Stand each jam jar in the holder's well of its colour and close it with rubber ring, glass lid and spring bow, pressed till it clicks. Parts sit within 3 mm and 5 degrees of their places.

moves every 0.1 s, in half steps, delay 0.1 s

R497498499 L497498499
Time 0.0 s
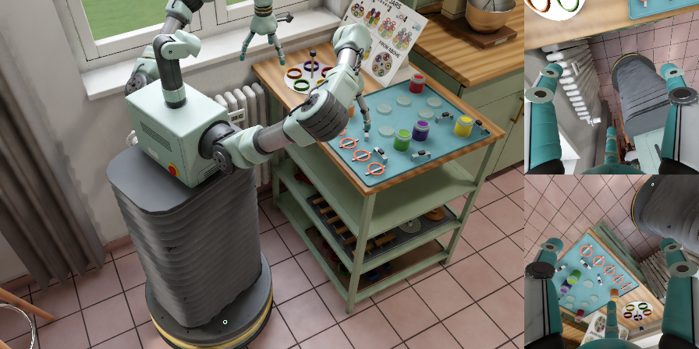C545 R552715524500600500429500571142t500418647i571541647m429541647e528664458 L495720617500600500571500429142t500582647i571459647m429459647e431676641

L497500499
L504508495498502501500
L513524486497506502500
R496496501 L523546474494512502500
L535570459491516504500
L543594443486522505500
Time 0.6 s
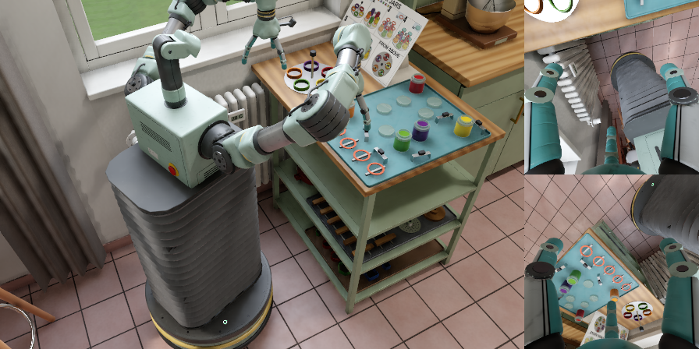C545 R552715524500600500429500571142t500418647i571541647m429541647e528664458 L498724615499600498568500427142t500582647i571459647m429459647e434678641

L548614425479526505500
L551632404475530505500
L549644381469532504500
L543650358463534503500
L533650336460534501500
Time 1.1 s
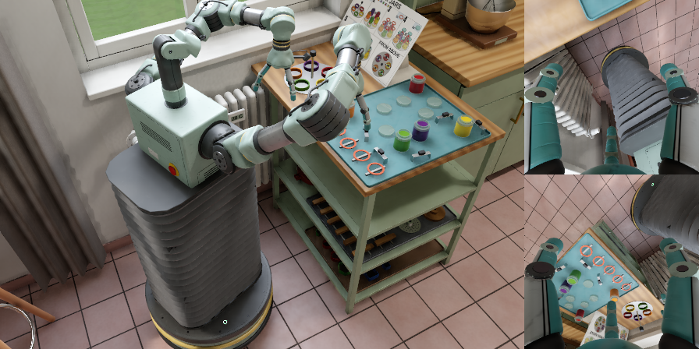C545 R552715524500600500429500571142t500418647i571541647m429541647e528664458 L508748598493599484554490416142t500582647i571459647m429459647e448694641

L522644317454534500500
L508632300448532499500
L496612289444530500500
L485592284441526499500
L477568287441522499500
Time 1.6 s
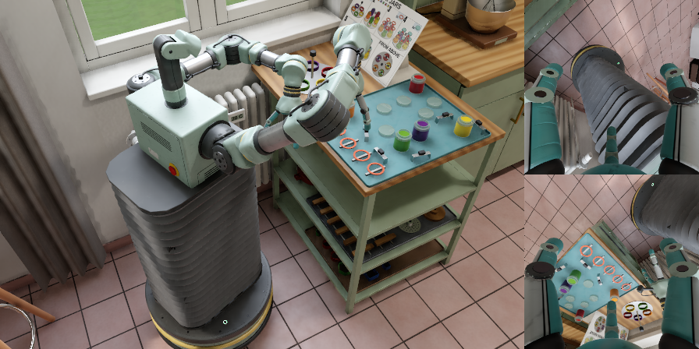C545 R552715524500600500429500571142t500418647i571541647m429541647e528664458 L512774561486589457535463414142t500582647i571459647m429459647e465724632

L471546296441516499500
L467524311444512500500
L466506331448510499500e510618420
L469492356454506500500e504602424
L473486383461504500500
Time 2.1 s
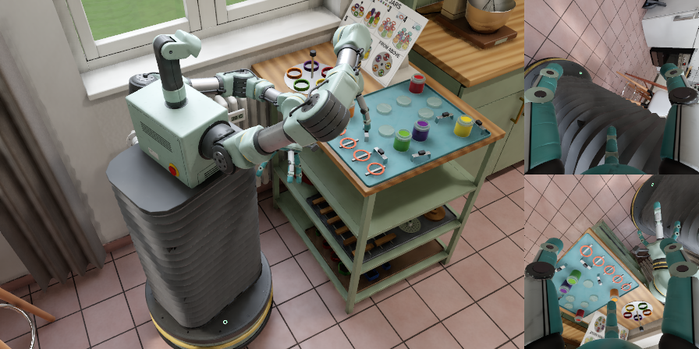C545 R552715524500600500429500571142t500418647i571541647m429541647e528664459 L507781523479568429526434429142t500582647i571459647m429459647e471750617

L477484411468502500500
L482486439478502500500
L489490466
hold
hold
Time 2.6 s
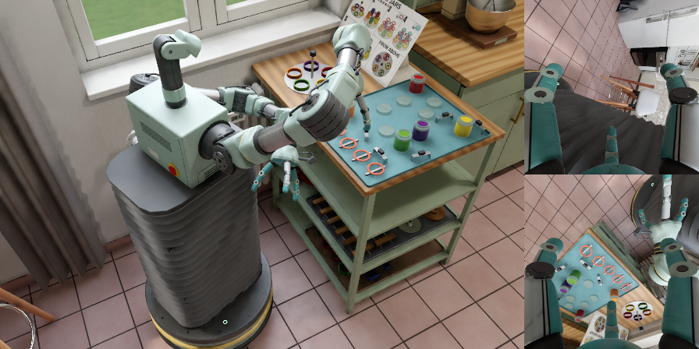C545 R552715524500600500429500571142t500418647i571541647m429541647e528663459 L503779508478554419525423441142t500582647i571459647m429459647e471762607

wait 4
L494496499
hold
hold
L496496501
hold
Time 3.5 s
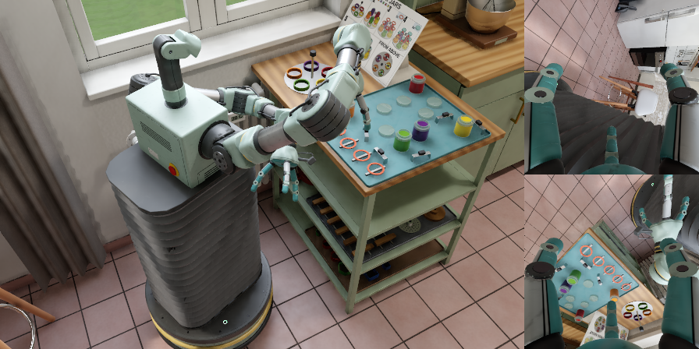C545 R552715524500600500429500571142t500418647i571541647m429541647e528663459 L503779507478554419525423442142t500582647i571459647m429459647e471762607

hold
L498498501
L506506505497494502500
L526526516491482508500
L548558535483466517500e459558518
L571600558477450526500e436584527
L580648584473434535500e411606530
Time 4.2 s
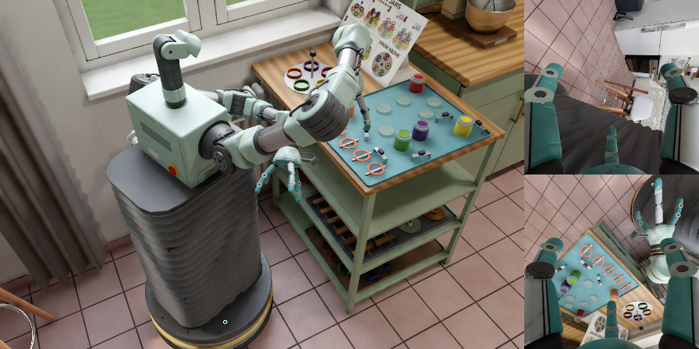C545 R552715524500600500429500571142t500418647i571541647m429541647e528663459 L508783510484549414535422449142t500582647i571459647m429459647e469766608

L574696607472422541500e390620527
L551734623479414546500e372622523
L518756631486414546500e364614514
L483754626495422545500e368600506
L460724610500436539500e385578502
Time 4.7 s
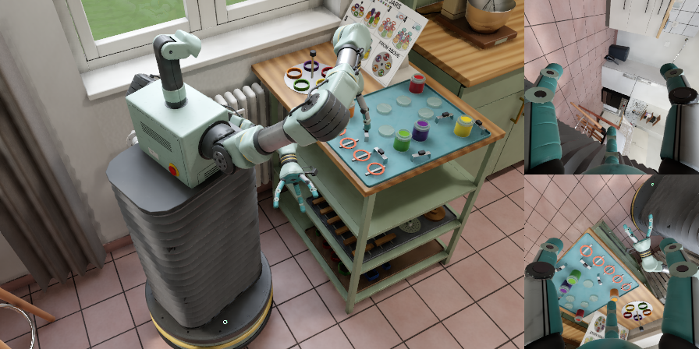C545 R552715524500600500429500571142t500418647i571541647m429541647e528664459 L521822531519535408573432489142t500582647i571459647m429459647e448788613

L455670582503454529500
L466604550504472517500
L481550525
L492518510502494503500
hold
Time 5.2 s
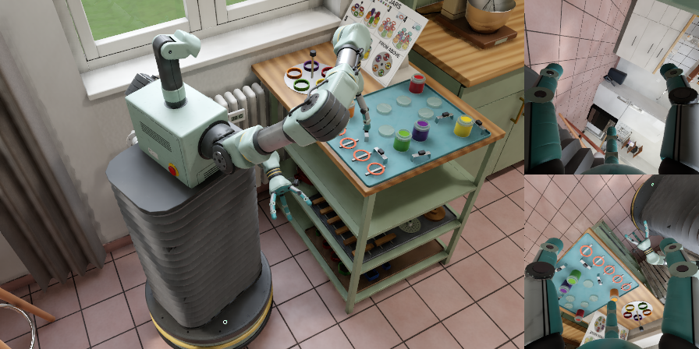C545 R552715524500600500429500571142t500418647i571541647m429541647e528664459 L515850544536540416583444509142t500582647i571459647m429459647e432799613

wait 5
L499496498
hold
hold
hold
L500504507503498501500
L505524521509492499500
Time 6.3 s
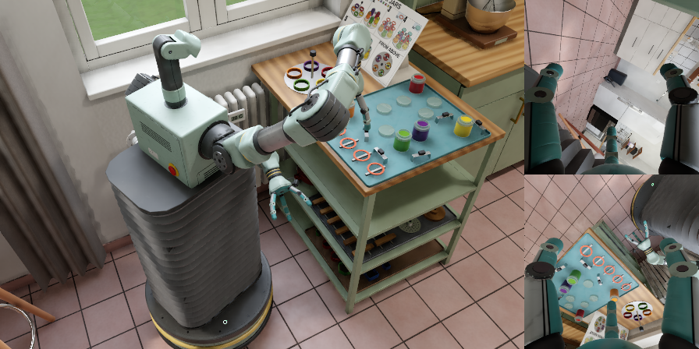C545 R552715524500600500429500571142t500418647i571541647m429541647e528664459 L515850544536540416583445509142t500582647i571459647m429459647e432799613

L508556543519482496500
L507590570530472494500e474520487
L504622601541464493500e460528481
L490650631553458492500e451534475
L470670657563454493500e442536472
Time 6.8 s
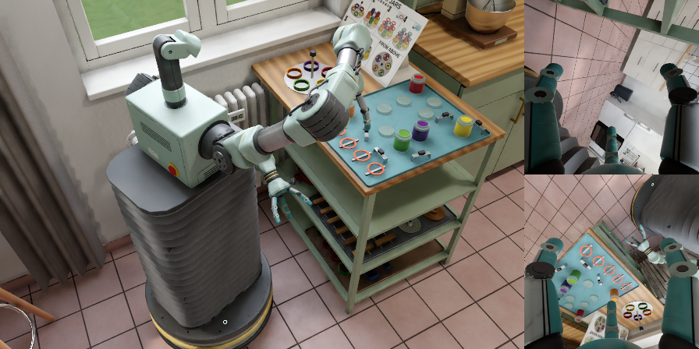C545 R552715524500600500429500571142t500418647i571541647m429541647e528664459 L517865556549552430580441512142t500582647i571459647m429459647e428801612

L442678676573454493500e434538468
L408678687580458493500e427538465
L375670688585464493500e421536462
L345654677586474494500e418534459
L323632656584484495500
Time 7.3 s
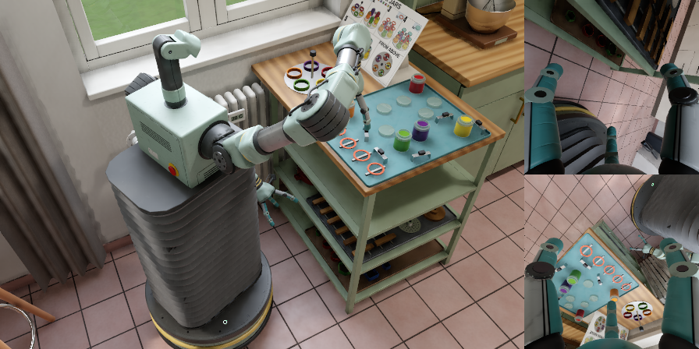C545 R552715524500600500429500571142t500418647i571541647m429541647e528664459 L504899591565572477575434502142t500582647i571459647m429459647e416808606

L310610629579496499500e419526456
L308586599573504500500
L315566567562512501500
L332548538552518501500
L356534520540520502500e448508470
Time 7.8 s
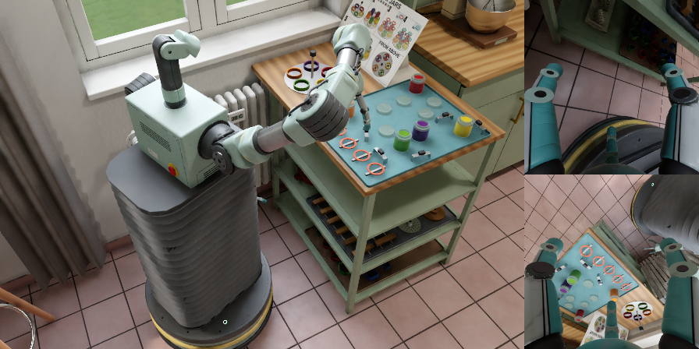C545 R552715524500600500429500571142t500418647i571541647m429541647e528664459 L469919614566574514574439471142t500582647i571459647m429459647e400813599

L384524507531518503500
L414516499521514502500
L446508496
hold
hold
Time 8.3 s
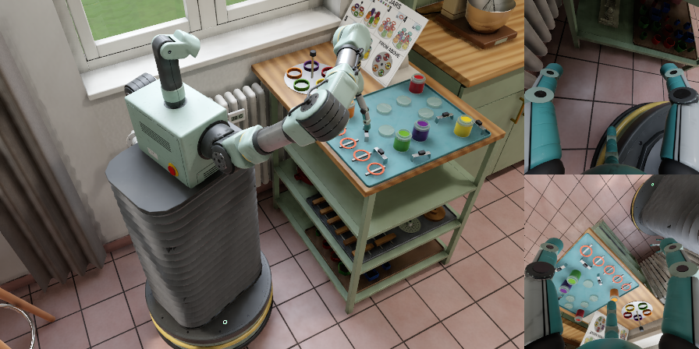C545 R552715524500600500429500571142t500418647i571541647m429541647e528664459 L450923616567572520571447453142t500582647i571459647m429459647e392814594

hold
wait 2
L497498502500498500500
L491500504498494501500
L478506510495486503500
L463510516492478506500
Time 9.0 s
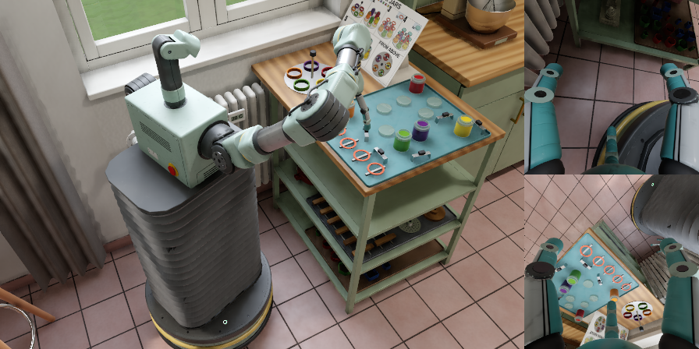C545 R552715524500600500429500571142t500418647i571541647m429541647e528664459 L449923616567572521571447454142t500582647i571459647m429459647e391814594

L447516522487468509500
L431520526484458511500
L413524526479450512500
L398526524473442514500e466498497
L384528519469434514500e460496498
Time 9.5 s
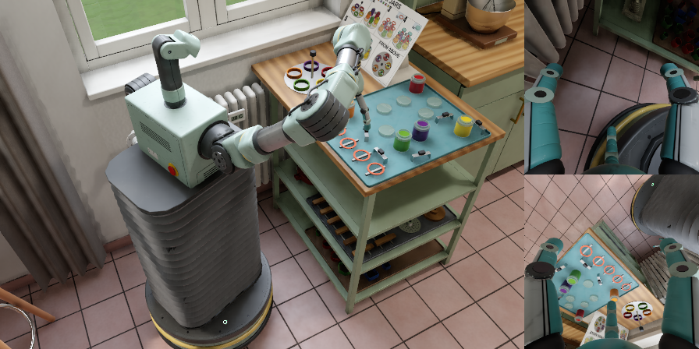C545 R552715524500600500429500571142t500418647i571541647m429541647e528664459 L438927620557577528582449475142t500582647i571459647m429459647e387814593

L376530510464428515500e456496496
L372528501462424512500e455496495
L371524489457422508500e451494492
L372520484455418505500e449492494
L379512479454416500500i507496497e447490493
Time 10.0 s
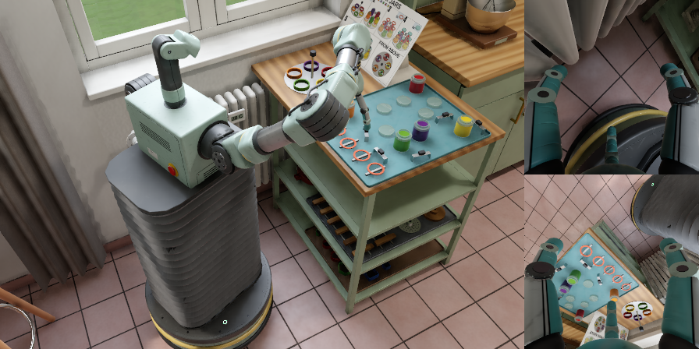C545 R552715524500600500429500571142t500418647i571541647m429541647e528664459 L415933622536588530586456527142t500582647i565462649m429459647e379813592

L385504482452412494500i508497497e444488497
L388486490448408480500i502499499e415478510
L504498499497500495500 B500500500
hold
hold
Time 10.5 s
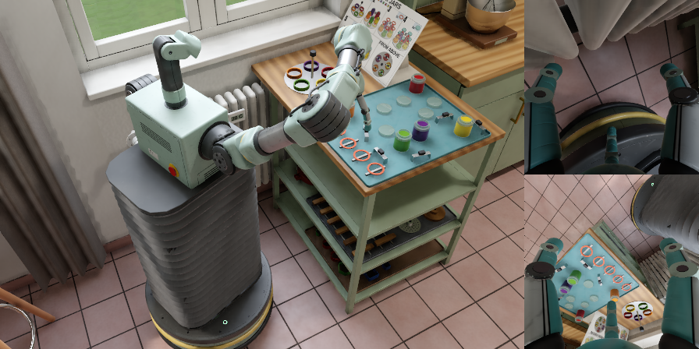C545 R552715524500600500429500571142t500418647i571541647m429541647e528663459 L404937617523593529577464553142t500582647i572459646m429459647e381814588

hold
L505494497495500496500
Lt500496500i497502500m503502500
Lt500488500i489506500m510506500
Lt500488500i489506500m510506500
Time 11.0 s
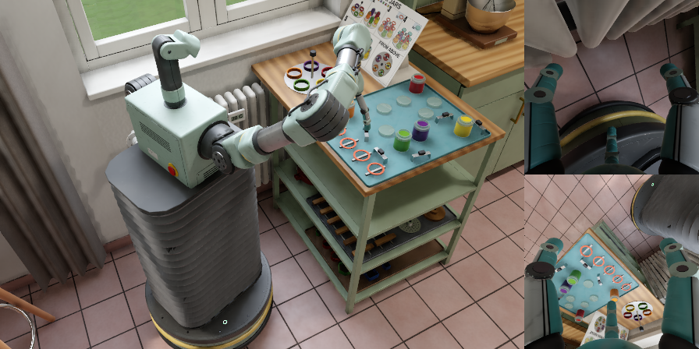C545 R552715524500600500429500571142t500418647i571541647m429541647e528664459 L405937617525593527576464554142t500581647i570459647m430460647e380814588

Lt500490500i490506500m509505500
Lt500494500i490506500m509505500
Lt500495500i490506500m510505500
Lt500495500i490506500m509505500
Lt500494500i490506500m509506500
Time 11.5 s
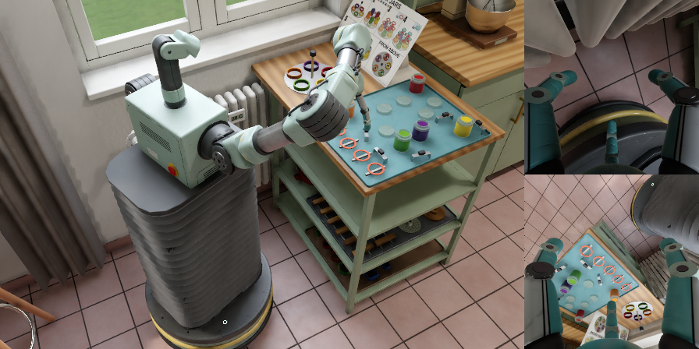C545 R552715524500600500429500571142t500418647i571541647m429541647e528664459 L405937617525593527576464554110t500565647i553469647m446469647e379814588

Lt500493500i490506500m509506500
Lt500492500i490506500m510506500
Lt500491500i490506500m510506500
Lt500491500i490506500m510506500
Lt500492500i489506500m511506500
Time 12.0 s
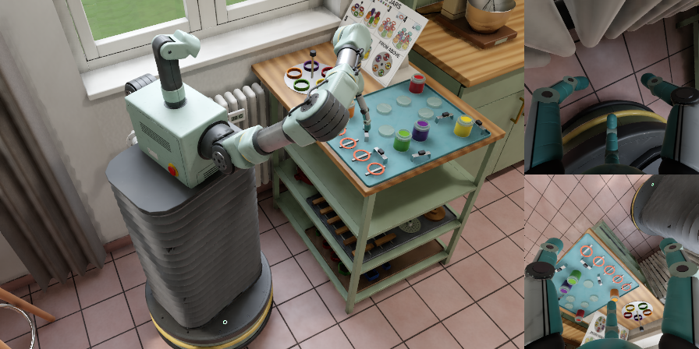C545 R552715524500600500429500571142t500418647i571541647m429541647e528664459 L405937617525593527576464554080t500554647i538478647m460477647e379814588

Lt500489500i489506500m511506500
Lt500488500i495503500m507503500
Lt500488500i496503500m505503500
Lt500487500m504502500
Lt500493498i489506497m511506497
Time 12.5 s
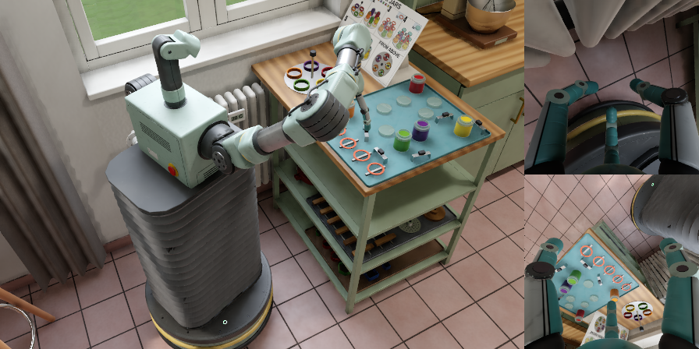C545 R552715524500600500429500571142t500418647i571541647m429541647e528664459 L405937617525593527576464554049t500537647i526485647m473484647e379814588

Lt500497500i499500500m502501500
Lt500498500
L498498501500502500500m496498501
L498498501502512503500
L498496501506524505500
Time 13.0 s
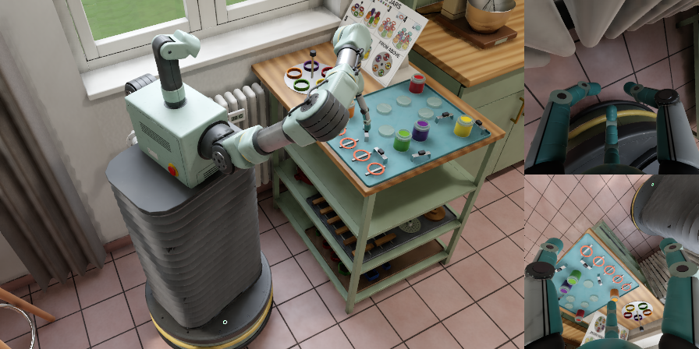C545 R552715524500600500429500571142t500418647i571541647m429541647e528664459 L405937617525593527576464554039t500528647i523486647m477486647e379814588

L500494500508534509500
L500490500512540511500e480496506
L501488502514544513500
L498486501514548513500
L496488498512546514500
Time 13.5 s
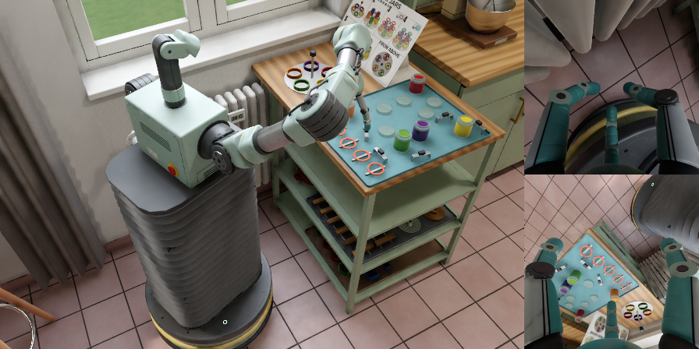C545 R552715524500600500429500571142t500418647i571541647m429541647e528664458 L405936617526593527587465536040t500528647i524486647m476486647e378813589

L496490498509540513500
L498492497507528510500
L499500498500500500500
hold
hold
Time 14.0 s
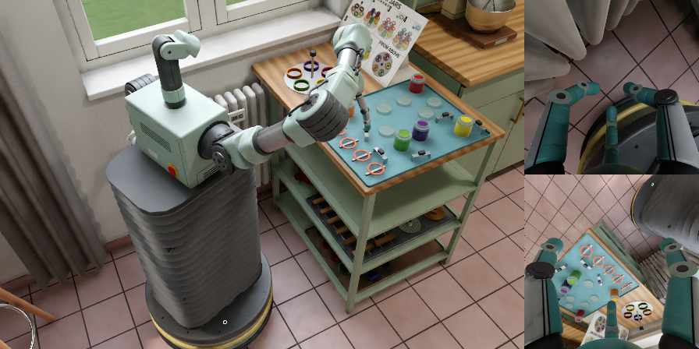C545 R552715524500600500429500571142t500418647i571541647m429541647e528664459 L405935617526593527592468521040t500528647i524486647m476486647e375812592

hold
hold
B499498500
B496489500
B492475501
B487460501
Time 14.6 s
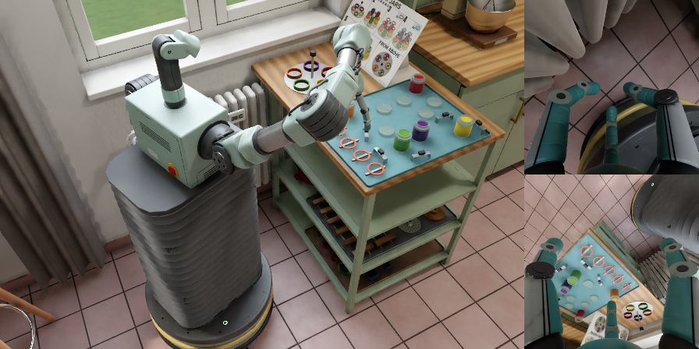C545 R552715524500600500429500571142t500418647i571541647m429541647e529664457 L406936615526593526592468521040t500528647i524486647m476486647e376813590

B483451500
B482448500
B484452500
B487461501
L498502504 B492476501
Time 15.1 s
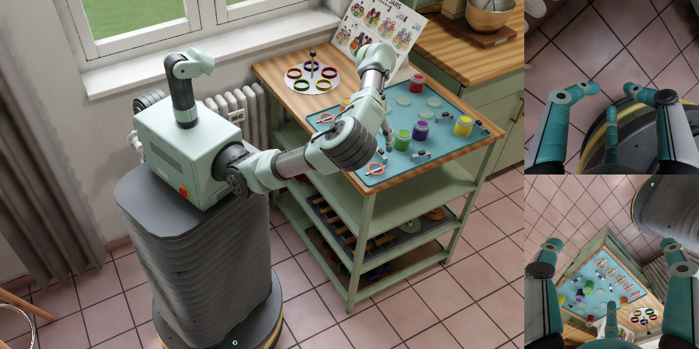C545 R565716499500600501429499571142t500418647i571541647m429541647e540664435 L417935592526593527592468521040t500528647i524486647m476486647e387813567

hold
hold
hold
hold
hold
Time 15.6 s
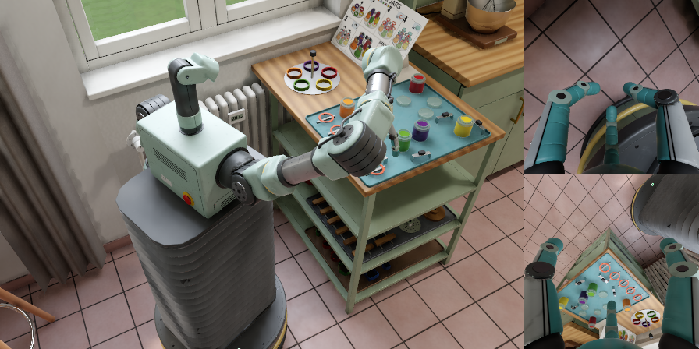C545 R566715497500600500429500571142t500418647i571541647m429541647e543663430 L419935587526593527592468522040t500528647i524486647m476486647e390812562

hold
hold
hold
hold
hold
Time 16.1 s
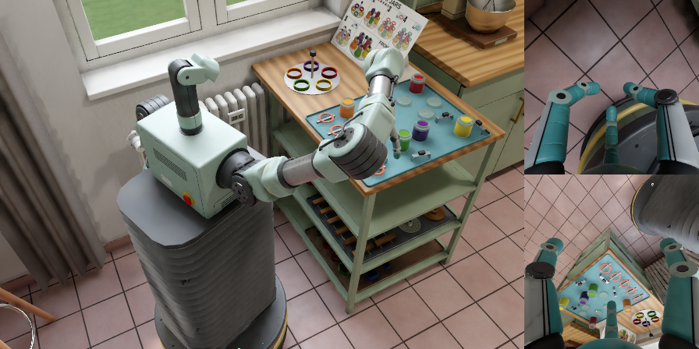C545 R567715495500600500429500571142t500418647i571541647m429541647e543664429 L420935587526593527592468522040t500528647i524486647m476486647e389812562

hold
hold
L497498495
L492498491497500499500
L484498484494500499500
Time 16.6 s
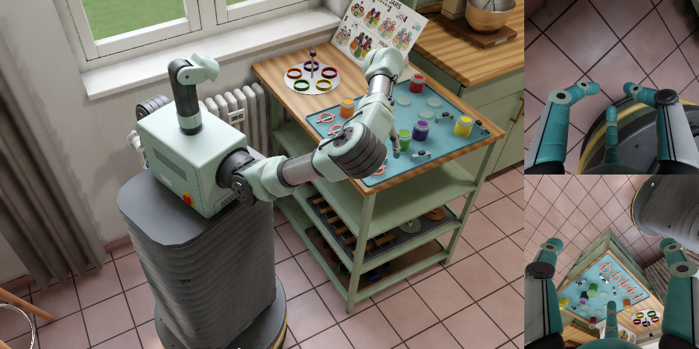C545 R567715495500600500429500571142t500418647i571541647m429541647e543664429 L420935587526593527592468522040t500528647i524486647m476486647e389812562

L480496478491498497500
L474494469489498495500
L468494461488498496500
L460492452485498496500
L455492446482496495500
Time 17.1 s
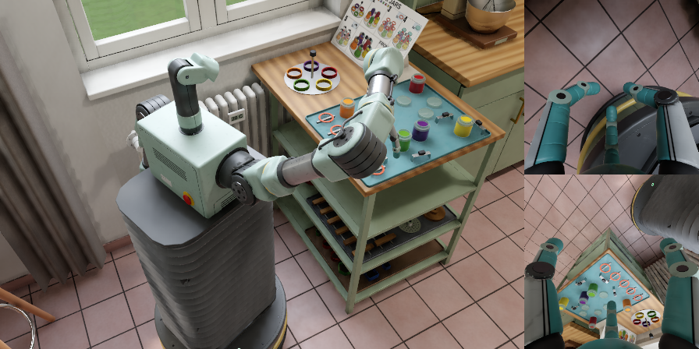C545 R567715495500600500429500571142t500418647i571541647m429541647e543664430 L416935582527594522592468524040t500528647i524486647m476486647e385811561

L450492435481496496500
L450492430479494498500
L447492423478494500500
L443494413477494501500
L442496406477492501500
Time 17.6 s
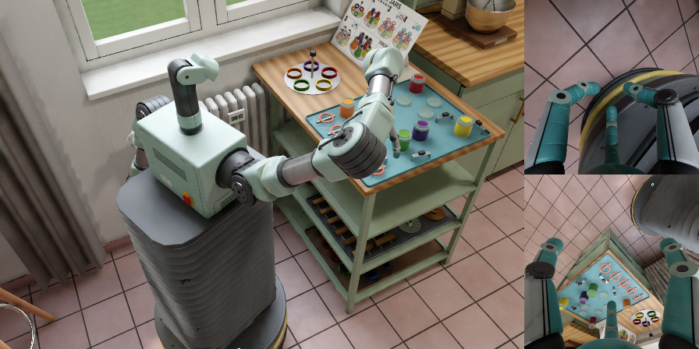C545 R567715495500600500429500571142t500418647i571541647m429541647e543664430 L407934570528595511590470531040t500528647i524486647m476486647e376809559

L439498401475492503500
L440498396476490504500
L438500389476490507500
L439500384476490507500
L437498381475490510500
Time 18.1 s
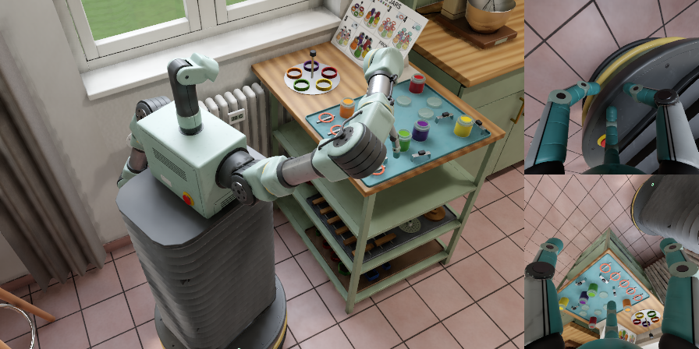C545 R567715495500600500429500571142t500418647i571541647m429541647e543664430 L395933550526597497589478540040t500528647i524486647m476486647e370807552

L438496378475490510500
L438494378476488511500
L440494378476488511500
L443492382477488513500
L447490388479490512500
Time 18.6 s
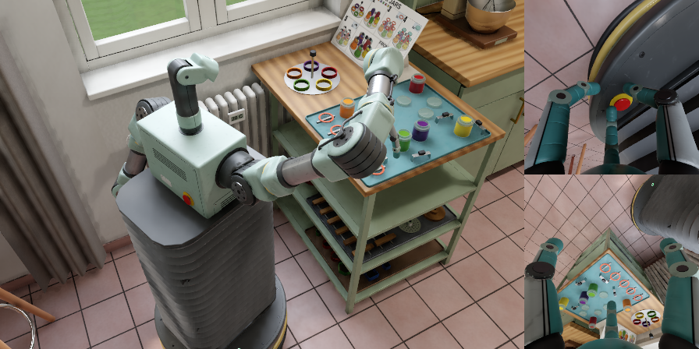C545 R567715495500600500429500571142t500418647i571541647m429541647e543664430 L384933527520597483587491549040t500528647i524486647m476486647e367806542

L452488395481490511500
L458486410482492510500
L465486422486492507500
L471488440487494506500
L480492453
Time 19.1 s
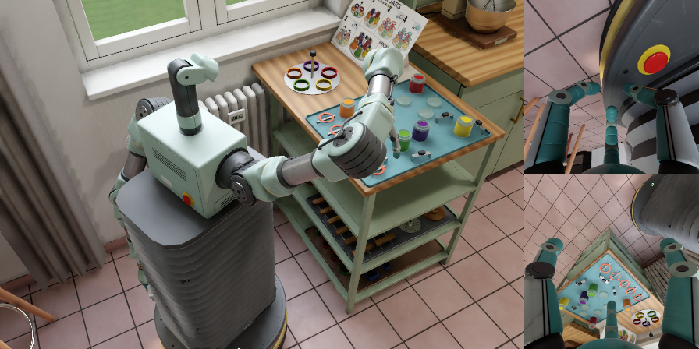C545 R567715495500600500429500571142t500418647i571541647m429541647e543664430 L375931507515595472583503555040t500528647i524486647m476486647e367806534

L488494472495498503500
hold
hold
hold
hold
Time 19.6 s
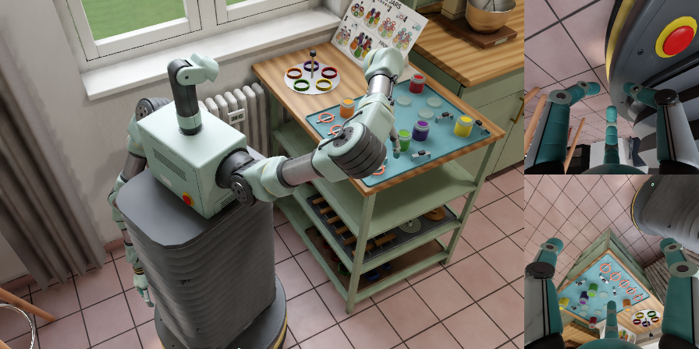C545 R567715495500600500429500571142t500418647i571541647m429541647e543664430 L372930501513594469582507556040t500528647i524486647m476486647e367805532

hold
hold
L497500499
L499502498
L499502498
hold
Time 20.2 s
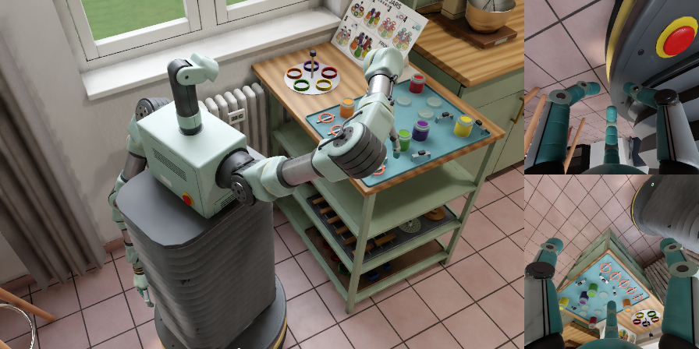C545 R567715495500600500429500571142t500418647i571541647m429541647e543664430 L372930501513594469582507556040t500528647i524486647m476486647e367806532

hold
hold
hold
B503500503
B511501512
B522502524
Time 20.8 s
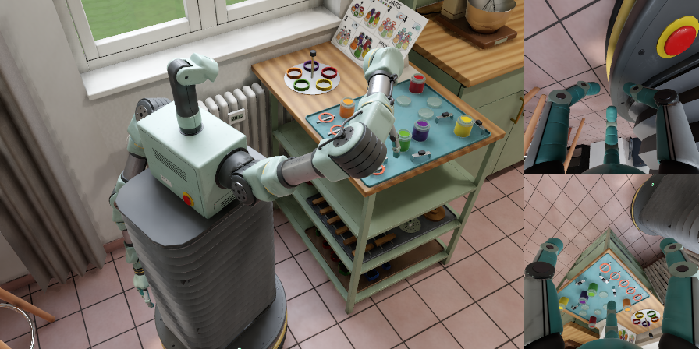C545 R567715496500600500429500570142t500418647i571541647m429541647e543664430 L372930501513594469582507557040t500528647i524486647m476486647e368806531

B534503537
B545504548
B554505558
B560507565
B564508569
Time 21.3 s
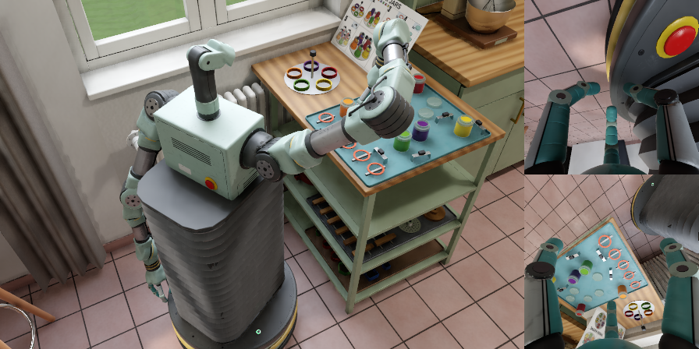C545 R580715534500600500418500558142t500418647i571541647m429541647e564664461 L386930507518594472572507569040t500528647i524486647m476486647e376806536

B565508570
B564507570
B561507567
B556506560
B548505551
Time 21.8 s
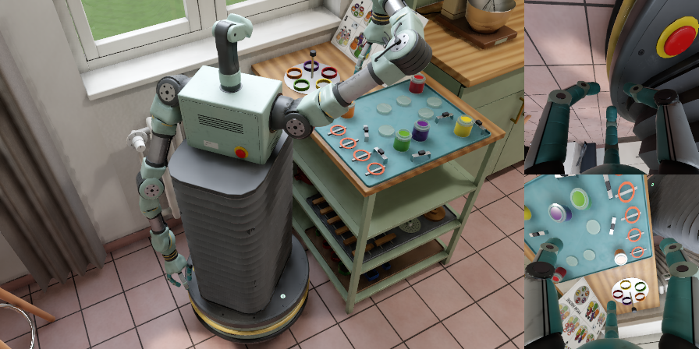C545 R585716595500600500407500536142t500418647i571541647m429541647e588663520 L404930521524594477552508585040t500528647i524486647m476486647e388806546

B538504541
B527503530
B514501516
hold
hold
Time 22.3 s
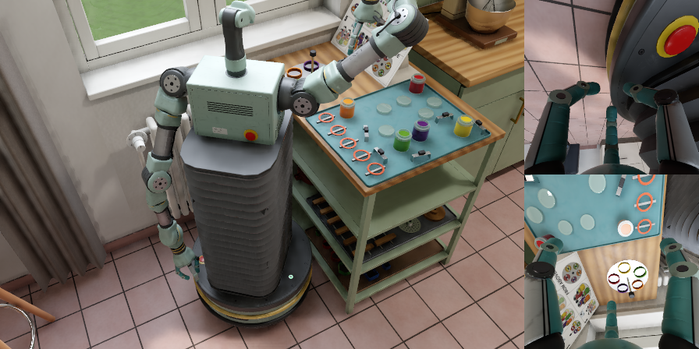C545 R582715623500600500403500525142t500418647i571541647m429541647e595664552 L411930528527594479542508590040t500528647i524486647m476486647e393806552

hold
hold
hold
hold
hold
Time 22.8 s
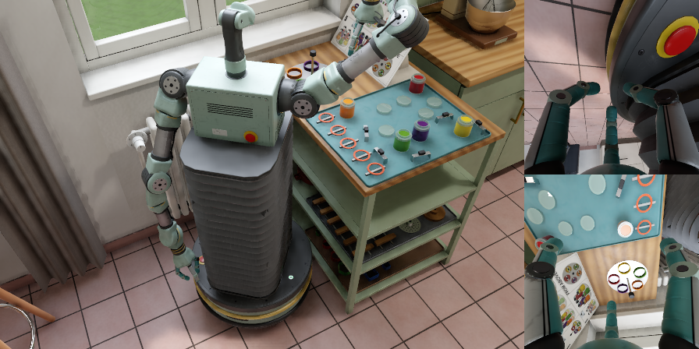C545 R583715622500600500403500525142t500418647i571541647m429541647e595664553 L411930528527594480543507590040t500528647i524486647m476486647e393806552

hold
R498496497
R497490499e500494500 L500492500e500494500
R497478499e500482500 L500480500e500482500
R497462499e500464500 L500464500e500464500
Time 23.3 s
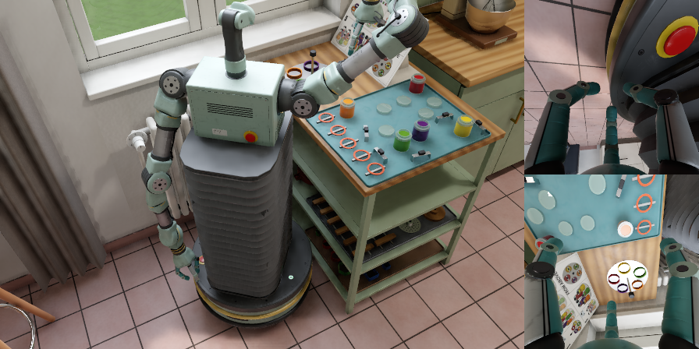C545 R583715622500600500403500525142t500418647i571541647m429541647e595663553 L411930528527594480543507590040t500528647i524486647m476486647e393806552

R499446498e497450499 L500448500e491448501
R499432498e494440499 L500432500e473436507
R499430498e496436501 L498430501e471434508
R496432498e497438499 L497432499e479436505
R496438498e498442501 L500438500e492440503
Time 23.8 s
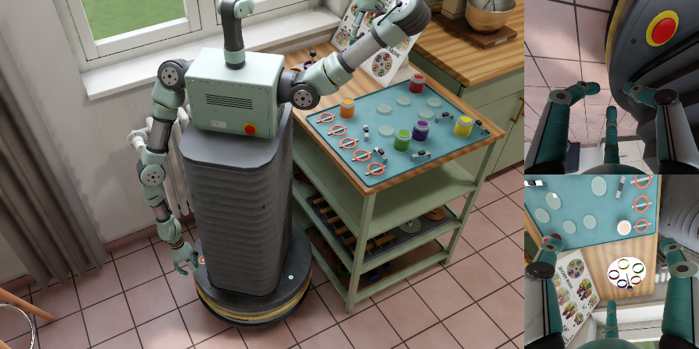C545 R583704622500600500403500525142t500418647i571541647m429541647e594654553 L411919528527594480543507590040t500528647i524486647m476486647e389796553

R497440499e500442500 L499440498e496442501
R499444498e501444502 L500444500e504444499
R499440498e500442500 L500442500e500442500
R499442498e500444500 L500442500e502442499
R499440498e500442500 L500440500e498442501
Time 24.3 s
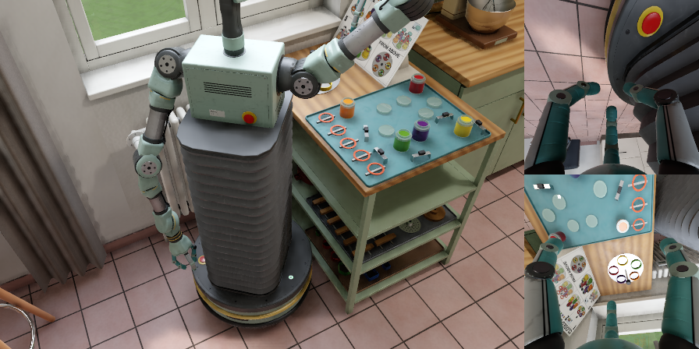C545 R583693622500600500403500525142t500418647i571541647m429541647e594643553 L411908528527594480543507590040t500528647i524486647m476486647e388785553

R497442499e503444501 L500442500e504442499
R496440498e501442502 L500440500e503442501
R496442498e503444501 L500444500e512444496
R498452497e507448500 L500452500e533450494
R499466498 L499468498e532466493
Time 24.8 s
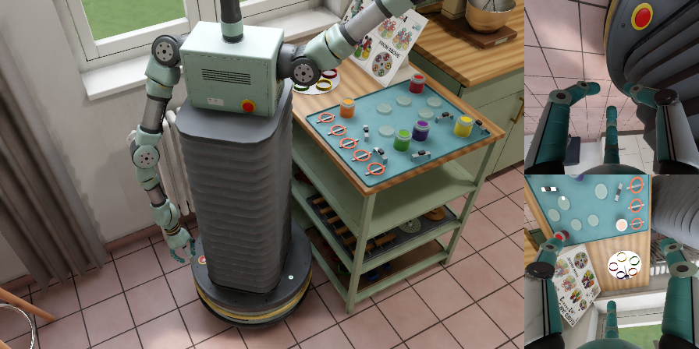C545 R582682622500600500403500525142t500418647i571541647m429541647e594632553 L411897528527594480543507590040t500528647i524486647m476486647e389774553

R499482498
hold
hold
hold
hold
hold
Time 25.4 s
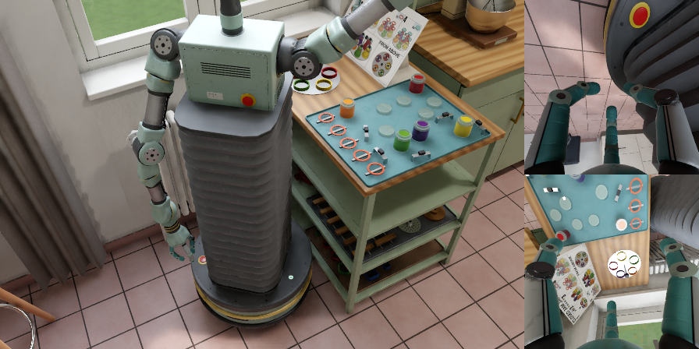C545 R583679622500600500403500525142t500418647i571541647m429541647e595628553 L411894528527594480543507590040t500528647i524486647m476486647e393770552

R502496496
R510496493503502501500
R519496489
R529496482506504501500
R540496477506504501500e509514464
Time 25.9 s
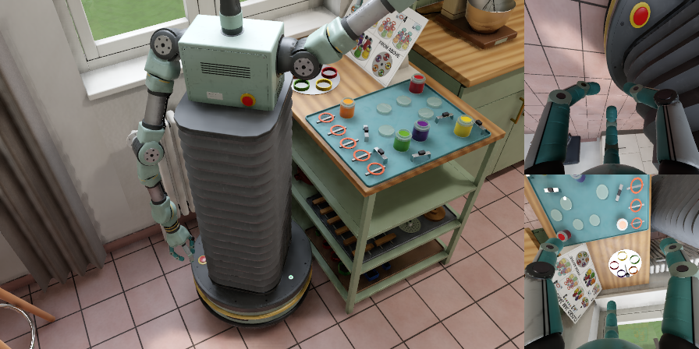C545 R584679621499600501403499526142t500418647i571541647m429541647e595628552 L411894528527594480543507590040t500528647i524486647m476486647e393770552

R550498470508506502500e511520456
R558502465509506503500e514526449
R565506460511506505500e516534443
R570512457511506505500e520542440
R575518453512504506500e521550439
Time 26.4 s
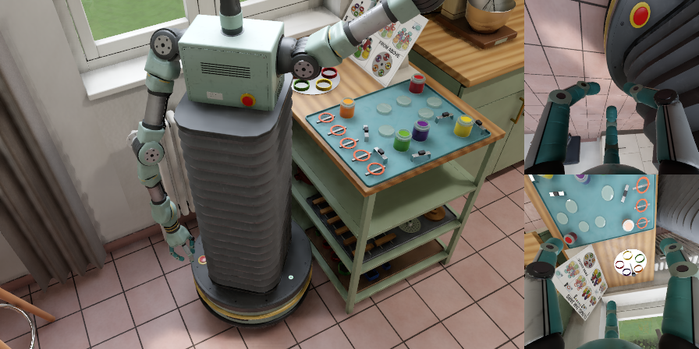C545 R595680615497600507404495529142t500418647i571541647m429541647e598633543 L411894528527594480543507590040t500528647i524486647m476486647e393770552

R577528449512504506500e523558438
R577536449513502508500
R575548451511500509500
R573558454511498509500
R568568461510494510500e529588461
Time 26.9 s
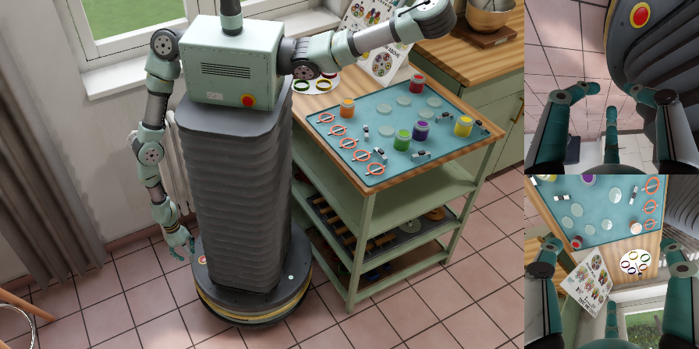C545 R610687606491598516406487530142t500418647i571541647m429541647e603644531 L411894528527594480543507590040t500528647i524486647m476486647e393770552

R561578468510492510500e530594470
R553586478508488512500e531596481
R544594489508484512500e532598493
R534598503507478510500e532598507
R523600516507474510500e530598516
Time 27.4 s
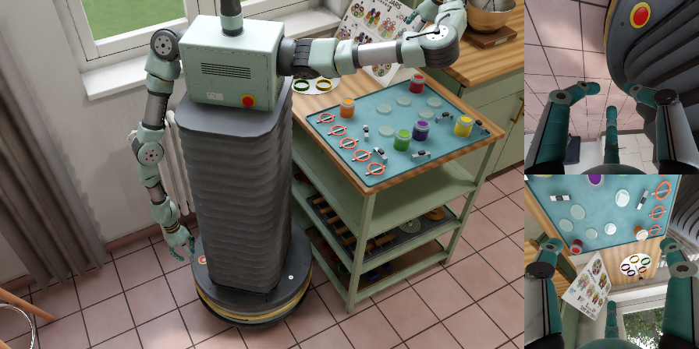C545 R622703601482596522405477522142t500418647i571541647m429541647e609662525 L411894528527594480543507590040t500528647i524486647m476486647e392770552

R515598529506470508500e530592533
R507592541505468504500e528584544
R501586550504464502500e530576557
R493578561503462498500e525564565
R489568566502458496500
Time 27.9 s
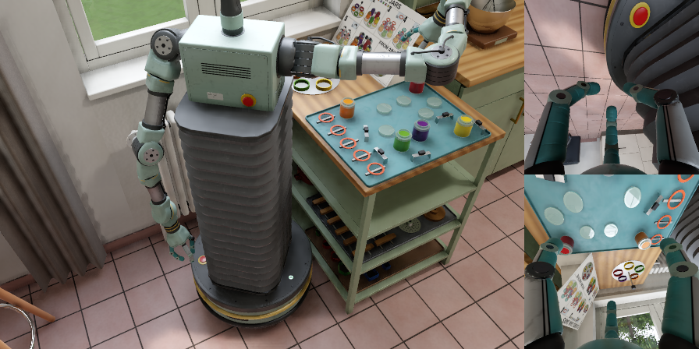C545 R625722607473594521404472502142t500418647i571541647m429541647e614680531 L411894528527594480543507590040t500528647i524486647m476486647e392770552

R486558571500458493500
R486546571500458490500e516534584 L500500500
R486534571498458487500e512518581 Le503500501
R487522570499458484500e508504579
R489512568497458482500e507494580
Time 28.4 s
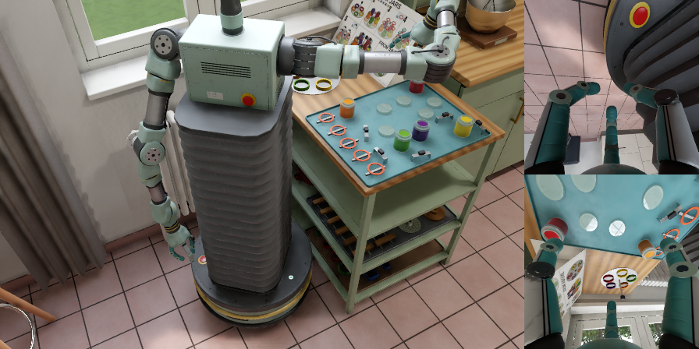C545 R623733620473595513406476475142t500418647i571541647m429541647e618689545 L412894528527594480543507590040t500528647i524486647m476486647e393769552

R491500567498458480500e504482580 Le493500500
R495494559497462478500e501476572
R499488552497466478500e497472563
R503482544497470478500e495470557
R504478538497472478500e495468549
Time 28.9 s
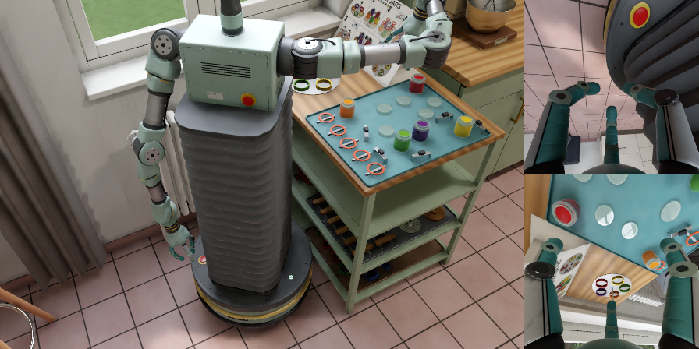C545 R622733632483598505413488452142t500418647i571541647m429541647e618686560 L411894528527594480543507590040t500528647i524486647m476486647e393770552

R506476533495476479500e495468545
R507474527496480481500e493466536
R509474523496482483500
R507478517497486485500
R505480514498488489500
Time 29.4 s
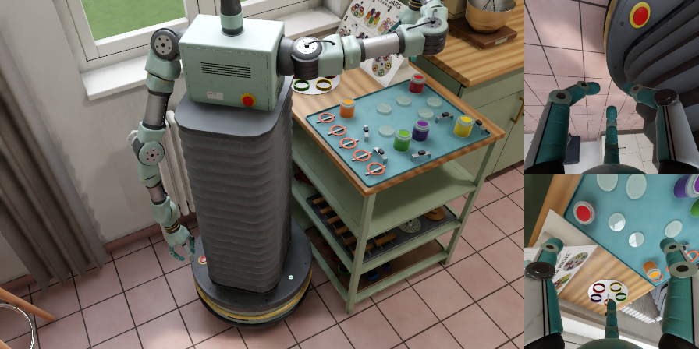C545 R624729638495600501421497439142t500418647i571541647m429541647e617680568 L411894528527594480543507590040t500528647i524486647m476486647e393770552

R501484509499492491500
R501488504
hold
hold
hold
hold
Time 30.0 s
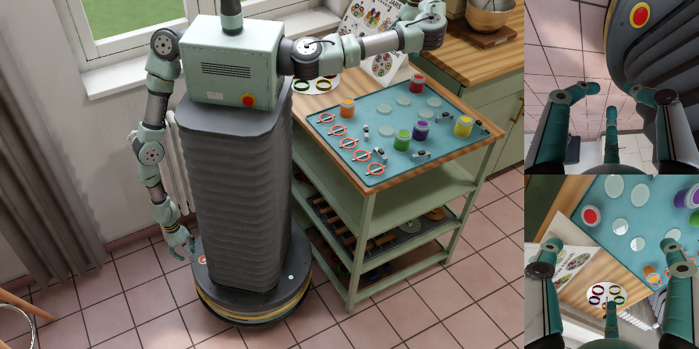C545 R625728640500600500424500436142t500418647i571541647m429541647e617678571 L411894528527594480543507590040t500528647i524486647m476486647e393770552

hold
R496496498
R493494497
hold
hold
R496494498
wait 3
R517512507t500505500i496498500m504498500
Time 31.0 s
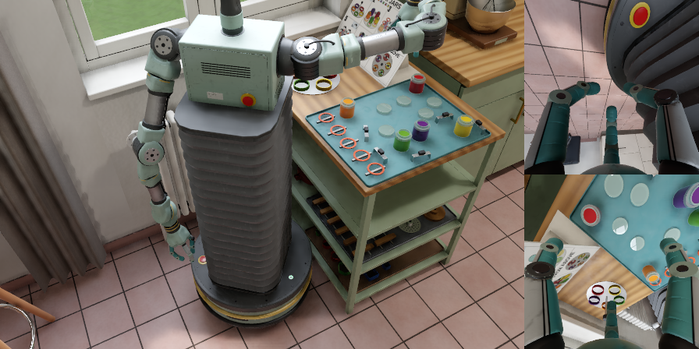C545 R625727640500600500423500436142t500418647i571541647m429541647e617678571 L411894528527594480543507590040t500528647i524486647m476486647e393770552

R539530517t500512500i490494500m510494500
R565554528t500511500i490494500m510494500
R583570535t500509499i491495499m509495499
R589588538t500506500i491495500m509495500
R583600535t500505500i490494500m510494500
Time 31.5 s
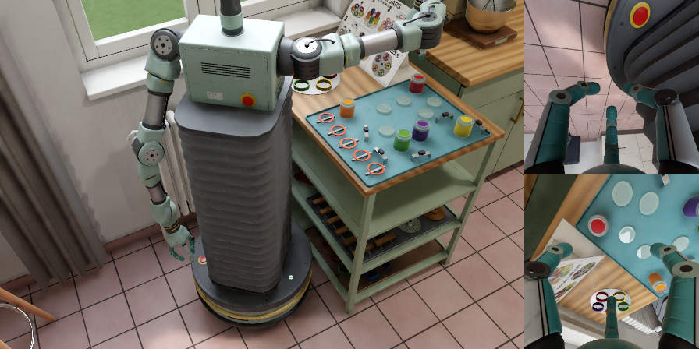C545 R635735645499600500424499436118t500432647i558533647m442533647e616680576 L411894528527594480543507590040t500528647i524486647m476486647e393770552

R565614528t500506500i490494500m510494500
R547618519t500507500i490494500m510494500
R528608510t500508500i490494500m510494500
R514588503t500508500i496498500m504498500
R503556501t500508500i496498500m504498500
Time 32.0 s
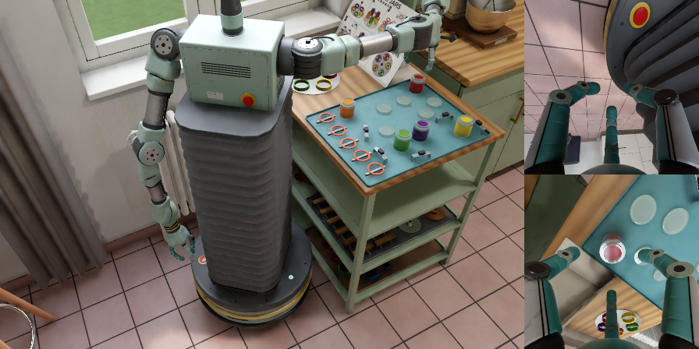C545 R646757650499600500424499436088t500443647i543525647m457525647e613689588 L411894528527594480543507590040t500528647i524486647m476486647e393770552

Rt500508500
Rt500499500i496498500m504498500
Rt500512499i481489496m519489496
Rt500503500i497498500m503498500
Rt500517497i486492496m514492496
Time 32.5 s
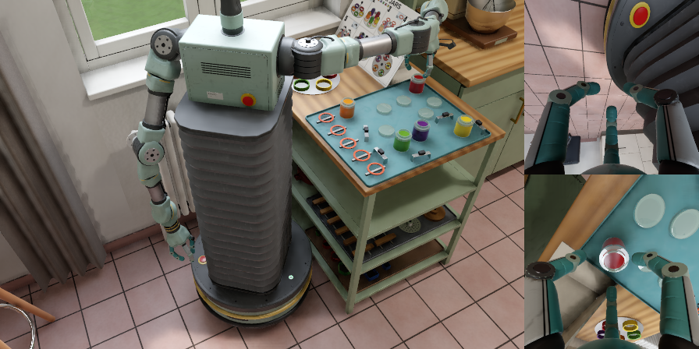C545 R646763650500600500424500436063t500454647i532518645m468518645e613693589 L411894528527594480543507590040t500528647i524486647m476486647e393770552

Rt500498500i509505501m491505501
hold
hold
hold
R492522496
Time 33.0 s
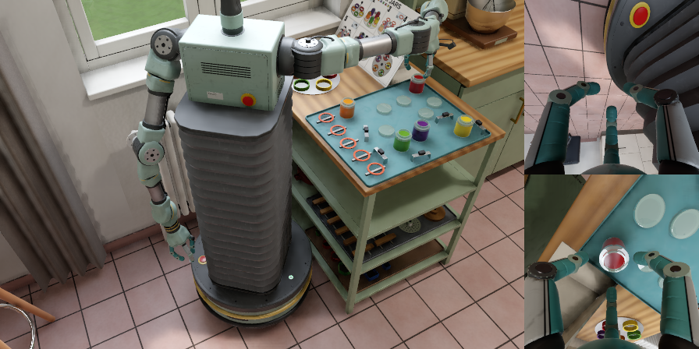C545 R646763650500600500424500436074t500454646i539522646m461522646e613693589 L411894528527594480543507590040t500528647i524486647m476486647e393770552

R488546494
R488564494
R492566496
R493554497
R494538499
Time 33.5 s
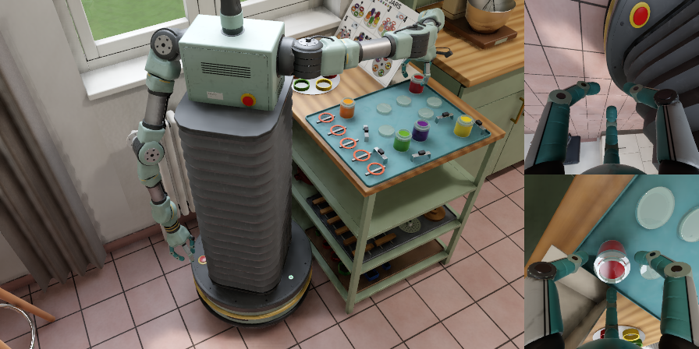C545 R645772649500600500423500436075t500454646i539523646m461523646e612697589 L411894528527594480543507590040t500528647i524486647m476486647e393770552

R496520498
hold
hold
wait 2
Rt500508500i493496500m507496500
Rt500512500i490494500m510494500
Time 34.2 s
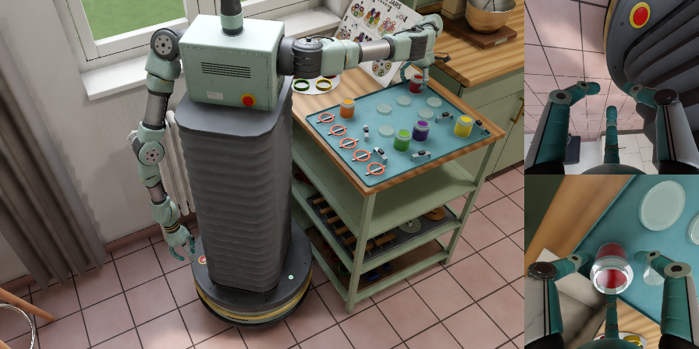C545 R645777649500600500424500436075t500454646i539523646m461523646e612700589 L411894528527594480543507590040t500528647i524486647m476486647e393770552

Rt500512500i490494500m510494500
Rt500504499i495497499m505497499
Rt500513496i483490494m517490494
R497496499t500525490i469481484m529483485
R497496499t500532485i462477476m534480478
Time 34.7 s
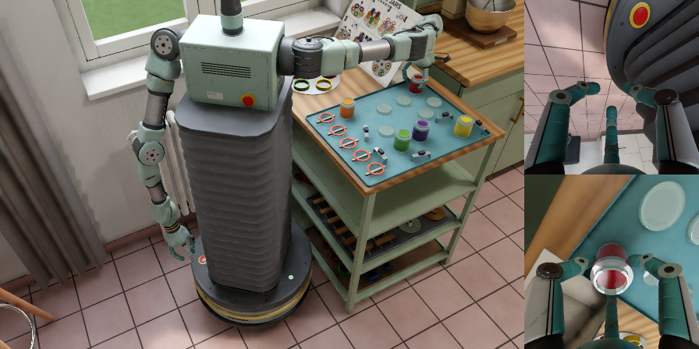C545 R645777649500600500424500436051t500465646i530518646m473515645e612700589 L411894528527594480543507590040t500528647i524486647m476486647e393770552

Ri463477477m533482479
R497480499t500531486i464477477m533482480
R497454499i464476477
R497420499
R496388498
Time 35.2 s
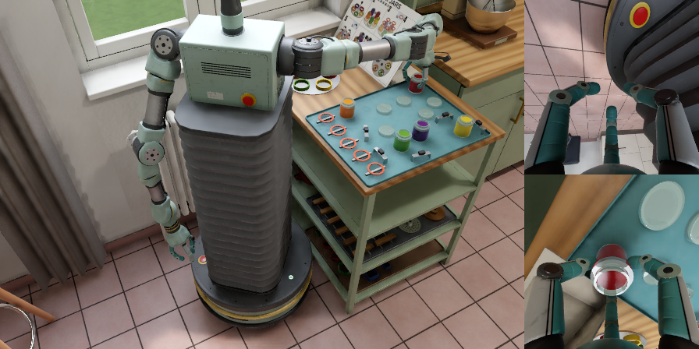C545 R645775649500600500424500436048t500467645i528518646m474515645e612699589 L411894528527594480543507590040t500528647i524486647m476486647e393770552

R490364500
R484352501i465475477
R470350509
R455356516
R434370524
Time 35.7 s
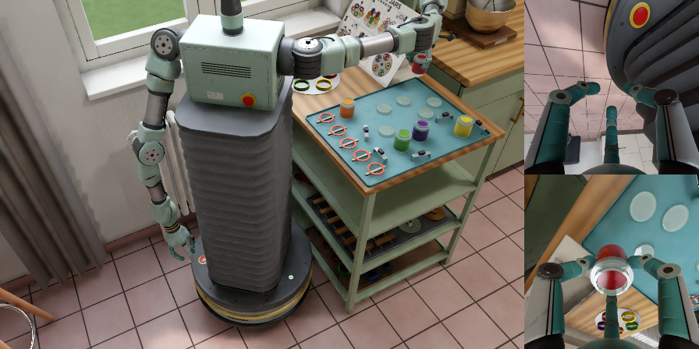C545 R643751650500600500424500436048t500467645i529518646m475515644e614687586 L411894528527594480543507590040t500528647i524486647m476486647e393770552

R411388533
R392414541e488450521
R376440546e486466529
R367464550i465474477e483476536
R361486552e482494544
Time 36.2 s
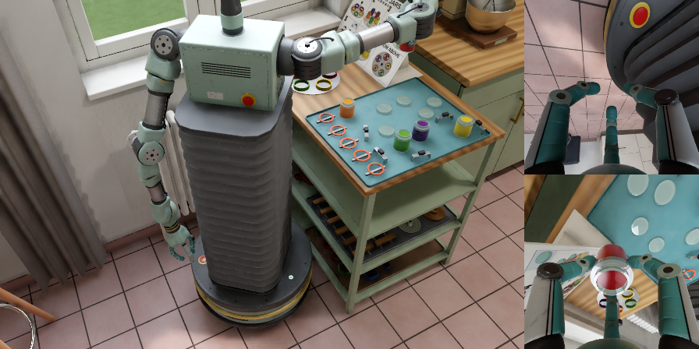C545 R627732656500600500424500436048t500467645i529518646m475515644e612677587 L411894528527594480543507590040t500528647i524486647m476486647e392770552

R359500553
R359508553
R359510553500500500500
R359510553
R361516552
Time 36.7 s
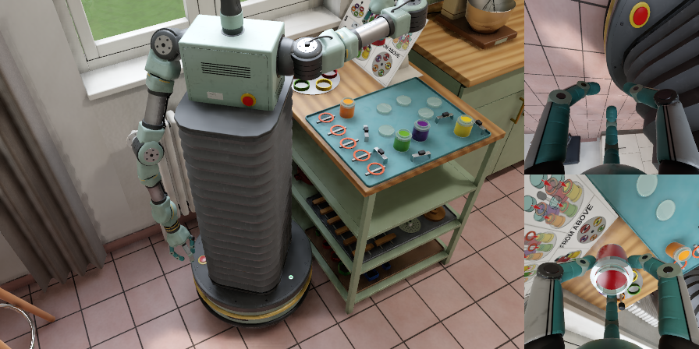C545 R601731667500600500423500436048t500466645i529517646m475515644e608677597 L411894528527594480543507590040t500528647i524486647m476486647e392770552

R362522554
R367538550
R373554549
R387576541
R403596535
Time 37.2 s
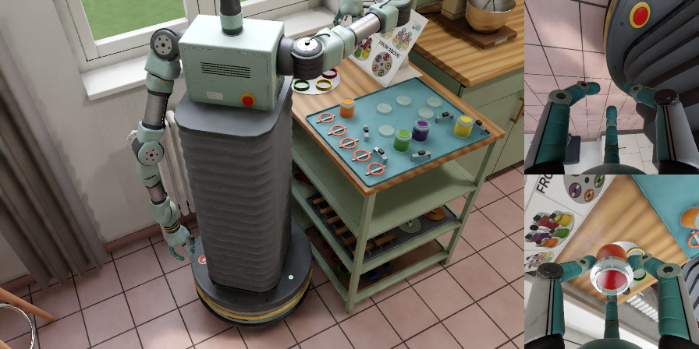C545 R575738677501600500423500436048t500466645i529517646m475515644e600680612 L411894528527594480543507590040t500528647i524486647m476486647e392770552

R428612526i465473476
R451624517
R471620508
R487604502
R494574499
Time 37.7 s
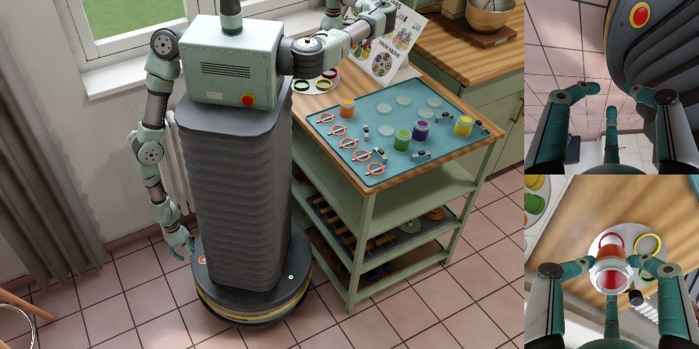C545 R561759683500600500423500436048t500466645i530517646m476515644e593694620 L411894528527594480543507590040t500528647i524486647m476486647e392770552

hold
R498516497m531481481
hold
hold
R499496498
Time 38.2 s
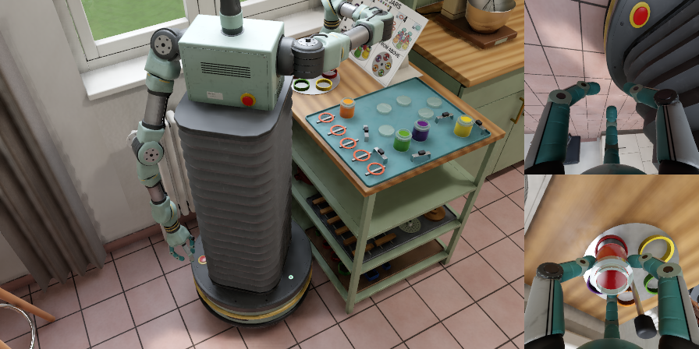C545 R560769683500600500423500436048t500466645i530517646m476515644e592700621 L411894528527594480543507590040t500528647i524486647m476486647e392770552

hold
hold
hold
R501496497
hold
Rt500530487m530481481
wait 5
R500498500
R500502500
R500506500t500531486m529482482
R501510497
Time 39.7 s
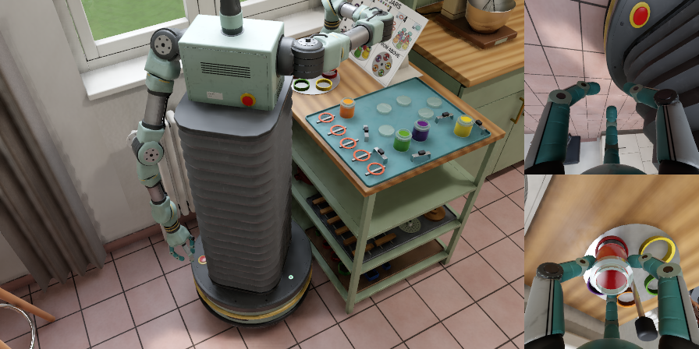C545 R561770683500600500424500436048t500466645i530517646m475514644e592700621 L411894528527594480543507590040t500528647i524486647m476486647e392770552

R501510497
R501512497
R499512498
R499512498
R499510498
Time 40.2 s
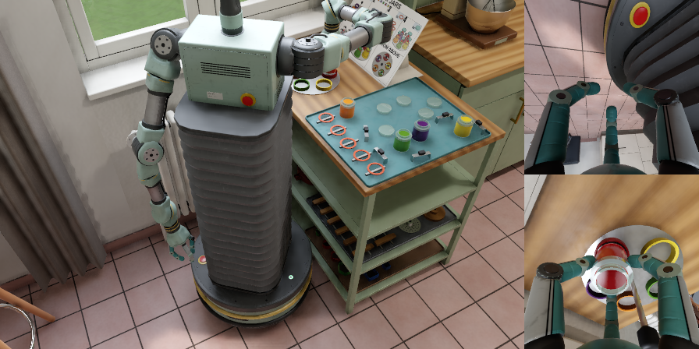C545 R561773683500600500423500436048t500466645i530517646m475514644e591702620 L411894528527594480543507590040t500528647i524486647m476486647e392770552

R499510498
R499510498
R499512498
R499512498
R498512497
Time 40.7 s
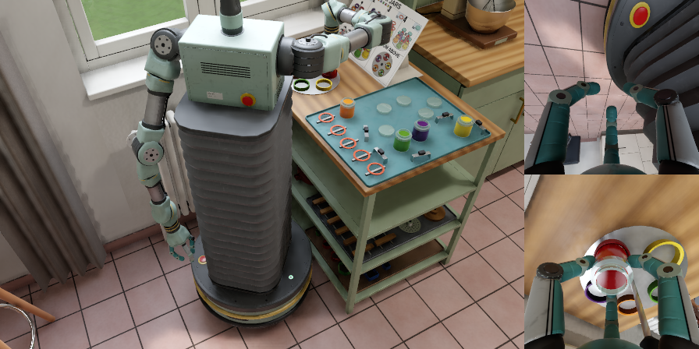C545 R561776683500600500424500436048t500466645i530517646m475514644e591704621 L411894528527594480543507590040t500528647i524486647m476486647e392770552

R499508498
hold
Ri465473475m528482483
hold
hold
R499496498
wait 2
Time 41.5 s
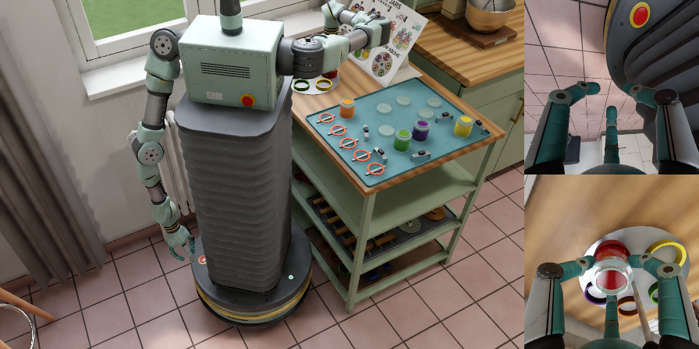C545 R561777683500600500423500436048t500466645i530517645m475514644e590704621 L411894528527594480543507590040t500528647i524486647m476486647e392770552

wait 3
R499498498t500516495i480485491m515490494
Rt500501500i499500500m501500500
Rt500499500i501501500m499501500
Rt500498500i502501500m498501500
Rt500497500i502501500m497501500
Rt500495500i504502500m492504500
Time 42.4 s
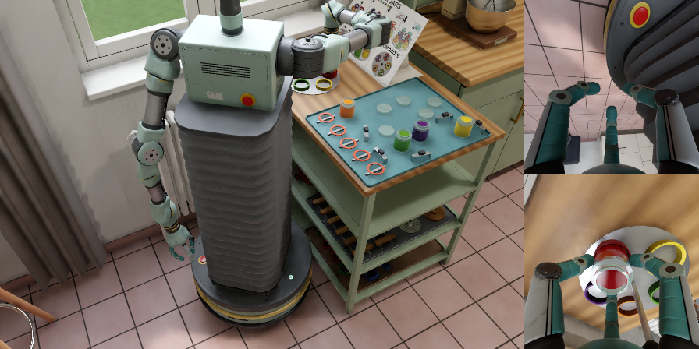C545 R561777683500600500424500436054t500463646i532519646m473516645e591704621 L411894528527594480543507590040t500528647i524486647m476486647e392770552

Rt500495500i504502500m492504501
Rt500498500m494504501
hold
Rt500500501i501501501m498501501
R499482498
R499454498
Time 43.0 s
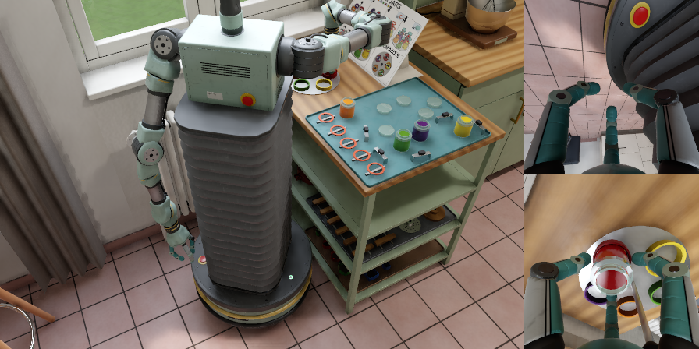C545 R561777683500600500424500436067t500459646i536521646m465521646e591704621 L411894528527594480543507590040t500528647i524486647m476486647e392770552

R515432483
R543424456
R574436427
R596454407
R608474396
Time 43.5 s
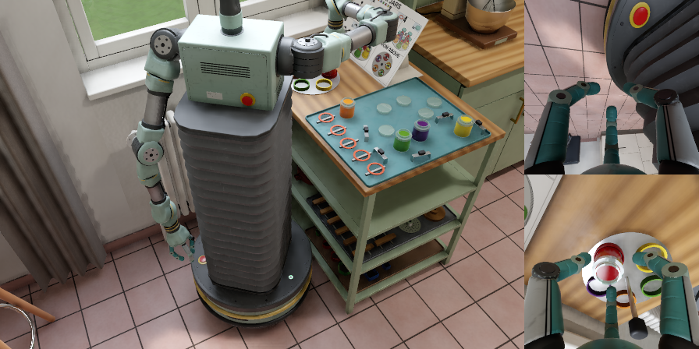C545 R566766679501600500424501436068t500458647i537521647m464521647e596698616 L411894528527594480543507590040t500528647i524486647m476486647e392770552

R613486393
R612492391
R612494391
R612496391
R614498390
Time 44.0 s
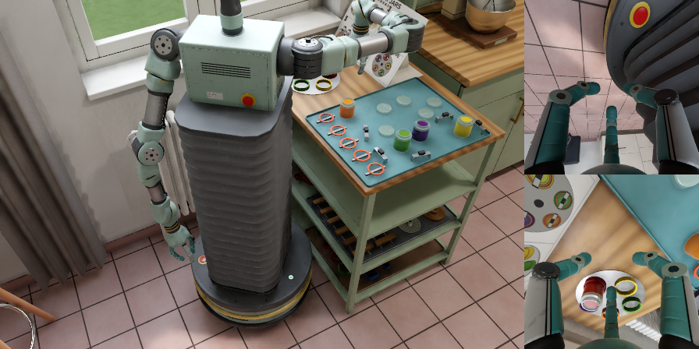C545 R588763659500600500424500436068t500458647i537521647m464521647e611695593 L411894528527594480543507590040t500528647i524486647m476486647e392770552

R614498390
R614498390
R614496390
R614496390500500500500
R614496390
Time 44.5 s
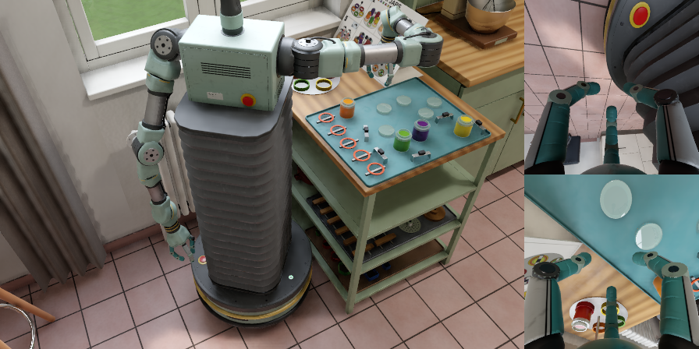C545 R610764638500600500424500436068t500458647i537521647m464521647e617693569 L411894528527594480543507590040t500528647i524486647m476486647e392770552

R614498390
R614498390
R614498390
R612496391
R614496390
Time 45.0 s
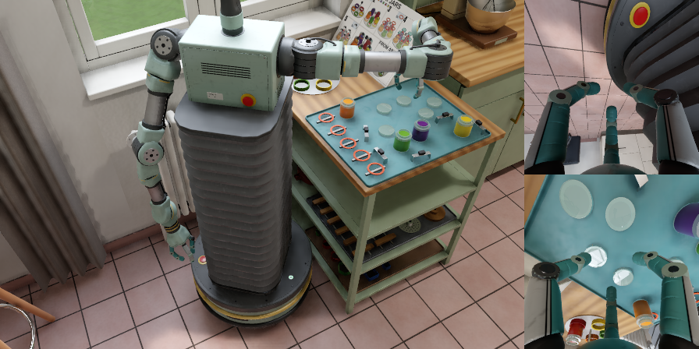C545 R633764617499600500424500436068t500458647i537521647m464521647e618691550 L411894528527594480543507590040t500528647i524486647m476486647e392770552

R614496390
R614498390
R612500391
R610502392
R600506402
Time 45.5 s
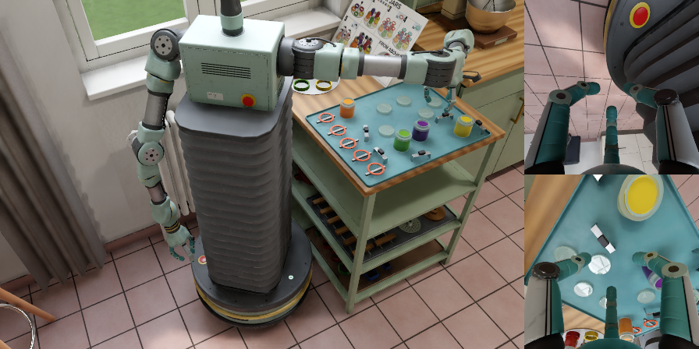C545 R655764596499600500424500436068t500458647i537521647m464521647e617690540 L411894528527594480543507590040t500528647i524486647m476486647e392770552

R582512422
R555514445
R530510470
hold
hold
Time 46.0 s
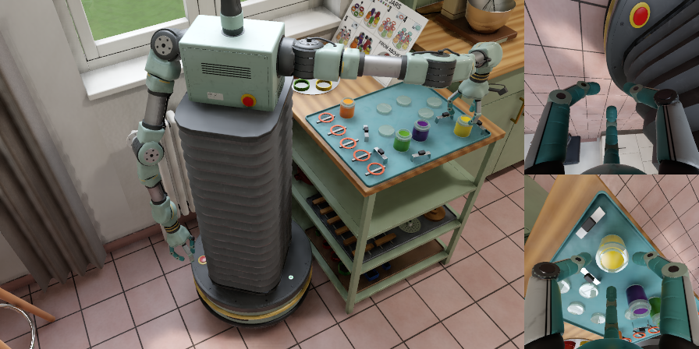C545 R671766582499600500424500436068t500458647i537521647m464521647e617691540 L411894528527594480543507590040t500528647i524486647m476486647e392770552

hold
hold
R503516498t500499500i501500500m499501500
R505534497
R505546497
R503546498t500499500
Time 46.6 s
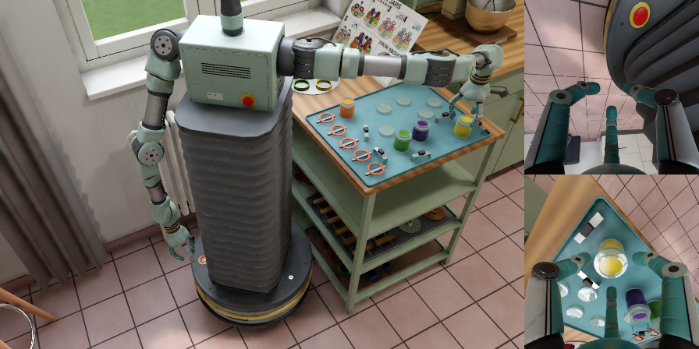C545 R672769581500600500424500436069t500458647i537521647m463521647e617691541 L411894528527594480543507590040t500528647i524486647m476486647e392770552

R501538497
R499526498
R497514499
hold
hold
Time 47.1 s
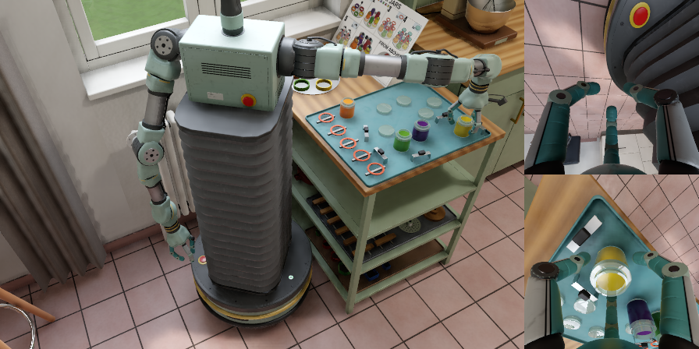C545 R672776581500600500423500436070t500457647i537521647m463521647e617693544 L411894528527594480543507590040t500528647i524486647m476486647e392770552

hold
hold
Rt500509500i492496500m507496500
Rt500504499i495498499m504497499
Rt500515497i482490495m518489495
Rt500505500i496497500m504498500
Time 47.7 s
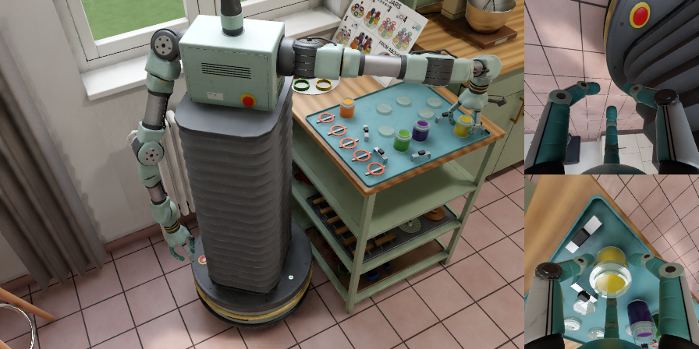C545 R672777581500600500423500436058t500463646i532519646m468518646e617694544 L411894528527594480543507590040t500528647i524486647m476486647e392770552

Rt500498501i501500501m498502501
Rt500511497i486492496m514492496
Rt500524490i470483485m530482485
Rt500533485i462478476m539478476
R496482501t500531485i463479476
R492456503t500530486i464480477m537479477
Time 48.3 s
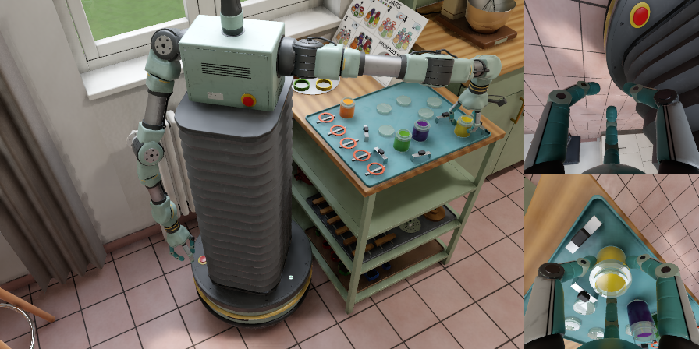C545 R673777581500600500423500436049t500467646i527515646m471517646e617694544 L411894528527594480543507590040t500528647i524486647m476486647e392770552

R474434515t500529487m536479478
R443424537i465480478
R413432557
R392448572
R382466579
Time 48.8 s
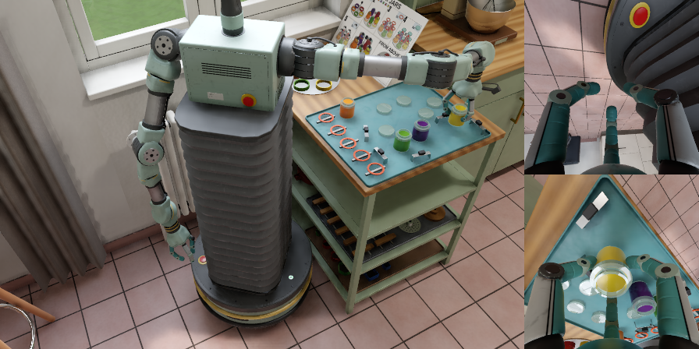C545 R664766587500600500424500436049t500468645i527516646m471517646e617690539 L411894528527594480543507590040t500528647i524486647m476486647e392770552

R377480582
R375490584
R373496583t500528487m535479479
R373498583
R373500583
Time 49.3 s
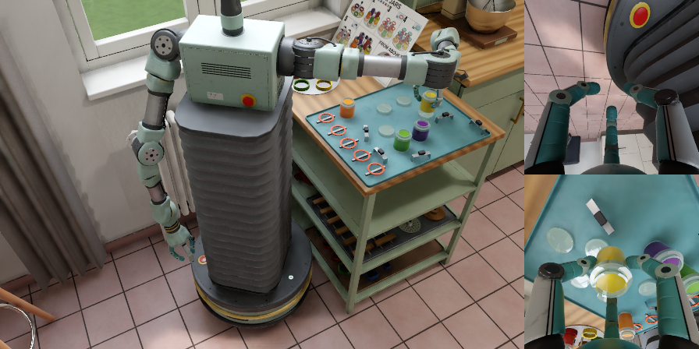C545 R641764603500600500423500436049t500468645i527516646m471517646e616690538 L411894528527594480543507590040t500528647i524486647m476486647e392770552

R373500583
R374500582e509510566
R373500583e507506578 Le500500500
R374498582e505504589
R375498584
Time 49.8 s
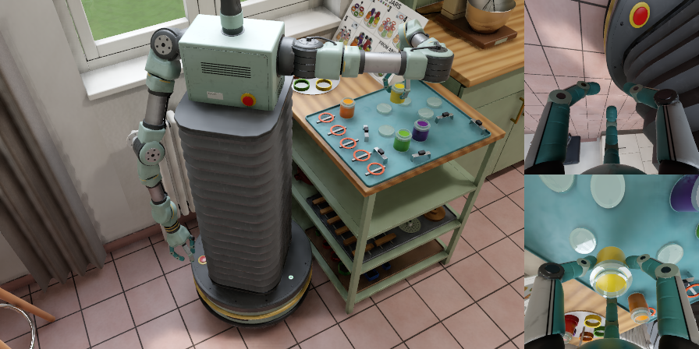C545 R617765619500600500423500436049t500468645i527516646m471517646e618692549 L412894528527594480543507590040t500528647i524486647m476486647e393770552

R374498582
R374500582
R373500583
R374500582
R373500583i464480477m536478478
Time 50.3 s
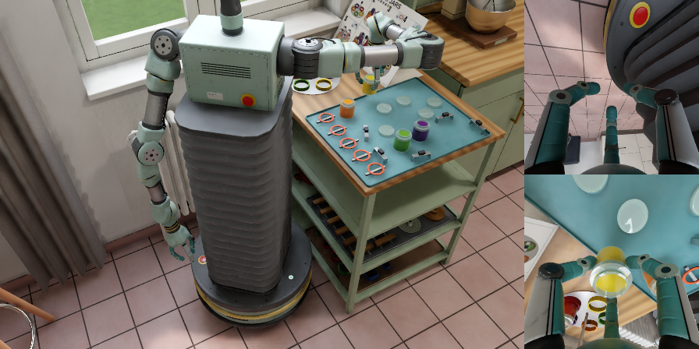C545 R593766635500600500423500436049t500468645i527516646m471517646e617694569 L411894528527594480543507590040t500528647i524486647m476486647e392770552

R373500583e465512626
R373500583
R374502582
R376504581
R389510572
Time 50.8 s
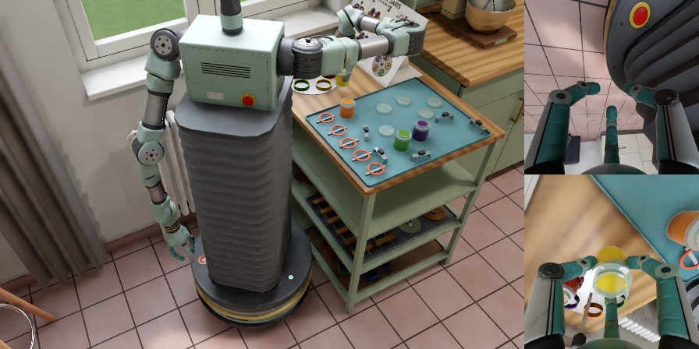C545 R569767652500600500423500436049t500468645i527516646m471517646e610697593 L411894528527594480543507590040t500528647i524486647m476486647e392770552

R410514557
R438514538
R465510519
R483504507
hold
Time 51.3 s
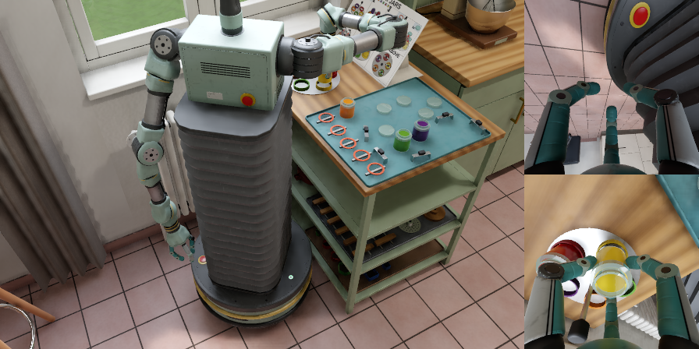C545 R555770661500600500423500436049t500468645i527516646m471517646e601700609 L411894528527594480543507590040t500528647i524486647m476486647e392770552

hold
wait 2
R501500497
R501504494
R501508494
R499510496
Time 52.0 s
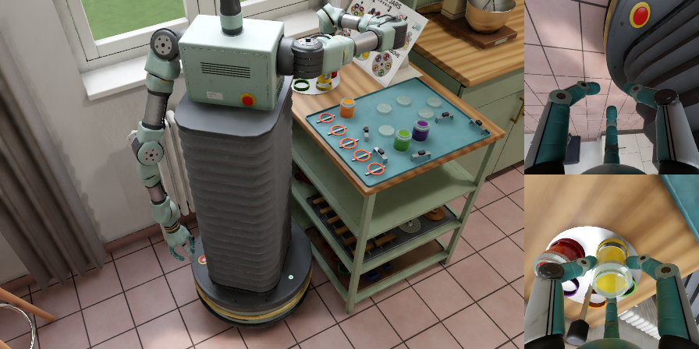C545 R554770661500600500423500436049t500468645i527516646m471517646e601701609 L411894528527594480543507590040t500528647i524486647m476486647e392770552

R499510498
R499510498
R499510498
R499510498
R499510498
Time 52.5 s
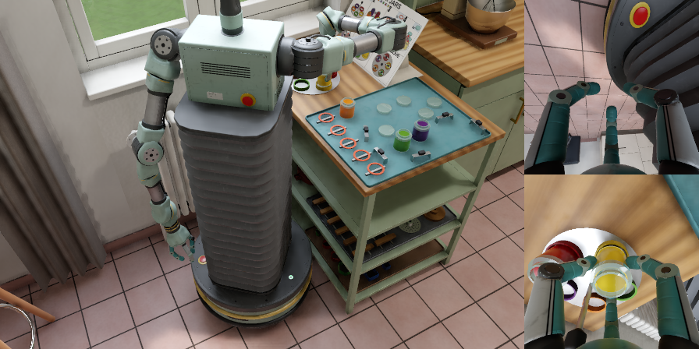C545 R554773661500600500423500436049t500468645i527516646m471517646e601703609 L411894528527594480543507590040t500528647i524486647m476486647e392770552

R499510498
R499510498
R499510498
R499510498
R499510498t500529487i464480476m536479479
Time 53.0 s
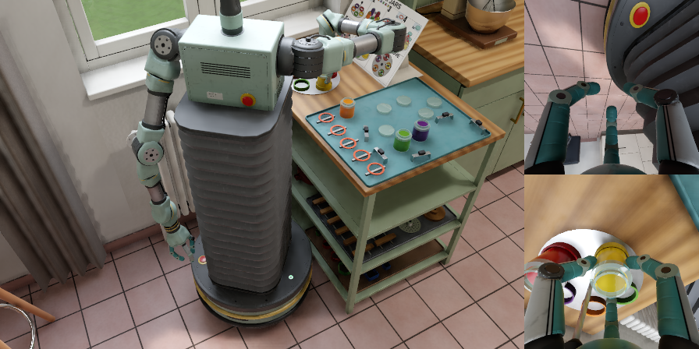C545 R554776661500600500424500436049t500468645i527516646m471517646e600704609 L411894528527594480543507590040t500528647i524486647m476486647e392770552

R499508498
hold
R499496498
hold
hold
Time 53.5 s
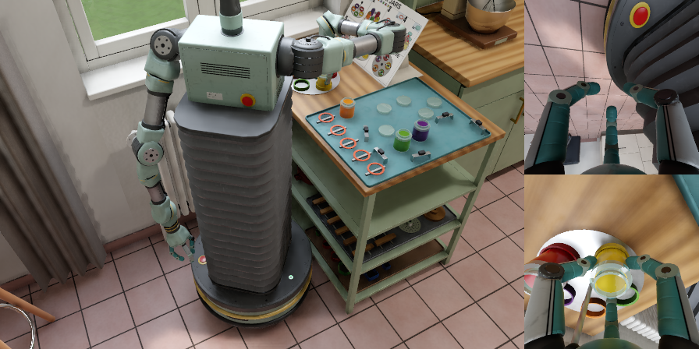C545 R554777661500600500423500436048t500468645i526516645m471517646e600705609 L411894528527594480543507590040t500528647i524486647m476486647e392770552

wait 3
R499498498t500526489i467481480m534481482
Rt500512496i484491493m517491494
Rt500499500i500500501m500500501
Rt500498500i501501500m499501500
Rt500498500i502501500m498501500
Rt500497500i502502500m497501500
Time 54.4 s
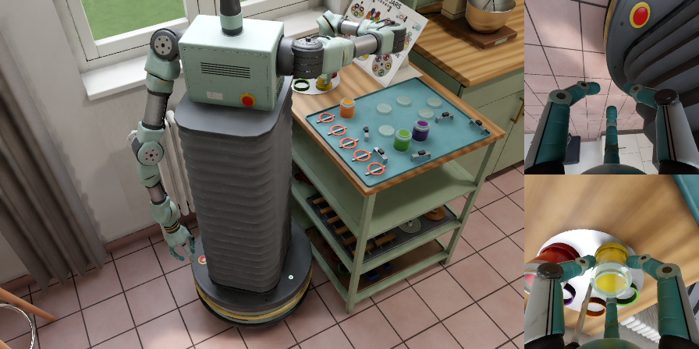C545 R554777661500600500423500436053t500465646i528517646m469518646e600705609 L411894528527594480543507590040t500528647i524486647m476486647e392770552

Rt500494500i507504500m495503500
hold
Rt500496501
Ri502501501
Ri501500501
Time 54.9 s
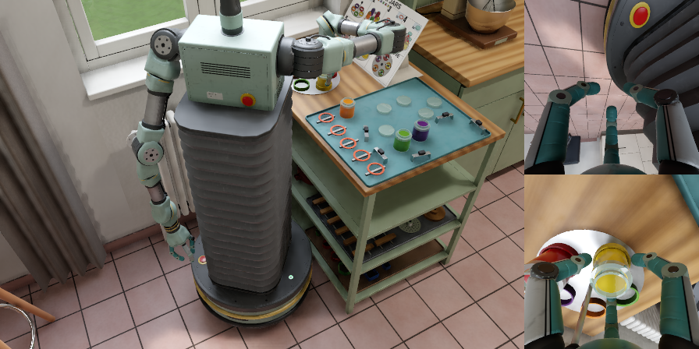C545 R554777661500600500423500436066t500459646i535521646m464520646e600705609 L411894528527594480543507590040t500528647i524486647m476486647e392770552

R499478498
R499448498
R498410494499498498500
R496380491499492498500
R494372477500482500500
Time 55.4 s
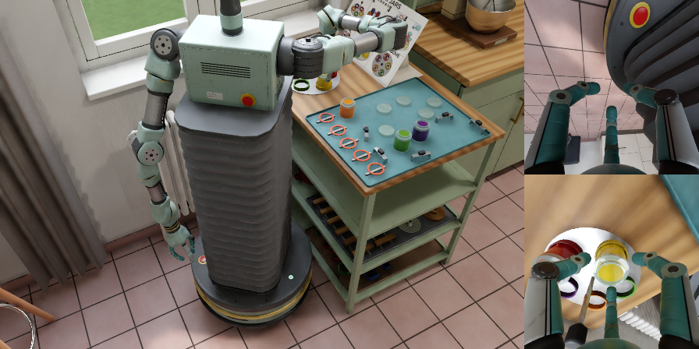C545 R554769661500600500424500435068t500458647i536521647m464521646e601702609 L411894528527594480543507590040t500528647i524486647m476486647e392770552

R493380461500470500500
R492404450500460500500
R491430445500456500500
R494456456497464499500
hold
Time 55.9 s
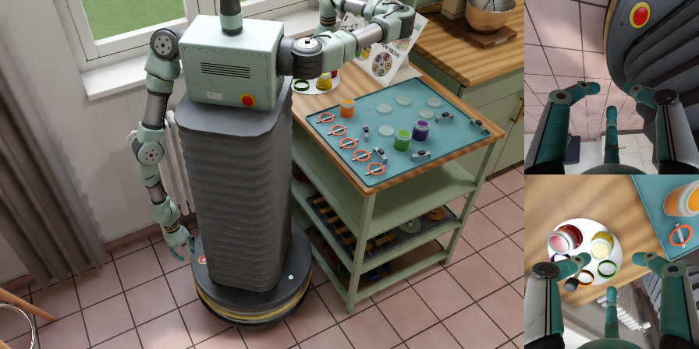C545 R553749653500600501439501420068t500458647i536521647m464521646e604689606 L411894528527594480543507590040t500528647i524486647m476486647e392770552

hold
hold
hold
hold
B500504494
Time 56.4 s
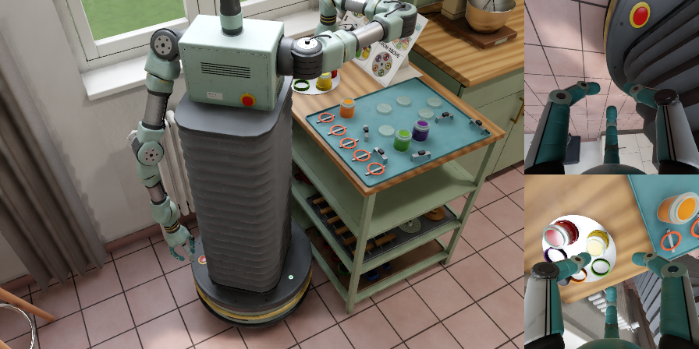C545 R553748651500600499445500417068t500458647i536521647m464521646e605687605 L411894528527594480543507590040t500528647i524486647m476486647e392770552

B499513479
B499524460
R489494498502500499500 B499533446
B499539437
B498540435
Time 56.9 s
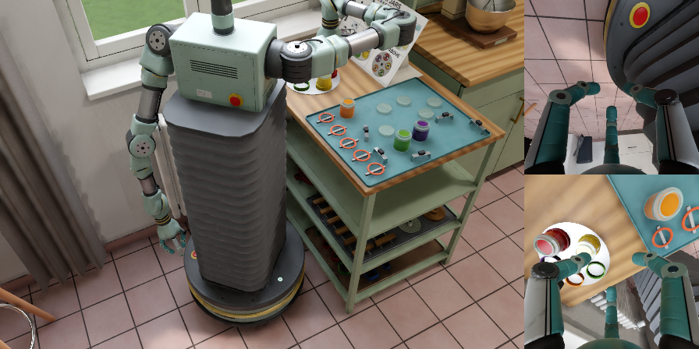C545 R553748643500600500435500424068t500458647i536521647m464521646e600687594 L398894538524594477553507584040t500528647i524486647m476486647e383770562

R500498500 B498537440
B499530452
B499520468
B500508486
hold
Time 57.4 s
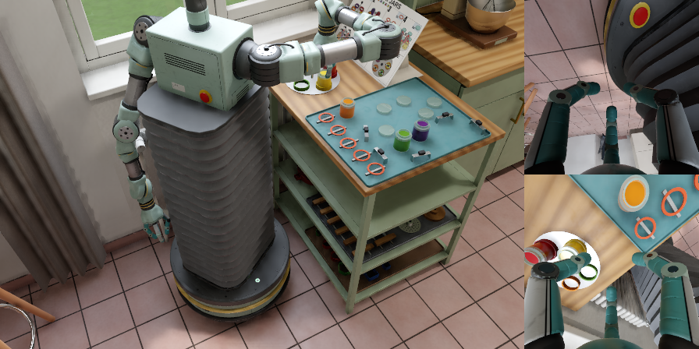C545 R550747632501600500423500436068t500458647i536521647m464521646e588687572 L379894555520594472567507574040t500528647i524486647m476486647e369770583

hold
hold
hold
hold
hold
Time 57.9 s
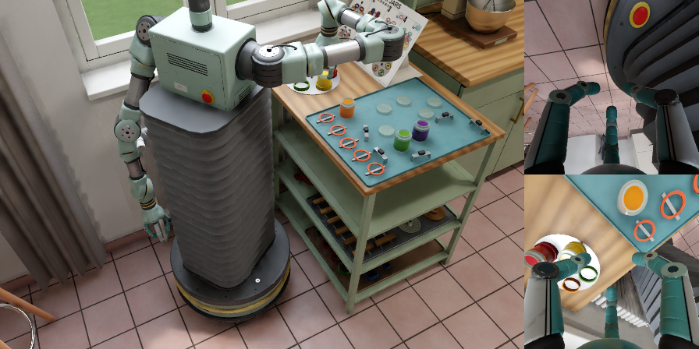C545 R552748631500600500423500436068t500458647i536521647m464521646e587687572 L380894555520594473567507574040t500528647i524486647m476486647e369770584

hold
hold
R502500496t500499500i501500500m499501500
R515510483
R532524466
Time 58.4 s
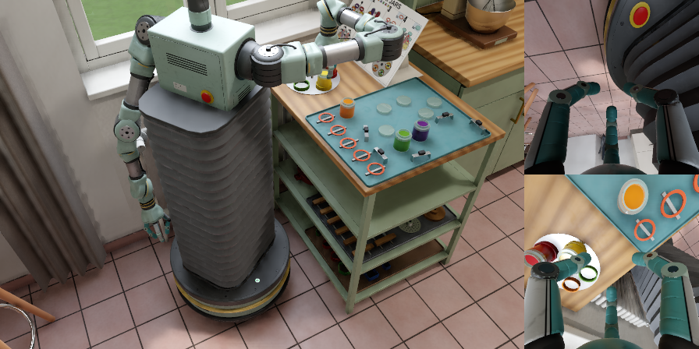C545 R552748632500600500423500436068t500458647i536521647m464521646e587687572 L380894555520594473567507574040t500528647i524486647m476486647e369770584

R555542443
R574556427
R584564418501498502500
R584568418
R569564431
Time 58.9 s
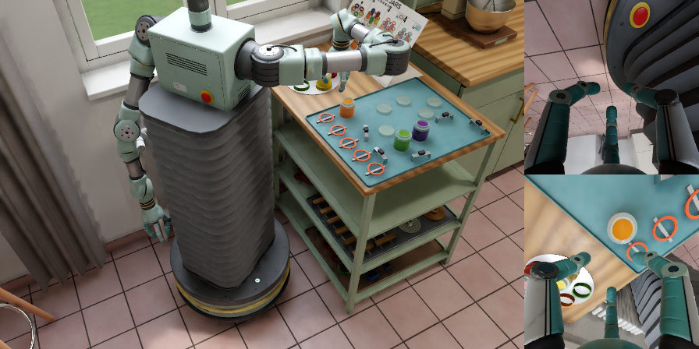C545 R564757620500600500423500436069t500457647i537521647m463521646e590691558 L380894555520594473567507574040t500528647i524486647m476486647e369770584

R550556449
R528538471
hold
hold
hold
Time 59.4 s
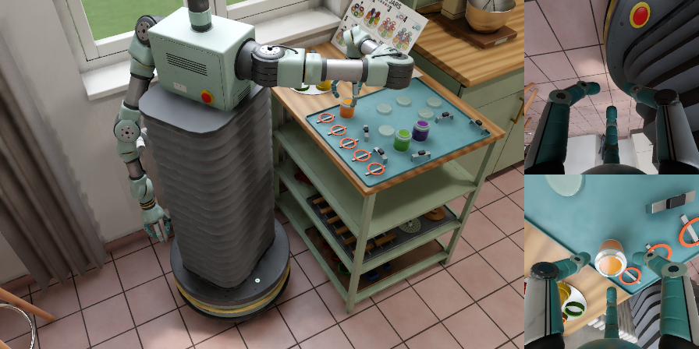C545 R572766612499600500424500436069t500457647i537521647m463521646e590695546 L380894555520594473567507574040t500528647i524486647m476486647e369770584

hold
R497516499
R496534501
R497548502499500498500
R497550502
R498540501
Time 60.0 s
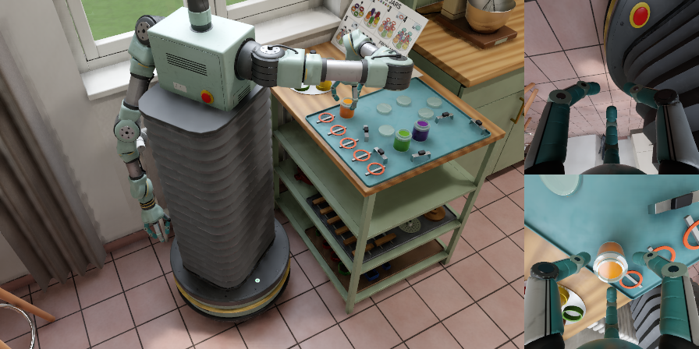C545 R572770612500600500424500436069t500457647i537521647m463521646e590697546 L380894555520594473567507574040t500528647i524486647m476486647e369770584

R497528499
R496516498
hold
hold
hold
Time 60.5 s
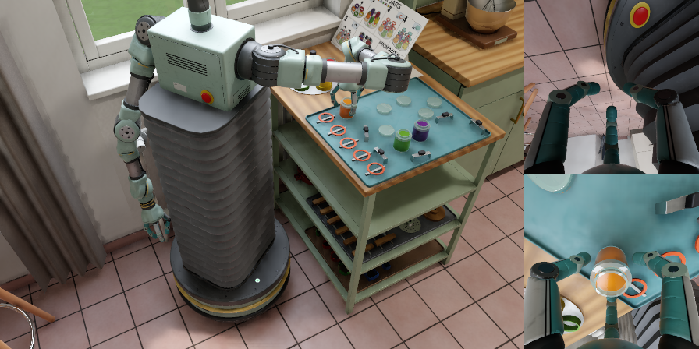C545 R572777613500600500424500436069t500457647i537521647m463521646e590700548 L380894555520594473567507574040t500528647i524486647m476486647e369770584

hold
Rt500508500i492496500m507496500
Rt500503500i496498499m503498500
Rt500514497i482490495m517490496
Rt500505500i496497500m504498500
Rt500504501i501500501m499501501
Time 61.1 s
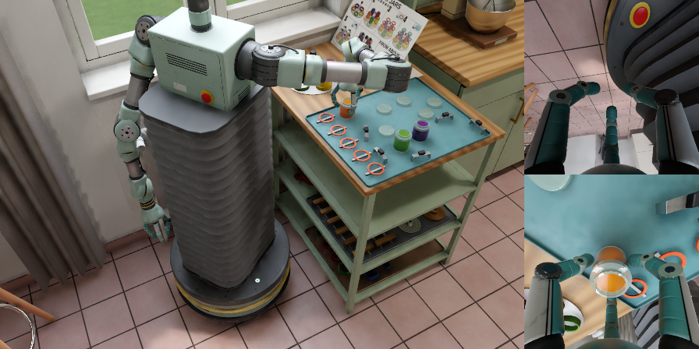C545 R572777613500600500424500436054t500464646i529517646m469518646e590700548 L380894555520594473567507574040t500528647i524486647m476486647e369770584

Rt500510497i488493496m513492496
Rt500523491i471484486m529483486
Rt500531484i462478475m539477475
R497482499t500530486i464479477m537478477
R497454499t500528487i465480478m536479478
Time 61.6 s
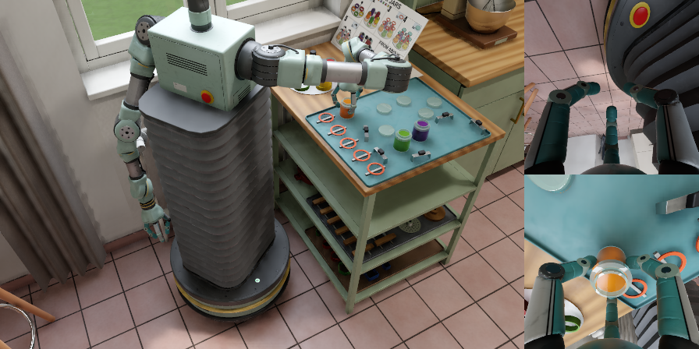C545 R572777613500600500423500436049t500468646i527516645m471517646e590700548 L380894555520594473567507574040t500528647i524486647m476486647e369770584

R495418503m535479479
R492386510i466480479
R481368525
R467366544e502438545
R452378567
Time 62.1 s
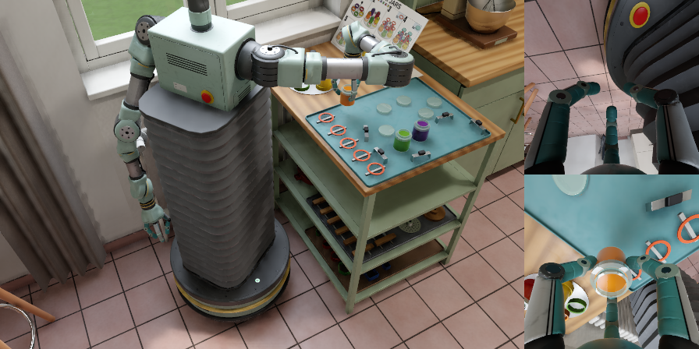C545 R571760615500600500423500436049t500468646i527516645m471517646e590694547 L380894555520594473567507574040t500528647i524486647m476486647e369770584

R439398588500500500500
R428420603
R420440613
R416454618
R414468622
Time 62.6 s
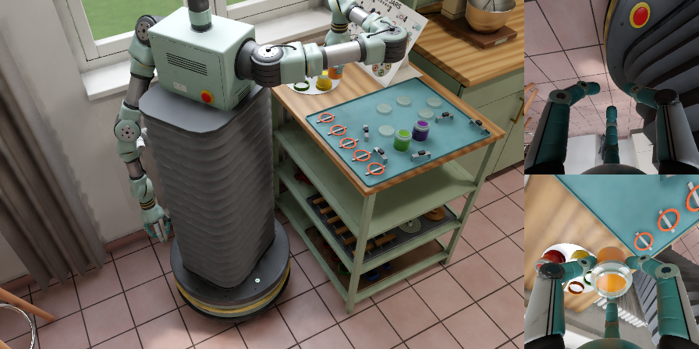C545 R559743633500600500423500436049t500468646i527516645m471517646e589685566 L380894555520594473567507574040t500528647i524486647m476486647e369770584

R413474623
R412478626
R414482625
R414488625
R414502622
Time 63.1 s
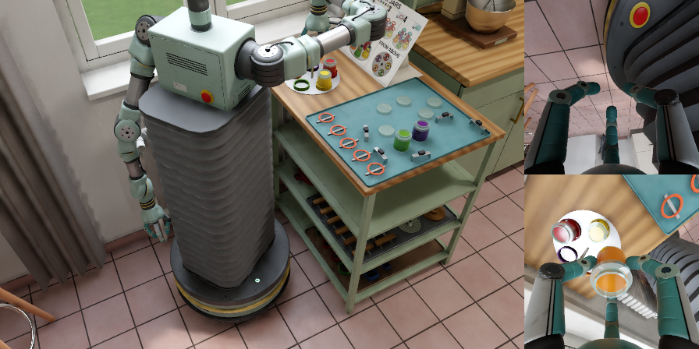C545 R543739657500600499423500436049t500468646i527516645m471517646e578682594 L380894555520594473567507574040t500528647i524486647m476486647e369770584

R418522620
R424550608
R434578594t500527488
R450604571
R467622547
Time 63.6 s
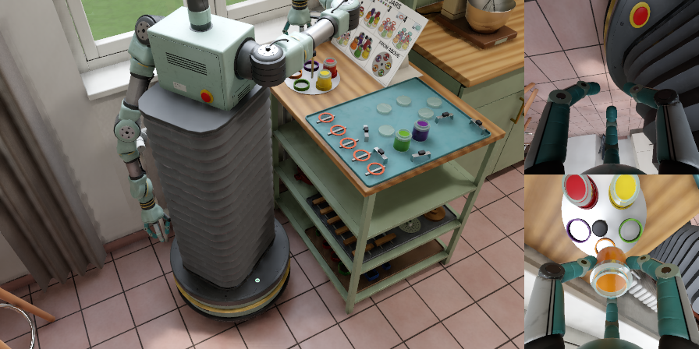C545 R528747679500600499423500436049t500468646i527516645m471517646e562685615 L380894555520594473567507574040t500528647i524486647m476486647e369770583

R483622524
R494608509
R498578501
R501544497
hold
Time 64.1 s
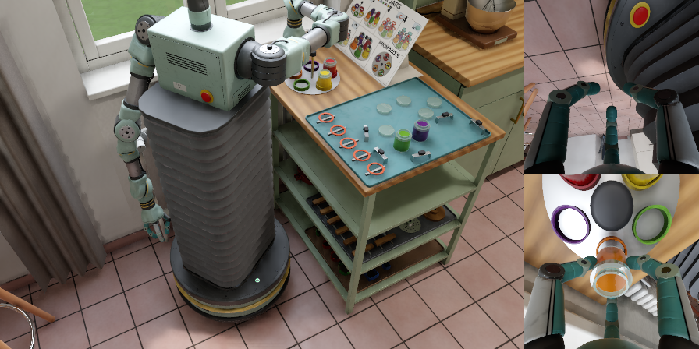C545 R525768684500600500423500436049t500468646i527516645m471517646e554699621 L380894555520594473567507574040t500528647i524486647m476486647e369770583

hold
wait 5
R502496496
hold
hold
hold
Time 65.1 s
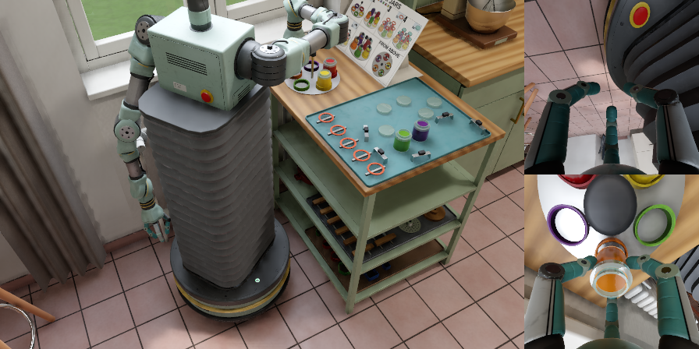C545 R525770684500600500423500436049t500468646i527516645m471517646e554701621 L380894555520594473567507574040t500528647i524486647m476486647e369770583

hold
R501500497
R502504496
R502508496
R502510496
R501510497
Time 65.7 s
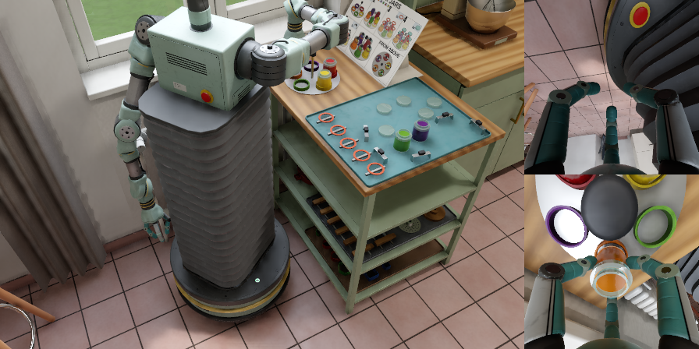C545 R525771684500600500423500436049t500468646i527516645m471517646e555702620 L380894555520594473567507574040t500528647i524486647m476486647e369770583

R501510497
R501510497
R501510497
R501510497
R501510497
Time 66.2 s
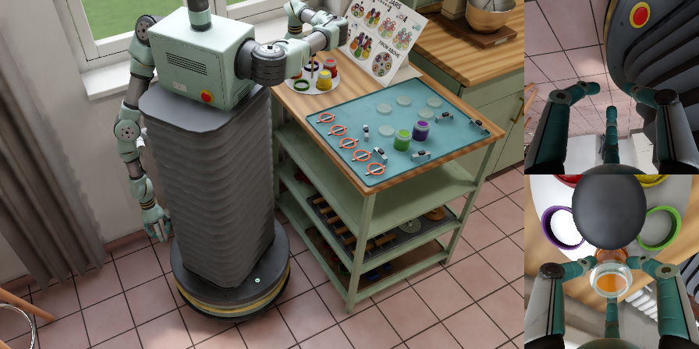C545 R525774683500600500423500436049t500468646i527516645m471517646e554703620 L380894555520594473567507574040t500528647i524486647m476486647e369770583

R499510498
R499510498
R499510498
R501510497
hold
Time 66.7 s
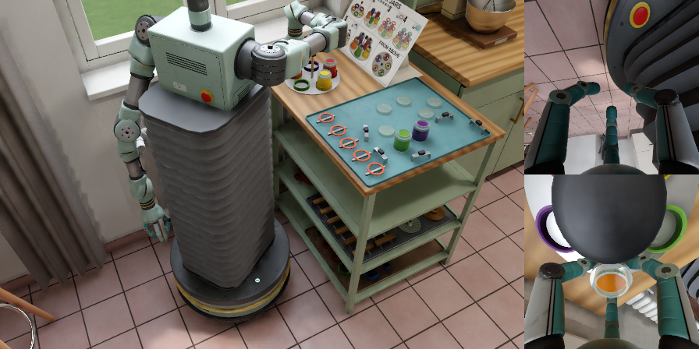C545 R525777684500600500423500436049t500468646i527516645m471517646e554705620 L380894555520594473567507574040t500528647i524486647m476486647e369770583

hold
hold
R501496497
hold
hold
hold
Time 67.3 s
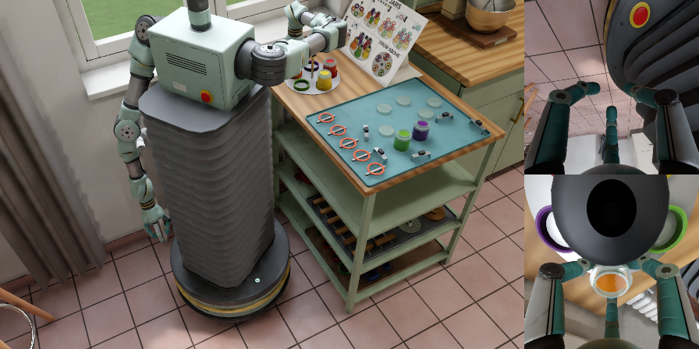C545 R525777684500600500423500436049t500468646i527516645m471517646e554705620 L380894555520594473567507574040t500528647i524486647m476486647e369770584

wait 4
Rt500521492i473484486m528484486
Rt500507498i490494497m510494497
Rt500499500i501500500m499500500
Rt500498500i502501500m499501500
Rt500498500i502502500m498501500
Rt500497500i503502500m497502500
Rt500494500i507503500m495503500
hold
Ri504502501
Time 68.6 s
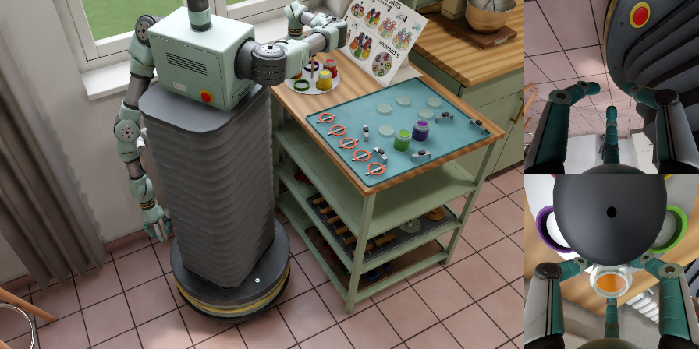C545 R525777684500600500423500436060t500462646i532519646m467520646e554705620 L380894555520594473567507574040t500528647i524486647m476486647e369770583

Rt500498501i502501501
R499494498m499500501
R499474498
R498446497
R498406497
R503378493
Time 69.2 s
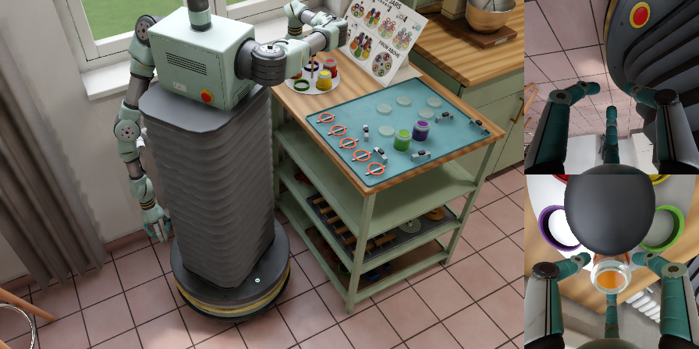C545 R525774684500600500423500436068t500458647i536521647m463521647e554704620 L380894555520594473567507574040t500528647i524486647m476486647e369770583

R522370475
R545380452
R571408427
R590438409
R603466395
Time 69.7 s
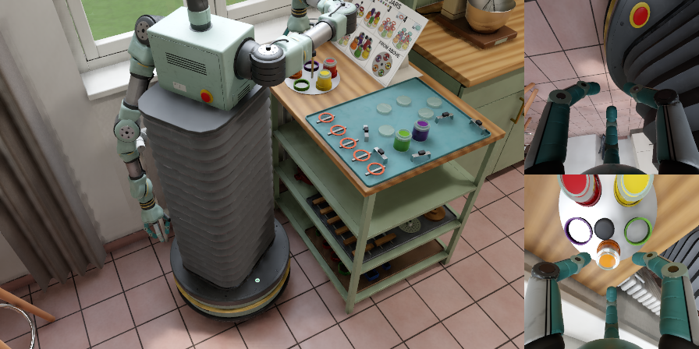C545 R530752678500600500423501436068t500458647i536521647m463521647e562689615 L380894555520594473567507574040t500528647i524486647m476486647e369770583

R608484389
R610496388
R610502388
R610504388
R608506389
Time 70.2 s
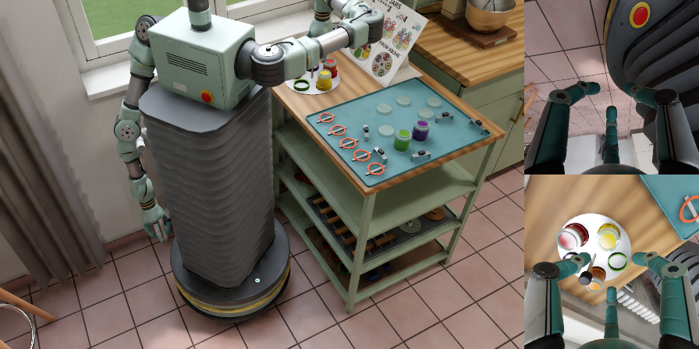C545 R551749658500600501423500436068t500458647i536521647m463521647e579686594 L380894555520594473567507574040t500528647i524486647m476486647e369770583

R608506389
R608506389
R608506389
R608508389
R608508389
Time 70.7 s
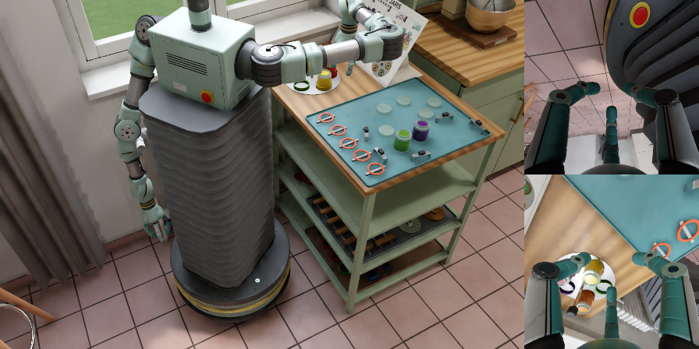C545 R572750637500600500423500436068t500458647i536521647m463521647e588686569 L380894555520594473567507574040t500528647i524486647m476486647e369770583

R608506389
R608506389
R608506389
R608506389
R608506389
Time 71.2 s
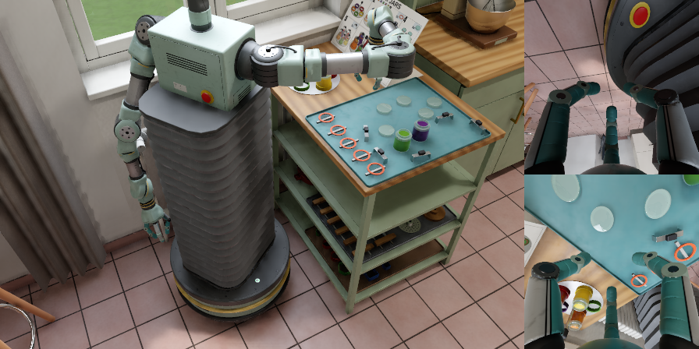C545 R594752616500600500423500436068t500458647i536521647m463521647e590687546 L380894555520594473567507574040t500528647i524486647m476486647e369770584

R606506390
R606508390
R606512390
R606518390
R601530394
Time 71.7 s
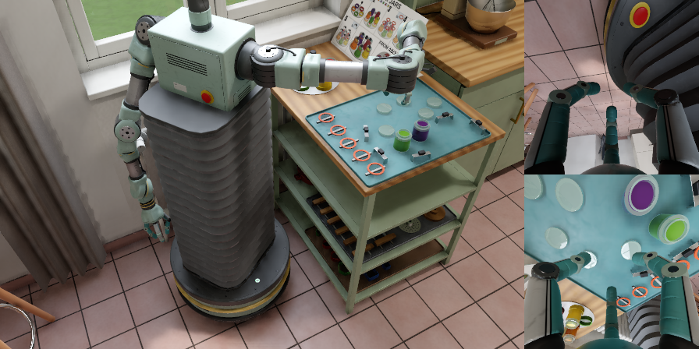C545 R616754595500600500423500436068t500458647i536521647m463521647e589688531 L380894555520594473567507574040t500528647i524486647m476486647e369770584

R594542401
R570554425
R545558452
R520542476
hold
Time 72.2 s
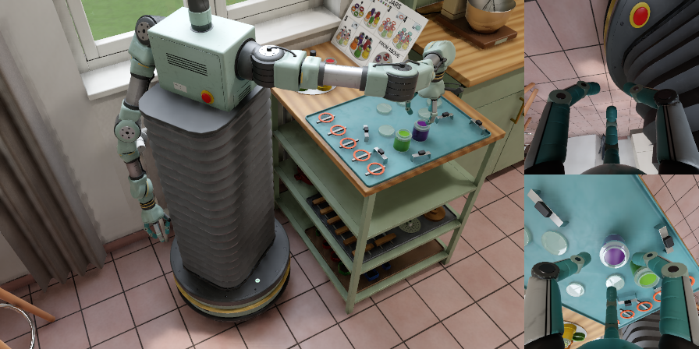C545 R633763578499600500423500436068t500458647i536521647m463521647e587691526 L380894555520594473567507574040t500528647i524486647m476486647e369770584

R501506497
hold
hold
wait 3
R496496501
R494496502
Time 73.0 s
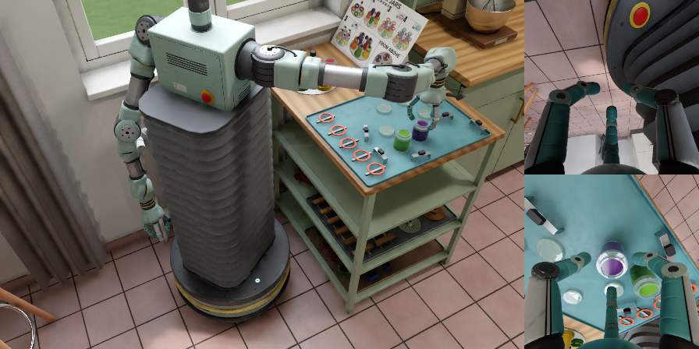C545 R634766577500600500423500436068t500458647i536521647m463521647e587692526 L380894555520594473567507574040t500528647i524486647m476486647e369770584

hold
hold
hold
R492516498
R487534499
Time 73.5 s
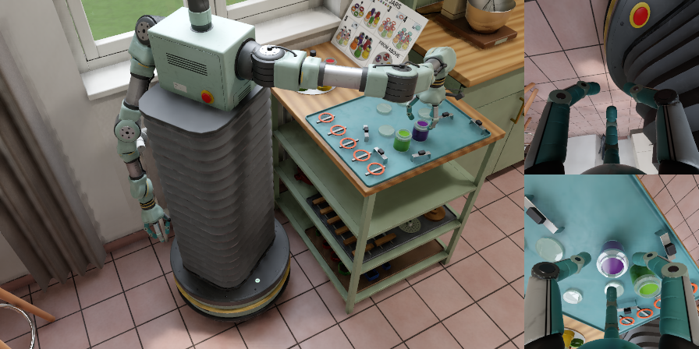C545 R634766577500600500423500436068t500458647i536521647m463521647e587692526 L380894555520594473567507574040t500528647i524486647m476486647e369770584

R487548499
R491548501
R496540501
R497528499
hold
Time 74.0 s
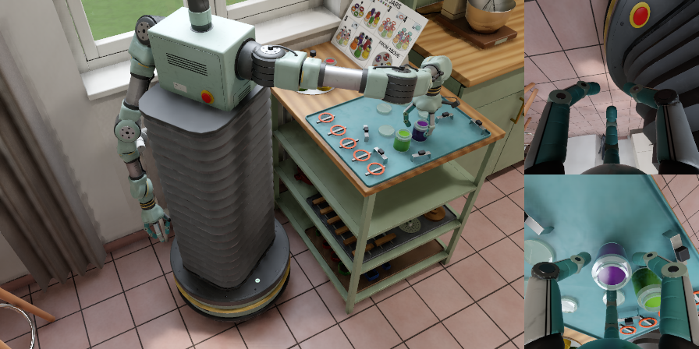C545 R632775578500600500424500436068t500458647i536521647m463521647e588694527 L380894555520594473567507574040t500528647i524486647m476486647e369770584

hold
R497500499
hold
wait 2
Rt500505500i496498500m504498500
Rt500508500i494496500m507496500
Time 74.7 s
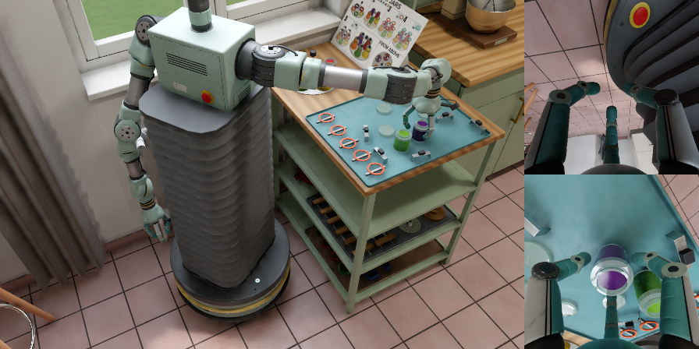C545 R632777578500600500423500436068t500458647i536521647m463521647e588695528 L380894555520594473567507574040t500528647i524486647m476486647e369770584

Rt500509498i489493497m512493497
Rt500503500i498498500m503498500
Rt500503499i497498499m502499499
Rt500516496i482489494m517490494
Rt500528489i467481483m532482483
Rt500533484i461477475m537478476
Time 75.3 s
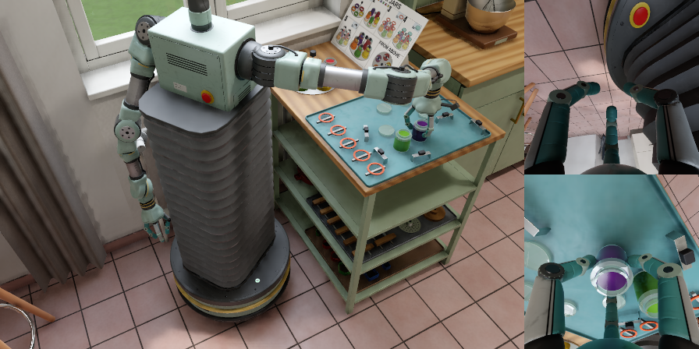C545 R632777578500600500423500436050t500467646i529517646m473516646e588695528 L380894555520594473567507574040t500528647i524486647m476486647e369770584

R496490498t500531485i463478477m536479478
R496466498t500529486i465479478m534480479
R497434499t500528488i466479480m533480481
R493398507t500527488
R484374516500498500500
R469364536i467479481m533481481
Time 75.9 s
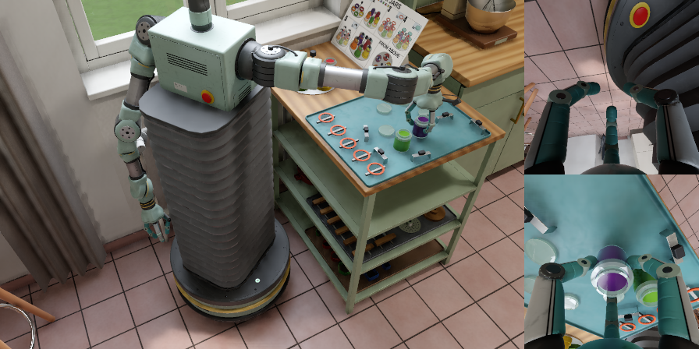C545 R632770578500600500423500436049t500468646i529517646m473516646e587693526 L380894555520594473567507574040t500528647i524486647m476486647e369770584

R453370559500496500500e502462513
R438390582500496500500e507464532
R423414599500494500500e511468548
R414438611500494500500e512476560
R408458617498494501500e512480574
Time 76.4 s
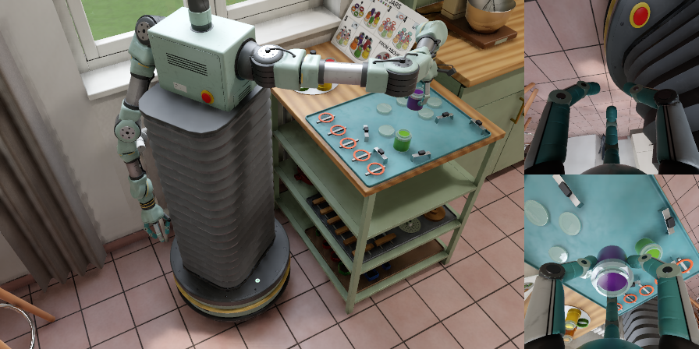C545 R624747589500600501425501434049t500468646i529517646m473516645e588686528 L380894555520594473567507574040t500528647i524486647m476486647e369770584

R406470621500494500500
R404478622500494500500
R404482622500494500500
R404486622500494500500
R405486624500492500500t500526489i466480481m532480482
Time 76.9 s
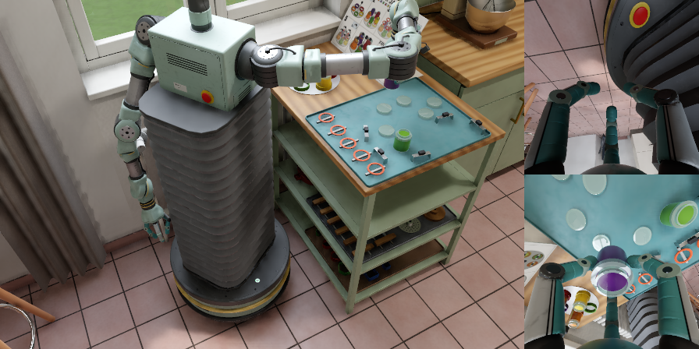C545 R607742612500600500428500431049t500468646i529517646m473516645e590683544 L380894555520594473567507574040t500528647i524486647m476486647e369770584

R404486625
R404486625501492502500
R404486625
R404486622500494500500
R404486622502494499500
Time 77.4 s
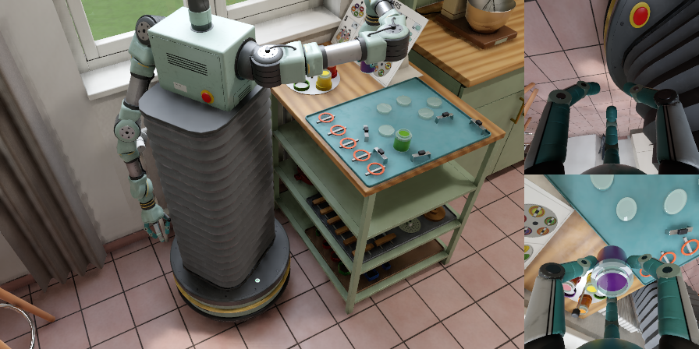C545 R589740636500600500431500428049t500468646i529517646m473516646e588682566 L380894555520594473567507574040t500528647i524486647m476486647e369770584

R404486622502492499500
R404486625
R404486625500492500500
R405486624500494500500
R404492622500494500500
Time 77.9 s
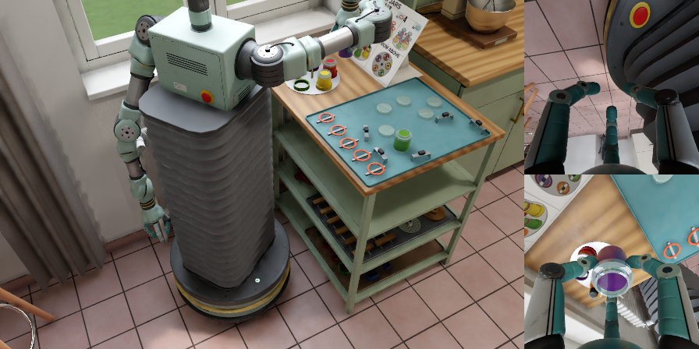C545 R571738660500600500434500425049t500468646i529517646m473516646e580680591 L380894555520594473567507574040t500528647i524486647m476486647e369770584

R406500621502494499500
R406516618502494499500
R412536612502494499500
R423566599502494499500
R436594583
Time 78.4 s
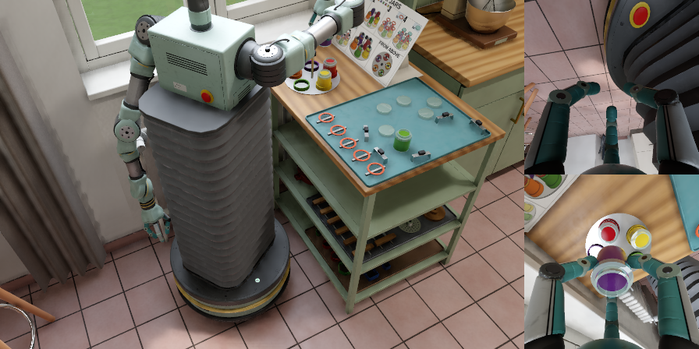C545 R553740684500600499437500422049t500468646i529517646m473516646e562681615 L380894555520594473567507574040t500528647i524486647m476486647e369770584

R455618558503496501500
R471628535
R486618515
R493596505
R499560498
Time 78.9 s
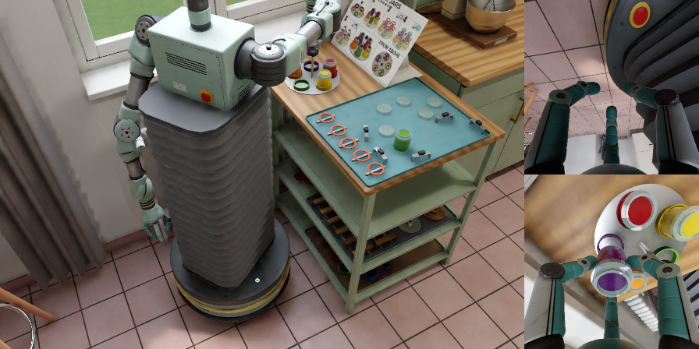C545 R544762696500600500439500420049t500468646i528517646m473516646e548695626 L380894555520594473567507574040t500528647i524486647m476486647e369770584

R499530498
hold
hold
hold
hold
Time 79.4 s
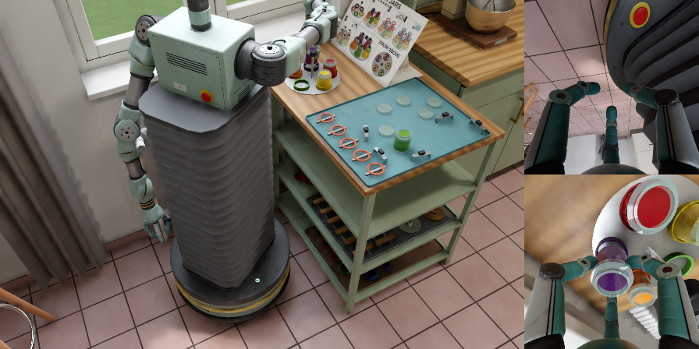C545 R543770697500600500439500420049t500468646i528517646m473516646e546700627 L380894555520594473567507574040t500528647i524486647m476486647e369770583

hold
R501496494
R503496493
hold
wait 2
R499496496i468479481m532481481
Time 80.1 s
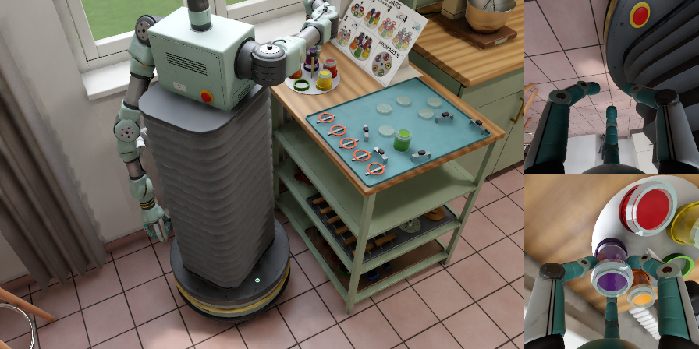C545 R544770696500600500439500421049t500468646i528517646m473516646e547700626 L380894555520594473567507574040t500528647i524486647m476486647e369770583

hold
hold
hold
R499500498
R498504501
R498508501
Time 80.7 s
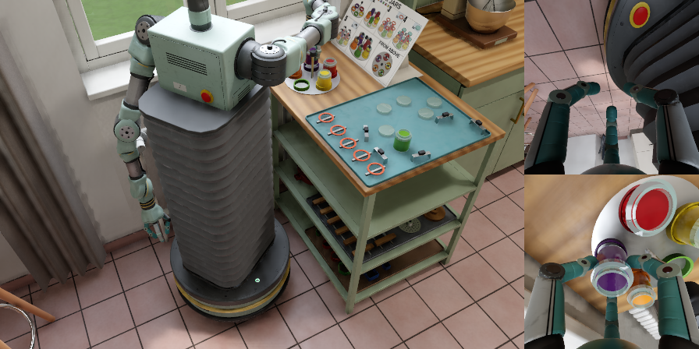C545 R544770696500600500439500421049t500468646i529517646m473516645e547700626 L380894555520594473567507574040t500528647i524486647m476486647e369770584

R500508500
R501510497
R501510497
R499510496
R501510497
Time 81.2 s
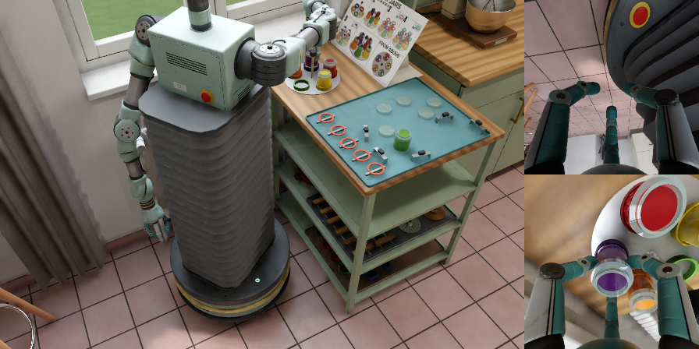C545 R544773697500600500439500420049t500468646i529517646m473516645e545702627 L380894555520594473567507574040t500528647i524486647m476486647e369770584

R501510497
R501510497
R498510497i467480481m532481481
R498510497
R498510497
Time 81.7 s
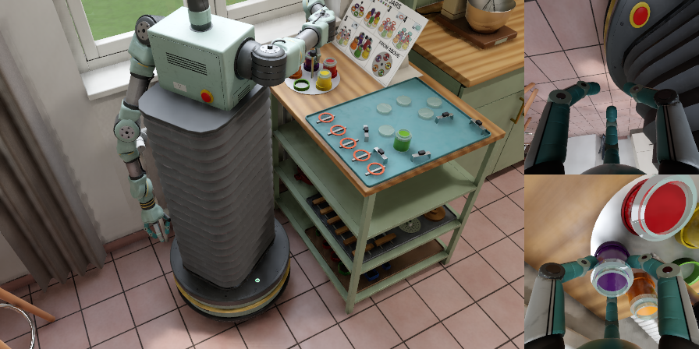C545 R544776697500600500439500421049t500468646i529517646m473516645e545703627 L380894555520594473567507574040t500528647i524486647m476486647e369770583

R499510496
R501506497
hold
hold
R501496497i466479481m533480481
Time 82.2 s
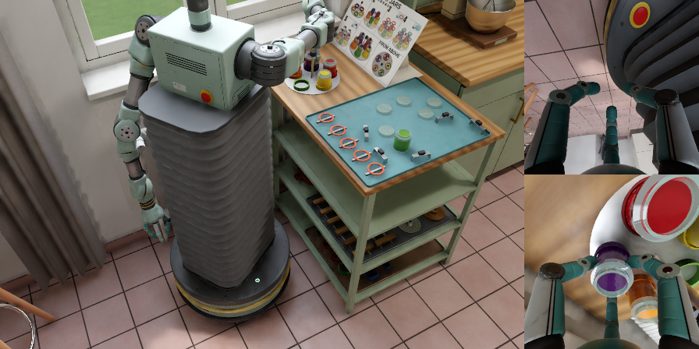C545 R544777697500600500439500421049t500468646i529517646m473516645e544704627 L380894555520594473567507574040t500528647i524486647m476486647e369770584

hold
hold
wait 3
R499498496t500522492i472483486m527484486
Rt500509497i488493496m511493496
Rt500499500i501500500m499500500
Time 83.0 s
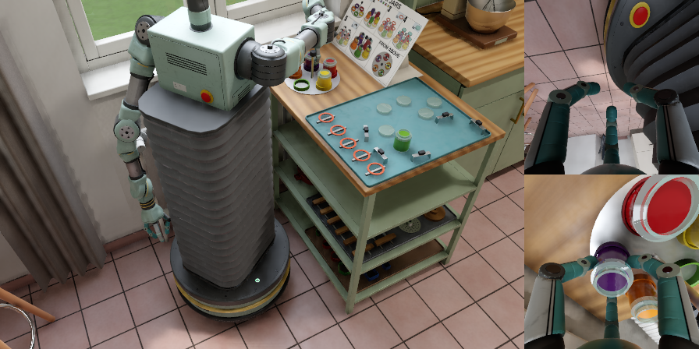C545 R544777697500600500439500420049t500468646i529517646m473516645e544704627 L380894555520594473567507574040t500528647i524486647m476486647e369770584

Rt500498500i501501500m499501500
Rt500498500i502502500m498502500
Rt500497500i503502500m497502500
Rt500494500i506503500m494504500
Ri505502500
Rm496502500
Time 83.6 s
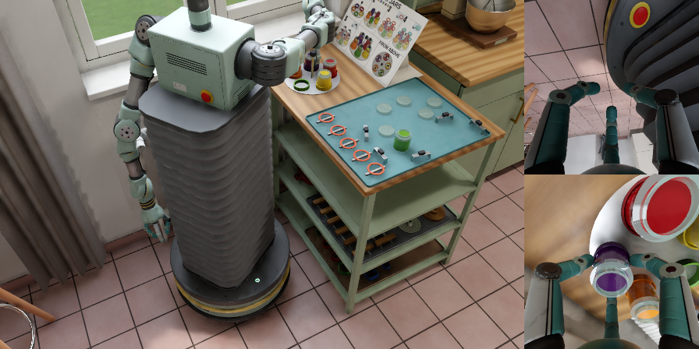C545 R544777697500600500439500420060t500462646i533520646m468519646e544704627 L380894555520594473567507574040t500528647i524486647m476486647e369770584

Rm498501501
R501494497
R501472497499500498500
R501444497
R501406497
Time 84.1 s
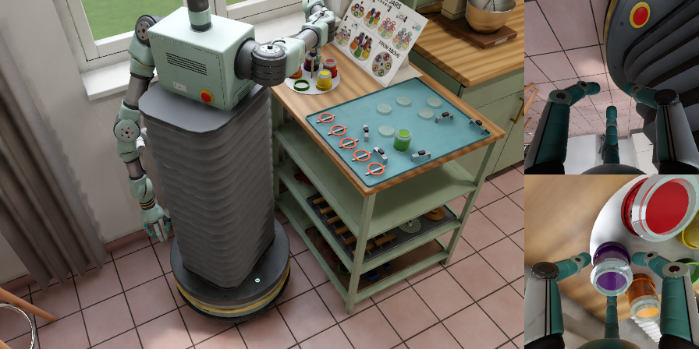C545 R544775697500600500439500421067t500459646i536521646m464521647e544704627 L380894555520594473567507574040t500528647i524486647m476486647e369770584

R500380493
R514376468
R529388436
R548418404
R559446381
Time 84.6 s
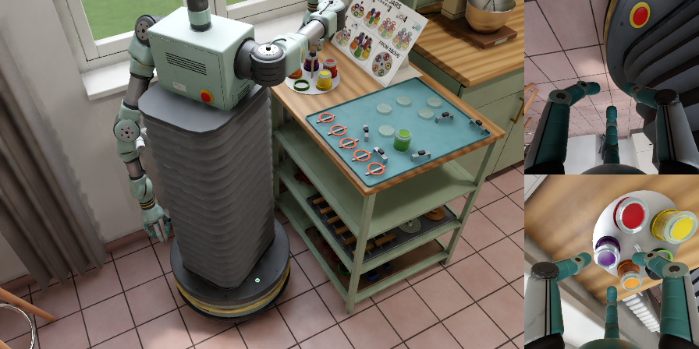C545 R546755692501600500439501421067t500459646i536521646m464521647e552691624 L380894555520594473567507574040t500528647i524486647m476486647e369770584

R566472370498498501500
R569488365
R568498363
R568502363498498501500
R567504364
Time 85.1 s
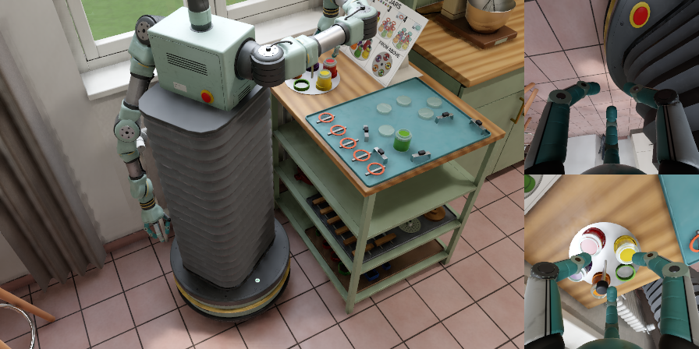C545 R559750668501600500440501420067t500459646i536521646m464521647e573686602 L380894555520594473567507574040t500528647i524486647m476486647e369770583

R568506366
R568506366
R569506365500498500500
R568506366
R567506364
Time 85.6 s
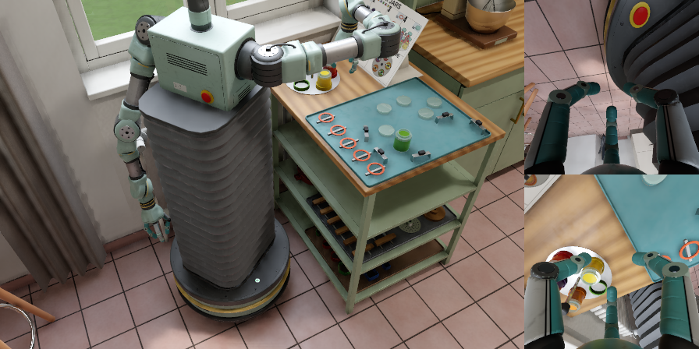C545 R573752642501600500441501419067t500459646i536521646m464521647e586686576 L380894555520594473567507574040t500528647i524486647m476486647e369770584

R567506364
R567506364
R568506366498498501500
R566506367
R566506367
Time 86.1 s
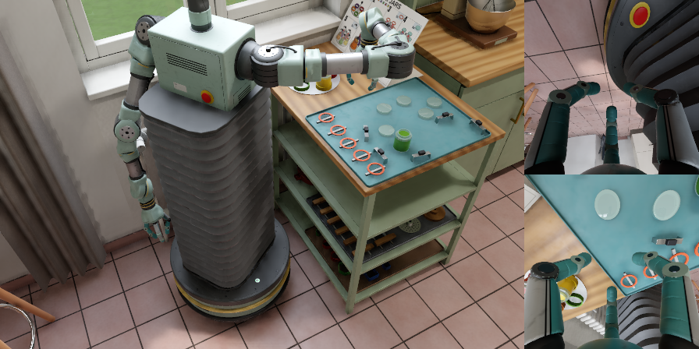C545 R587754616501600500441500419067t500459646i536521646m464521647e590687549 L380894555520594473567507574040t500528647i524486647m476486647e369770584

R566506367
R565506365
R567506364
R565510365499498498500
R566514367
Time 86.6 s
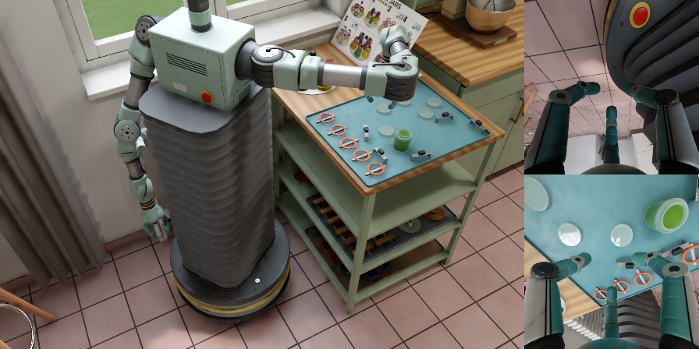C545 R600755590500600500442500419067t500459646i536521646m464521647e587688524 L380894555520594473567507574040t500528647i524486647m476486647e369770584

R564522371
R561532378
R548542404
R531550435
R515540465
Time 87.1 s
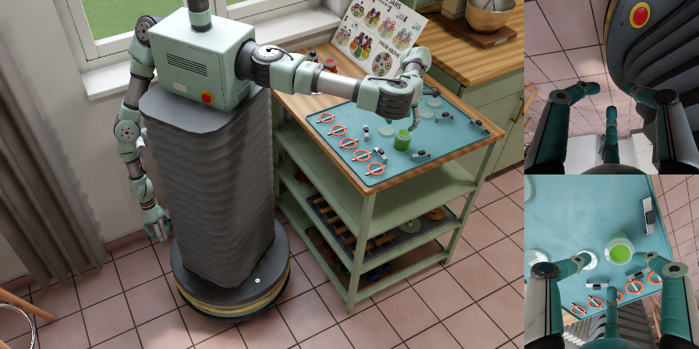C545 R612761567500600500443500418067t500459646i536521646m464521647e580690507 L380894555520594473567507574040t500528647i524486647m476486647e369770584

hold
R501508494500500500500
hold
hold
hold
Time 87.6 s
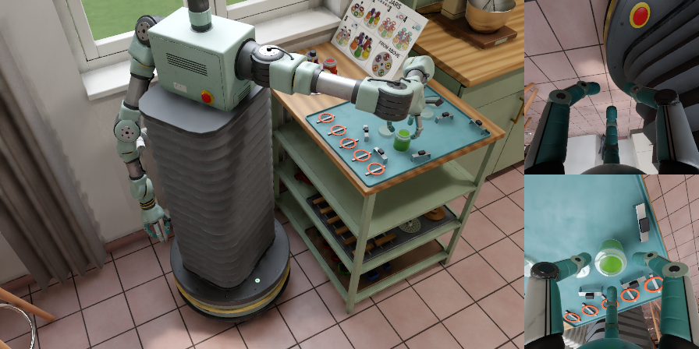C545 R614766564500600500443500418067t500459646i536521646m464521647e579691506 L380894555520594473567507574040t500528647i524486647m476486647e369770584

hold
hold
R497496502
R495496503
R495496503
R495496503
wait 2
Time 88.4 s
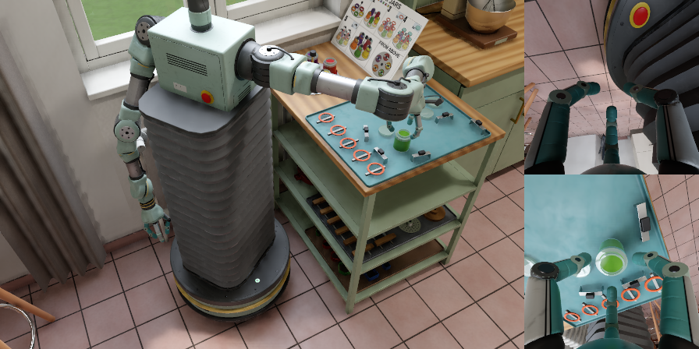C545 R614766565500600500443500418067t500459646i536521646m464521647e580691506 L380894555520594473567507574040t500528647i524486647m476486647e369770584

hold
R499516498
R499536498
R499550498
R499552498
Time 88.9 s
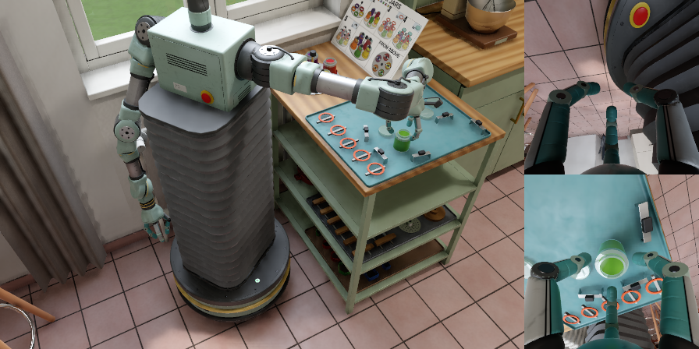C545 R614769565500600500443500418067t500459646i536521646m464521647e580691506 L380894555520594473567507574040t500528647i524486647m476486647e369770584

R499542498
R497530499
hold
R497506499
hold
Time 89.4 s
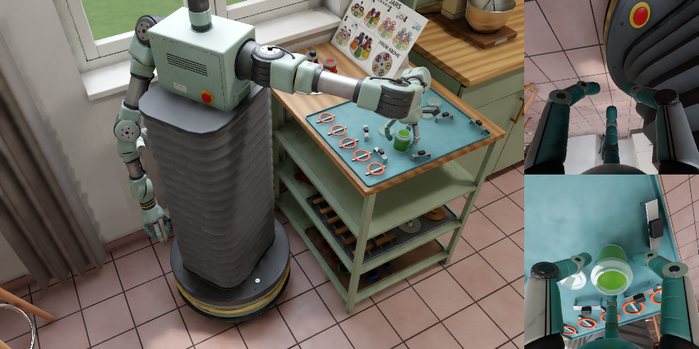C545 R614776565500600500443500418067t500459646i536521646m464521647e581692508 L380894555520594473567507574040t500528647i524486647m476486647e369770584

hold
hold
Rt500503501i497498501m504497500
Rt500510501i491495501m509494500
Rt500508499i490494498m510494498
Rt500502500i498499500m502499500
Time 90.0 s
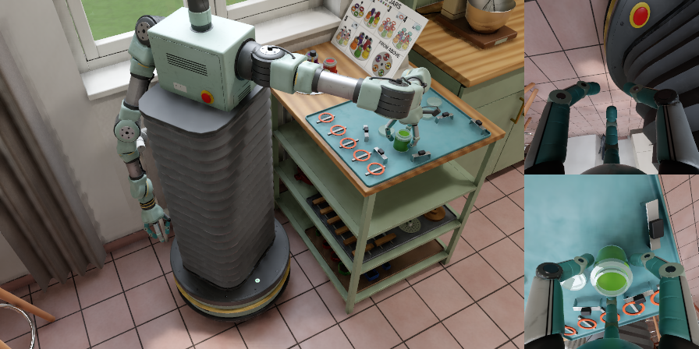C545 R614777565500600500443500418055t500465647i531518647m469518647e581692509 L380894555520594473567507574040t500528647i524486647m476486647e369770584

Rt500505499i495497499m505497499
Rt500518494i480489492m520488492
Rt500529488i466481482m534480482
Rt500533484i462478476m538478476
R497490502t500530486i464479479m536479478
R493466505t500528488i466480481m534480480
R487440514500498500500t500526489i468481482m533481481
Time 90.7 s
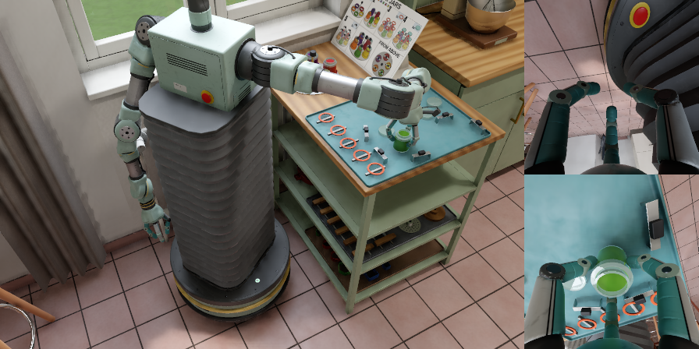C545 R614777565500600500443500418049t500468646i528516646m472517646e581692509 L380894555520594473567507574040t500528647i524486647m476486647e369770584

R465422537500496500500i468482483m532481482
R441418565500492500500t500525490i469482484m531481483
R418430593500490500500
R407446608500488500500i470482484
R401462614500488500500e534494574
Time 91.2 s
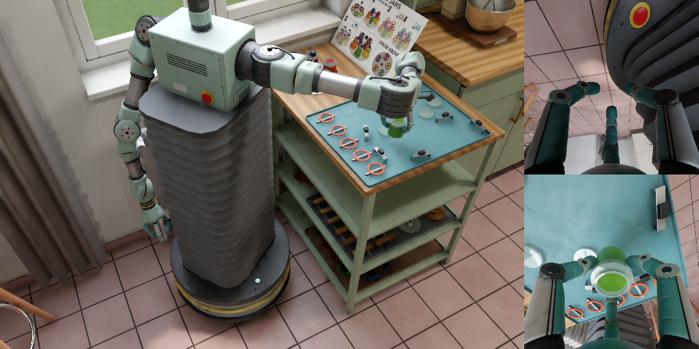C545 R607765573500600500445500416049t500468646i528516646m472516646e581691510 L380894555520594473567507574040t500528647i524486647m476486647e369770584

R396474618500488500500e534494588
R396480618500488500500e535492600
R395482619500488500500e531492612
R395484619500488500500e526492623
R395484619500488500500e522494631
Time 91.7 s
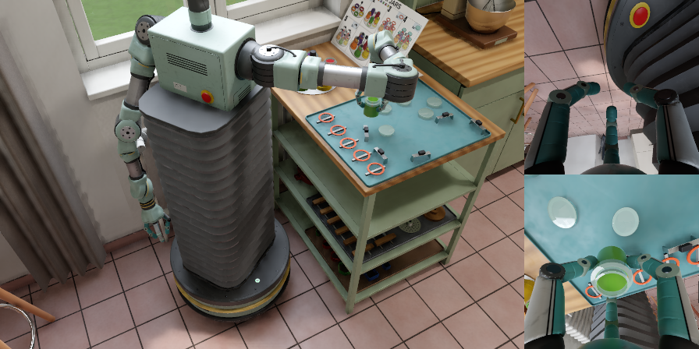C545 R588760596501600500452500412049t500468646i528516646m472516646e588690527 L380894555520594473567507574040t500528647i524486647m476486647e369770584

R395484619501488502500e514496636
R394484617501488502500e506498642
R394484617501488502500e496498646
R394484617500488500500
R395486619500486500500
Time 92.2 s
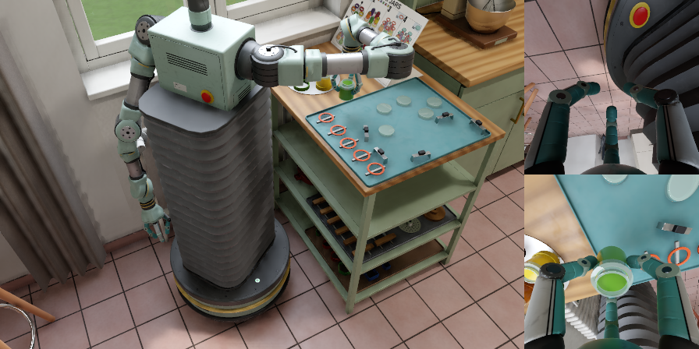C545 R568758619500600500459500409049t500468646i528516646m472516646e590689553 L380894555520594473567507574040t500528647i524486647m476486647e369770583

R395486619500486500500
R395486619502488499500
R395488619502488499500
R395494619503488501500
R397504615501488502500
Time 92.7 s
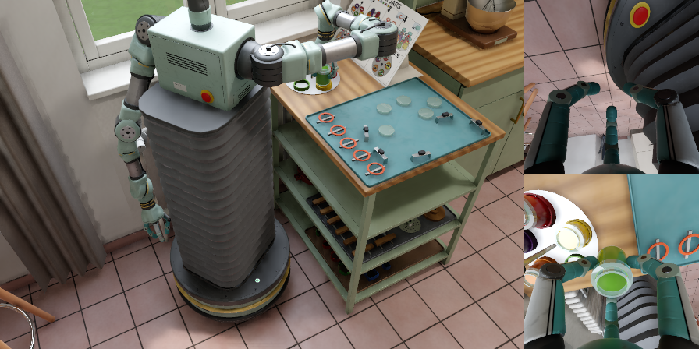C545 R548756642501600499467500406049t500468646i528516646m472516646e584689583 L380894555520594473567507574040t500528647i524486647m476486647e369770583

R410530601501490502500
R426558580500492500500
R452574550502494499500
R475574524
R490552507
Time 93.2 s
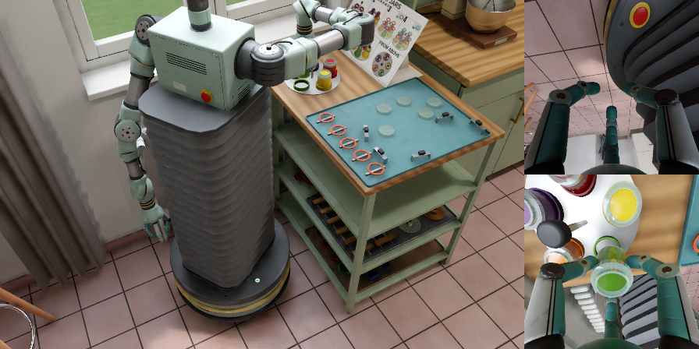C545 R532763661500600499474499404049t500468646i528516646m472516646e572694604 L380894555520594473567507574040t500528647i524486647m476486647e369770583

hold
hold
Rt500524491i470483485m531482483
hold
hold
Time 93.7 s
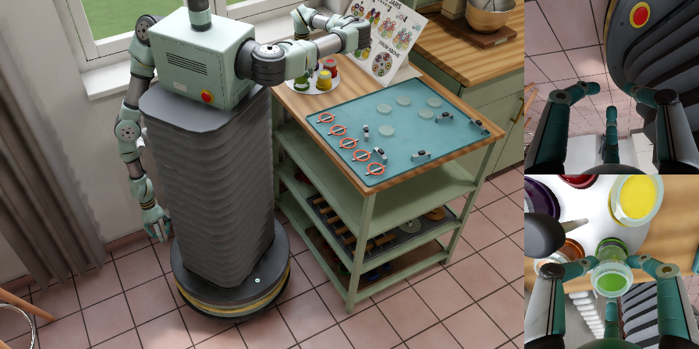C545 R531770662500600500474500403049t500468646i528516646m472516646e570698605 L380894555520594473567507574040t500528647i524486647m476486647e369769583

hold
R501496497
R502496496t500523491i471484486m529482484
hold
Ri472484486
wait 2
R501498497
R502504499
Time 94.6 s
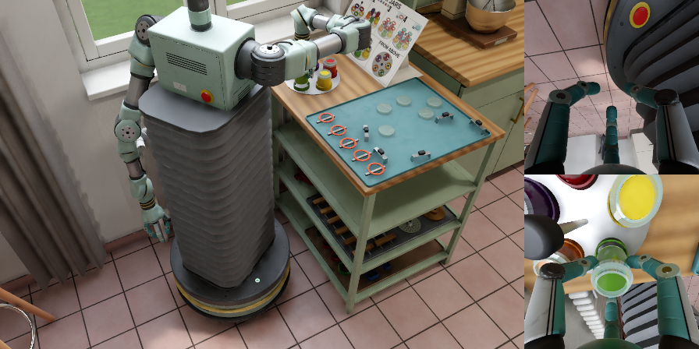C545 R531770662500600500474500403049t500468646i528516646m472516646e571698605 L380894555520594473567507574040t500528647i524486647m476486647e369770583

R502508499
R502510499
R500510500
R499510498
R499510498
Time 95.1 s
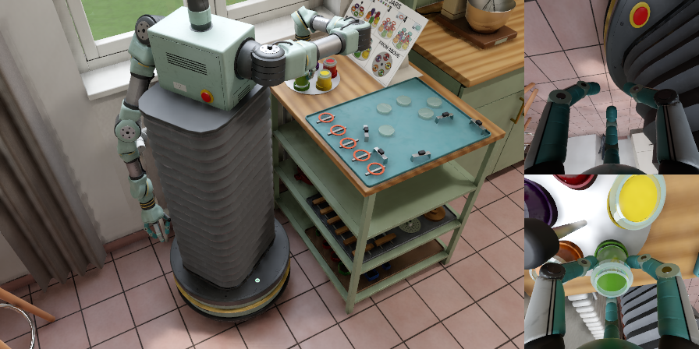C545 R531772662500600500474500403049t500468646i528516646m472516646e570700605 L380894555520594473567507574040t500528647i524486647m476486647e369770583

R499510498
R499510498
R499510498
R499510498
R499510498
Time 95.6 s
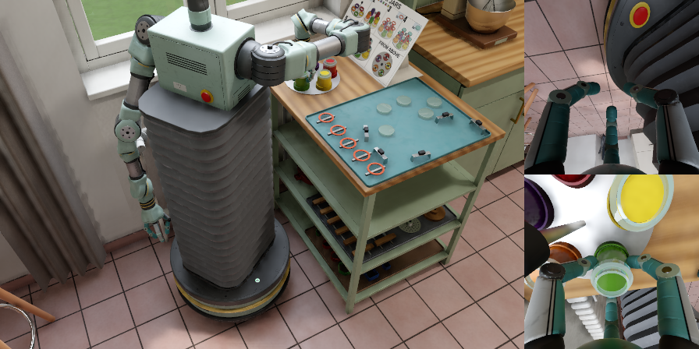C545 R531775662500600500474500403049t500468646i528516646m472516646e570701605 L380894555520594473567507574040t500528647i524486647m476486647e369770583

R499510498
R499510498
R499508498
hold
Ri471484486m530483484
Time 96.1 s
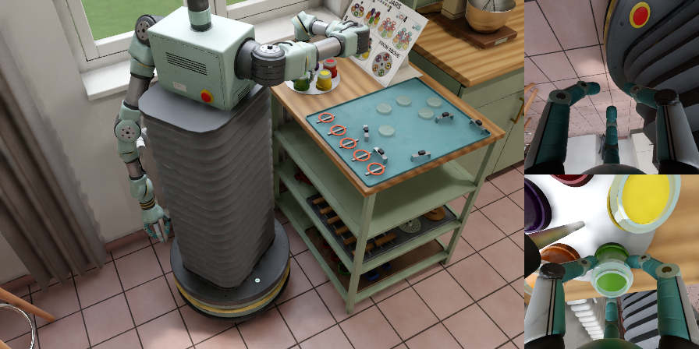C545 R531777662500600500474500403049t500468646i528516646m472516646e570703605 L380894555520594473567507574040t500528647i524486647m476486647e369769583

R499496498
hold
hold
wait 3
R501498497t500516495i480489492m521488491
Rt500504499i495497499m505497499
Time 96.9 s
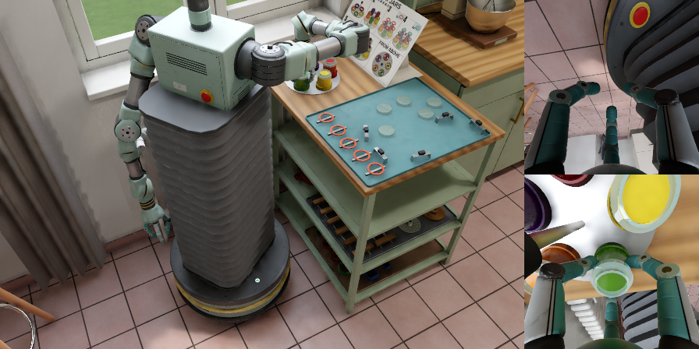C545 R531777662500600500474500403050t500467646i529516646m471517646e570702605 L380894555520594473567507574040t500528647i524486647m476486647e369770583

Rt500499500i501500500m499500500
Rt500498500i502501500m498501500
Rt500497500i502502500m498501500
Rt500495500i504503500m496502500
Rt500494500i505503500m494504500
R498498497t500495500m495503500
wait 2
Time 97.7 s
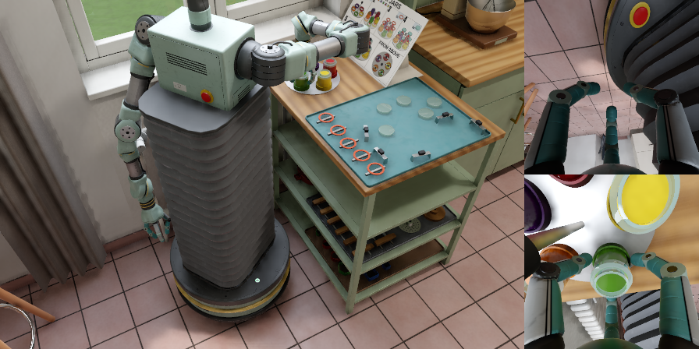C545 R531777662500600500474500403065t500459646i535520646m465521646e570703605 L380894555520594473567507574040t500528647i524486647m476486647e369770583

R499490498
R499468498
R499438498501500502500
R501404497i501500500
R505386487
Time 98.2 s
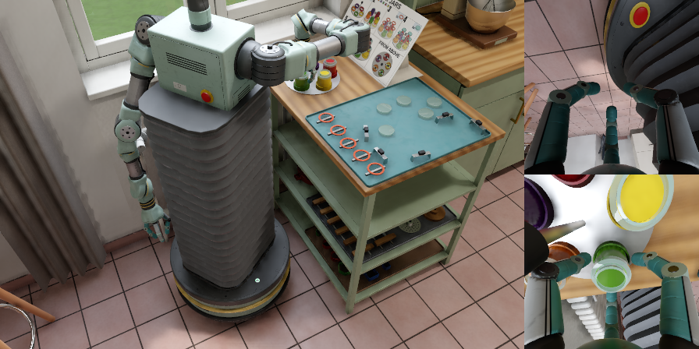C545 R531773662500600500474500403067t500458646i535521646m464521646e570700605 L380894555520594473567507574040t500528647i524486647m476486647e369770583

R515392458498504501500
R525412424498506501500
R537444395498510501500
R543472376500510500500
R544496367500512500500
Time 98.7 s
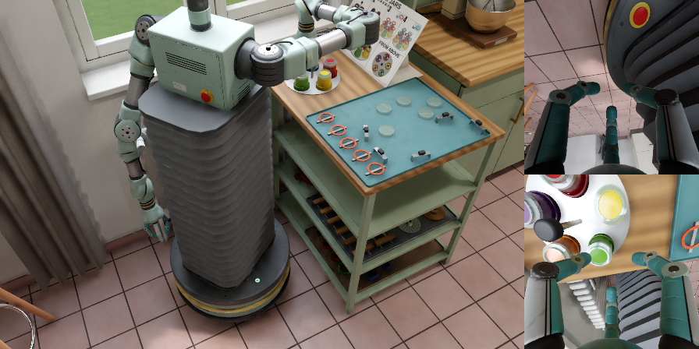C545 R534755653500600500472500404068t500458646i536520646m464521646e577689597 L380894555520594473567507574040t500528647i524486647m476486647e369769583

R546508366500512500500
R544518367497512499500
R543526368497512499500
R541536370497512499500
R540546375500510500500
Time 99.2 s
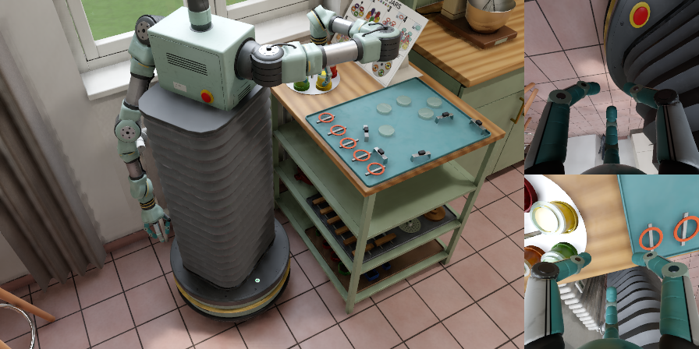C545 R544757628500600500464500407068t500458646i536520646m464521646e587690573 L380894555520594473567507574040t500528647i524486647m476486647e369770583

R536564390500510500500
R528576410
R518578441
R507566468500502500500
R501544487
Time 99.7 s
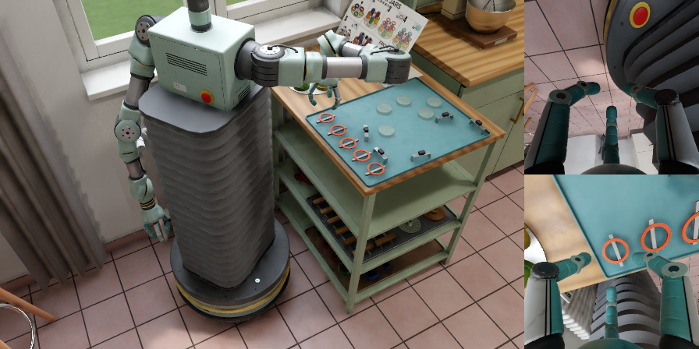C545 R551769608500600500459500409068t500458646i536520646m464521646e590696552 L380894555520594473567507574040t500528647i524486647m476486647e369770583

hold
hold
hold
hold
hold
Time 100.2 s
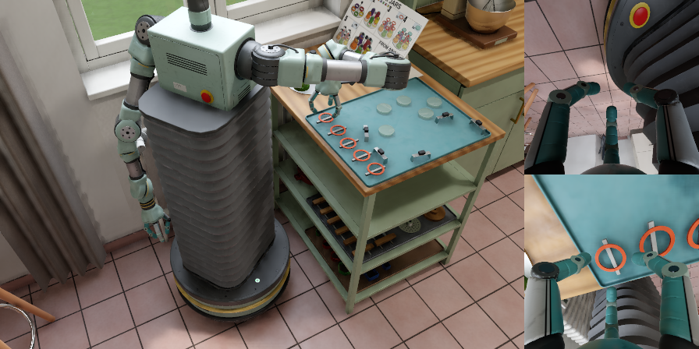C545 R551775606500600500458500409068t500458646i536520646m464521646e590699550 L380894555520594473567507574040t500528647i524486647m476486647e369770584

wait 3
R497496502
hold
hold
R497498499
hold
hold
R500514500i499500500m501500500
R503528501t500507499i491495499m509495499
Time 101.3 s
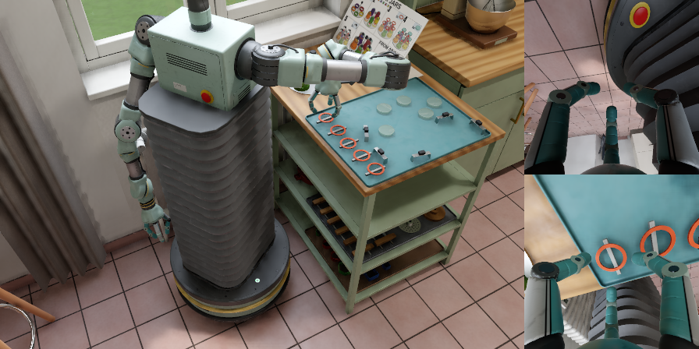C545 R551775607500600500458500409068t500458646i536520646m464521646e590699551 L380894555520594473567507574040t500528647i524486647m476486647e369770583

R503540501t500502500i498499500m502499500
R501540502t500509499i490494498m510494498
R498534501t500498501i503502501m498501501
R498524501
R497514499m495503501
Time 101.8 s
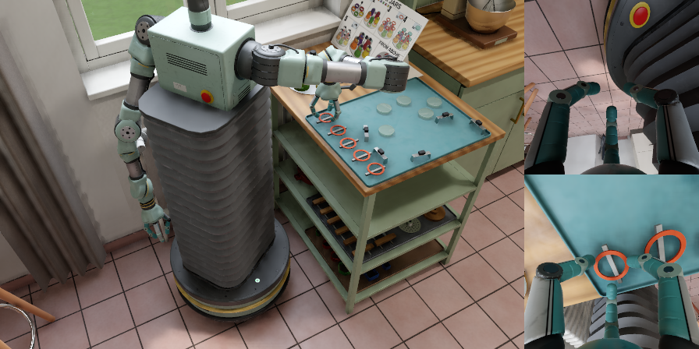C545 R551782607499600500458500409052t500465646i529517646m471517646e589703551 L380894555520594473567507574040t500528647i524486647m476486647e369770583

R499508498
hold
hold
hold
hold
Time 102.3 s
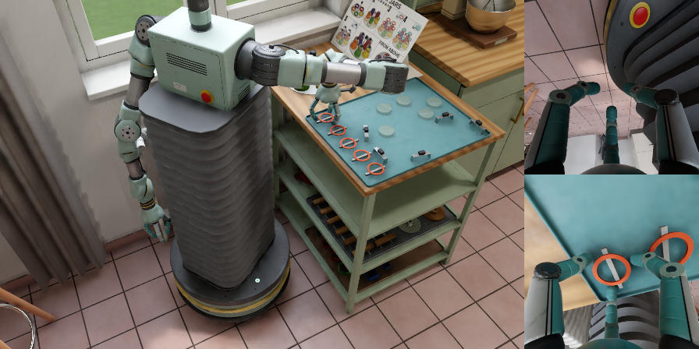C545 R552784607500600500458500409063t500460647i534520647m466520647e589704551 L380894555520594473567507574040t500528647i524486647m476486647e369770583

R497498499499502498500
R497502499
R497506499
R497508499
R497498499
hold
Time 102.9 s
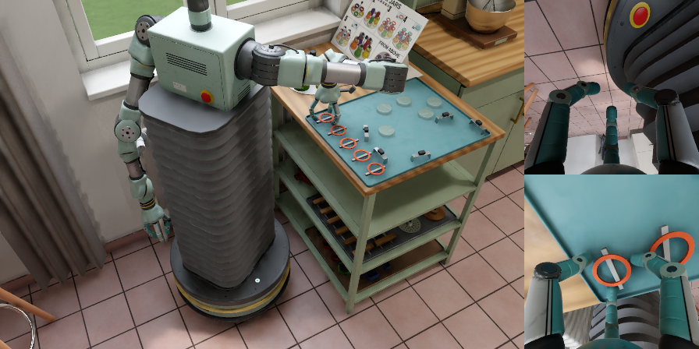C545 R551784607500600500458500409063t500460647i535520647m466520646e589704552 L380894555520594473567507574040t500528647i524486647m476486647e369770583

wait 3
Ri499500500
hold
R499496498
R500496500501500502500
hold
hold
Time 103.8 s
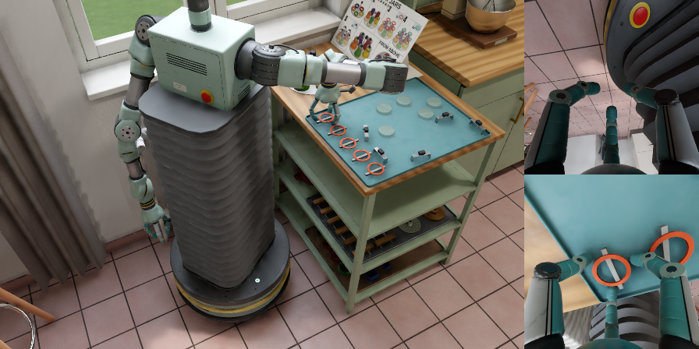C545 R551784607500600500458500409063t500460647i534520647m466520646e589704552 L380894555520594473567507574040t500528647i524486647m476486647e369770583

R497496499
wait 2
Rt500502500i499499500m501499500
Rt500504499i495497499m504497499
Rt500502500i499499500m501499500
Rt500502500i498499500m502499500
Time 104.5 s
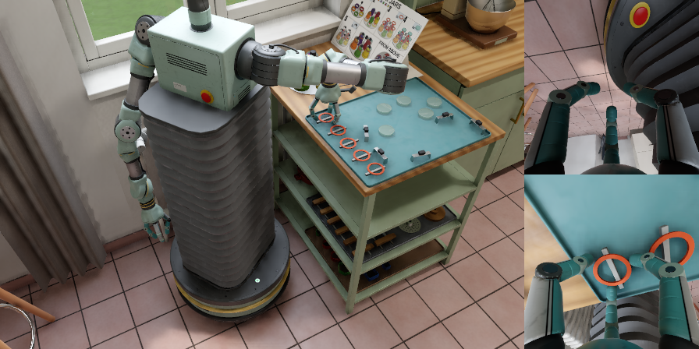C545 R552784607499600500458500409058t500463646i532518646m468519646e589704552 L380894555520594473567507574040t500528647i524486647m476486647e369770583

Rt500504499i496498499m504498499
Rt500504499m504498499
Ri496498499m504498499
hold
Rt500502500
Rt500503500m503498500
Ri498499500
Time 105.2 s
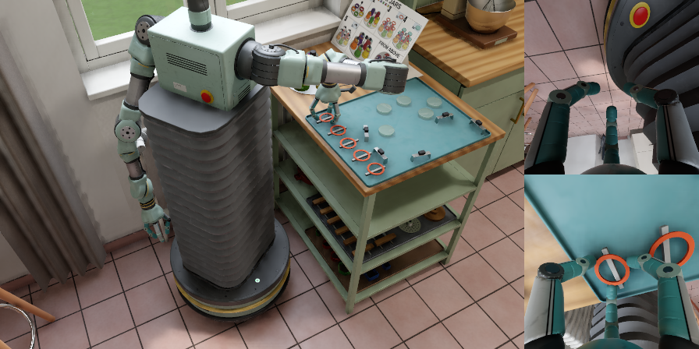C545 R551784607499600500458500409051t500466646i529517646m471517646e589704552 L380894555520594473567507574040t500528647i524486647m476486647e369770583

Ri497498500m503498500
Ri498499500m502498500
Rt500501500m501499500
Ri500501500
R499486498t500499500
R499460498i501500500m499500500
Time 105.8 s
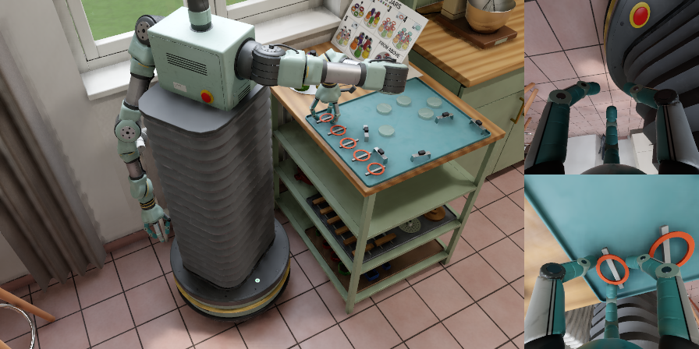C545 R551784607499600500458500409049t500468646i528516646m471516646e589704552 L380894555520594473567507574040t500528647i524486647m476486647e369770583

R496428505
R491396518
R482380541t500501500
R473382570t500501500m501500500
R464398595
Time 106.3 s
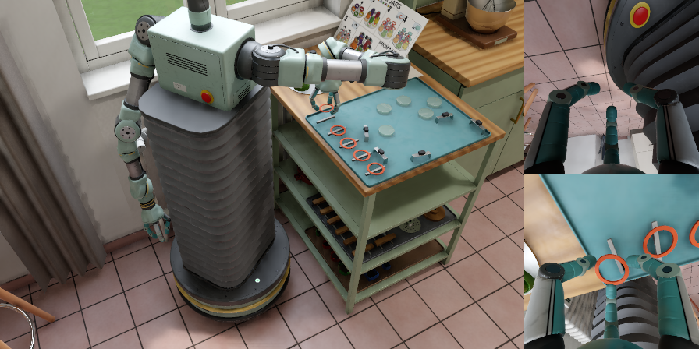C545 R551771610499600501458500409051t500466646i529516646m470517646e590698553 L380894555520594473567507574040t500528647i524486647m476486647e369770583

R457420617
R452440631
R449456637
R447468641
R447474641i499500500
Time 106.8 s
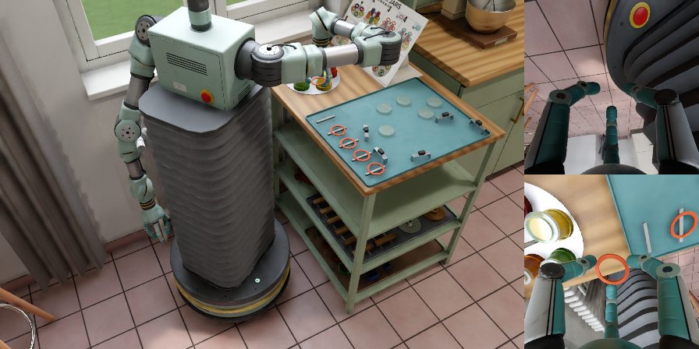C545 R543756631499600500458500409051t500467646i529516646m470517646e586692576 L380894555520594473567507574040t500528647i524486647m476486647e369770584

R445478642
R446482644502500499500
R446488644
R448498643
R451516636
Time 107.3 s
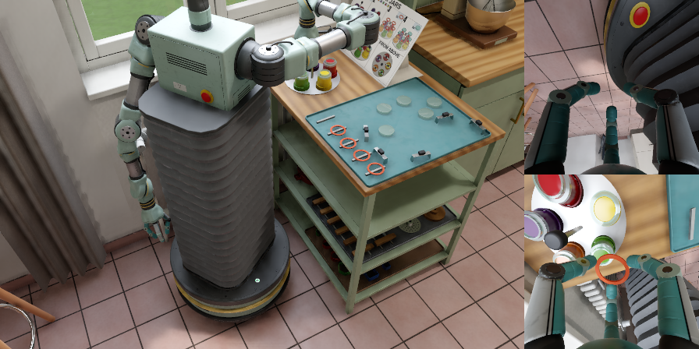C545 R533752659500600499458499409051t500467646i529517646m470517646e573689602 L380894555520594473567507574040t500528647i524486647m476486647e369770583

R456544623m500499500
R464566600
R477576565
R488570532
R497546509
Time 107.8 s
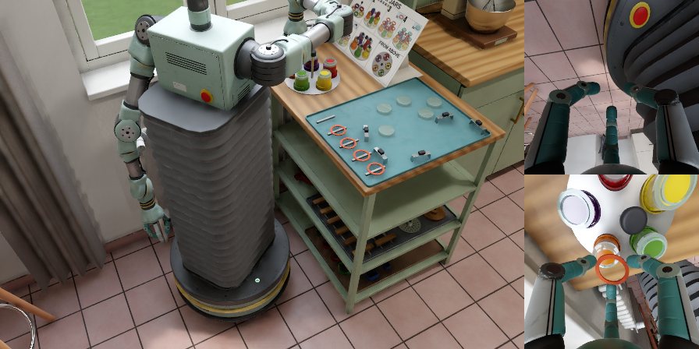C545 R525760682500600499458499409051t500467646i529517646m470517647e557694620 L380894555520594473567507574040t500528647i524486647m476486647e369770583

R500524500m501500500
hold
hold
hold
hold
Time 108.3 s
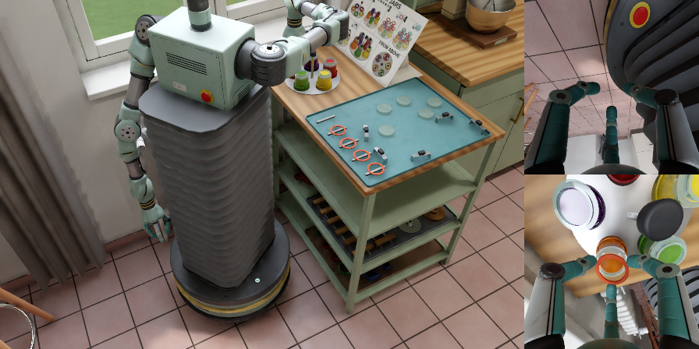C545 R524767684500600500458500409051t500467646i529517646m470517647e555698621 L380894555520594473567507574040t500528647i524486647m476486647e369769583

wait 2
R502496496
R504496495
hold
R502498496
R501498497
hold
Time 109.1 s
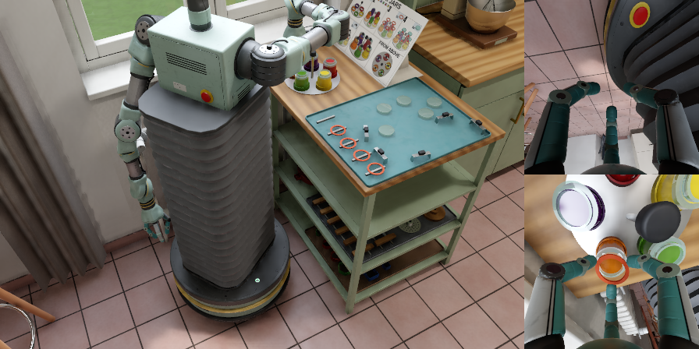C545 R525767684500600500458500409051t500467646i529517646m470517647e555698621 L380894555520594473567507574040t500528647i524486647m476486647e369770583

hold
R501500497
R502504499
R502506499
R502506499
R499506498
R499506498
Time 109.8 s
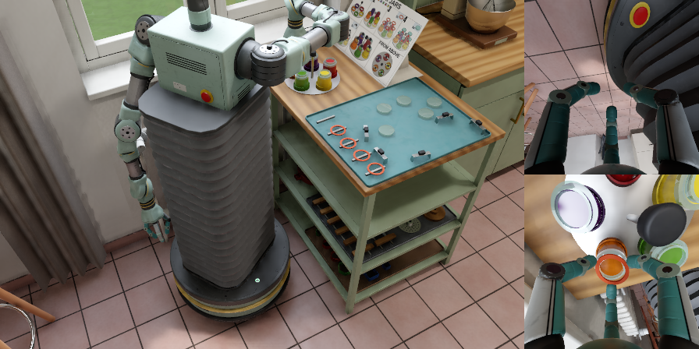C545 R525768684500600500458500409051t500467646i529517646m470517647e555699621 L380894555520594473567507574040t500528647i524486647m476486647e369770583

R499506498
R501506497
R501506497
R501508497
R501508497
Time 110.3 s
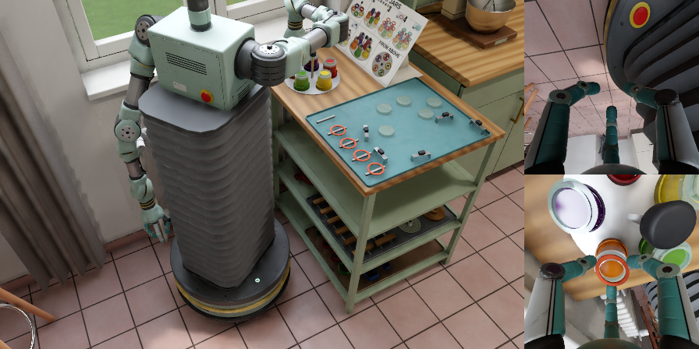C545 R525769684500600500458500409051t500467646i529517646m470517647e555700621 L380894555520594473567507574040t500528647i524486647m476486647e369770583

R501506497
R499504498
hold
hold
hold
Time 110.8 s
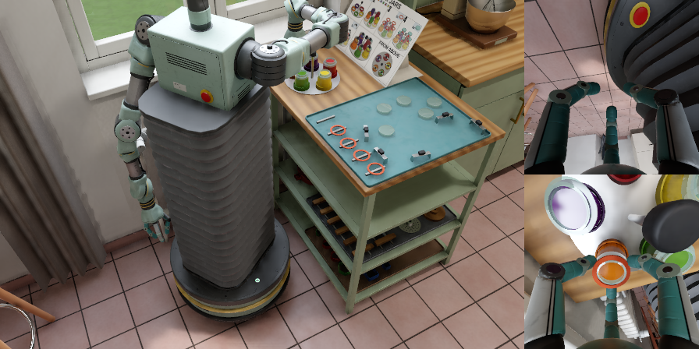C545 R525771684500600500458500409052t500467646i529517646m470517647e554701621 L380894555520594473567507574040t500528647i524486647m476486647e369770583

Ri499499500
Ri499500500
Rt500499500i501500500m499500500
Rt500498500i502501500m498501500
Rt500496500i503501500m496502500
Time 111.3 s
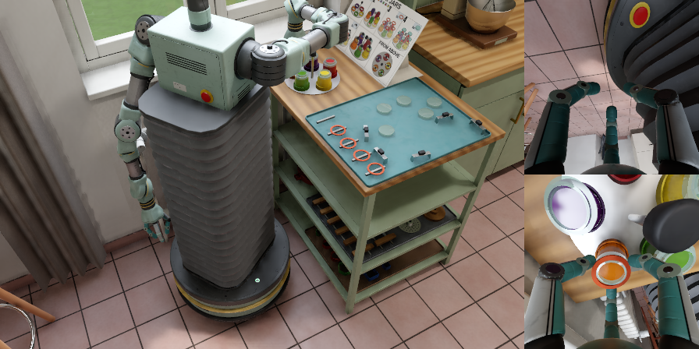C545 R525771684500600500458500409054t500466647i531518647m470517647e554701621 L380894555520594473567507574040t500528647i524486647m476486647e369770583

Rt500496500i503502500m496502500
hold
R501496497t500498500m499501500
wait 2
R501468497
R502438492500498500500
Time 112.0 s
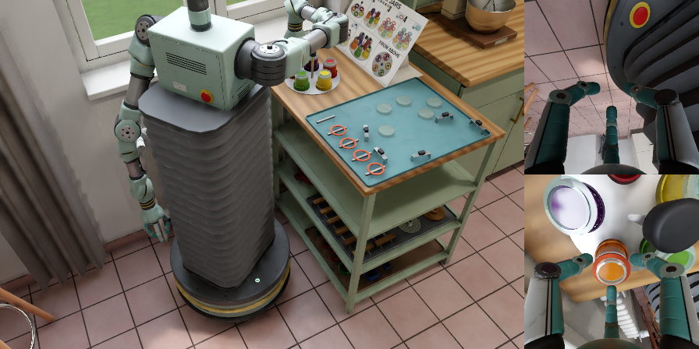C545 R525771684500600500458500409062t500461647i534520647m466520647e554701621 L380894555520594473567507574040t500528647i524486647m476486647e369770583

R510408469500492500500
R521396439500486500500
R535412403500478500500
R546436376500472500500
R552464360497468499500
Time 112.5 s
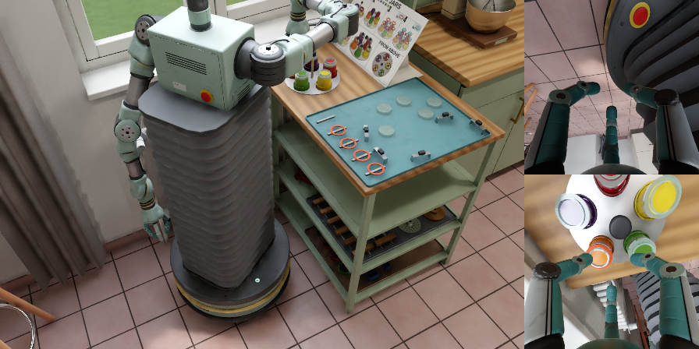C545 R528755675500600501465501406063t500461647i534520647m466520647e562691615 L380894555520594473567507574040t500528647i524486647m476486647e369769583

R554484353497466499500
R555498350498466501500
R554506349498466501500
R554510349498466501500
R552510350498464501500
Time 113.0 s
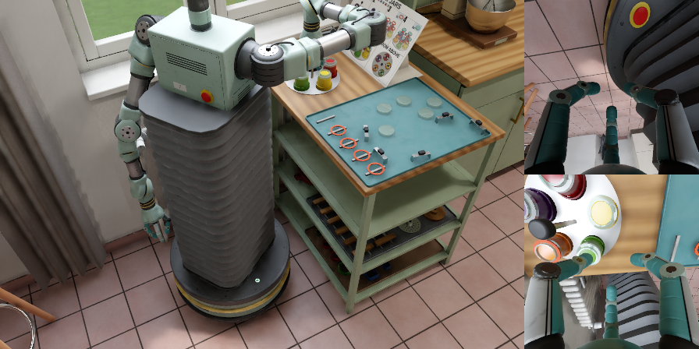C545 R539753647500600501487501401063t500461647i534520647m466520647e579687593 L380894555520594473567507574040t500528647i524486647m476486647e369770583

R552512350498464501500
R552512350497464499500
R552514350499466498500
R551516353499466498500
R551522353500466500500
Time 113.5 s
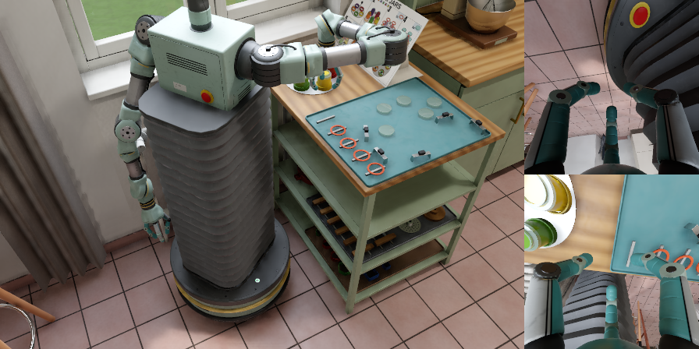C545 R550756618500600500510500401063t500461647i534520647m466520647e589687565 L380894555520594473567507574040t500528647i524486647m476486647e369770583

R549532357498466501500
R545550364498468501500
R539568381498472501500
R527576416499480498500
R516574450
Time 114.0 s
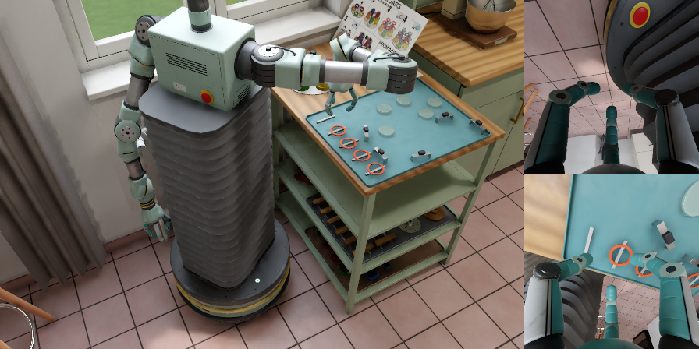C545 R560765592500600500531500405063t500461647i534520647m466520647e589690533 L380894555520594473567507574040t500528647i524486647m476486647e369770583

R504552478
R502528492500498500500
R498510497
hold
hold
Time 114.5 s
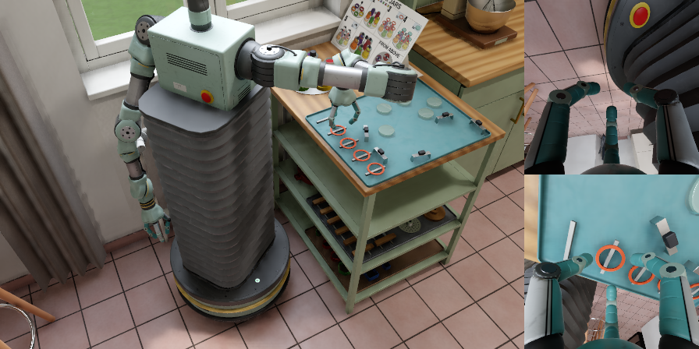C545 R561773588500600500535500406063t500461647i534520647m466520647e588693527 L380894555520594473567507574040t500528647i524486647m476486647e369770584

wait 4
R497496502
R495496503
hold
hold
hold
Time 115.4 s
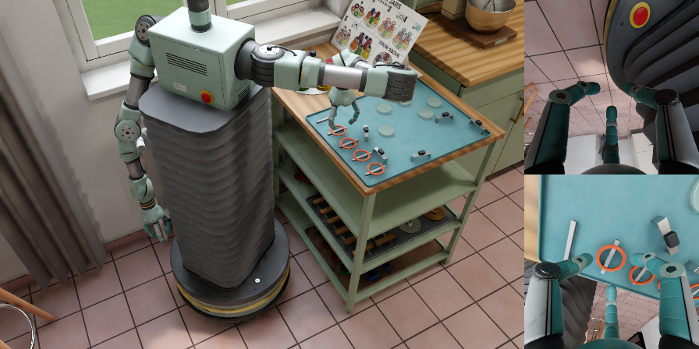C545 R561773588500600500535500406063t500461647i534520647m466520647e588693527 L380894555520594473567507574040t500528647i524486647m476486647e369770584

hold
R496516501
R493534500
R494548499
R496548501
R497540499
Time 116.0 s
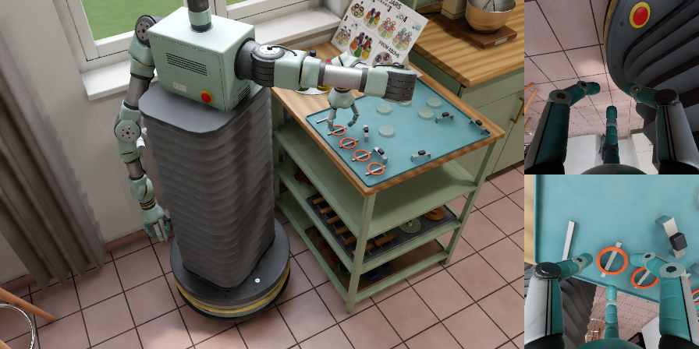C545 R560777589500600500535500406063t500461647i534520647m466520647e588695529 L380894555520594473567507574040t500528647i524486647m476486647e369770584

R497528499
R497518499
R497510499
hold
hold
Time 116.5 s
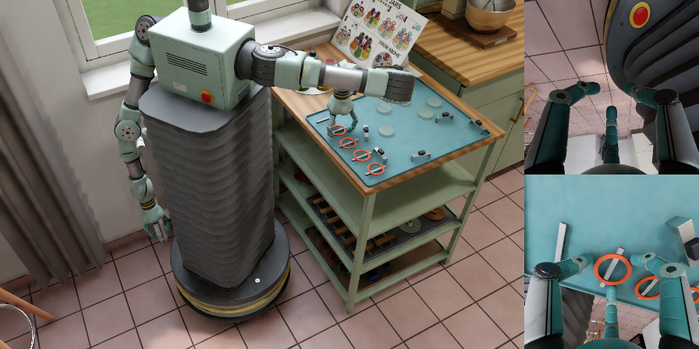C545 R560784589500600500535500406063t500461647i534520647m466520647e588697531 L380894555520594473567507574040t500528647i524486647m476486647e369770584

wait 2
Rt500501500i499499500m502499500
Rt500504499i495497499m505497499
Rt500503500i497498500m503498500
Rt500502500i497498500m503498500
Rt500503500i496498499m504498499
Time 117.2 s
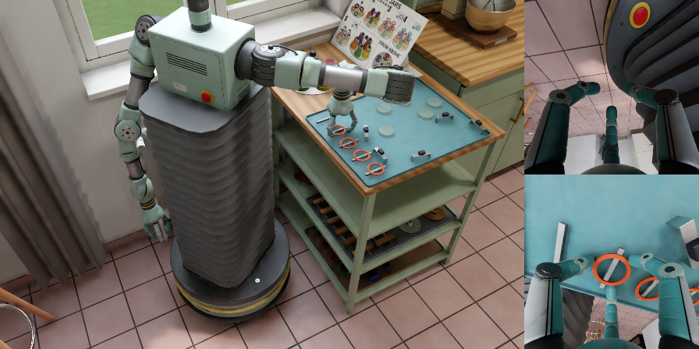C545 R560784589500600500535500406056t500463646i531518646m469518646e588697531 L380894555520594473567507574040t500528647i524486647m476486647e369770584

Ri496497499
Rt500504499i496497499m504498499
hold
Ri497499500
hold
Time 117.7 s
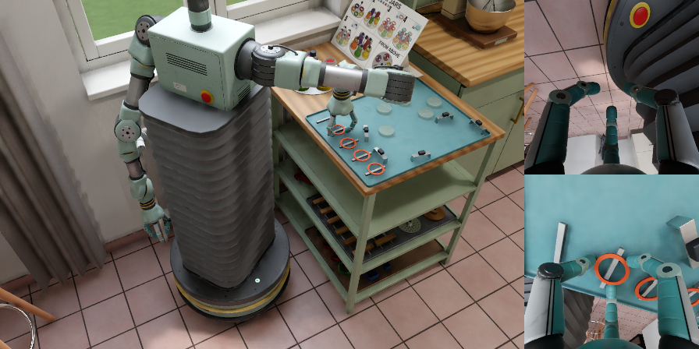C545 R560784589500600500535500406051t500466646i529516646m471517646e588697531 L380894555520594473567507574040t500528647i524486647m476486647e369770584

Rt500502500i497500499m503498499
Ri498500500m502498500
Rt500501500i499500500m501499500
R497482499t500500501i501500500
R497454499t500499500
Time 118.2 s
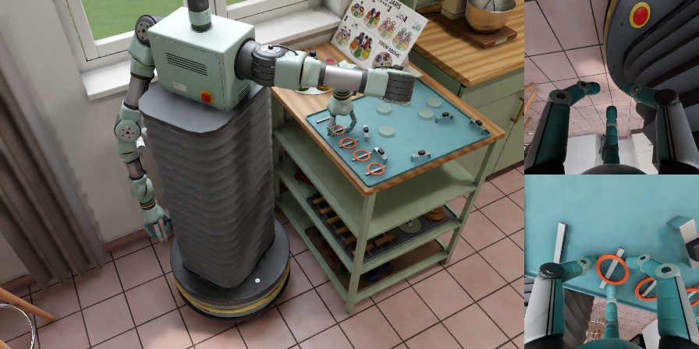C545 R560784589500600500535500406049t500467646i527516646m472516646e588697531 L380894555520594473567507574040t500528647i524486647m476486647e369770584

R497420507m500500501
R495388518e502456496
R490374538
R486376568499500498500m500500499
R481394596
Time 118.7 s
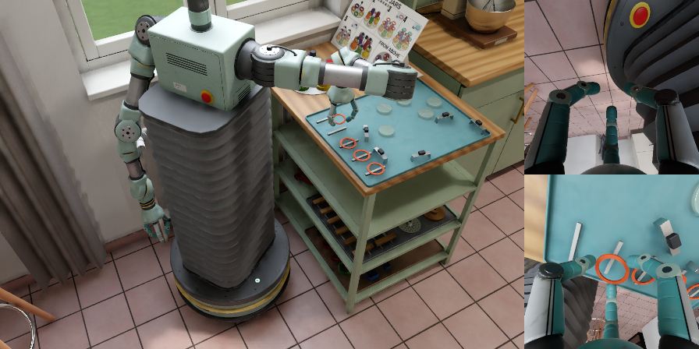C545 R560770591500600501534501406051t500466646i528516646m471516647e588692530 L380894555520594473567507574040t500528647i524486647m476486647e369770583

R481416620
R477438635
R476456645t500501500i499499500m502499500
R473468647t500502500i497498500m504498500
R472476650t500503500
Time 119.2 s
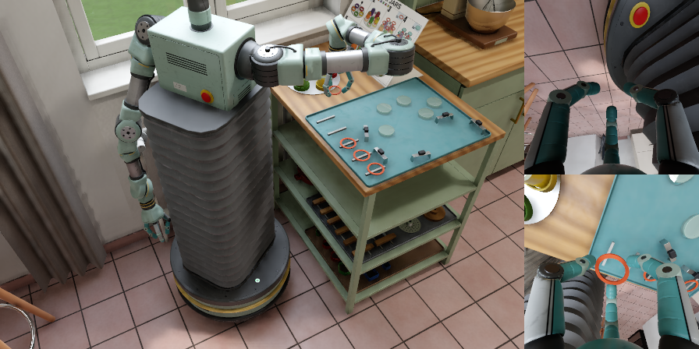C545 R557754613500600500535499406051t500466646i528516646m471517646e590685553 L380894555520594473567507574040t500528647i524486647m476486647e370770583

R472482650t500502500
R474484652t500501500i499500500m501499500
R475486651
R475484651
R475484651i501500500m500500499
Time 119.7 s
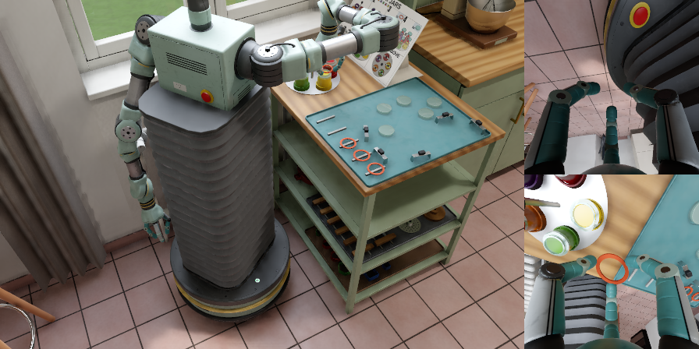C545 R552751642500600499535499406049t500467646i527516647m472516647e584683581 L380894555520594473567507574040t500528647i524486647m476486647e370770583

R475484651
R475488651t500499500
R475490651
R475498646
R477506640
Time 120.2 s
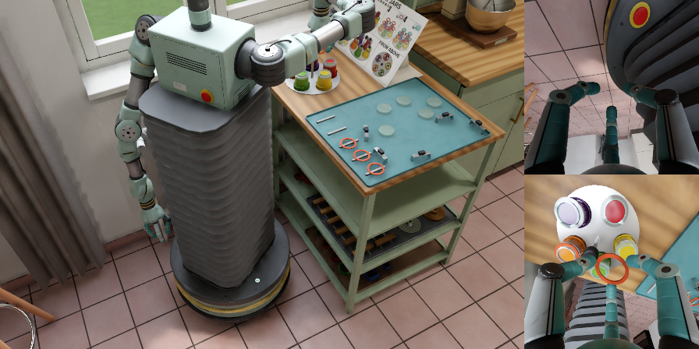C545 R548749672500600499535499406050t500466646i529516647m472516646e570682606 L380894555520594473567507574040t500528647i524486647m476486647e370770583

R479524624i500501500
R485558595
R490588563
R497598531
R501584512
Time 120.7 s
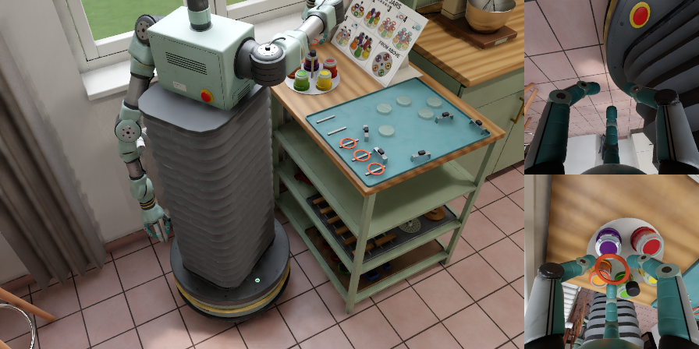C545 R544755695500600499534499406051t500466646i529517647m472516646e549688626 L380894555520594473567507574040t500528647i524486647m476486647e370769583

R503554501
hold
hold
hold
hold
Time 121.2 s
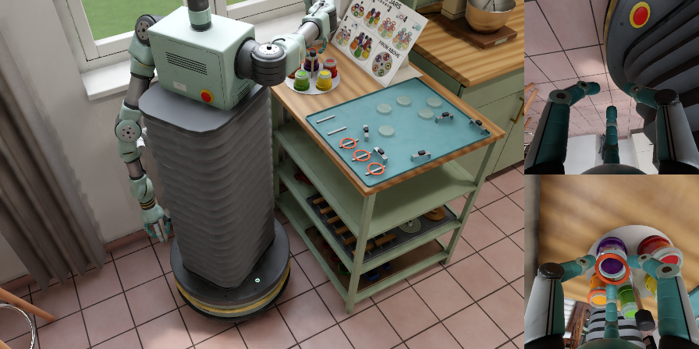C545 R544767697501600500535499406051t500466646i529517647m471516646e545695628 L380894555520594473567507574040t500528647i524486647m476486647e370769583

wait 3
R501498494
hold
hold
R501496494
hold
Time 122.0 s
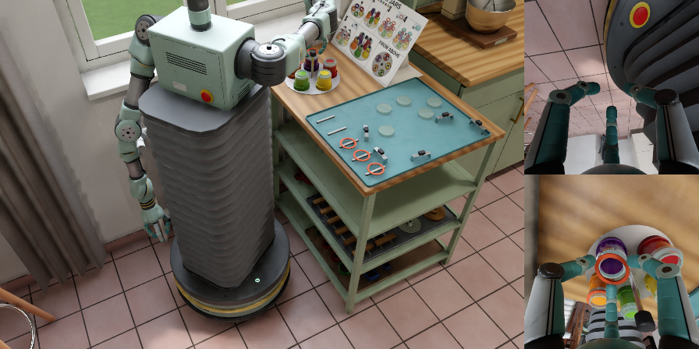C545 R544767697501600500535500406051t500466646i529517647m471516646e546695627 L380894555520594473567507574040t500528647i524486647m476486647e370769583

hold
hold
R501500497
R501504497
R501506497
R501506497
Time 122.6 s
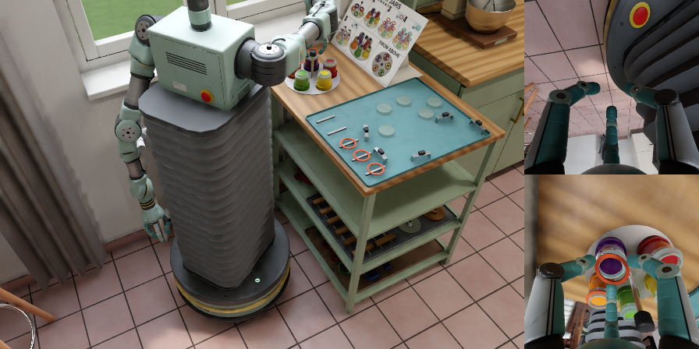C545 R544767696501600500535500406051t500466646i529517647m471516646e546696627 L380894555520594473567507574040t500528647i524486647m476486647e370769583

R501506497
R499506496
R498506497
R498504497
R501504497
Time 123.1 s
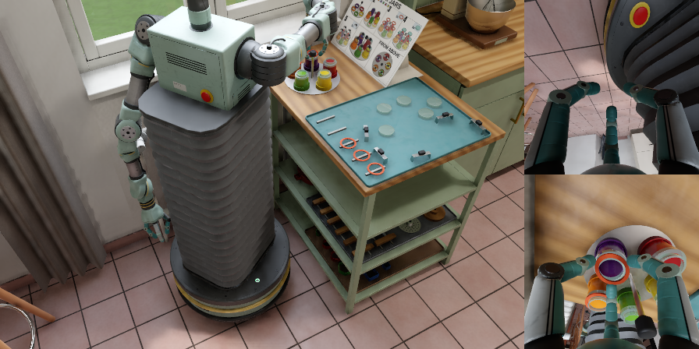C545 R544769696501600500535499406051t500466646i529517647m472516646e546697627 L380894555520594473567507574040t500528647i524486647m476486647e370769583

R501506497
R501506497
R501506497
R501504497
Rm500500501
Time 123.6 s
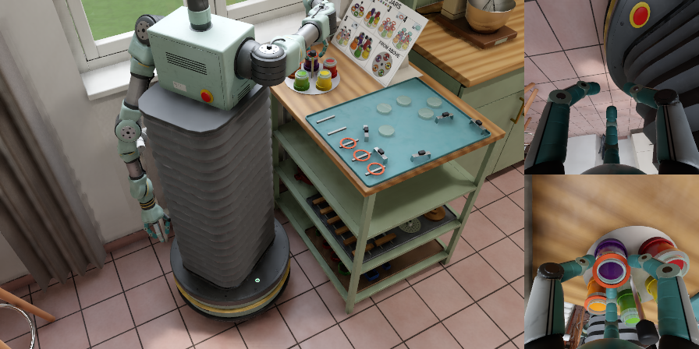C545 R544770696501600500535499406052t500465647i529518647m471516646e545698627 L380894555520594473567507574040t500528647i524486647m476486647e370769583

Ri499498500
hold
Rm501500500
Ri499498499
hold
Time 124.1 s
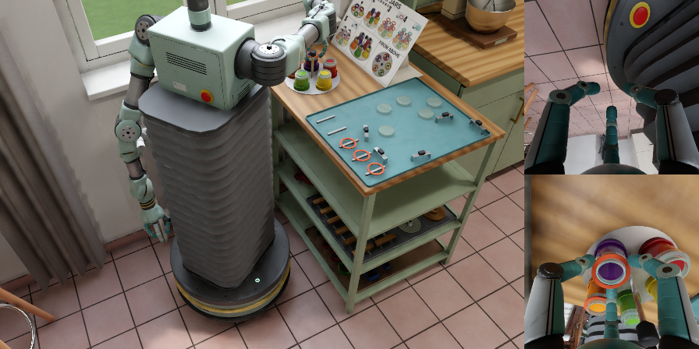C545 R544771696501600500535499406053t500465647i530518647m471517647e545698627 L380894555520594473567507574040t500528647i524486647m476486647e370769583

Ri500499500m501500500
Rt500499500i501500500m499500500
Rt500498500i502501500m498501500
Rt500496500i503502500m496502500
Rt500496500i503502500m496502500
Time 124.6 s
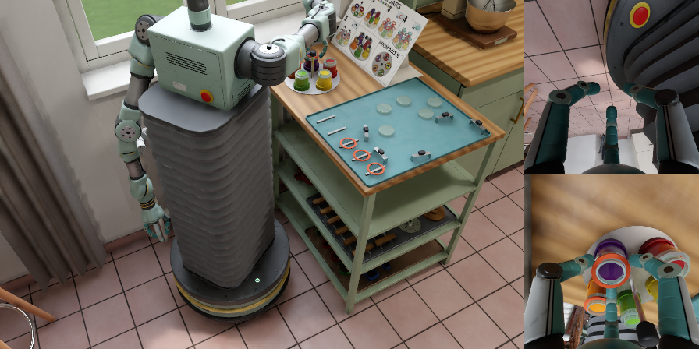C545 R544771696501600500535499406056t500463647i531519647m469517647e545698627 L380894555520594473567507574040t500528647i524486647m476486647e370769583

Rt500498500i503502500m497502500
Ri502501500
Ri501500500
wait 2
R498496497501500502500
hold
R496496498
hold
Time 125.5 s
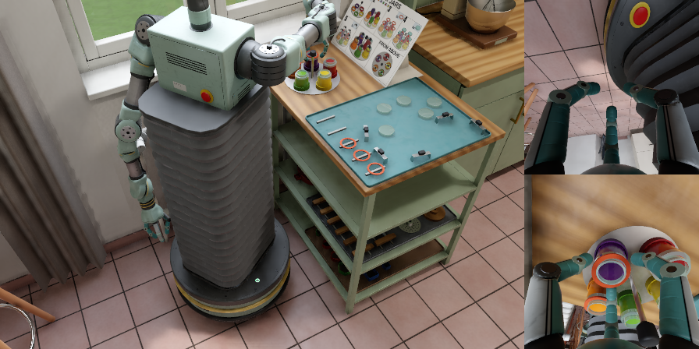C545 R544771697500600500535500406063t500460647i535520647m466519647e545698627 L380894555520594473567507574040t500528647i524486647m476486647e370769583

R496496498
R493496497
R493498497
R493498497
R501498497
R505496497
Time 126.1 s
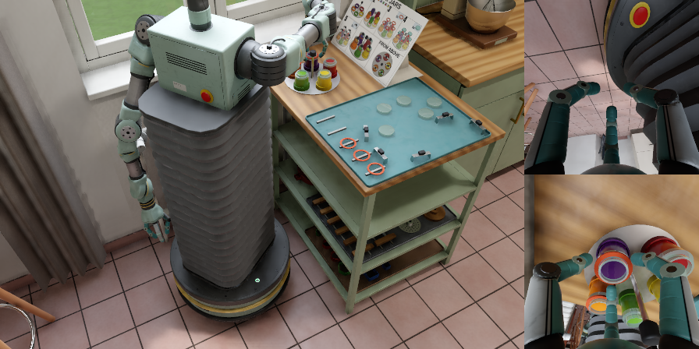C545 R543771697500600500535500406063t500460647i535520647m466519647e545698627 L380894555520594473567507574040t500528647i524486647m476486647e370769583

R507496495
hold
hold
hold
hold
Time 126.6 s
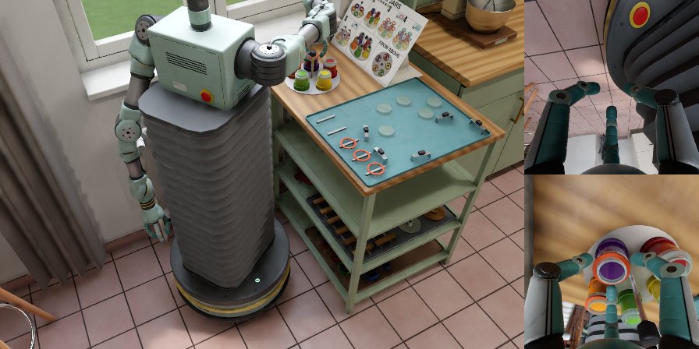C545 R544771697500600500535500406063t500460647i535520647m466519647e545698627 L380894555520594473567507574040t500528647i524486647m476486647e370769583

R501468497
R499438496
R502400489
R505380475
R511392439
R518418403
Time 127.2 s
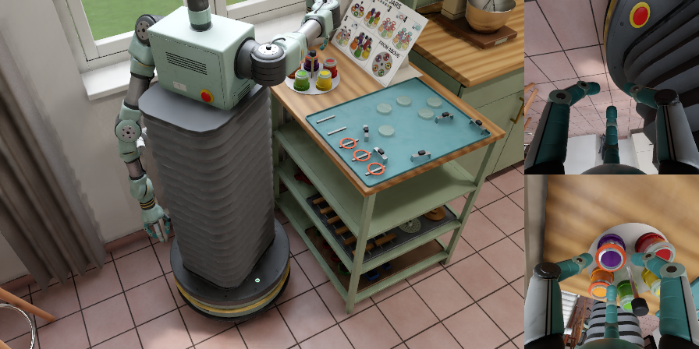C545 R544759696500600500535500406063t500460647i535520647m466519647e549690626 L380894555520594473567507574040t500528647i524486647m476486647e370769583

R524452369
R527474353
R527490345
R526500344
R526506344
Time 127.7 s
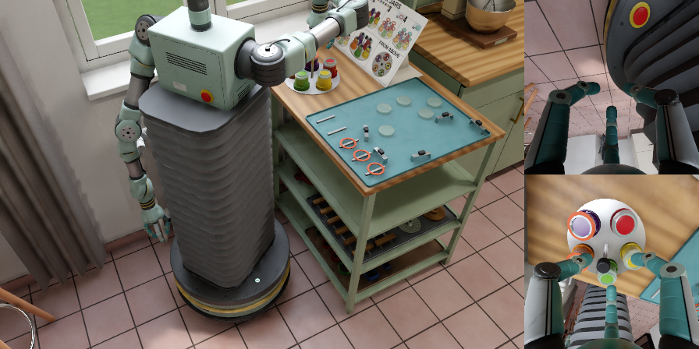C545 R548749674500600501535501406063t500460647i535520647m466519647e570681607 L380894555520594473567507574040t500528647i524486647m476486647e370769583

R526508344
R526508344
R526510344
R526510344
R524510345
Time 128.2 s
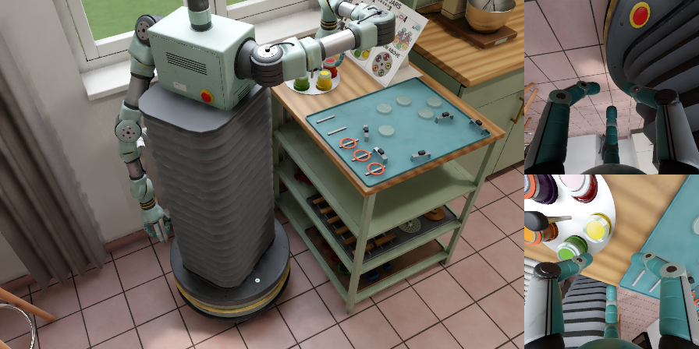C545 R554750644500600501535501406063t500460647i535520647m466519647e584681581 L380894555520594473567507574040t500528647i524486647m476486647e370769583

R525508346
R525508346
R525510346
R525510346
R524512348
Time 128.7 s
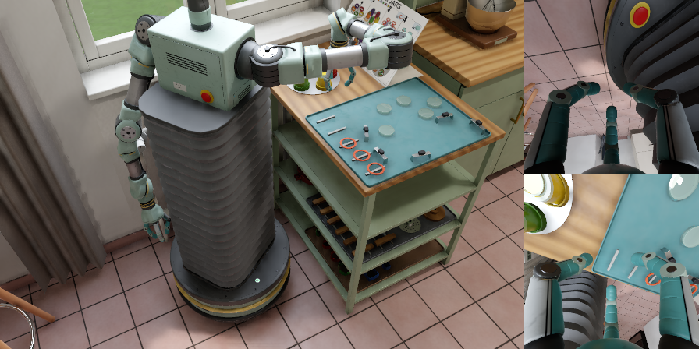C545 R560753614500600501535501406063t500460647i535520647m466519647e590683552 L380894555520594473567507574040t500528647i524486647m476486647e370770583

R524516348
R523524350
R523536353
R520560367
R515580388
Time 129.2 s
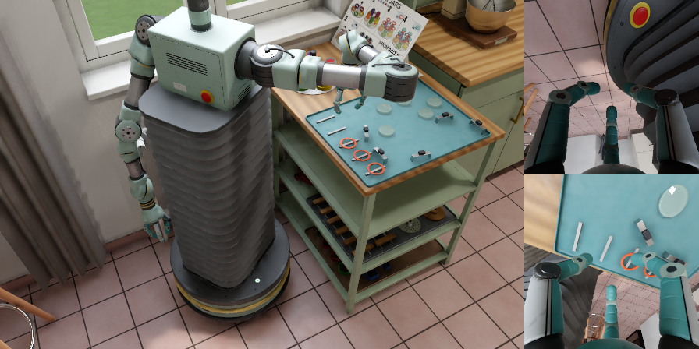C545 R565757585500600501535501406063t500460647i535520647m466519647e585688518 L380894555520594473567507574040t500528647i524486647m476486647e370770583

R509588421
R504582456
R502558482
hold
hold
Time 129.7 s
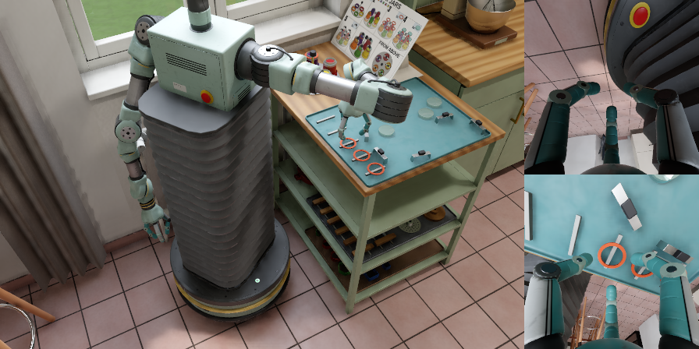C545 R568772570500600500535500406063t500460647i535520647m466519647e579692504 L380894555520594473567507574040t500528647i524486647m476486647e370770583

hold
R497498499
hold
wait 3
R498496504
R496496505
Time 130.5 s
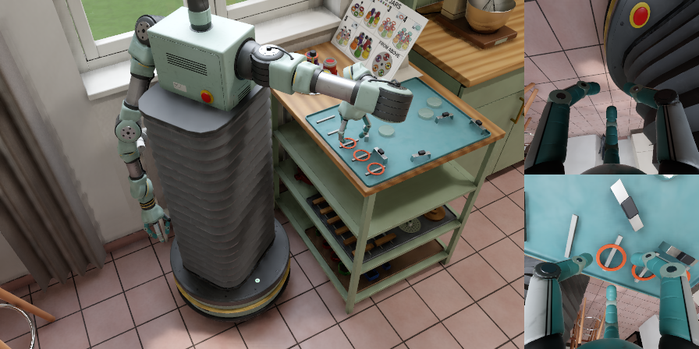C545 R568774570500600500535500406063t500460647i535520647m466519647e579692505 L380894555520594473567507574040t500528647i524486647m476486647e370770583

hold
hold
hold
hold
R497516499
R499534498
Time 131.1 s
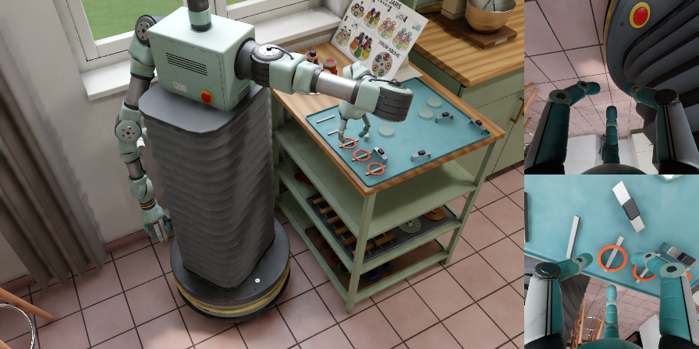C545 R567774570500600500535500406063t500460647i535520647m466519647e579692505 L380894555520594473567507574040t500528647i524486647m476486647e370770583

R499546498
R497546499
R497538499
R498528501
R497518499
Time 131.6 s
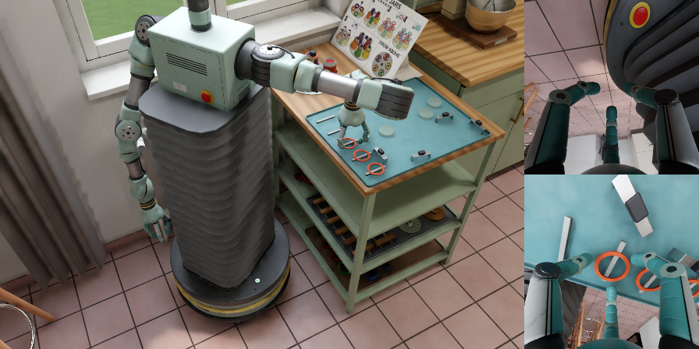C545 R568782570500600500535500406063t500460647i535520647m466519647e581693508 L380894555520594473567507574040t500528647i524486647m476486647e370770583

R497510499
hold
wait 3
Rt500501500i498499500m502499500
Rt500504499i495497499m505497499
Rt500503500i497498500m503498500
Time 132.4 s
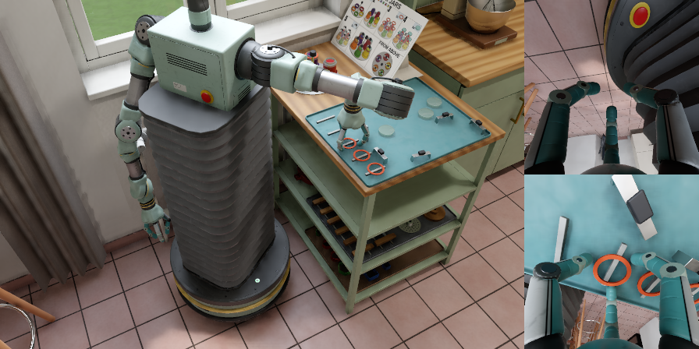C545 R567784570500600500535500406063t500461647i534520647m466519647e581693510 L380894555520594473567507574040t500528647i524486647m476486647e370770583

Rt500502500i497498499m503498499
Rt500503500i496498499m504498499
Ri495497499
Rt500503499m504498499
Rt500503499
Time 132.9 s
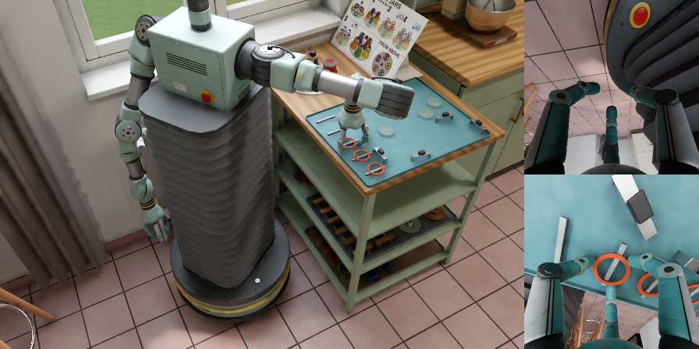C545 R567784570500600500535500406053t500465646i530517646m470517646e581693510 L380894555520594473567507574040t500528647i524486647m476486647e370770583

hold
hold
R498470504t500502500m503498500
R497442517m503498500
R495422549t500502500i498499500
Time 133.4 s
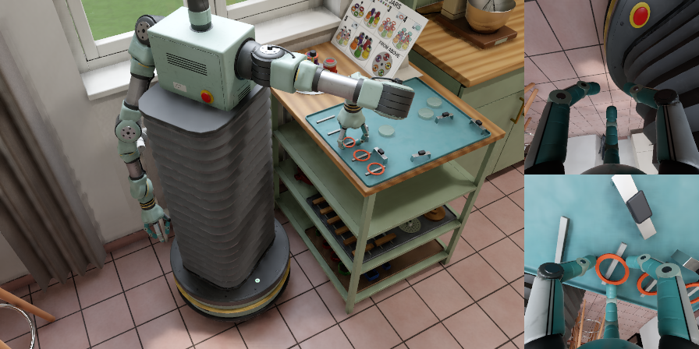C545 R568783571500600500534500406049t500467646i528516646m472516646e581693509 L380894555520594473567507574040t500528647i524486647m476486647e370770583

R494420587m502499500
R492432619t500501500i499500500m501499500e549484617
R491448642m500499500e549478648
R491462652t500499500i500501500
R490472655
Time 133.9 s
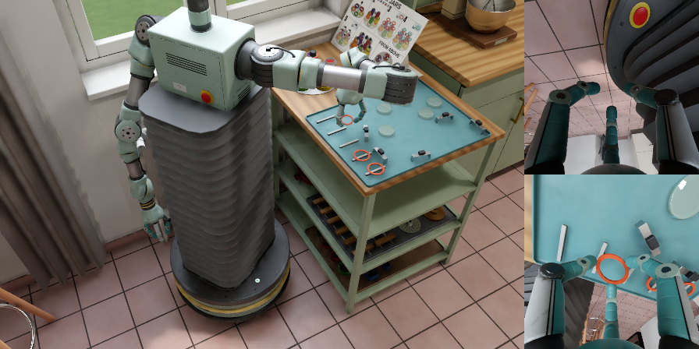C545 R567770589500600500535500406049t500467646i527516646m472515646e586691522 L380894555520594473567507574040t500528647i524486647m476486647e370770583

R490478655i501500500m500501500
R490482655
R489484656
R489484656
R490484658
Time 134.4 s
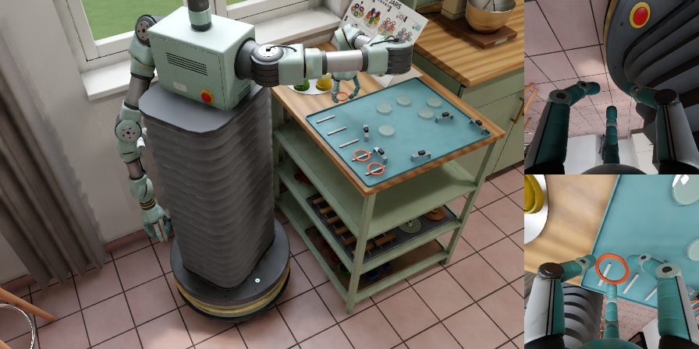C545 R565766619500600500535500406051t500466646i529516646m472516646e590688554 L380894555520594473567507574040t500528647i524486647m476486647e370770583

R489484656
R489482656
R489484656
R490484655
R490488655
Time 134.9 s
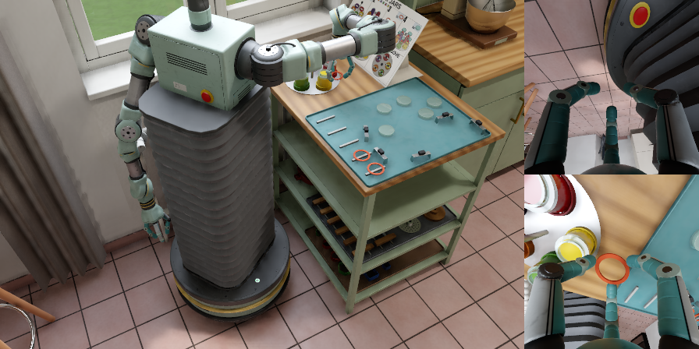C545 R564764650500600499534500406051t500466646i529516646m472517646e584688582 L380894555520594473567507574040t500528647i524486647m476486647e370770583

R489492653
R490500648
R491512621
R495522588
R497520548
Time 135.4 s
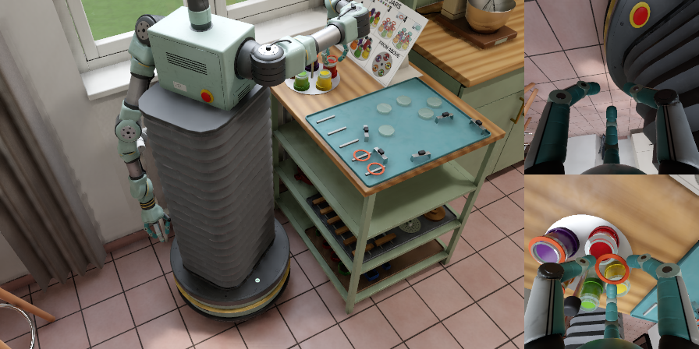C545 R562764678499600499535500406051t500466646i529516646m472517646e569689608 L380894555520594473567507574040t500528647i524486647m476486647e370769583

R499512523
hold
hold
hold
hold
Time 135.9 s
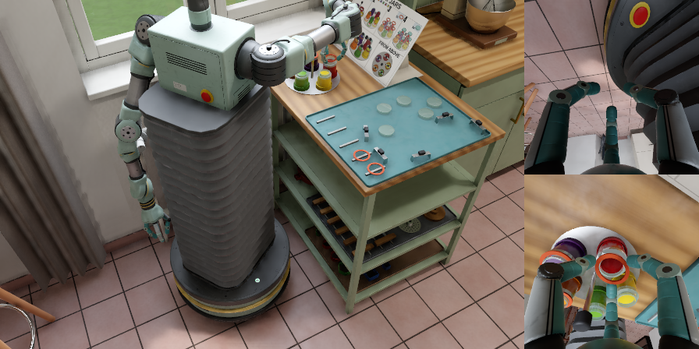C545 R562767683500600500535500406051t500466646i529516646m472517646e563692614 L380894555520594473567507574040t500528647i524486647m476486647e370769583

hold
hold
R499498496
R501498494
hold
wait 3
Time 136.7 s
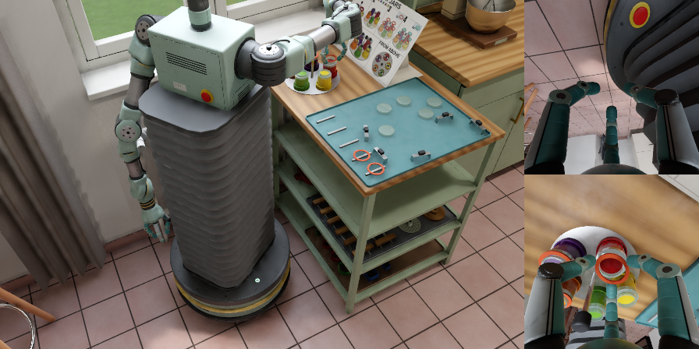C545 R562767682500600500535500406051t500466646i529516646m472517646e564692614 L380894555520594473567507574040t500528647i524486647m476486647e370769583

R499500498
R499502498
R499504498
R498506497
R498506497
R498506497
R499506498
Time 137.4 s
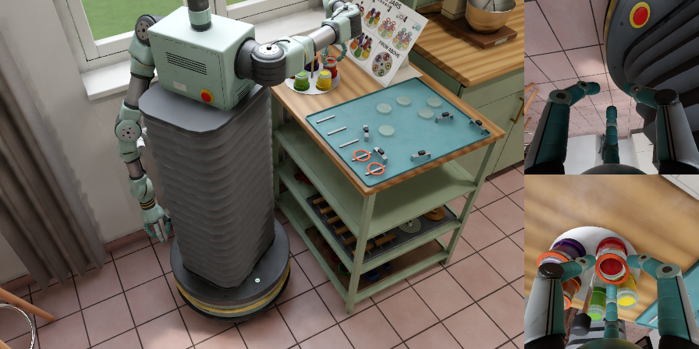C545 R562768682500600500535500406051t500466646i529516646m472517646e563693614 L380894555520594473567507574040t500528647i524486647m476486647e370769583

R499506498
R499506498
R499506498
R499506498
R499506498
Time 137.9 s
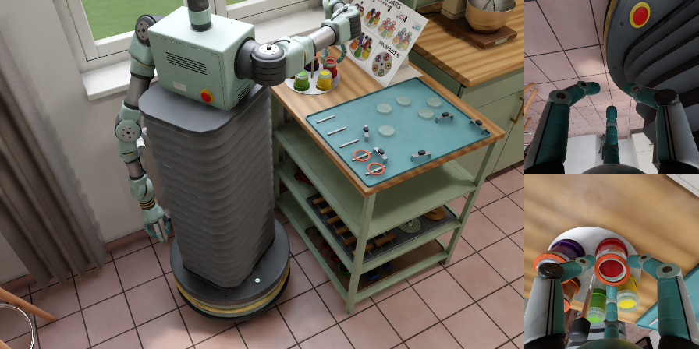C545 R562770682500600500535500406051t500466646i529517646m472517646e563694614 L380894555520594473567507574040t500528647i524486647m476486647e370769583

hold
Rt500502500i497498499m502499499
Rt500503500i496497499m503498499
Ri495497499
Ri496497499
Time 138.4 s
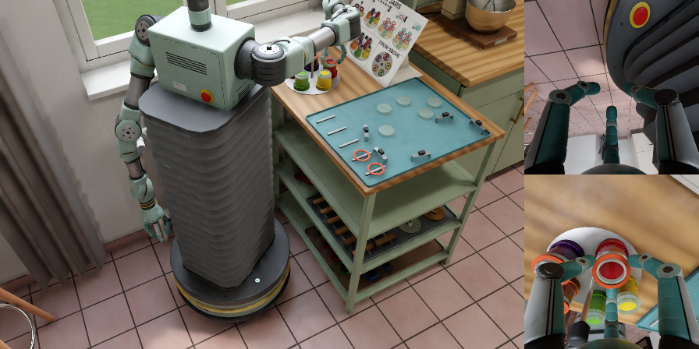C545 R562771682500600500535500406052t500465646i530517647m472516646e563695614 L380894555520594473567507574040t500528647i524486647m476486647e370769583

Ri497498499m502499500
Rt500502500i498498500m501500500
Rt500501500i499499500
Rt500499500i501500500m499500500
Rt500498500i501501500m498501500
Rt500496500i503501500m497502500
Rt500496500i503502500m496502500
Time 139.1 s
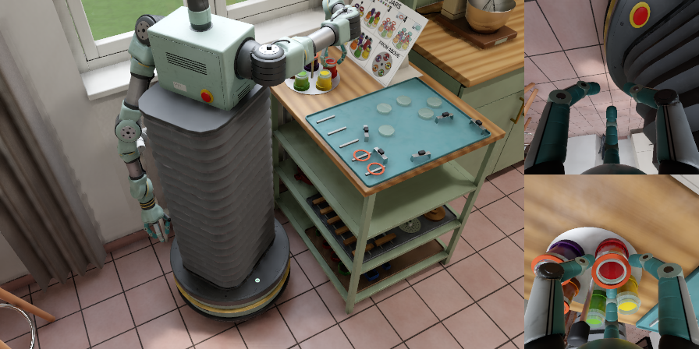C545 R562771682500600500535500406055t500464647i531518647m471517646e563695614 L380894555520594473567507574040t500528647i524486647m476486647e370769583

Ri502501500
Rt500499500m497501500
Rm498501500
R501498497
hold
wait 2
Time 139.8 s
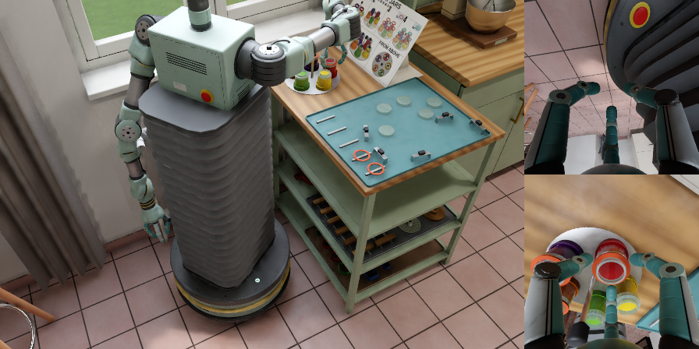C545 R562771682500600500535500406063t500460647i534520647m466519646e563695614 L380894555520594473567507574040t500528647i524486647m476486647e370769583

R499476488
R500454476500498500500
R506436445500494500500
R512432412500492500500
R514436383500490500500
R517440369500488500500
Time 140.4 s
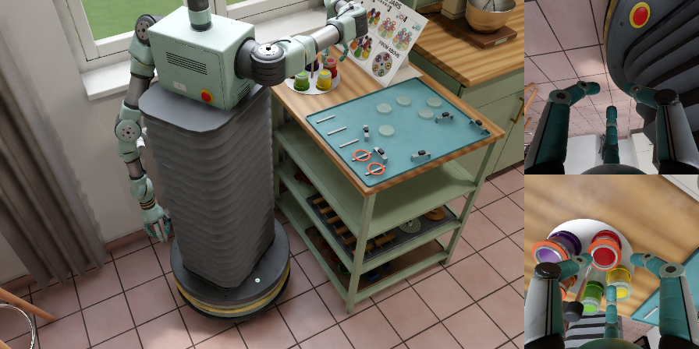C545 R563763676500600500537500407063t500460647i534520647m466519646e569689608 L380894555520594473567507574040t500528647i524486647m476486647e370769583

R516442365500486500500
R516444365498486501500
R513446367498486501500
R511448371498488501500
R510456388498490501500
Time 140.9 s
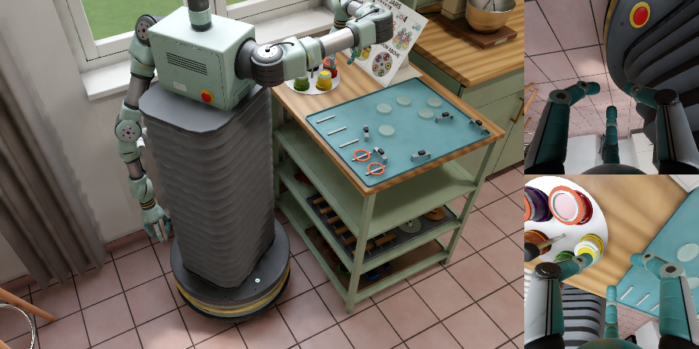C545 R566753651500600501544501410063t500460647i534520647m466519646e583680584 L380894555520594473567507574040t500528647i524486647m476486647e370769583

R507464412498492501500
R505478443
hold
hold
R498496497
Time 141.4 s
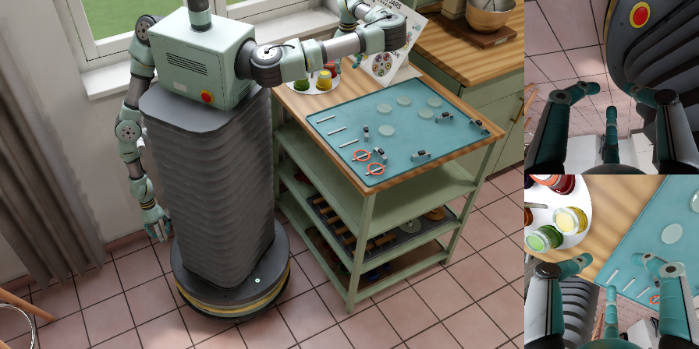C545 R568747635500600501549500413063t500460647i534520647m466519646e587677569 L380894555520594473567507574040t500528647i524486647m476486647e370770583

hold
hold
hold
B499500499
B494497489
B486491472
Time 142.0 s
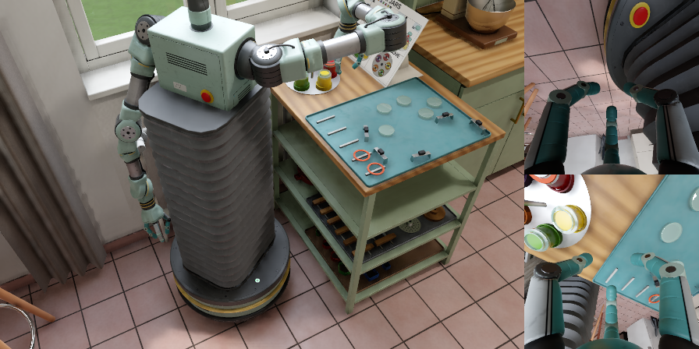C545 R568746635500600500549500413063t500460647i534520647m466519646e587677568 L380894555520594473567507574040t500528647i524486647m476486647e370770583

B477487456
B474486449
B476487454
B485491470
hold
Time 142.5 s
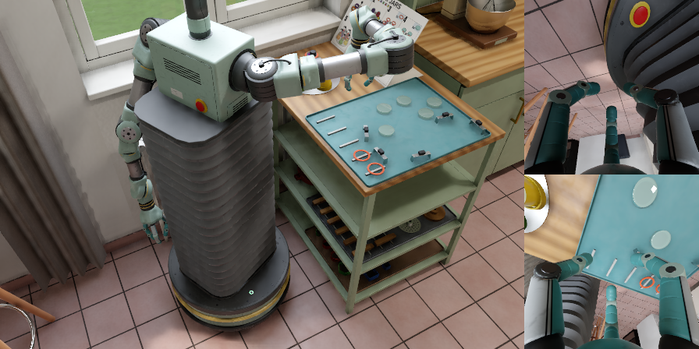C545 R575746604500600501536501407063t500460647i534520647m466519646e585676536 L378894552516594471577507564040t500528647i524486647m476486647e371769582

hold
hold
hold
hold
R498494487502500499500
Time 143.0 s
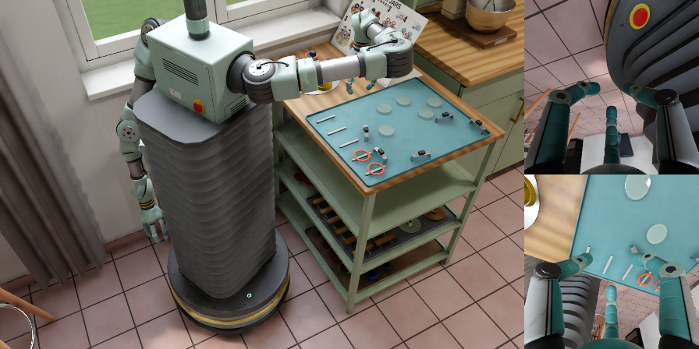C545 R576747603500600499535500406063t500460647i534520647m466519646e584677533 L377894553515594470578508562040t500528647i524486647m476486647e372770583

hold
hold
hold
hold
hold
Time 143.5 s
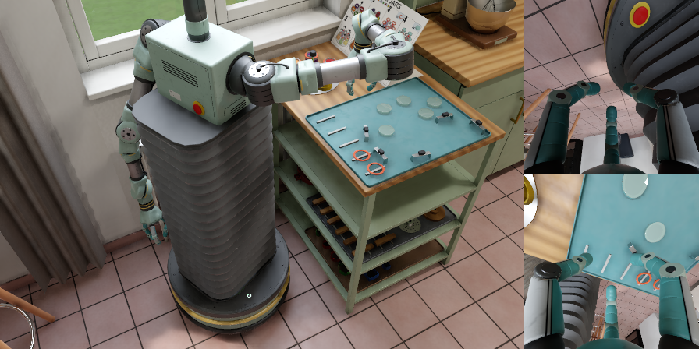C545 R576746601500600500535500406063t500460647i534520647m466519646e584677532 L377894552515594470578507562040t500528647i524486647m476486647e372770582

hold
hold
R501506473
R506518445500502500500
R512532409500504500500
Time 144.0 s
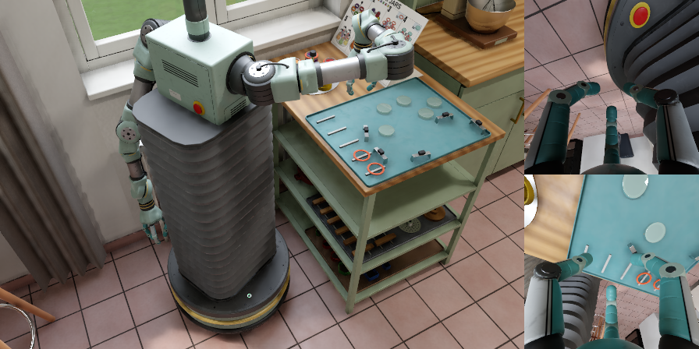C545 R576747601500600500535500406063t500460647i534520647m466519646e585677532 L377894552515594470578507562040t500528647i524486647m476486647e372769582

R517540384500506500500
R520546367
R520548360500506500500
R519550358
R519550358500506500500
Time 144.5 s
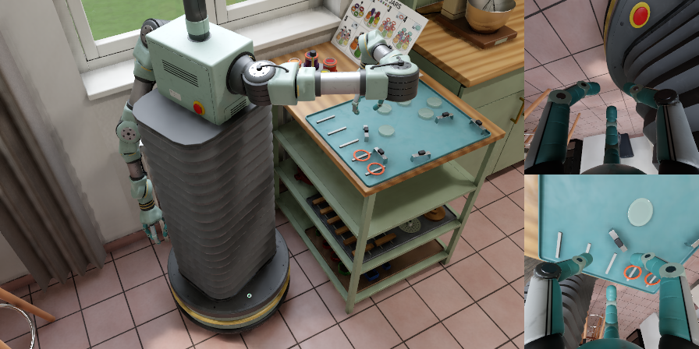C545 R580754580500600500532500405063t500460647i534520647m466519646e584682511 L377894552515594470578507562040t500528647i524486647m476486647e372770582

R517552359 L498500501
R517552359498506501500
R517552362
R517552369499506498500
R514550390499504498500
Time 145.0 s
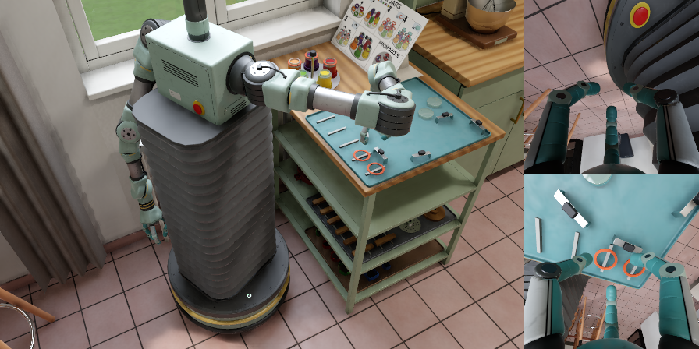C545 R584765553500600500528500404063t500460647i534520647m466519646e575688485 L377894552515594470578507562040t500528647i524486647m476486647e372770582

R510546416499504498500
R506530449
R502516474
hold
hold
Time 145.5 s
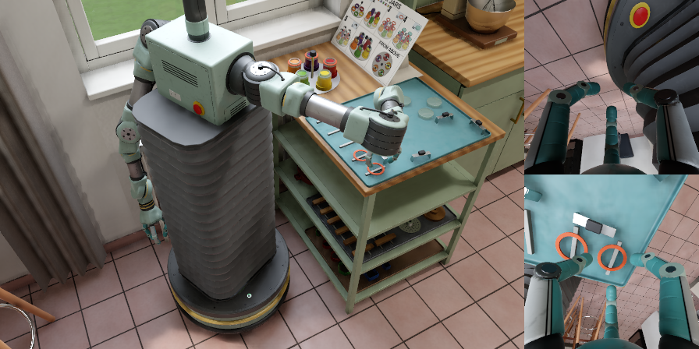C545 R587773537500600500526500403063t500460647i534520647m466519646e568691474 L377894552515594470578507562040t500528647i524486647m476486647e372770582

hold
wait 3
R498496504
hold
hold
hold
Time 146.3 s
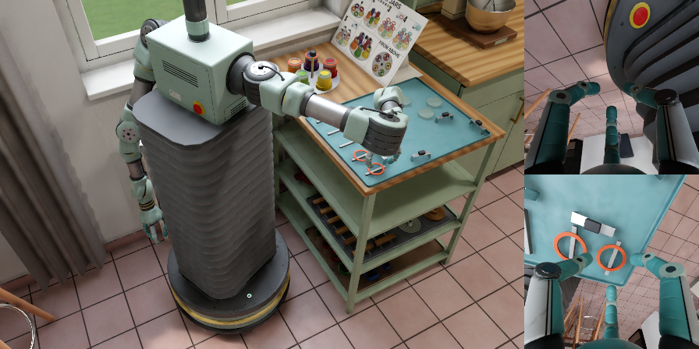C545 R587773537500600500526500403063t500460647i534520647m466519646e568691474 L377894553515594470578507562040t500528647i524486647m476486647e372770582

hold
R496516501
R496534501
R496546501
R497548502
R498538501
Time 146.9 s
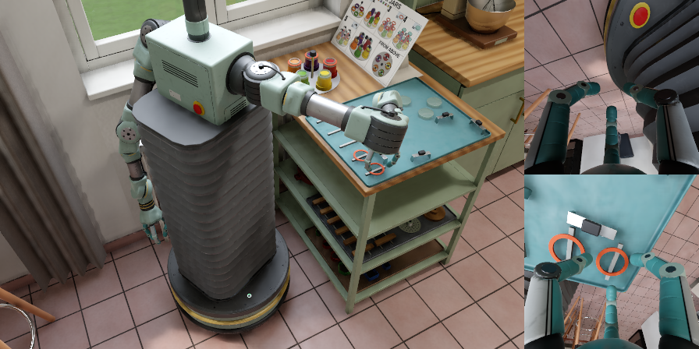C545 R587778537500600500526500404063t500460647i534520647m466519646e569691475 L377894552515594470578507562040t500528647i524486647m476486647e372770582

R496530501
R497518499
R497510499
hold
Rm499500502
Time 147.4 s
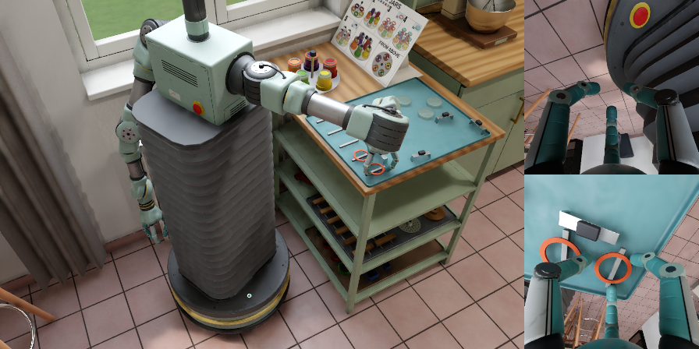C545 R586783537500600499526499403062t500460647i534520647m467520645e570692477 L377894552515594470578507562040t500528647i524486647m476486647e372770582

hold
Rm498501503
Rm497501503
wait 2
R500502500
R500498500m496501503
R502496499503496498500
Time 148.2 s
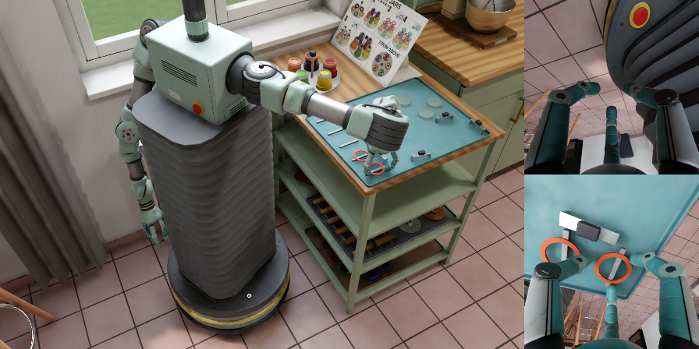C545 R586783537499600499526499404062t500460647i534520647m467520646e571692478 L377894552515594470578507562040t500528647i524486647m476486647e372770582

R501494497503492498500
R501496497502490499500
R501498497502488499500
R501502497m498502500
R499506496m499503500
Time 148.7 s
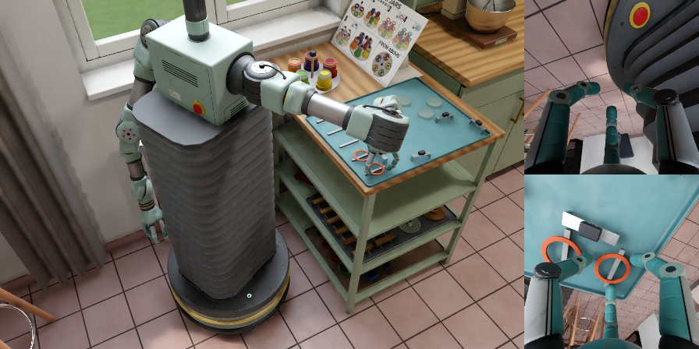C545 R587782537499600500531500405063t500460647i534520647m464518648e570692477 L377894552515594470578507562040t500528647i524486647m476486647e372770582

R498510497
R498512497m500504500
Rm501505500
hold
Rm501506501
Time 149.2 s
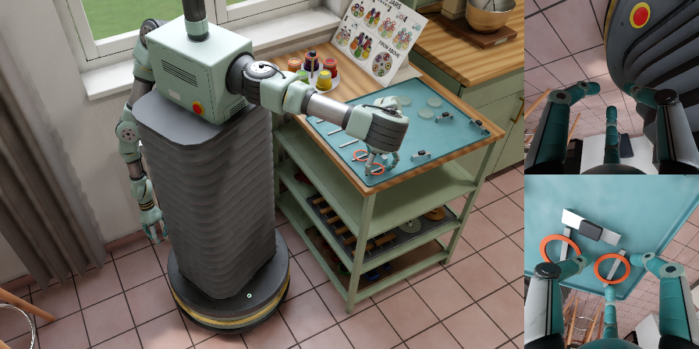C545 R587783537499600500532500405063t500460647i534520647m465518646e570692477 L377894553515594470578507562040t500528647i524486647m476486647e372770582

hold
Rm501506502
Rm501506502
Rm501507502
hold
Rt500502500i499499500m502504502
R503500498t500505499i494496499m505500501
R502494496501498497500t500511497i487492496m512495498
R502490496502492496500t500500499i501500500m502501501
R499488498501484497500t500496501i505503501
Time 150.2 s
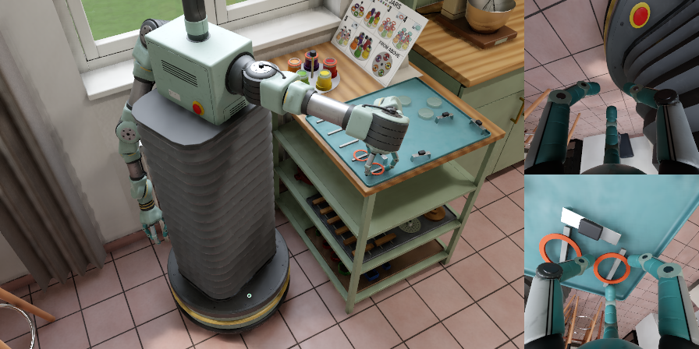C545 R587783537499600500532500405052t500466646i528516646m469517646e570692477 L377894552515594470578507562040t500528647i524486647m476486647e372770582

R497488499501480497500t500494502m496503502
R496490501499480498500t500498501m498502501
R497494499500486500500m499500500
hold
hold
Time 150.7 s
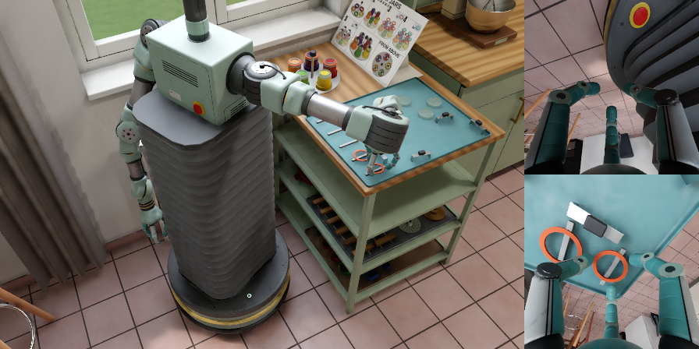C545 R587782537500600500543500409060t500462647i533519647m467519647e570692476 L377894552515594470578507562040t500528647i524486647m476486647e372770582

hold
hold
R496500501
R494502502
R494506502
R496508501
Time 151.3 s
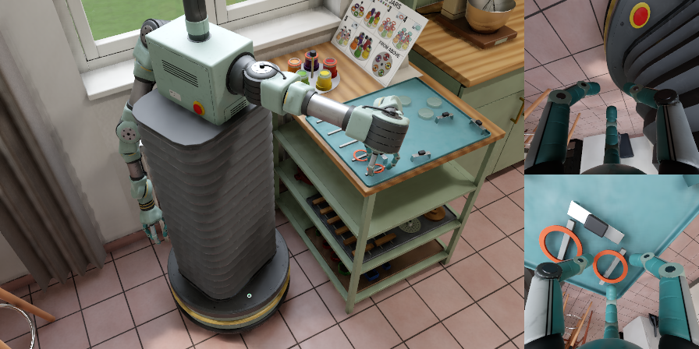C545 R587782536500600500544500410060t500462647i533519647m467518647e570692476 L377894553515594470578507562040t500528647i524486647m476486647e372770582

R497508499
R497508499
hold
hold
hold
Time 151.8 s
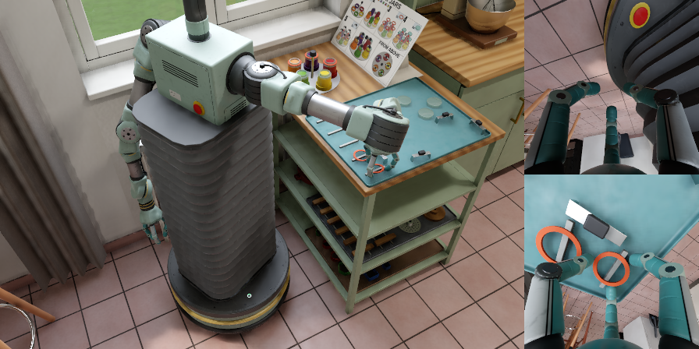C545 R587784537500600500544500410060t500462647i533519647m467518647e570692477 L377894553515594470578507562040t500528647i524486647m476486647e372770582

R498498501502498499500
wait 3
R497498499
hold
R499500498
R499500496
R501498494
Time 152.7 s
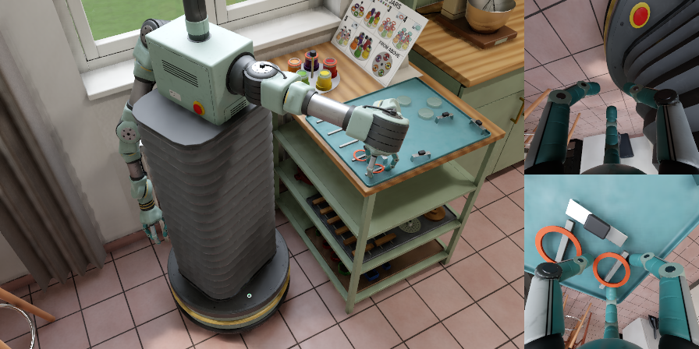C545 R587784537500600501544501410060t500462647i533519647m467518647e570692477 L377894552515594470578507562040t500528647i524486647m476486647e372770582

R501498494m500501500
R501498494
R501498494
Rm500501500
hold
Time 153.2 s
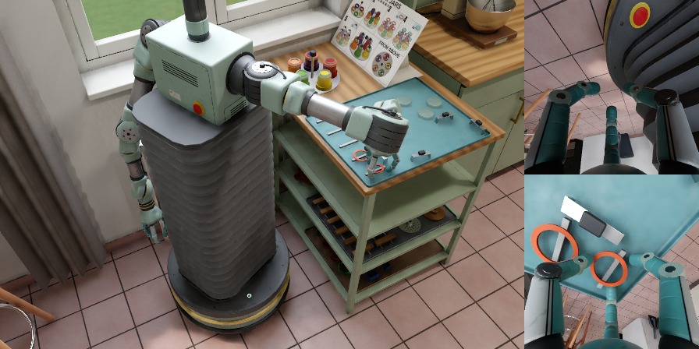C545 R587784536500600501544500410059t500462647i533519647m467518647e569692476 L377894553515594470578507562040t500528647i524486647m476486647e372770582

Rm500501500
Rm500501500
R497498502
R497496502
R496496505
R496496505
R496496505
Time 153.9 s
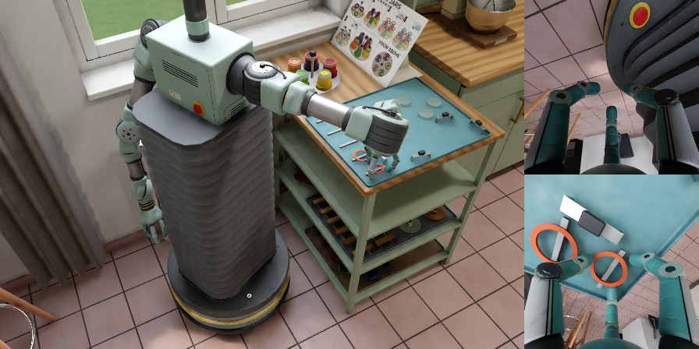C545 R587784536500600501544501410060t500462647i533519647m468519646e569692476 L377894552515594470578507562040t500528647i524486647m476486647e372770582

R496496505
R495496503
Rm500499500
hold
hold
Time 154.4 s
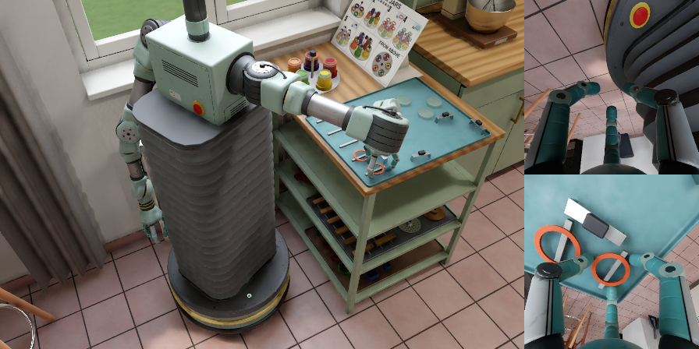C545 R587784536500600501544501410060t500462647i533519647m468519646e570692476 L377894553515594470578507562040t500528647i524486647m476486647e372770582

hold
hold
hold
hold
R498496501
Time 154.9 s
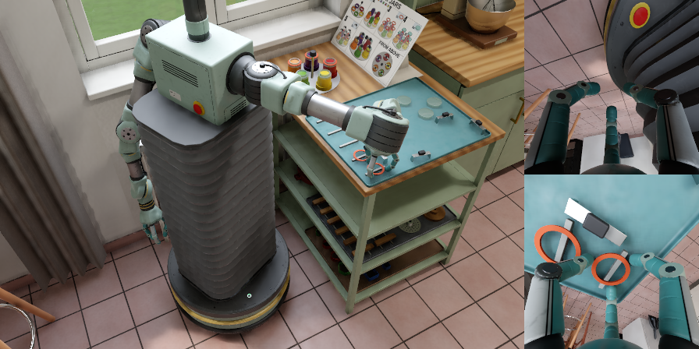C545 R587784536500600501544501410059t500462647i533519647m468519646e570692476 L377894553515594470578507562040t500528647i524486647m476486647e372770582

R497496502
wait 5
Rt500502500i498499500m502499500
Rt500504499i495497499m505498499
Rt500502500i498499500m502499500
Rt500504499i496498499m504498499
hold
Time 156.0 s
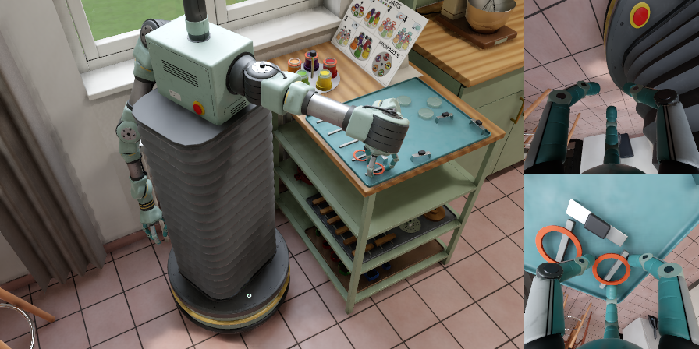C545 R587784537500600501544501410054t500465646i530518646m470518646e570692477 L377894553515594470578507562040t500528647i524486647m476486647e372770582

Ri496498499m504498499
Rt500503500
Ri497498500m503498500
Rt500503500
Rm501498500
Rt500501500i500499500
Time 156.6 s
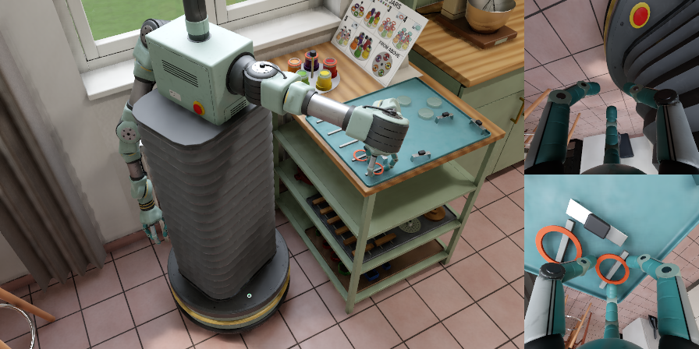C545 R587784537500600501544501410049t500467646i528516646m472516646e570692477 L377894553515594470578507562040t500528647i524486647m476486647e372770582

R498482504m500499500
R497458507499502498500i501500500
R492434527t500499500
R482422559499504498500
R473426594498506501500e540482562
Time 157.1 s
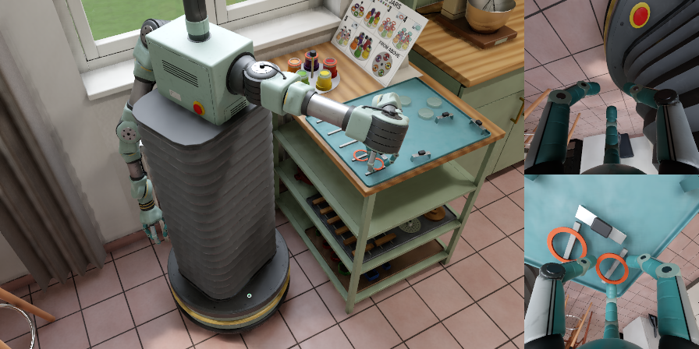C545 R586778538500600500544500410050t500466647i529516646m472516646e569692476 L377894552515594470578507562040t500528647i524486647m476486647e372770582

R466440620498508501500m499500500e554476596 Le500500500
R464456634498508501500t500501500e561474621
R463470640500508500500e558478633
R461478641500510500500
R461482644500510500500m501500500
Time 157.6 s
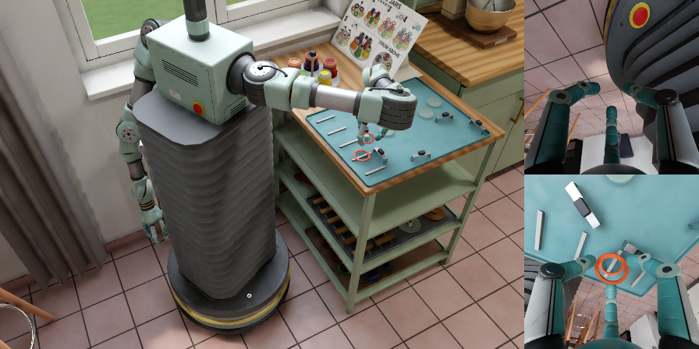C545 R580769562500600500539499408051t500466647i529516646m470516646e579688493 L378894553515594470578507562040t500528647i524486647m476486647e372770582

R460486642500510500500
R459486645500510500500
R459488645502510499500
R459488645502510499500
R458488643503508501500
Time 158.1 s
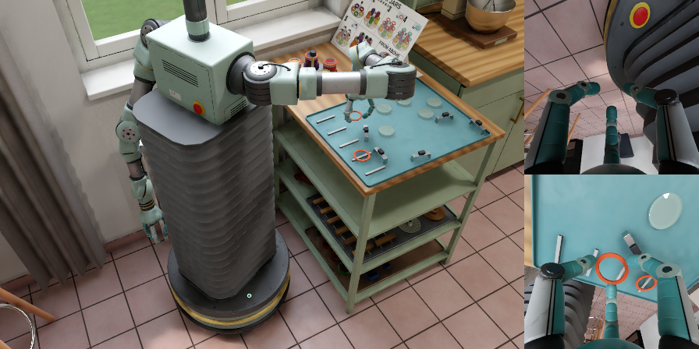C545 R573766590500600499533499406051t500466647i529516646m471517647e585687522 L377894553515594470578507562040t500528647i524486647m476486647e372770582

R458486643503508501500
R461486644500508500500
R461486644500510500500
R461486644500510500500
R460488642502510499500
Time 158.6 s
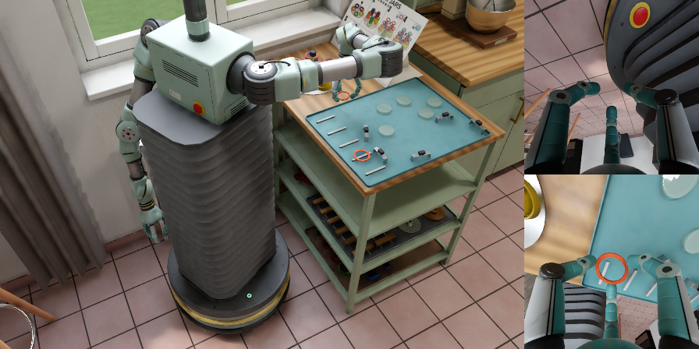C545 R566764618500600499527499404051t500466647i529516646m471517647e583687550 L377894553515594470578507562040t500528647i524486647m476486647e372770582

R460488642502510499500
R461490644502510499500
R460494642502508499500
R460498639502508499500
R465508622502508499500
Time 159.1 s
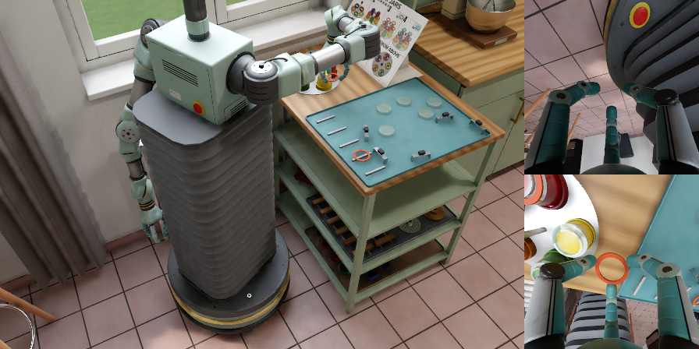C545 R559763646500600499521499402051t500466647i529516646m471517647e571688576 L377894553515594470578507562040t500528647i524486647m476486647e372770582

R473518594
R483524560
hold
hold
hold
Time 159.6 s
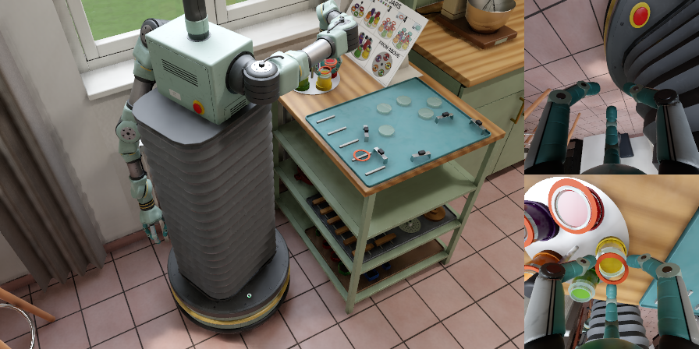C545 R554767661500600499518499402051t500466647i529516646m471517647e558692593 L377894553515594470578507562040t500528647i524486647m476486647e372770582

hold
R499498498
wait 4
R501498494
hold
hold
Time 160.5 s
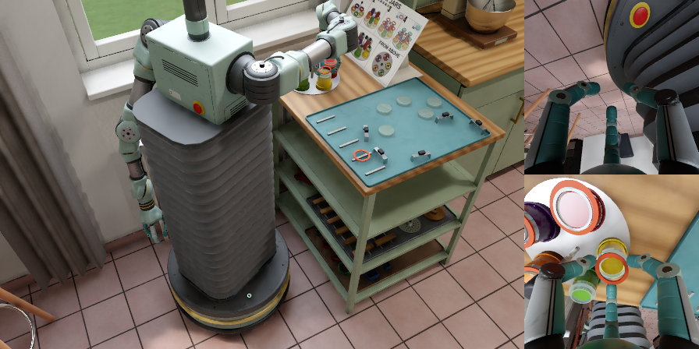C545 R554767661500600499518499402051t500466647i529516646m471517647e558693593 L377894553515594470578507562040t500528647i524486647m476486647e372770582

hold
hold
R499500496
R499502496
R499504496
R499506496
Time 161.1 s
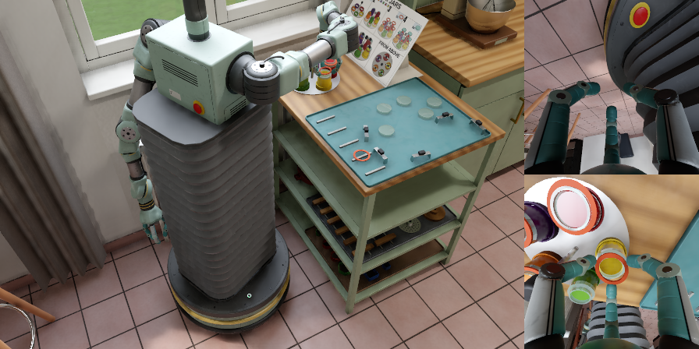C545 R554767661500600499518499402051t500466647i529516646m471517647e558693592 L377894553515594470578507562040t500528647i524486647m476486647e372770582

R499506496
R501506497
R499504498
R499504498
R499506498
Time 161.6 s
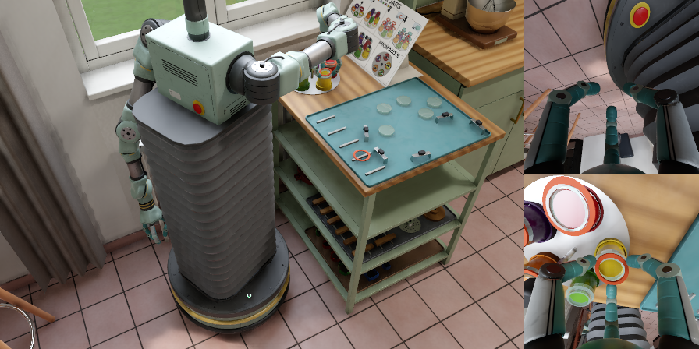C545 R554769661500600499518499402051t500466647i529516646m471517647e558694592 L377894553515594470578507562040t500528647i524486647m476486647e372770582

R501506497
R501506497
R501506497i499500500
hold
hold
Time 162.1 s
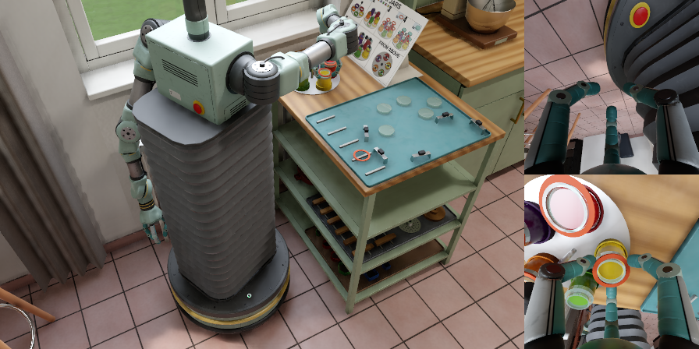C545 R554770661500600500518499402052t500466647i530517647m471517647e558695593 L377894553515594470578507562040t500528647i524486647m476486647e372770582

hold
hold
hold
Rt500501500i499499500
Rt500501500i499500500m501500500
Rt500499500i501501500m499501500
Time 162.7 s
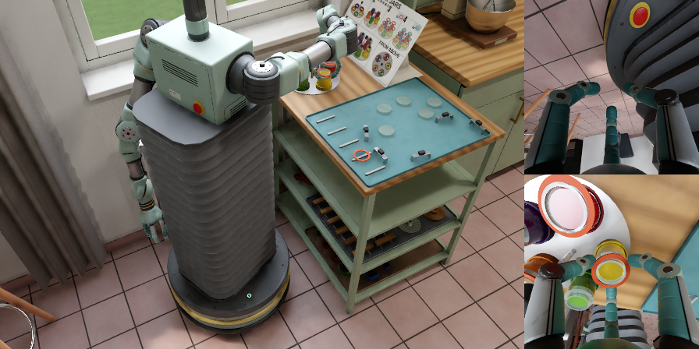C545 R554771661500600500518500402053t500465647i531518647m470517647e558695593 L377894553515594470578507562040t500528647i524486647m476486647e372770582

Rt500497500i502501500m497502500
Rt500496500i504502500m496502500
Rt500496500
Rm498501500
Rm499501500
hold
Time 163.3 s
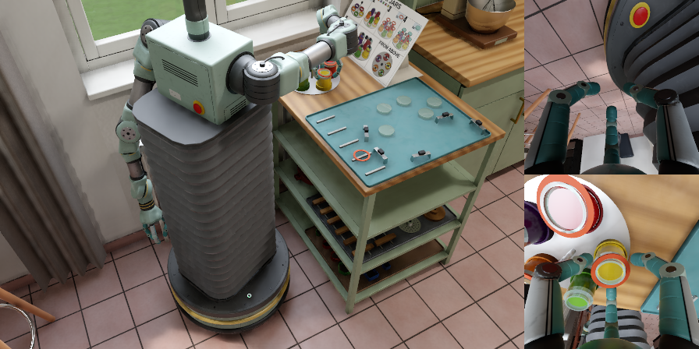C545 R554771661500600499518499402063t500460647i535520647m466519647e558695593 L377894553515594470578507562040t500528647i524486647m476486647e372770582

hold
R499496498501500502500
R497496499
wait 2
R496496498
R494496499
R493496500
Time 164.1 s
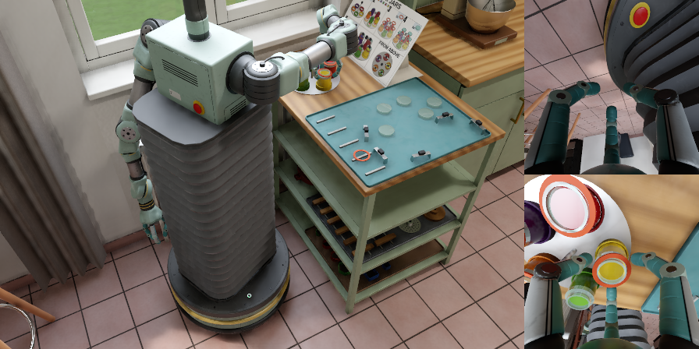C545 R554771661500600500518500402063t500460647i535520647m466520647e558695593 L377894553515594470578507562040t500528647i524486647m476486647e372770582

hold
R499498498
R504498495
hold
R504496495
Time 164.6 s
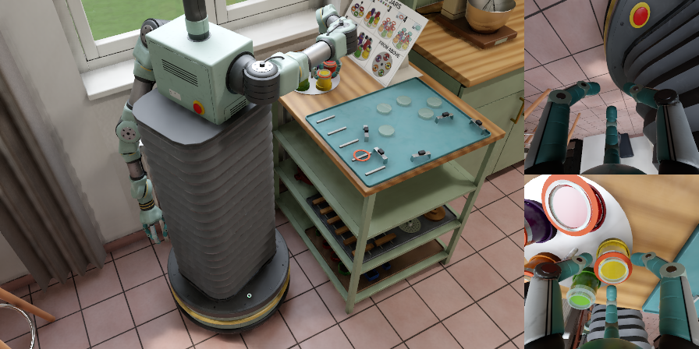C545 R554771661500600500518500402063t500460647i535520647m466520647e558695593 L377894553515594470578507562040t500528647i524486647m476486647e372770582

R502496496
hold
hold
R500472493502502499500
R502450482502504499500
R511446446502510499500
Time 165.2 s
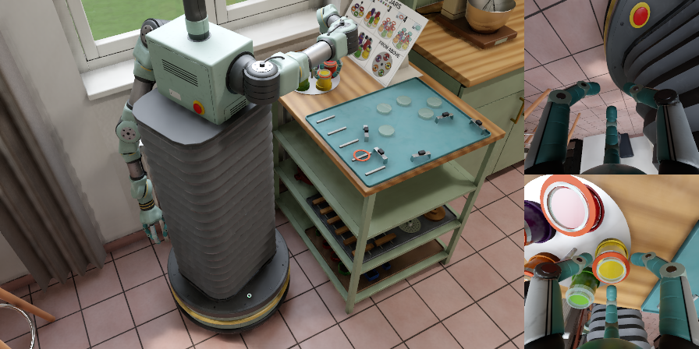C545 R554769661500600500517500401063t500460647i535520647m466520647e558695592 L377894553515594470578507562040t500528647i524486647m476486647e372770582

R519460404500518500500
R528480371498524501500
R529494356498526501500
R529502351498526501500
R528506350500526500500
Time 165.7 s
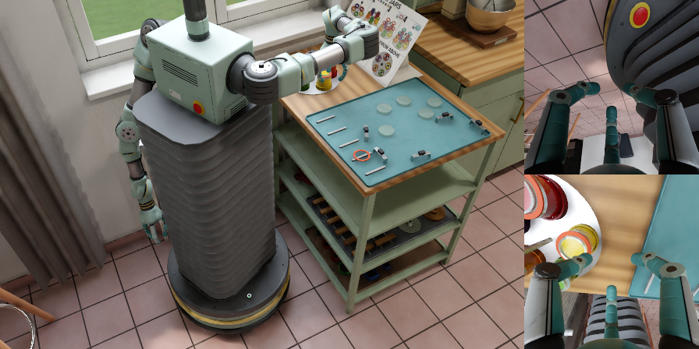C545 R559764642500600500505500400064t500460647i535520647m466520647e571689577 L377894553515594470578507562040t500528647i524486647m476486647e372770582

R528508350500528500500
R528510350500528500500
R529510351498528501500
R529510351498528501500
R529510351498528501500
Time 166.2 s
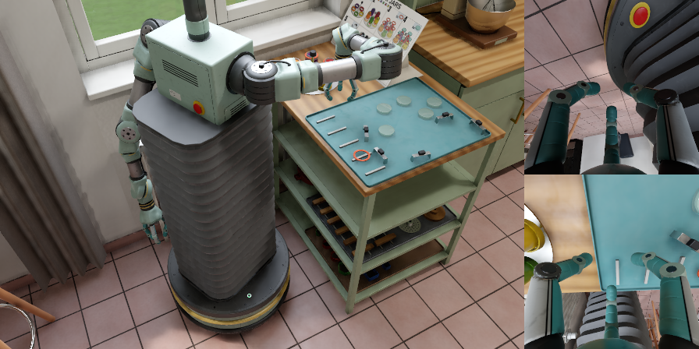C545 R565766613500600501486501401064t500460647i535520647m466520647e583689550 L377894553515594470578507562040t500528647i524486647m476486647e372770582

R528510350498528501500
R529510351498528501500
R527510353500526500500
R527512353500526500500
R527512353500526500500
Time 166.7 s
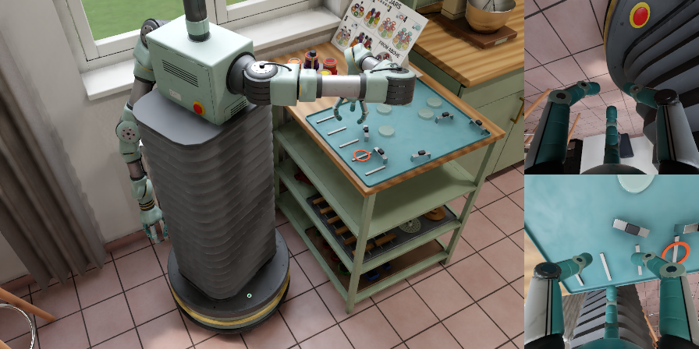C545 R571768585500600501468501405064t500460647i535520647m466520647e585691521 L377894553515594470578507562040t500528647i524486647m476486647e372770582

R525514354498528501500
R526516361498526501500
R520520384498522501500
R515524412499516498500
R509518445499510498500
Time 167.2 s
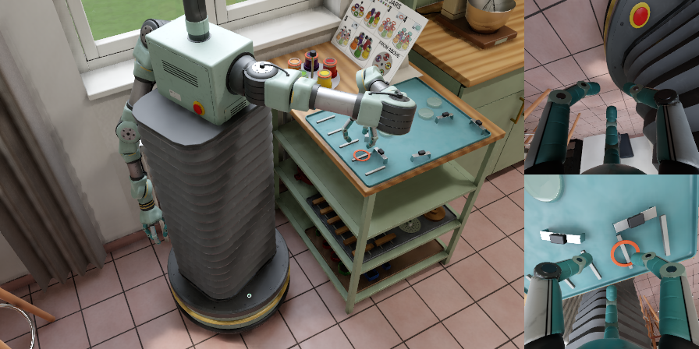C545 R576772558499600501453500412064t500460647i535520647m466520647e579692493 L377894552515594470578507562040t500528647i524486647m476486647e372770582

hold
hold
hold
hold
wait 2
R496496501
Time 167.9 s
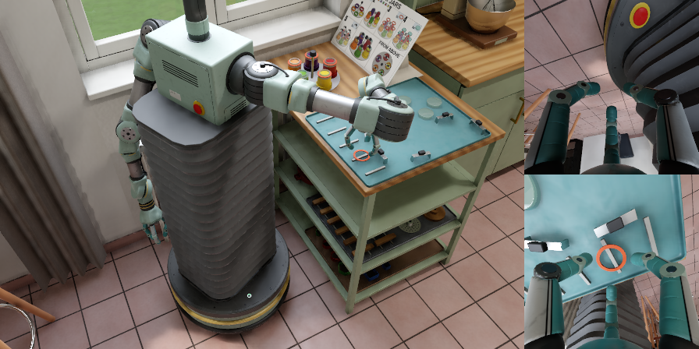C545 R577774553500600500450500413064t500460647i535520647m466520647e576692487 L377894553515594470578507562040t500528647i524486647m476486647e372770582

hold
hold
R497496502
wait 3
R498516501
R498534501
R498546501
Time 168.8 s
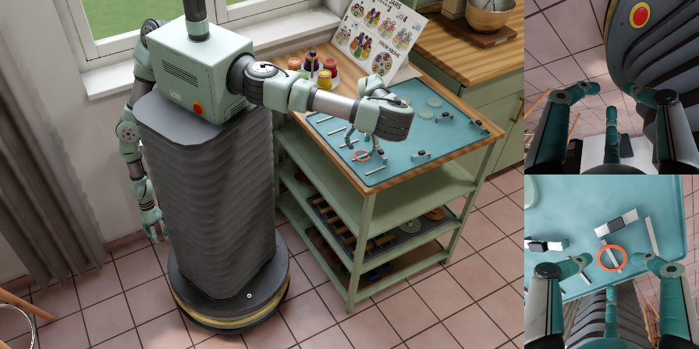C545 R577775554500600500450500413064t500460647i535520647m466520647e576692487 L377894552515594470578507562040t500528647i524486647m476486647e372770582

R498546501
R496538501
R496528501
R497516499
R497510499
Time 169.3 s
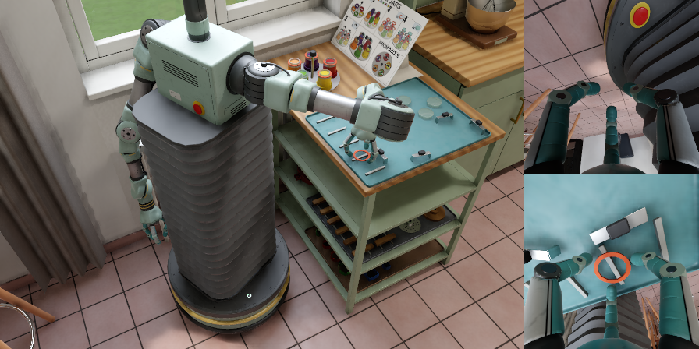C545 R577783554500600500450500413064t500460647i535520647m466520647e577695490 L377894552515594470578507562040t500528647i524486647m476486647e372770582

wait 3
Ri499500500
hold
hold
Rt500502499i498499499m502499499
Rt500505499i495497499m505497499
Ri495497499
Ri496497499
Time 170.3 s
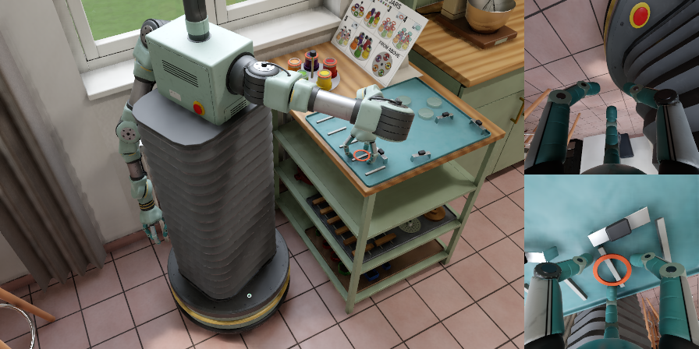C545 R577784554500600500450500413059t500462646i532519646m468519646e577696490 L377894553515594470578507562040t500528647i524486647m476486647e372770582

Rt500500501i499499500m501500500
Rt500502500i497498500m503498500
hold
Rt500504499i496498499m504498499
Ri496498499
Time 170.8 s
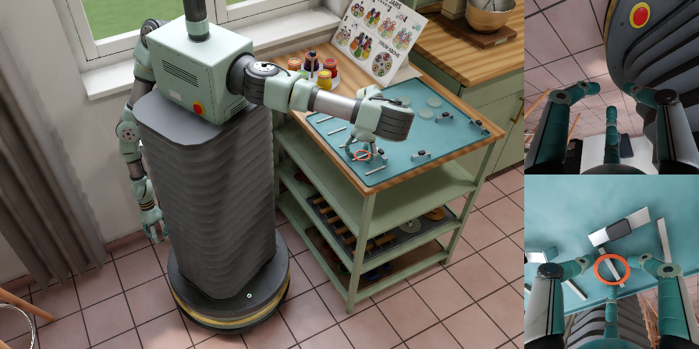C545 R577784554500600500450500413052t500465646i529517646m471517646e577696490 L377894553515594470578507562040t500528647i524486647m476486647e372770582

Rm504498499
Ri498499500m502499500
Rt500501500i499500500
Rm500500501
R497482502t500499500i501500500
R497454502e498482494
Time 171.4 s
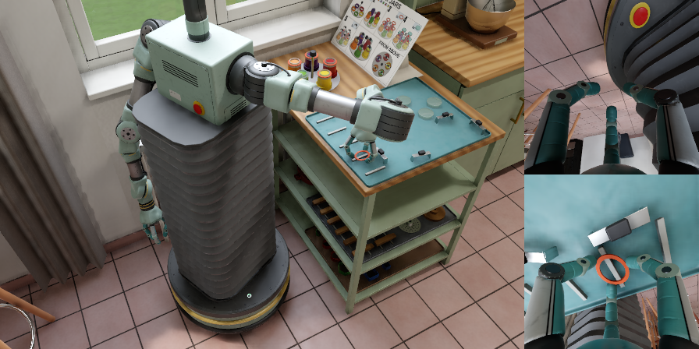C545 R577784554500600500450500413049t500467646i528516646m472516646e577696490 L377894553515594470578507562040t500528647i524486647m476486647e372770582

R489426520500498500500i501500500e502476503
R477410548500496500500t500501500i499500500e514472527
R462412582500494500500e527476564
R451426609500492500500i499500500e538480600
R447444627500490500500e540484628
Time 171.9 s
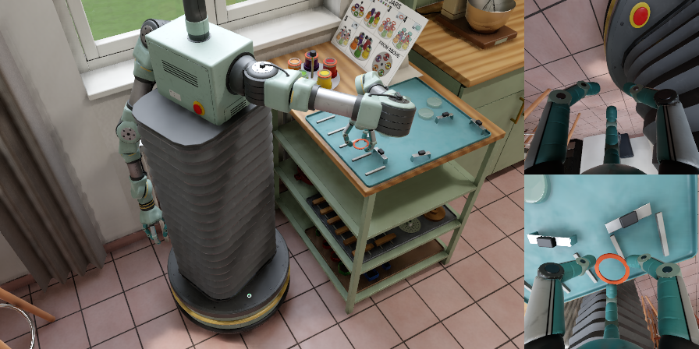C545 R575772559500600500451500413051t500466646i529516646m471516647e579692493 L377894552515594470578507562040t500528647i524486647m476486647e372770582

R442460635500488500500
R440472639500488500500
R438478640500488500500
R437482641500488500500
R437484641500490500500
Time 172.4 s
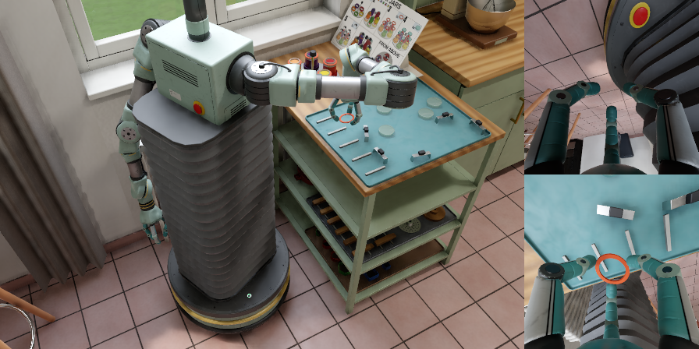C545 R564765585500600500458500409051t500466646i529517646m471516647e585690520 L378894553515594470578507562040t500528647i524486647m476486647e372770582

R437486641500490500500i499499500
R437486641501488502500
R437486641501488502500
R437484641503488501500
R437484641502488499500
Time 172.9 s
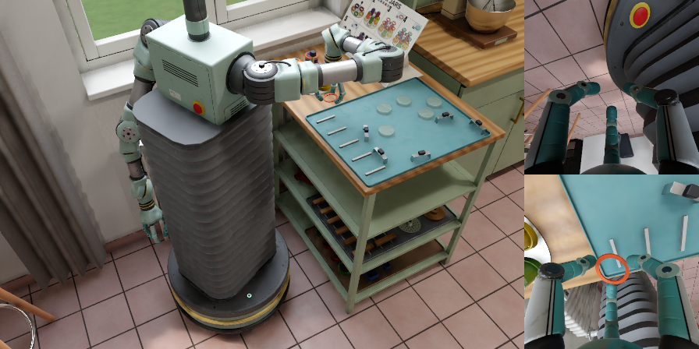C545 R553762612500600500465499406050t500466646i529516646m471516647e582690550 L377894553515594470578507562040t500528647i524486647m476486647e372770582

R437486638502488499500
R438486640502488499500
R438490640502488499500
R438496640502490499500
R441506636502490499500
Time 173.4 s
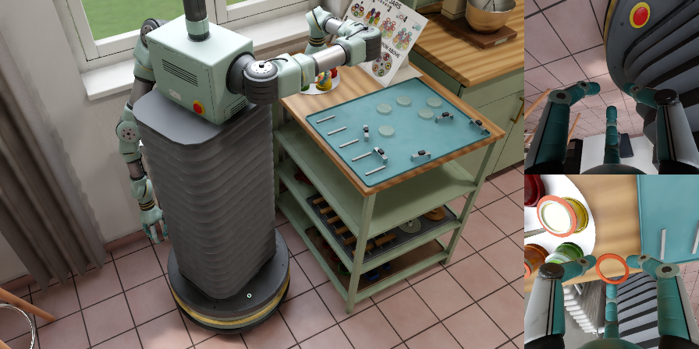C545 R541760640500600500472500404050t500466646i528516646m471516647e571689577 L377894553515594470578507562040t500528647i524486647m476486647e372770582

R449520616501492502500i499500500
R461536585503492501500
R476538550
hold
hold
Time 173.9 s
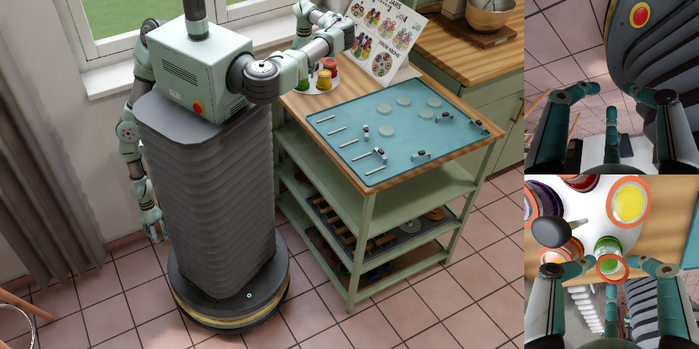C545 R532765661500600500478500402050t500466646i528516646m471516647e555693596 L377894553515594470578507562040t500528647i524486647m476486647e372770582

hold
hold
R499498498
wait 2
R501498497
hold
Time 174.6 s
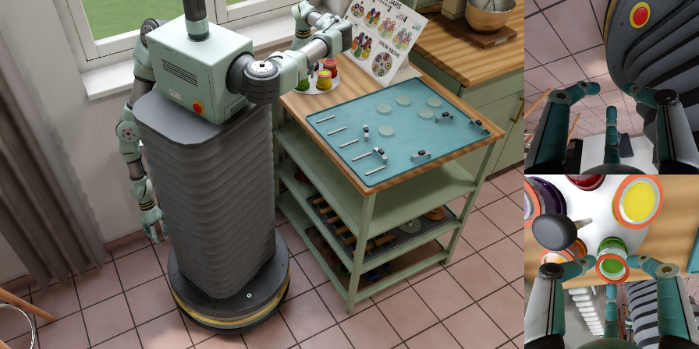C545 R531766662500600501478501402050t500466646i528516646m471516647e554694596 L377894553515594470578507562040t500528647i524486647m476486647e372770582

hold
R504498495
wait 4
R498500497
R495502496
R495506496
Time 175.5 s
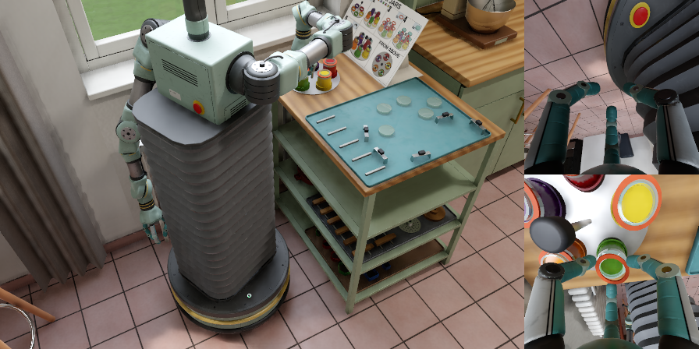C545 R532767662500600501478501402050t500466646i528516646m471516647e554694596 L377894553515594470578507562040t500528647i524486647m476486647e372770582

R496506498499500498500
R499508498
R501506497
R501508497
R501506497
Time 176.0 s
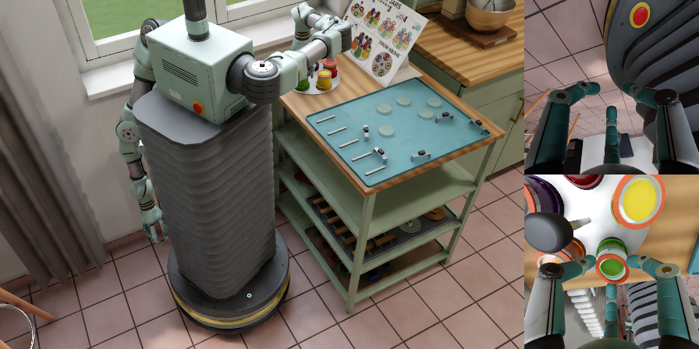C545 R531768662500600500478500402050t500466646i528516646m471516647e553695597 L377894553515594470578507562040t500528647i524486647m476486647e372770582

R501508497
R499508496
R499508496
R501506497
R501504497
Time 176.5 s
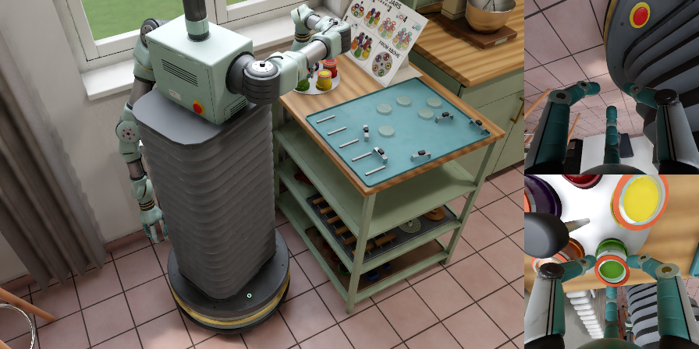C545 R531770662500600500478500402050t500466646i528516646m472516647e553696597 L377894553515594470578507562040t500528647i524486647m476486647e372770582

hold
hold
R501498497
hold
hold
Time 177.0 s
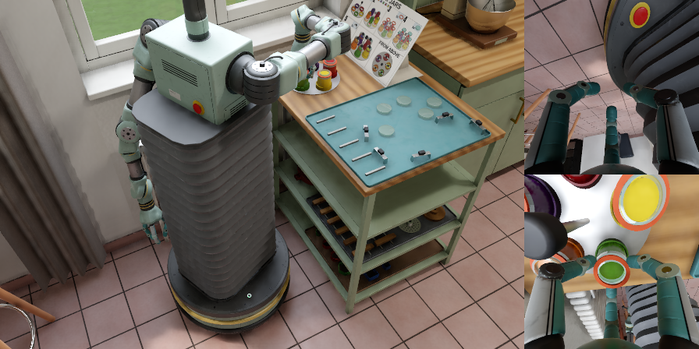C545 R531770662501600500478500402050t500466646i528516646m472516647e553696597 L377894553515594470578507562040t500528647i524486647m476486647e372770582

hold
hold
hold
Rt500499500i501500500m499500500
Rt500498500i502501500m498501500
Rt500496500i503502500m497502500
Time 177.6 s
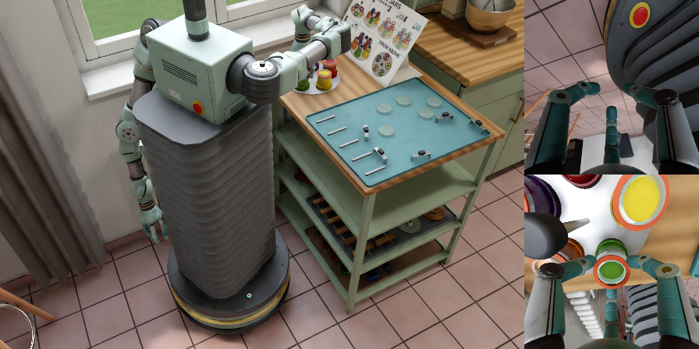C545 R531770662501600500478500402050t500466646i528517646m471516647e553696597 L377894553515594470578507562040t500528647i524486647m476486647e372770582

Rt500496500i504502500m496503500
hold
Rt500498500i503502500m497502500
Ri502501500
hold
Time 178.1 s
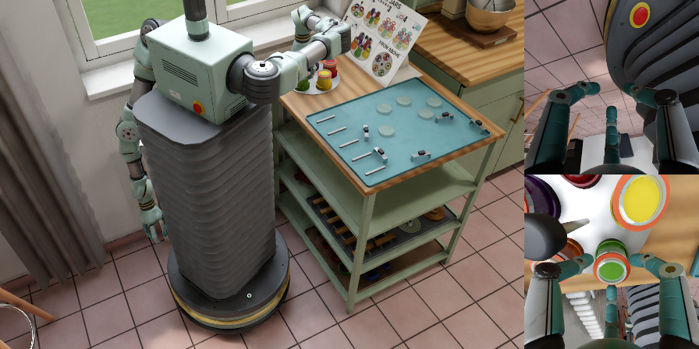C545 R531771662500600500478500402061t500461646i533519646m467519647e553696597 L377894553515594470578507562040t500528647i524486647m476486647e372770582

hold
R501472497
R502446496501500502500
R512414492
R525400483
R555410467498502501500
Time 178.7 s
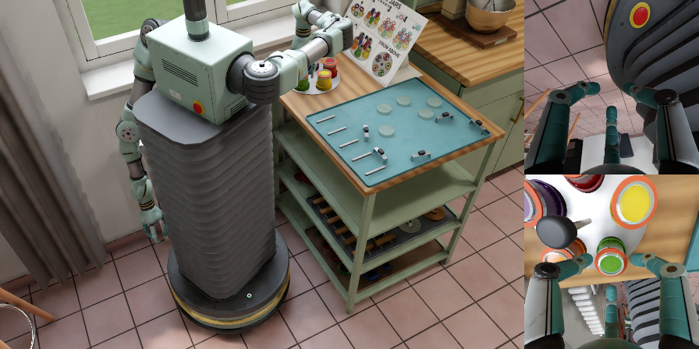C545 R532763662500600500478500402062t500461646i534520646m466520647e554693596 L377894553515594470578507562040t500528647i524486647m476486647e372770582

R586436448
R608466435
R621486429500502500500
R625498428
R625506428500502500500
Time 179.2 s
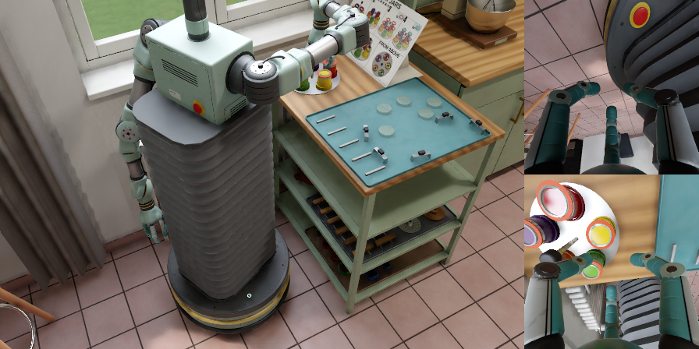C545 R549753652500600500477500403062t500461646i534520646m466520647e564684586 L377894553515594470578507562040t500528647i524486647m476486647e372770582

R624510426500502500500
R624512426
R624512426500502500500
R624514426
R624516426500502500500
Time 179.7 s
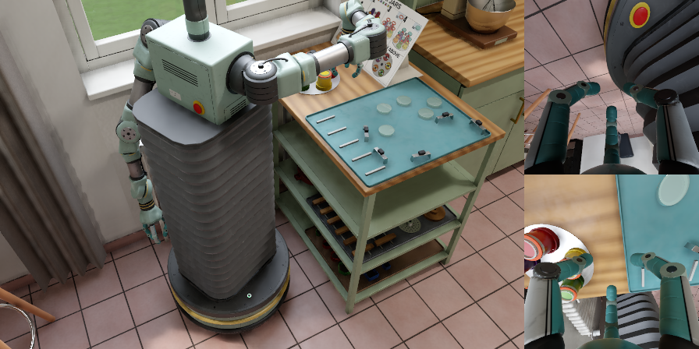C545 R574755638499600500476500403062t500461646i534520646m466520647e575684570 L377894553515594470578507562040t500528647i524486647m476486647e372770582

R623520428
R621526429500502500500
R618536431
R608554438499502498500
R592570446
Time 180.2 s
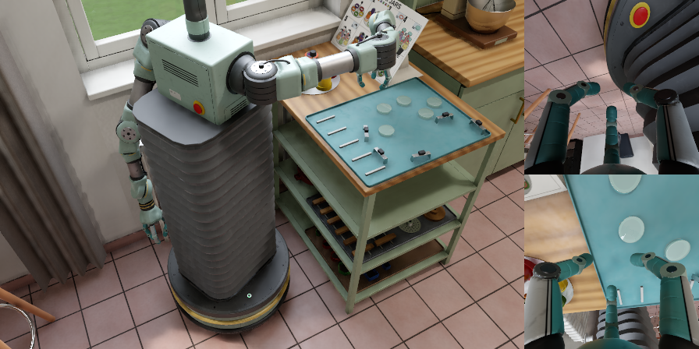C545 R598761625499600500475500403062t500461646i534520646m466520647e580687559 L377894553515594470578507562040t500528647i524486647m476486647e372770582

R562576462
R534570479
R513548491
hold
hold
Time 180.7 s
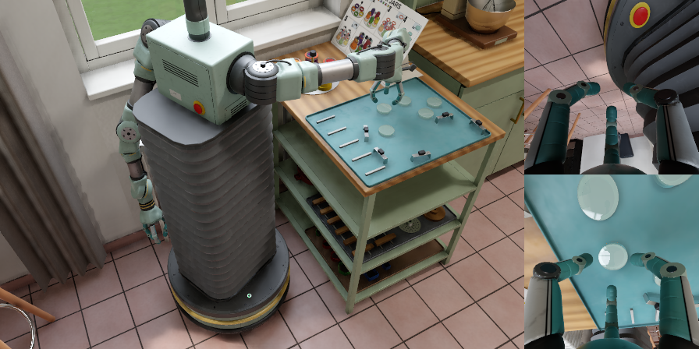C545 R608774619499600499475499403062t500461646i534520646m466520647e580696558 L377894553515594470578507562040t500528647i524486647m476486647e372770582

hold
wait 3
R496496501
hold
hold
hold
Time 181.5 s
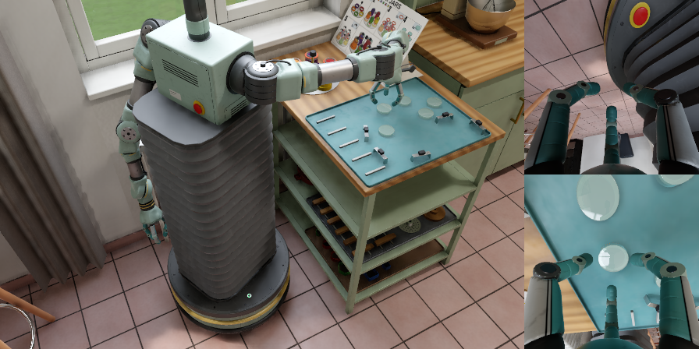C545 R608775620500600500475499403062t500461646i534520646m466520647e580696558 L377894553515594470578507562040t500528647i524486647m476486647e372770582

R498514497t500497500i503501500m498501500
R497532495502502499500
R497546495i502501500
R497548495
R498538497500500500500
R499528498
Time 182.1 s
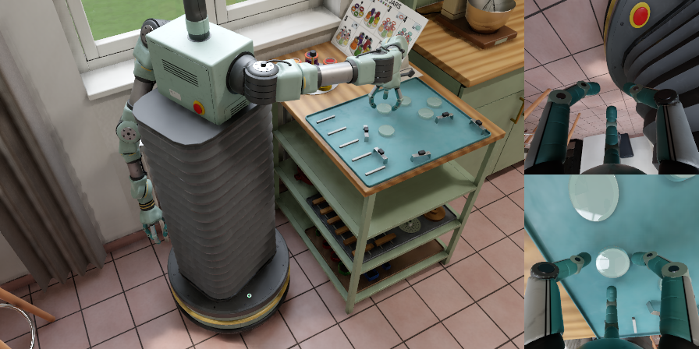C545 R608780619500600500474500404067t500458646i536520646m464521647e579700558 L377894553515594470578507562040t500528647i524486647m476486647e372770582

hold
R499506498
hold
hold
hold
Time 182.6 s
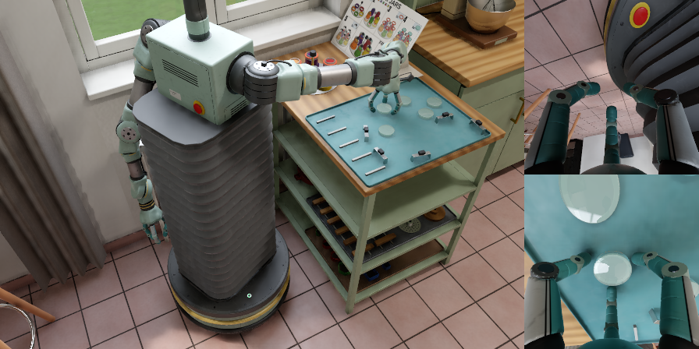C545 R608784619500600500474500403067t500458646i536520646m464521647e579702559 L377894553515594470578507562040t500528647i524486647m476486647e372770582

hold
Rm499501500
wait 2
Rt500508500i493496500m507496500
Rt500503500i496498500m504498500
Rt500513497i482490495m518490495
Rt500525491i469482485m532482485
Rt500533485i462478476m538478476
Rt500532486i464479478m537478477
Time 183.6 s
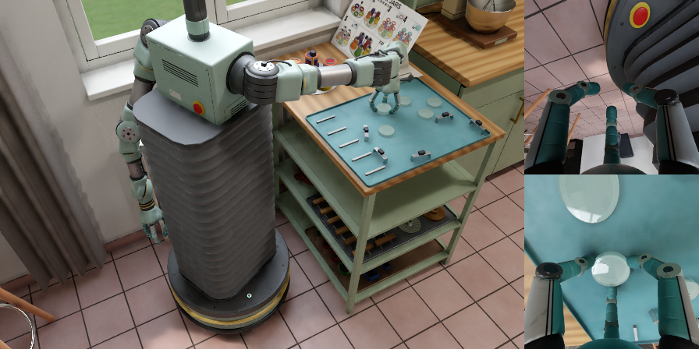C545 R608785619500600500474500403051t500465645i528516645m472517645e579703559 L377894553515594470578507562040t500528647i524486647m476486647e372770582

R497484499
R494460502m535478478
R479436512
R454420532
R427420553
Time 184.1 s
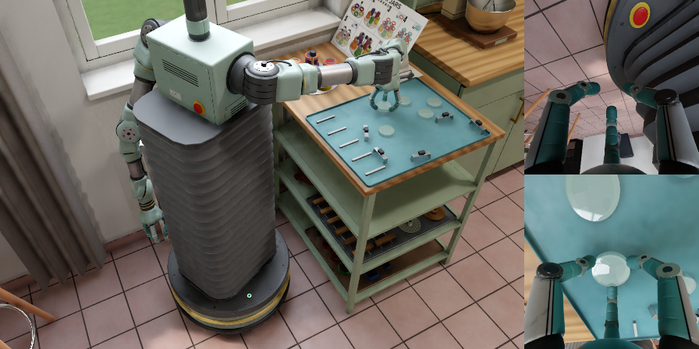C545 R607781619500600500474500403049t500466645i528516645m473517645e579700558 L377894553515594470578507562040t500528647i524486647m476486647e372770582

R408432571
R395446580
R390460583
R387468586
R385474587
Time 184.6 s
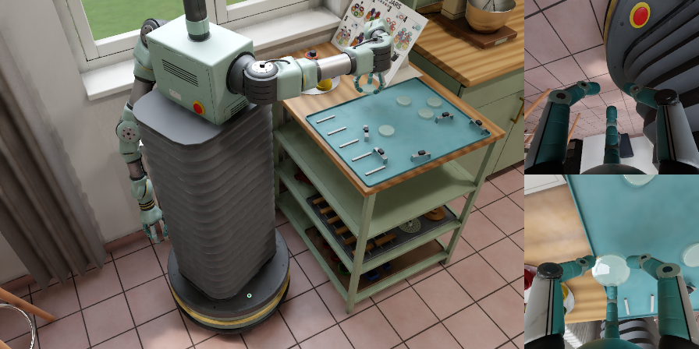C545 R591769632500600500474500403049t500466645i528516645m473517645e577692565 L377894553515594470578507562040t500528647i524486647m476486647e372770582

R385476587
R385478587
R387482586
R389486586
R400492577
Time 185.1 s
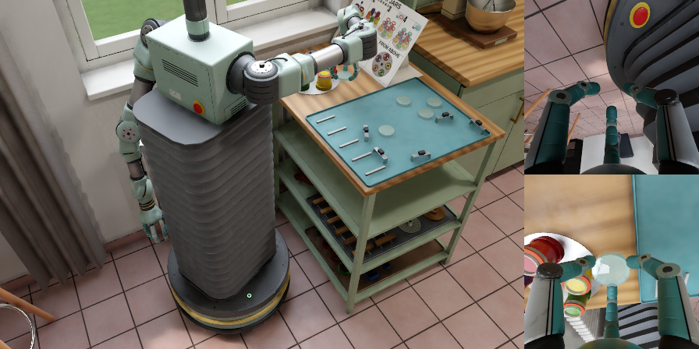C545 R569765649500600500474500403049t500466645i528516645m473517645e569691580 L377894553515594470578507562040t500528647i524486647m476486647e372770582

R418500561
R442506540
Rm535477478
hold
hold
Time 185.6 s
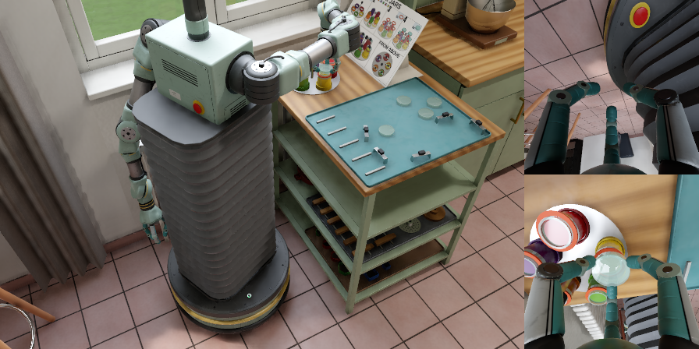C545 R554765661500600499474499403049t500466645i528516645m473517645e559692592 L377894553515594470578507562040t500528647i524486647m476486647e372770582

R499498498
hold
hold
R501500497
R501504497
R501508497
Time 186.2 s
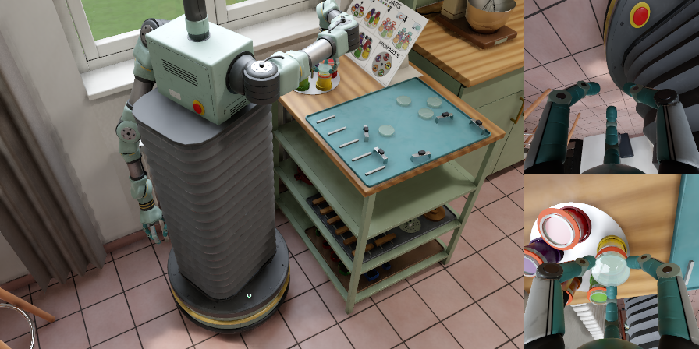C545 R554765661500600500474500403049t500466645i528516645m472516645e559692592 L377894553515594470578507562040t500528647i524486647m476486647e372770582

R501512497
R501512497
R501512497
R501512497
R499512498
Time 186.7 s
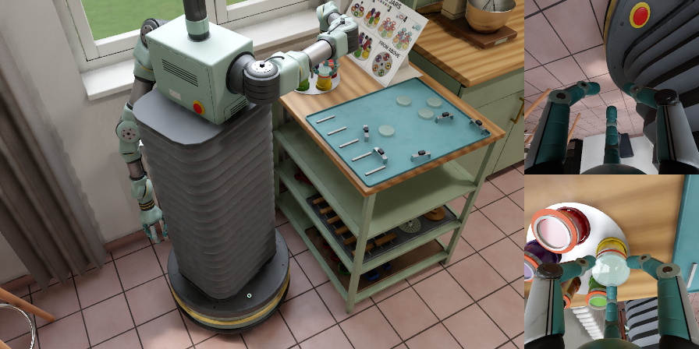C545 R554768661500600500474500403049t500466645i528516645m472516645e558693592 L377894553515594470578507562040t500528647i524486647m476486647e372770582

R499510498
hold
hold
R501498497500500500500
hold
hold
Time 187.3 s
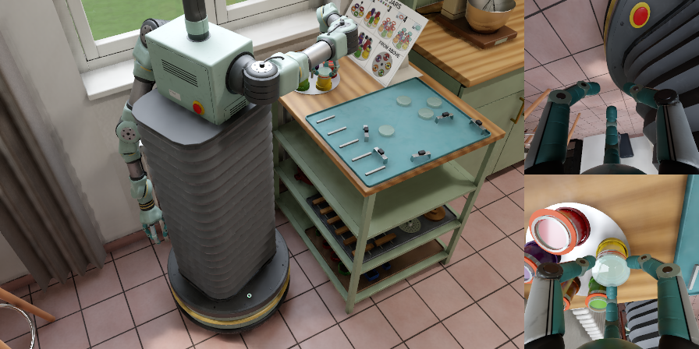C545 R554769661500600500474500403049t500466645i528516645m472516645e558694592 L377894553515594470578507562040t500528647i524486647m476486647e372770582

hold
Ri465478479m535476478
hold
Rt500521492i476485488m524483488
R498498497t500505498i494496498m506496498
Rt500499500i501501500m500501500
Rt500498500i502501500m499501500
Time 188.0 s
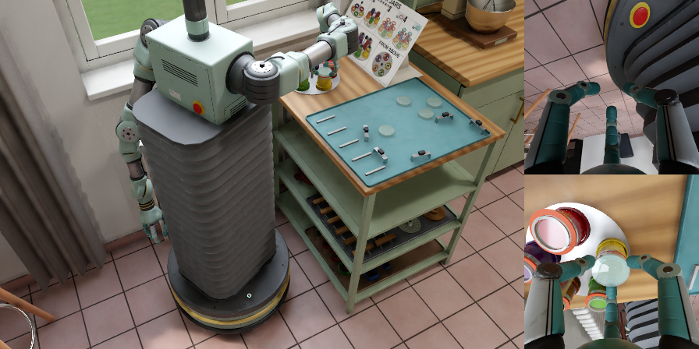C545 R554769661500600500474500403052t500465645i529516645m471517646e558694592 L377894553515594470578507562040t500528647i524486647m476486647e372770582

Rt500497500i502502500m498501500
Rt500497500i502501500m498501500
Ri502501500m498501500
Ri503502500m497502500
R501490497t500499501i503502501m497502501
R502468496t500499501m497501501
R509448484500498500500t500499501i502501501
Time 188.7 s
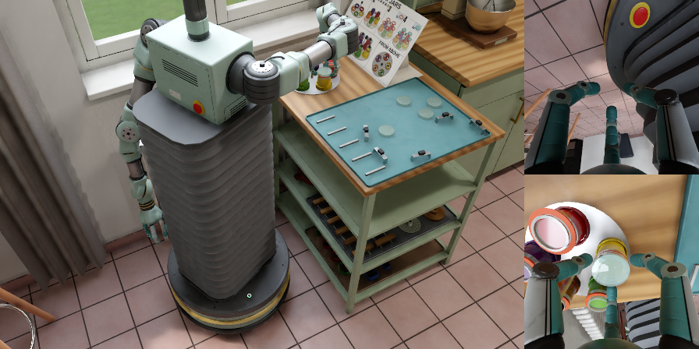C545 R554768661500600500474500403063t500460646i534520646m466520646e558694592 L377894553515594470578507562040t500528647i524486647m476486647e372770582

R529446453500496500500
R550460422498492501500t500499500m499501500
R568480395498490501500
R576494382498488501500
R578502378500488500500
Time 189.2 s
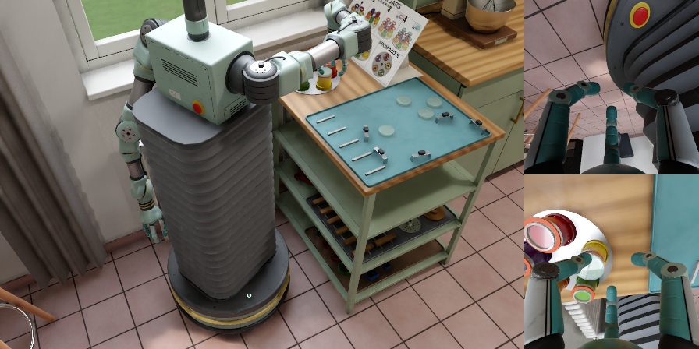C545 R562761650500600500478500402065t500459646i535520646m465520647e566688583 L377894553515594470578507562040t500528647i524486647m476486647e372770582

R578506378500488500500
R577510379500488500500
R577510379500488500500
R577510379500488500500
R577510379500488500500
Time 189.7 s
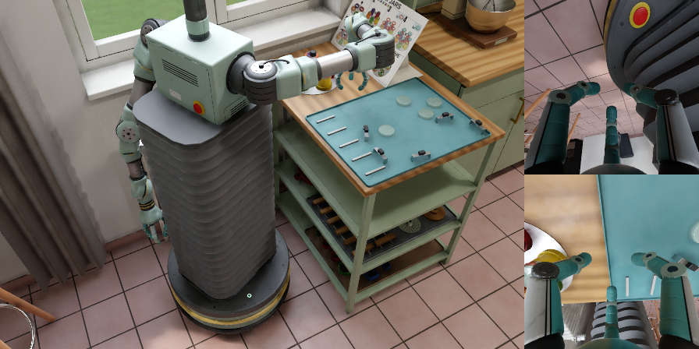C545 R577763627500600500486500401066t500459646i535520646m465521647e579687561 L377894553515594470578507562040t500528647i524486647m476486647e372770582

R576512377498488501500
R576512377498488501500
R577514379500488500500
R576516382500488500500
R573522384499490498500
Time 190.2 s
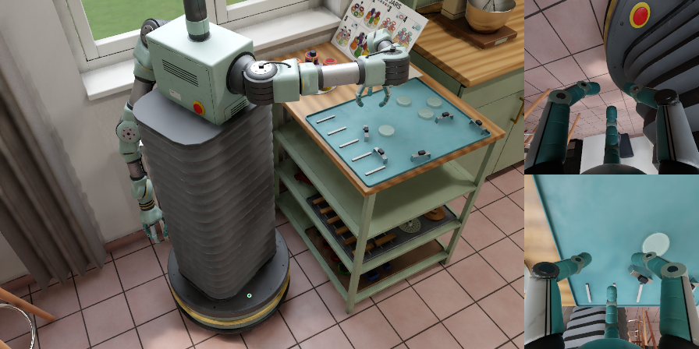C545 R593766604500600500494500400066t500459646i535520646m465521647e585687539 L377894553515594470578507562040t500528647i524486647m476486647e372770582

R565528394499490498500
R551536416499492498500
R533538443
R517528469
hold
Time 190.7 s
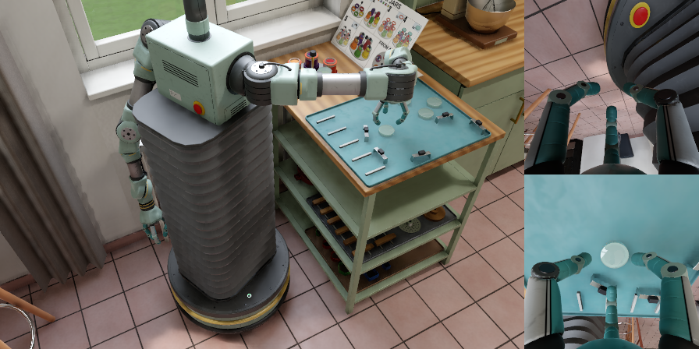C545 R604772587500600500500500400066t500459646i535520646m465521647e585690524 L377894552515594470578507562040t500528647i524486647m476486647e372770582

hold
hold
hold
R497516499
R500536500
R498550501
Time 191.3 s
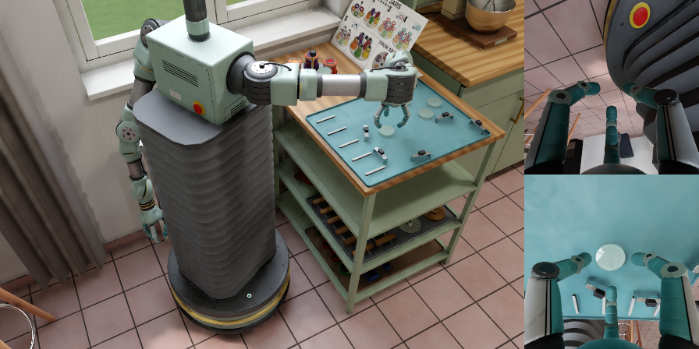C545 R605774585500600500500500400066t500459646i535520646m465521647e585691523 L377894553515594470578507562040t500528647i524486647m476486647e372770582

R498550501
R498540501
R497528499
R497516499
hold
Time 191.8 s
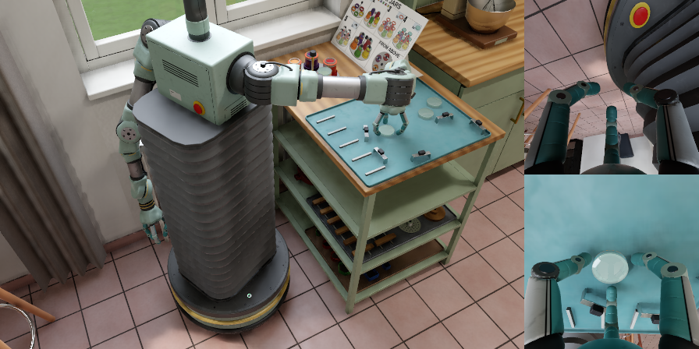C545 R605783586500600499500499400066t500459646i535520646m465521647e585696525 L377894553515594470578507562040t500528647i524486647m476486647e372770582

hold
hold
Rt500504500i497498500m504498500
Rt500510500i496497500m504497500
Rt500505500m504497500
Rt500505500i496498500m504497500
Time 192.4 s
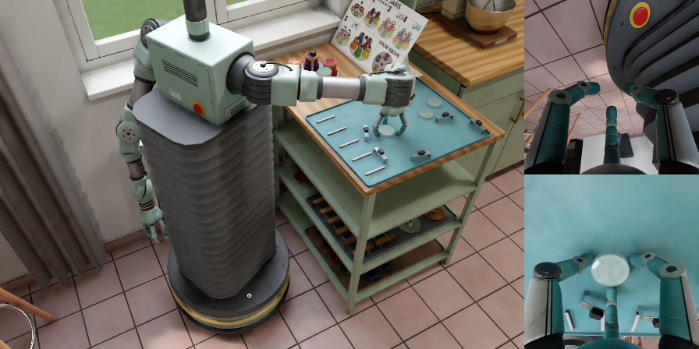C545 R605784586500600499500499400060t500463646i533519647m467520647e585696525 L377894553515594470578507562040t500528647i524486647m476486647e372770582

Rt500503500i496498500m504497500
Rt500501500i499500500m501499500
Rt500512496i484491494m517490494
Rt500524490i470483485m531482485
R497494499t500531485i463479477m538478477
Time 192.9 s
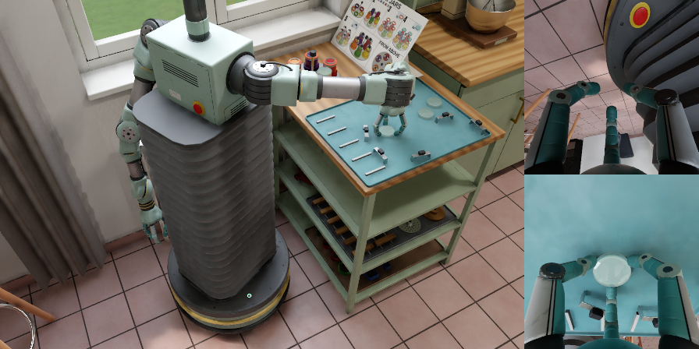C545 R605784586500600499500499400051t500468646i529517646m469517646e585696525 L377894553515594470578507562040t500528647i524486647m476486647e372770582

R497468499t500529486i465480479m537479478
R493440505501500502500t500528487i466481480m536480479
R476410521t500527488i466481481m536480480
R456398542
R432406567
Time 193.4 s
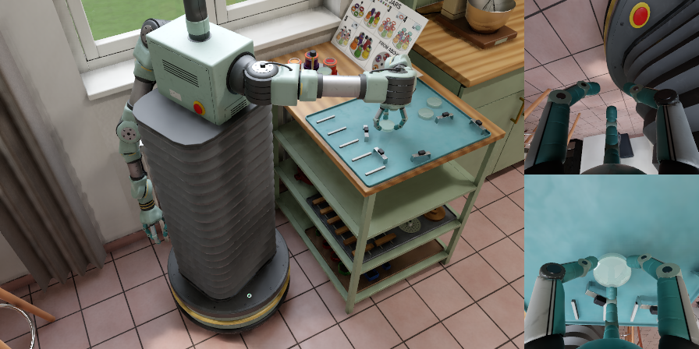C545 R604776587500600500500500400050t500469645i528516646m470518646e585693524 L378894553515594470578507562040t500528647i524486647m476486647e372770582

R414426586
R401450600
R396466606
R392478608
R391486609
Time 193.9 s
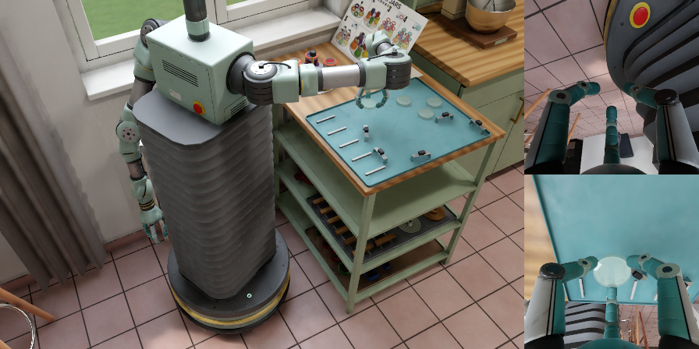C545 R587764604500600500500500400050t500469645i528516646m470518646e585687535 L377894553515594470578507562040t500528647i524486647m476486647e372770582

R391490609
R391494609
R391494609
R391494609
R390494608
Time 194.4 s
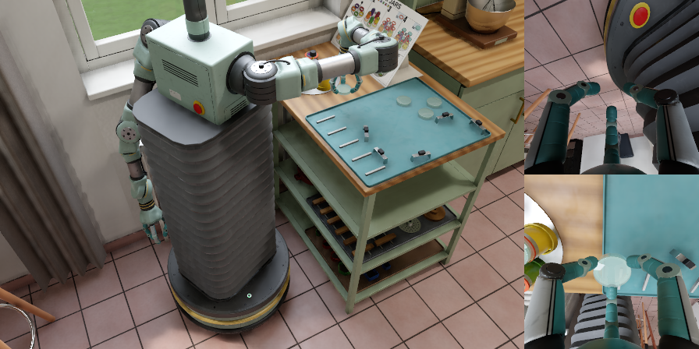C545 R566763626500600500500500400050t500469645i528516646m470518646e581687556 L377894553515594470578507562040t500528647i524486647m476486647e372770582

R391494609
R391494609
R391494609502498499500
R393496605
R397500600
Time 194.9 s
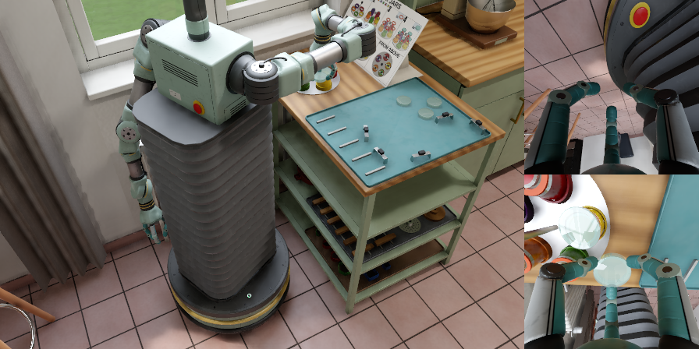C545 R546763647500600500500500400050t500469645i528516646m470518646e569689580 L377894553515594470578507562040t500528647i524486647m476486647e372770582

R413508585
R433514565
R458512538
hold
R493500505
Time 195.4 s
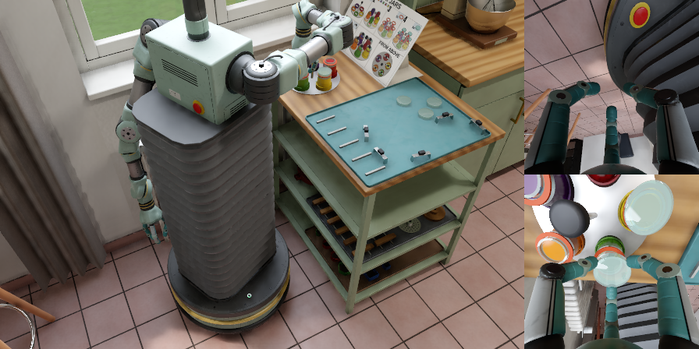C545 R531765661500600499501499400050t500469645i528516646m470518646e555691596 L377894553515594470578507562040t500528647i524486647m476486647e372770582

hold
hold
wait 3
R502496496
hold
hold
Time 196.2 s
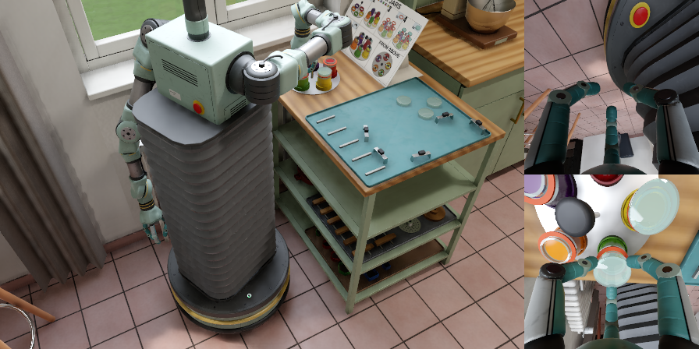C545 R531765662500600500501500400050t500469645i528516646m470518646e554692597 L377894553515594470578507562040t500528647i524486647m476486647e372770582

Ri466482481
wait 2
R501498497
R502504499
R504508499
R503512501
R502512499
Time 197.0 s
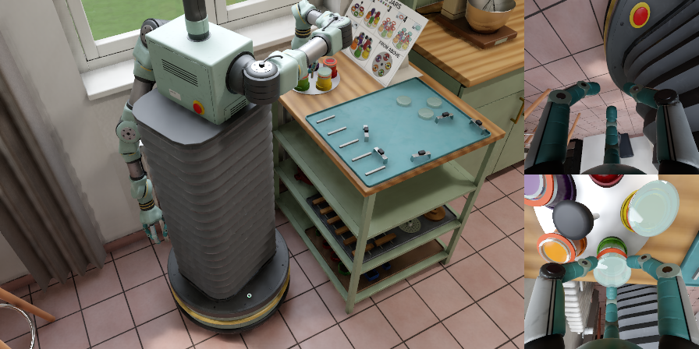C545 R531766662500600500501500400050t500469645i528516646m470518646e554692597 L377894553515594470578507562040t500528647i524486647m476486647e372770582

R501512497
R501512497
R501512497
R501512497
hold
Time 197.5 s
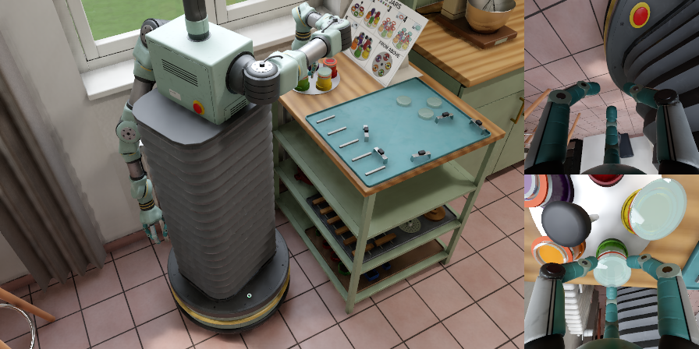C545 R532769662500600500501500400050t500469645i528516645m470518646e553694597 L377894553515594470578507562040t500528647i524486647m476486647e372770582

hold
R501498497
hold
hold
hold
Rt500526489m536479479
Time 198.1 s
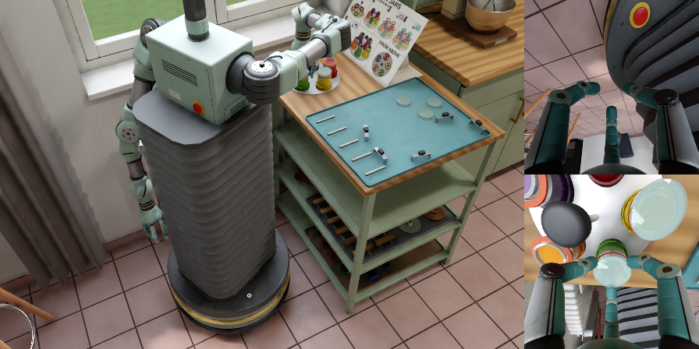C545 R532769662500600500501500400050t500469645i528516645m470518646e553694597 L377894553515594470578507562040t500528647i524486647m476486647e372770582

hold
Rt500516494i478489491m524487490
Rt500503499i496498499m505498499
Rt500499500i501500500m499501500
Rt500498500i502501500m498501500
Rt500497500i502501500m498501500
Rt500495500i504502500m497502500
Rt500494500i505503500m497502500
Rt500495501i504502501m498501500
hold
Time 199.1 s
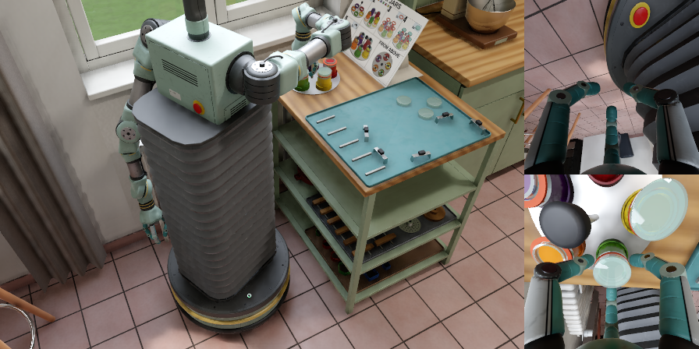C545 R532769662500600500501500400062t500462646i533519646m465520646e553694597 L377894553515594470578507562040t500528647i524486647m476486647e372770582

hold
R501488494
R504466492500502500500
R513448476500506500500
R532442448500516500500
R554446419500526500500
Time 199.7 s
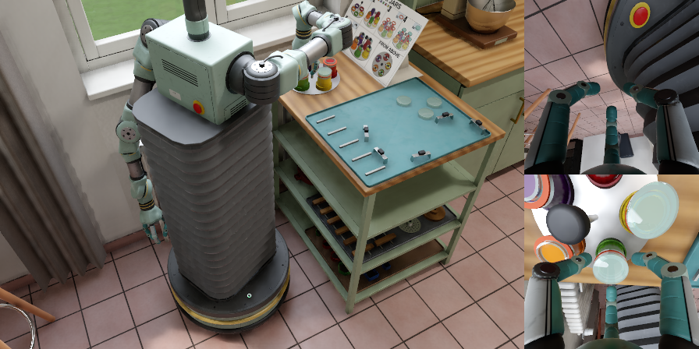C545 R532765662500600500500500400066t500459647i536521647m465520646e554692596 L377894553515594470578507562040t500528647i524486647m476486647e372770582

R570452398500534500500
R576458389501538502500
R577462383500540500500
R577466383498540501500
R577468383498540501500
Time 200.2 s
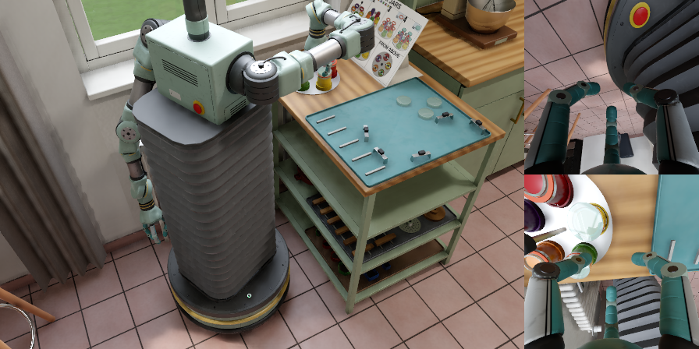C545 R545757644500600501479501402066t500459647i536521647m465520646e569685579 L377894553515594470578507562040t500528647i524486647m476486647e372770582

R577468383498540501500
R577470383498540501500
R577468383500540500500
R575470387500538500500
R568472395500536500500
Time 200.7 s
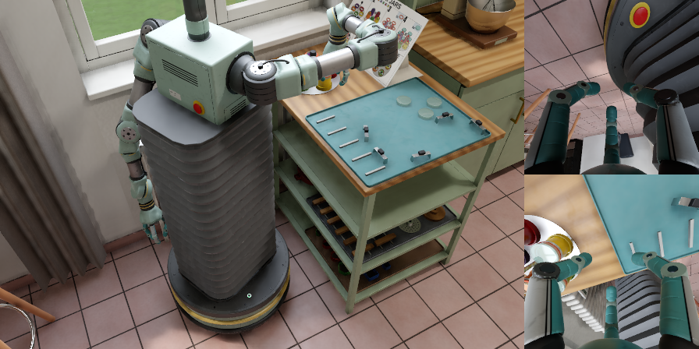C545 R560751622500600500454500411066t500459647i536521647m465520646e581682555 L377894553515594470578507562040t500528647i524486647m476486647e372770582

R556476413498530501500
R542480434497522499500
R524488461
R511492480
hold
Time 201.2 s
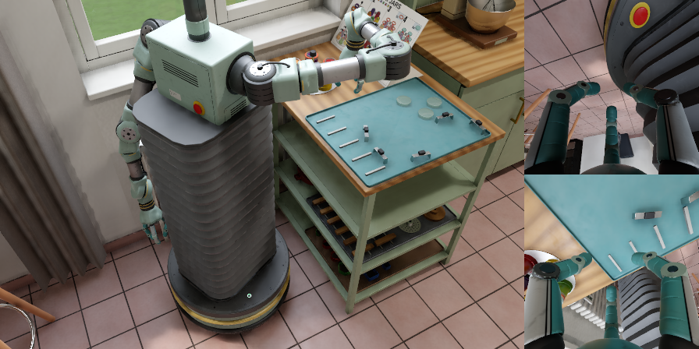C545 R571747606500600500438500422066t500459647i536521647m465520646e584680537 L377894552515594470578507562040t500528647i524486647m476486647e372770582

hold
hold
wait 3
R496498501
hold
hold
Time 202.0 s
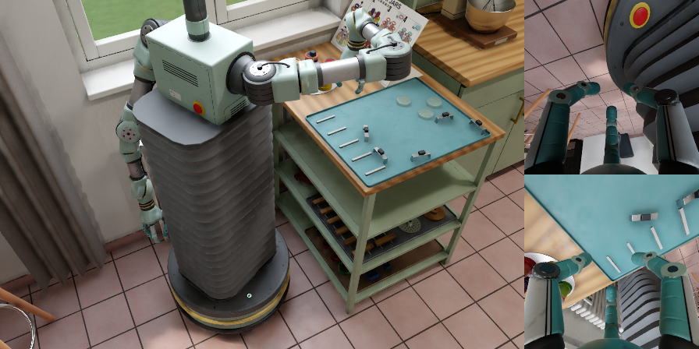C545 R572747605500600500437500422066t500459647i536521647m465520646e585680537 L377894553515594470578507562040t500528647i524486647m476486647e372770582

hold
hold
R497496499 B500499502
B499496509
B498491521
B498485534
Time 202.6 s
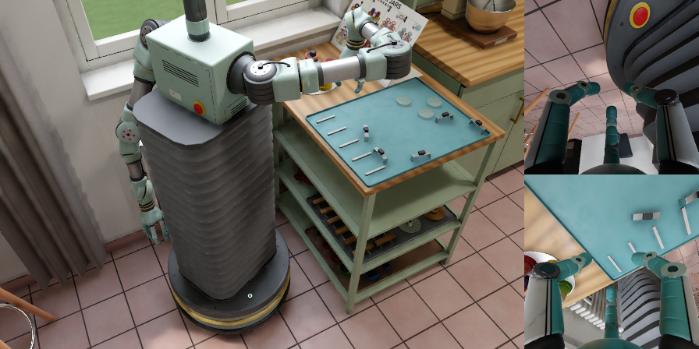C545 R571747607500600500439500421066t500459647i536521647m465520646e585680538 L378894551516594470577507563040t500528647i524486647m476486647e372770581

B498479547
B497474557
B496470566
B496468572
B496466577
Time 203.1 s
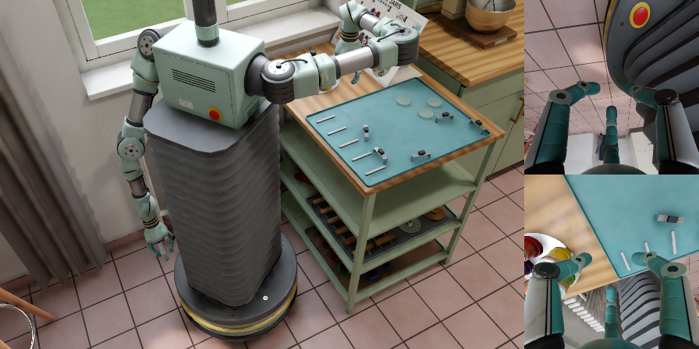C545 R568746621500600500455500411066t500459647i536521647m465520646e594680554 L389894528521594474563507577040t500528647i524486647m476486647e377770560

B496465580
B496464580
B497465578
B497467574
B497470567
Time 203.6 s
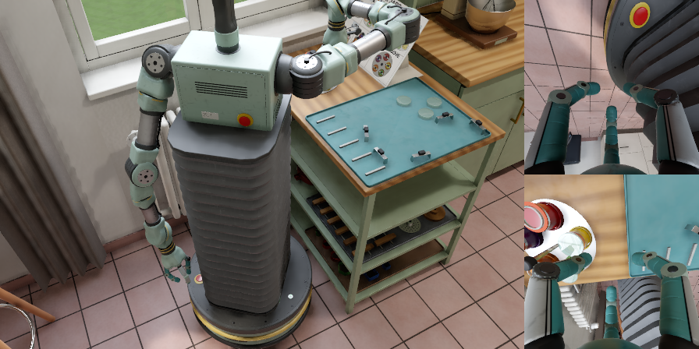C545 R558746640500600500482500402066t500459647i536521647m465520646e601680584 L413894501528594481539507592040t500528647i524486647m476486647e392770527

B496474559
B497478549
B498483538
B498489525
R497498499 B499495512
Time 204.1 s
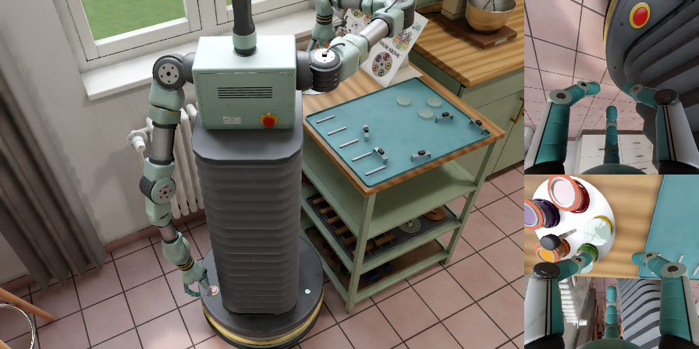C545 R549746651500600500500500400066t500459647i536521647m465520646e602680605 L431894488530594486521507597040t500528647i524486647m476486647e407770508

hold
hold
hold
hold
hold
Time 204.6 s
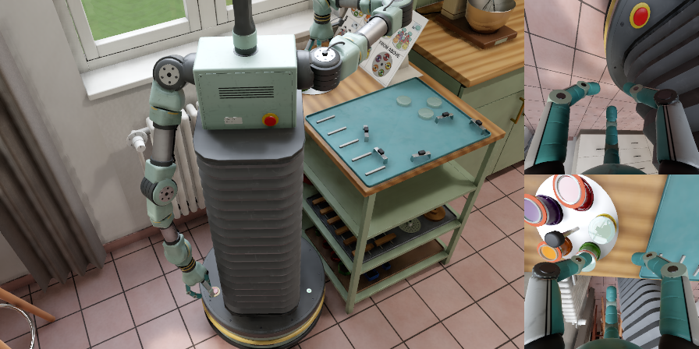C545 R548747651500600500502500400066t500459647i536521647m465520646e602680607 L432894487531594486520507598040t500528647i524486647m476486647e409770506

R525504490t500499500i501500500m499501500
R550512485500498500500
R583522476
R608530469
R623534464500498500500
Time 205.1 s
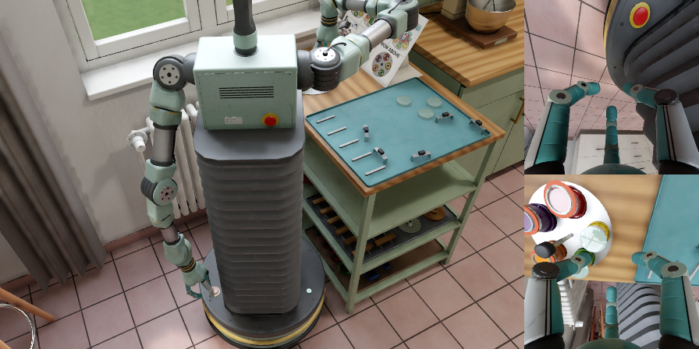C545 R556749649500600500502500400067t500459647i536520647m464521646e606681603 L432894487531594486520507598040t500528647i524486647m476486647e409770506

R631536461500496500500
R634538461
R634538461500496500500
R634538461
R632538460502496499500
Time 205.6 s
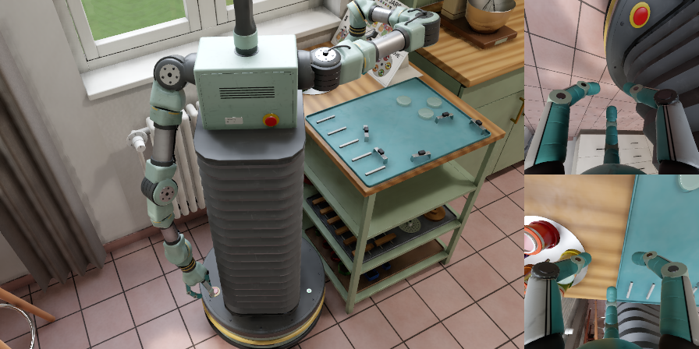C545 R581757643500600500504500400067t500459647i536520647m464521646e618685587 L433894487531594487520507598040t500528647i524486647m476486647e409770506

R632536462502496499500
R631536461
R632538462500496500500
R632538462
R629540462
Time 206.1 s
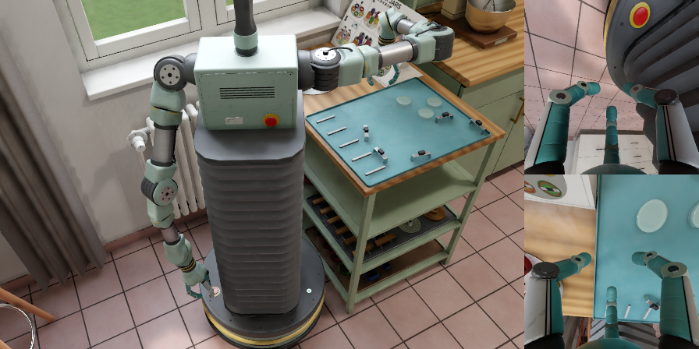C545 R607764636499600500507500400067t500459647i536520647m464521646e625689571 L433894487531594487520507598040t500528647i524486647m476486647e409770506

R623542464501498497500
R602540468501498497500
R576536477
R546524485
hold
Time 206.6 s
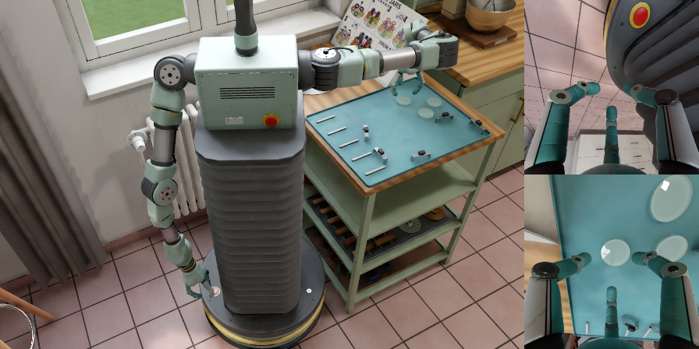C545 R628773630500600500508500400067t500459647i536520647m464521646e627691564 L433894487531594487520507598040t500528647i524486647m476486647e409770506

R507504495
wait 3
R499496498
hold
R497506499500498500500
R496524501
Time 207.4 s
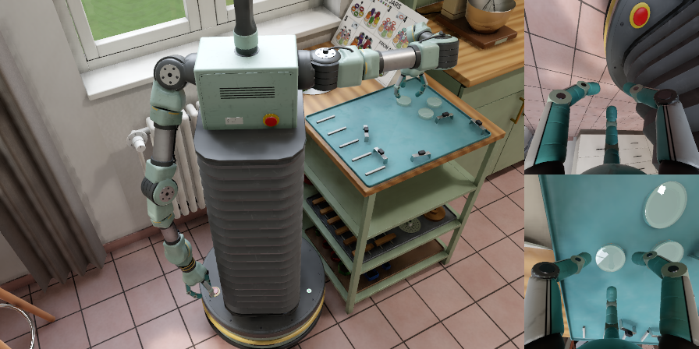C545 R630774630500600500508500400067t500459647i536520647m464521646e627692564 L432894487531594487520507598040t500528647i524486647m476486647e409770506

R494542499
R494548499e495508518
R497544499
R497534499
R499520498
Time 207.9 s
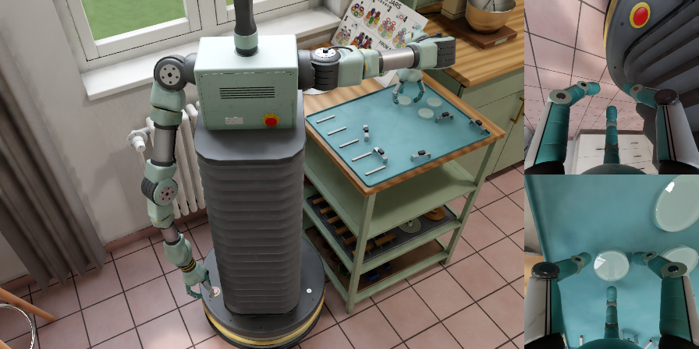C545 R630782630500600500509500400067t500459647i536520647m464521646e626693566 L433894487531594486520507598040t500528647i524486647m476486647e409770506

R498510497
hold
hold
hold
Rt500508500i492496500m507496500
Rt500504499i495498499m504497499
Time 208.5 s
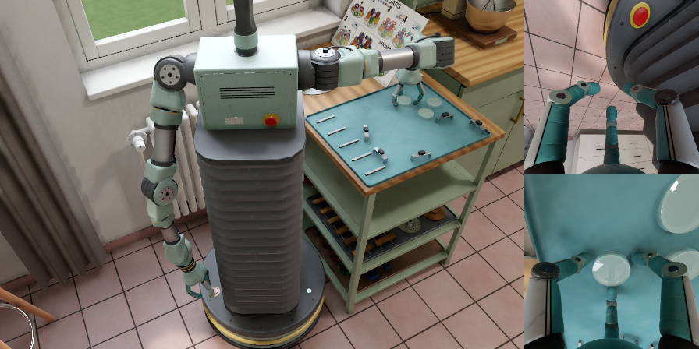C545 R630784630500600500509500400067t500459647i537520647m464521646e626694567 L433894487531594487520507598040t500528647i524486647m476486647e409770506

Rt500514496i481490494m518490495
Rt500526491i468482485m531482486
Rt500532486i462478477m538478478
Ri463479478
R496482501
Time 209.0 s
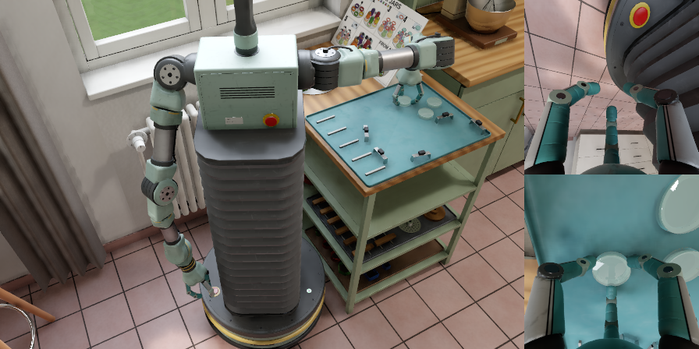C545 R630785630500600500509500400050t500467645i528516645m472516645e626694567 L433894487531594487520507598040t500528647i524486647m476486647e409770506

R489458505
R469438522m536480478
R440428544500498500500
R413434565500496500500
R395444580
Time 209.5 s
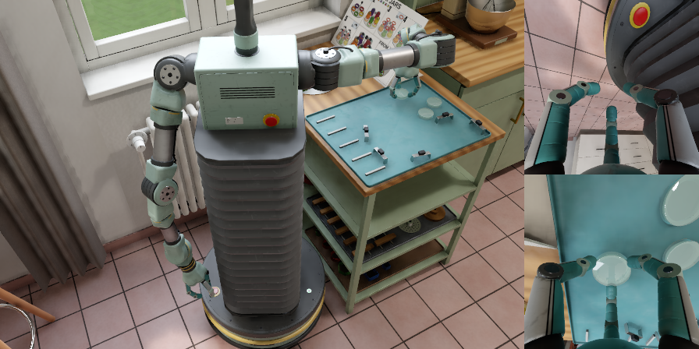C545 R625776634500600500509500400050t500467645i528517645m472516645e626692568 L433894487531594487520507598040t500528647i524486647m476486647e409770506

R387456586500496500500
R382464589500496500500
R380470590500496500500e452486599
R380472590500496500500
R380474590500496500500 L499500498
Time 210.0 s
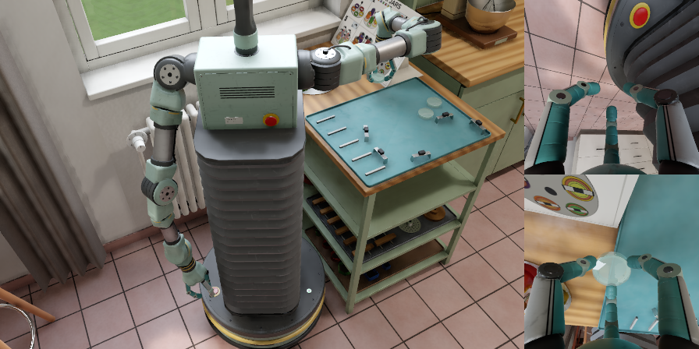C545 R603769651500600500512500401050t500467645i528517645m472516645e620690583 L432894487531594486520507598040t500528647i524486647m476486647e409770506

R379476588500496500500
R379476588502496499500
R377476590503496501500
R380478590503494501500
R380480587i464478478
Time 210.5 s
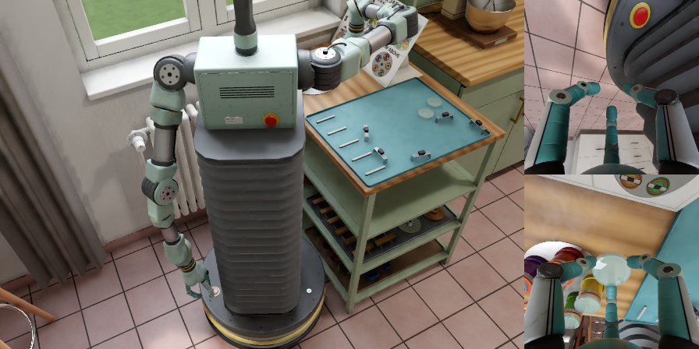C545 R580765669500600500515500401050t500467645i528517645m472516645e606688603 L432894487531594486520507598040t500528647i524486647m476486647e410770506

R394488578500496500500
R416498561
R442506540
hold
hold
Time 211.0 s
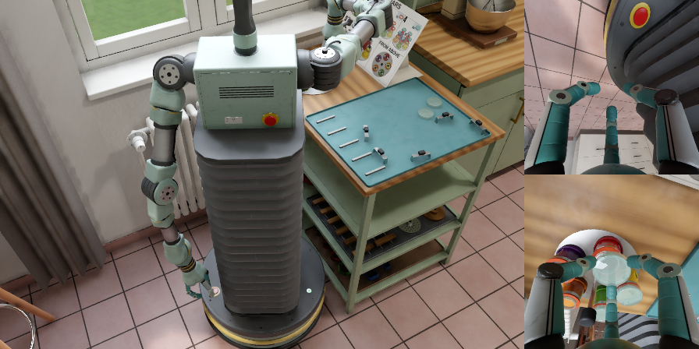C545 R563764682500600500517500401050t500467645i529516645m472516645e589689618 L432894487531594486520507598040t500528647i524486647m476486647e410770506

hold
R499498498
hold
hold
R497500499
R498504501
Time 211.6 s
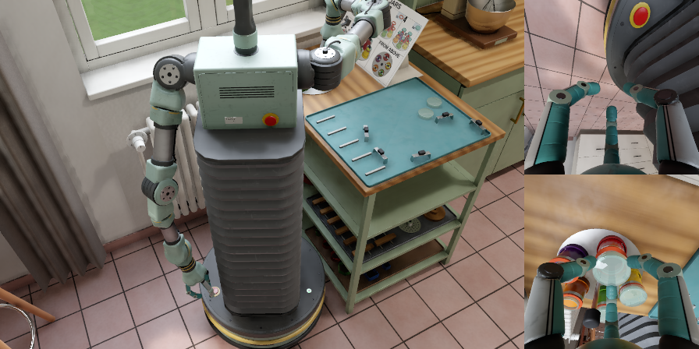C545 R562765682500600500517500401050t500467645i529516645m472516645e588690619 L432894487531594486520507598040t500528647i524486647m476486647e410770506

R498508501
R500510500
R499512498m537481478
R499512498
R499512498
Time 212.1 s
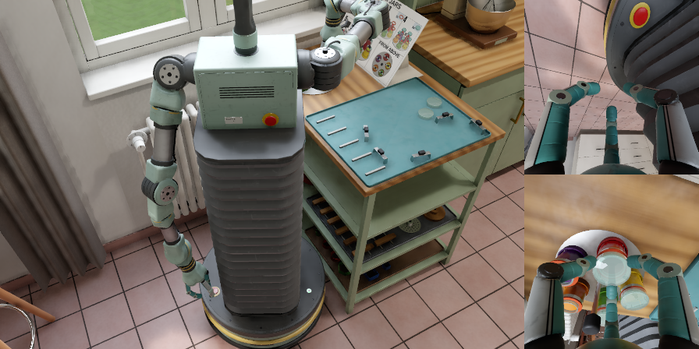C545 R562767683500600500517500401050t500467645i529516645m472517645e587691619 L432894487531594487520507598040t500528647i524486647m476486647e410770506

R499512498
R499510498
hold
hold
hold
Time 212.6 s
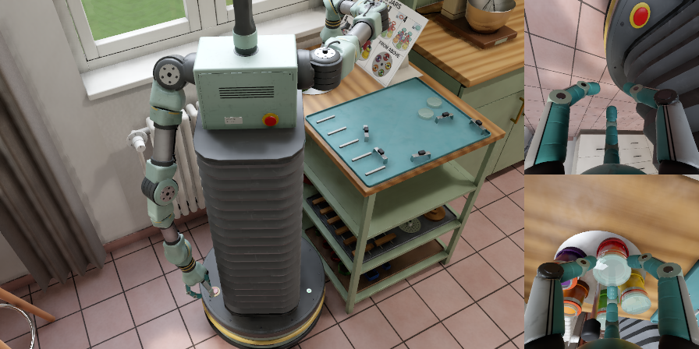C545 R562769683500600500517500401049t500467645i529516645m473517645e587692619 L432894487531594487520507598040t500528647i524486647m476486647e410770506

R499498498m535479479
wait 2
R499498498
Rt500520492i474485488m525485488
Rt500505499i493496499m506496499
Rt500499500i501500500m499500500
Rt500498500i502501500m498501500
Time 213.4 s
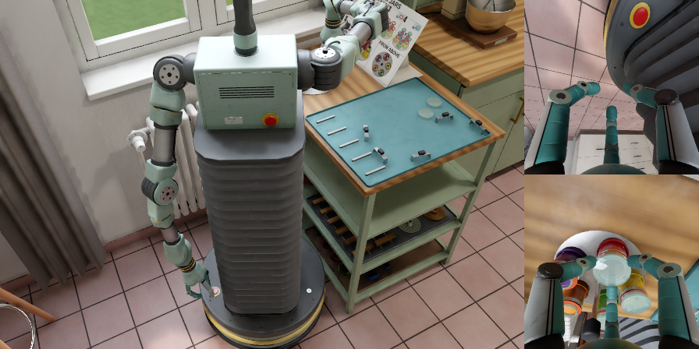C545 R562769683500600500517500401051t500467645i530517646m472517645e587692619 L432894487531594487520507598040t500528647i524486647m476486647e410770506

Rt500497500i502501500m498501500
Rt500497500i502501500m498501500
Rm498501500
Rt500499500m499501500
R501490497t500498500i502501500m498501500
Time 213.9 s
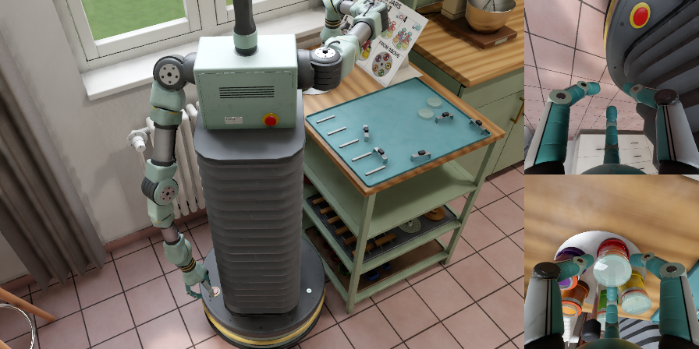C545 R562769683500600500517500401059t500462645i533519646m468519645e587692619 L432894487531594486520507598040t500528647i524486647m476486647e410770506

R501466494t500498501m497501501
R511448485500498500500t500498501i502501501
R542446459500496500500t500498501
R576458431500492500500
R602478408500490500500m499500500
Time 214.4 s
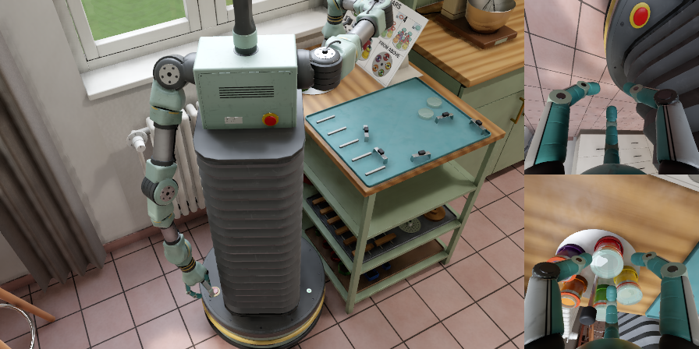C545 R565763680500600500518500402064t500460646i535520647m466520646e590689618 L432894487531594486520507598040t500528647i524486647m476486647e410770506

R614492397500490500500
R617500395500490500500
R617506395500490500500
R614508394500490500500
R613510396500490500500
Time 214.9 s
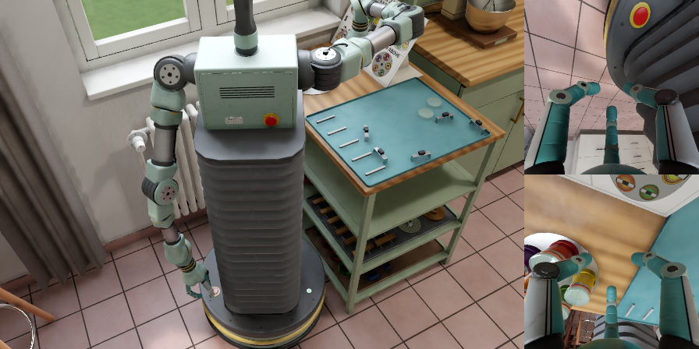C545 R587762661500600501525501403065t500459647i535520647m465520646e609686599 L433894487531594487520507598040t500528647i524486647m476486647e410770506

R614510394498490501500
R614510394497488499500
R614510394499488498500
R614508394499488498500
R614510394500490500500
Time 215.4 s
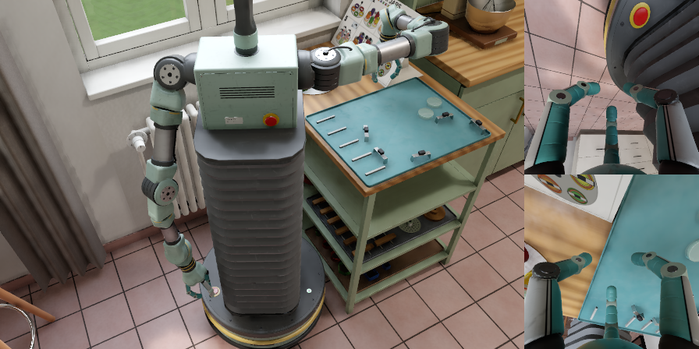C545 R610764642500600500532500405065t500459647i535520647m465520646e623687577 L432894487531594487520507598040t500528647i524486647m476486647e410770506

R614510394500490500500
R614512394500490500500
R614514394499490498500
R613520396499490498500
R604526404499490498500
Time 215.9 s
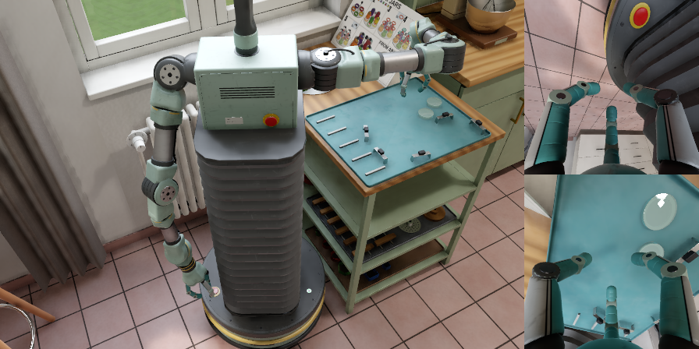C545 R632767622500600500539500408065t500459647i535520647m465520646e629690556 L432894487531594487520507598040t500528647i524486647m476486647e410770506

R581536424500492500500
R556538447
R530528470
hold
hold
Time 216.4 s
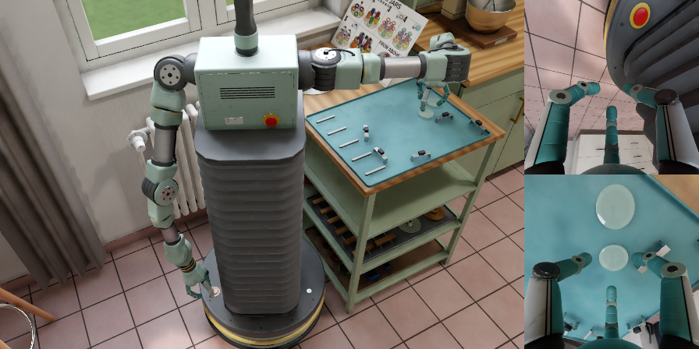C545 R646774610499600500542500409065t500459647i535520647m465520646e629691546 L432894487531594487520507598040t500528647i524486647m476486647e410770506

hold
hold
R499516498
R499534496
R499548496
R501548497
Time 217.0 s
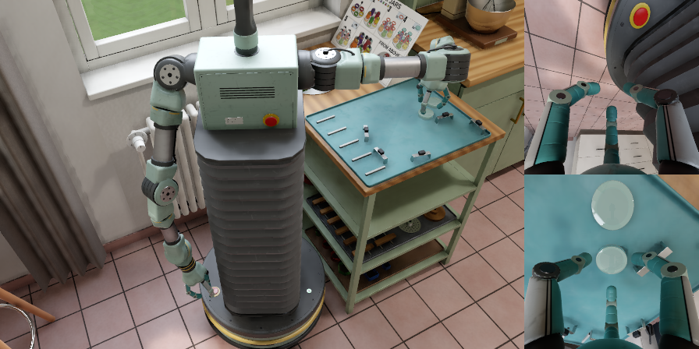C545 R646777609500600500542500409065t500459647i535520647m465520646e629691546 L432894487531594487520507598040t500528647i524486647m476486647e410770506

R499540498
R497528499
R497516499
hold
hold
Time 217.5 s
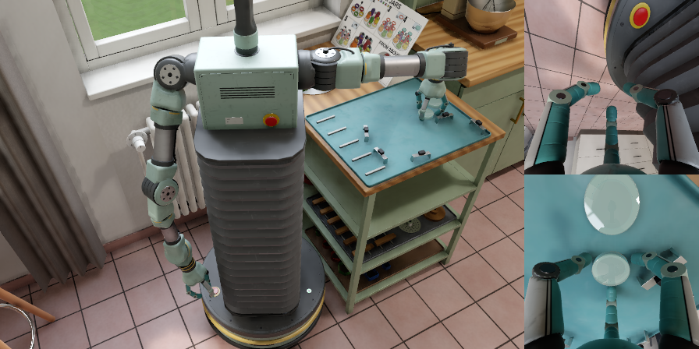C545 R646784609500600500542500409065t500459647i535520647m465520646e629692549 L432894487531594487520507598040t500528647i524486647m476486647e410770506

Ri501500500
hold
R499498498i500501500
Rt500504500i497498500m503498500
Rt500505500i496498500m504498500
Rt500505500
Rt500505500i496498500m504498500
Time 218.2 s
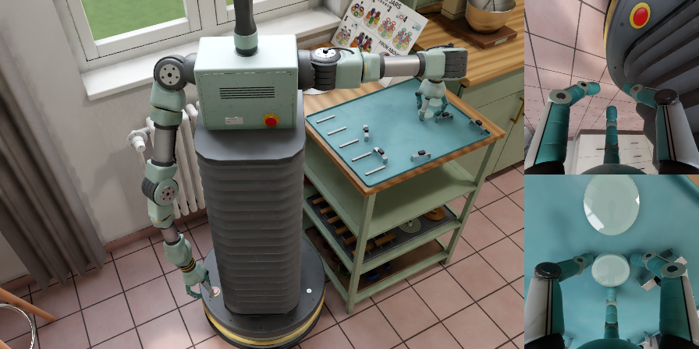C545 R647784609500600500542500409061t500462647i534519646m467519646e629692549 L432894487531594487520507598040t500528647i524486647m476486647e410770506

Rt500505500i496498500m504498500
Rt500500499i496498500m499500500
Rt500499500i496498500m499500500
Rt500508498i492496498m508495498
Rt500522493i477487490m525486490
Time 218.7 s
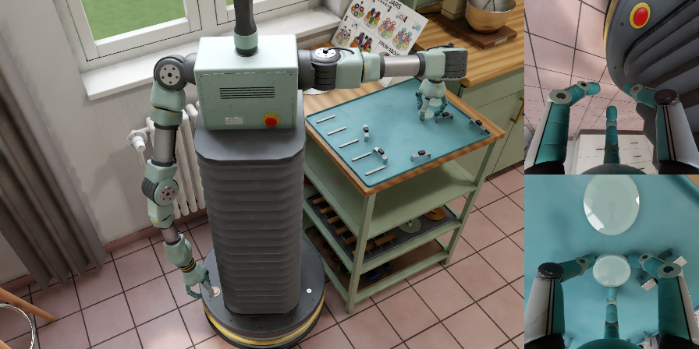C545 R647784609500600500542500409055t500465647i530517646m468518646e629692549 L432894487531594487520507598040t500528647i524486647m476486647e410770506

Rt500532486i465479479m538478479
R499494498t500533484i462478476m539477476
R499470498t500530485i464478478m536478478
R497440499t500529487i467480481m534479480
R489404505t500527488i468480482m533480482
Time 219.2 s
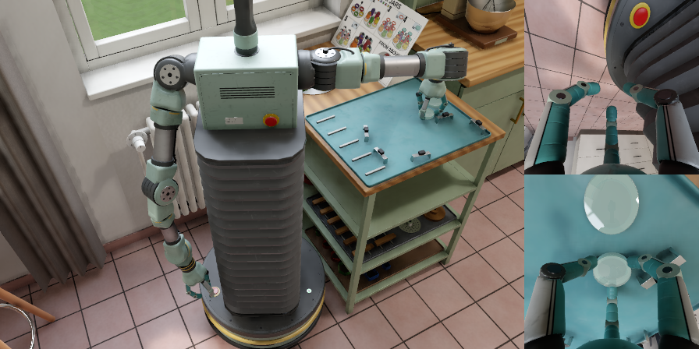C545 R647783609500600500542500409050t500469646i528517646m471518646e629692549 L432894487531594487520507598040t500528647i524486647m476486647e410770506

R476380511499498498500
R452374526m532480482
R429382542499496498500
R407404555500496500500t500526489i469481483m531480483
R390428566500496500500
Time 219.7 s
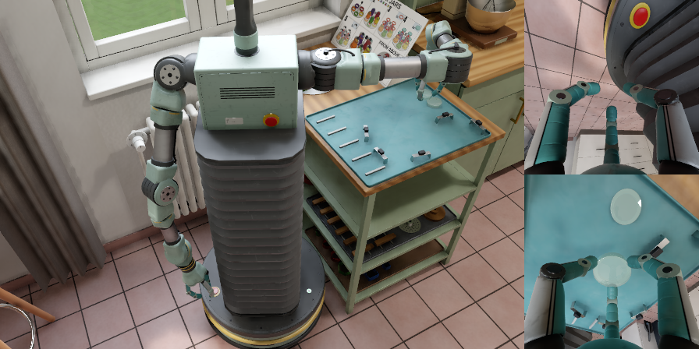C545 R639762613500600500544500410050t500468646i528517646m471518646e630690545 L432894487531594487520507598040t500528647i524486647m476486647e410770506

R380450573500496500500
R374466575500496500500e491484582
R371476577500494500500e486478592 Le500500500
R370482575
R371484577500494500500
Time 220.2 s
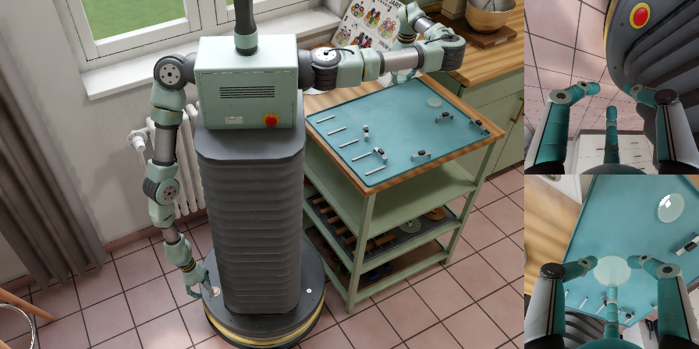C545 R616754628500600500547500411050t500468646i528517646m471518646e628688557 L432894487531594487520507598040t500528647i524486647m476486647e411770507

R370486575500494500500
R370486575
R368488576501494502500
R368488576
R369488578501494502500
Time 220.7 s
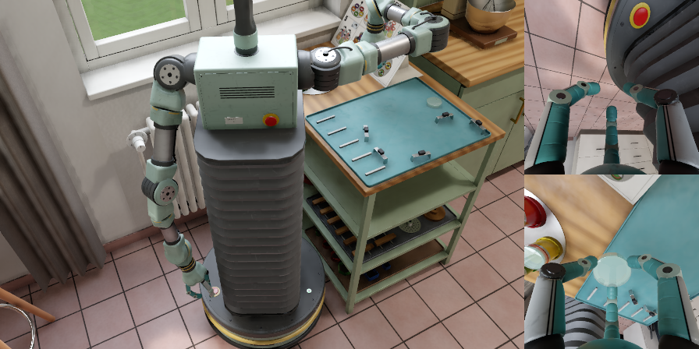C545 R592752643501600500550500413050t500468646i528517646m471518646e622684578 L432894487531594486520507598040t500528647i524486647m476486647e410770506

R368488576500494500500
R368486576500494500500
R368486576
R370488575500496500500
R370488575501494502500
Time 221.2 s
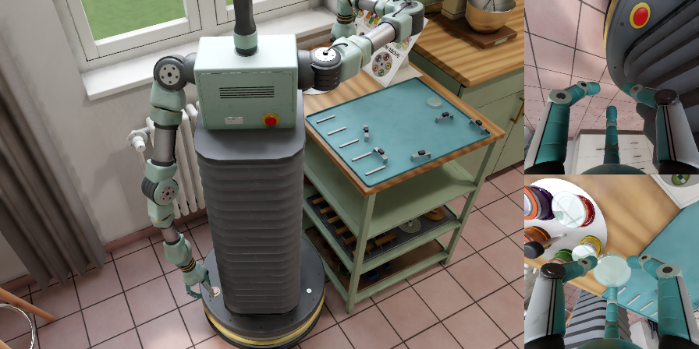C545 R567750658500600500553499415050t500468646i528517646m471518646e609683600 L432894487531594486520507598040t500528647i524486647m476486647e410770506

R370488575
R368490576501494502500
R368494576500494500500
R368502576
R376514574502494499500
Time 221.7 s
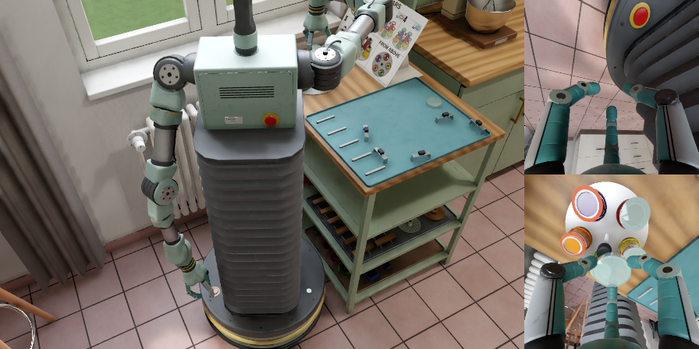C545 R542749673500600499556499417050t500468646i528517646m471518646e588682618 L432894487531594486520507598040t500528647i524486647m476486647e410770506

R398544560
R425574542
R457588522
R480580509
R494554502
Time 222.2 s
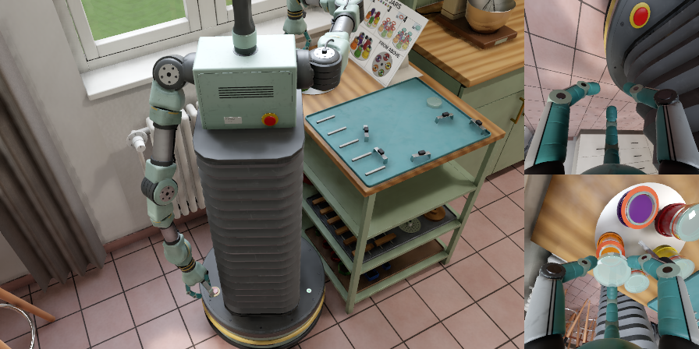C545 R525760683501600499558499418050t500468646i528517646m471518646e568689628 L432894487531594486520507598040t500528647i524486647m476486647e410770506

hold
R501510497
hold
hold
hold
hold
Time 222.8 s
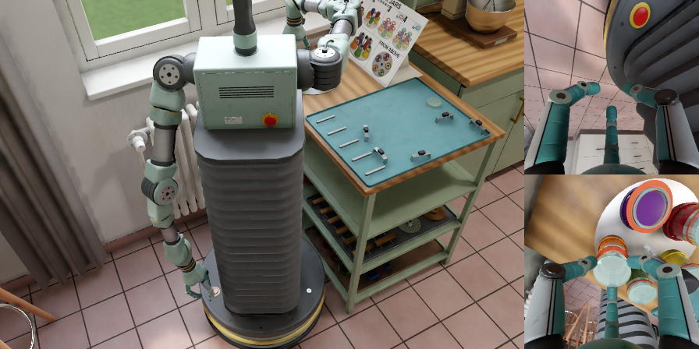C545 R524765684500600500558500418050t500468646i528517646m471518646e567693629 L432894487531594486520507598040t500528647i524486647m476486647e410770506

hold
hold
R502496499
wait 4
R501498497
R502504499
R503508501
R503510501
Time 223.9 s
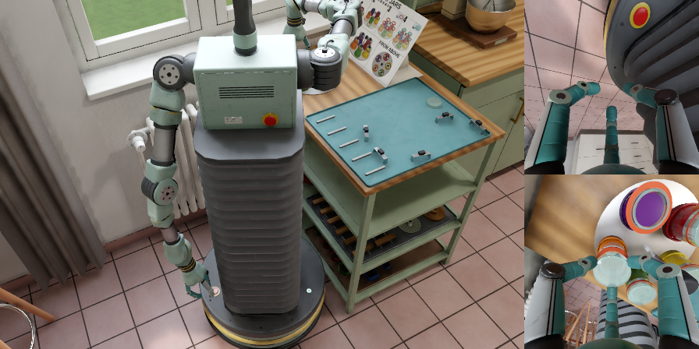C545 R525766684500600500557500418050t500468646i528517646m471518646e567693629 L432894487531594487520507598040t500528647i524486647m476486647e410770506

R503510501
R502510499
R501512497
R499512498
R499510498
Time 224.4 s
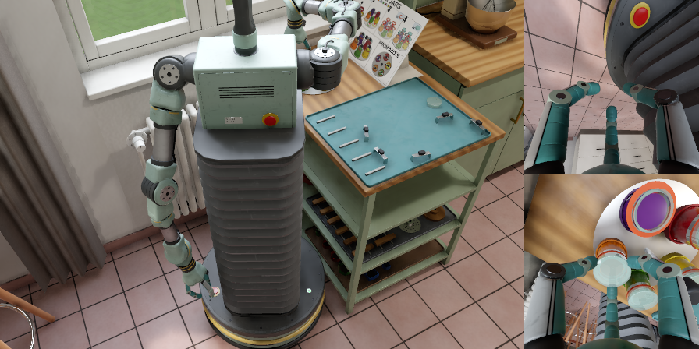C545 R525768684500600500558500418050t500468646i528517646m471518646e566695629 L432894487531594486520507598040t500528647i524486647m476486647e410770506

hold
R501506497
R502498499500500500500
hold
hold
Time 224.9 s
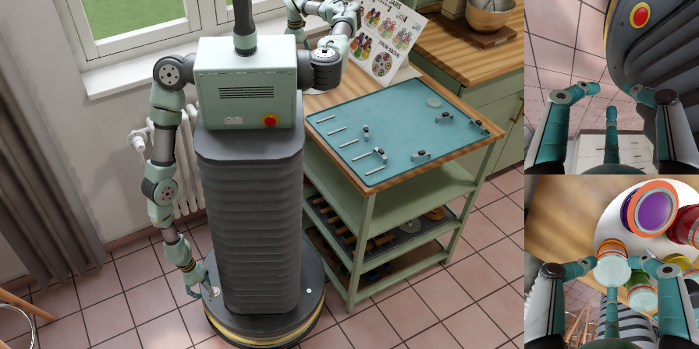C545 R525769684500600500558500418050t500469646i528517646m471518646e566696629 L432894487531594487520507598040t500528647i524486647m476486647e410770506

R501498497
hold
hold
Rt500520492i476485489m525484488
Rt500507498i491495497m509494497
Rt500499500i501500500m499500500
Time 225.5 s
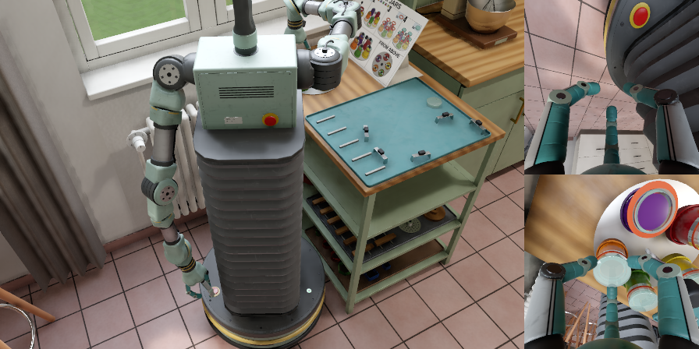C545 R525768684500600500557500418050t500468646i528517646m471518646e566695629 L432894487531594487520507598040t500528647i524486647m476486647e410770506

Rt500498500i502501500m499501500
Rt500497500i502501500m498501500
Rt500497500i503502500m497502500
Rt500494500i504502500m495502500
Rm497501500
hold
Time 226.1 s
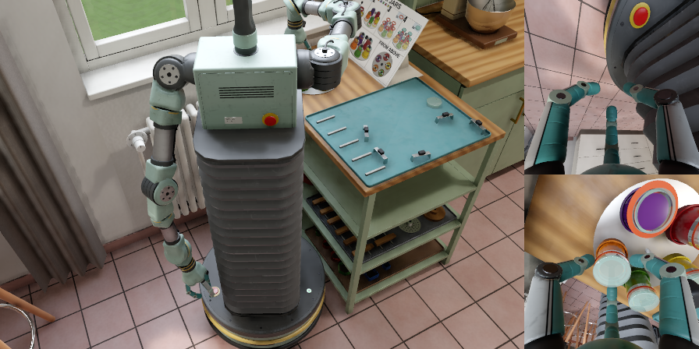C545 R525769684500600500557500418061t500463646i533520646m466520646e566695629 L432894487531594486520507598040t500528647i524486647m476486647e410770506

hold
R501492497i501500501
R501470497
R501440497
R507404495
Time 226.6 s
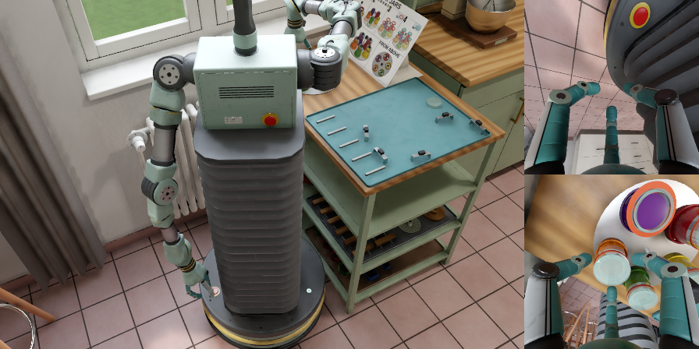C545 R525767684500600500557500418066t500459646i535521647m465521646e566695629 L432894487531594486520507598040t500528647i524486647m476486647e410770506

R518382490498502501500
R549390476498506501500
R585414461498512501500
R615446448500518500500
R632470441500520500500
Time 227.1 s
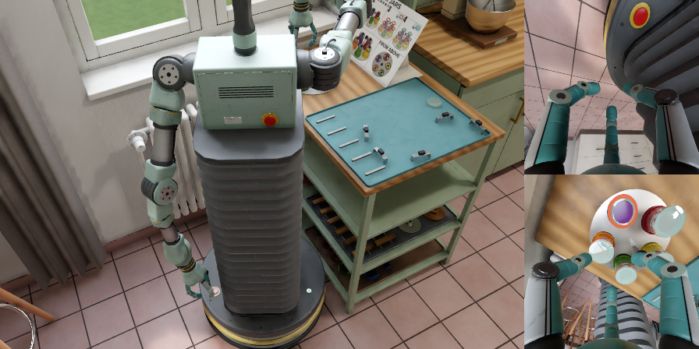C545 R533748681500600500555500416066t500459646i535521647m465520646e573683626 L432894487531594487520507598040t500528647i524486647m476486647e410770506

R638486436499520498500
R638496436499520498500
R638500436499520498500
R637504435500522500500
R637506435500522500500
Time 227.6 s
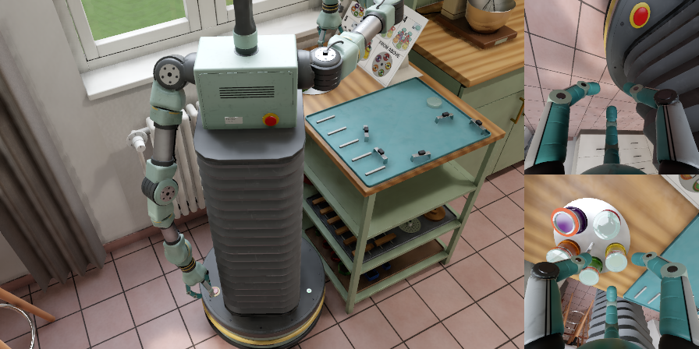C545 R559746670500600500543500410066t500459646i535521647m465520646e596681613 L432894487531594487520507598040t500528647i524486647m476486647e410770506

R637506435500522500500
R638506436500520500500
R637506437498520501500
R637506437497520499500
R635506436499522498500
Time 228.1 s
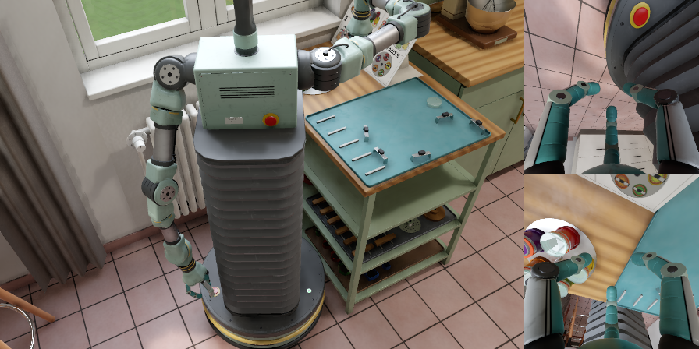C545 R586748658500600500529500404066t500459646i535521647m465520646e612682595 L432894487531594487520507598040t500528647i524486647m476486647e410770506

R635506436499522498500
R637506435500522500500
R638506436500520500500
R638506436500520500500
R637506437499520498500
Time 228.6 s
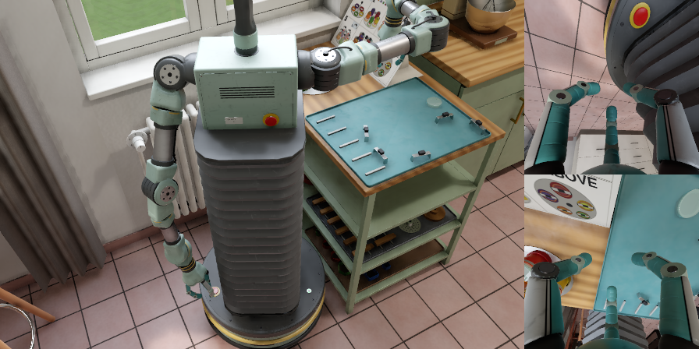C545 R613750646499600500515500401066t500459646i535521647m465520646e622684578 L432894487531594487520507598040t500528647i524486647m476486647e410770506

R635508436499522498500
R635512436499522498500
R635520436501522497500
R632532438502520499500
R624548441502518499500
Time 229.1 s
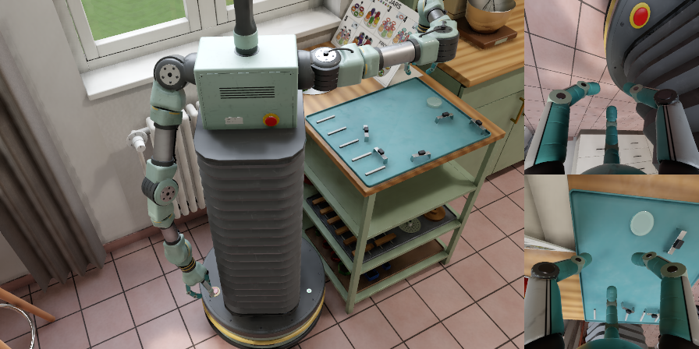C545 R640753634500600499501499400066t500459646i535521647m465520646e626686567 L432894487531594487520507598040t500528647i524486647m476486647e410770506

R606572449501516497500
R582592460499512498500
R552594474
R526584485
R509554492502502499500
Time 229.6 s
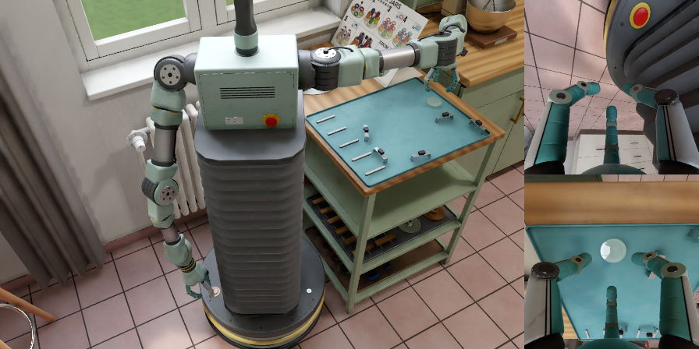C545 R658768626499600499492499400066t500459646i535521647m465520646e626691566 L432894487531594486520507598040t500528647i524486647m476486647e410770506

R502528496
hold
hold
hold
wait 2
R496496498
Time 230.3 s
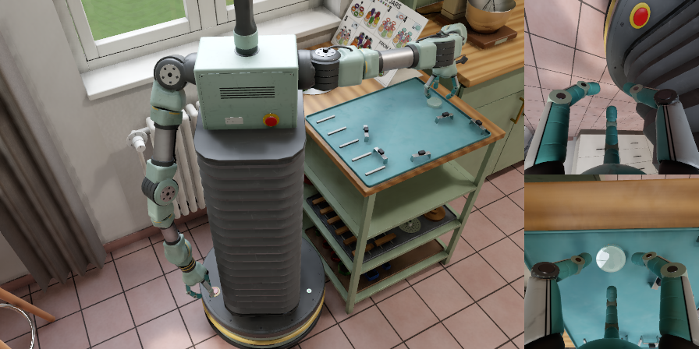C545 R659774626500600500492500400066t500459646i535521647m465520646e626694568 L432894487531594486520507598040t500528647i524486647m476486647e410770506

R494496499
hold
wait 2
R494514499
R493534497
R493548497
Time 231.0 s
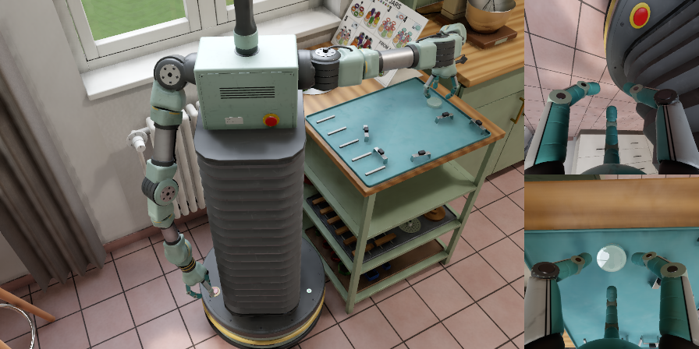C545 R659774626500600500492500400066t500459646i535521647m465520646e626694568 L432894487531594487520507598040t500528647i524486647m476486647e410770506

R496550498
R496540498
R496528498
hold
hold
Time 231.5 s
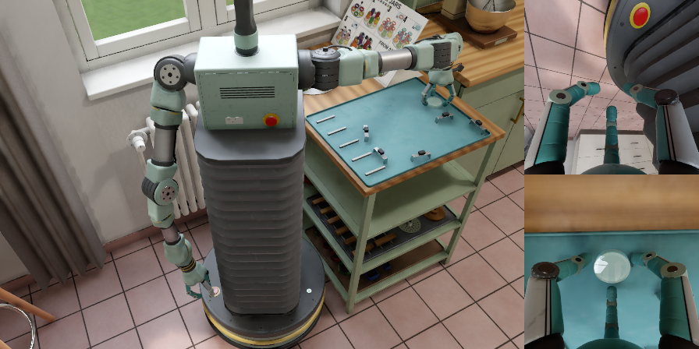C545 R658783626500600499492499400066t500459646i535521647m465520646e625697570 L432894487531594486520507598040t500528647i524486647m476486647e410770506

hold
R499498498
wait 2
Rt500503501i496497500m503498501
Rt500509501m508495501
Rt500504500i495497499m504497500
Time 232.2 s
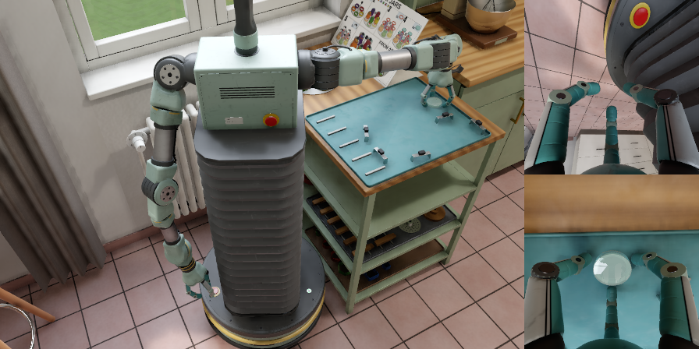C545 R658784626500600500492500400064t500460646i535521647m465520646e624698571 L432894487531594487520507598040t500528647i524486647m476486647e410770506

Rt500506500i495497500m505497500
Rt500502500i499499500m502499500
Rt500514496i484491495m517490494
Rt500525490i469482485m531482484
Rt500530486i464479479m536479478
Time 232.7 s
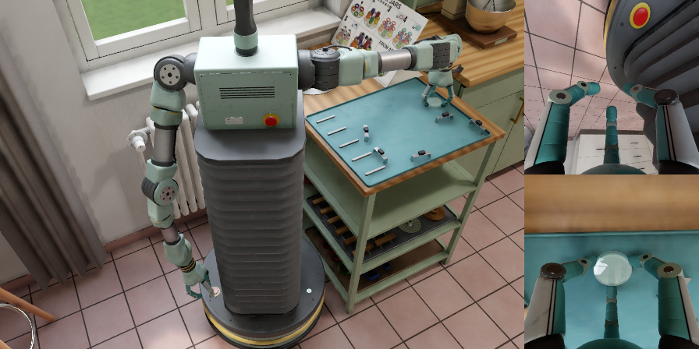C545 R658784626500600500492500400051t500468647i531518647m472516647e624698571 L432894487531594487520507598040t500528647i524486647m476486647e410770506

R499492498t500526488i467481482m532482482
R499466498t500524490i470482485m529483485
R496434498t500522491i471483486m528484486
R491396501502502499500
R481370508
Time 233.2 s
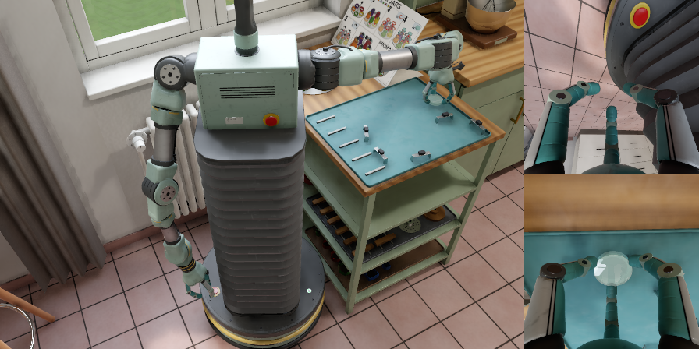C545 R658779626500600500492500400050t500469646i530518646m472516646e625697570 L432894487531594486520507598040t500528647i524486647m476486647e410770506

R460362520500504500500i472483486m528485486
R437368536500506500500e502456496
R412394551499510498500e493462515
R390420566499512498500
R376450574500514500500
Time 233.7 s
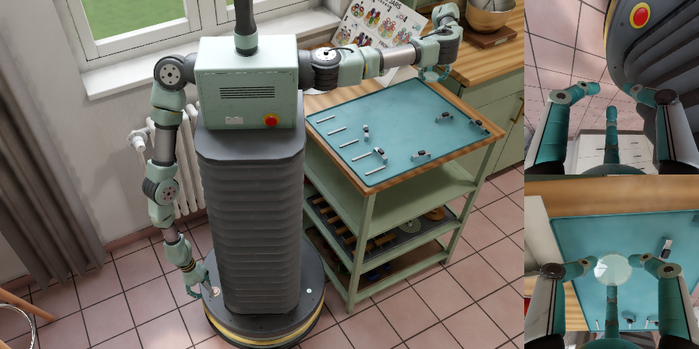C545 R648756632500600500488500401050t500469646i531518646m473517646e627688565 L432894487531594487520507598040t500528647i524486647m476486647e410770506

R369472578498514501500
R366488580498514501500
R364500582500514500500
R364506582500516500500
R363508583501516502500
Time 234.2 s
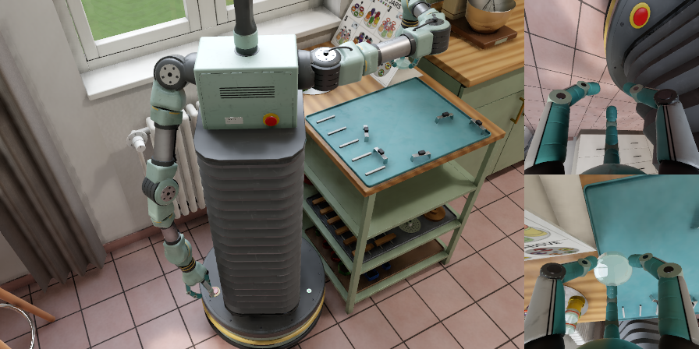C545 R623752648501600499479500402050t500469646i531518646m473517646e623685577 L432894487531594486520507598040t500528647i524486647m476486647e410770506

R361508581501516502500
R361508581501514502500
R363508580500514500500
R363508580500514500500
R364508582500514500500i470484486
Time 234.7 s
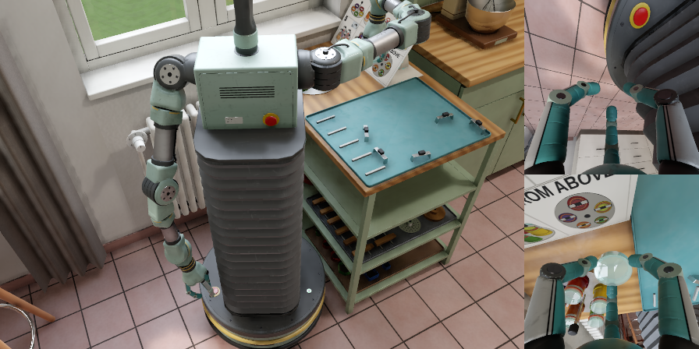C545 R597755664500600499469499405050t500469646i531518646m473517646e613687594 L432894487531594486520507598040t500528647i524486647m476486647e410770506

R364506582502514499500
R363508580502516499500
R363508580502516499500
R361508581501516502500
R363512580501514502500
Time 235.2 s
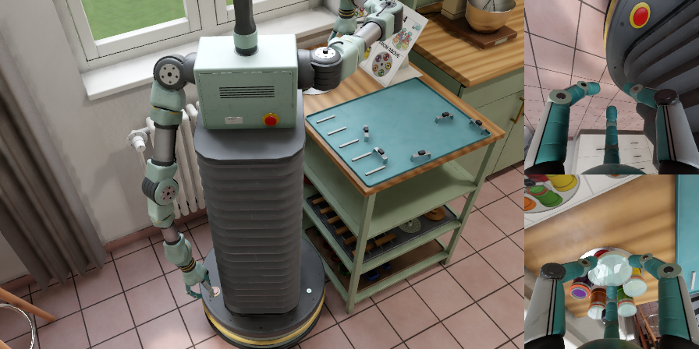C545 R571757680501600499459500409050t500469646i530518646m472516646e596689613 L432894487531594486520507598040t500528647i524486647m476486647e410770506

R366518580501514502500
R373524576502514499500
R397534559
R426540541502508499500
R459532521
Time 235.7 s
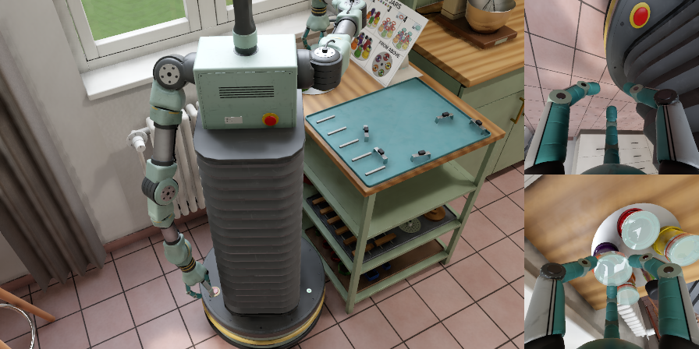C545 R547762695500600499451499413050t500469646i530518646m472516646e570693628 L432894487531594486520507598040t500528647i524486647m476486647e410770506

hold
Rt500521492i471483486m528486486
hold
hold
hold
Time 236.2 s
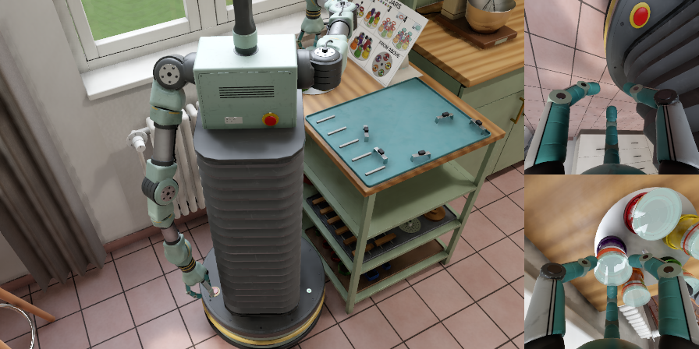C545 R544765697500600500450500413050t500469646i531518646m473517646e563696630 L432894487531594487520507598040t500528647i524486647m476486647e410770506

hold
R501498497
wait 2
R502500499
R500504500
R498508501
R498510501
R499510498
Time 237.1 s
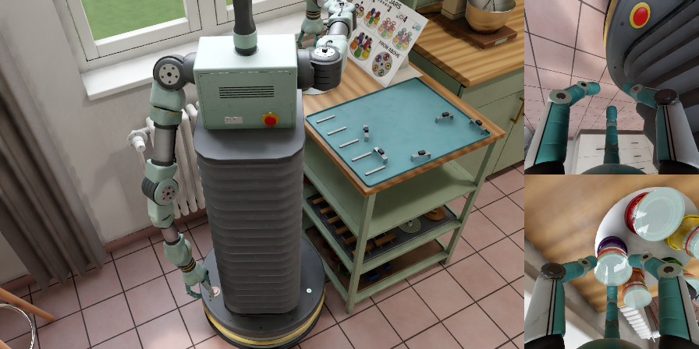C545 R544766697500600500450500413050t500469646i531518646m473517646e562697630 L432894487531594487520507598040t500528647i524486647m476486647e410770506

R501510497
R501510497i470485486
R501510497
R501508497
R499506496
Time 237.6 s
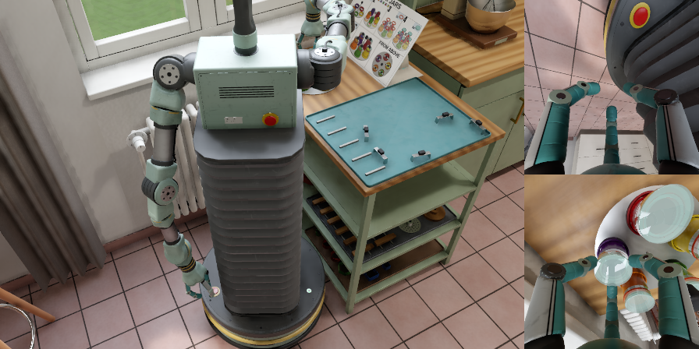C545 R544769697500600500450500413050t500469646i530518646m473517646e561698630 L432894487531594487520507598040t500528647i524486647m476486647e410770506

hold
R501498497
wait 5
Rt501518494i474486489m525488490
Rt500508498i489494497m511495497
Rt500499500i500500501m499500500
Rt500498500i501501500m499501500
Rt500497500i502501500m498501500
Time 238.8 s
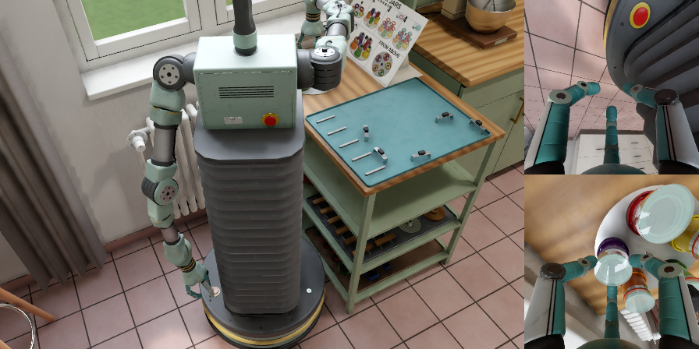C545 R544769697500600500450500413053t500467646i532519647m471518646e561698630 L432894487531594487520507598040t500528647i524486647m476486647e410770506

Rt500497500i503502500m497502500
Rt500494500i505503500m494503500
Ri503501500
Ri501500500m497501500
Rt500498500
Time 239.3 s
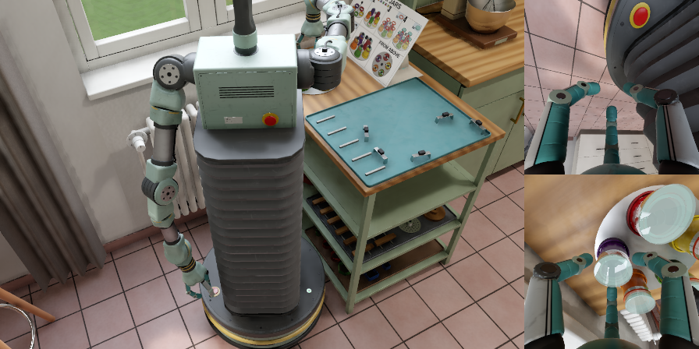C545 R544769697500600500450500413066t500460646i536521647m465521647e561698630 L432894487531594487520507598040t500528647i524486647m476486647e410770506

hold
R499488496
R499476496
R501460494
R504448495
R504454495
R502468496
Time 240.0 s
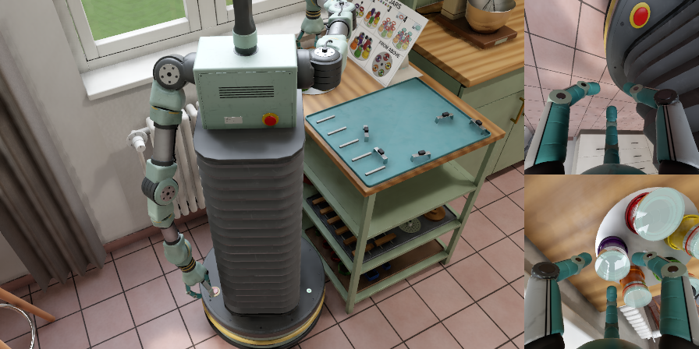C545 R544765697500600500450500413066t500459646i536521647m465520647e563696630 L432894487531594486520507598040t500528647i524486647m476486647e410770506

R499484496
hold
hold
hold
R511476488t500506500i494496500m506497500
R526458477t500511500i489494500m510494500
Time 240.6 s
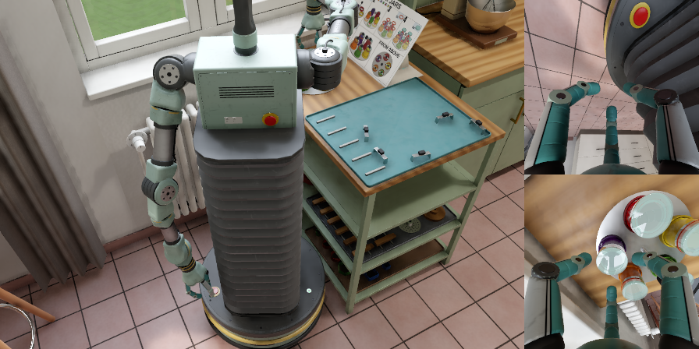C545 R544761697500600500450500413066t500459646i536521647m465520647e563693630 L432894487531594486520507598040t500528647i524486647m476486647e410770506

R556452454501502502500t500512500i489494500m510494500
R584462432t500511500i489494500m510494500
R606478415t500504499i494496498m506497498
R616488408500504500500t500514495i482489492m518489492
R618496404t500503499i496497498m504497498
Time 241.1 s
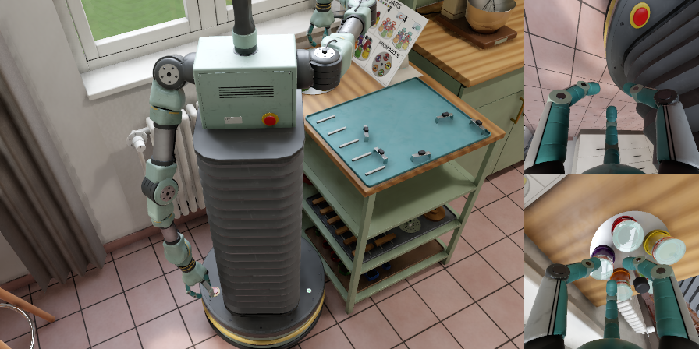C545 R555754689500600501449500414036t500474646i522513646m478513646e581689623 L432894487531594487520507598040t500528647i524486647m476486647e410770506

R618500404t500512495i485491492m514491493
R617504402498502501500t500496503i507504504m493504504
R616504403498504501500t500503499i496498499m504498499
R617504402t500493504i510506505m491506505
R617504405
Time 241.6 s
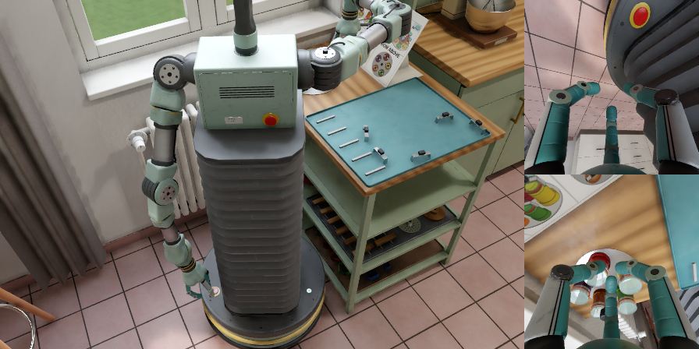C545 R578755671500600501448500415018t500481644i514508643m486508643e604688605 L432894487531594487520507598040t500528647i524486647m476486647e410770506

R618504404500504500500
R617504405
R617504405
R617504405499502498500
R617504405499504498500
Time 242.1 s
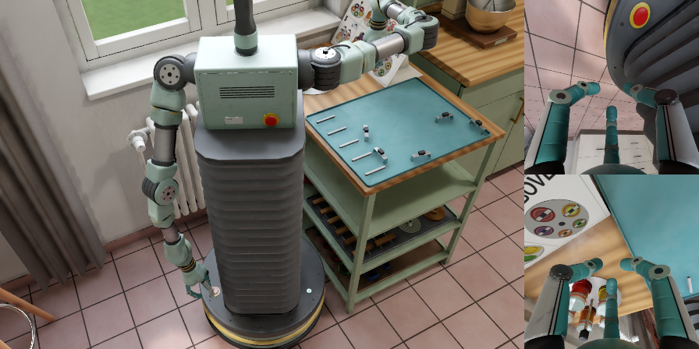C545 R601756653500600501446500416030t500477647i520511646m480512646e619688585 L432894487531594487520507598040t500528647i524486647m476486647e410770506

R616504403
R616504403
R616506403500504500500
R617506405
R617504405
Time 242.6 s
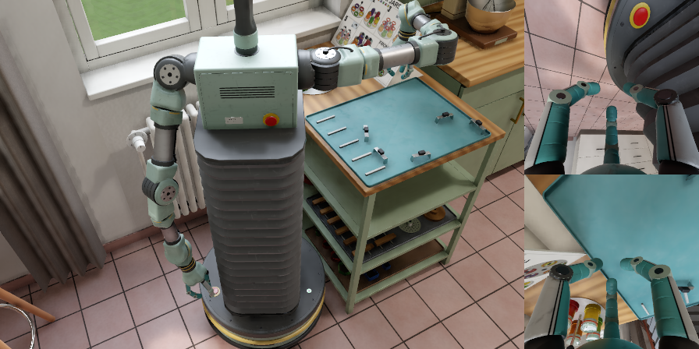C545 R624758635500600500444500417031t500476647i520511646m480512646e627689565 L432894487531594487520507598040t500528647i524486647m476486647e410770506

R617504405500504500500
R617504405
R616504403
R617504405499502498500
R617504405499504498500
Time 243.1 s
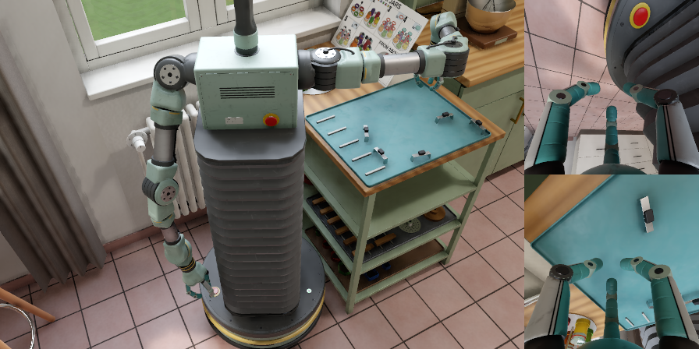C545 R647760617499600500442500418031t500476647i520511646m480512646e629689550 L432894487531594487520507598040t500528647i524486647m476486647e410770506

R617504405
R617506402
R617508405501502497500
R615514406501504497500
R608520411500504500500
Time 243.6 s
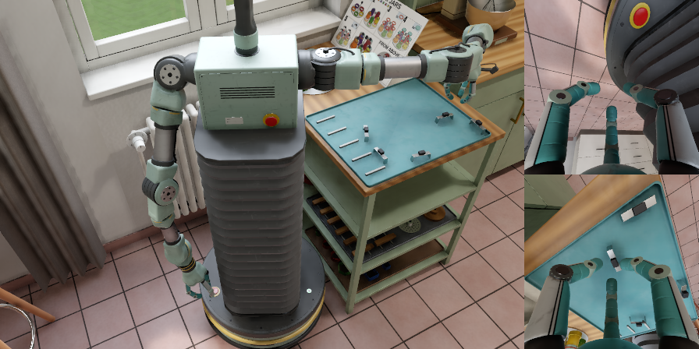C545 R671761599499600500441500419031t500476647i520511646m480512646e630690544 L432894487531594487520507598040t500528647i524486647m476486647e410770506

R586530428
R561534451
R534526472501500497500
hold
hold
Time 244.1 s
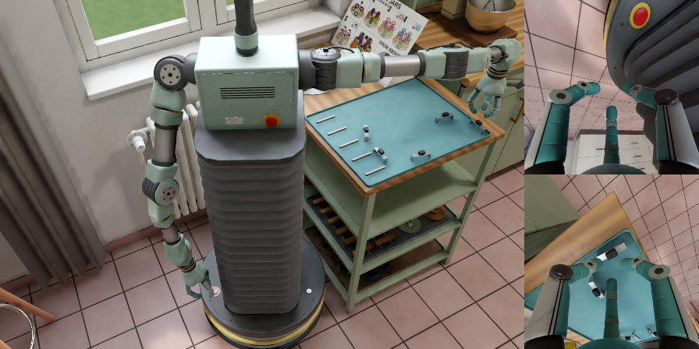C545 R687767586499600500439499420031t500476647i520511646m480512646e629692550 L432894487531594487520507598040t500528647i524486647m476486647e410770506

R501498497
hold
hold
hold
hold
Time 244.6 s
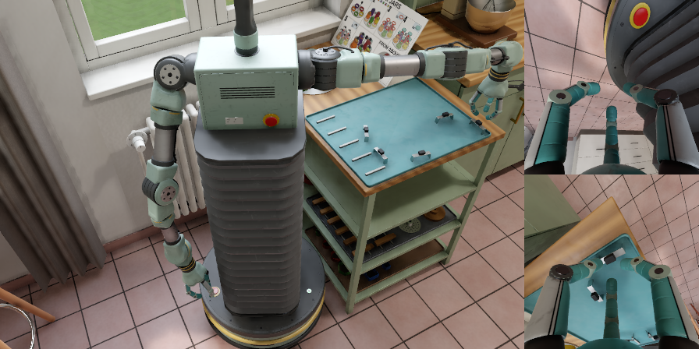C545 R688768586500600500439500420031t500476647i520511646m480512646e629692551 L432894487531594487520507598040t500528647i524486647m476486647e410770506

hold
R496496498
R494496499
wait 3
R496514498499502498500
R496532498
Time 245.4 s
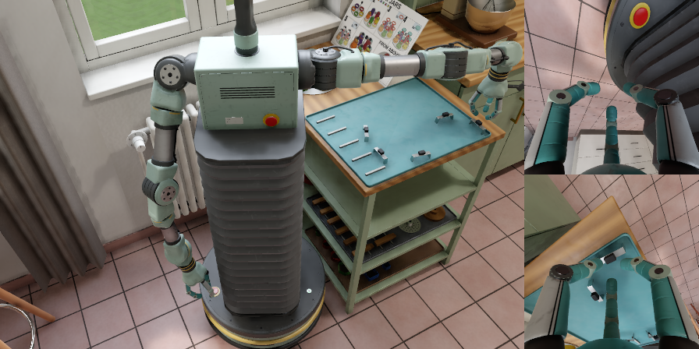C545 R688768586500600500439500420031t500476647i520511646m480512646e629692550 L432894487531594487520507598040t500528647i524486647m476486647e410770506

R494546499
R497548499500502500500
R497538499
R497528499
hold
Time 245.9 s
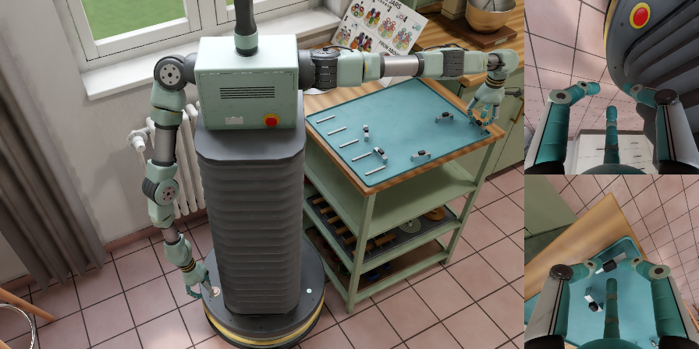C545 R687776586500600500438500421031t500476647i520511646m480512646e629695554 L432894487531594487520507598040t500528647i524486647m476486647e410770506

hold
hold
hold
hold
Rt500506500i497498501m504498501
hold
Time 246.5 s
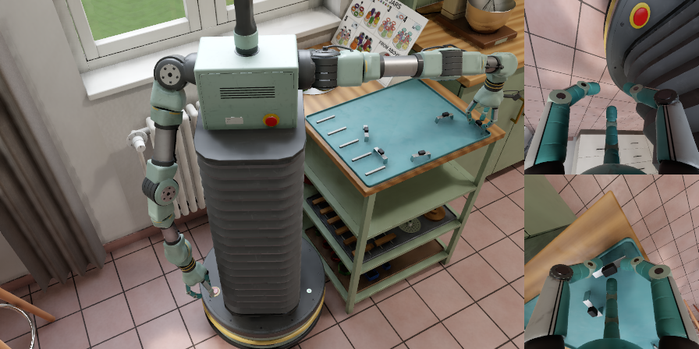C545 R687778586500600500438500421030t500477647i520511646m480512646e628696555 L432894487531594487520507598040t500528647i524486647m476486647e410770506

Rt500506500i496498500m504497500
Rt500505500i495497500m505496500
Rt500502499i497499499m503498499
Rt500505498i493496497m507496497
Rt500508496i490494495m511494494
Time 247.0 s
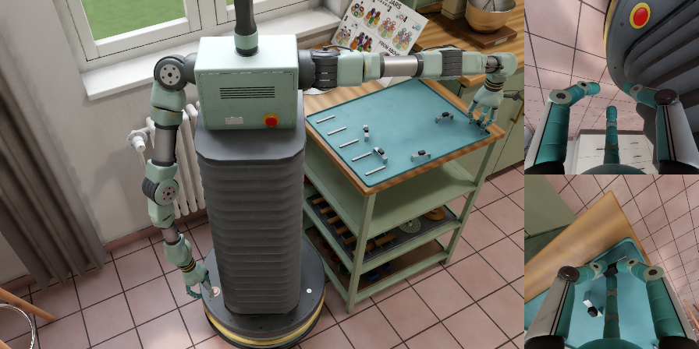C545 R687778586500600500438500421017t500484647i514508646m486508647e628696555 L432894487531594487520507598040t500528647i524486647m476486647e410770506

Rt500509496i490494495m511493494
Rt500507497i493496497m508494496
Rt500505498i496498498m506495497
hold
hold
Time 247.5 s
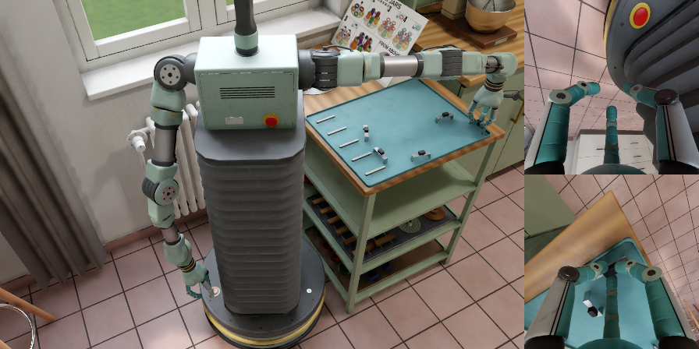C545 R687778586500600500438500421013t500485646i512507645m487508646e628696555 L432894487531594487520507598040t500528647i524486647m476486647e410770506

R491472504
R481448511
R452432533
R424432552502502499500
R400444574
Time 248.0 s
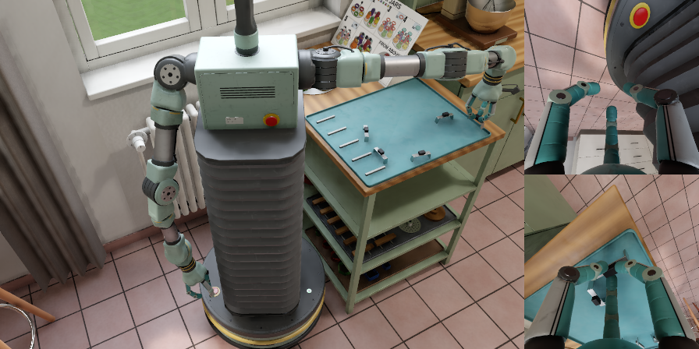C545 R684772588500600500438500421013t500485646i512507645m487508646e629693550 L432894487531594487520507598040t500528647i524486647m476486647e410770506

R388454584
R383466591500502500500
R378474591500504500500
R378480591i495497498m505494497
R378482591500504500500
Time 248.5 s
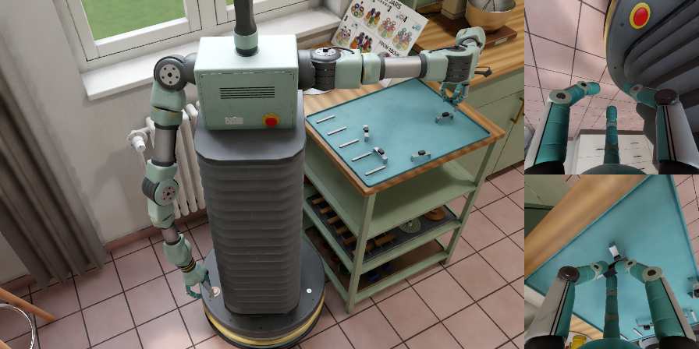C545 R662765605500600500437500422013t500485646i512507645m487508646e630690544 L432894487531594487520507598040t500528647i524486647m476486647e410770506

R377484592
R377484590
R377484590501502502500
R377484590501504502500
R378484591
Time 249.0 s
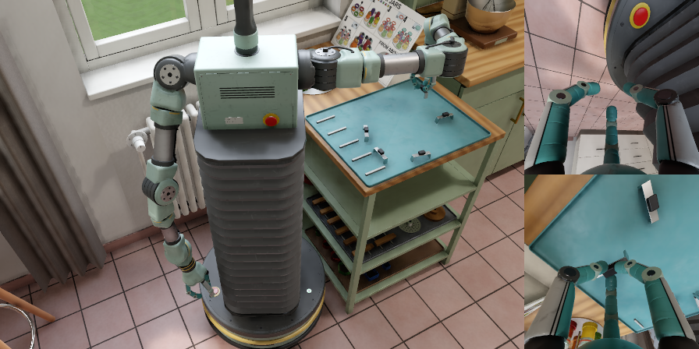C545 R639762623501600500436500424013t500485646i512507646m486507646e629690553 L432894487531594487520507598040t500528647i524486647m476486647e410770506

R378484591e484500589
R377484590500502500500t500506497i496496497
R377482590500502500500
R377482590500504500500
R377484590
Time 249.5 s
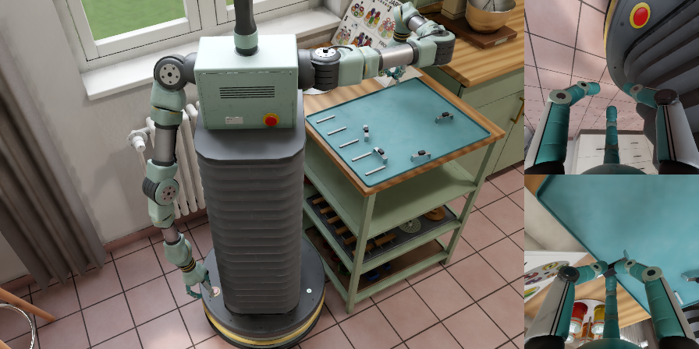C545 R616760640500600500434500425013t500485646i512506645m486507646e625691569 L432894487531594486520507598040t500528647i524486647m476486647e410770506

R378484591
R377484590500504500500
R377484590
R377484590
R377484590501502502500
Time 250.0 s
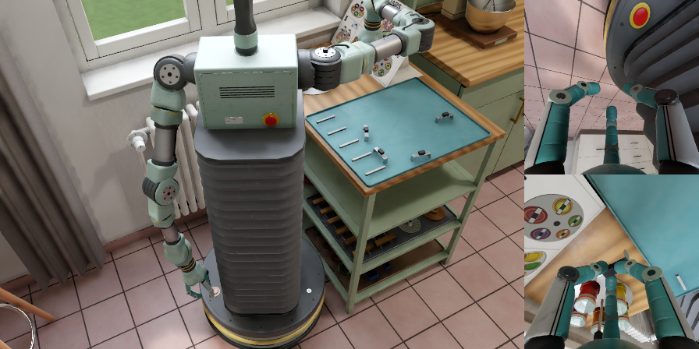C545 R593757658500600500432500426013t500485646i512506645m486507646e616692590 L432894487531594486520507598040t500528647i524486647m476486647e410770506

R377486590501502502500i497497498
R379488588503504501500
R384492585
R401500571502502499500
R423506553
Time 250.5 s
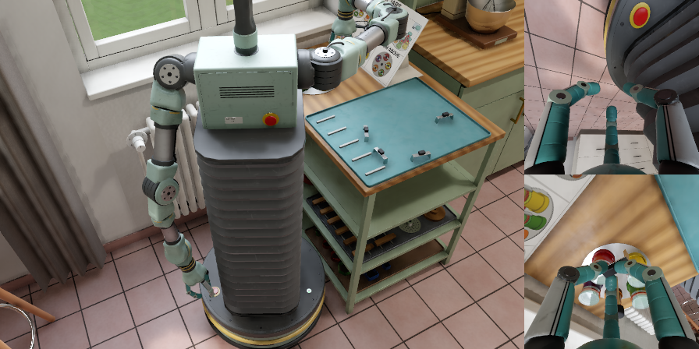C545 R570756676500600500431500428013t500485646i512506645m486507646e600692609 L432894487531594486520507598040t500528647i524486647m476486647e410770506

R452508533500502500500
hold
hold
hold
hold
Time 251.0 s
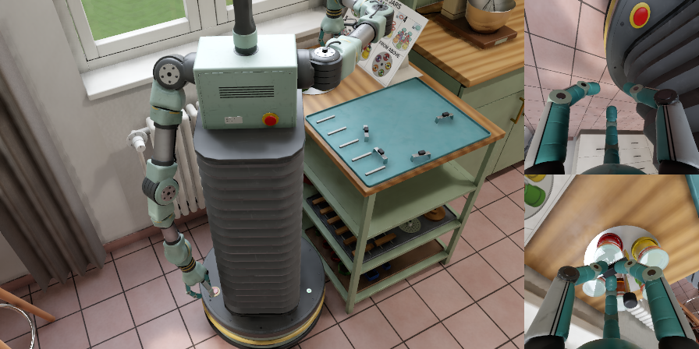C545 R562757681500600500430500428013t500485646i512506645m486507646e590693617 L432894487531594487520507598040t500528647i524486647m476486647e410770506

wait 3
R501498497
hold
hold
R501498497
R500502500
R501506502500502500500
R500510500
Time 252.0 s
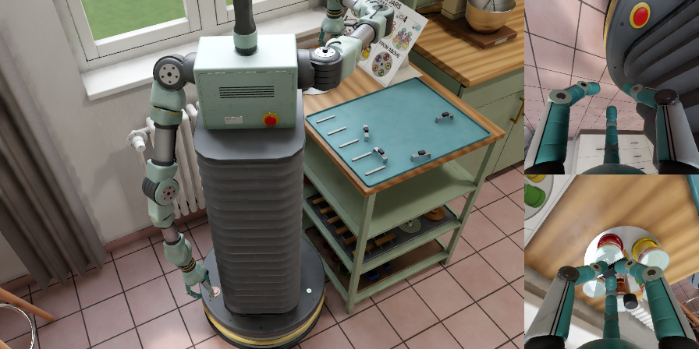C545 R562758682500600500430500428013t500485646i512506645m486507646e590693617 L432894487531594487520507598040t500528647i524486647m476486647e410770506

R500512500
R499512498
R499512498
R499512498
R499512498
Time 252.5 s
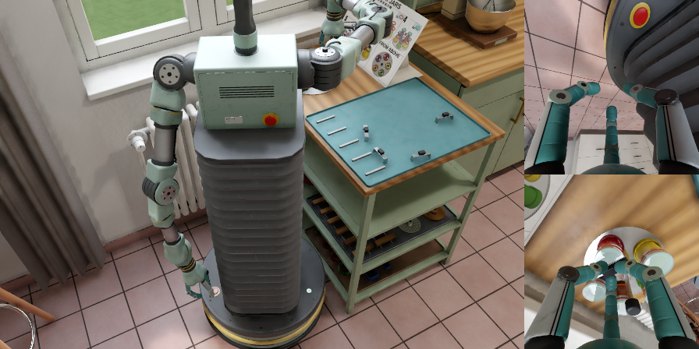C545 R562760682500600500430500429013t500485646i512506645m486507646e590695617 L432894487531594487520507598040t500528647i524486647m476486647e410770506

R499512498t500507497i498497499m506494497
R498512497
R498512497
R499510498
R499506498
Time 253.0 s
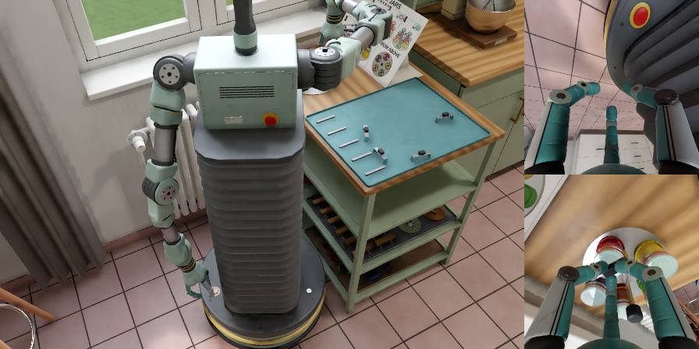C545 R562763682500600500430500429013t500485646i513506646m487507647e589697617 L432894487531594486520507598040t500528647i524486647m476486647e410770506

hold
hold
hold
R501496497t500505498i498498499m504495497
Rt500502499i499499499m501498499
R501492497t500499500i501500500m499500500
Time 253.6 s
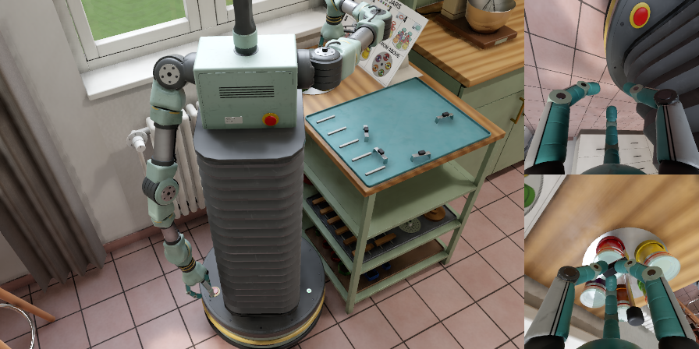C545 R562764682500600500430500429014t500485646i513506646m487507647e589697617 L432894487531594487520507598040t500528647i524486647m476486647e410770506

R499488498t500498500i502501500m498501500
R499482498t500497500i503502500m497502500
R499476498t500496500i504503500m496502500
R498474501t500495500i505504501m495503500
R496474505t500496500i504503501
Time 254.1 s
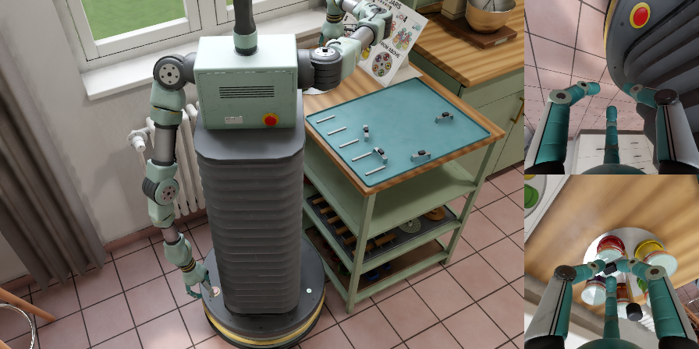C545 R562762682500600500430500429023t500480647i516509646m483509647e590696617 L432894487531594487520507598040t500528647i524486647m476486647e410770506

R494480516t500497500i503502501m498502500
R489488527
R489496530
R489502527
R493506517
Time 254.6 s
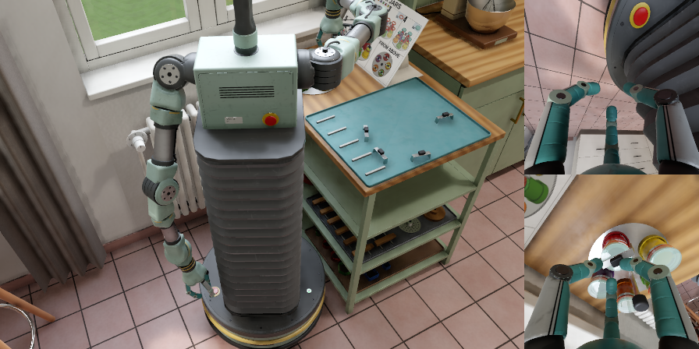C545 R561760686500600500430500429030t500477647i520511647m480511647e586694620 L432894487531594486520507598040t500528647i524486647m476486647e410770506

R496510508
R498514501
R499516498
R501518497
R499522498i501501500
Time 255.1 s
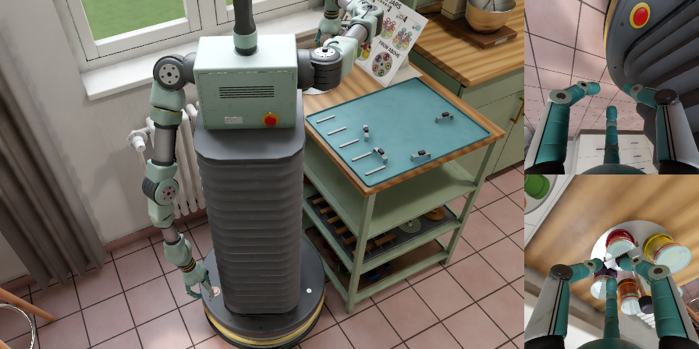C545 R560761688500600500430500429030t500477647i520511646m480512647e583695621 L432894487531594487520507598040t500528647i524486647m476486647e410770506

R500526500i501501501
R500528500i502502502
hold
Ri504503504
Ri504504505
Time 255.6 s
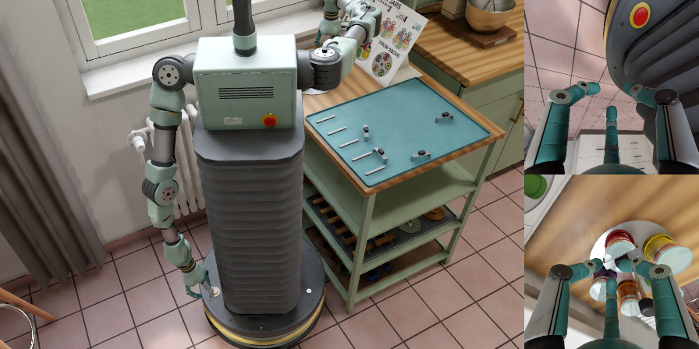C545 R560763688500600500430500429029t500477647i518510643m480512647e582696622 L432894487531594487520507598040t500528647i524486647m476486647e410770506

Ri505504506
R501522502i506505506
Ri506505507
Ri507506507
R500522500i507506507
R502514499i508506506
R502504499i509507506
R502492499
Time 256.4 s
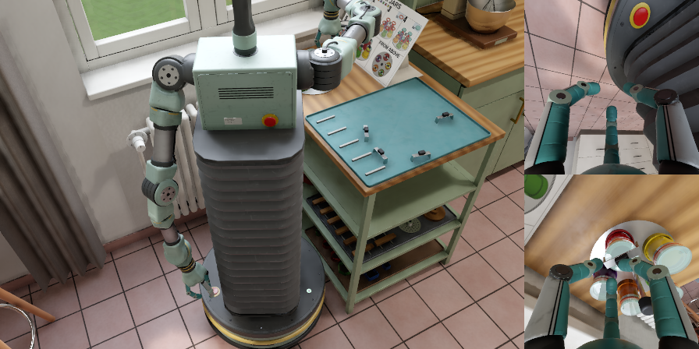C545 R560762688500600500430500429029t500477647i518510646m480512647e582696622 L432894487531594487520507598040t500528647i524486647m476486647e410770506

R505482497i509507505
R516474481502502499500i509507504
R534468465502504499500
R561472441502508499500i499499498
R585480422500512500500i494495496
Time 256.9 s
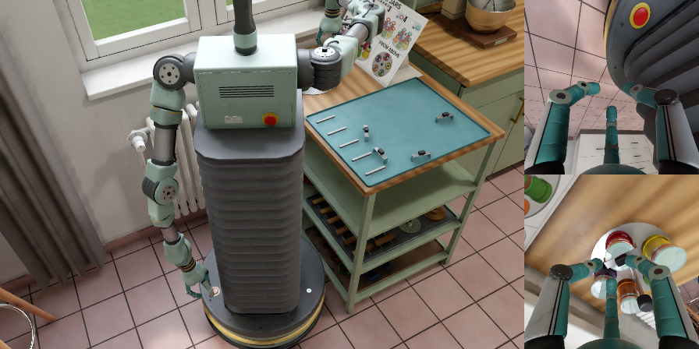C545 R562759687500600500429500429036t500477647i527517651m480512647e585694620 L432894487531594486520508598040t500528647i524486647m476486647e410770506

R600494409500514500500i494495496
R607500405500516500500
R607504402498516501500
R609506401498516501500
R609506401498514501500
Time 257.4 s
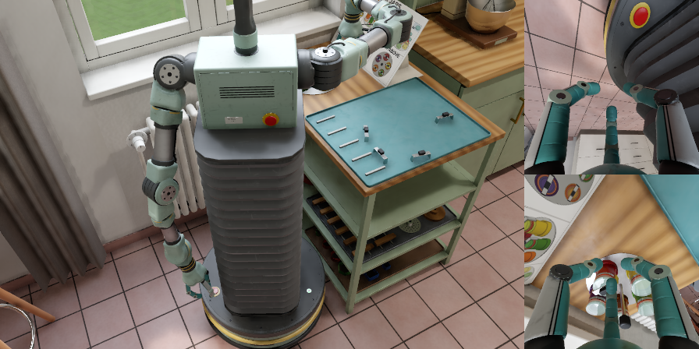C545 R581758671501600500423501436031t500477647i521512647m480512647e604693605 L432894487531594487520507598040t500528647i524486647m476486647e410770506

R609506401500514500500
R609506401500514500500
R609506401500516500500
R609506401500516500500
R607506402500516500500
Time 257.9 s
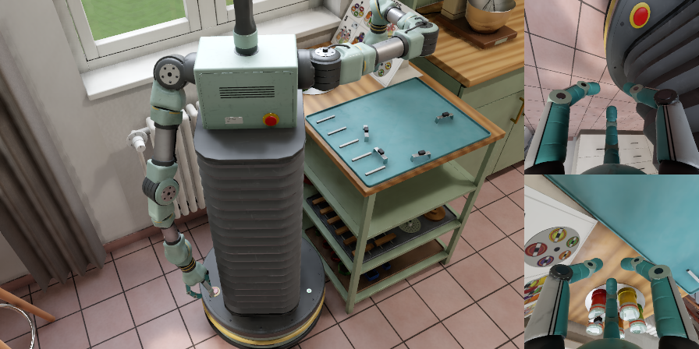C545 R602760652500600500417500444031t500477647i521512647m480512647e619693584 L432894487531594487520507598040t500528647i524486647m476486647e410770506

R607506402500514500500
R609506401500514500500
R609506401500514500500
R609506401500516500500
R609508401499516498500
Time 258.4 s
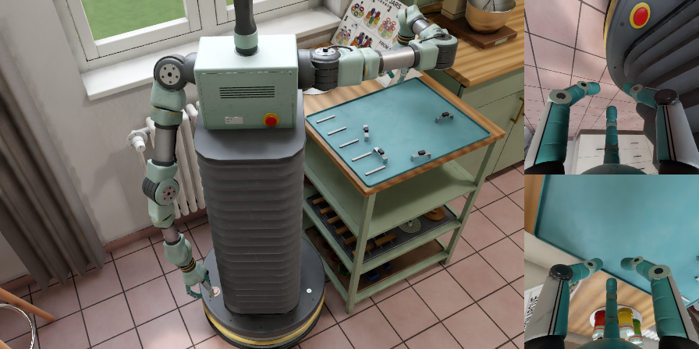C545 R624761634500600500412500452031t500477647i521512647m480512647e627692564 L432894487531594487520507598040t500528647i524486647m476486647e410770506

R609506401499516498500
R609508401499516498500
R607508402500516500500
R606510403500514500500
R602512408500514500500
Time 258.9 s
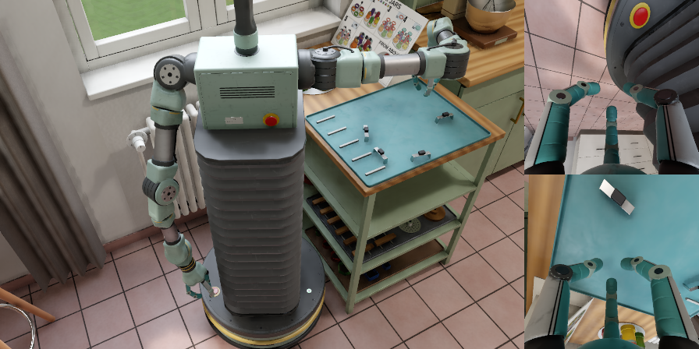C545 R645764615500600500407500462031t500477647i521512647m480512647e629690548 L432894487531594487520507598040t500528647i524486647m476486647e410770506

R585516422500512500500
R564520441501510497500
R538514464
R519508482
hold
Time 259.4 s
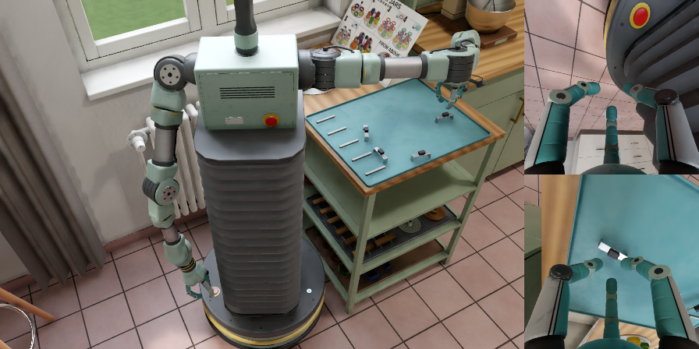C545 R661767601500600500405500469031t500477647i521512647m480512647e630689541 L432894487531594487520507598040t500528647i524486647m476486647e410770506

R501498497500500500500
hold
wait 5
R496496501
hold
hold
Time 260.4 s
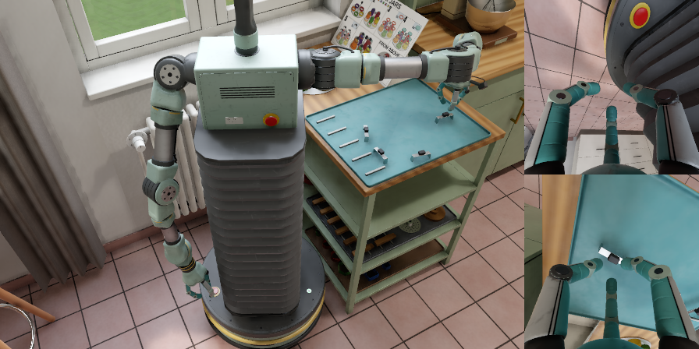C545 R662768600500600500405500470031t500477647i521512647m480512647e630689541 L432894487531594487520507598040t500528647i524486647m476486647e410770506

hold
R497516499
R496536498500502500500
R496550498
R496550498
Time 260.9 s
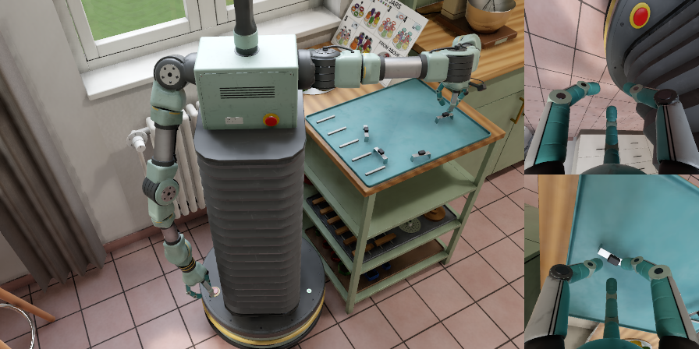C545 R662771600500600500405500470031t500477647i521512647m480512647e630689542 L432894487531594487520507598040t500528647i524486647m476486647e410770506

R497540499
R499528498
R499516498
hold
hold
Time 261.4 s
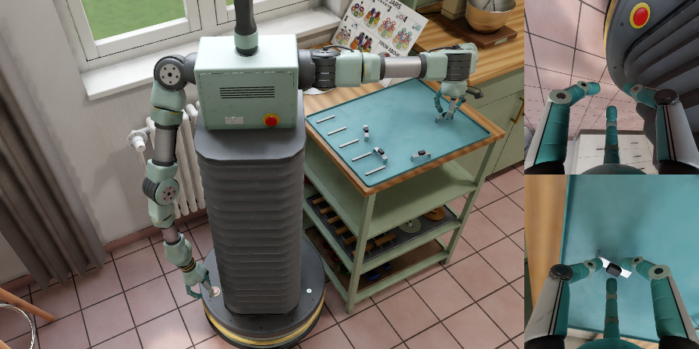C545 R662778600500600500404500470031t500477647i521512647m480512647e630690544 L432894487531594487520507598040t500528647i524486647m476486647e410770506

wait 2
Rt500505500i495497500m505497500
R497496499
Rt500505500i495497500m505497500
Rt500505500i495497500m505497500
Rt500502499i496498498m504498498
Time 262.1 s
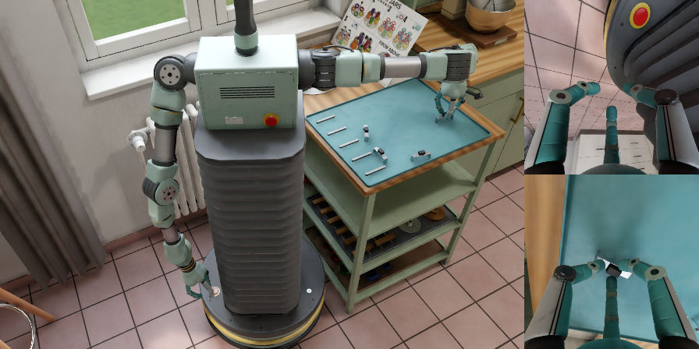C545 R662778600500600500404500470021t500481647i516509647m484509647e630691545 L432894487531594487520507598040t500528647i524486647m476486647e410770506

Rt500506497i492495496m508496496
Rt500508496i489494494m511494494
hold
Ri489495495
hold
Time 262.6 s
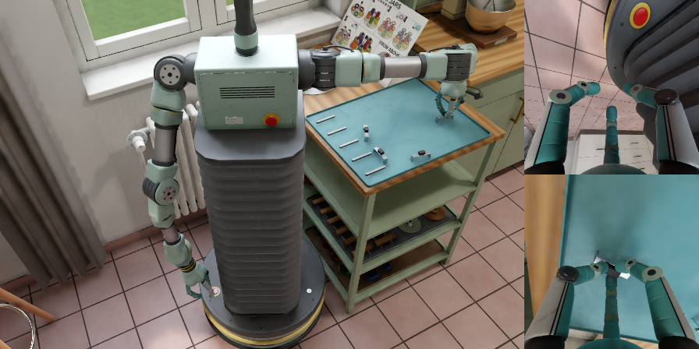C545 R662778600500600500404500470013t500486645i513507646m488507646e630691545 L432894487531594487520507598040t500528647i524486647m476486647e410770506

hold
R497468499
R492438503500498500500
R475408517500492500500
R452394536500482500500
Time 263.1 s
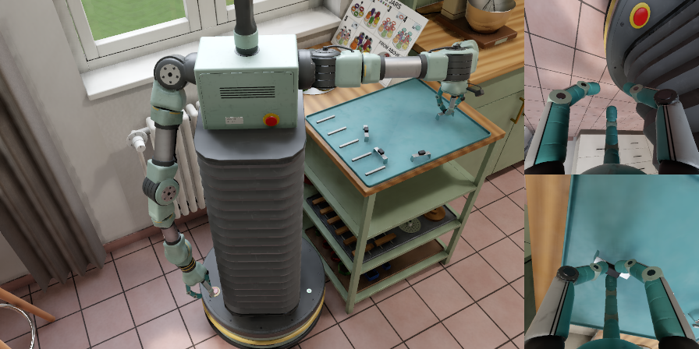C545 R661774601500600500405500470013t500486645i513507646m487506646e630690543 L432894487531594487520507598040t500528647i524486647m476486647e410770506

R424404559500472500500
R405422578500464500500
R392446589500460500500
R385462594500458500500
R382474596500456500500
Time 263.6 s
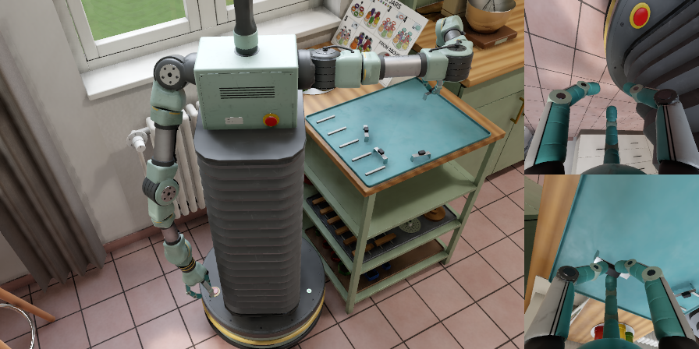C545 R646758613500600500413500452013t500486645i513507646m487506646e630688545 L432894487531594487520507598040t500528647i524486647m476486647e410770506

R379480596500456500500e492512583
R377486597500454500500e486508592 Le497500499
R377486597500454500500
R378486598500454500500m511496495
R378486598500456500500
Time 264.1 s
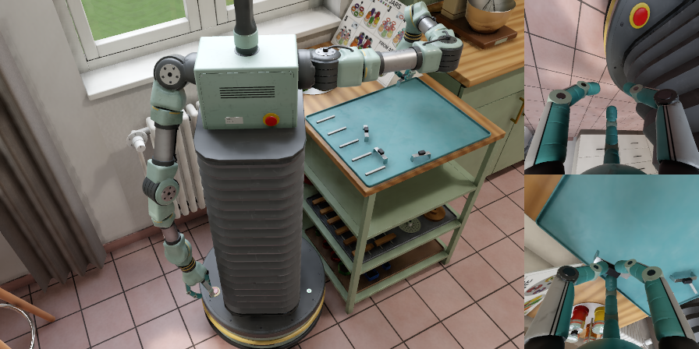C545 R623756632500600500431500428013t500486645i513507646m487506646e628691560 L433894487531594487520507598040t500528647i524486647m476486647e410770507

R377486597500456500500
R379488596500456500500
R379488596501454502500
R379488596501454502500
R377488597503454501500
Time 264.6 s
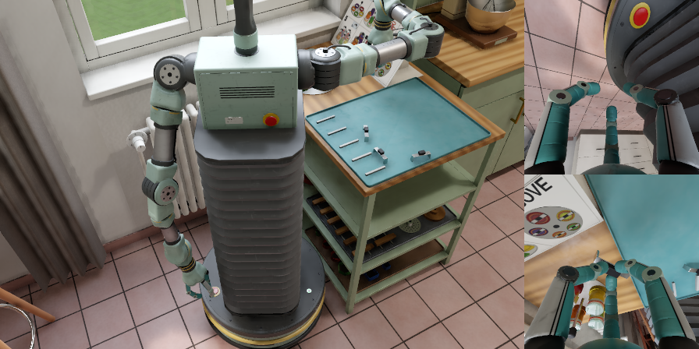C545 R600754651500600500455500410012t500486645i513507646m488507646e620692582 L432894487531594486520507598040t500528647i524486647m476486647e410770506

R377486597502456499500
R377486597502456499500
R379486596500456500500i489496494
R379488596500454500500
R379488596500454500500
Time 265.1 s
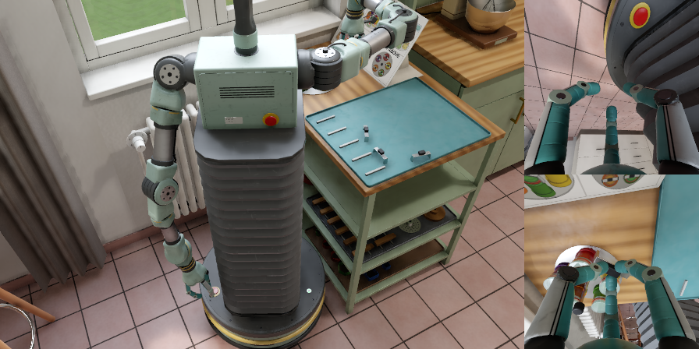C545 R577752670500600500484500401012t500486645i513507646m488507646e606691604 L432894487531594486520507598040t500528647i524486647m476486647e410770506

R377490597502454499500
R379494596502456499500
R381500595503456501500
R386510588503458501500
R410526570503466501500
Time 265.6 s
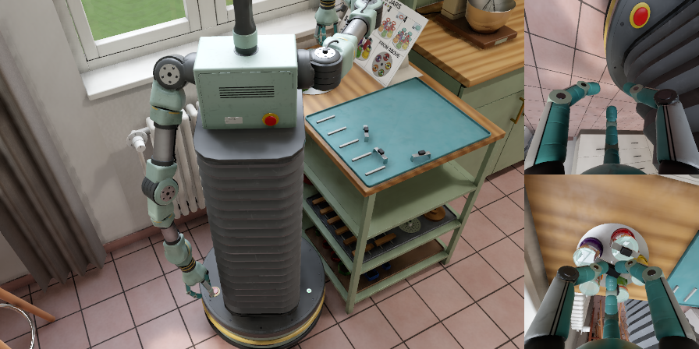C545 R554751689500600499514500401012t500486645i513507646m488507646e582689622 L432894487531594486520507598040t500528647i524486647m476486647e410770506

R437538546502478499500
R467532526502488499500
hold
hold
R499500498
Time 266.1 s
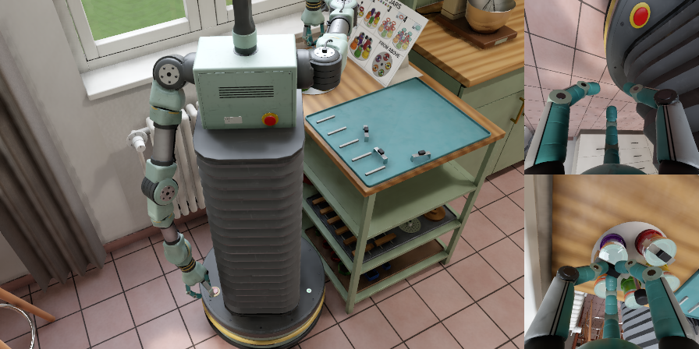C545 R543757698500600500527500404012t500486645i513507646m488507646e563692630 L432894487531594486520507598040t500528647i524486647m476486647e410770506

hold
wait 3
R502496496
Rt500505498i488496494m512497494
hold
hold
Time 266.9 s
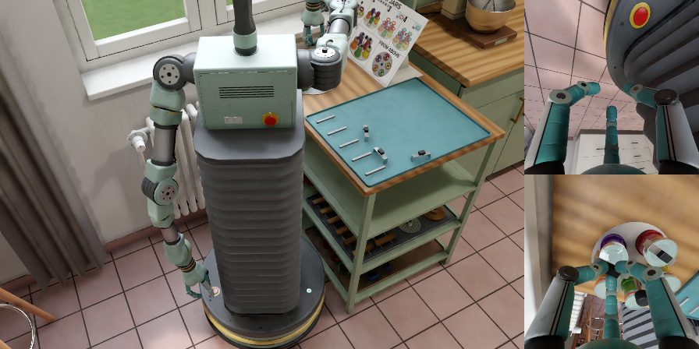C545 R544757698500600500527500404012t500486645i513507646m488507646e563693630 L432894487531594486520507598040t500528647i524486647m476486647e410770506

hold
R499500496500498500500
R501502494500496500500
R500508493
R501510494500496500500
R499510496
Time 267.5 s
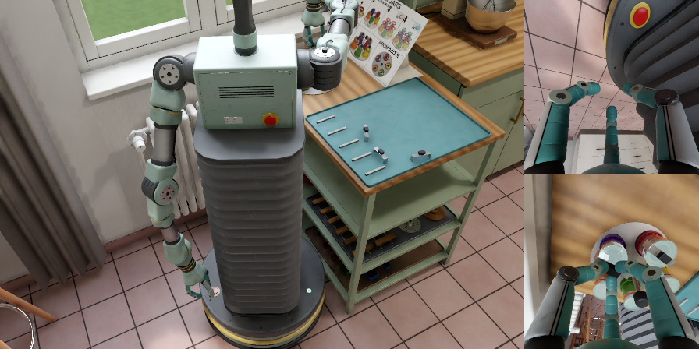C545 R544758697500600500529500404012t500486645i513507646m488507646e564693630 L432894487531594487520507598040t500528647i524486647m476486647e410770506

R499510496
R499510496
R499512496
R501510497
R501510497
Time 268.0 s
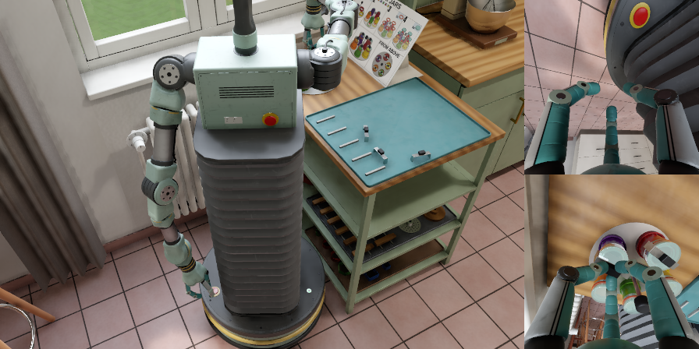C545 R544761697500600500530500404012t500486645i513507646m488507646e564694630 L432894487531594486520507598040t500528647i524486647m476486647e410770506

R499510498
R499510498
R499510498
R501510497
R501508497
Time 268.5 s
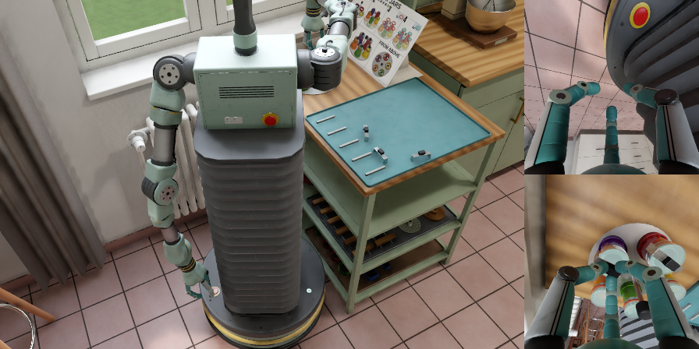C545 R544763697500600500530500404012t500486645i513507646m488507646e563696630 L432894487531594486520507598040t500528647i524486647m476486647e410770506

hold
R499502496
hold
hold
hold
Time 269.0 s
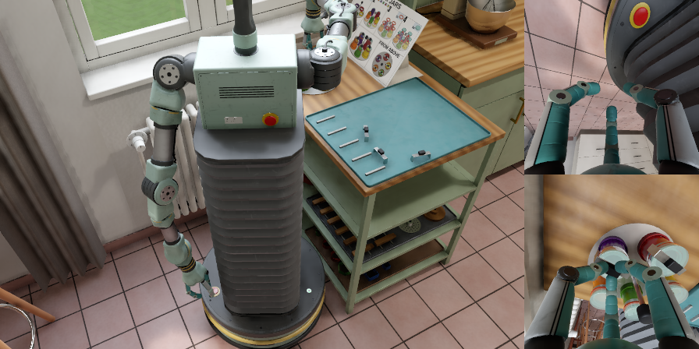C545 R544765697500600500530500404012t500486645i513507646m488507646e563697630 L432894487531594486520507598040t500528647i524486647m476486647e410770506

R501496497t500503499i491498496m509497496
R501494497t500501500i497499499m503499499
R501492497t500499500i501500500m499500500
R501488497t500498500i502501500m498501500
R501482497t500497500i502502500m498502500
R501476497t500496500i503502500m497502500
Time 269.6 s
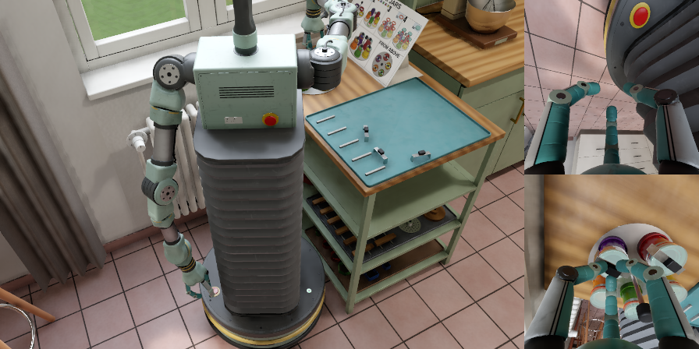C545 R544764697500600500530500404017t500484646i515508646m486508646e563697630 L432894487531594486520507598040t500528647i524486647m476486647e410770506

R500472493t500495500i505503500m495503500
R502474489t500495500
R504478478m497502500
R510486469
R511494466t500499500i501501500m499501500
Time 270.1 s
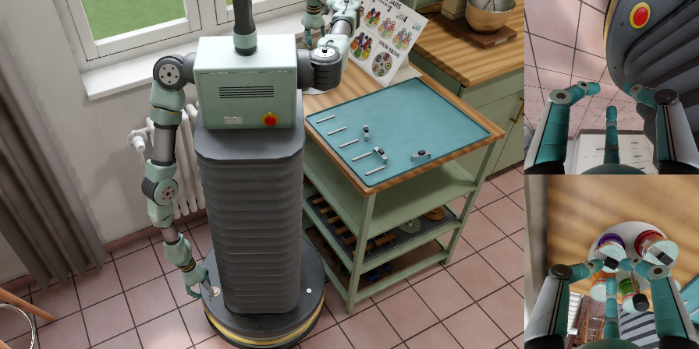C545 R544760696500600500530500404029t500478646i520511646m481511646e565694629 L432894487531594486520507598040t500528647i524486647m476486647e410770506

R510502469t500499500
R506506477t500499501
R503512486
R500514493
R501518497
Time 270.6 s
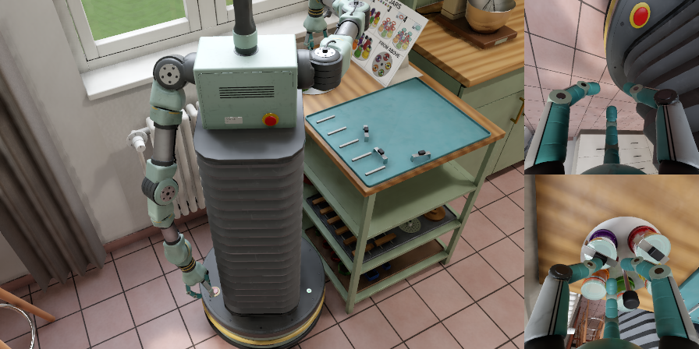C545 R546761691500600500530500404031t500476647i520512646m480512646e573694627 L432894487531594487520507598040t500528647i524486647m476486647e410770506

R501520497
R501524497
R501528494
R501530494
R503530493t500497502
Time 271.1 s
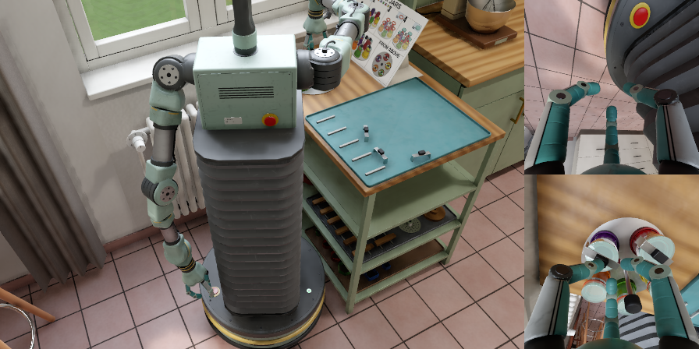C545 R545762692500600502530502405029t500479645i520512646m480512646e573695626 L432894487531594487520507598040t500528647i524486647m476486647e410770506

Rt500496503
Rt500495503
Rt500494504
Rt500493504
Rt500492504
R503526491t500492504
R503518491t500491505
R503510491t500491505
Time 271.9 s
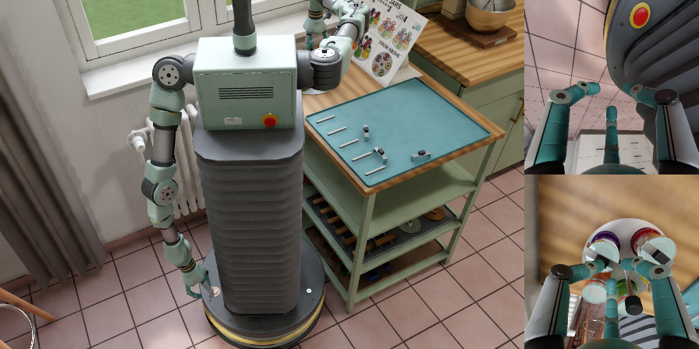C545 R545762692499600503530503405029t500479645i520512646m480512646e573696626 L432894487531594487520507598040t500528647i524486647m476486647e410770506

R502504492t500490505
R503496493
R502490496
R501480497
R501460497
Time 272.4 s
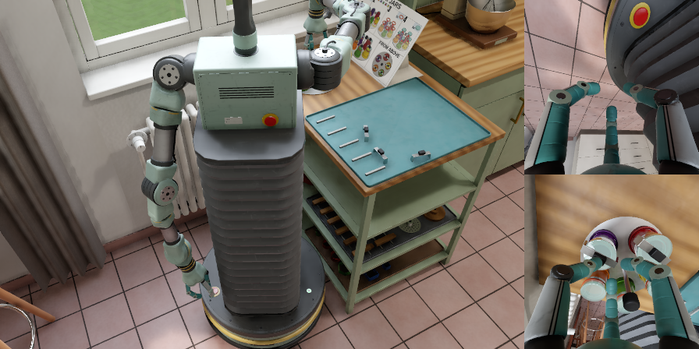C545 R546761691500600501530501404032t500474648i520512646m480512646e573695626 L432894487531594486520507598040t500528647i524486647m476486647e410770506

R503438493499498498500t500499499
R516428474500486500500t500505497
R533434453500472500500t500506497
R548452435500460500500
R555468425498454501500
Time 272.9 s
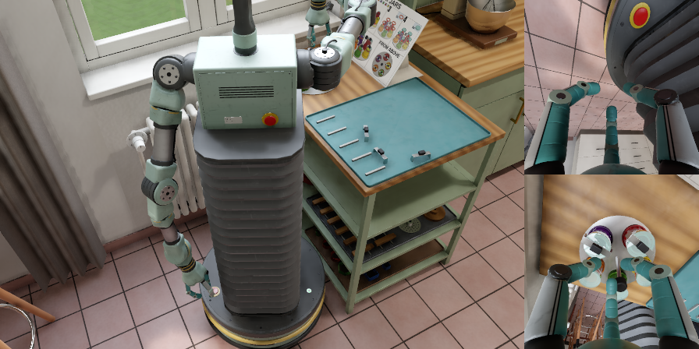C545 R548751688500600501537501407032t500475647i520512646m480512646e577689625 L432894487531594487520507598040t500528647i524486647m476486647e410770506

R559480423498452501500t500501500
R560484422498452501500
R558488421499452498500
R558488421499452498500
R552490428499456498500
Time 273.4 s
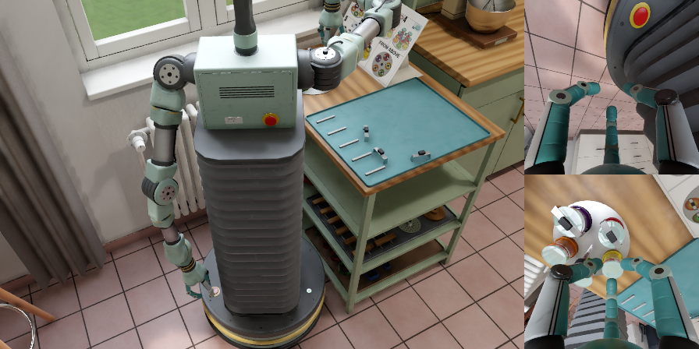C545 R560747673500600500565500424031t500476647i520512646m480512646e594684614 L432894487531594487520507598040t500528647i524486647m476486647e410770506

R544490438498462501500
R531492457498474501500
hold
hold
hold
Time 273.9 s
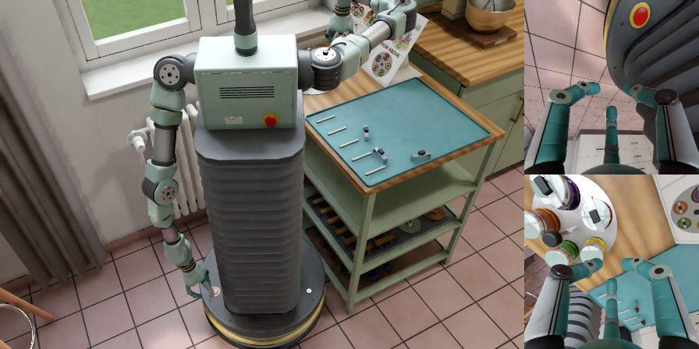C545 R567746664500600500579500438031t500476647i520512646m480512646e604683605 L432894487531594487520507598040t500528647i524486647m476486647e410770506

hold
B500500499
B501504493
B503511481
B506520467
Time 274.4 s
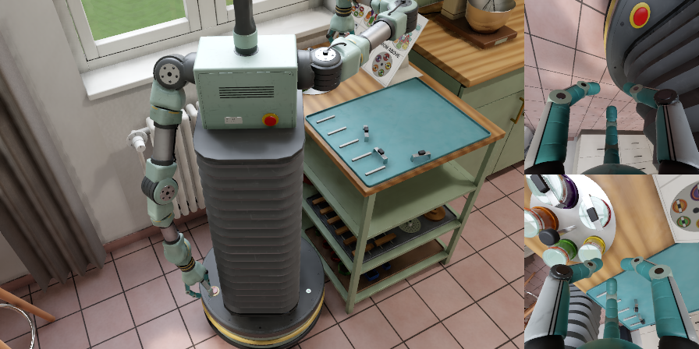C545 R569746663500600500578500438031t500476647i520512646m480512646e605683604 L431894488530594486522507597040t500528647i524486647m476486647e409770507

B508527454
B510534444
B512539434
R499498498 B514543427
B514544423
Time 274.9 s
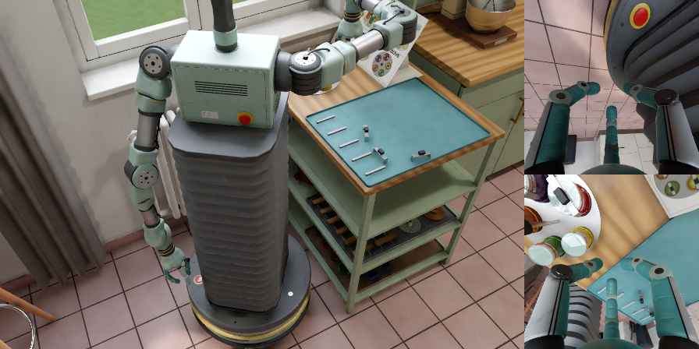C545 R575746650500600500565500424031t500476647i520512646m480512646e600683588 L407894505527594481540507591040t500528647i524486647m476486647e391770525

B515545422
B515545423
B514543427
B512538434
B510533443
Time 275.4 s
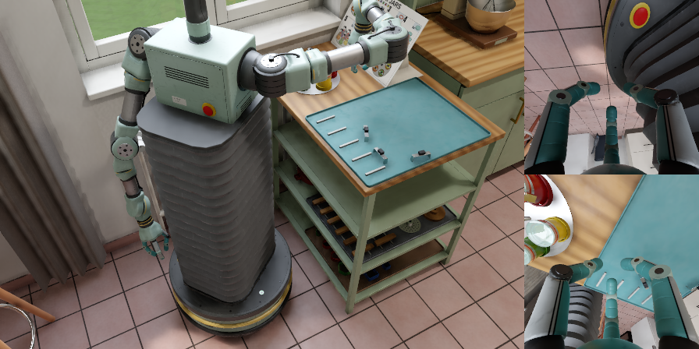C545 R581746631500600500541500409031t500476647i520512646m480512646e589683563 L380894536521594474563507577040t500528647i524486647m476486647e371770560

B508527453
B505520466
B503511480
hold
hold
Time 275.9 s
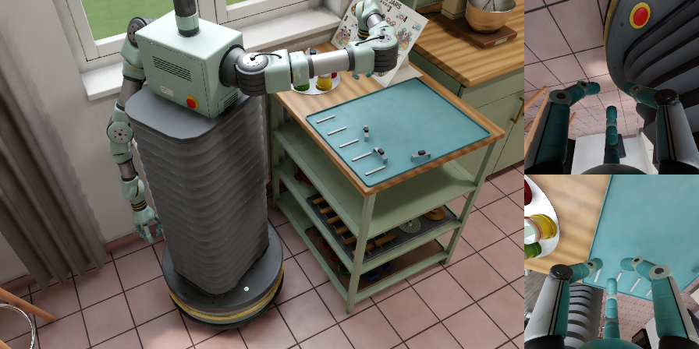C545 R582746621500600500529500404031t500476647i520512646m480512646e579683550 L371894553518594471573507568040t500528647i524486647m476486647e364770582

hold
hold
hold
hold
hold
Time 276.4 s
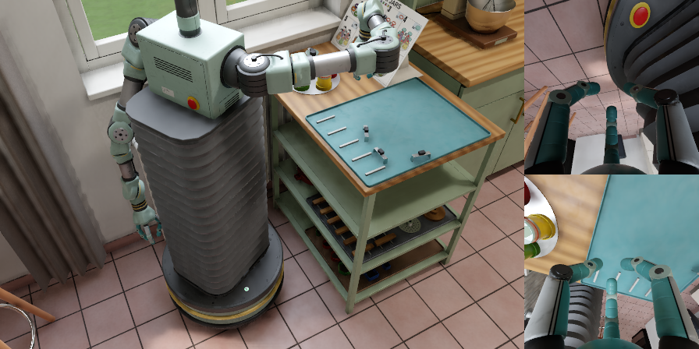C545 R583746620500600500529500404031t500476647i520512646m480512646e579683550 L371894553517594471573507568040t500528647i524486647m476486647e364770582

hold
hold
R502504472500498500500
R505512441
R511522403502494499500
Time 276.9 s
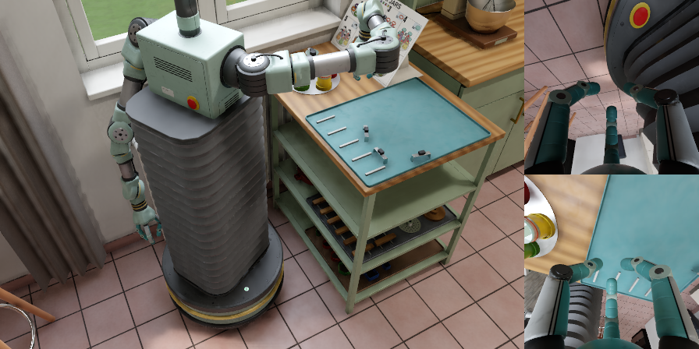C545 R583747619500600500530500405031t500476647i520512646m480512646e580683550 L371894553517594471573507568040t500528647i524486647m476486647e364770582

R514530376502494499500
R517534359500492500500
R517538352500492500500
R516538351500492500500
R514538352500492500500
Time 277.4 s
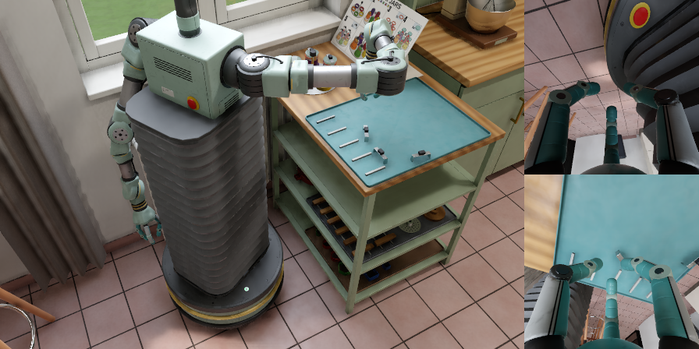C545 R587753595500600500534500406031t500476647i520512646m480512646e580686528 L371894553517594471573507568040t500528647i524486647m476486647e364770582

R514538352500492500500
R515538353500492500500
R515540353497492499500
R514542359497492499500
R511542383
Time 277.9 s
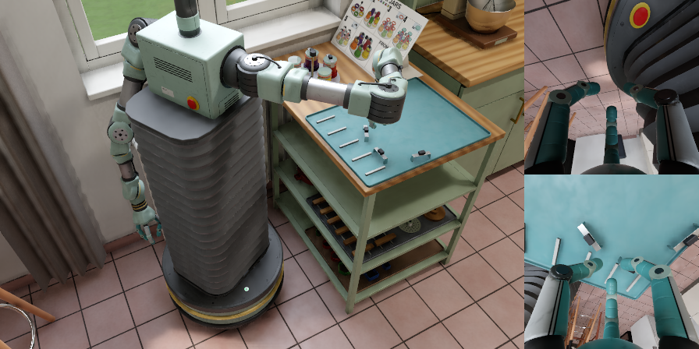C545 R590761566500600500539500408031t500476647i520512646m480512646e573689502 L371894553517594471573507568040t500528647i524486647m476486647e364770582

R509538411500496500500
R504526446
R501514473500498500500
hold
hold
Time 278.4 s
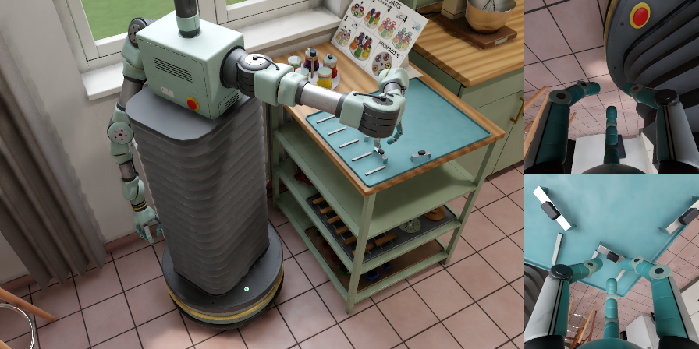C545 R592768552500600500541500409031t500476647i520512646m480512646e567690489 L371894553517594471573507568040t500528647i524486647m476486647e364770582

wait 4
R498496501
hold
hold
R499516506
R500534510
R500548510
R500548507
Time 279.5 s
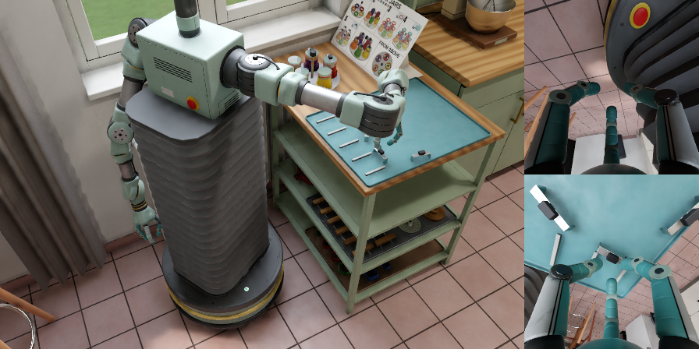C545 R592770553500600500542500409031t500476647i520512646m480512646e568691490 L371894553517594471573507568040t500528647i524486647m476486647e364770582

R499540503
R496528501
R497516499
R497506499
hold
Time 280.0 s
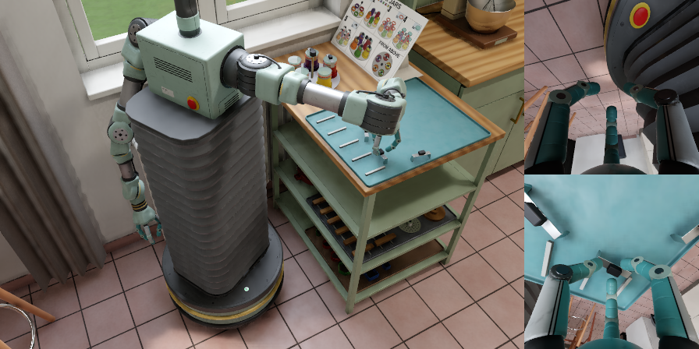C545 R593778553500600500542500409031t500476647i520512646m480512646e569692493 L371894553517594471573507568040t500528647i524486647m476486647e364770582

hold
hold
Rt500505500i493496500m504498500
Ri492495500
Rt500505500i496498500
Rt500505500i496498500m504498500
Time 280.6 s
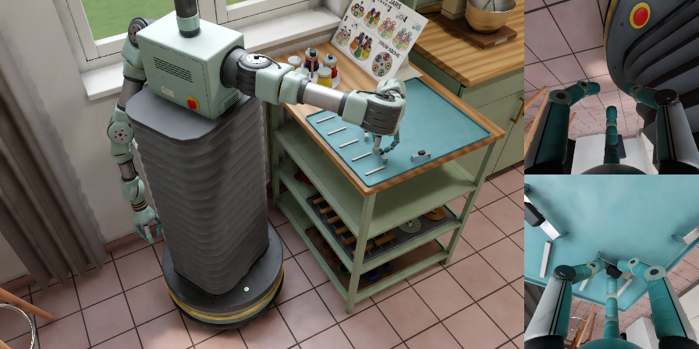C545 R593778553500600500542500409021t500481647i515509647m483510646e569692493 L371894553517594471573507568040t500528647i524486647m476486647e364770582

Rt500504500i498499500m504498500
Rt500501500i499500500m502499500
Rt500503498i496497498m504498498
Rt500506497i492495496m507496496
Rt500508496i489494494m510494494
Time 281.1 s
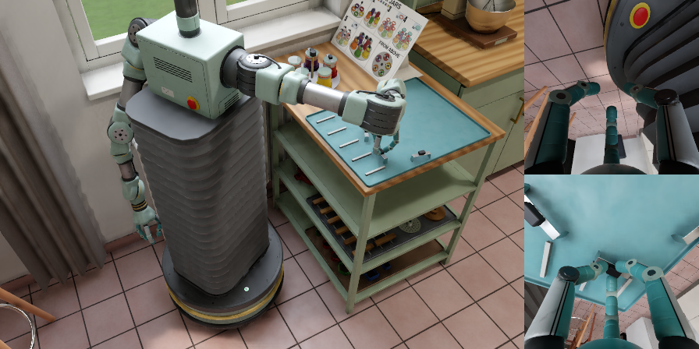C545 R593778553500600500542500409014t500486646i513507646m486508646e569692493 L371894553517594471573507568040t500528647i524486647m476486647e364770582

Rt500506497
hold
Rm509496496
hold
hold
R493470507
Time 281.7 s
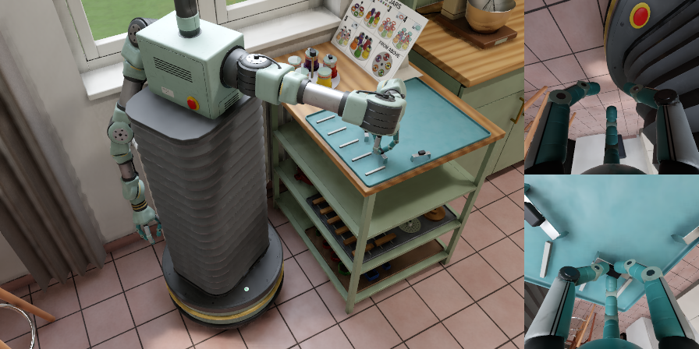C545 R593778553500600500542500409012t500487645i512506646m486507645e569692493 L371894553517594471573507568040t500528647i524486647m476486647e364770582

R486446519500502500500
R469430553
R451432585500504500500
R436442612500504500500e538492573
R427456626500506500500e543490597
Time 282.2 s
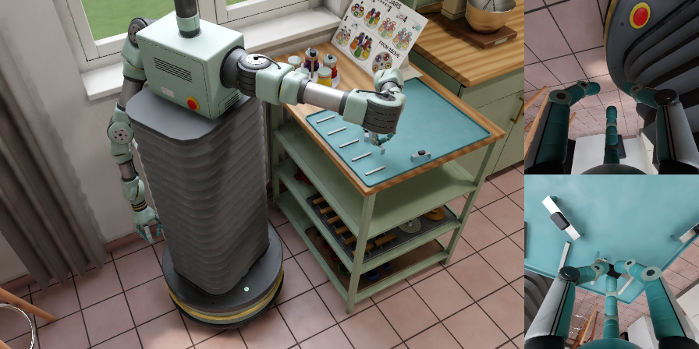C545 R589770559500600500541500409012t500487645i512506646m486507645e570691495 L371894553517594471573507568040t500528647i524486647m476486647e364770582

R424466633
R422474634500506500500
R422476634
R421478635500506500500
R421480635
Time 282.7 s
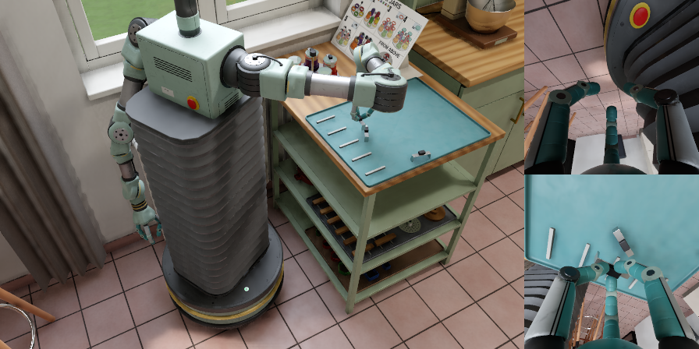C545 R575764585500600500537500407012t500487645i512506646m487507645e578690516 L371894553517594471573507568040t500528647i524486647m476486647e364770582

R421482635500506500500
R421482635
R421480635502506499500
R421480635502506499500
R421480635503506501500
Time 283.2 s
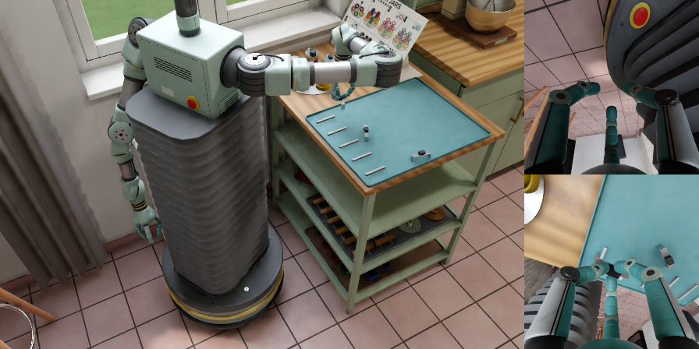C545 R561760611500600500534500406012t500487645i512506646m487507645e580690545 L371894553517594471573507568040t500528647i524486647m476486647e364770582

R421480635
R421480635501506502500
R421482635i490497495m510497496
R421482635502506499500
R422482634
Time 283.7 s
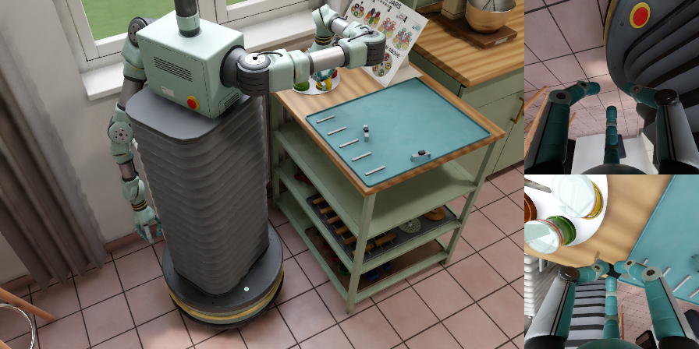C545 R546757637500600500531500405012t500487645i512506646m487507645e573690573 L371894553517594471573507568040t500528647i524486647m476486647e364770581

R425486627502506499500
R437496606
R454508578
R473510545
hold
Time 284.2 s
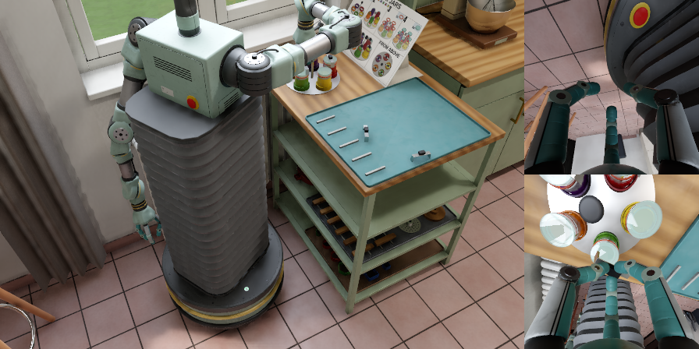C545 R533756660500600500528500404012t500488645i512506646m487508646e560690596 L371894553518594471573507568040t500528647i524486647m476486647e364770581

hold
hold
hold
hold
hold
R499498496
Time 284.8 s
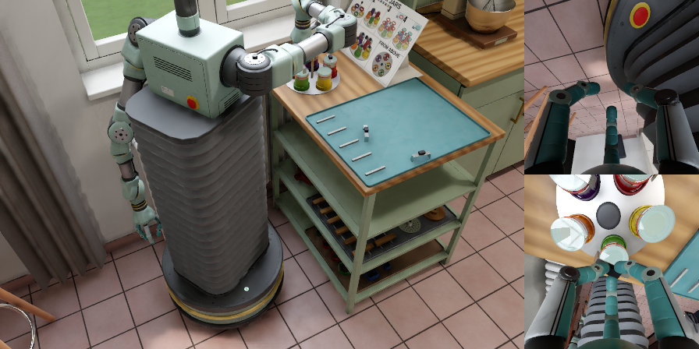C545 R531757663500600501528501404012t500488645i512506646m487508646e557690598 L371894553518594471573507568040t500528647i524486647m476486647e364770581

R501498494
hold
hold
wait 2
R499500498500502500500
R499502496500504500500
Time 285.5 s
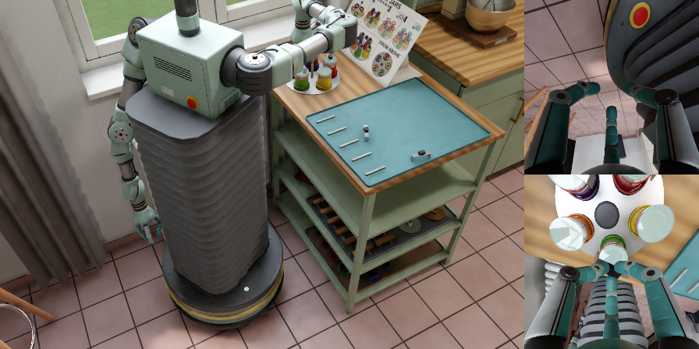C545 R531757663500600501528501404012t500488645i512506646m487508646e558690598 L371894553518594471573507568040t500528647i524486647m476486647e364770581

R499508496
R499510496
R499512496i489497495m511496495
R499514498
R499514498
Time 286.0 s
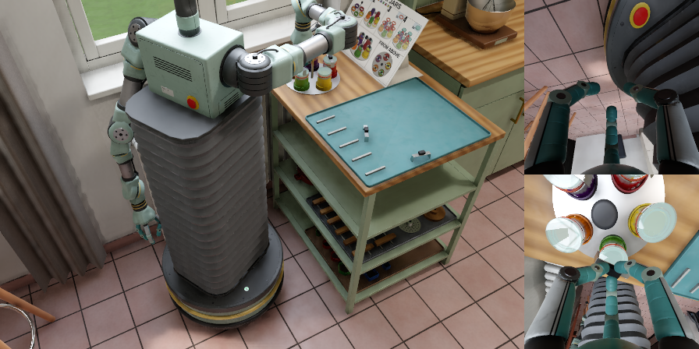C545 R531759663500600501526500403012t500488645i512507646m487508646e558692598 L371894553518594471573507568040t500528647i524486647m476486647e364770581

R499514498
R499512498t500504499
R501512497
R501514497
R501514497
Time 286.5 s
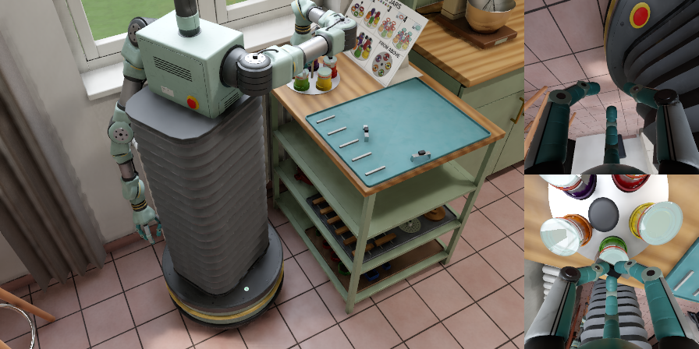C545 R531762663500600500526500403012t500488645i512507646m487508646e557694598 L371894553518594471573507568040t500528647i524486647m476486647e364770581

R499512498
hold
hold
hold
R499498496
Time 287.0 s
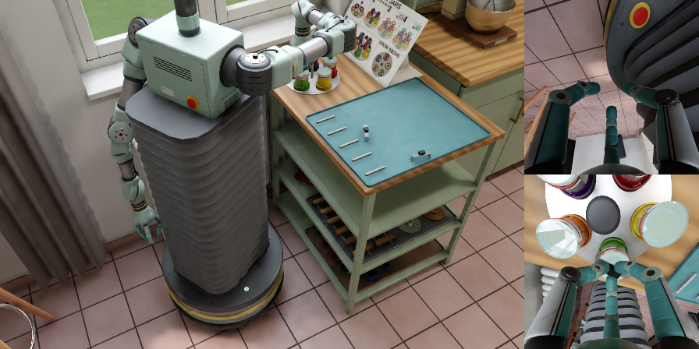C545 R531764663500600501526500403012t500488646i512507646m487508646e557695598 L371894553518594471573507568040t500528647i524486647m476486647e364770581

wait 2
Rt500502499i495498498m506498498
R501496497t500501500i499500500m501500500
R501494497t500498500i501501500m499501500
R501490497t500497500i502502500m498502500
R501484497t500496500i503502500m497502500
R501476497t500493500i506504500m494504500
R498472494t500493500m495503500
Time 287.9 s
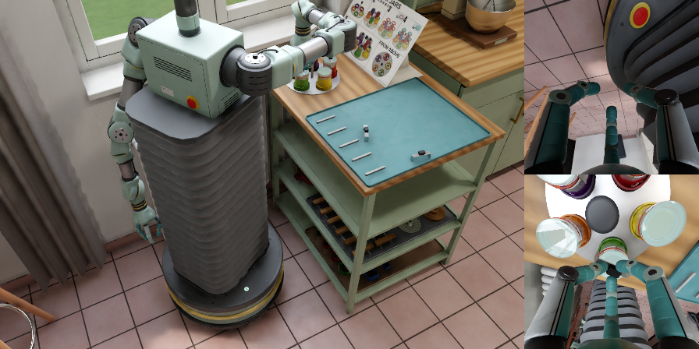C545 R531763663500600500526500403018t500484646i515508646m484509646e557695598 L371894553518594471573507568040t500528647i524486647m476486647e364770581

R500474490m497501500
R504480478
R507486468i501501500
R507494464
R506502467
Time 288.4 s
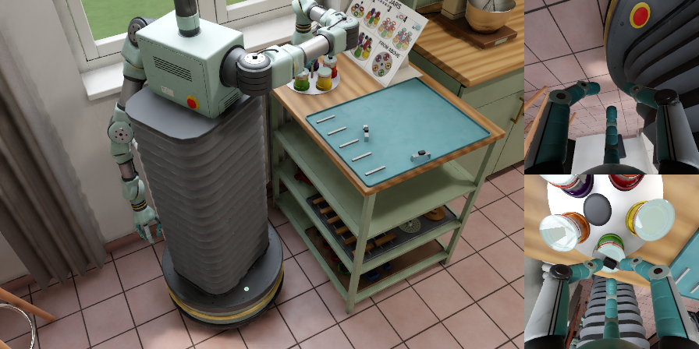C545 R532760660500600501526501403030t500477646i520511646m480511646e559692596 L371894553518594471573507568040t500528647i524486647m476486647e364770581

R503508476
R503512486
R501516494
R501520497
R499522498
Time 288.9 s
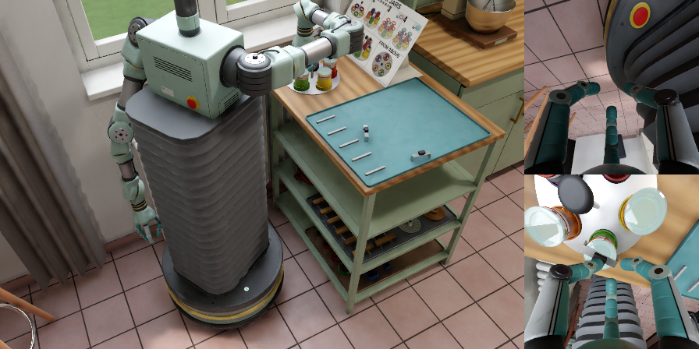C545 R533761656500600501526501403030t500477646i520512646m480511646e562693593 L371894553518594471573507568040t500528647i524486647m476486647e364770581

R499524496t500498501
R501528494497502499500t500497502
R500530493t500496503
R500530493t500495504
Rt500494504
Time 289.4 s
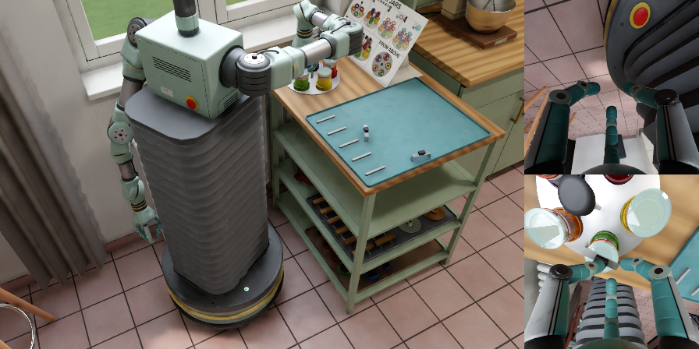C545 R532762657500600503526502403028t500480644i520512646m480511646e562694592 L371894553518594471573507568040t500528647i524486647m476486647e364770582

Rt500492505
Rt500491505
Rt500489506
Rt500489506
Rt500488506
R502522492t500487506
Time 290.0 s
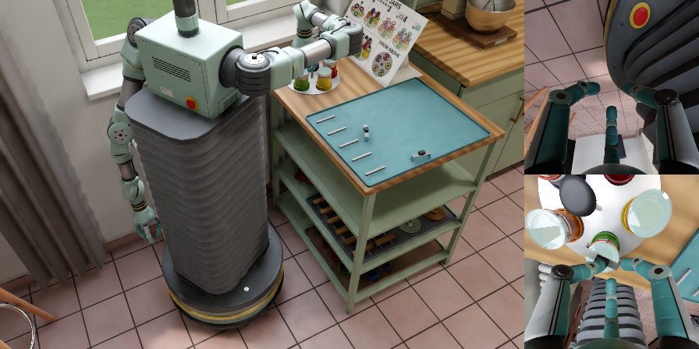C545 R532762657500600503525503403028t500481645i520512646m480511646e562694592 L371894553518594471573507568040t500528647i524486647m476486647e364770582

R502514492t500486505
R502506492t500486505
R501498494t500486505
R499490496
R501482494494498499500t500488504
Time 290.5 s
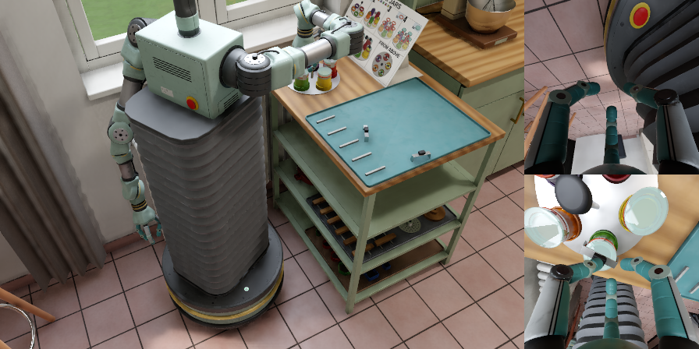C545 R533761656500600502525502403031t500476647i520512646m480511646e562694592 L371894553518594471573507568040t500528647i524486647m476486647e364770582

R511476480497494499500
R525474459497488499500t500495501
R547476427500480500500t500507497
R564486400500474500500t500510496
R577496383500470500500t500509497
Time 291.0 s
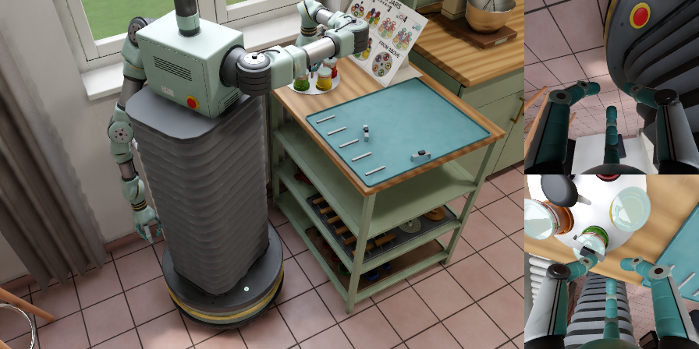C545 R537758650500600500532500405035t500470649i520512646m480511646e565690588 L371894553518594471573507568040t500528647i524486647m476486647e364770581

R583504377500468500500
R583510374498466501500
R583512374498466501500
R583512374498464501500
R583512374500466500500
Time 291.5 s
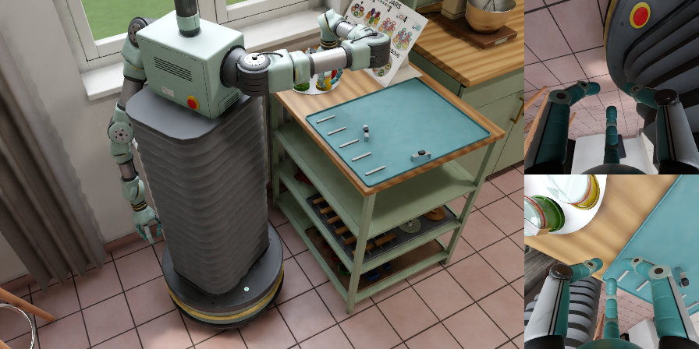C545 R553759626500600500552500414031t500476647i520512646m480511646e577688564 L371894553517594471573507568040t500528647i524486647m476486647e364770581

R583512374500466500500
R582512376499466498500
R582514376499466498500
R582514376499466498500
R580516377500466500500
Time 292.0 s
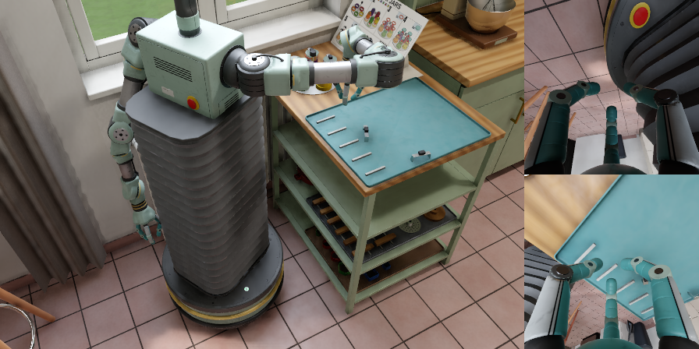C545 R570762603500600500570500429031t500476647i520512646m480511646e581687538 L371894553517594471573507568040t500528647i524486647m476486647e364770581

R576518382500468500500
R563522401500472500500
R548524425499478498500
R529518453
hold
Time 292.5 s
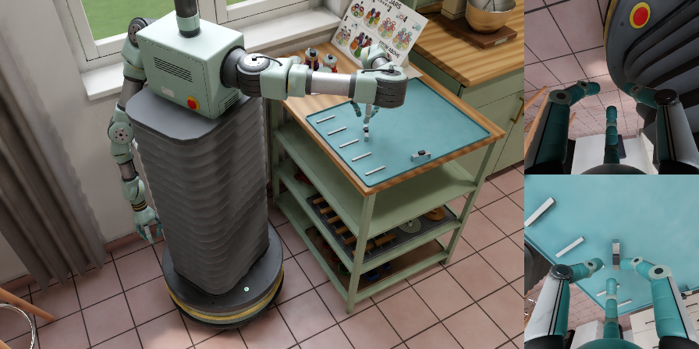C545 R584767583500600500582500443031t500476647i520512646m480511646e578688517 L371894553517594471573507568040t500528647i524486647m476486647e364770582

hold
hold
R499498498500500500500
hold
R497496499
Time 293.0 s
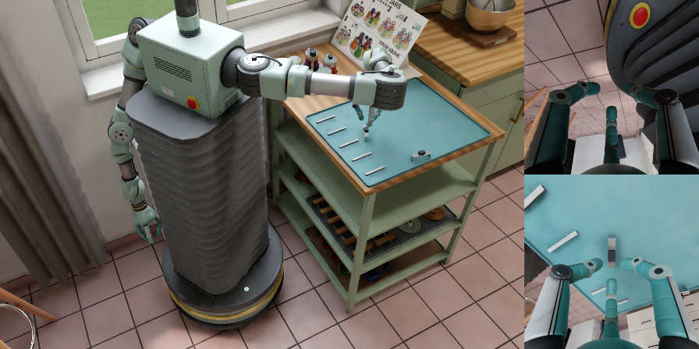C545 R585768581500600500583500445031t500476647i520512646m480511646e578689514 L371894553517594471573507568040t500528647i524486647m476486647e364770582

hold
R497500499
R497516499500502500500
R496534498
R496546498500504500500
R496550498
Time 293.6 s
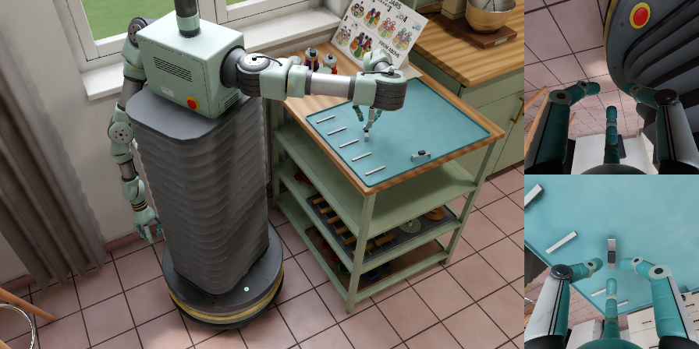C545 R585770581500600500583500444031t500476647i520512646m480511646e578690515 L371894553517594471573507568040t500528647i524486647m476486647e364770582

R497540499
R497528499
R497516499
R497506499
hold
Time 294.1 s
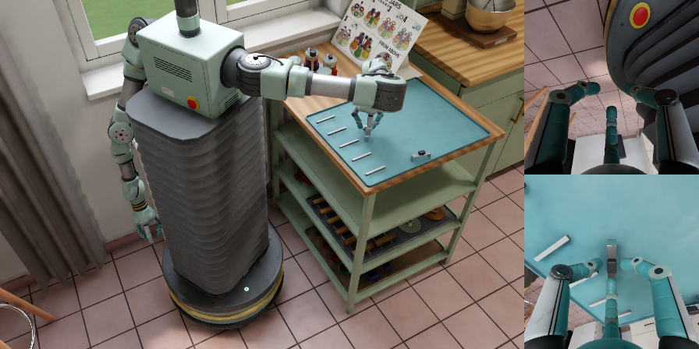C545 R585778581500600500582500443031t500476647i520512646m480511646e578692516 L371894553517594471573507568040t500528647i524486647m476486647e364770582

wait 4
R496496501
hold
hold
hold
Rt500505499i497498500m503499500
Ri496498500m504498500
Rt500505500i496498500
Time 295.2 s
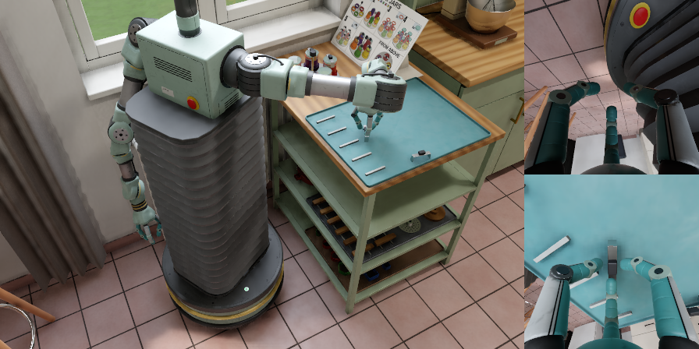C545 R585778581500600500582500443029t500478647i520511646m480511646e578693516 L371894553517594471573507568040t500528647i524486647m476486647e364770582

Rt500504500i496498500m504498500
Rt500504500i496498500m504498500
Rt500503500i496498500
Rt500502499i497498499m502499499
Rt500505498i494496497m505497497
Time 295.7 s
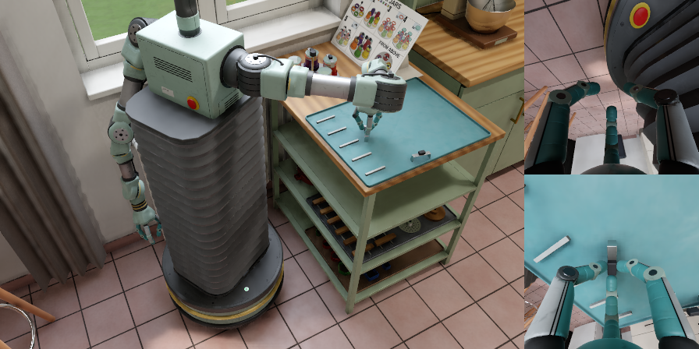C545 R585778581500600500582500443016t500484646i514509647m486508646e578693516 L371894553517594471573507568040t500528647i524486647m476486647e364770582

Rt500508496i490494494m509495495
Ri491494494
Rt500504498i495495497m504498498
hold
hold
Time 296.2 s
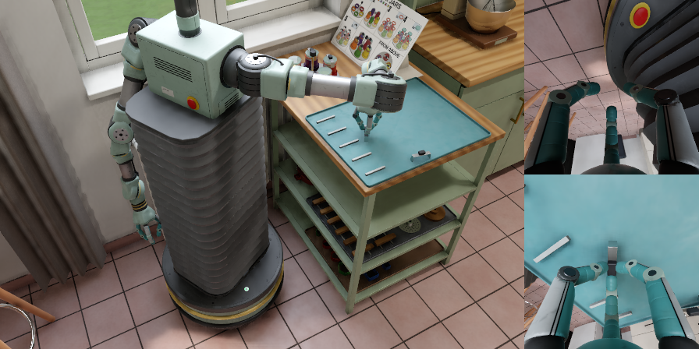C545 R585778581500600500582500443013t500486646i513508646m488507645e578693516 L371894553517594471573507568040t500528647i524486647m476486647e364770582

R497468502
R495438506
R482406527500496500500
R466394553500494500500
R448402582500490500500
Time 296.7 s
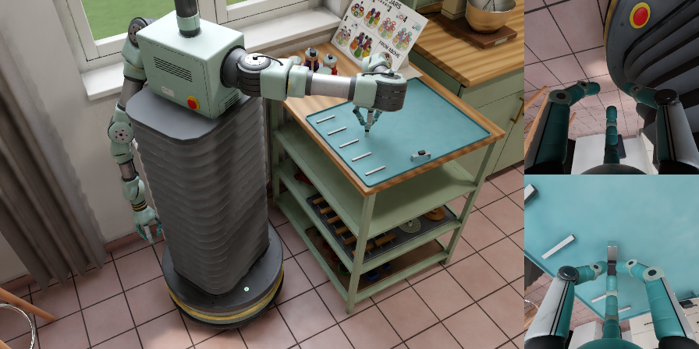C545 R584771582500600500582500443013t500485646i513508646m488507645e578690516 L371894553517594471573507568040t500528647i524486647m476486647e364770582

R435420606500490500500e515464596
R428444620500488500500
R423460628500488500500
R421472632500486500500
R419478633500486500500
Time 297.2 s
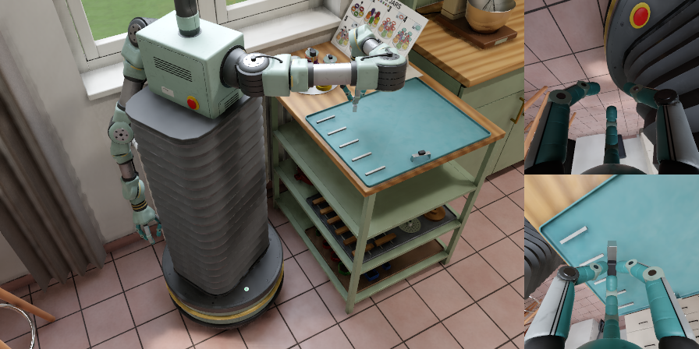C545 R573757601500600500586500449013t500485646i513508646m488507645e580684533 L371894553517594471573507568040t500528647i524486647m476486647e364770582

R418482634500486500500
R418486634500488500500
R418486634500486500500
R418486634500486500500i495495497m503498499
R418486634502486499500
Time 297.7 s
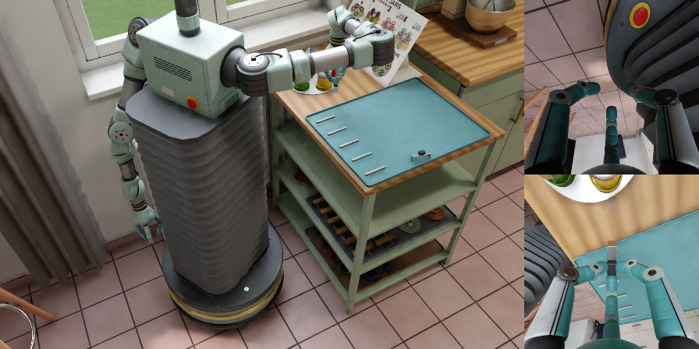C545 R558754627500600499590500457013t500485646i513508646m488507645e577683561 L371894553517594471573507568040t500528647i524486647m476486647e364770581

R418486632502486499500
R419486633503486501500
R419486633501486502500
R419488633501488502500
R419490633502488499500
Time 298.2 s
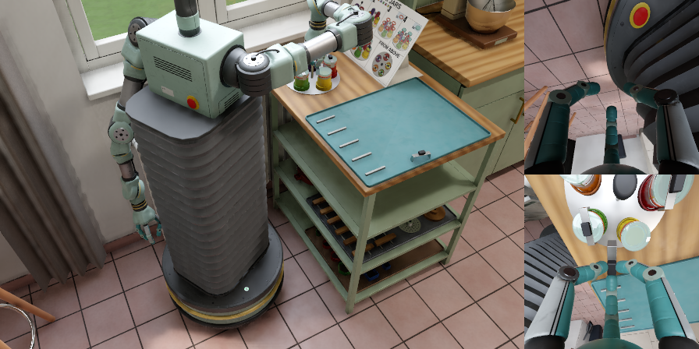C545 R543752654500600499594500466013t500485646i513508646m488507645e565682588 L371894553517594471573507568040t500528647i524486647m476486647e364770581

R420498631502488499500
R424508625502486499500t500506497i494494496m504496497
R439526598t500507497i493493496m506496497
R458536566502492499500i492493495
R478534535
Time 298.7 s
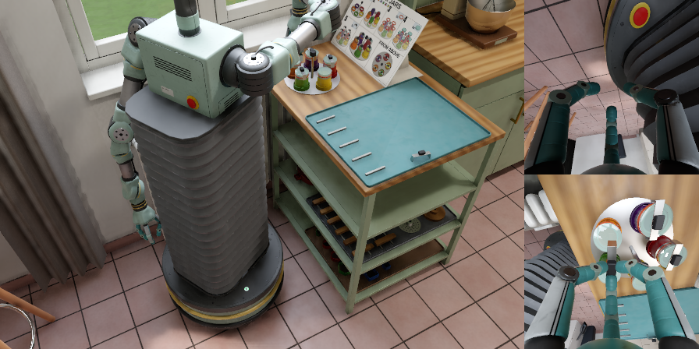C545 R528753679500600499597500474013t500485646i513507646m488506645e543684611 L371894553518594471573507568040t500528647i524486647m476486647e364770581

Rt500506497i494494496m504497498
Rt500505498i496495497m502498499
R501500497
hold
hold
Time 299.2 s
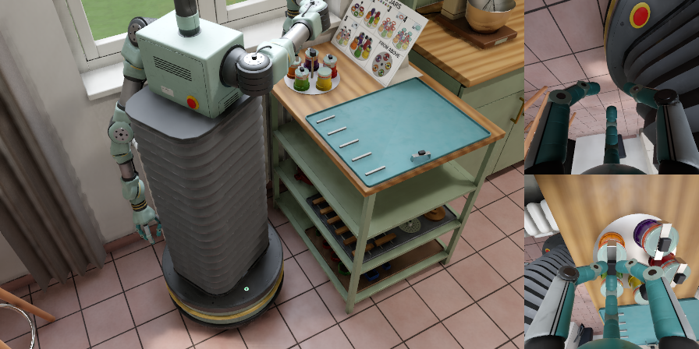C545 R525757683500600499597500476013t500485646i513507646m488506645e537687615 L371894553518594471573507568040t500528647i524486647m476486647e364770581

hold
hold
R504498495
hold
hold
hold
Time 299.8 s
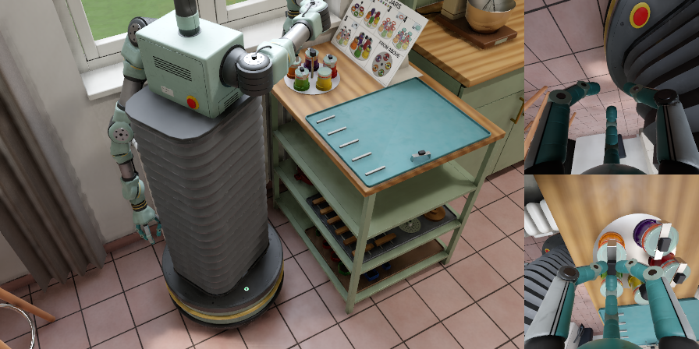C545 R525757683500600500597500476013t500485646i513507646m488506645e538687615 L371894553518594471573507568040t500528647i524486647m476486647e364770581

hold
R501498494
R501502494
R501506494
R501510494
R501512494
R499512496
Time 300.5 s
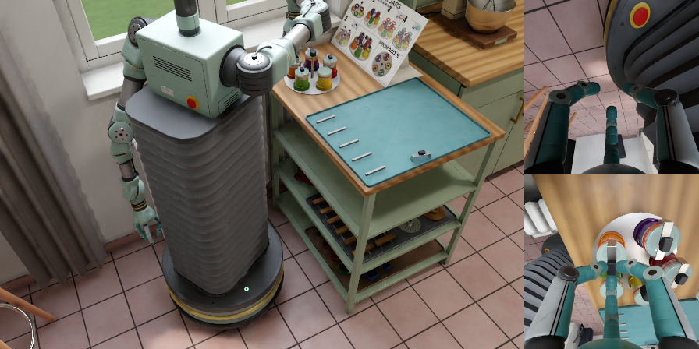C545 R525759683500600499597500476013t500485646i513507646m488506645e538688615 L371894553518594471573507568040t500528647i524486647m476486647e364770581

R501512497
R501512497
R501512497
R499514496
R499514496
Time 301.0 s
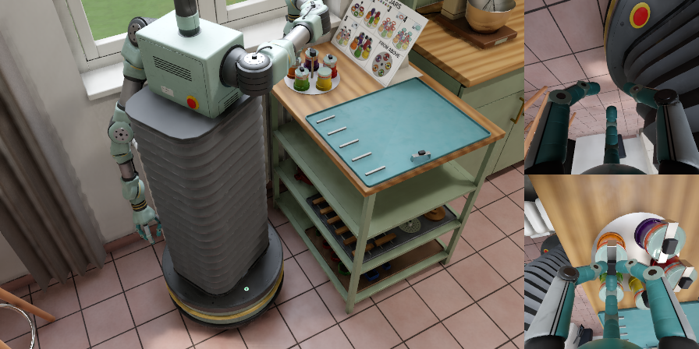C545 R525762683500600500597500476013t500485646i513507646m488506645e538690615 L371894553518594471573507568040t500528647i524486647m476486647e364770581

R499512496
R501510497
hold
hold
hold
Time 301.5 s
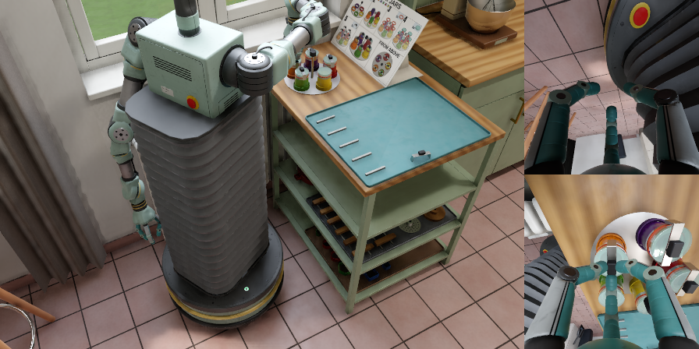C545 R525764683500600500597500476013t500485646i513507646m488506645e538692615 L371894553518594471573507568040t500528647i524486647m476486647e364770581

hold
hold
Rt500505498i497497499m501498499
R498496497t500502499i499499499m500499499
R501492497t500499500i500501500m499501500
R501488497t500498500i502501500m498502500
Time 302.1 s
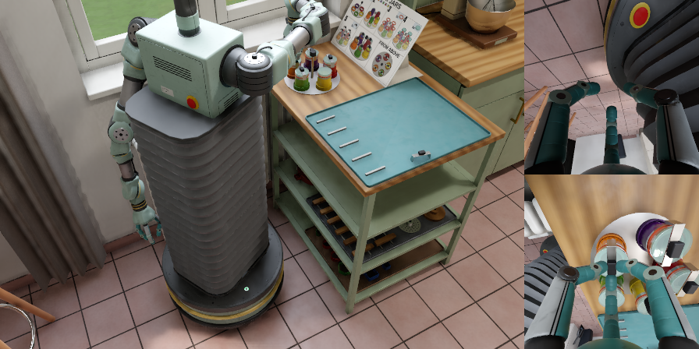C545 R525764683500600500597500476014t500485646i514508646m488506645e538692615 L371894553518594471573507568040t500528647i524486647m476486647e364770581

R501482497t500496500i503501500m497502500
R501476497t500496500i504502500m496502501
R498474501t500495500i504502500m495503501
R497476507t500496500i503502500m495503501
R494482516
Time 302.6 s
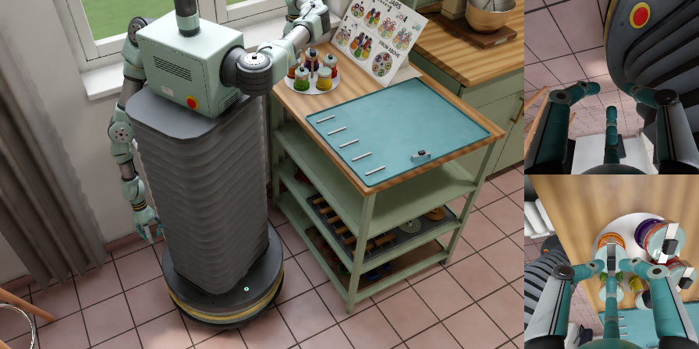C545 R525761683500600500597500476025t500479646i519510646m483509646e538690615 L371894553518594471573507568040t500528647i524486647m476486647e364770581

R491486526i501501501
R490494531
R489502530
R492508520
R496512508
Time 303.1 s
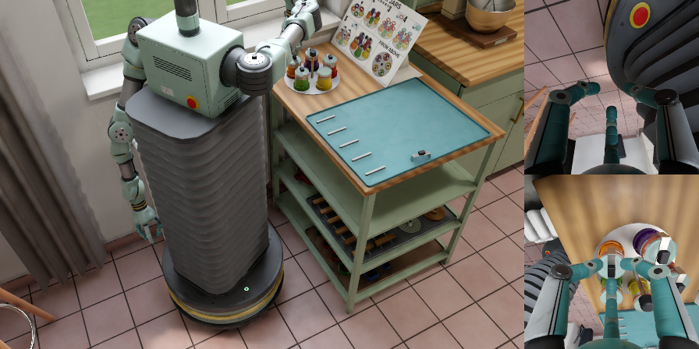C545 R524760688500600499597500476030t500477646i520511647m480511646e531690619 L371894553518594471573507568040t500528647i524486647m476486647e364770581

R500514500
R501518497
R501520497
R501526497m499501501
R499528498
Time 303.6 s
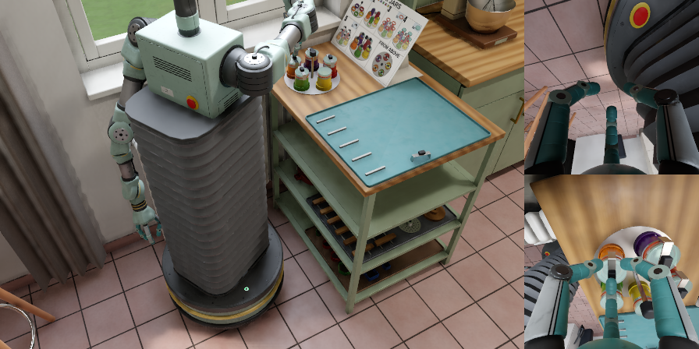C545 R523762689500600499597499475029t500477646i520511647m481510645e528692620 L371894553518594471573507568040t500528647i524486647m476486647e364770581

R500530500501500502500m498502503
R500528500m497503504
Rm496504505
Rm495504506
Rm494505507
Rm493505507
Rm492506508
Rm491507508
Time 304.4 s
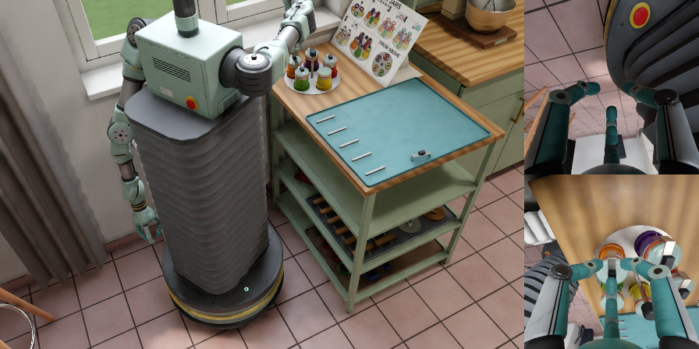C545 R523763689500600499597499475028t500477646i520511647m483509643e527693621 L371894553518594471573507568040t500528647i524486647m476486647e364770582

R500520500m490507508
R500512500m489508507
R500504500m488508507
R500498500
R502490499m488508506
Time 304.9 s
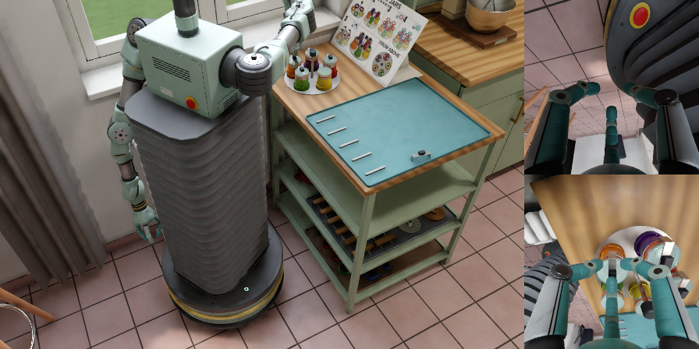C545 R523762689500600499597499475028t500477646i520511647m482511646e527692621 L371894553518594471573507568040t500528647i524486647m476486647e364770581

R502482496m488508505
R505460489503502501500m489507503
R512440479503504501500
R533430453503514501500m501499498
R551434423500524500500m507495496
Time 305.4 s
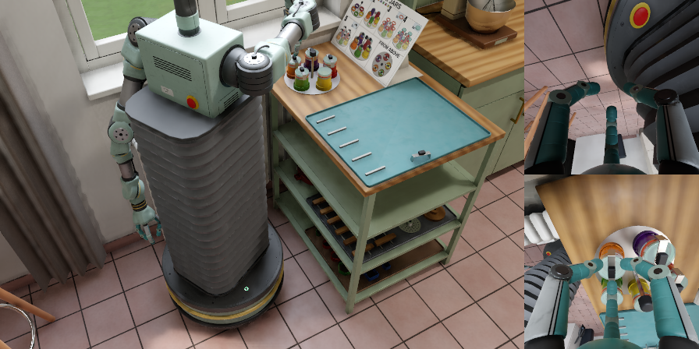C545 R524757689500600500597500475037t500477646i520511647m471518652e530688619 L371894553518594471573507568040t500528647i524486647m476486647e364770581

R572452397500532500500m508495496e624466412
R582468383500536500500m505496497
R587486377500540500500
R588494374498540501500
R588502374498540501500m501500500
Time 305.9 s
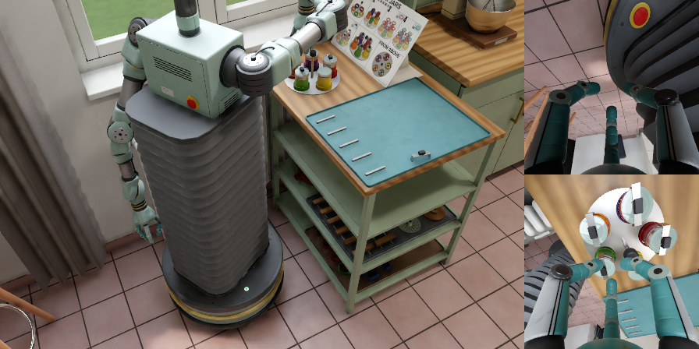C545 R537749672500600501590500456031t500477646i520511647m479512647e552681603 L371894553518594471573507568040t500528647i524486647m476486647e364770582

R586504375498540501500
R586506375498540501500
R586506375500542500500
R586506375500542500500
R587506377500540500500
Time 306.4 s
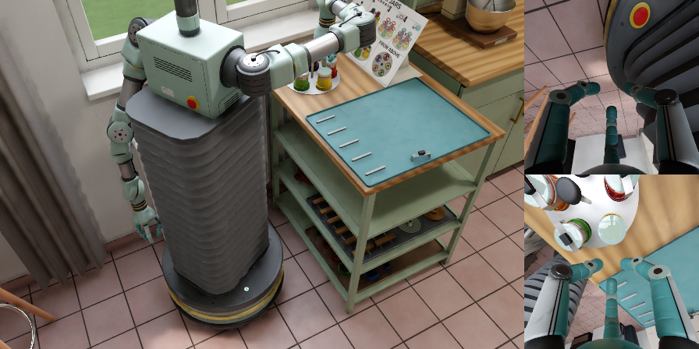C545 R554750648500600500575500434030t500477646i520511647m480512647e570681580 L371894553517594471573507568040t500528647i524486647m476486647e363770582

R587506377498540501500
R587506377498540501500
R586504375498540501500
R585504376500540500500
R585504376500540500500
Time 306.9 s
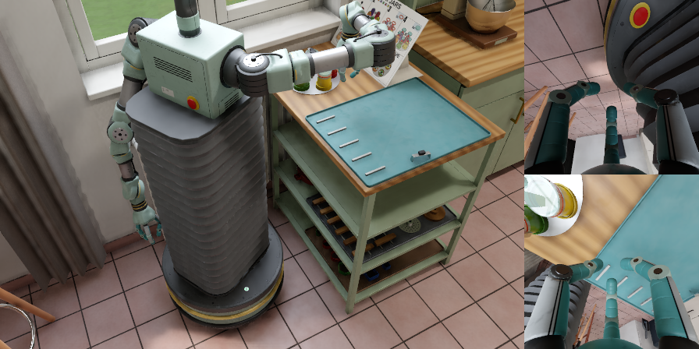C545 R571751624500600500554501416030t500477646i520511647m480512647e579683555 L371894553517594471573507568040t500528647i524486647m476486647e363770582

R586506378500540500500
R586506378499542498500
R586506378499542498500
R586506378499540498500
R587504377498540501500
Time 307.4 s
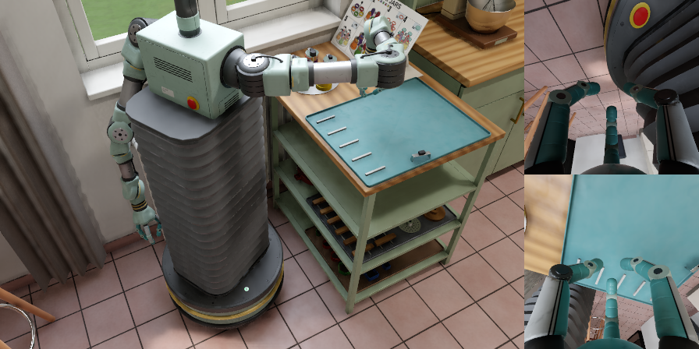C545 R588753601500600501529501404030t500477646i520511647m480512647e580684531 L371894553517594471573507568040t500528647i524486647m476486647e363770582

R585504376498540501500
R585504376500540500500
R585506376499540498500
R586508378499540498500
R586514378499540498500
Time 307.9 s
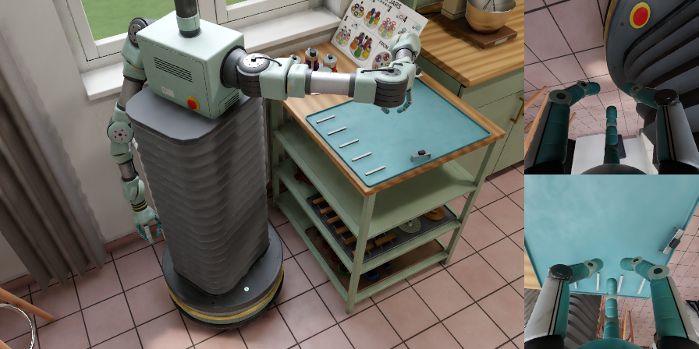C545 R606754577499600501503501400030t500477646i520511647m480512647e577686513 L371894553517594471573507568040t500528647i524486647m476486647e363770582

R584520379500540500500
R579534385500538500500
R571548395499534498500
R551558423499526498500
R532560451499516498500
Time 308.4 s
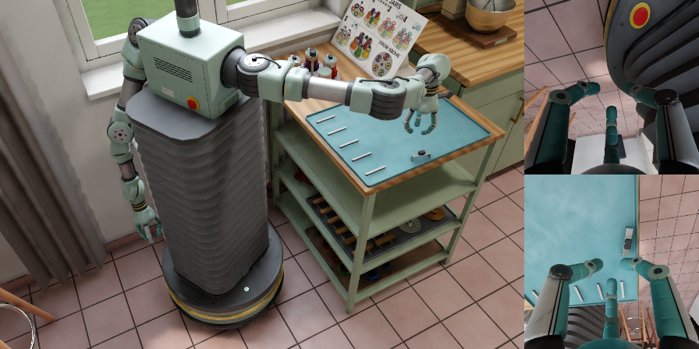C545 R622760555499600501477500403030t500477646i520511647m480512647e575689505 L371894553517594471573507568040t500528647i524486647m476486647e363770582

R513544476
hold
hold
hold
hold
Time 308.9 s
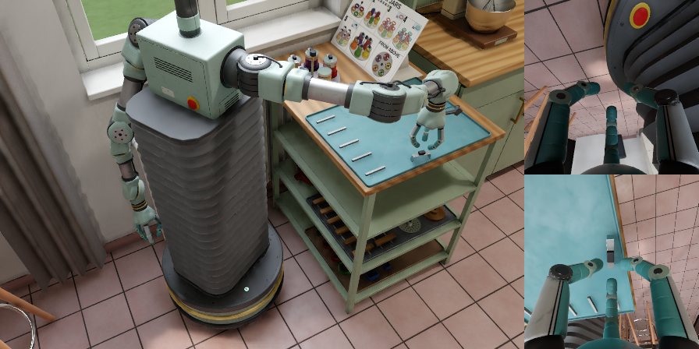C545 R627768549500600500470500405030t500477646i520511647m480512647e575691505 L371894553517594471573507568040t500528647i524486647m476486647e363770582

hold
hold
R497496502
R495496503
hold
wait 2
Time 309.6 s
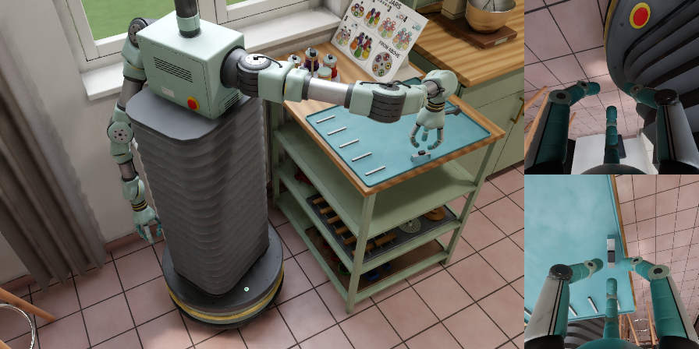C545 R626768549500600500470500405030t500477646i520511647m480512647e575691505 L371894553517594471573507568040t500528647i524486647m476486647e363770582

hold
R496516501
R494534502500498500500
R494548502
R496548501
R497538499
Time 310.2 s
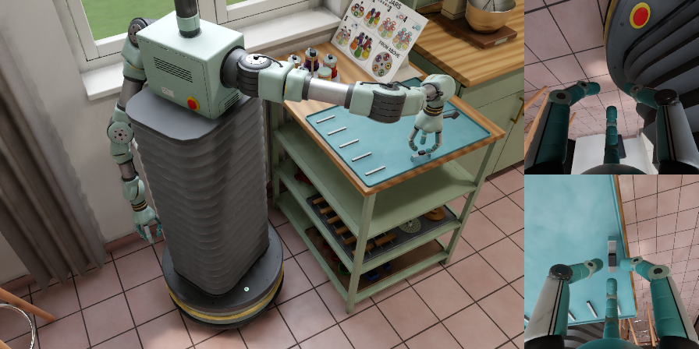C545 R626774549499600500471500404030t500477646i520511647m480512647e575692506 L371894553517594471573507568040t500528647i524486647m476486647e363770582

R497526499
R497514499
hold
hold
hold
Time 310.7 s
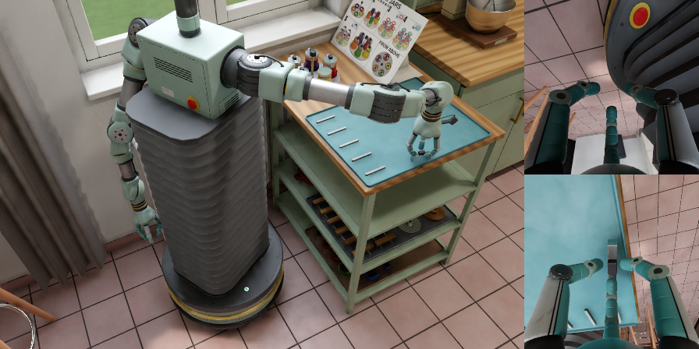C545 R626778549499600500471500404030t500477646i520511647m480512647e575694507 L371894553517594471573507568040t500528647i524486647m476486647e363770582

Rt500503501i496498500m504498500
Rt500504501i495497500m505497500
Rt500504500i495497500
Rt500506500i495497500m505497500
Rt500503499i497498499m502498499
Rt500505498i493496496m506496497
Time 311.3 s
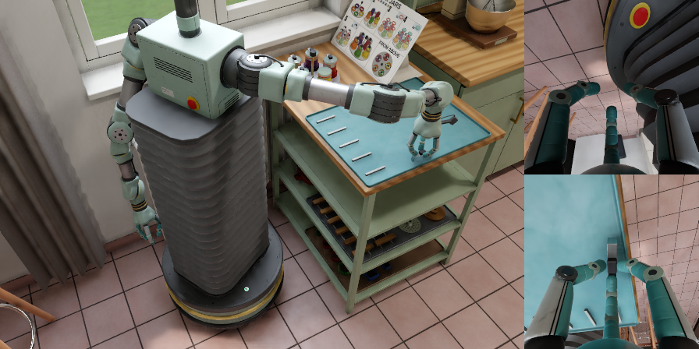C545 R626778549499600500471500404018t500483647i515508647m485509647e575694507 L371894553517594471573507568040t500528647i524486647m476486647e363770582

Rt500506496i490495494m509495495
Rt500507496i491494494m509495495
Rt500507497i493493496
Rt500506498i495494497m503498499
Rt500504499i497495499m501499500
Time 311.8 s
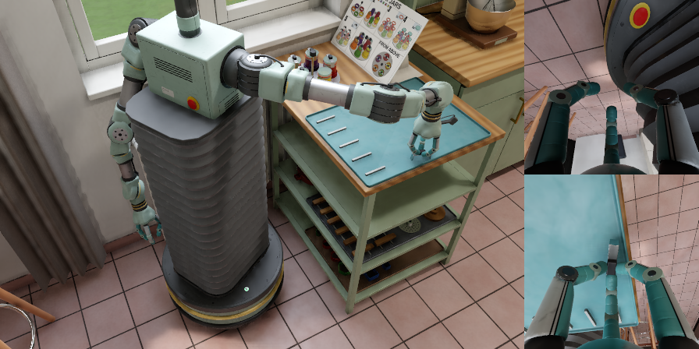C545 R626779549500600500471500404010t500485645i511508645m491505644e575694507 L371894553517594471573507568040t500528647i524486647m476486647e363770582

Ri497494498
Rm502499499
R497492499
R495468503499498498500
R489442512499494498500
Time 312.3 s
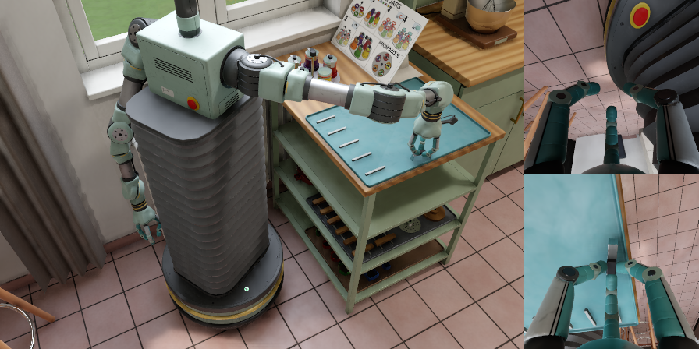C545 R626778549500600500471500404011t500485646i512508646m491505644e575694507 L371894553517594471573507568040t500528647i524486647m476486647e363770582

R470424540500484500500
R451420570500470500500
R434430599500460500500e509476520
R424446616500452500500e513478537
R419462622500450500500
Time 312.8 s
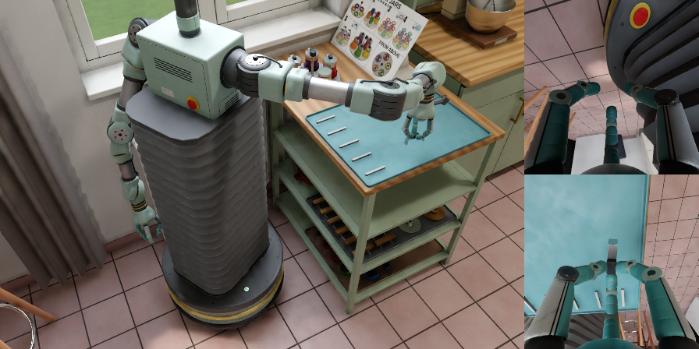C545 R619766560500600500486500401011t500485646i512507646m491505644e575691507 L371894553517594471573507568040t500528647i524486647m476486647e363770582

R417474623500448500500
R418480624500448500500t500505498i497494498m502498499
R415482624500446500500
R417484626500446500500
R417484626500446500500
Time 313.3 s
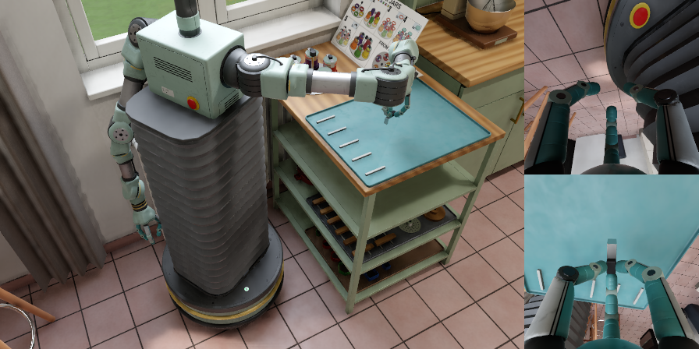C545 R603761584500600500521500402011t500485646i513507646m491505644e579688518 L371894553517594471573507568040t500528647i524486647m476486647e364770582

R417484626501448502500
R417484626501448502500
R415486624501448502500
R415486624502448499500
R415486624502448499500e489484622
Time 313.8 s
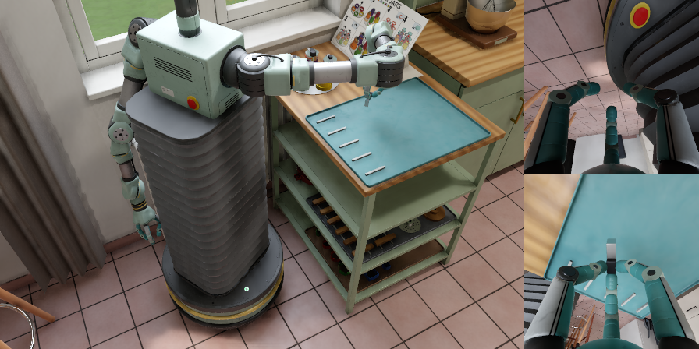C545 R588759608500600500554500416011t500485646i513507646m491505644e581687538 L371894553517594471573507568040t500528647i524486647m476486647e364770582

R415484624502448499500e483484626
R417484626500448500500
R417486626500446500500
R417486626500446500500t500506497i496494497m500498499
R415488624502448499500
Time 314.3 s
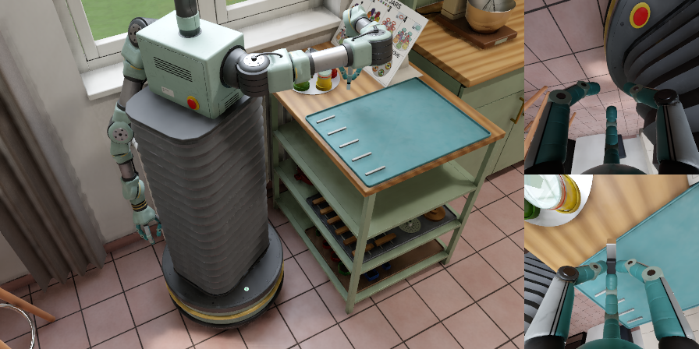C545 R572757633500600500580500440011t500485646i513507646m491505644e577684562 L371894553517594471573507568040t500528647i524486647m476486647e364770582

R417488623502448499500
R419492619503450501500
R431500601500456500500
R445508579500466500500
R465510548
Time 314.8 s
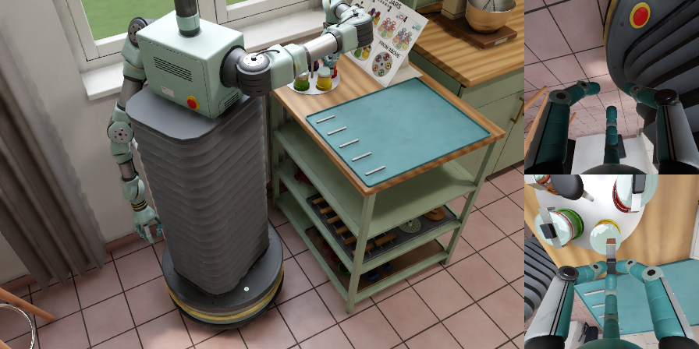C545 R557756656500600500595500469011t500485646i513507646m490504644e567683585 L371894553517594471573507568040t500528647i524486647m476486647e364770582

hold
R495502506503496501500
R499498498
hold
hold
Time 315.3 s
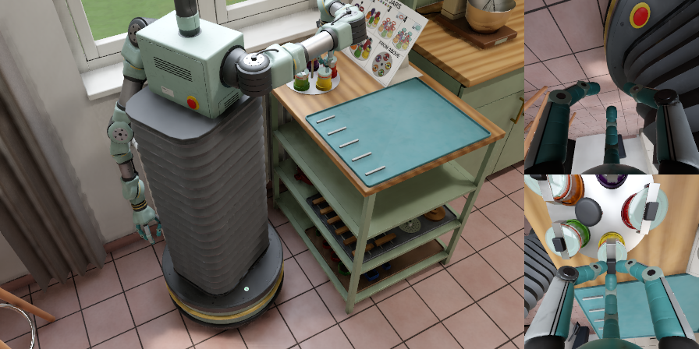C545 R554757660500600500597500475011t500485646i513507646m490504644e563685591 L371894553517594471573507568040t500528647i524486647m476486647e364770582

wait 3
R501498497
R501498494499500498500
hold
Ri495494497m501500500
hold
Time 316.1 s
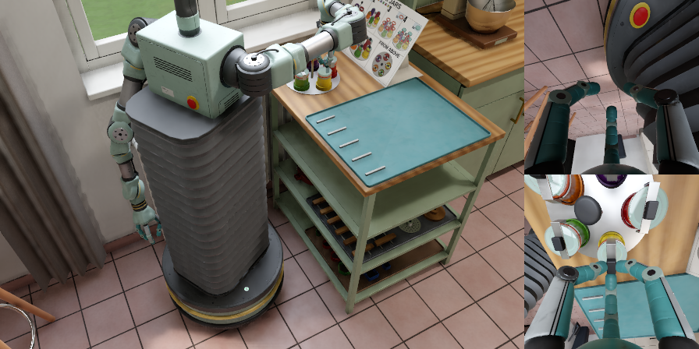C545 R554757660500600500597500475011t500485646i513507646m490504644e563685591 L371894553517594471573507568040t500528647i524486647m476486647e364770582

hold
R499500498
R501504497500502500500
R501508497500504500500
R501510497i494493496m502499499
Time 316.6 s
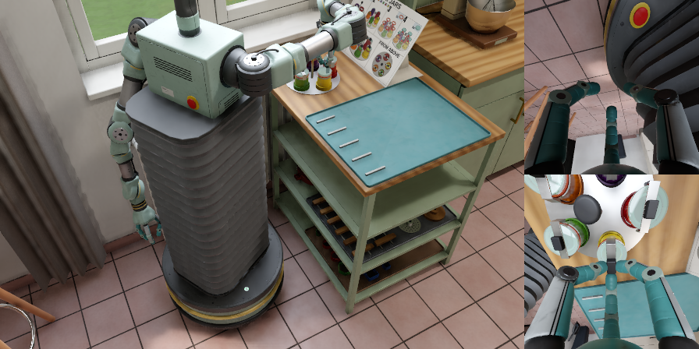C545 R554758660500600500597500475011t500485646i513507646m491505644e563685591 L371894553518594471573507568040t500528647i524486647m476486647e364770582

R501512497t501506498
R499512498
R499512498
R499512498t501506497
R499512498
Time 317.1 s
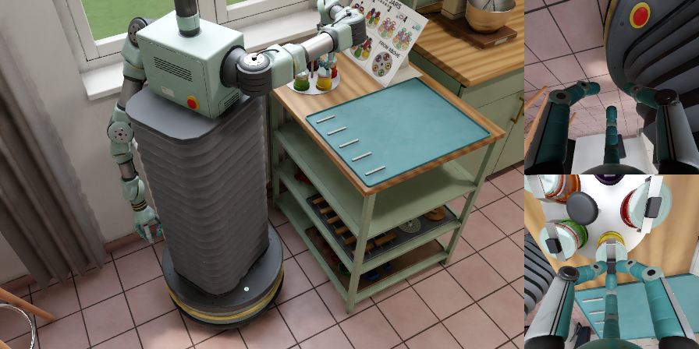C545 R555760660500600500596500474011t500485646i513507646m491505644e563686591 L371894553517594471573507568040t500528647i524486647m476486647e364770582

R498514497
R498514497
R498514497
R499510498
hold
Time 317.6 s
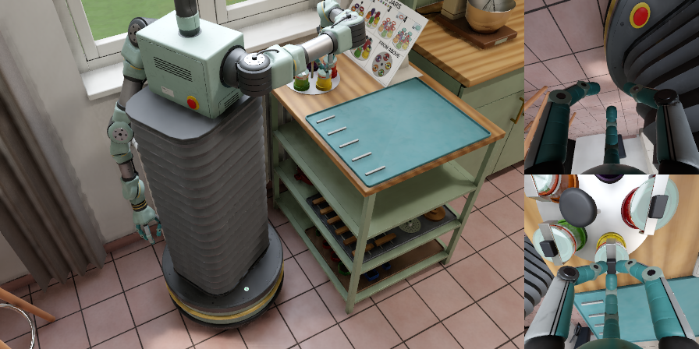C545 R555764659500600500596500474011t500485646i513507646m491505644e563688591 L371894553517594471573507568040t500528647i524486647m476486647e364770582

hold
hold
hold
Rt500503499i497496498m501499499
R499496498t500499500i499500500m501500500
R499492498t500498500i501501500m499501500
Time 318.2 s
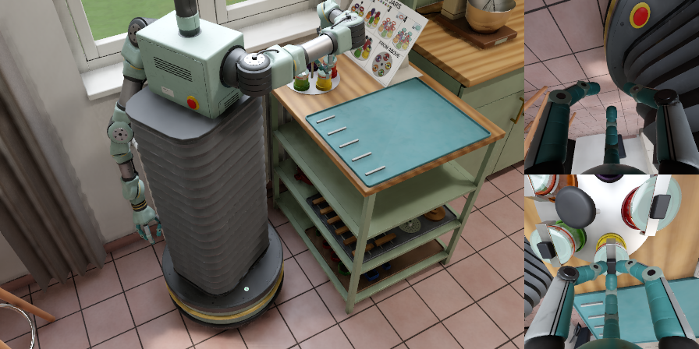C545 R555764660500600500596500474011t500485646i513507646m491505644e563689592 L371894553517594471573507568040t500528647i524486647m476486647e364770582

R499490498t500497500i503501500m497502500
R499482498t500497500i504501500m496502500
R499476498t500495500i506503500m493504501
R498472501m493504502
R497474507t500497500m494504502
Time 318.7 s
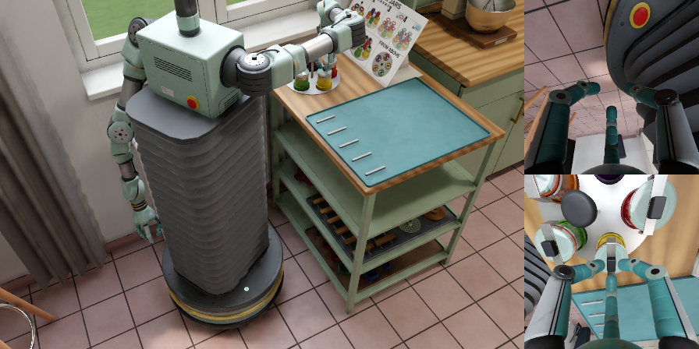C545 R555762660501600500597500474023t500479646i518510647m485508645e563688592 L371894553517594471573507568040t500528647i524486647m476486647e364770582

R494480519
R490486531t500499500m497502501
R488494535i500501500
R490502531
R492508520
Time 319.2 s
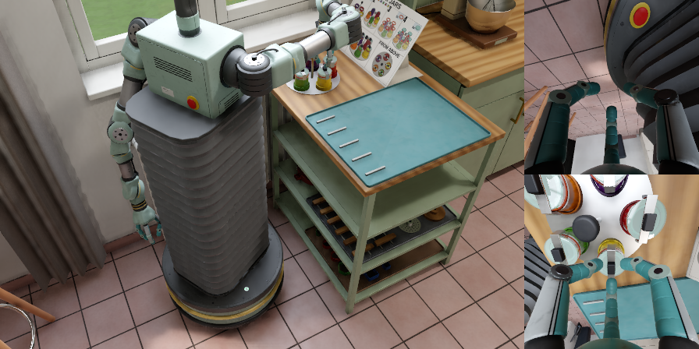C545 R553759664500600500597500474030t500477646i520511647m480511646e560686595 L371894553517594471573507568040t500528647i524486647m476486647e364770582

R497512509
R497516502
R499518498
R499522498
R499526498
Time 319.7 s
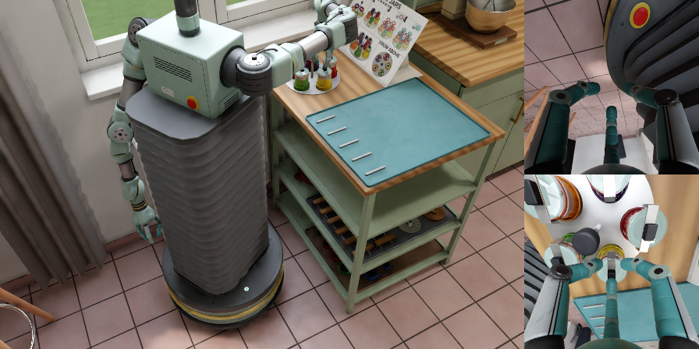C545 R553762666500600500596499474030t500477646i520512647m480511646e558688598 L371894553518594471573507568040t500528647i524486647m476486647e364770582

R499530498
R500530500m498501503
R500528500
hold
Rm496503505
Rm495504506
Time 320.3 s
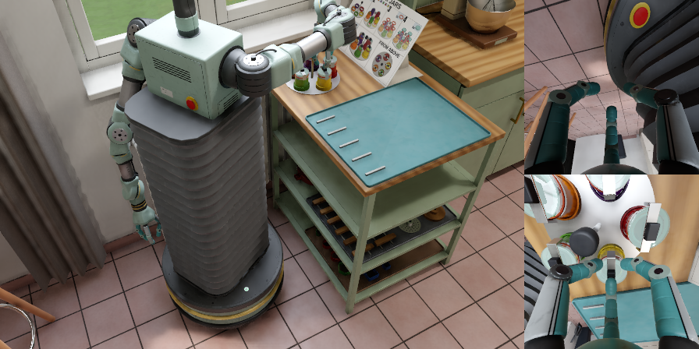C545 R553763666501600499596499473028t500477646i520512647m482510643e557689599 L371894553518594471573507568040t500528647i524486647m476486647e364770582

Rm494505507
hold
R500524500m493505508
R500518500m492506508
R500510500
R500504500m491507507
R500498500m490507506
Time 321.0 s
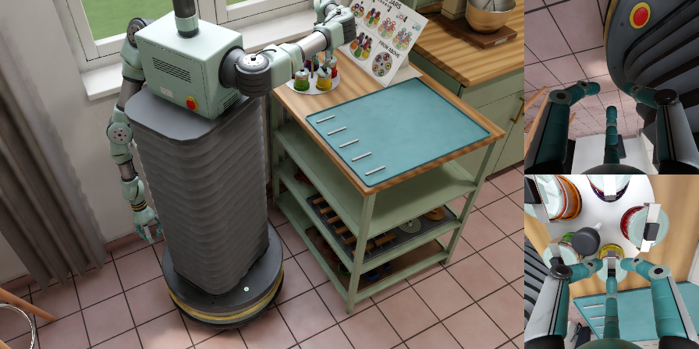C545 R553762666501600499596499474029t500477646i520512647m482510646e557688599 L371894553518594471573507568040t500528647i524486647m476486647e364770582

R501492497
R499484491
R492472471m492506502
R482460446501500502500m493505501
R469446420m502498497
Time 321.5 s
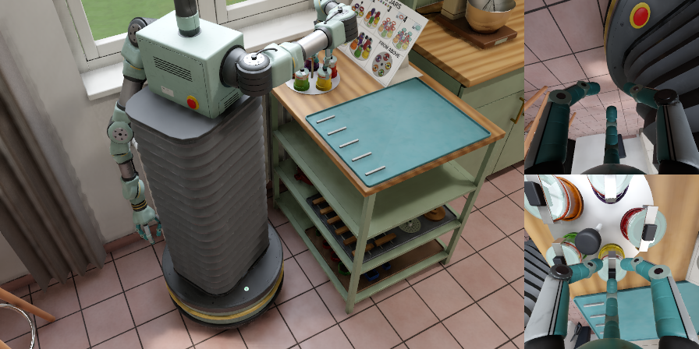C545 R552760666501600499597499474035t500477646i520512647m475515651e558687597 L371894553517594471573507568040t500528647i524486647m476486647e363770582

R459438395501500502500m506496496
R452436378m506496496
R449436370
R446438369e545466406
R449440373m501499500
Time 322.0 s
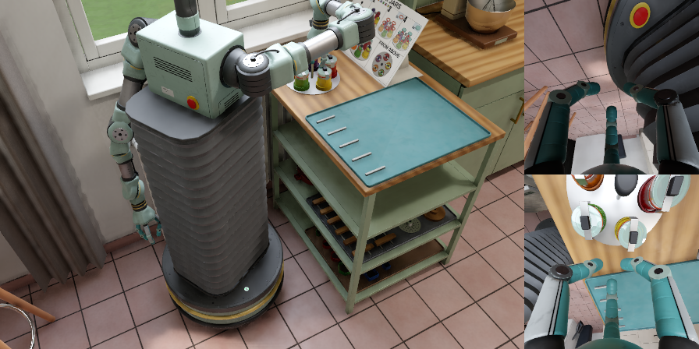C545 R545749647500600501597500474031t500477646i520512647m479513647e568678582 L371894553518594471573507568040t500528647i524486647m476486647e363770582

R454448388
R465456410
R476472441
hold
hold
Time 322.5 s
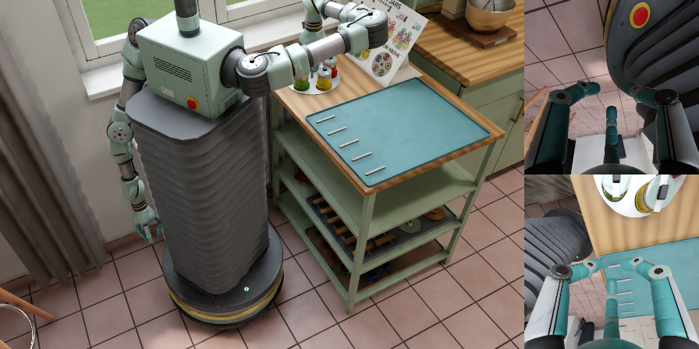C545 R537740627500600501597500474031t500477646i520512647m480512647e574673568 L371894553517594471573507568040t500528647i524486647m476486647e363770582

hold
hold
hold
hold
hold
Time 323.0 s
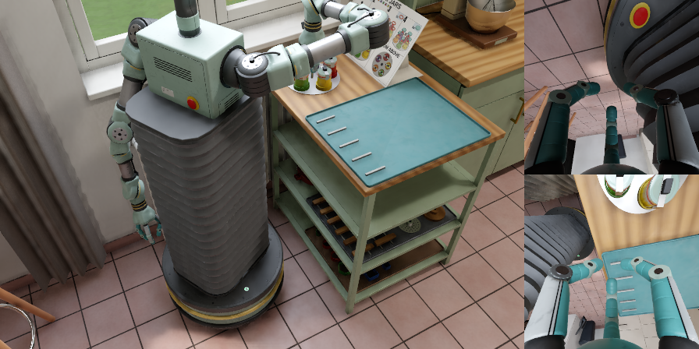C545 R537739626500600500596500474031t500477646i520512647m480512647e574673567 L371894553517594471573507568040t500528647i524486647m476486647e363770582

hold
hold
hold
hold
hold
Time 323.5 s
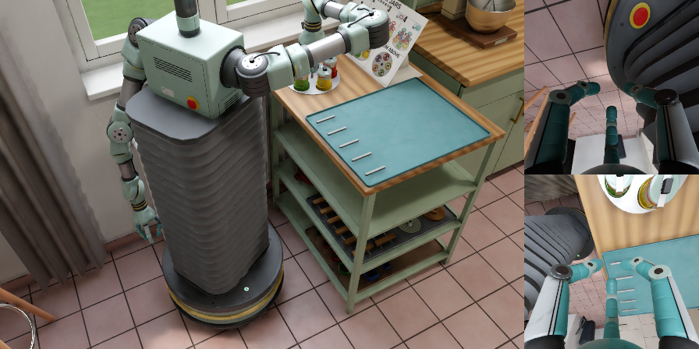C545 R537739626500600500596500474031t500477646i520512647m480512647e574673567 L371894553517594471573507568040t500528647i524486647m476486647e363770582

done
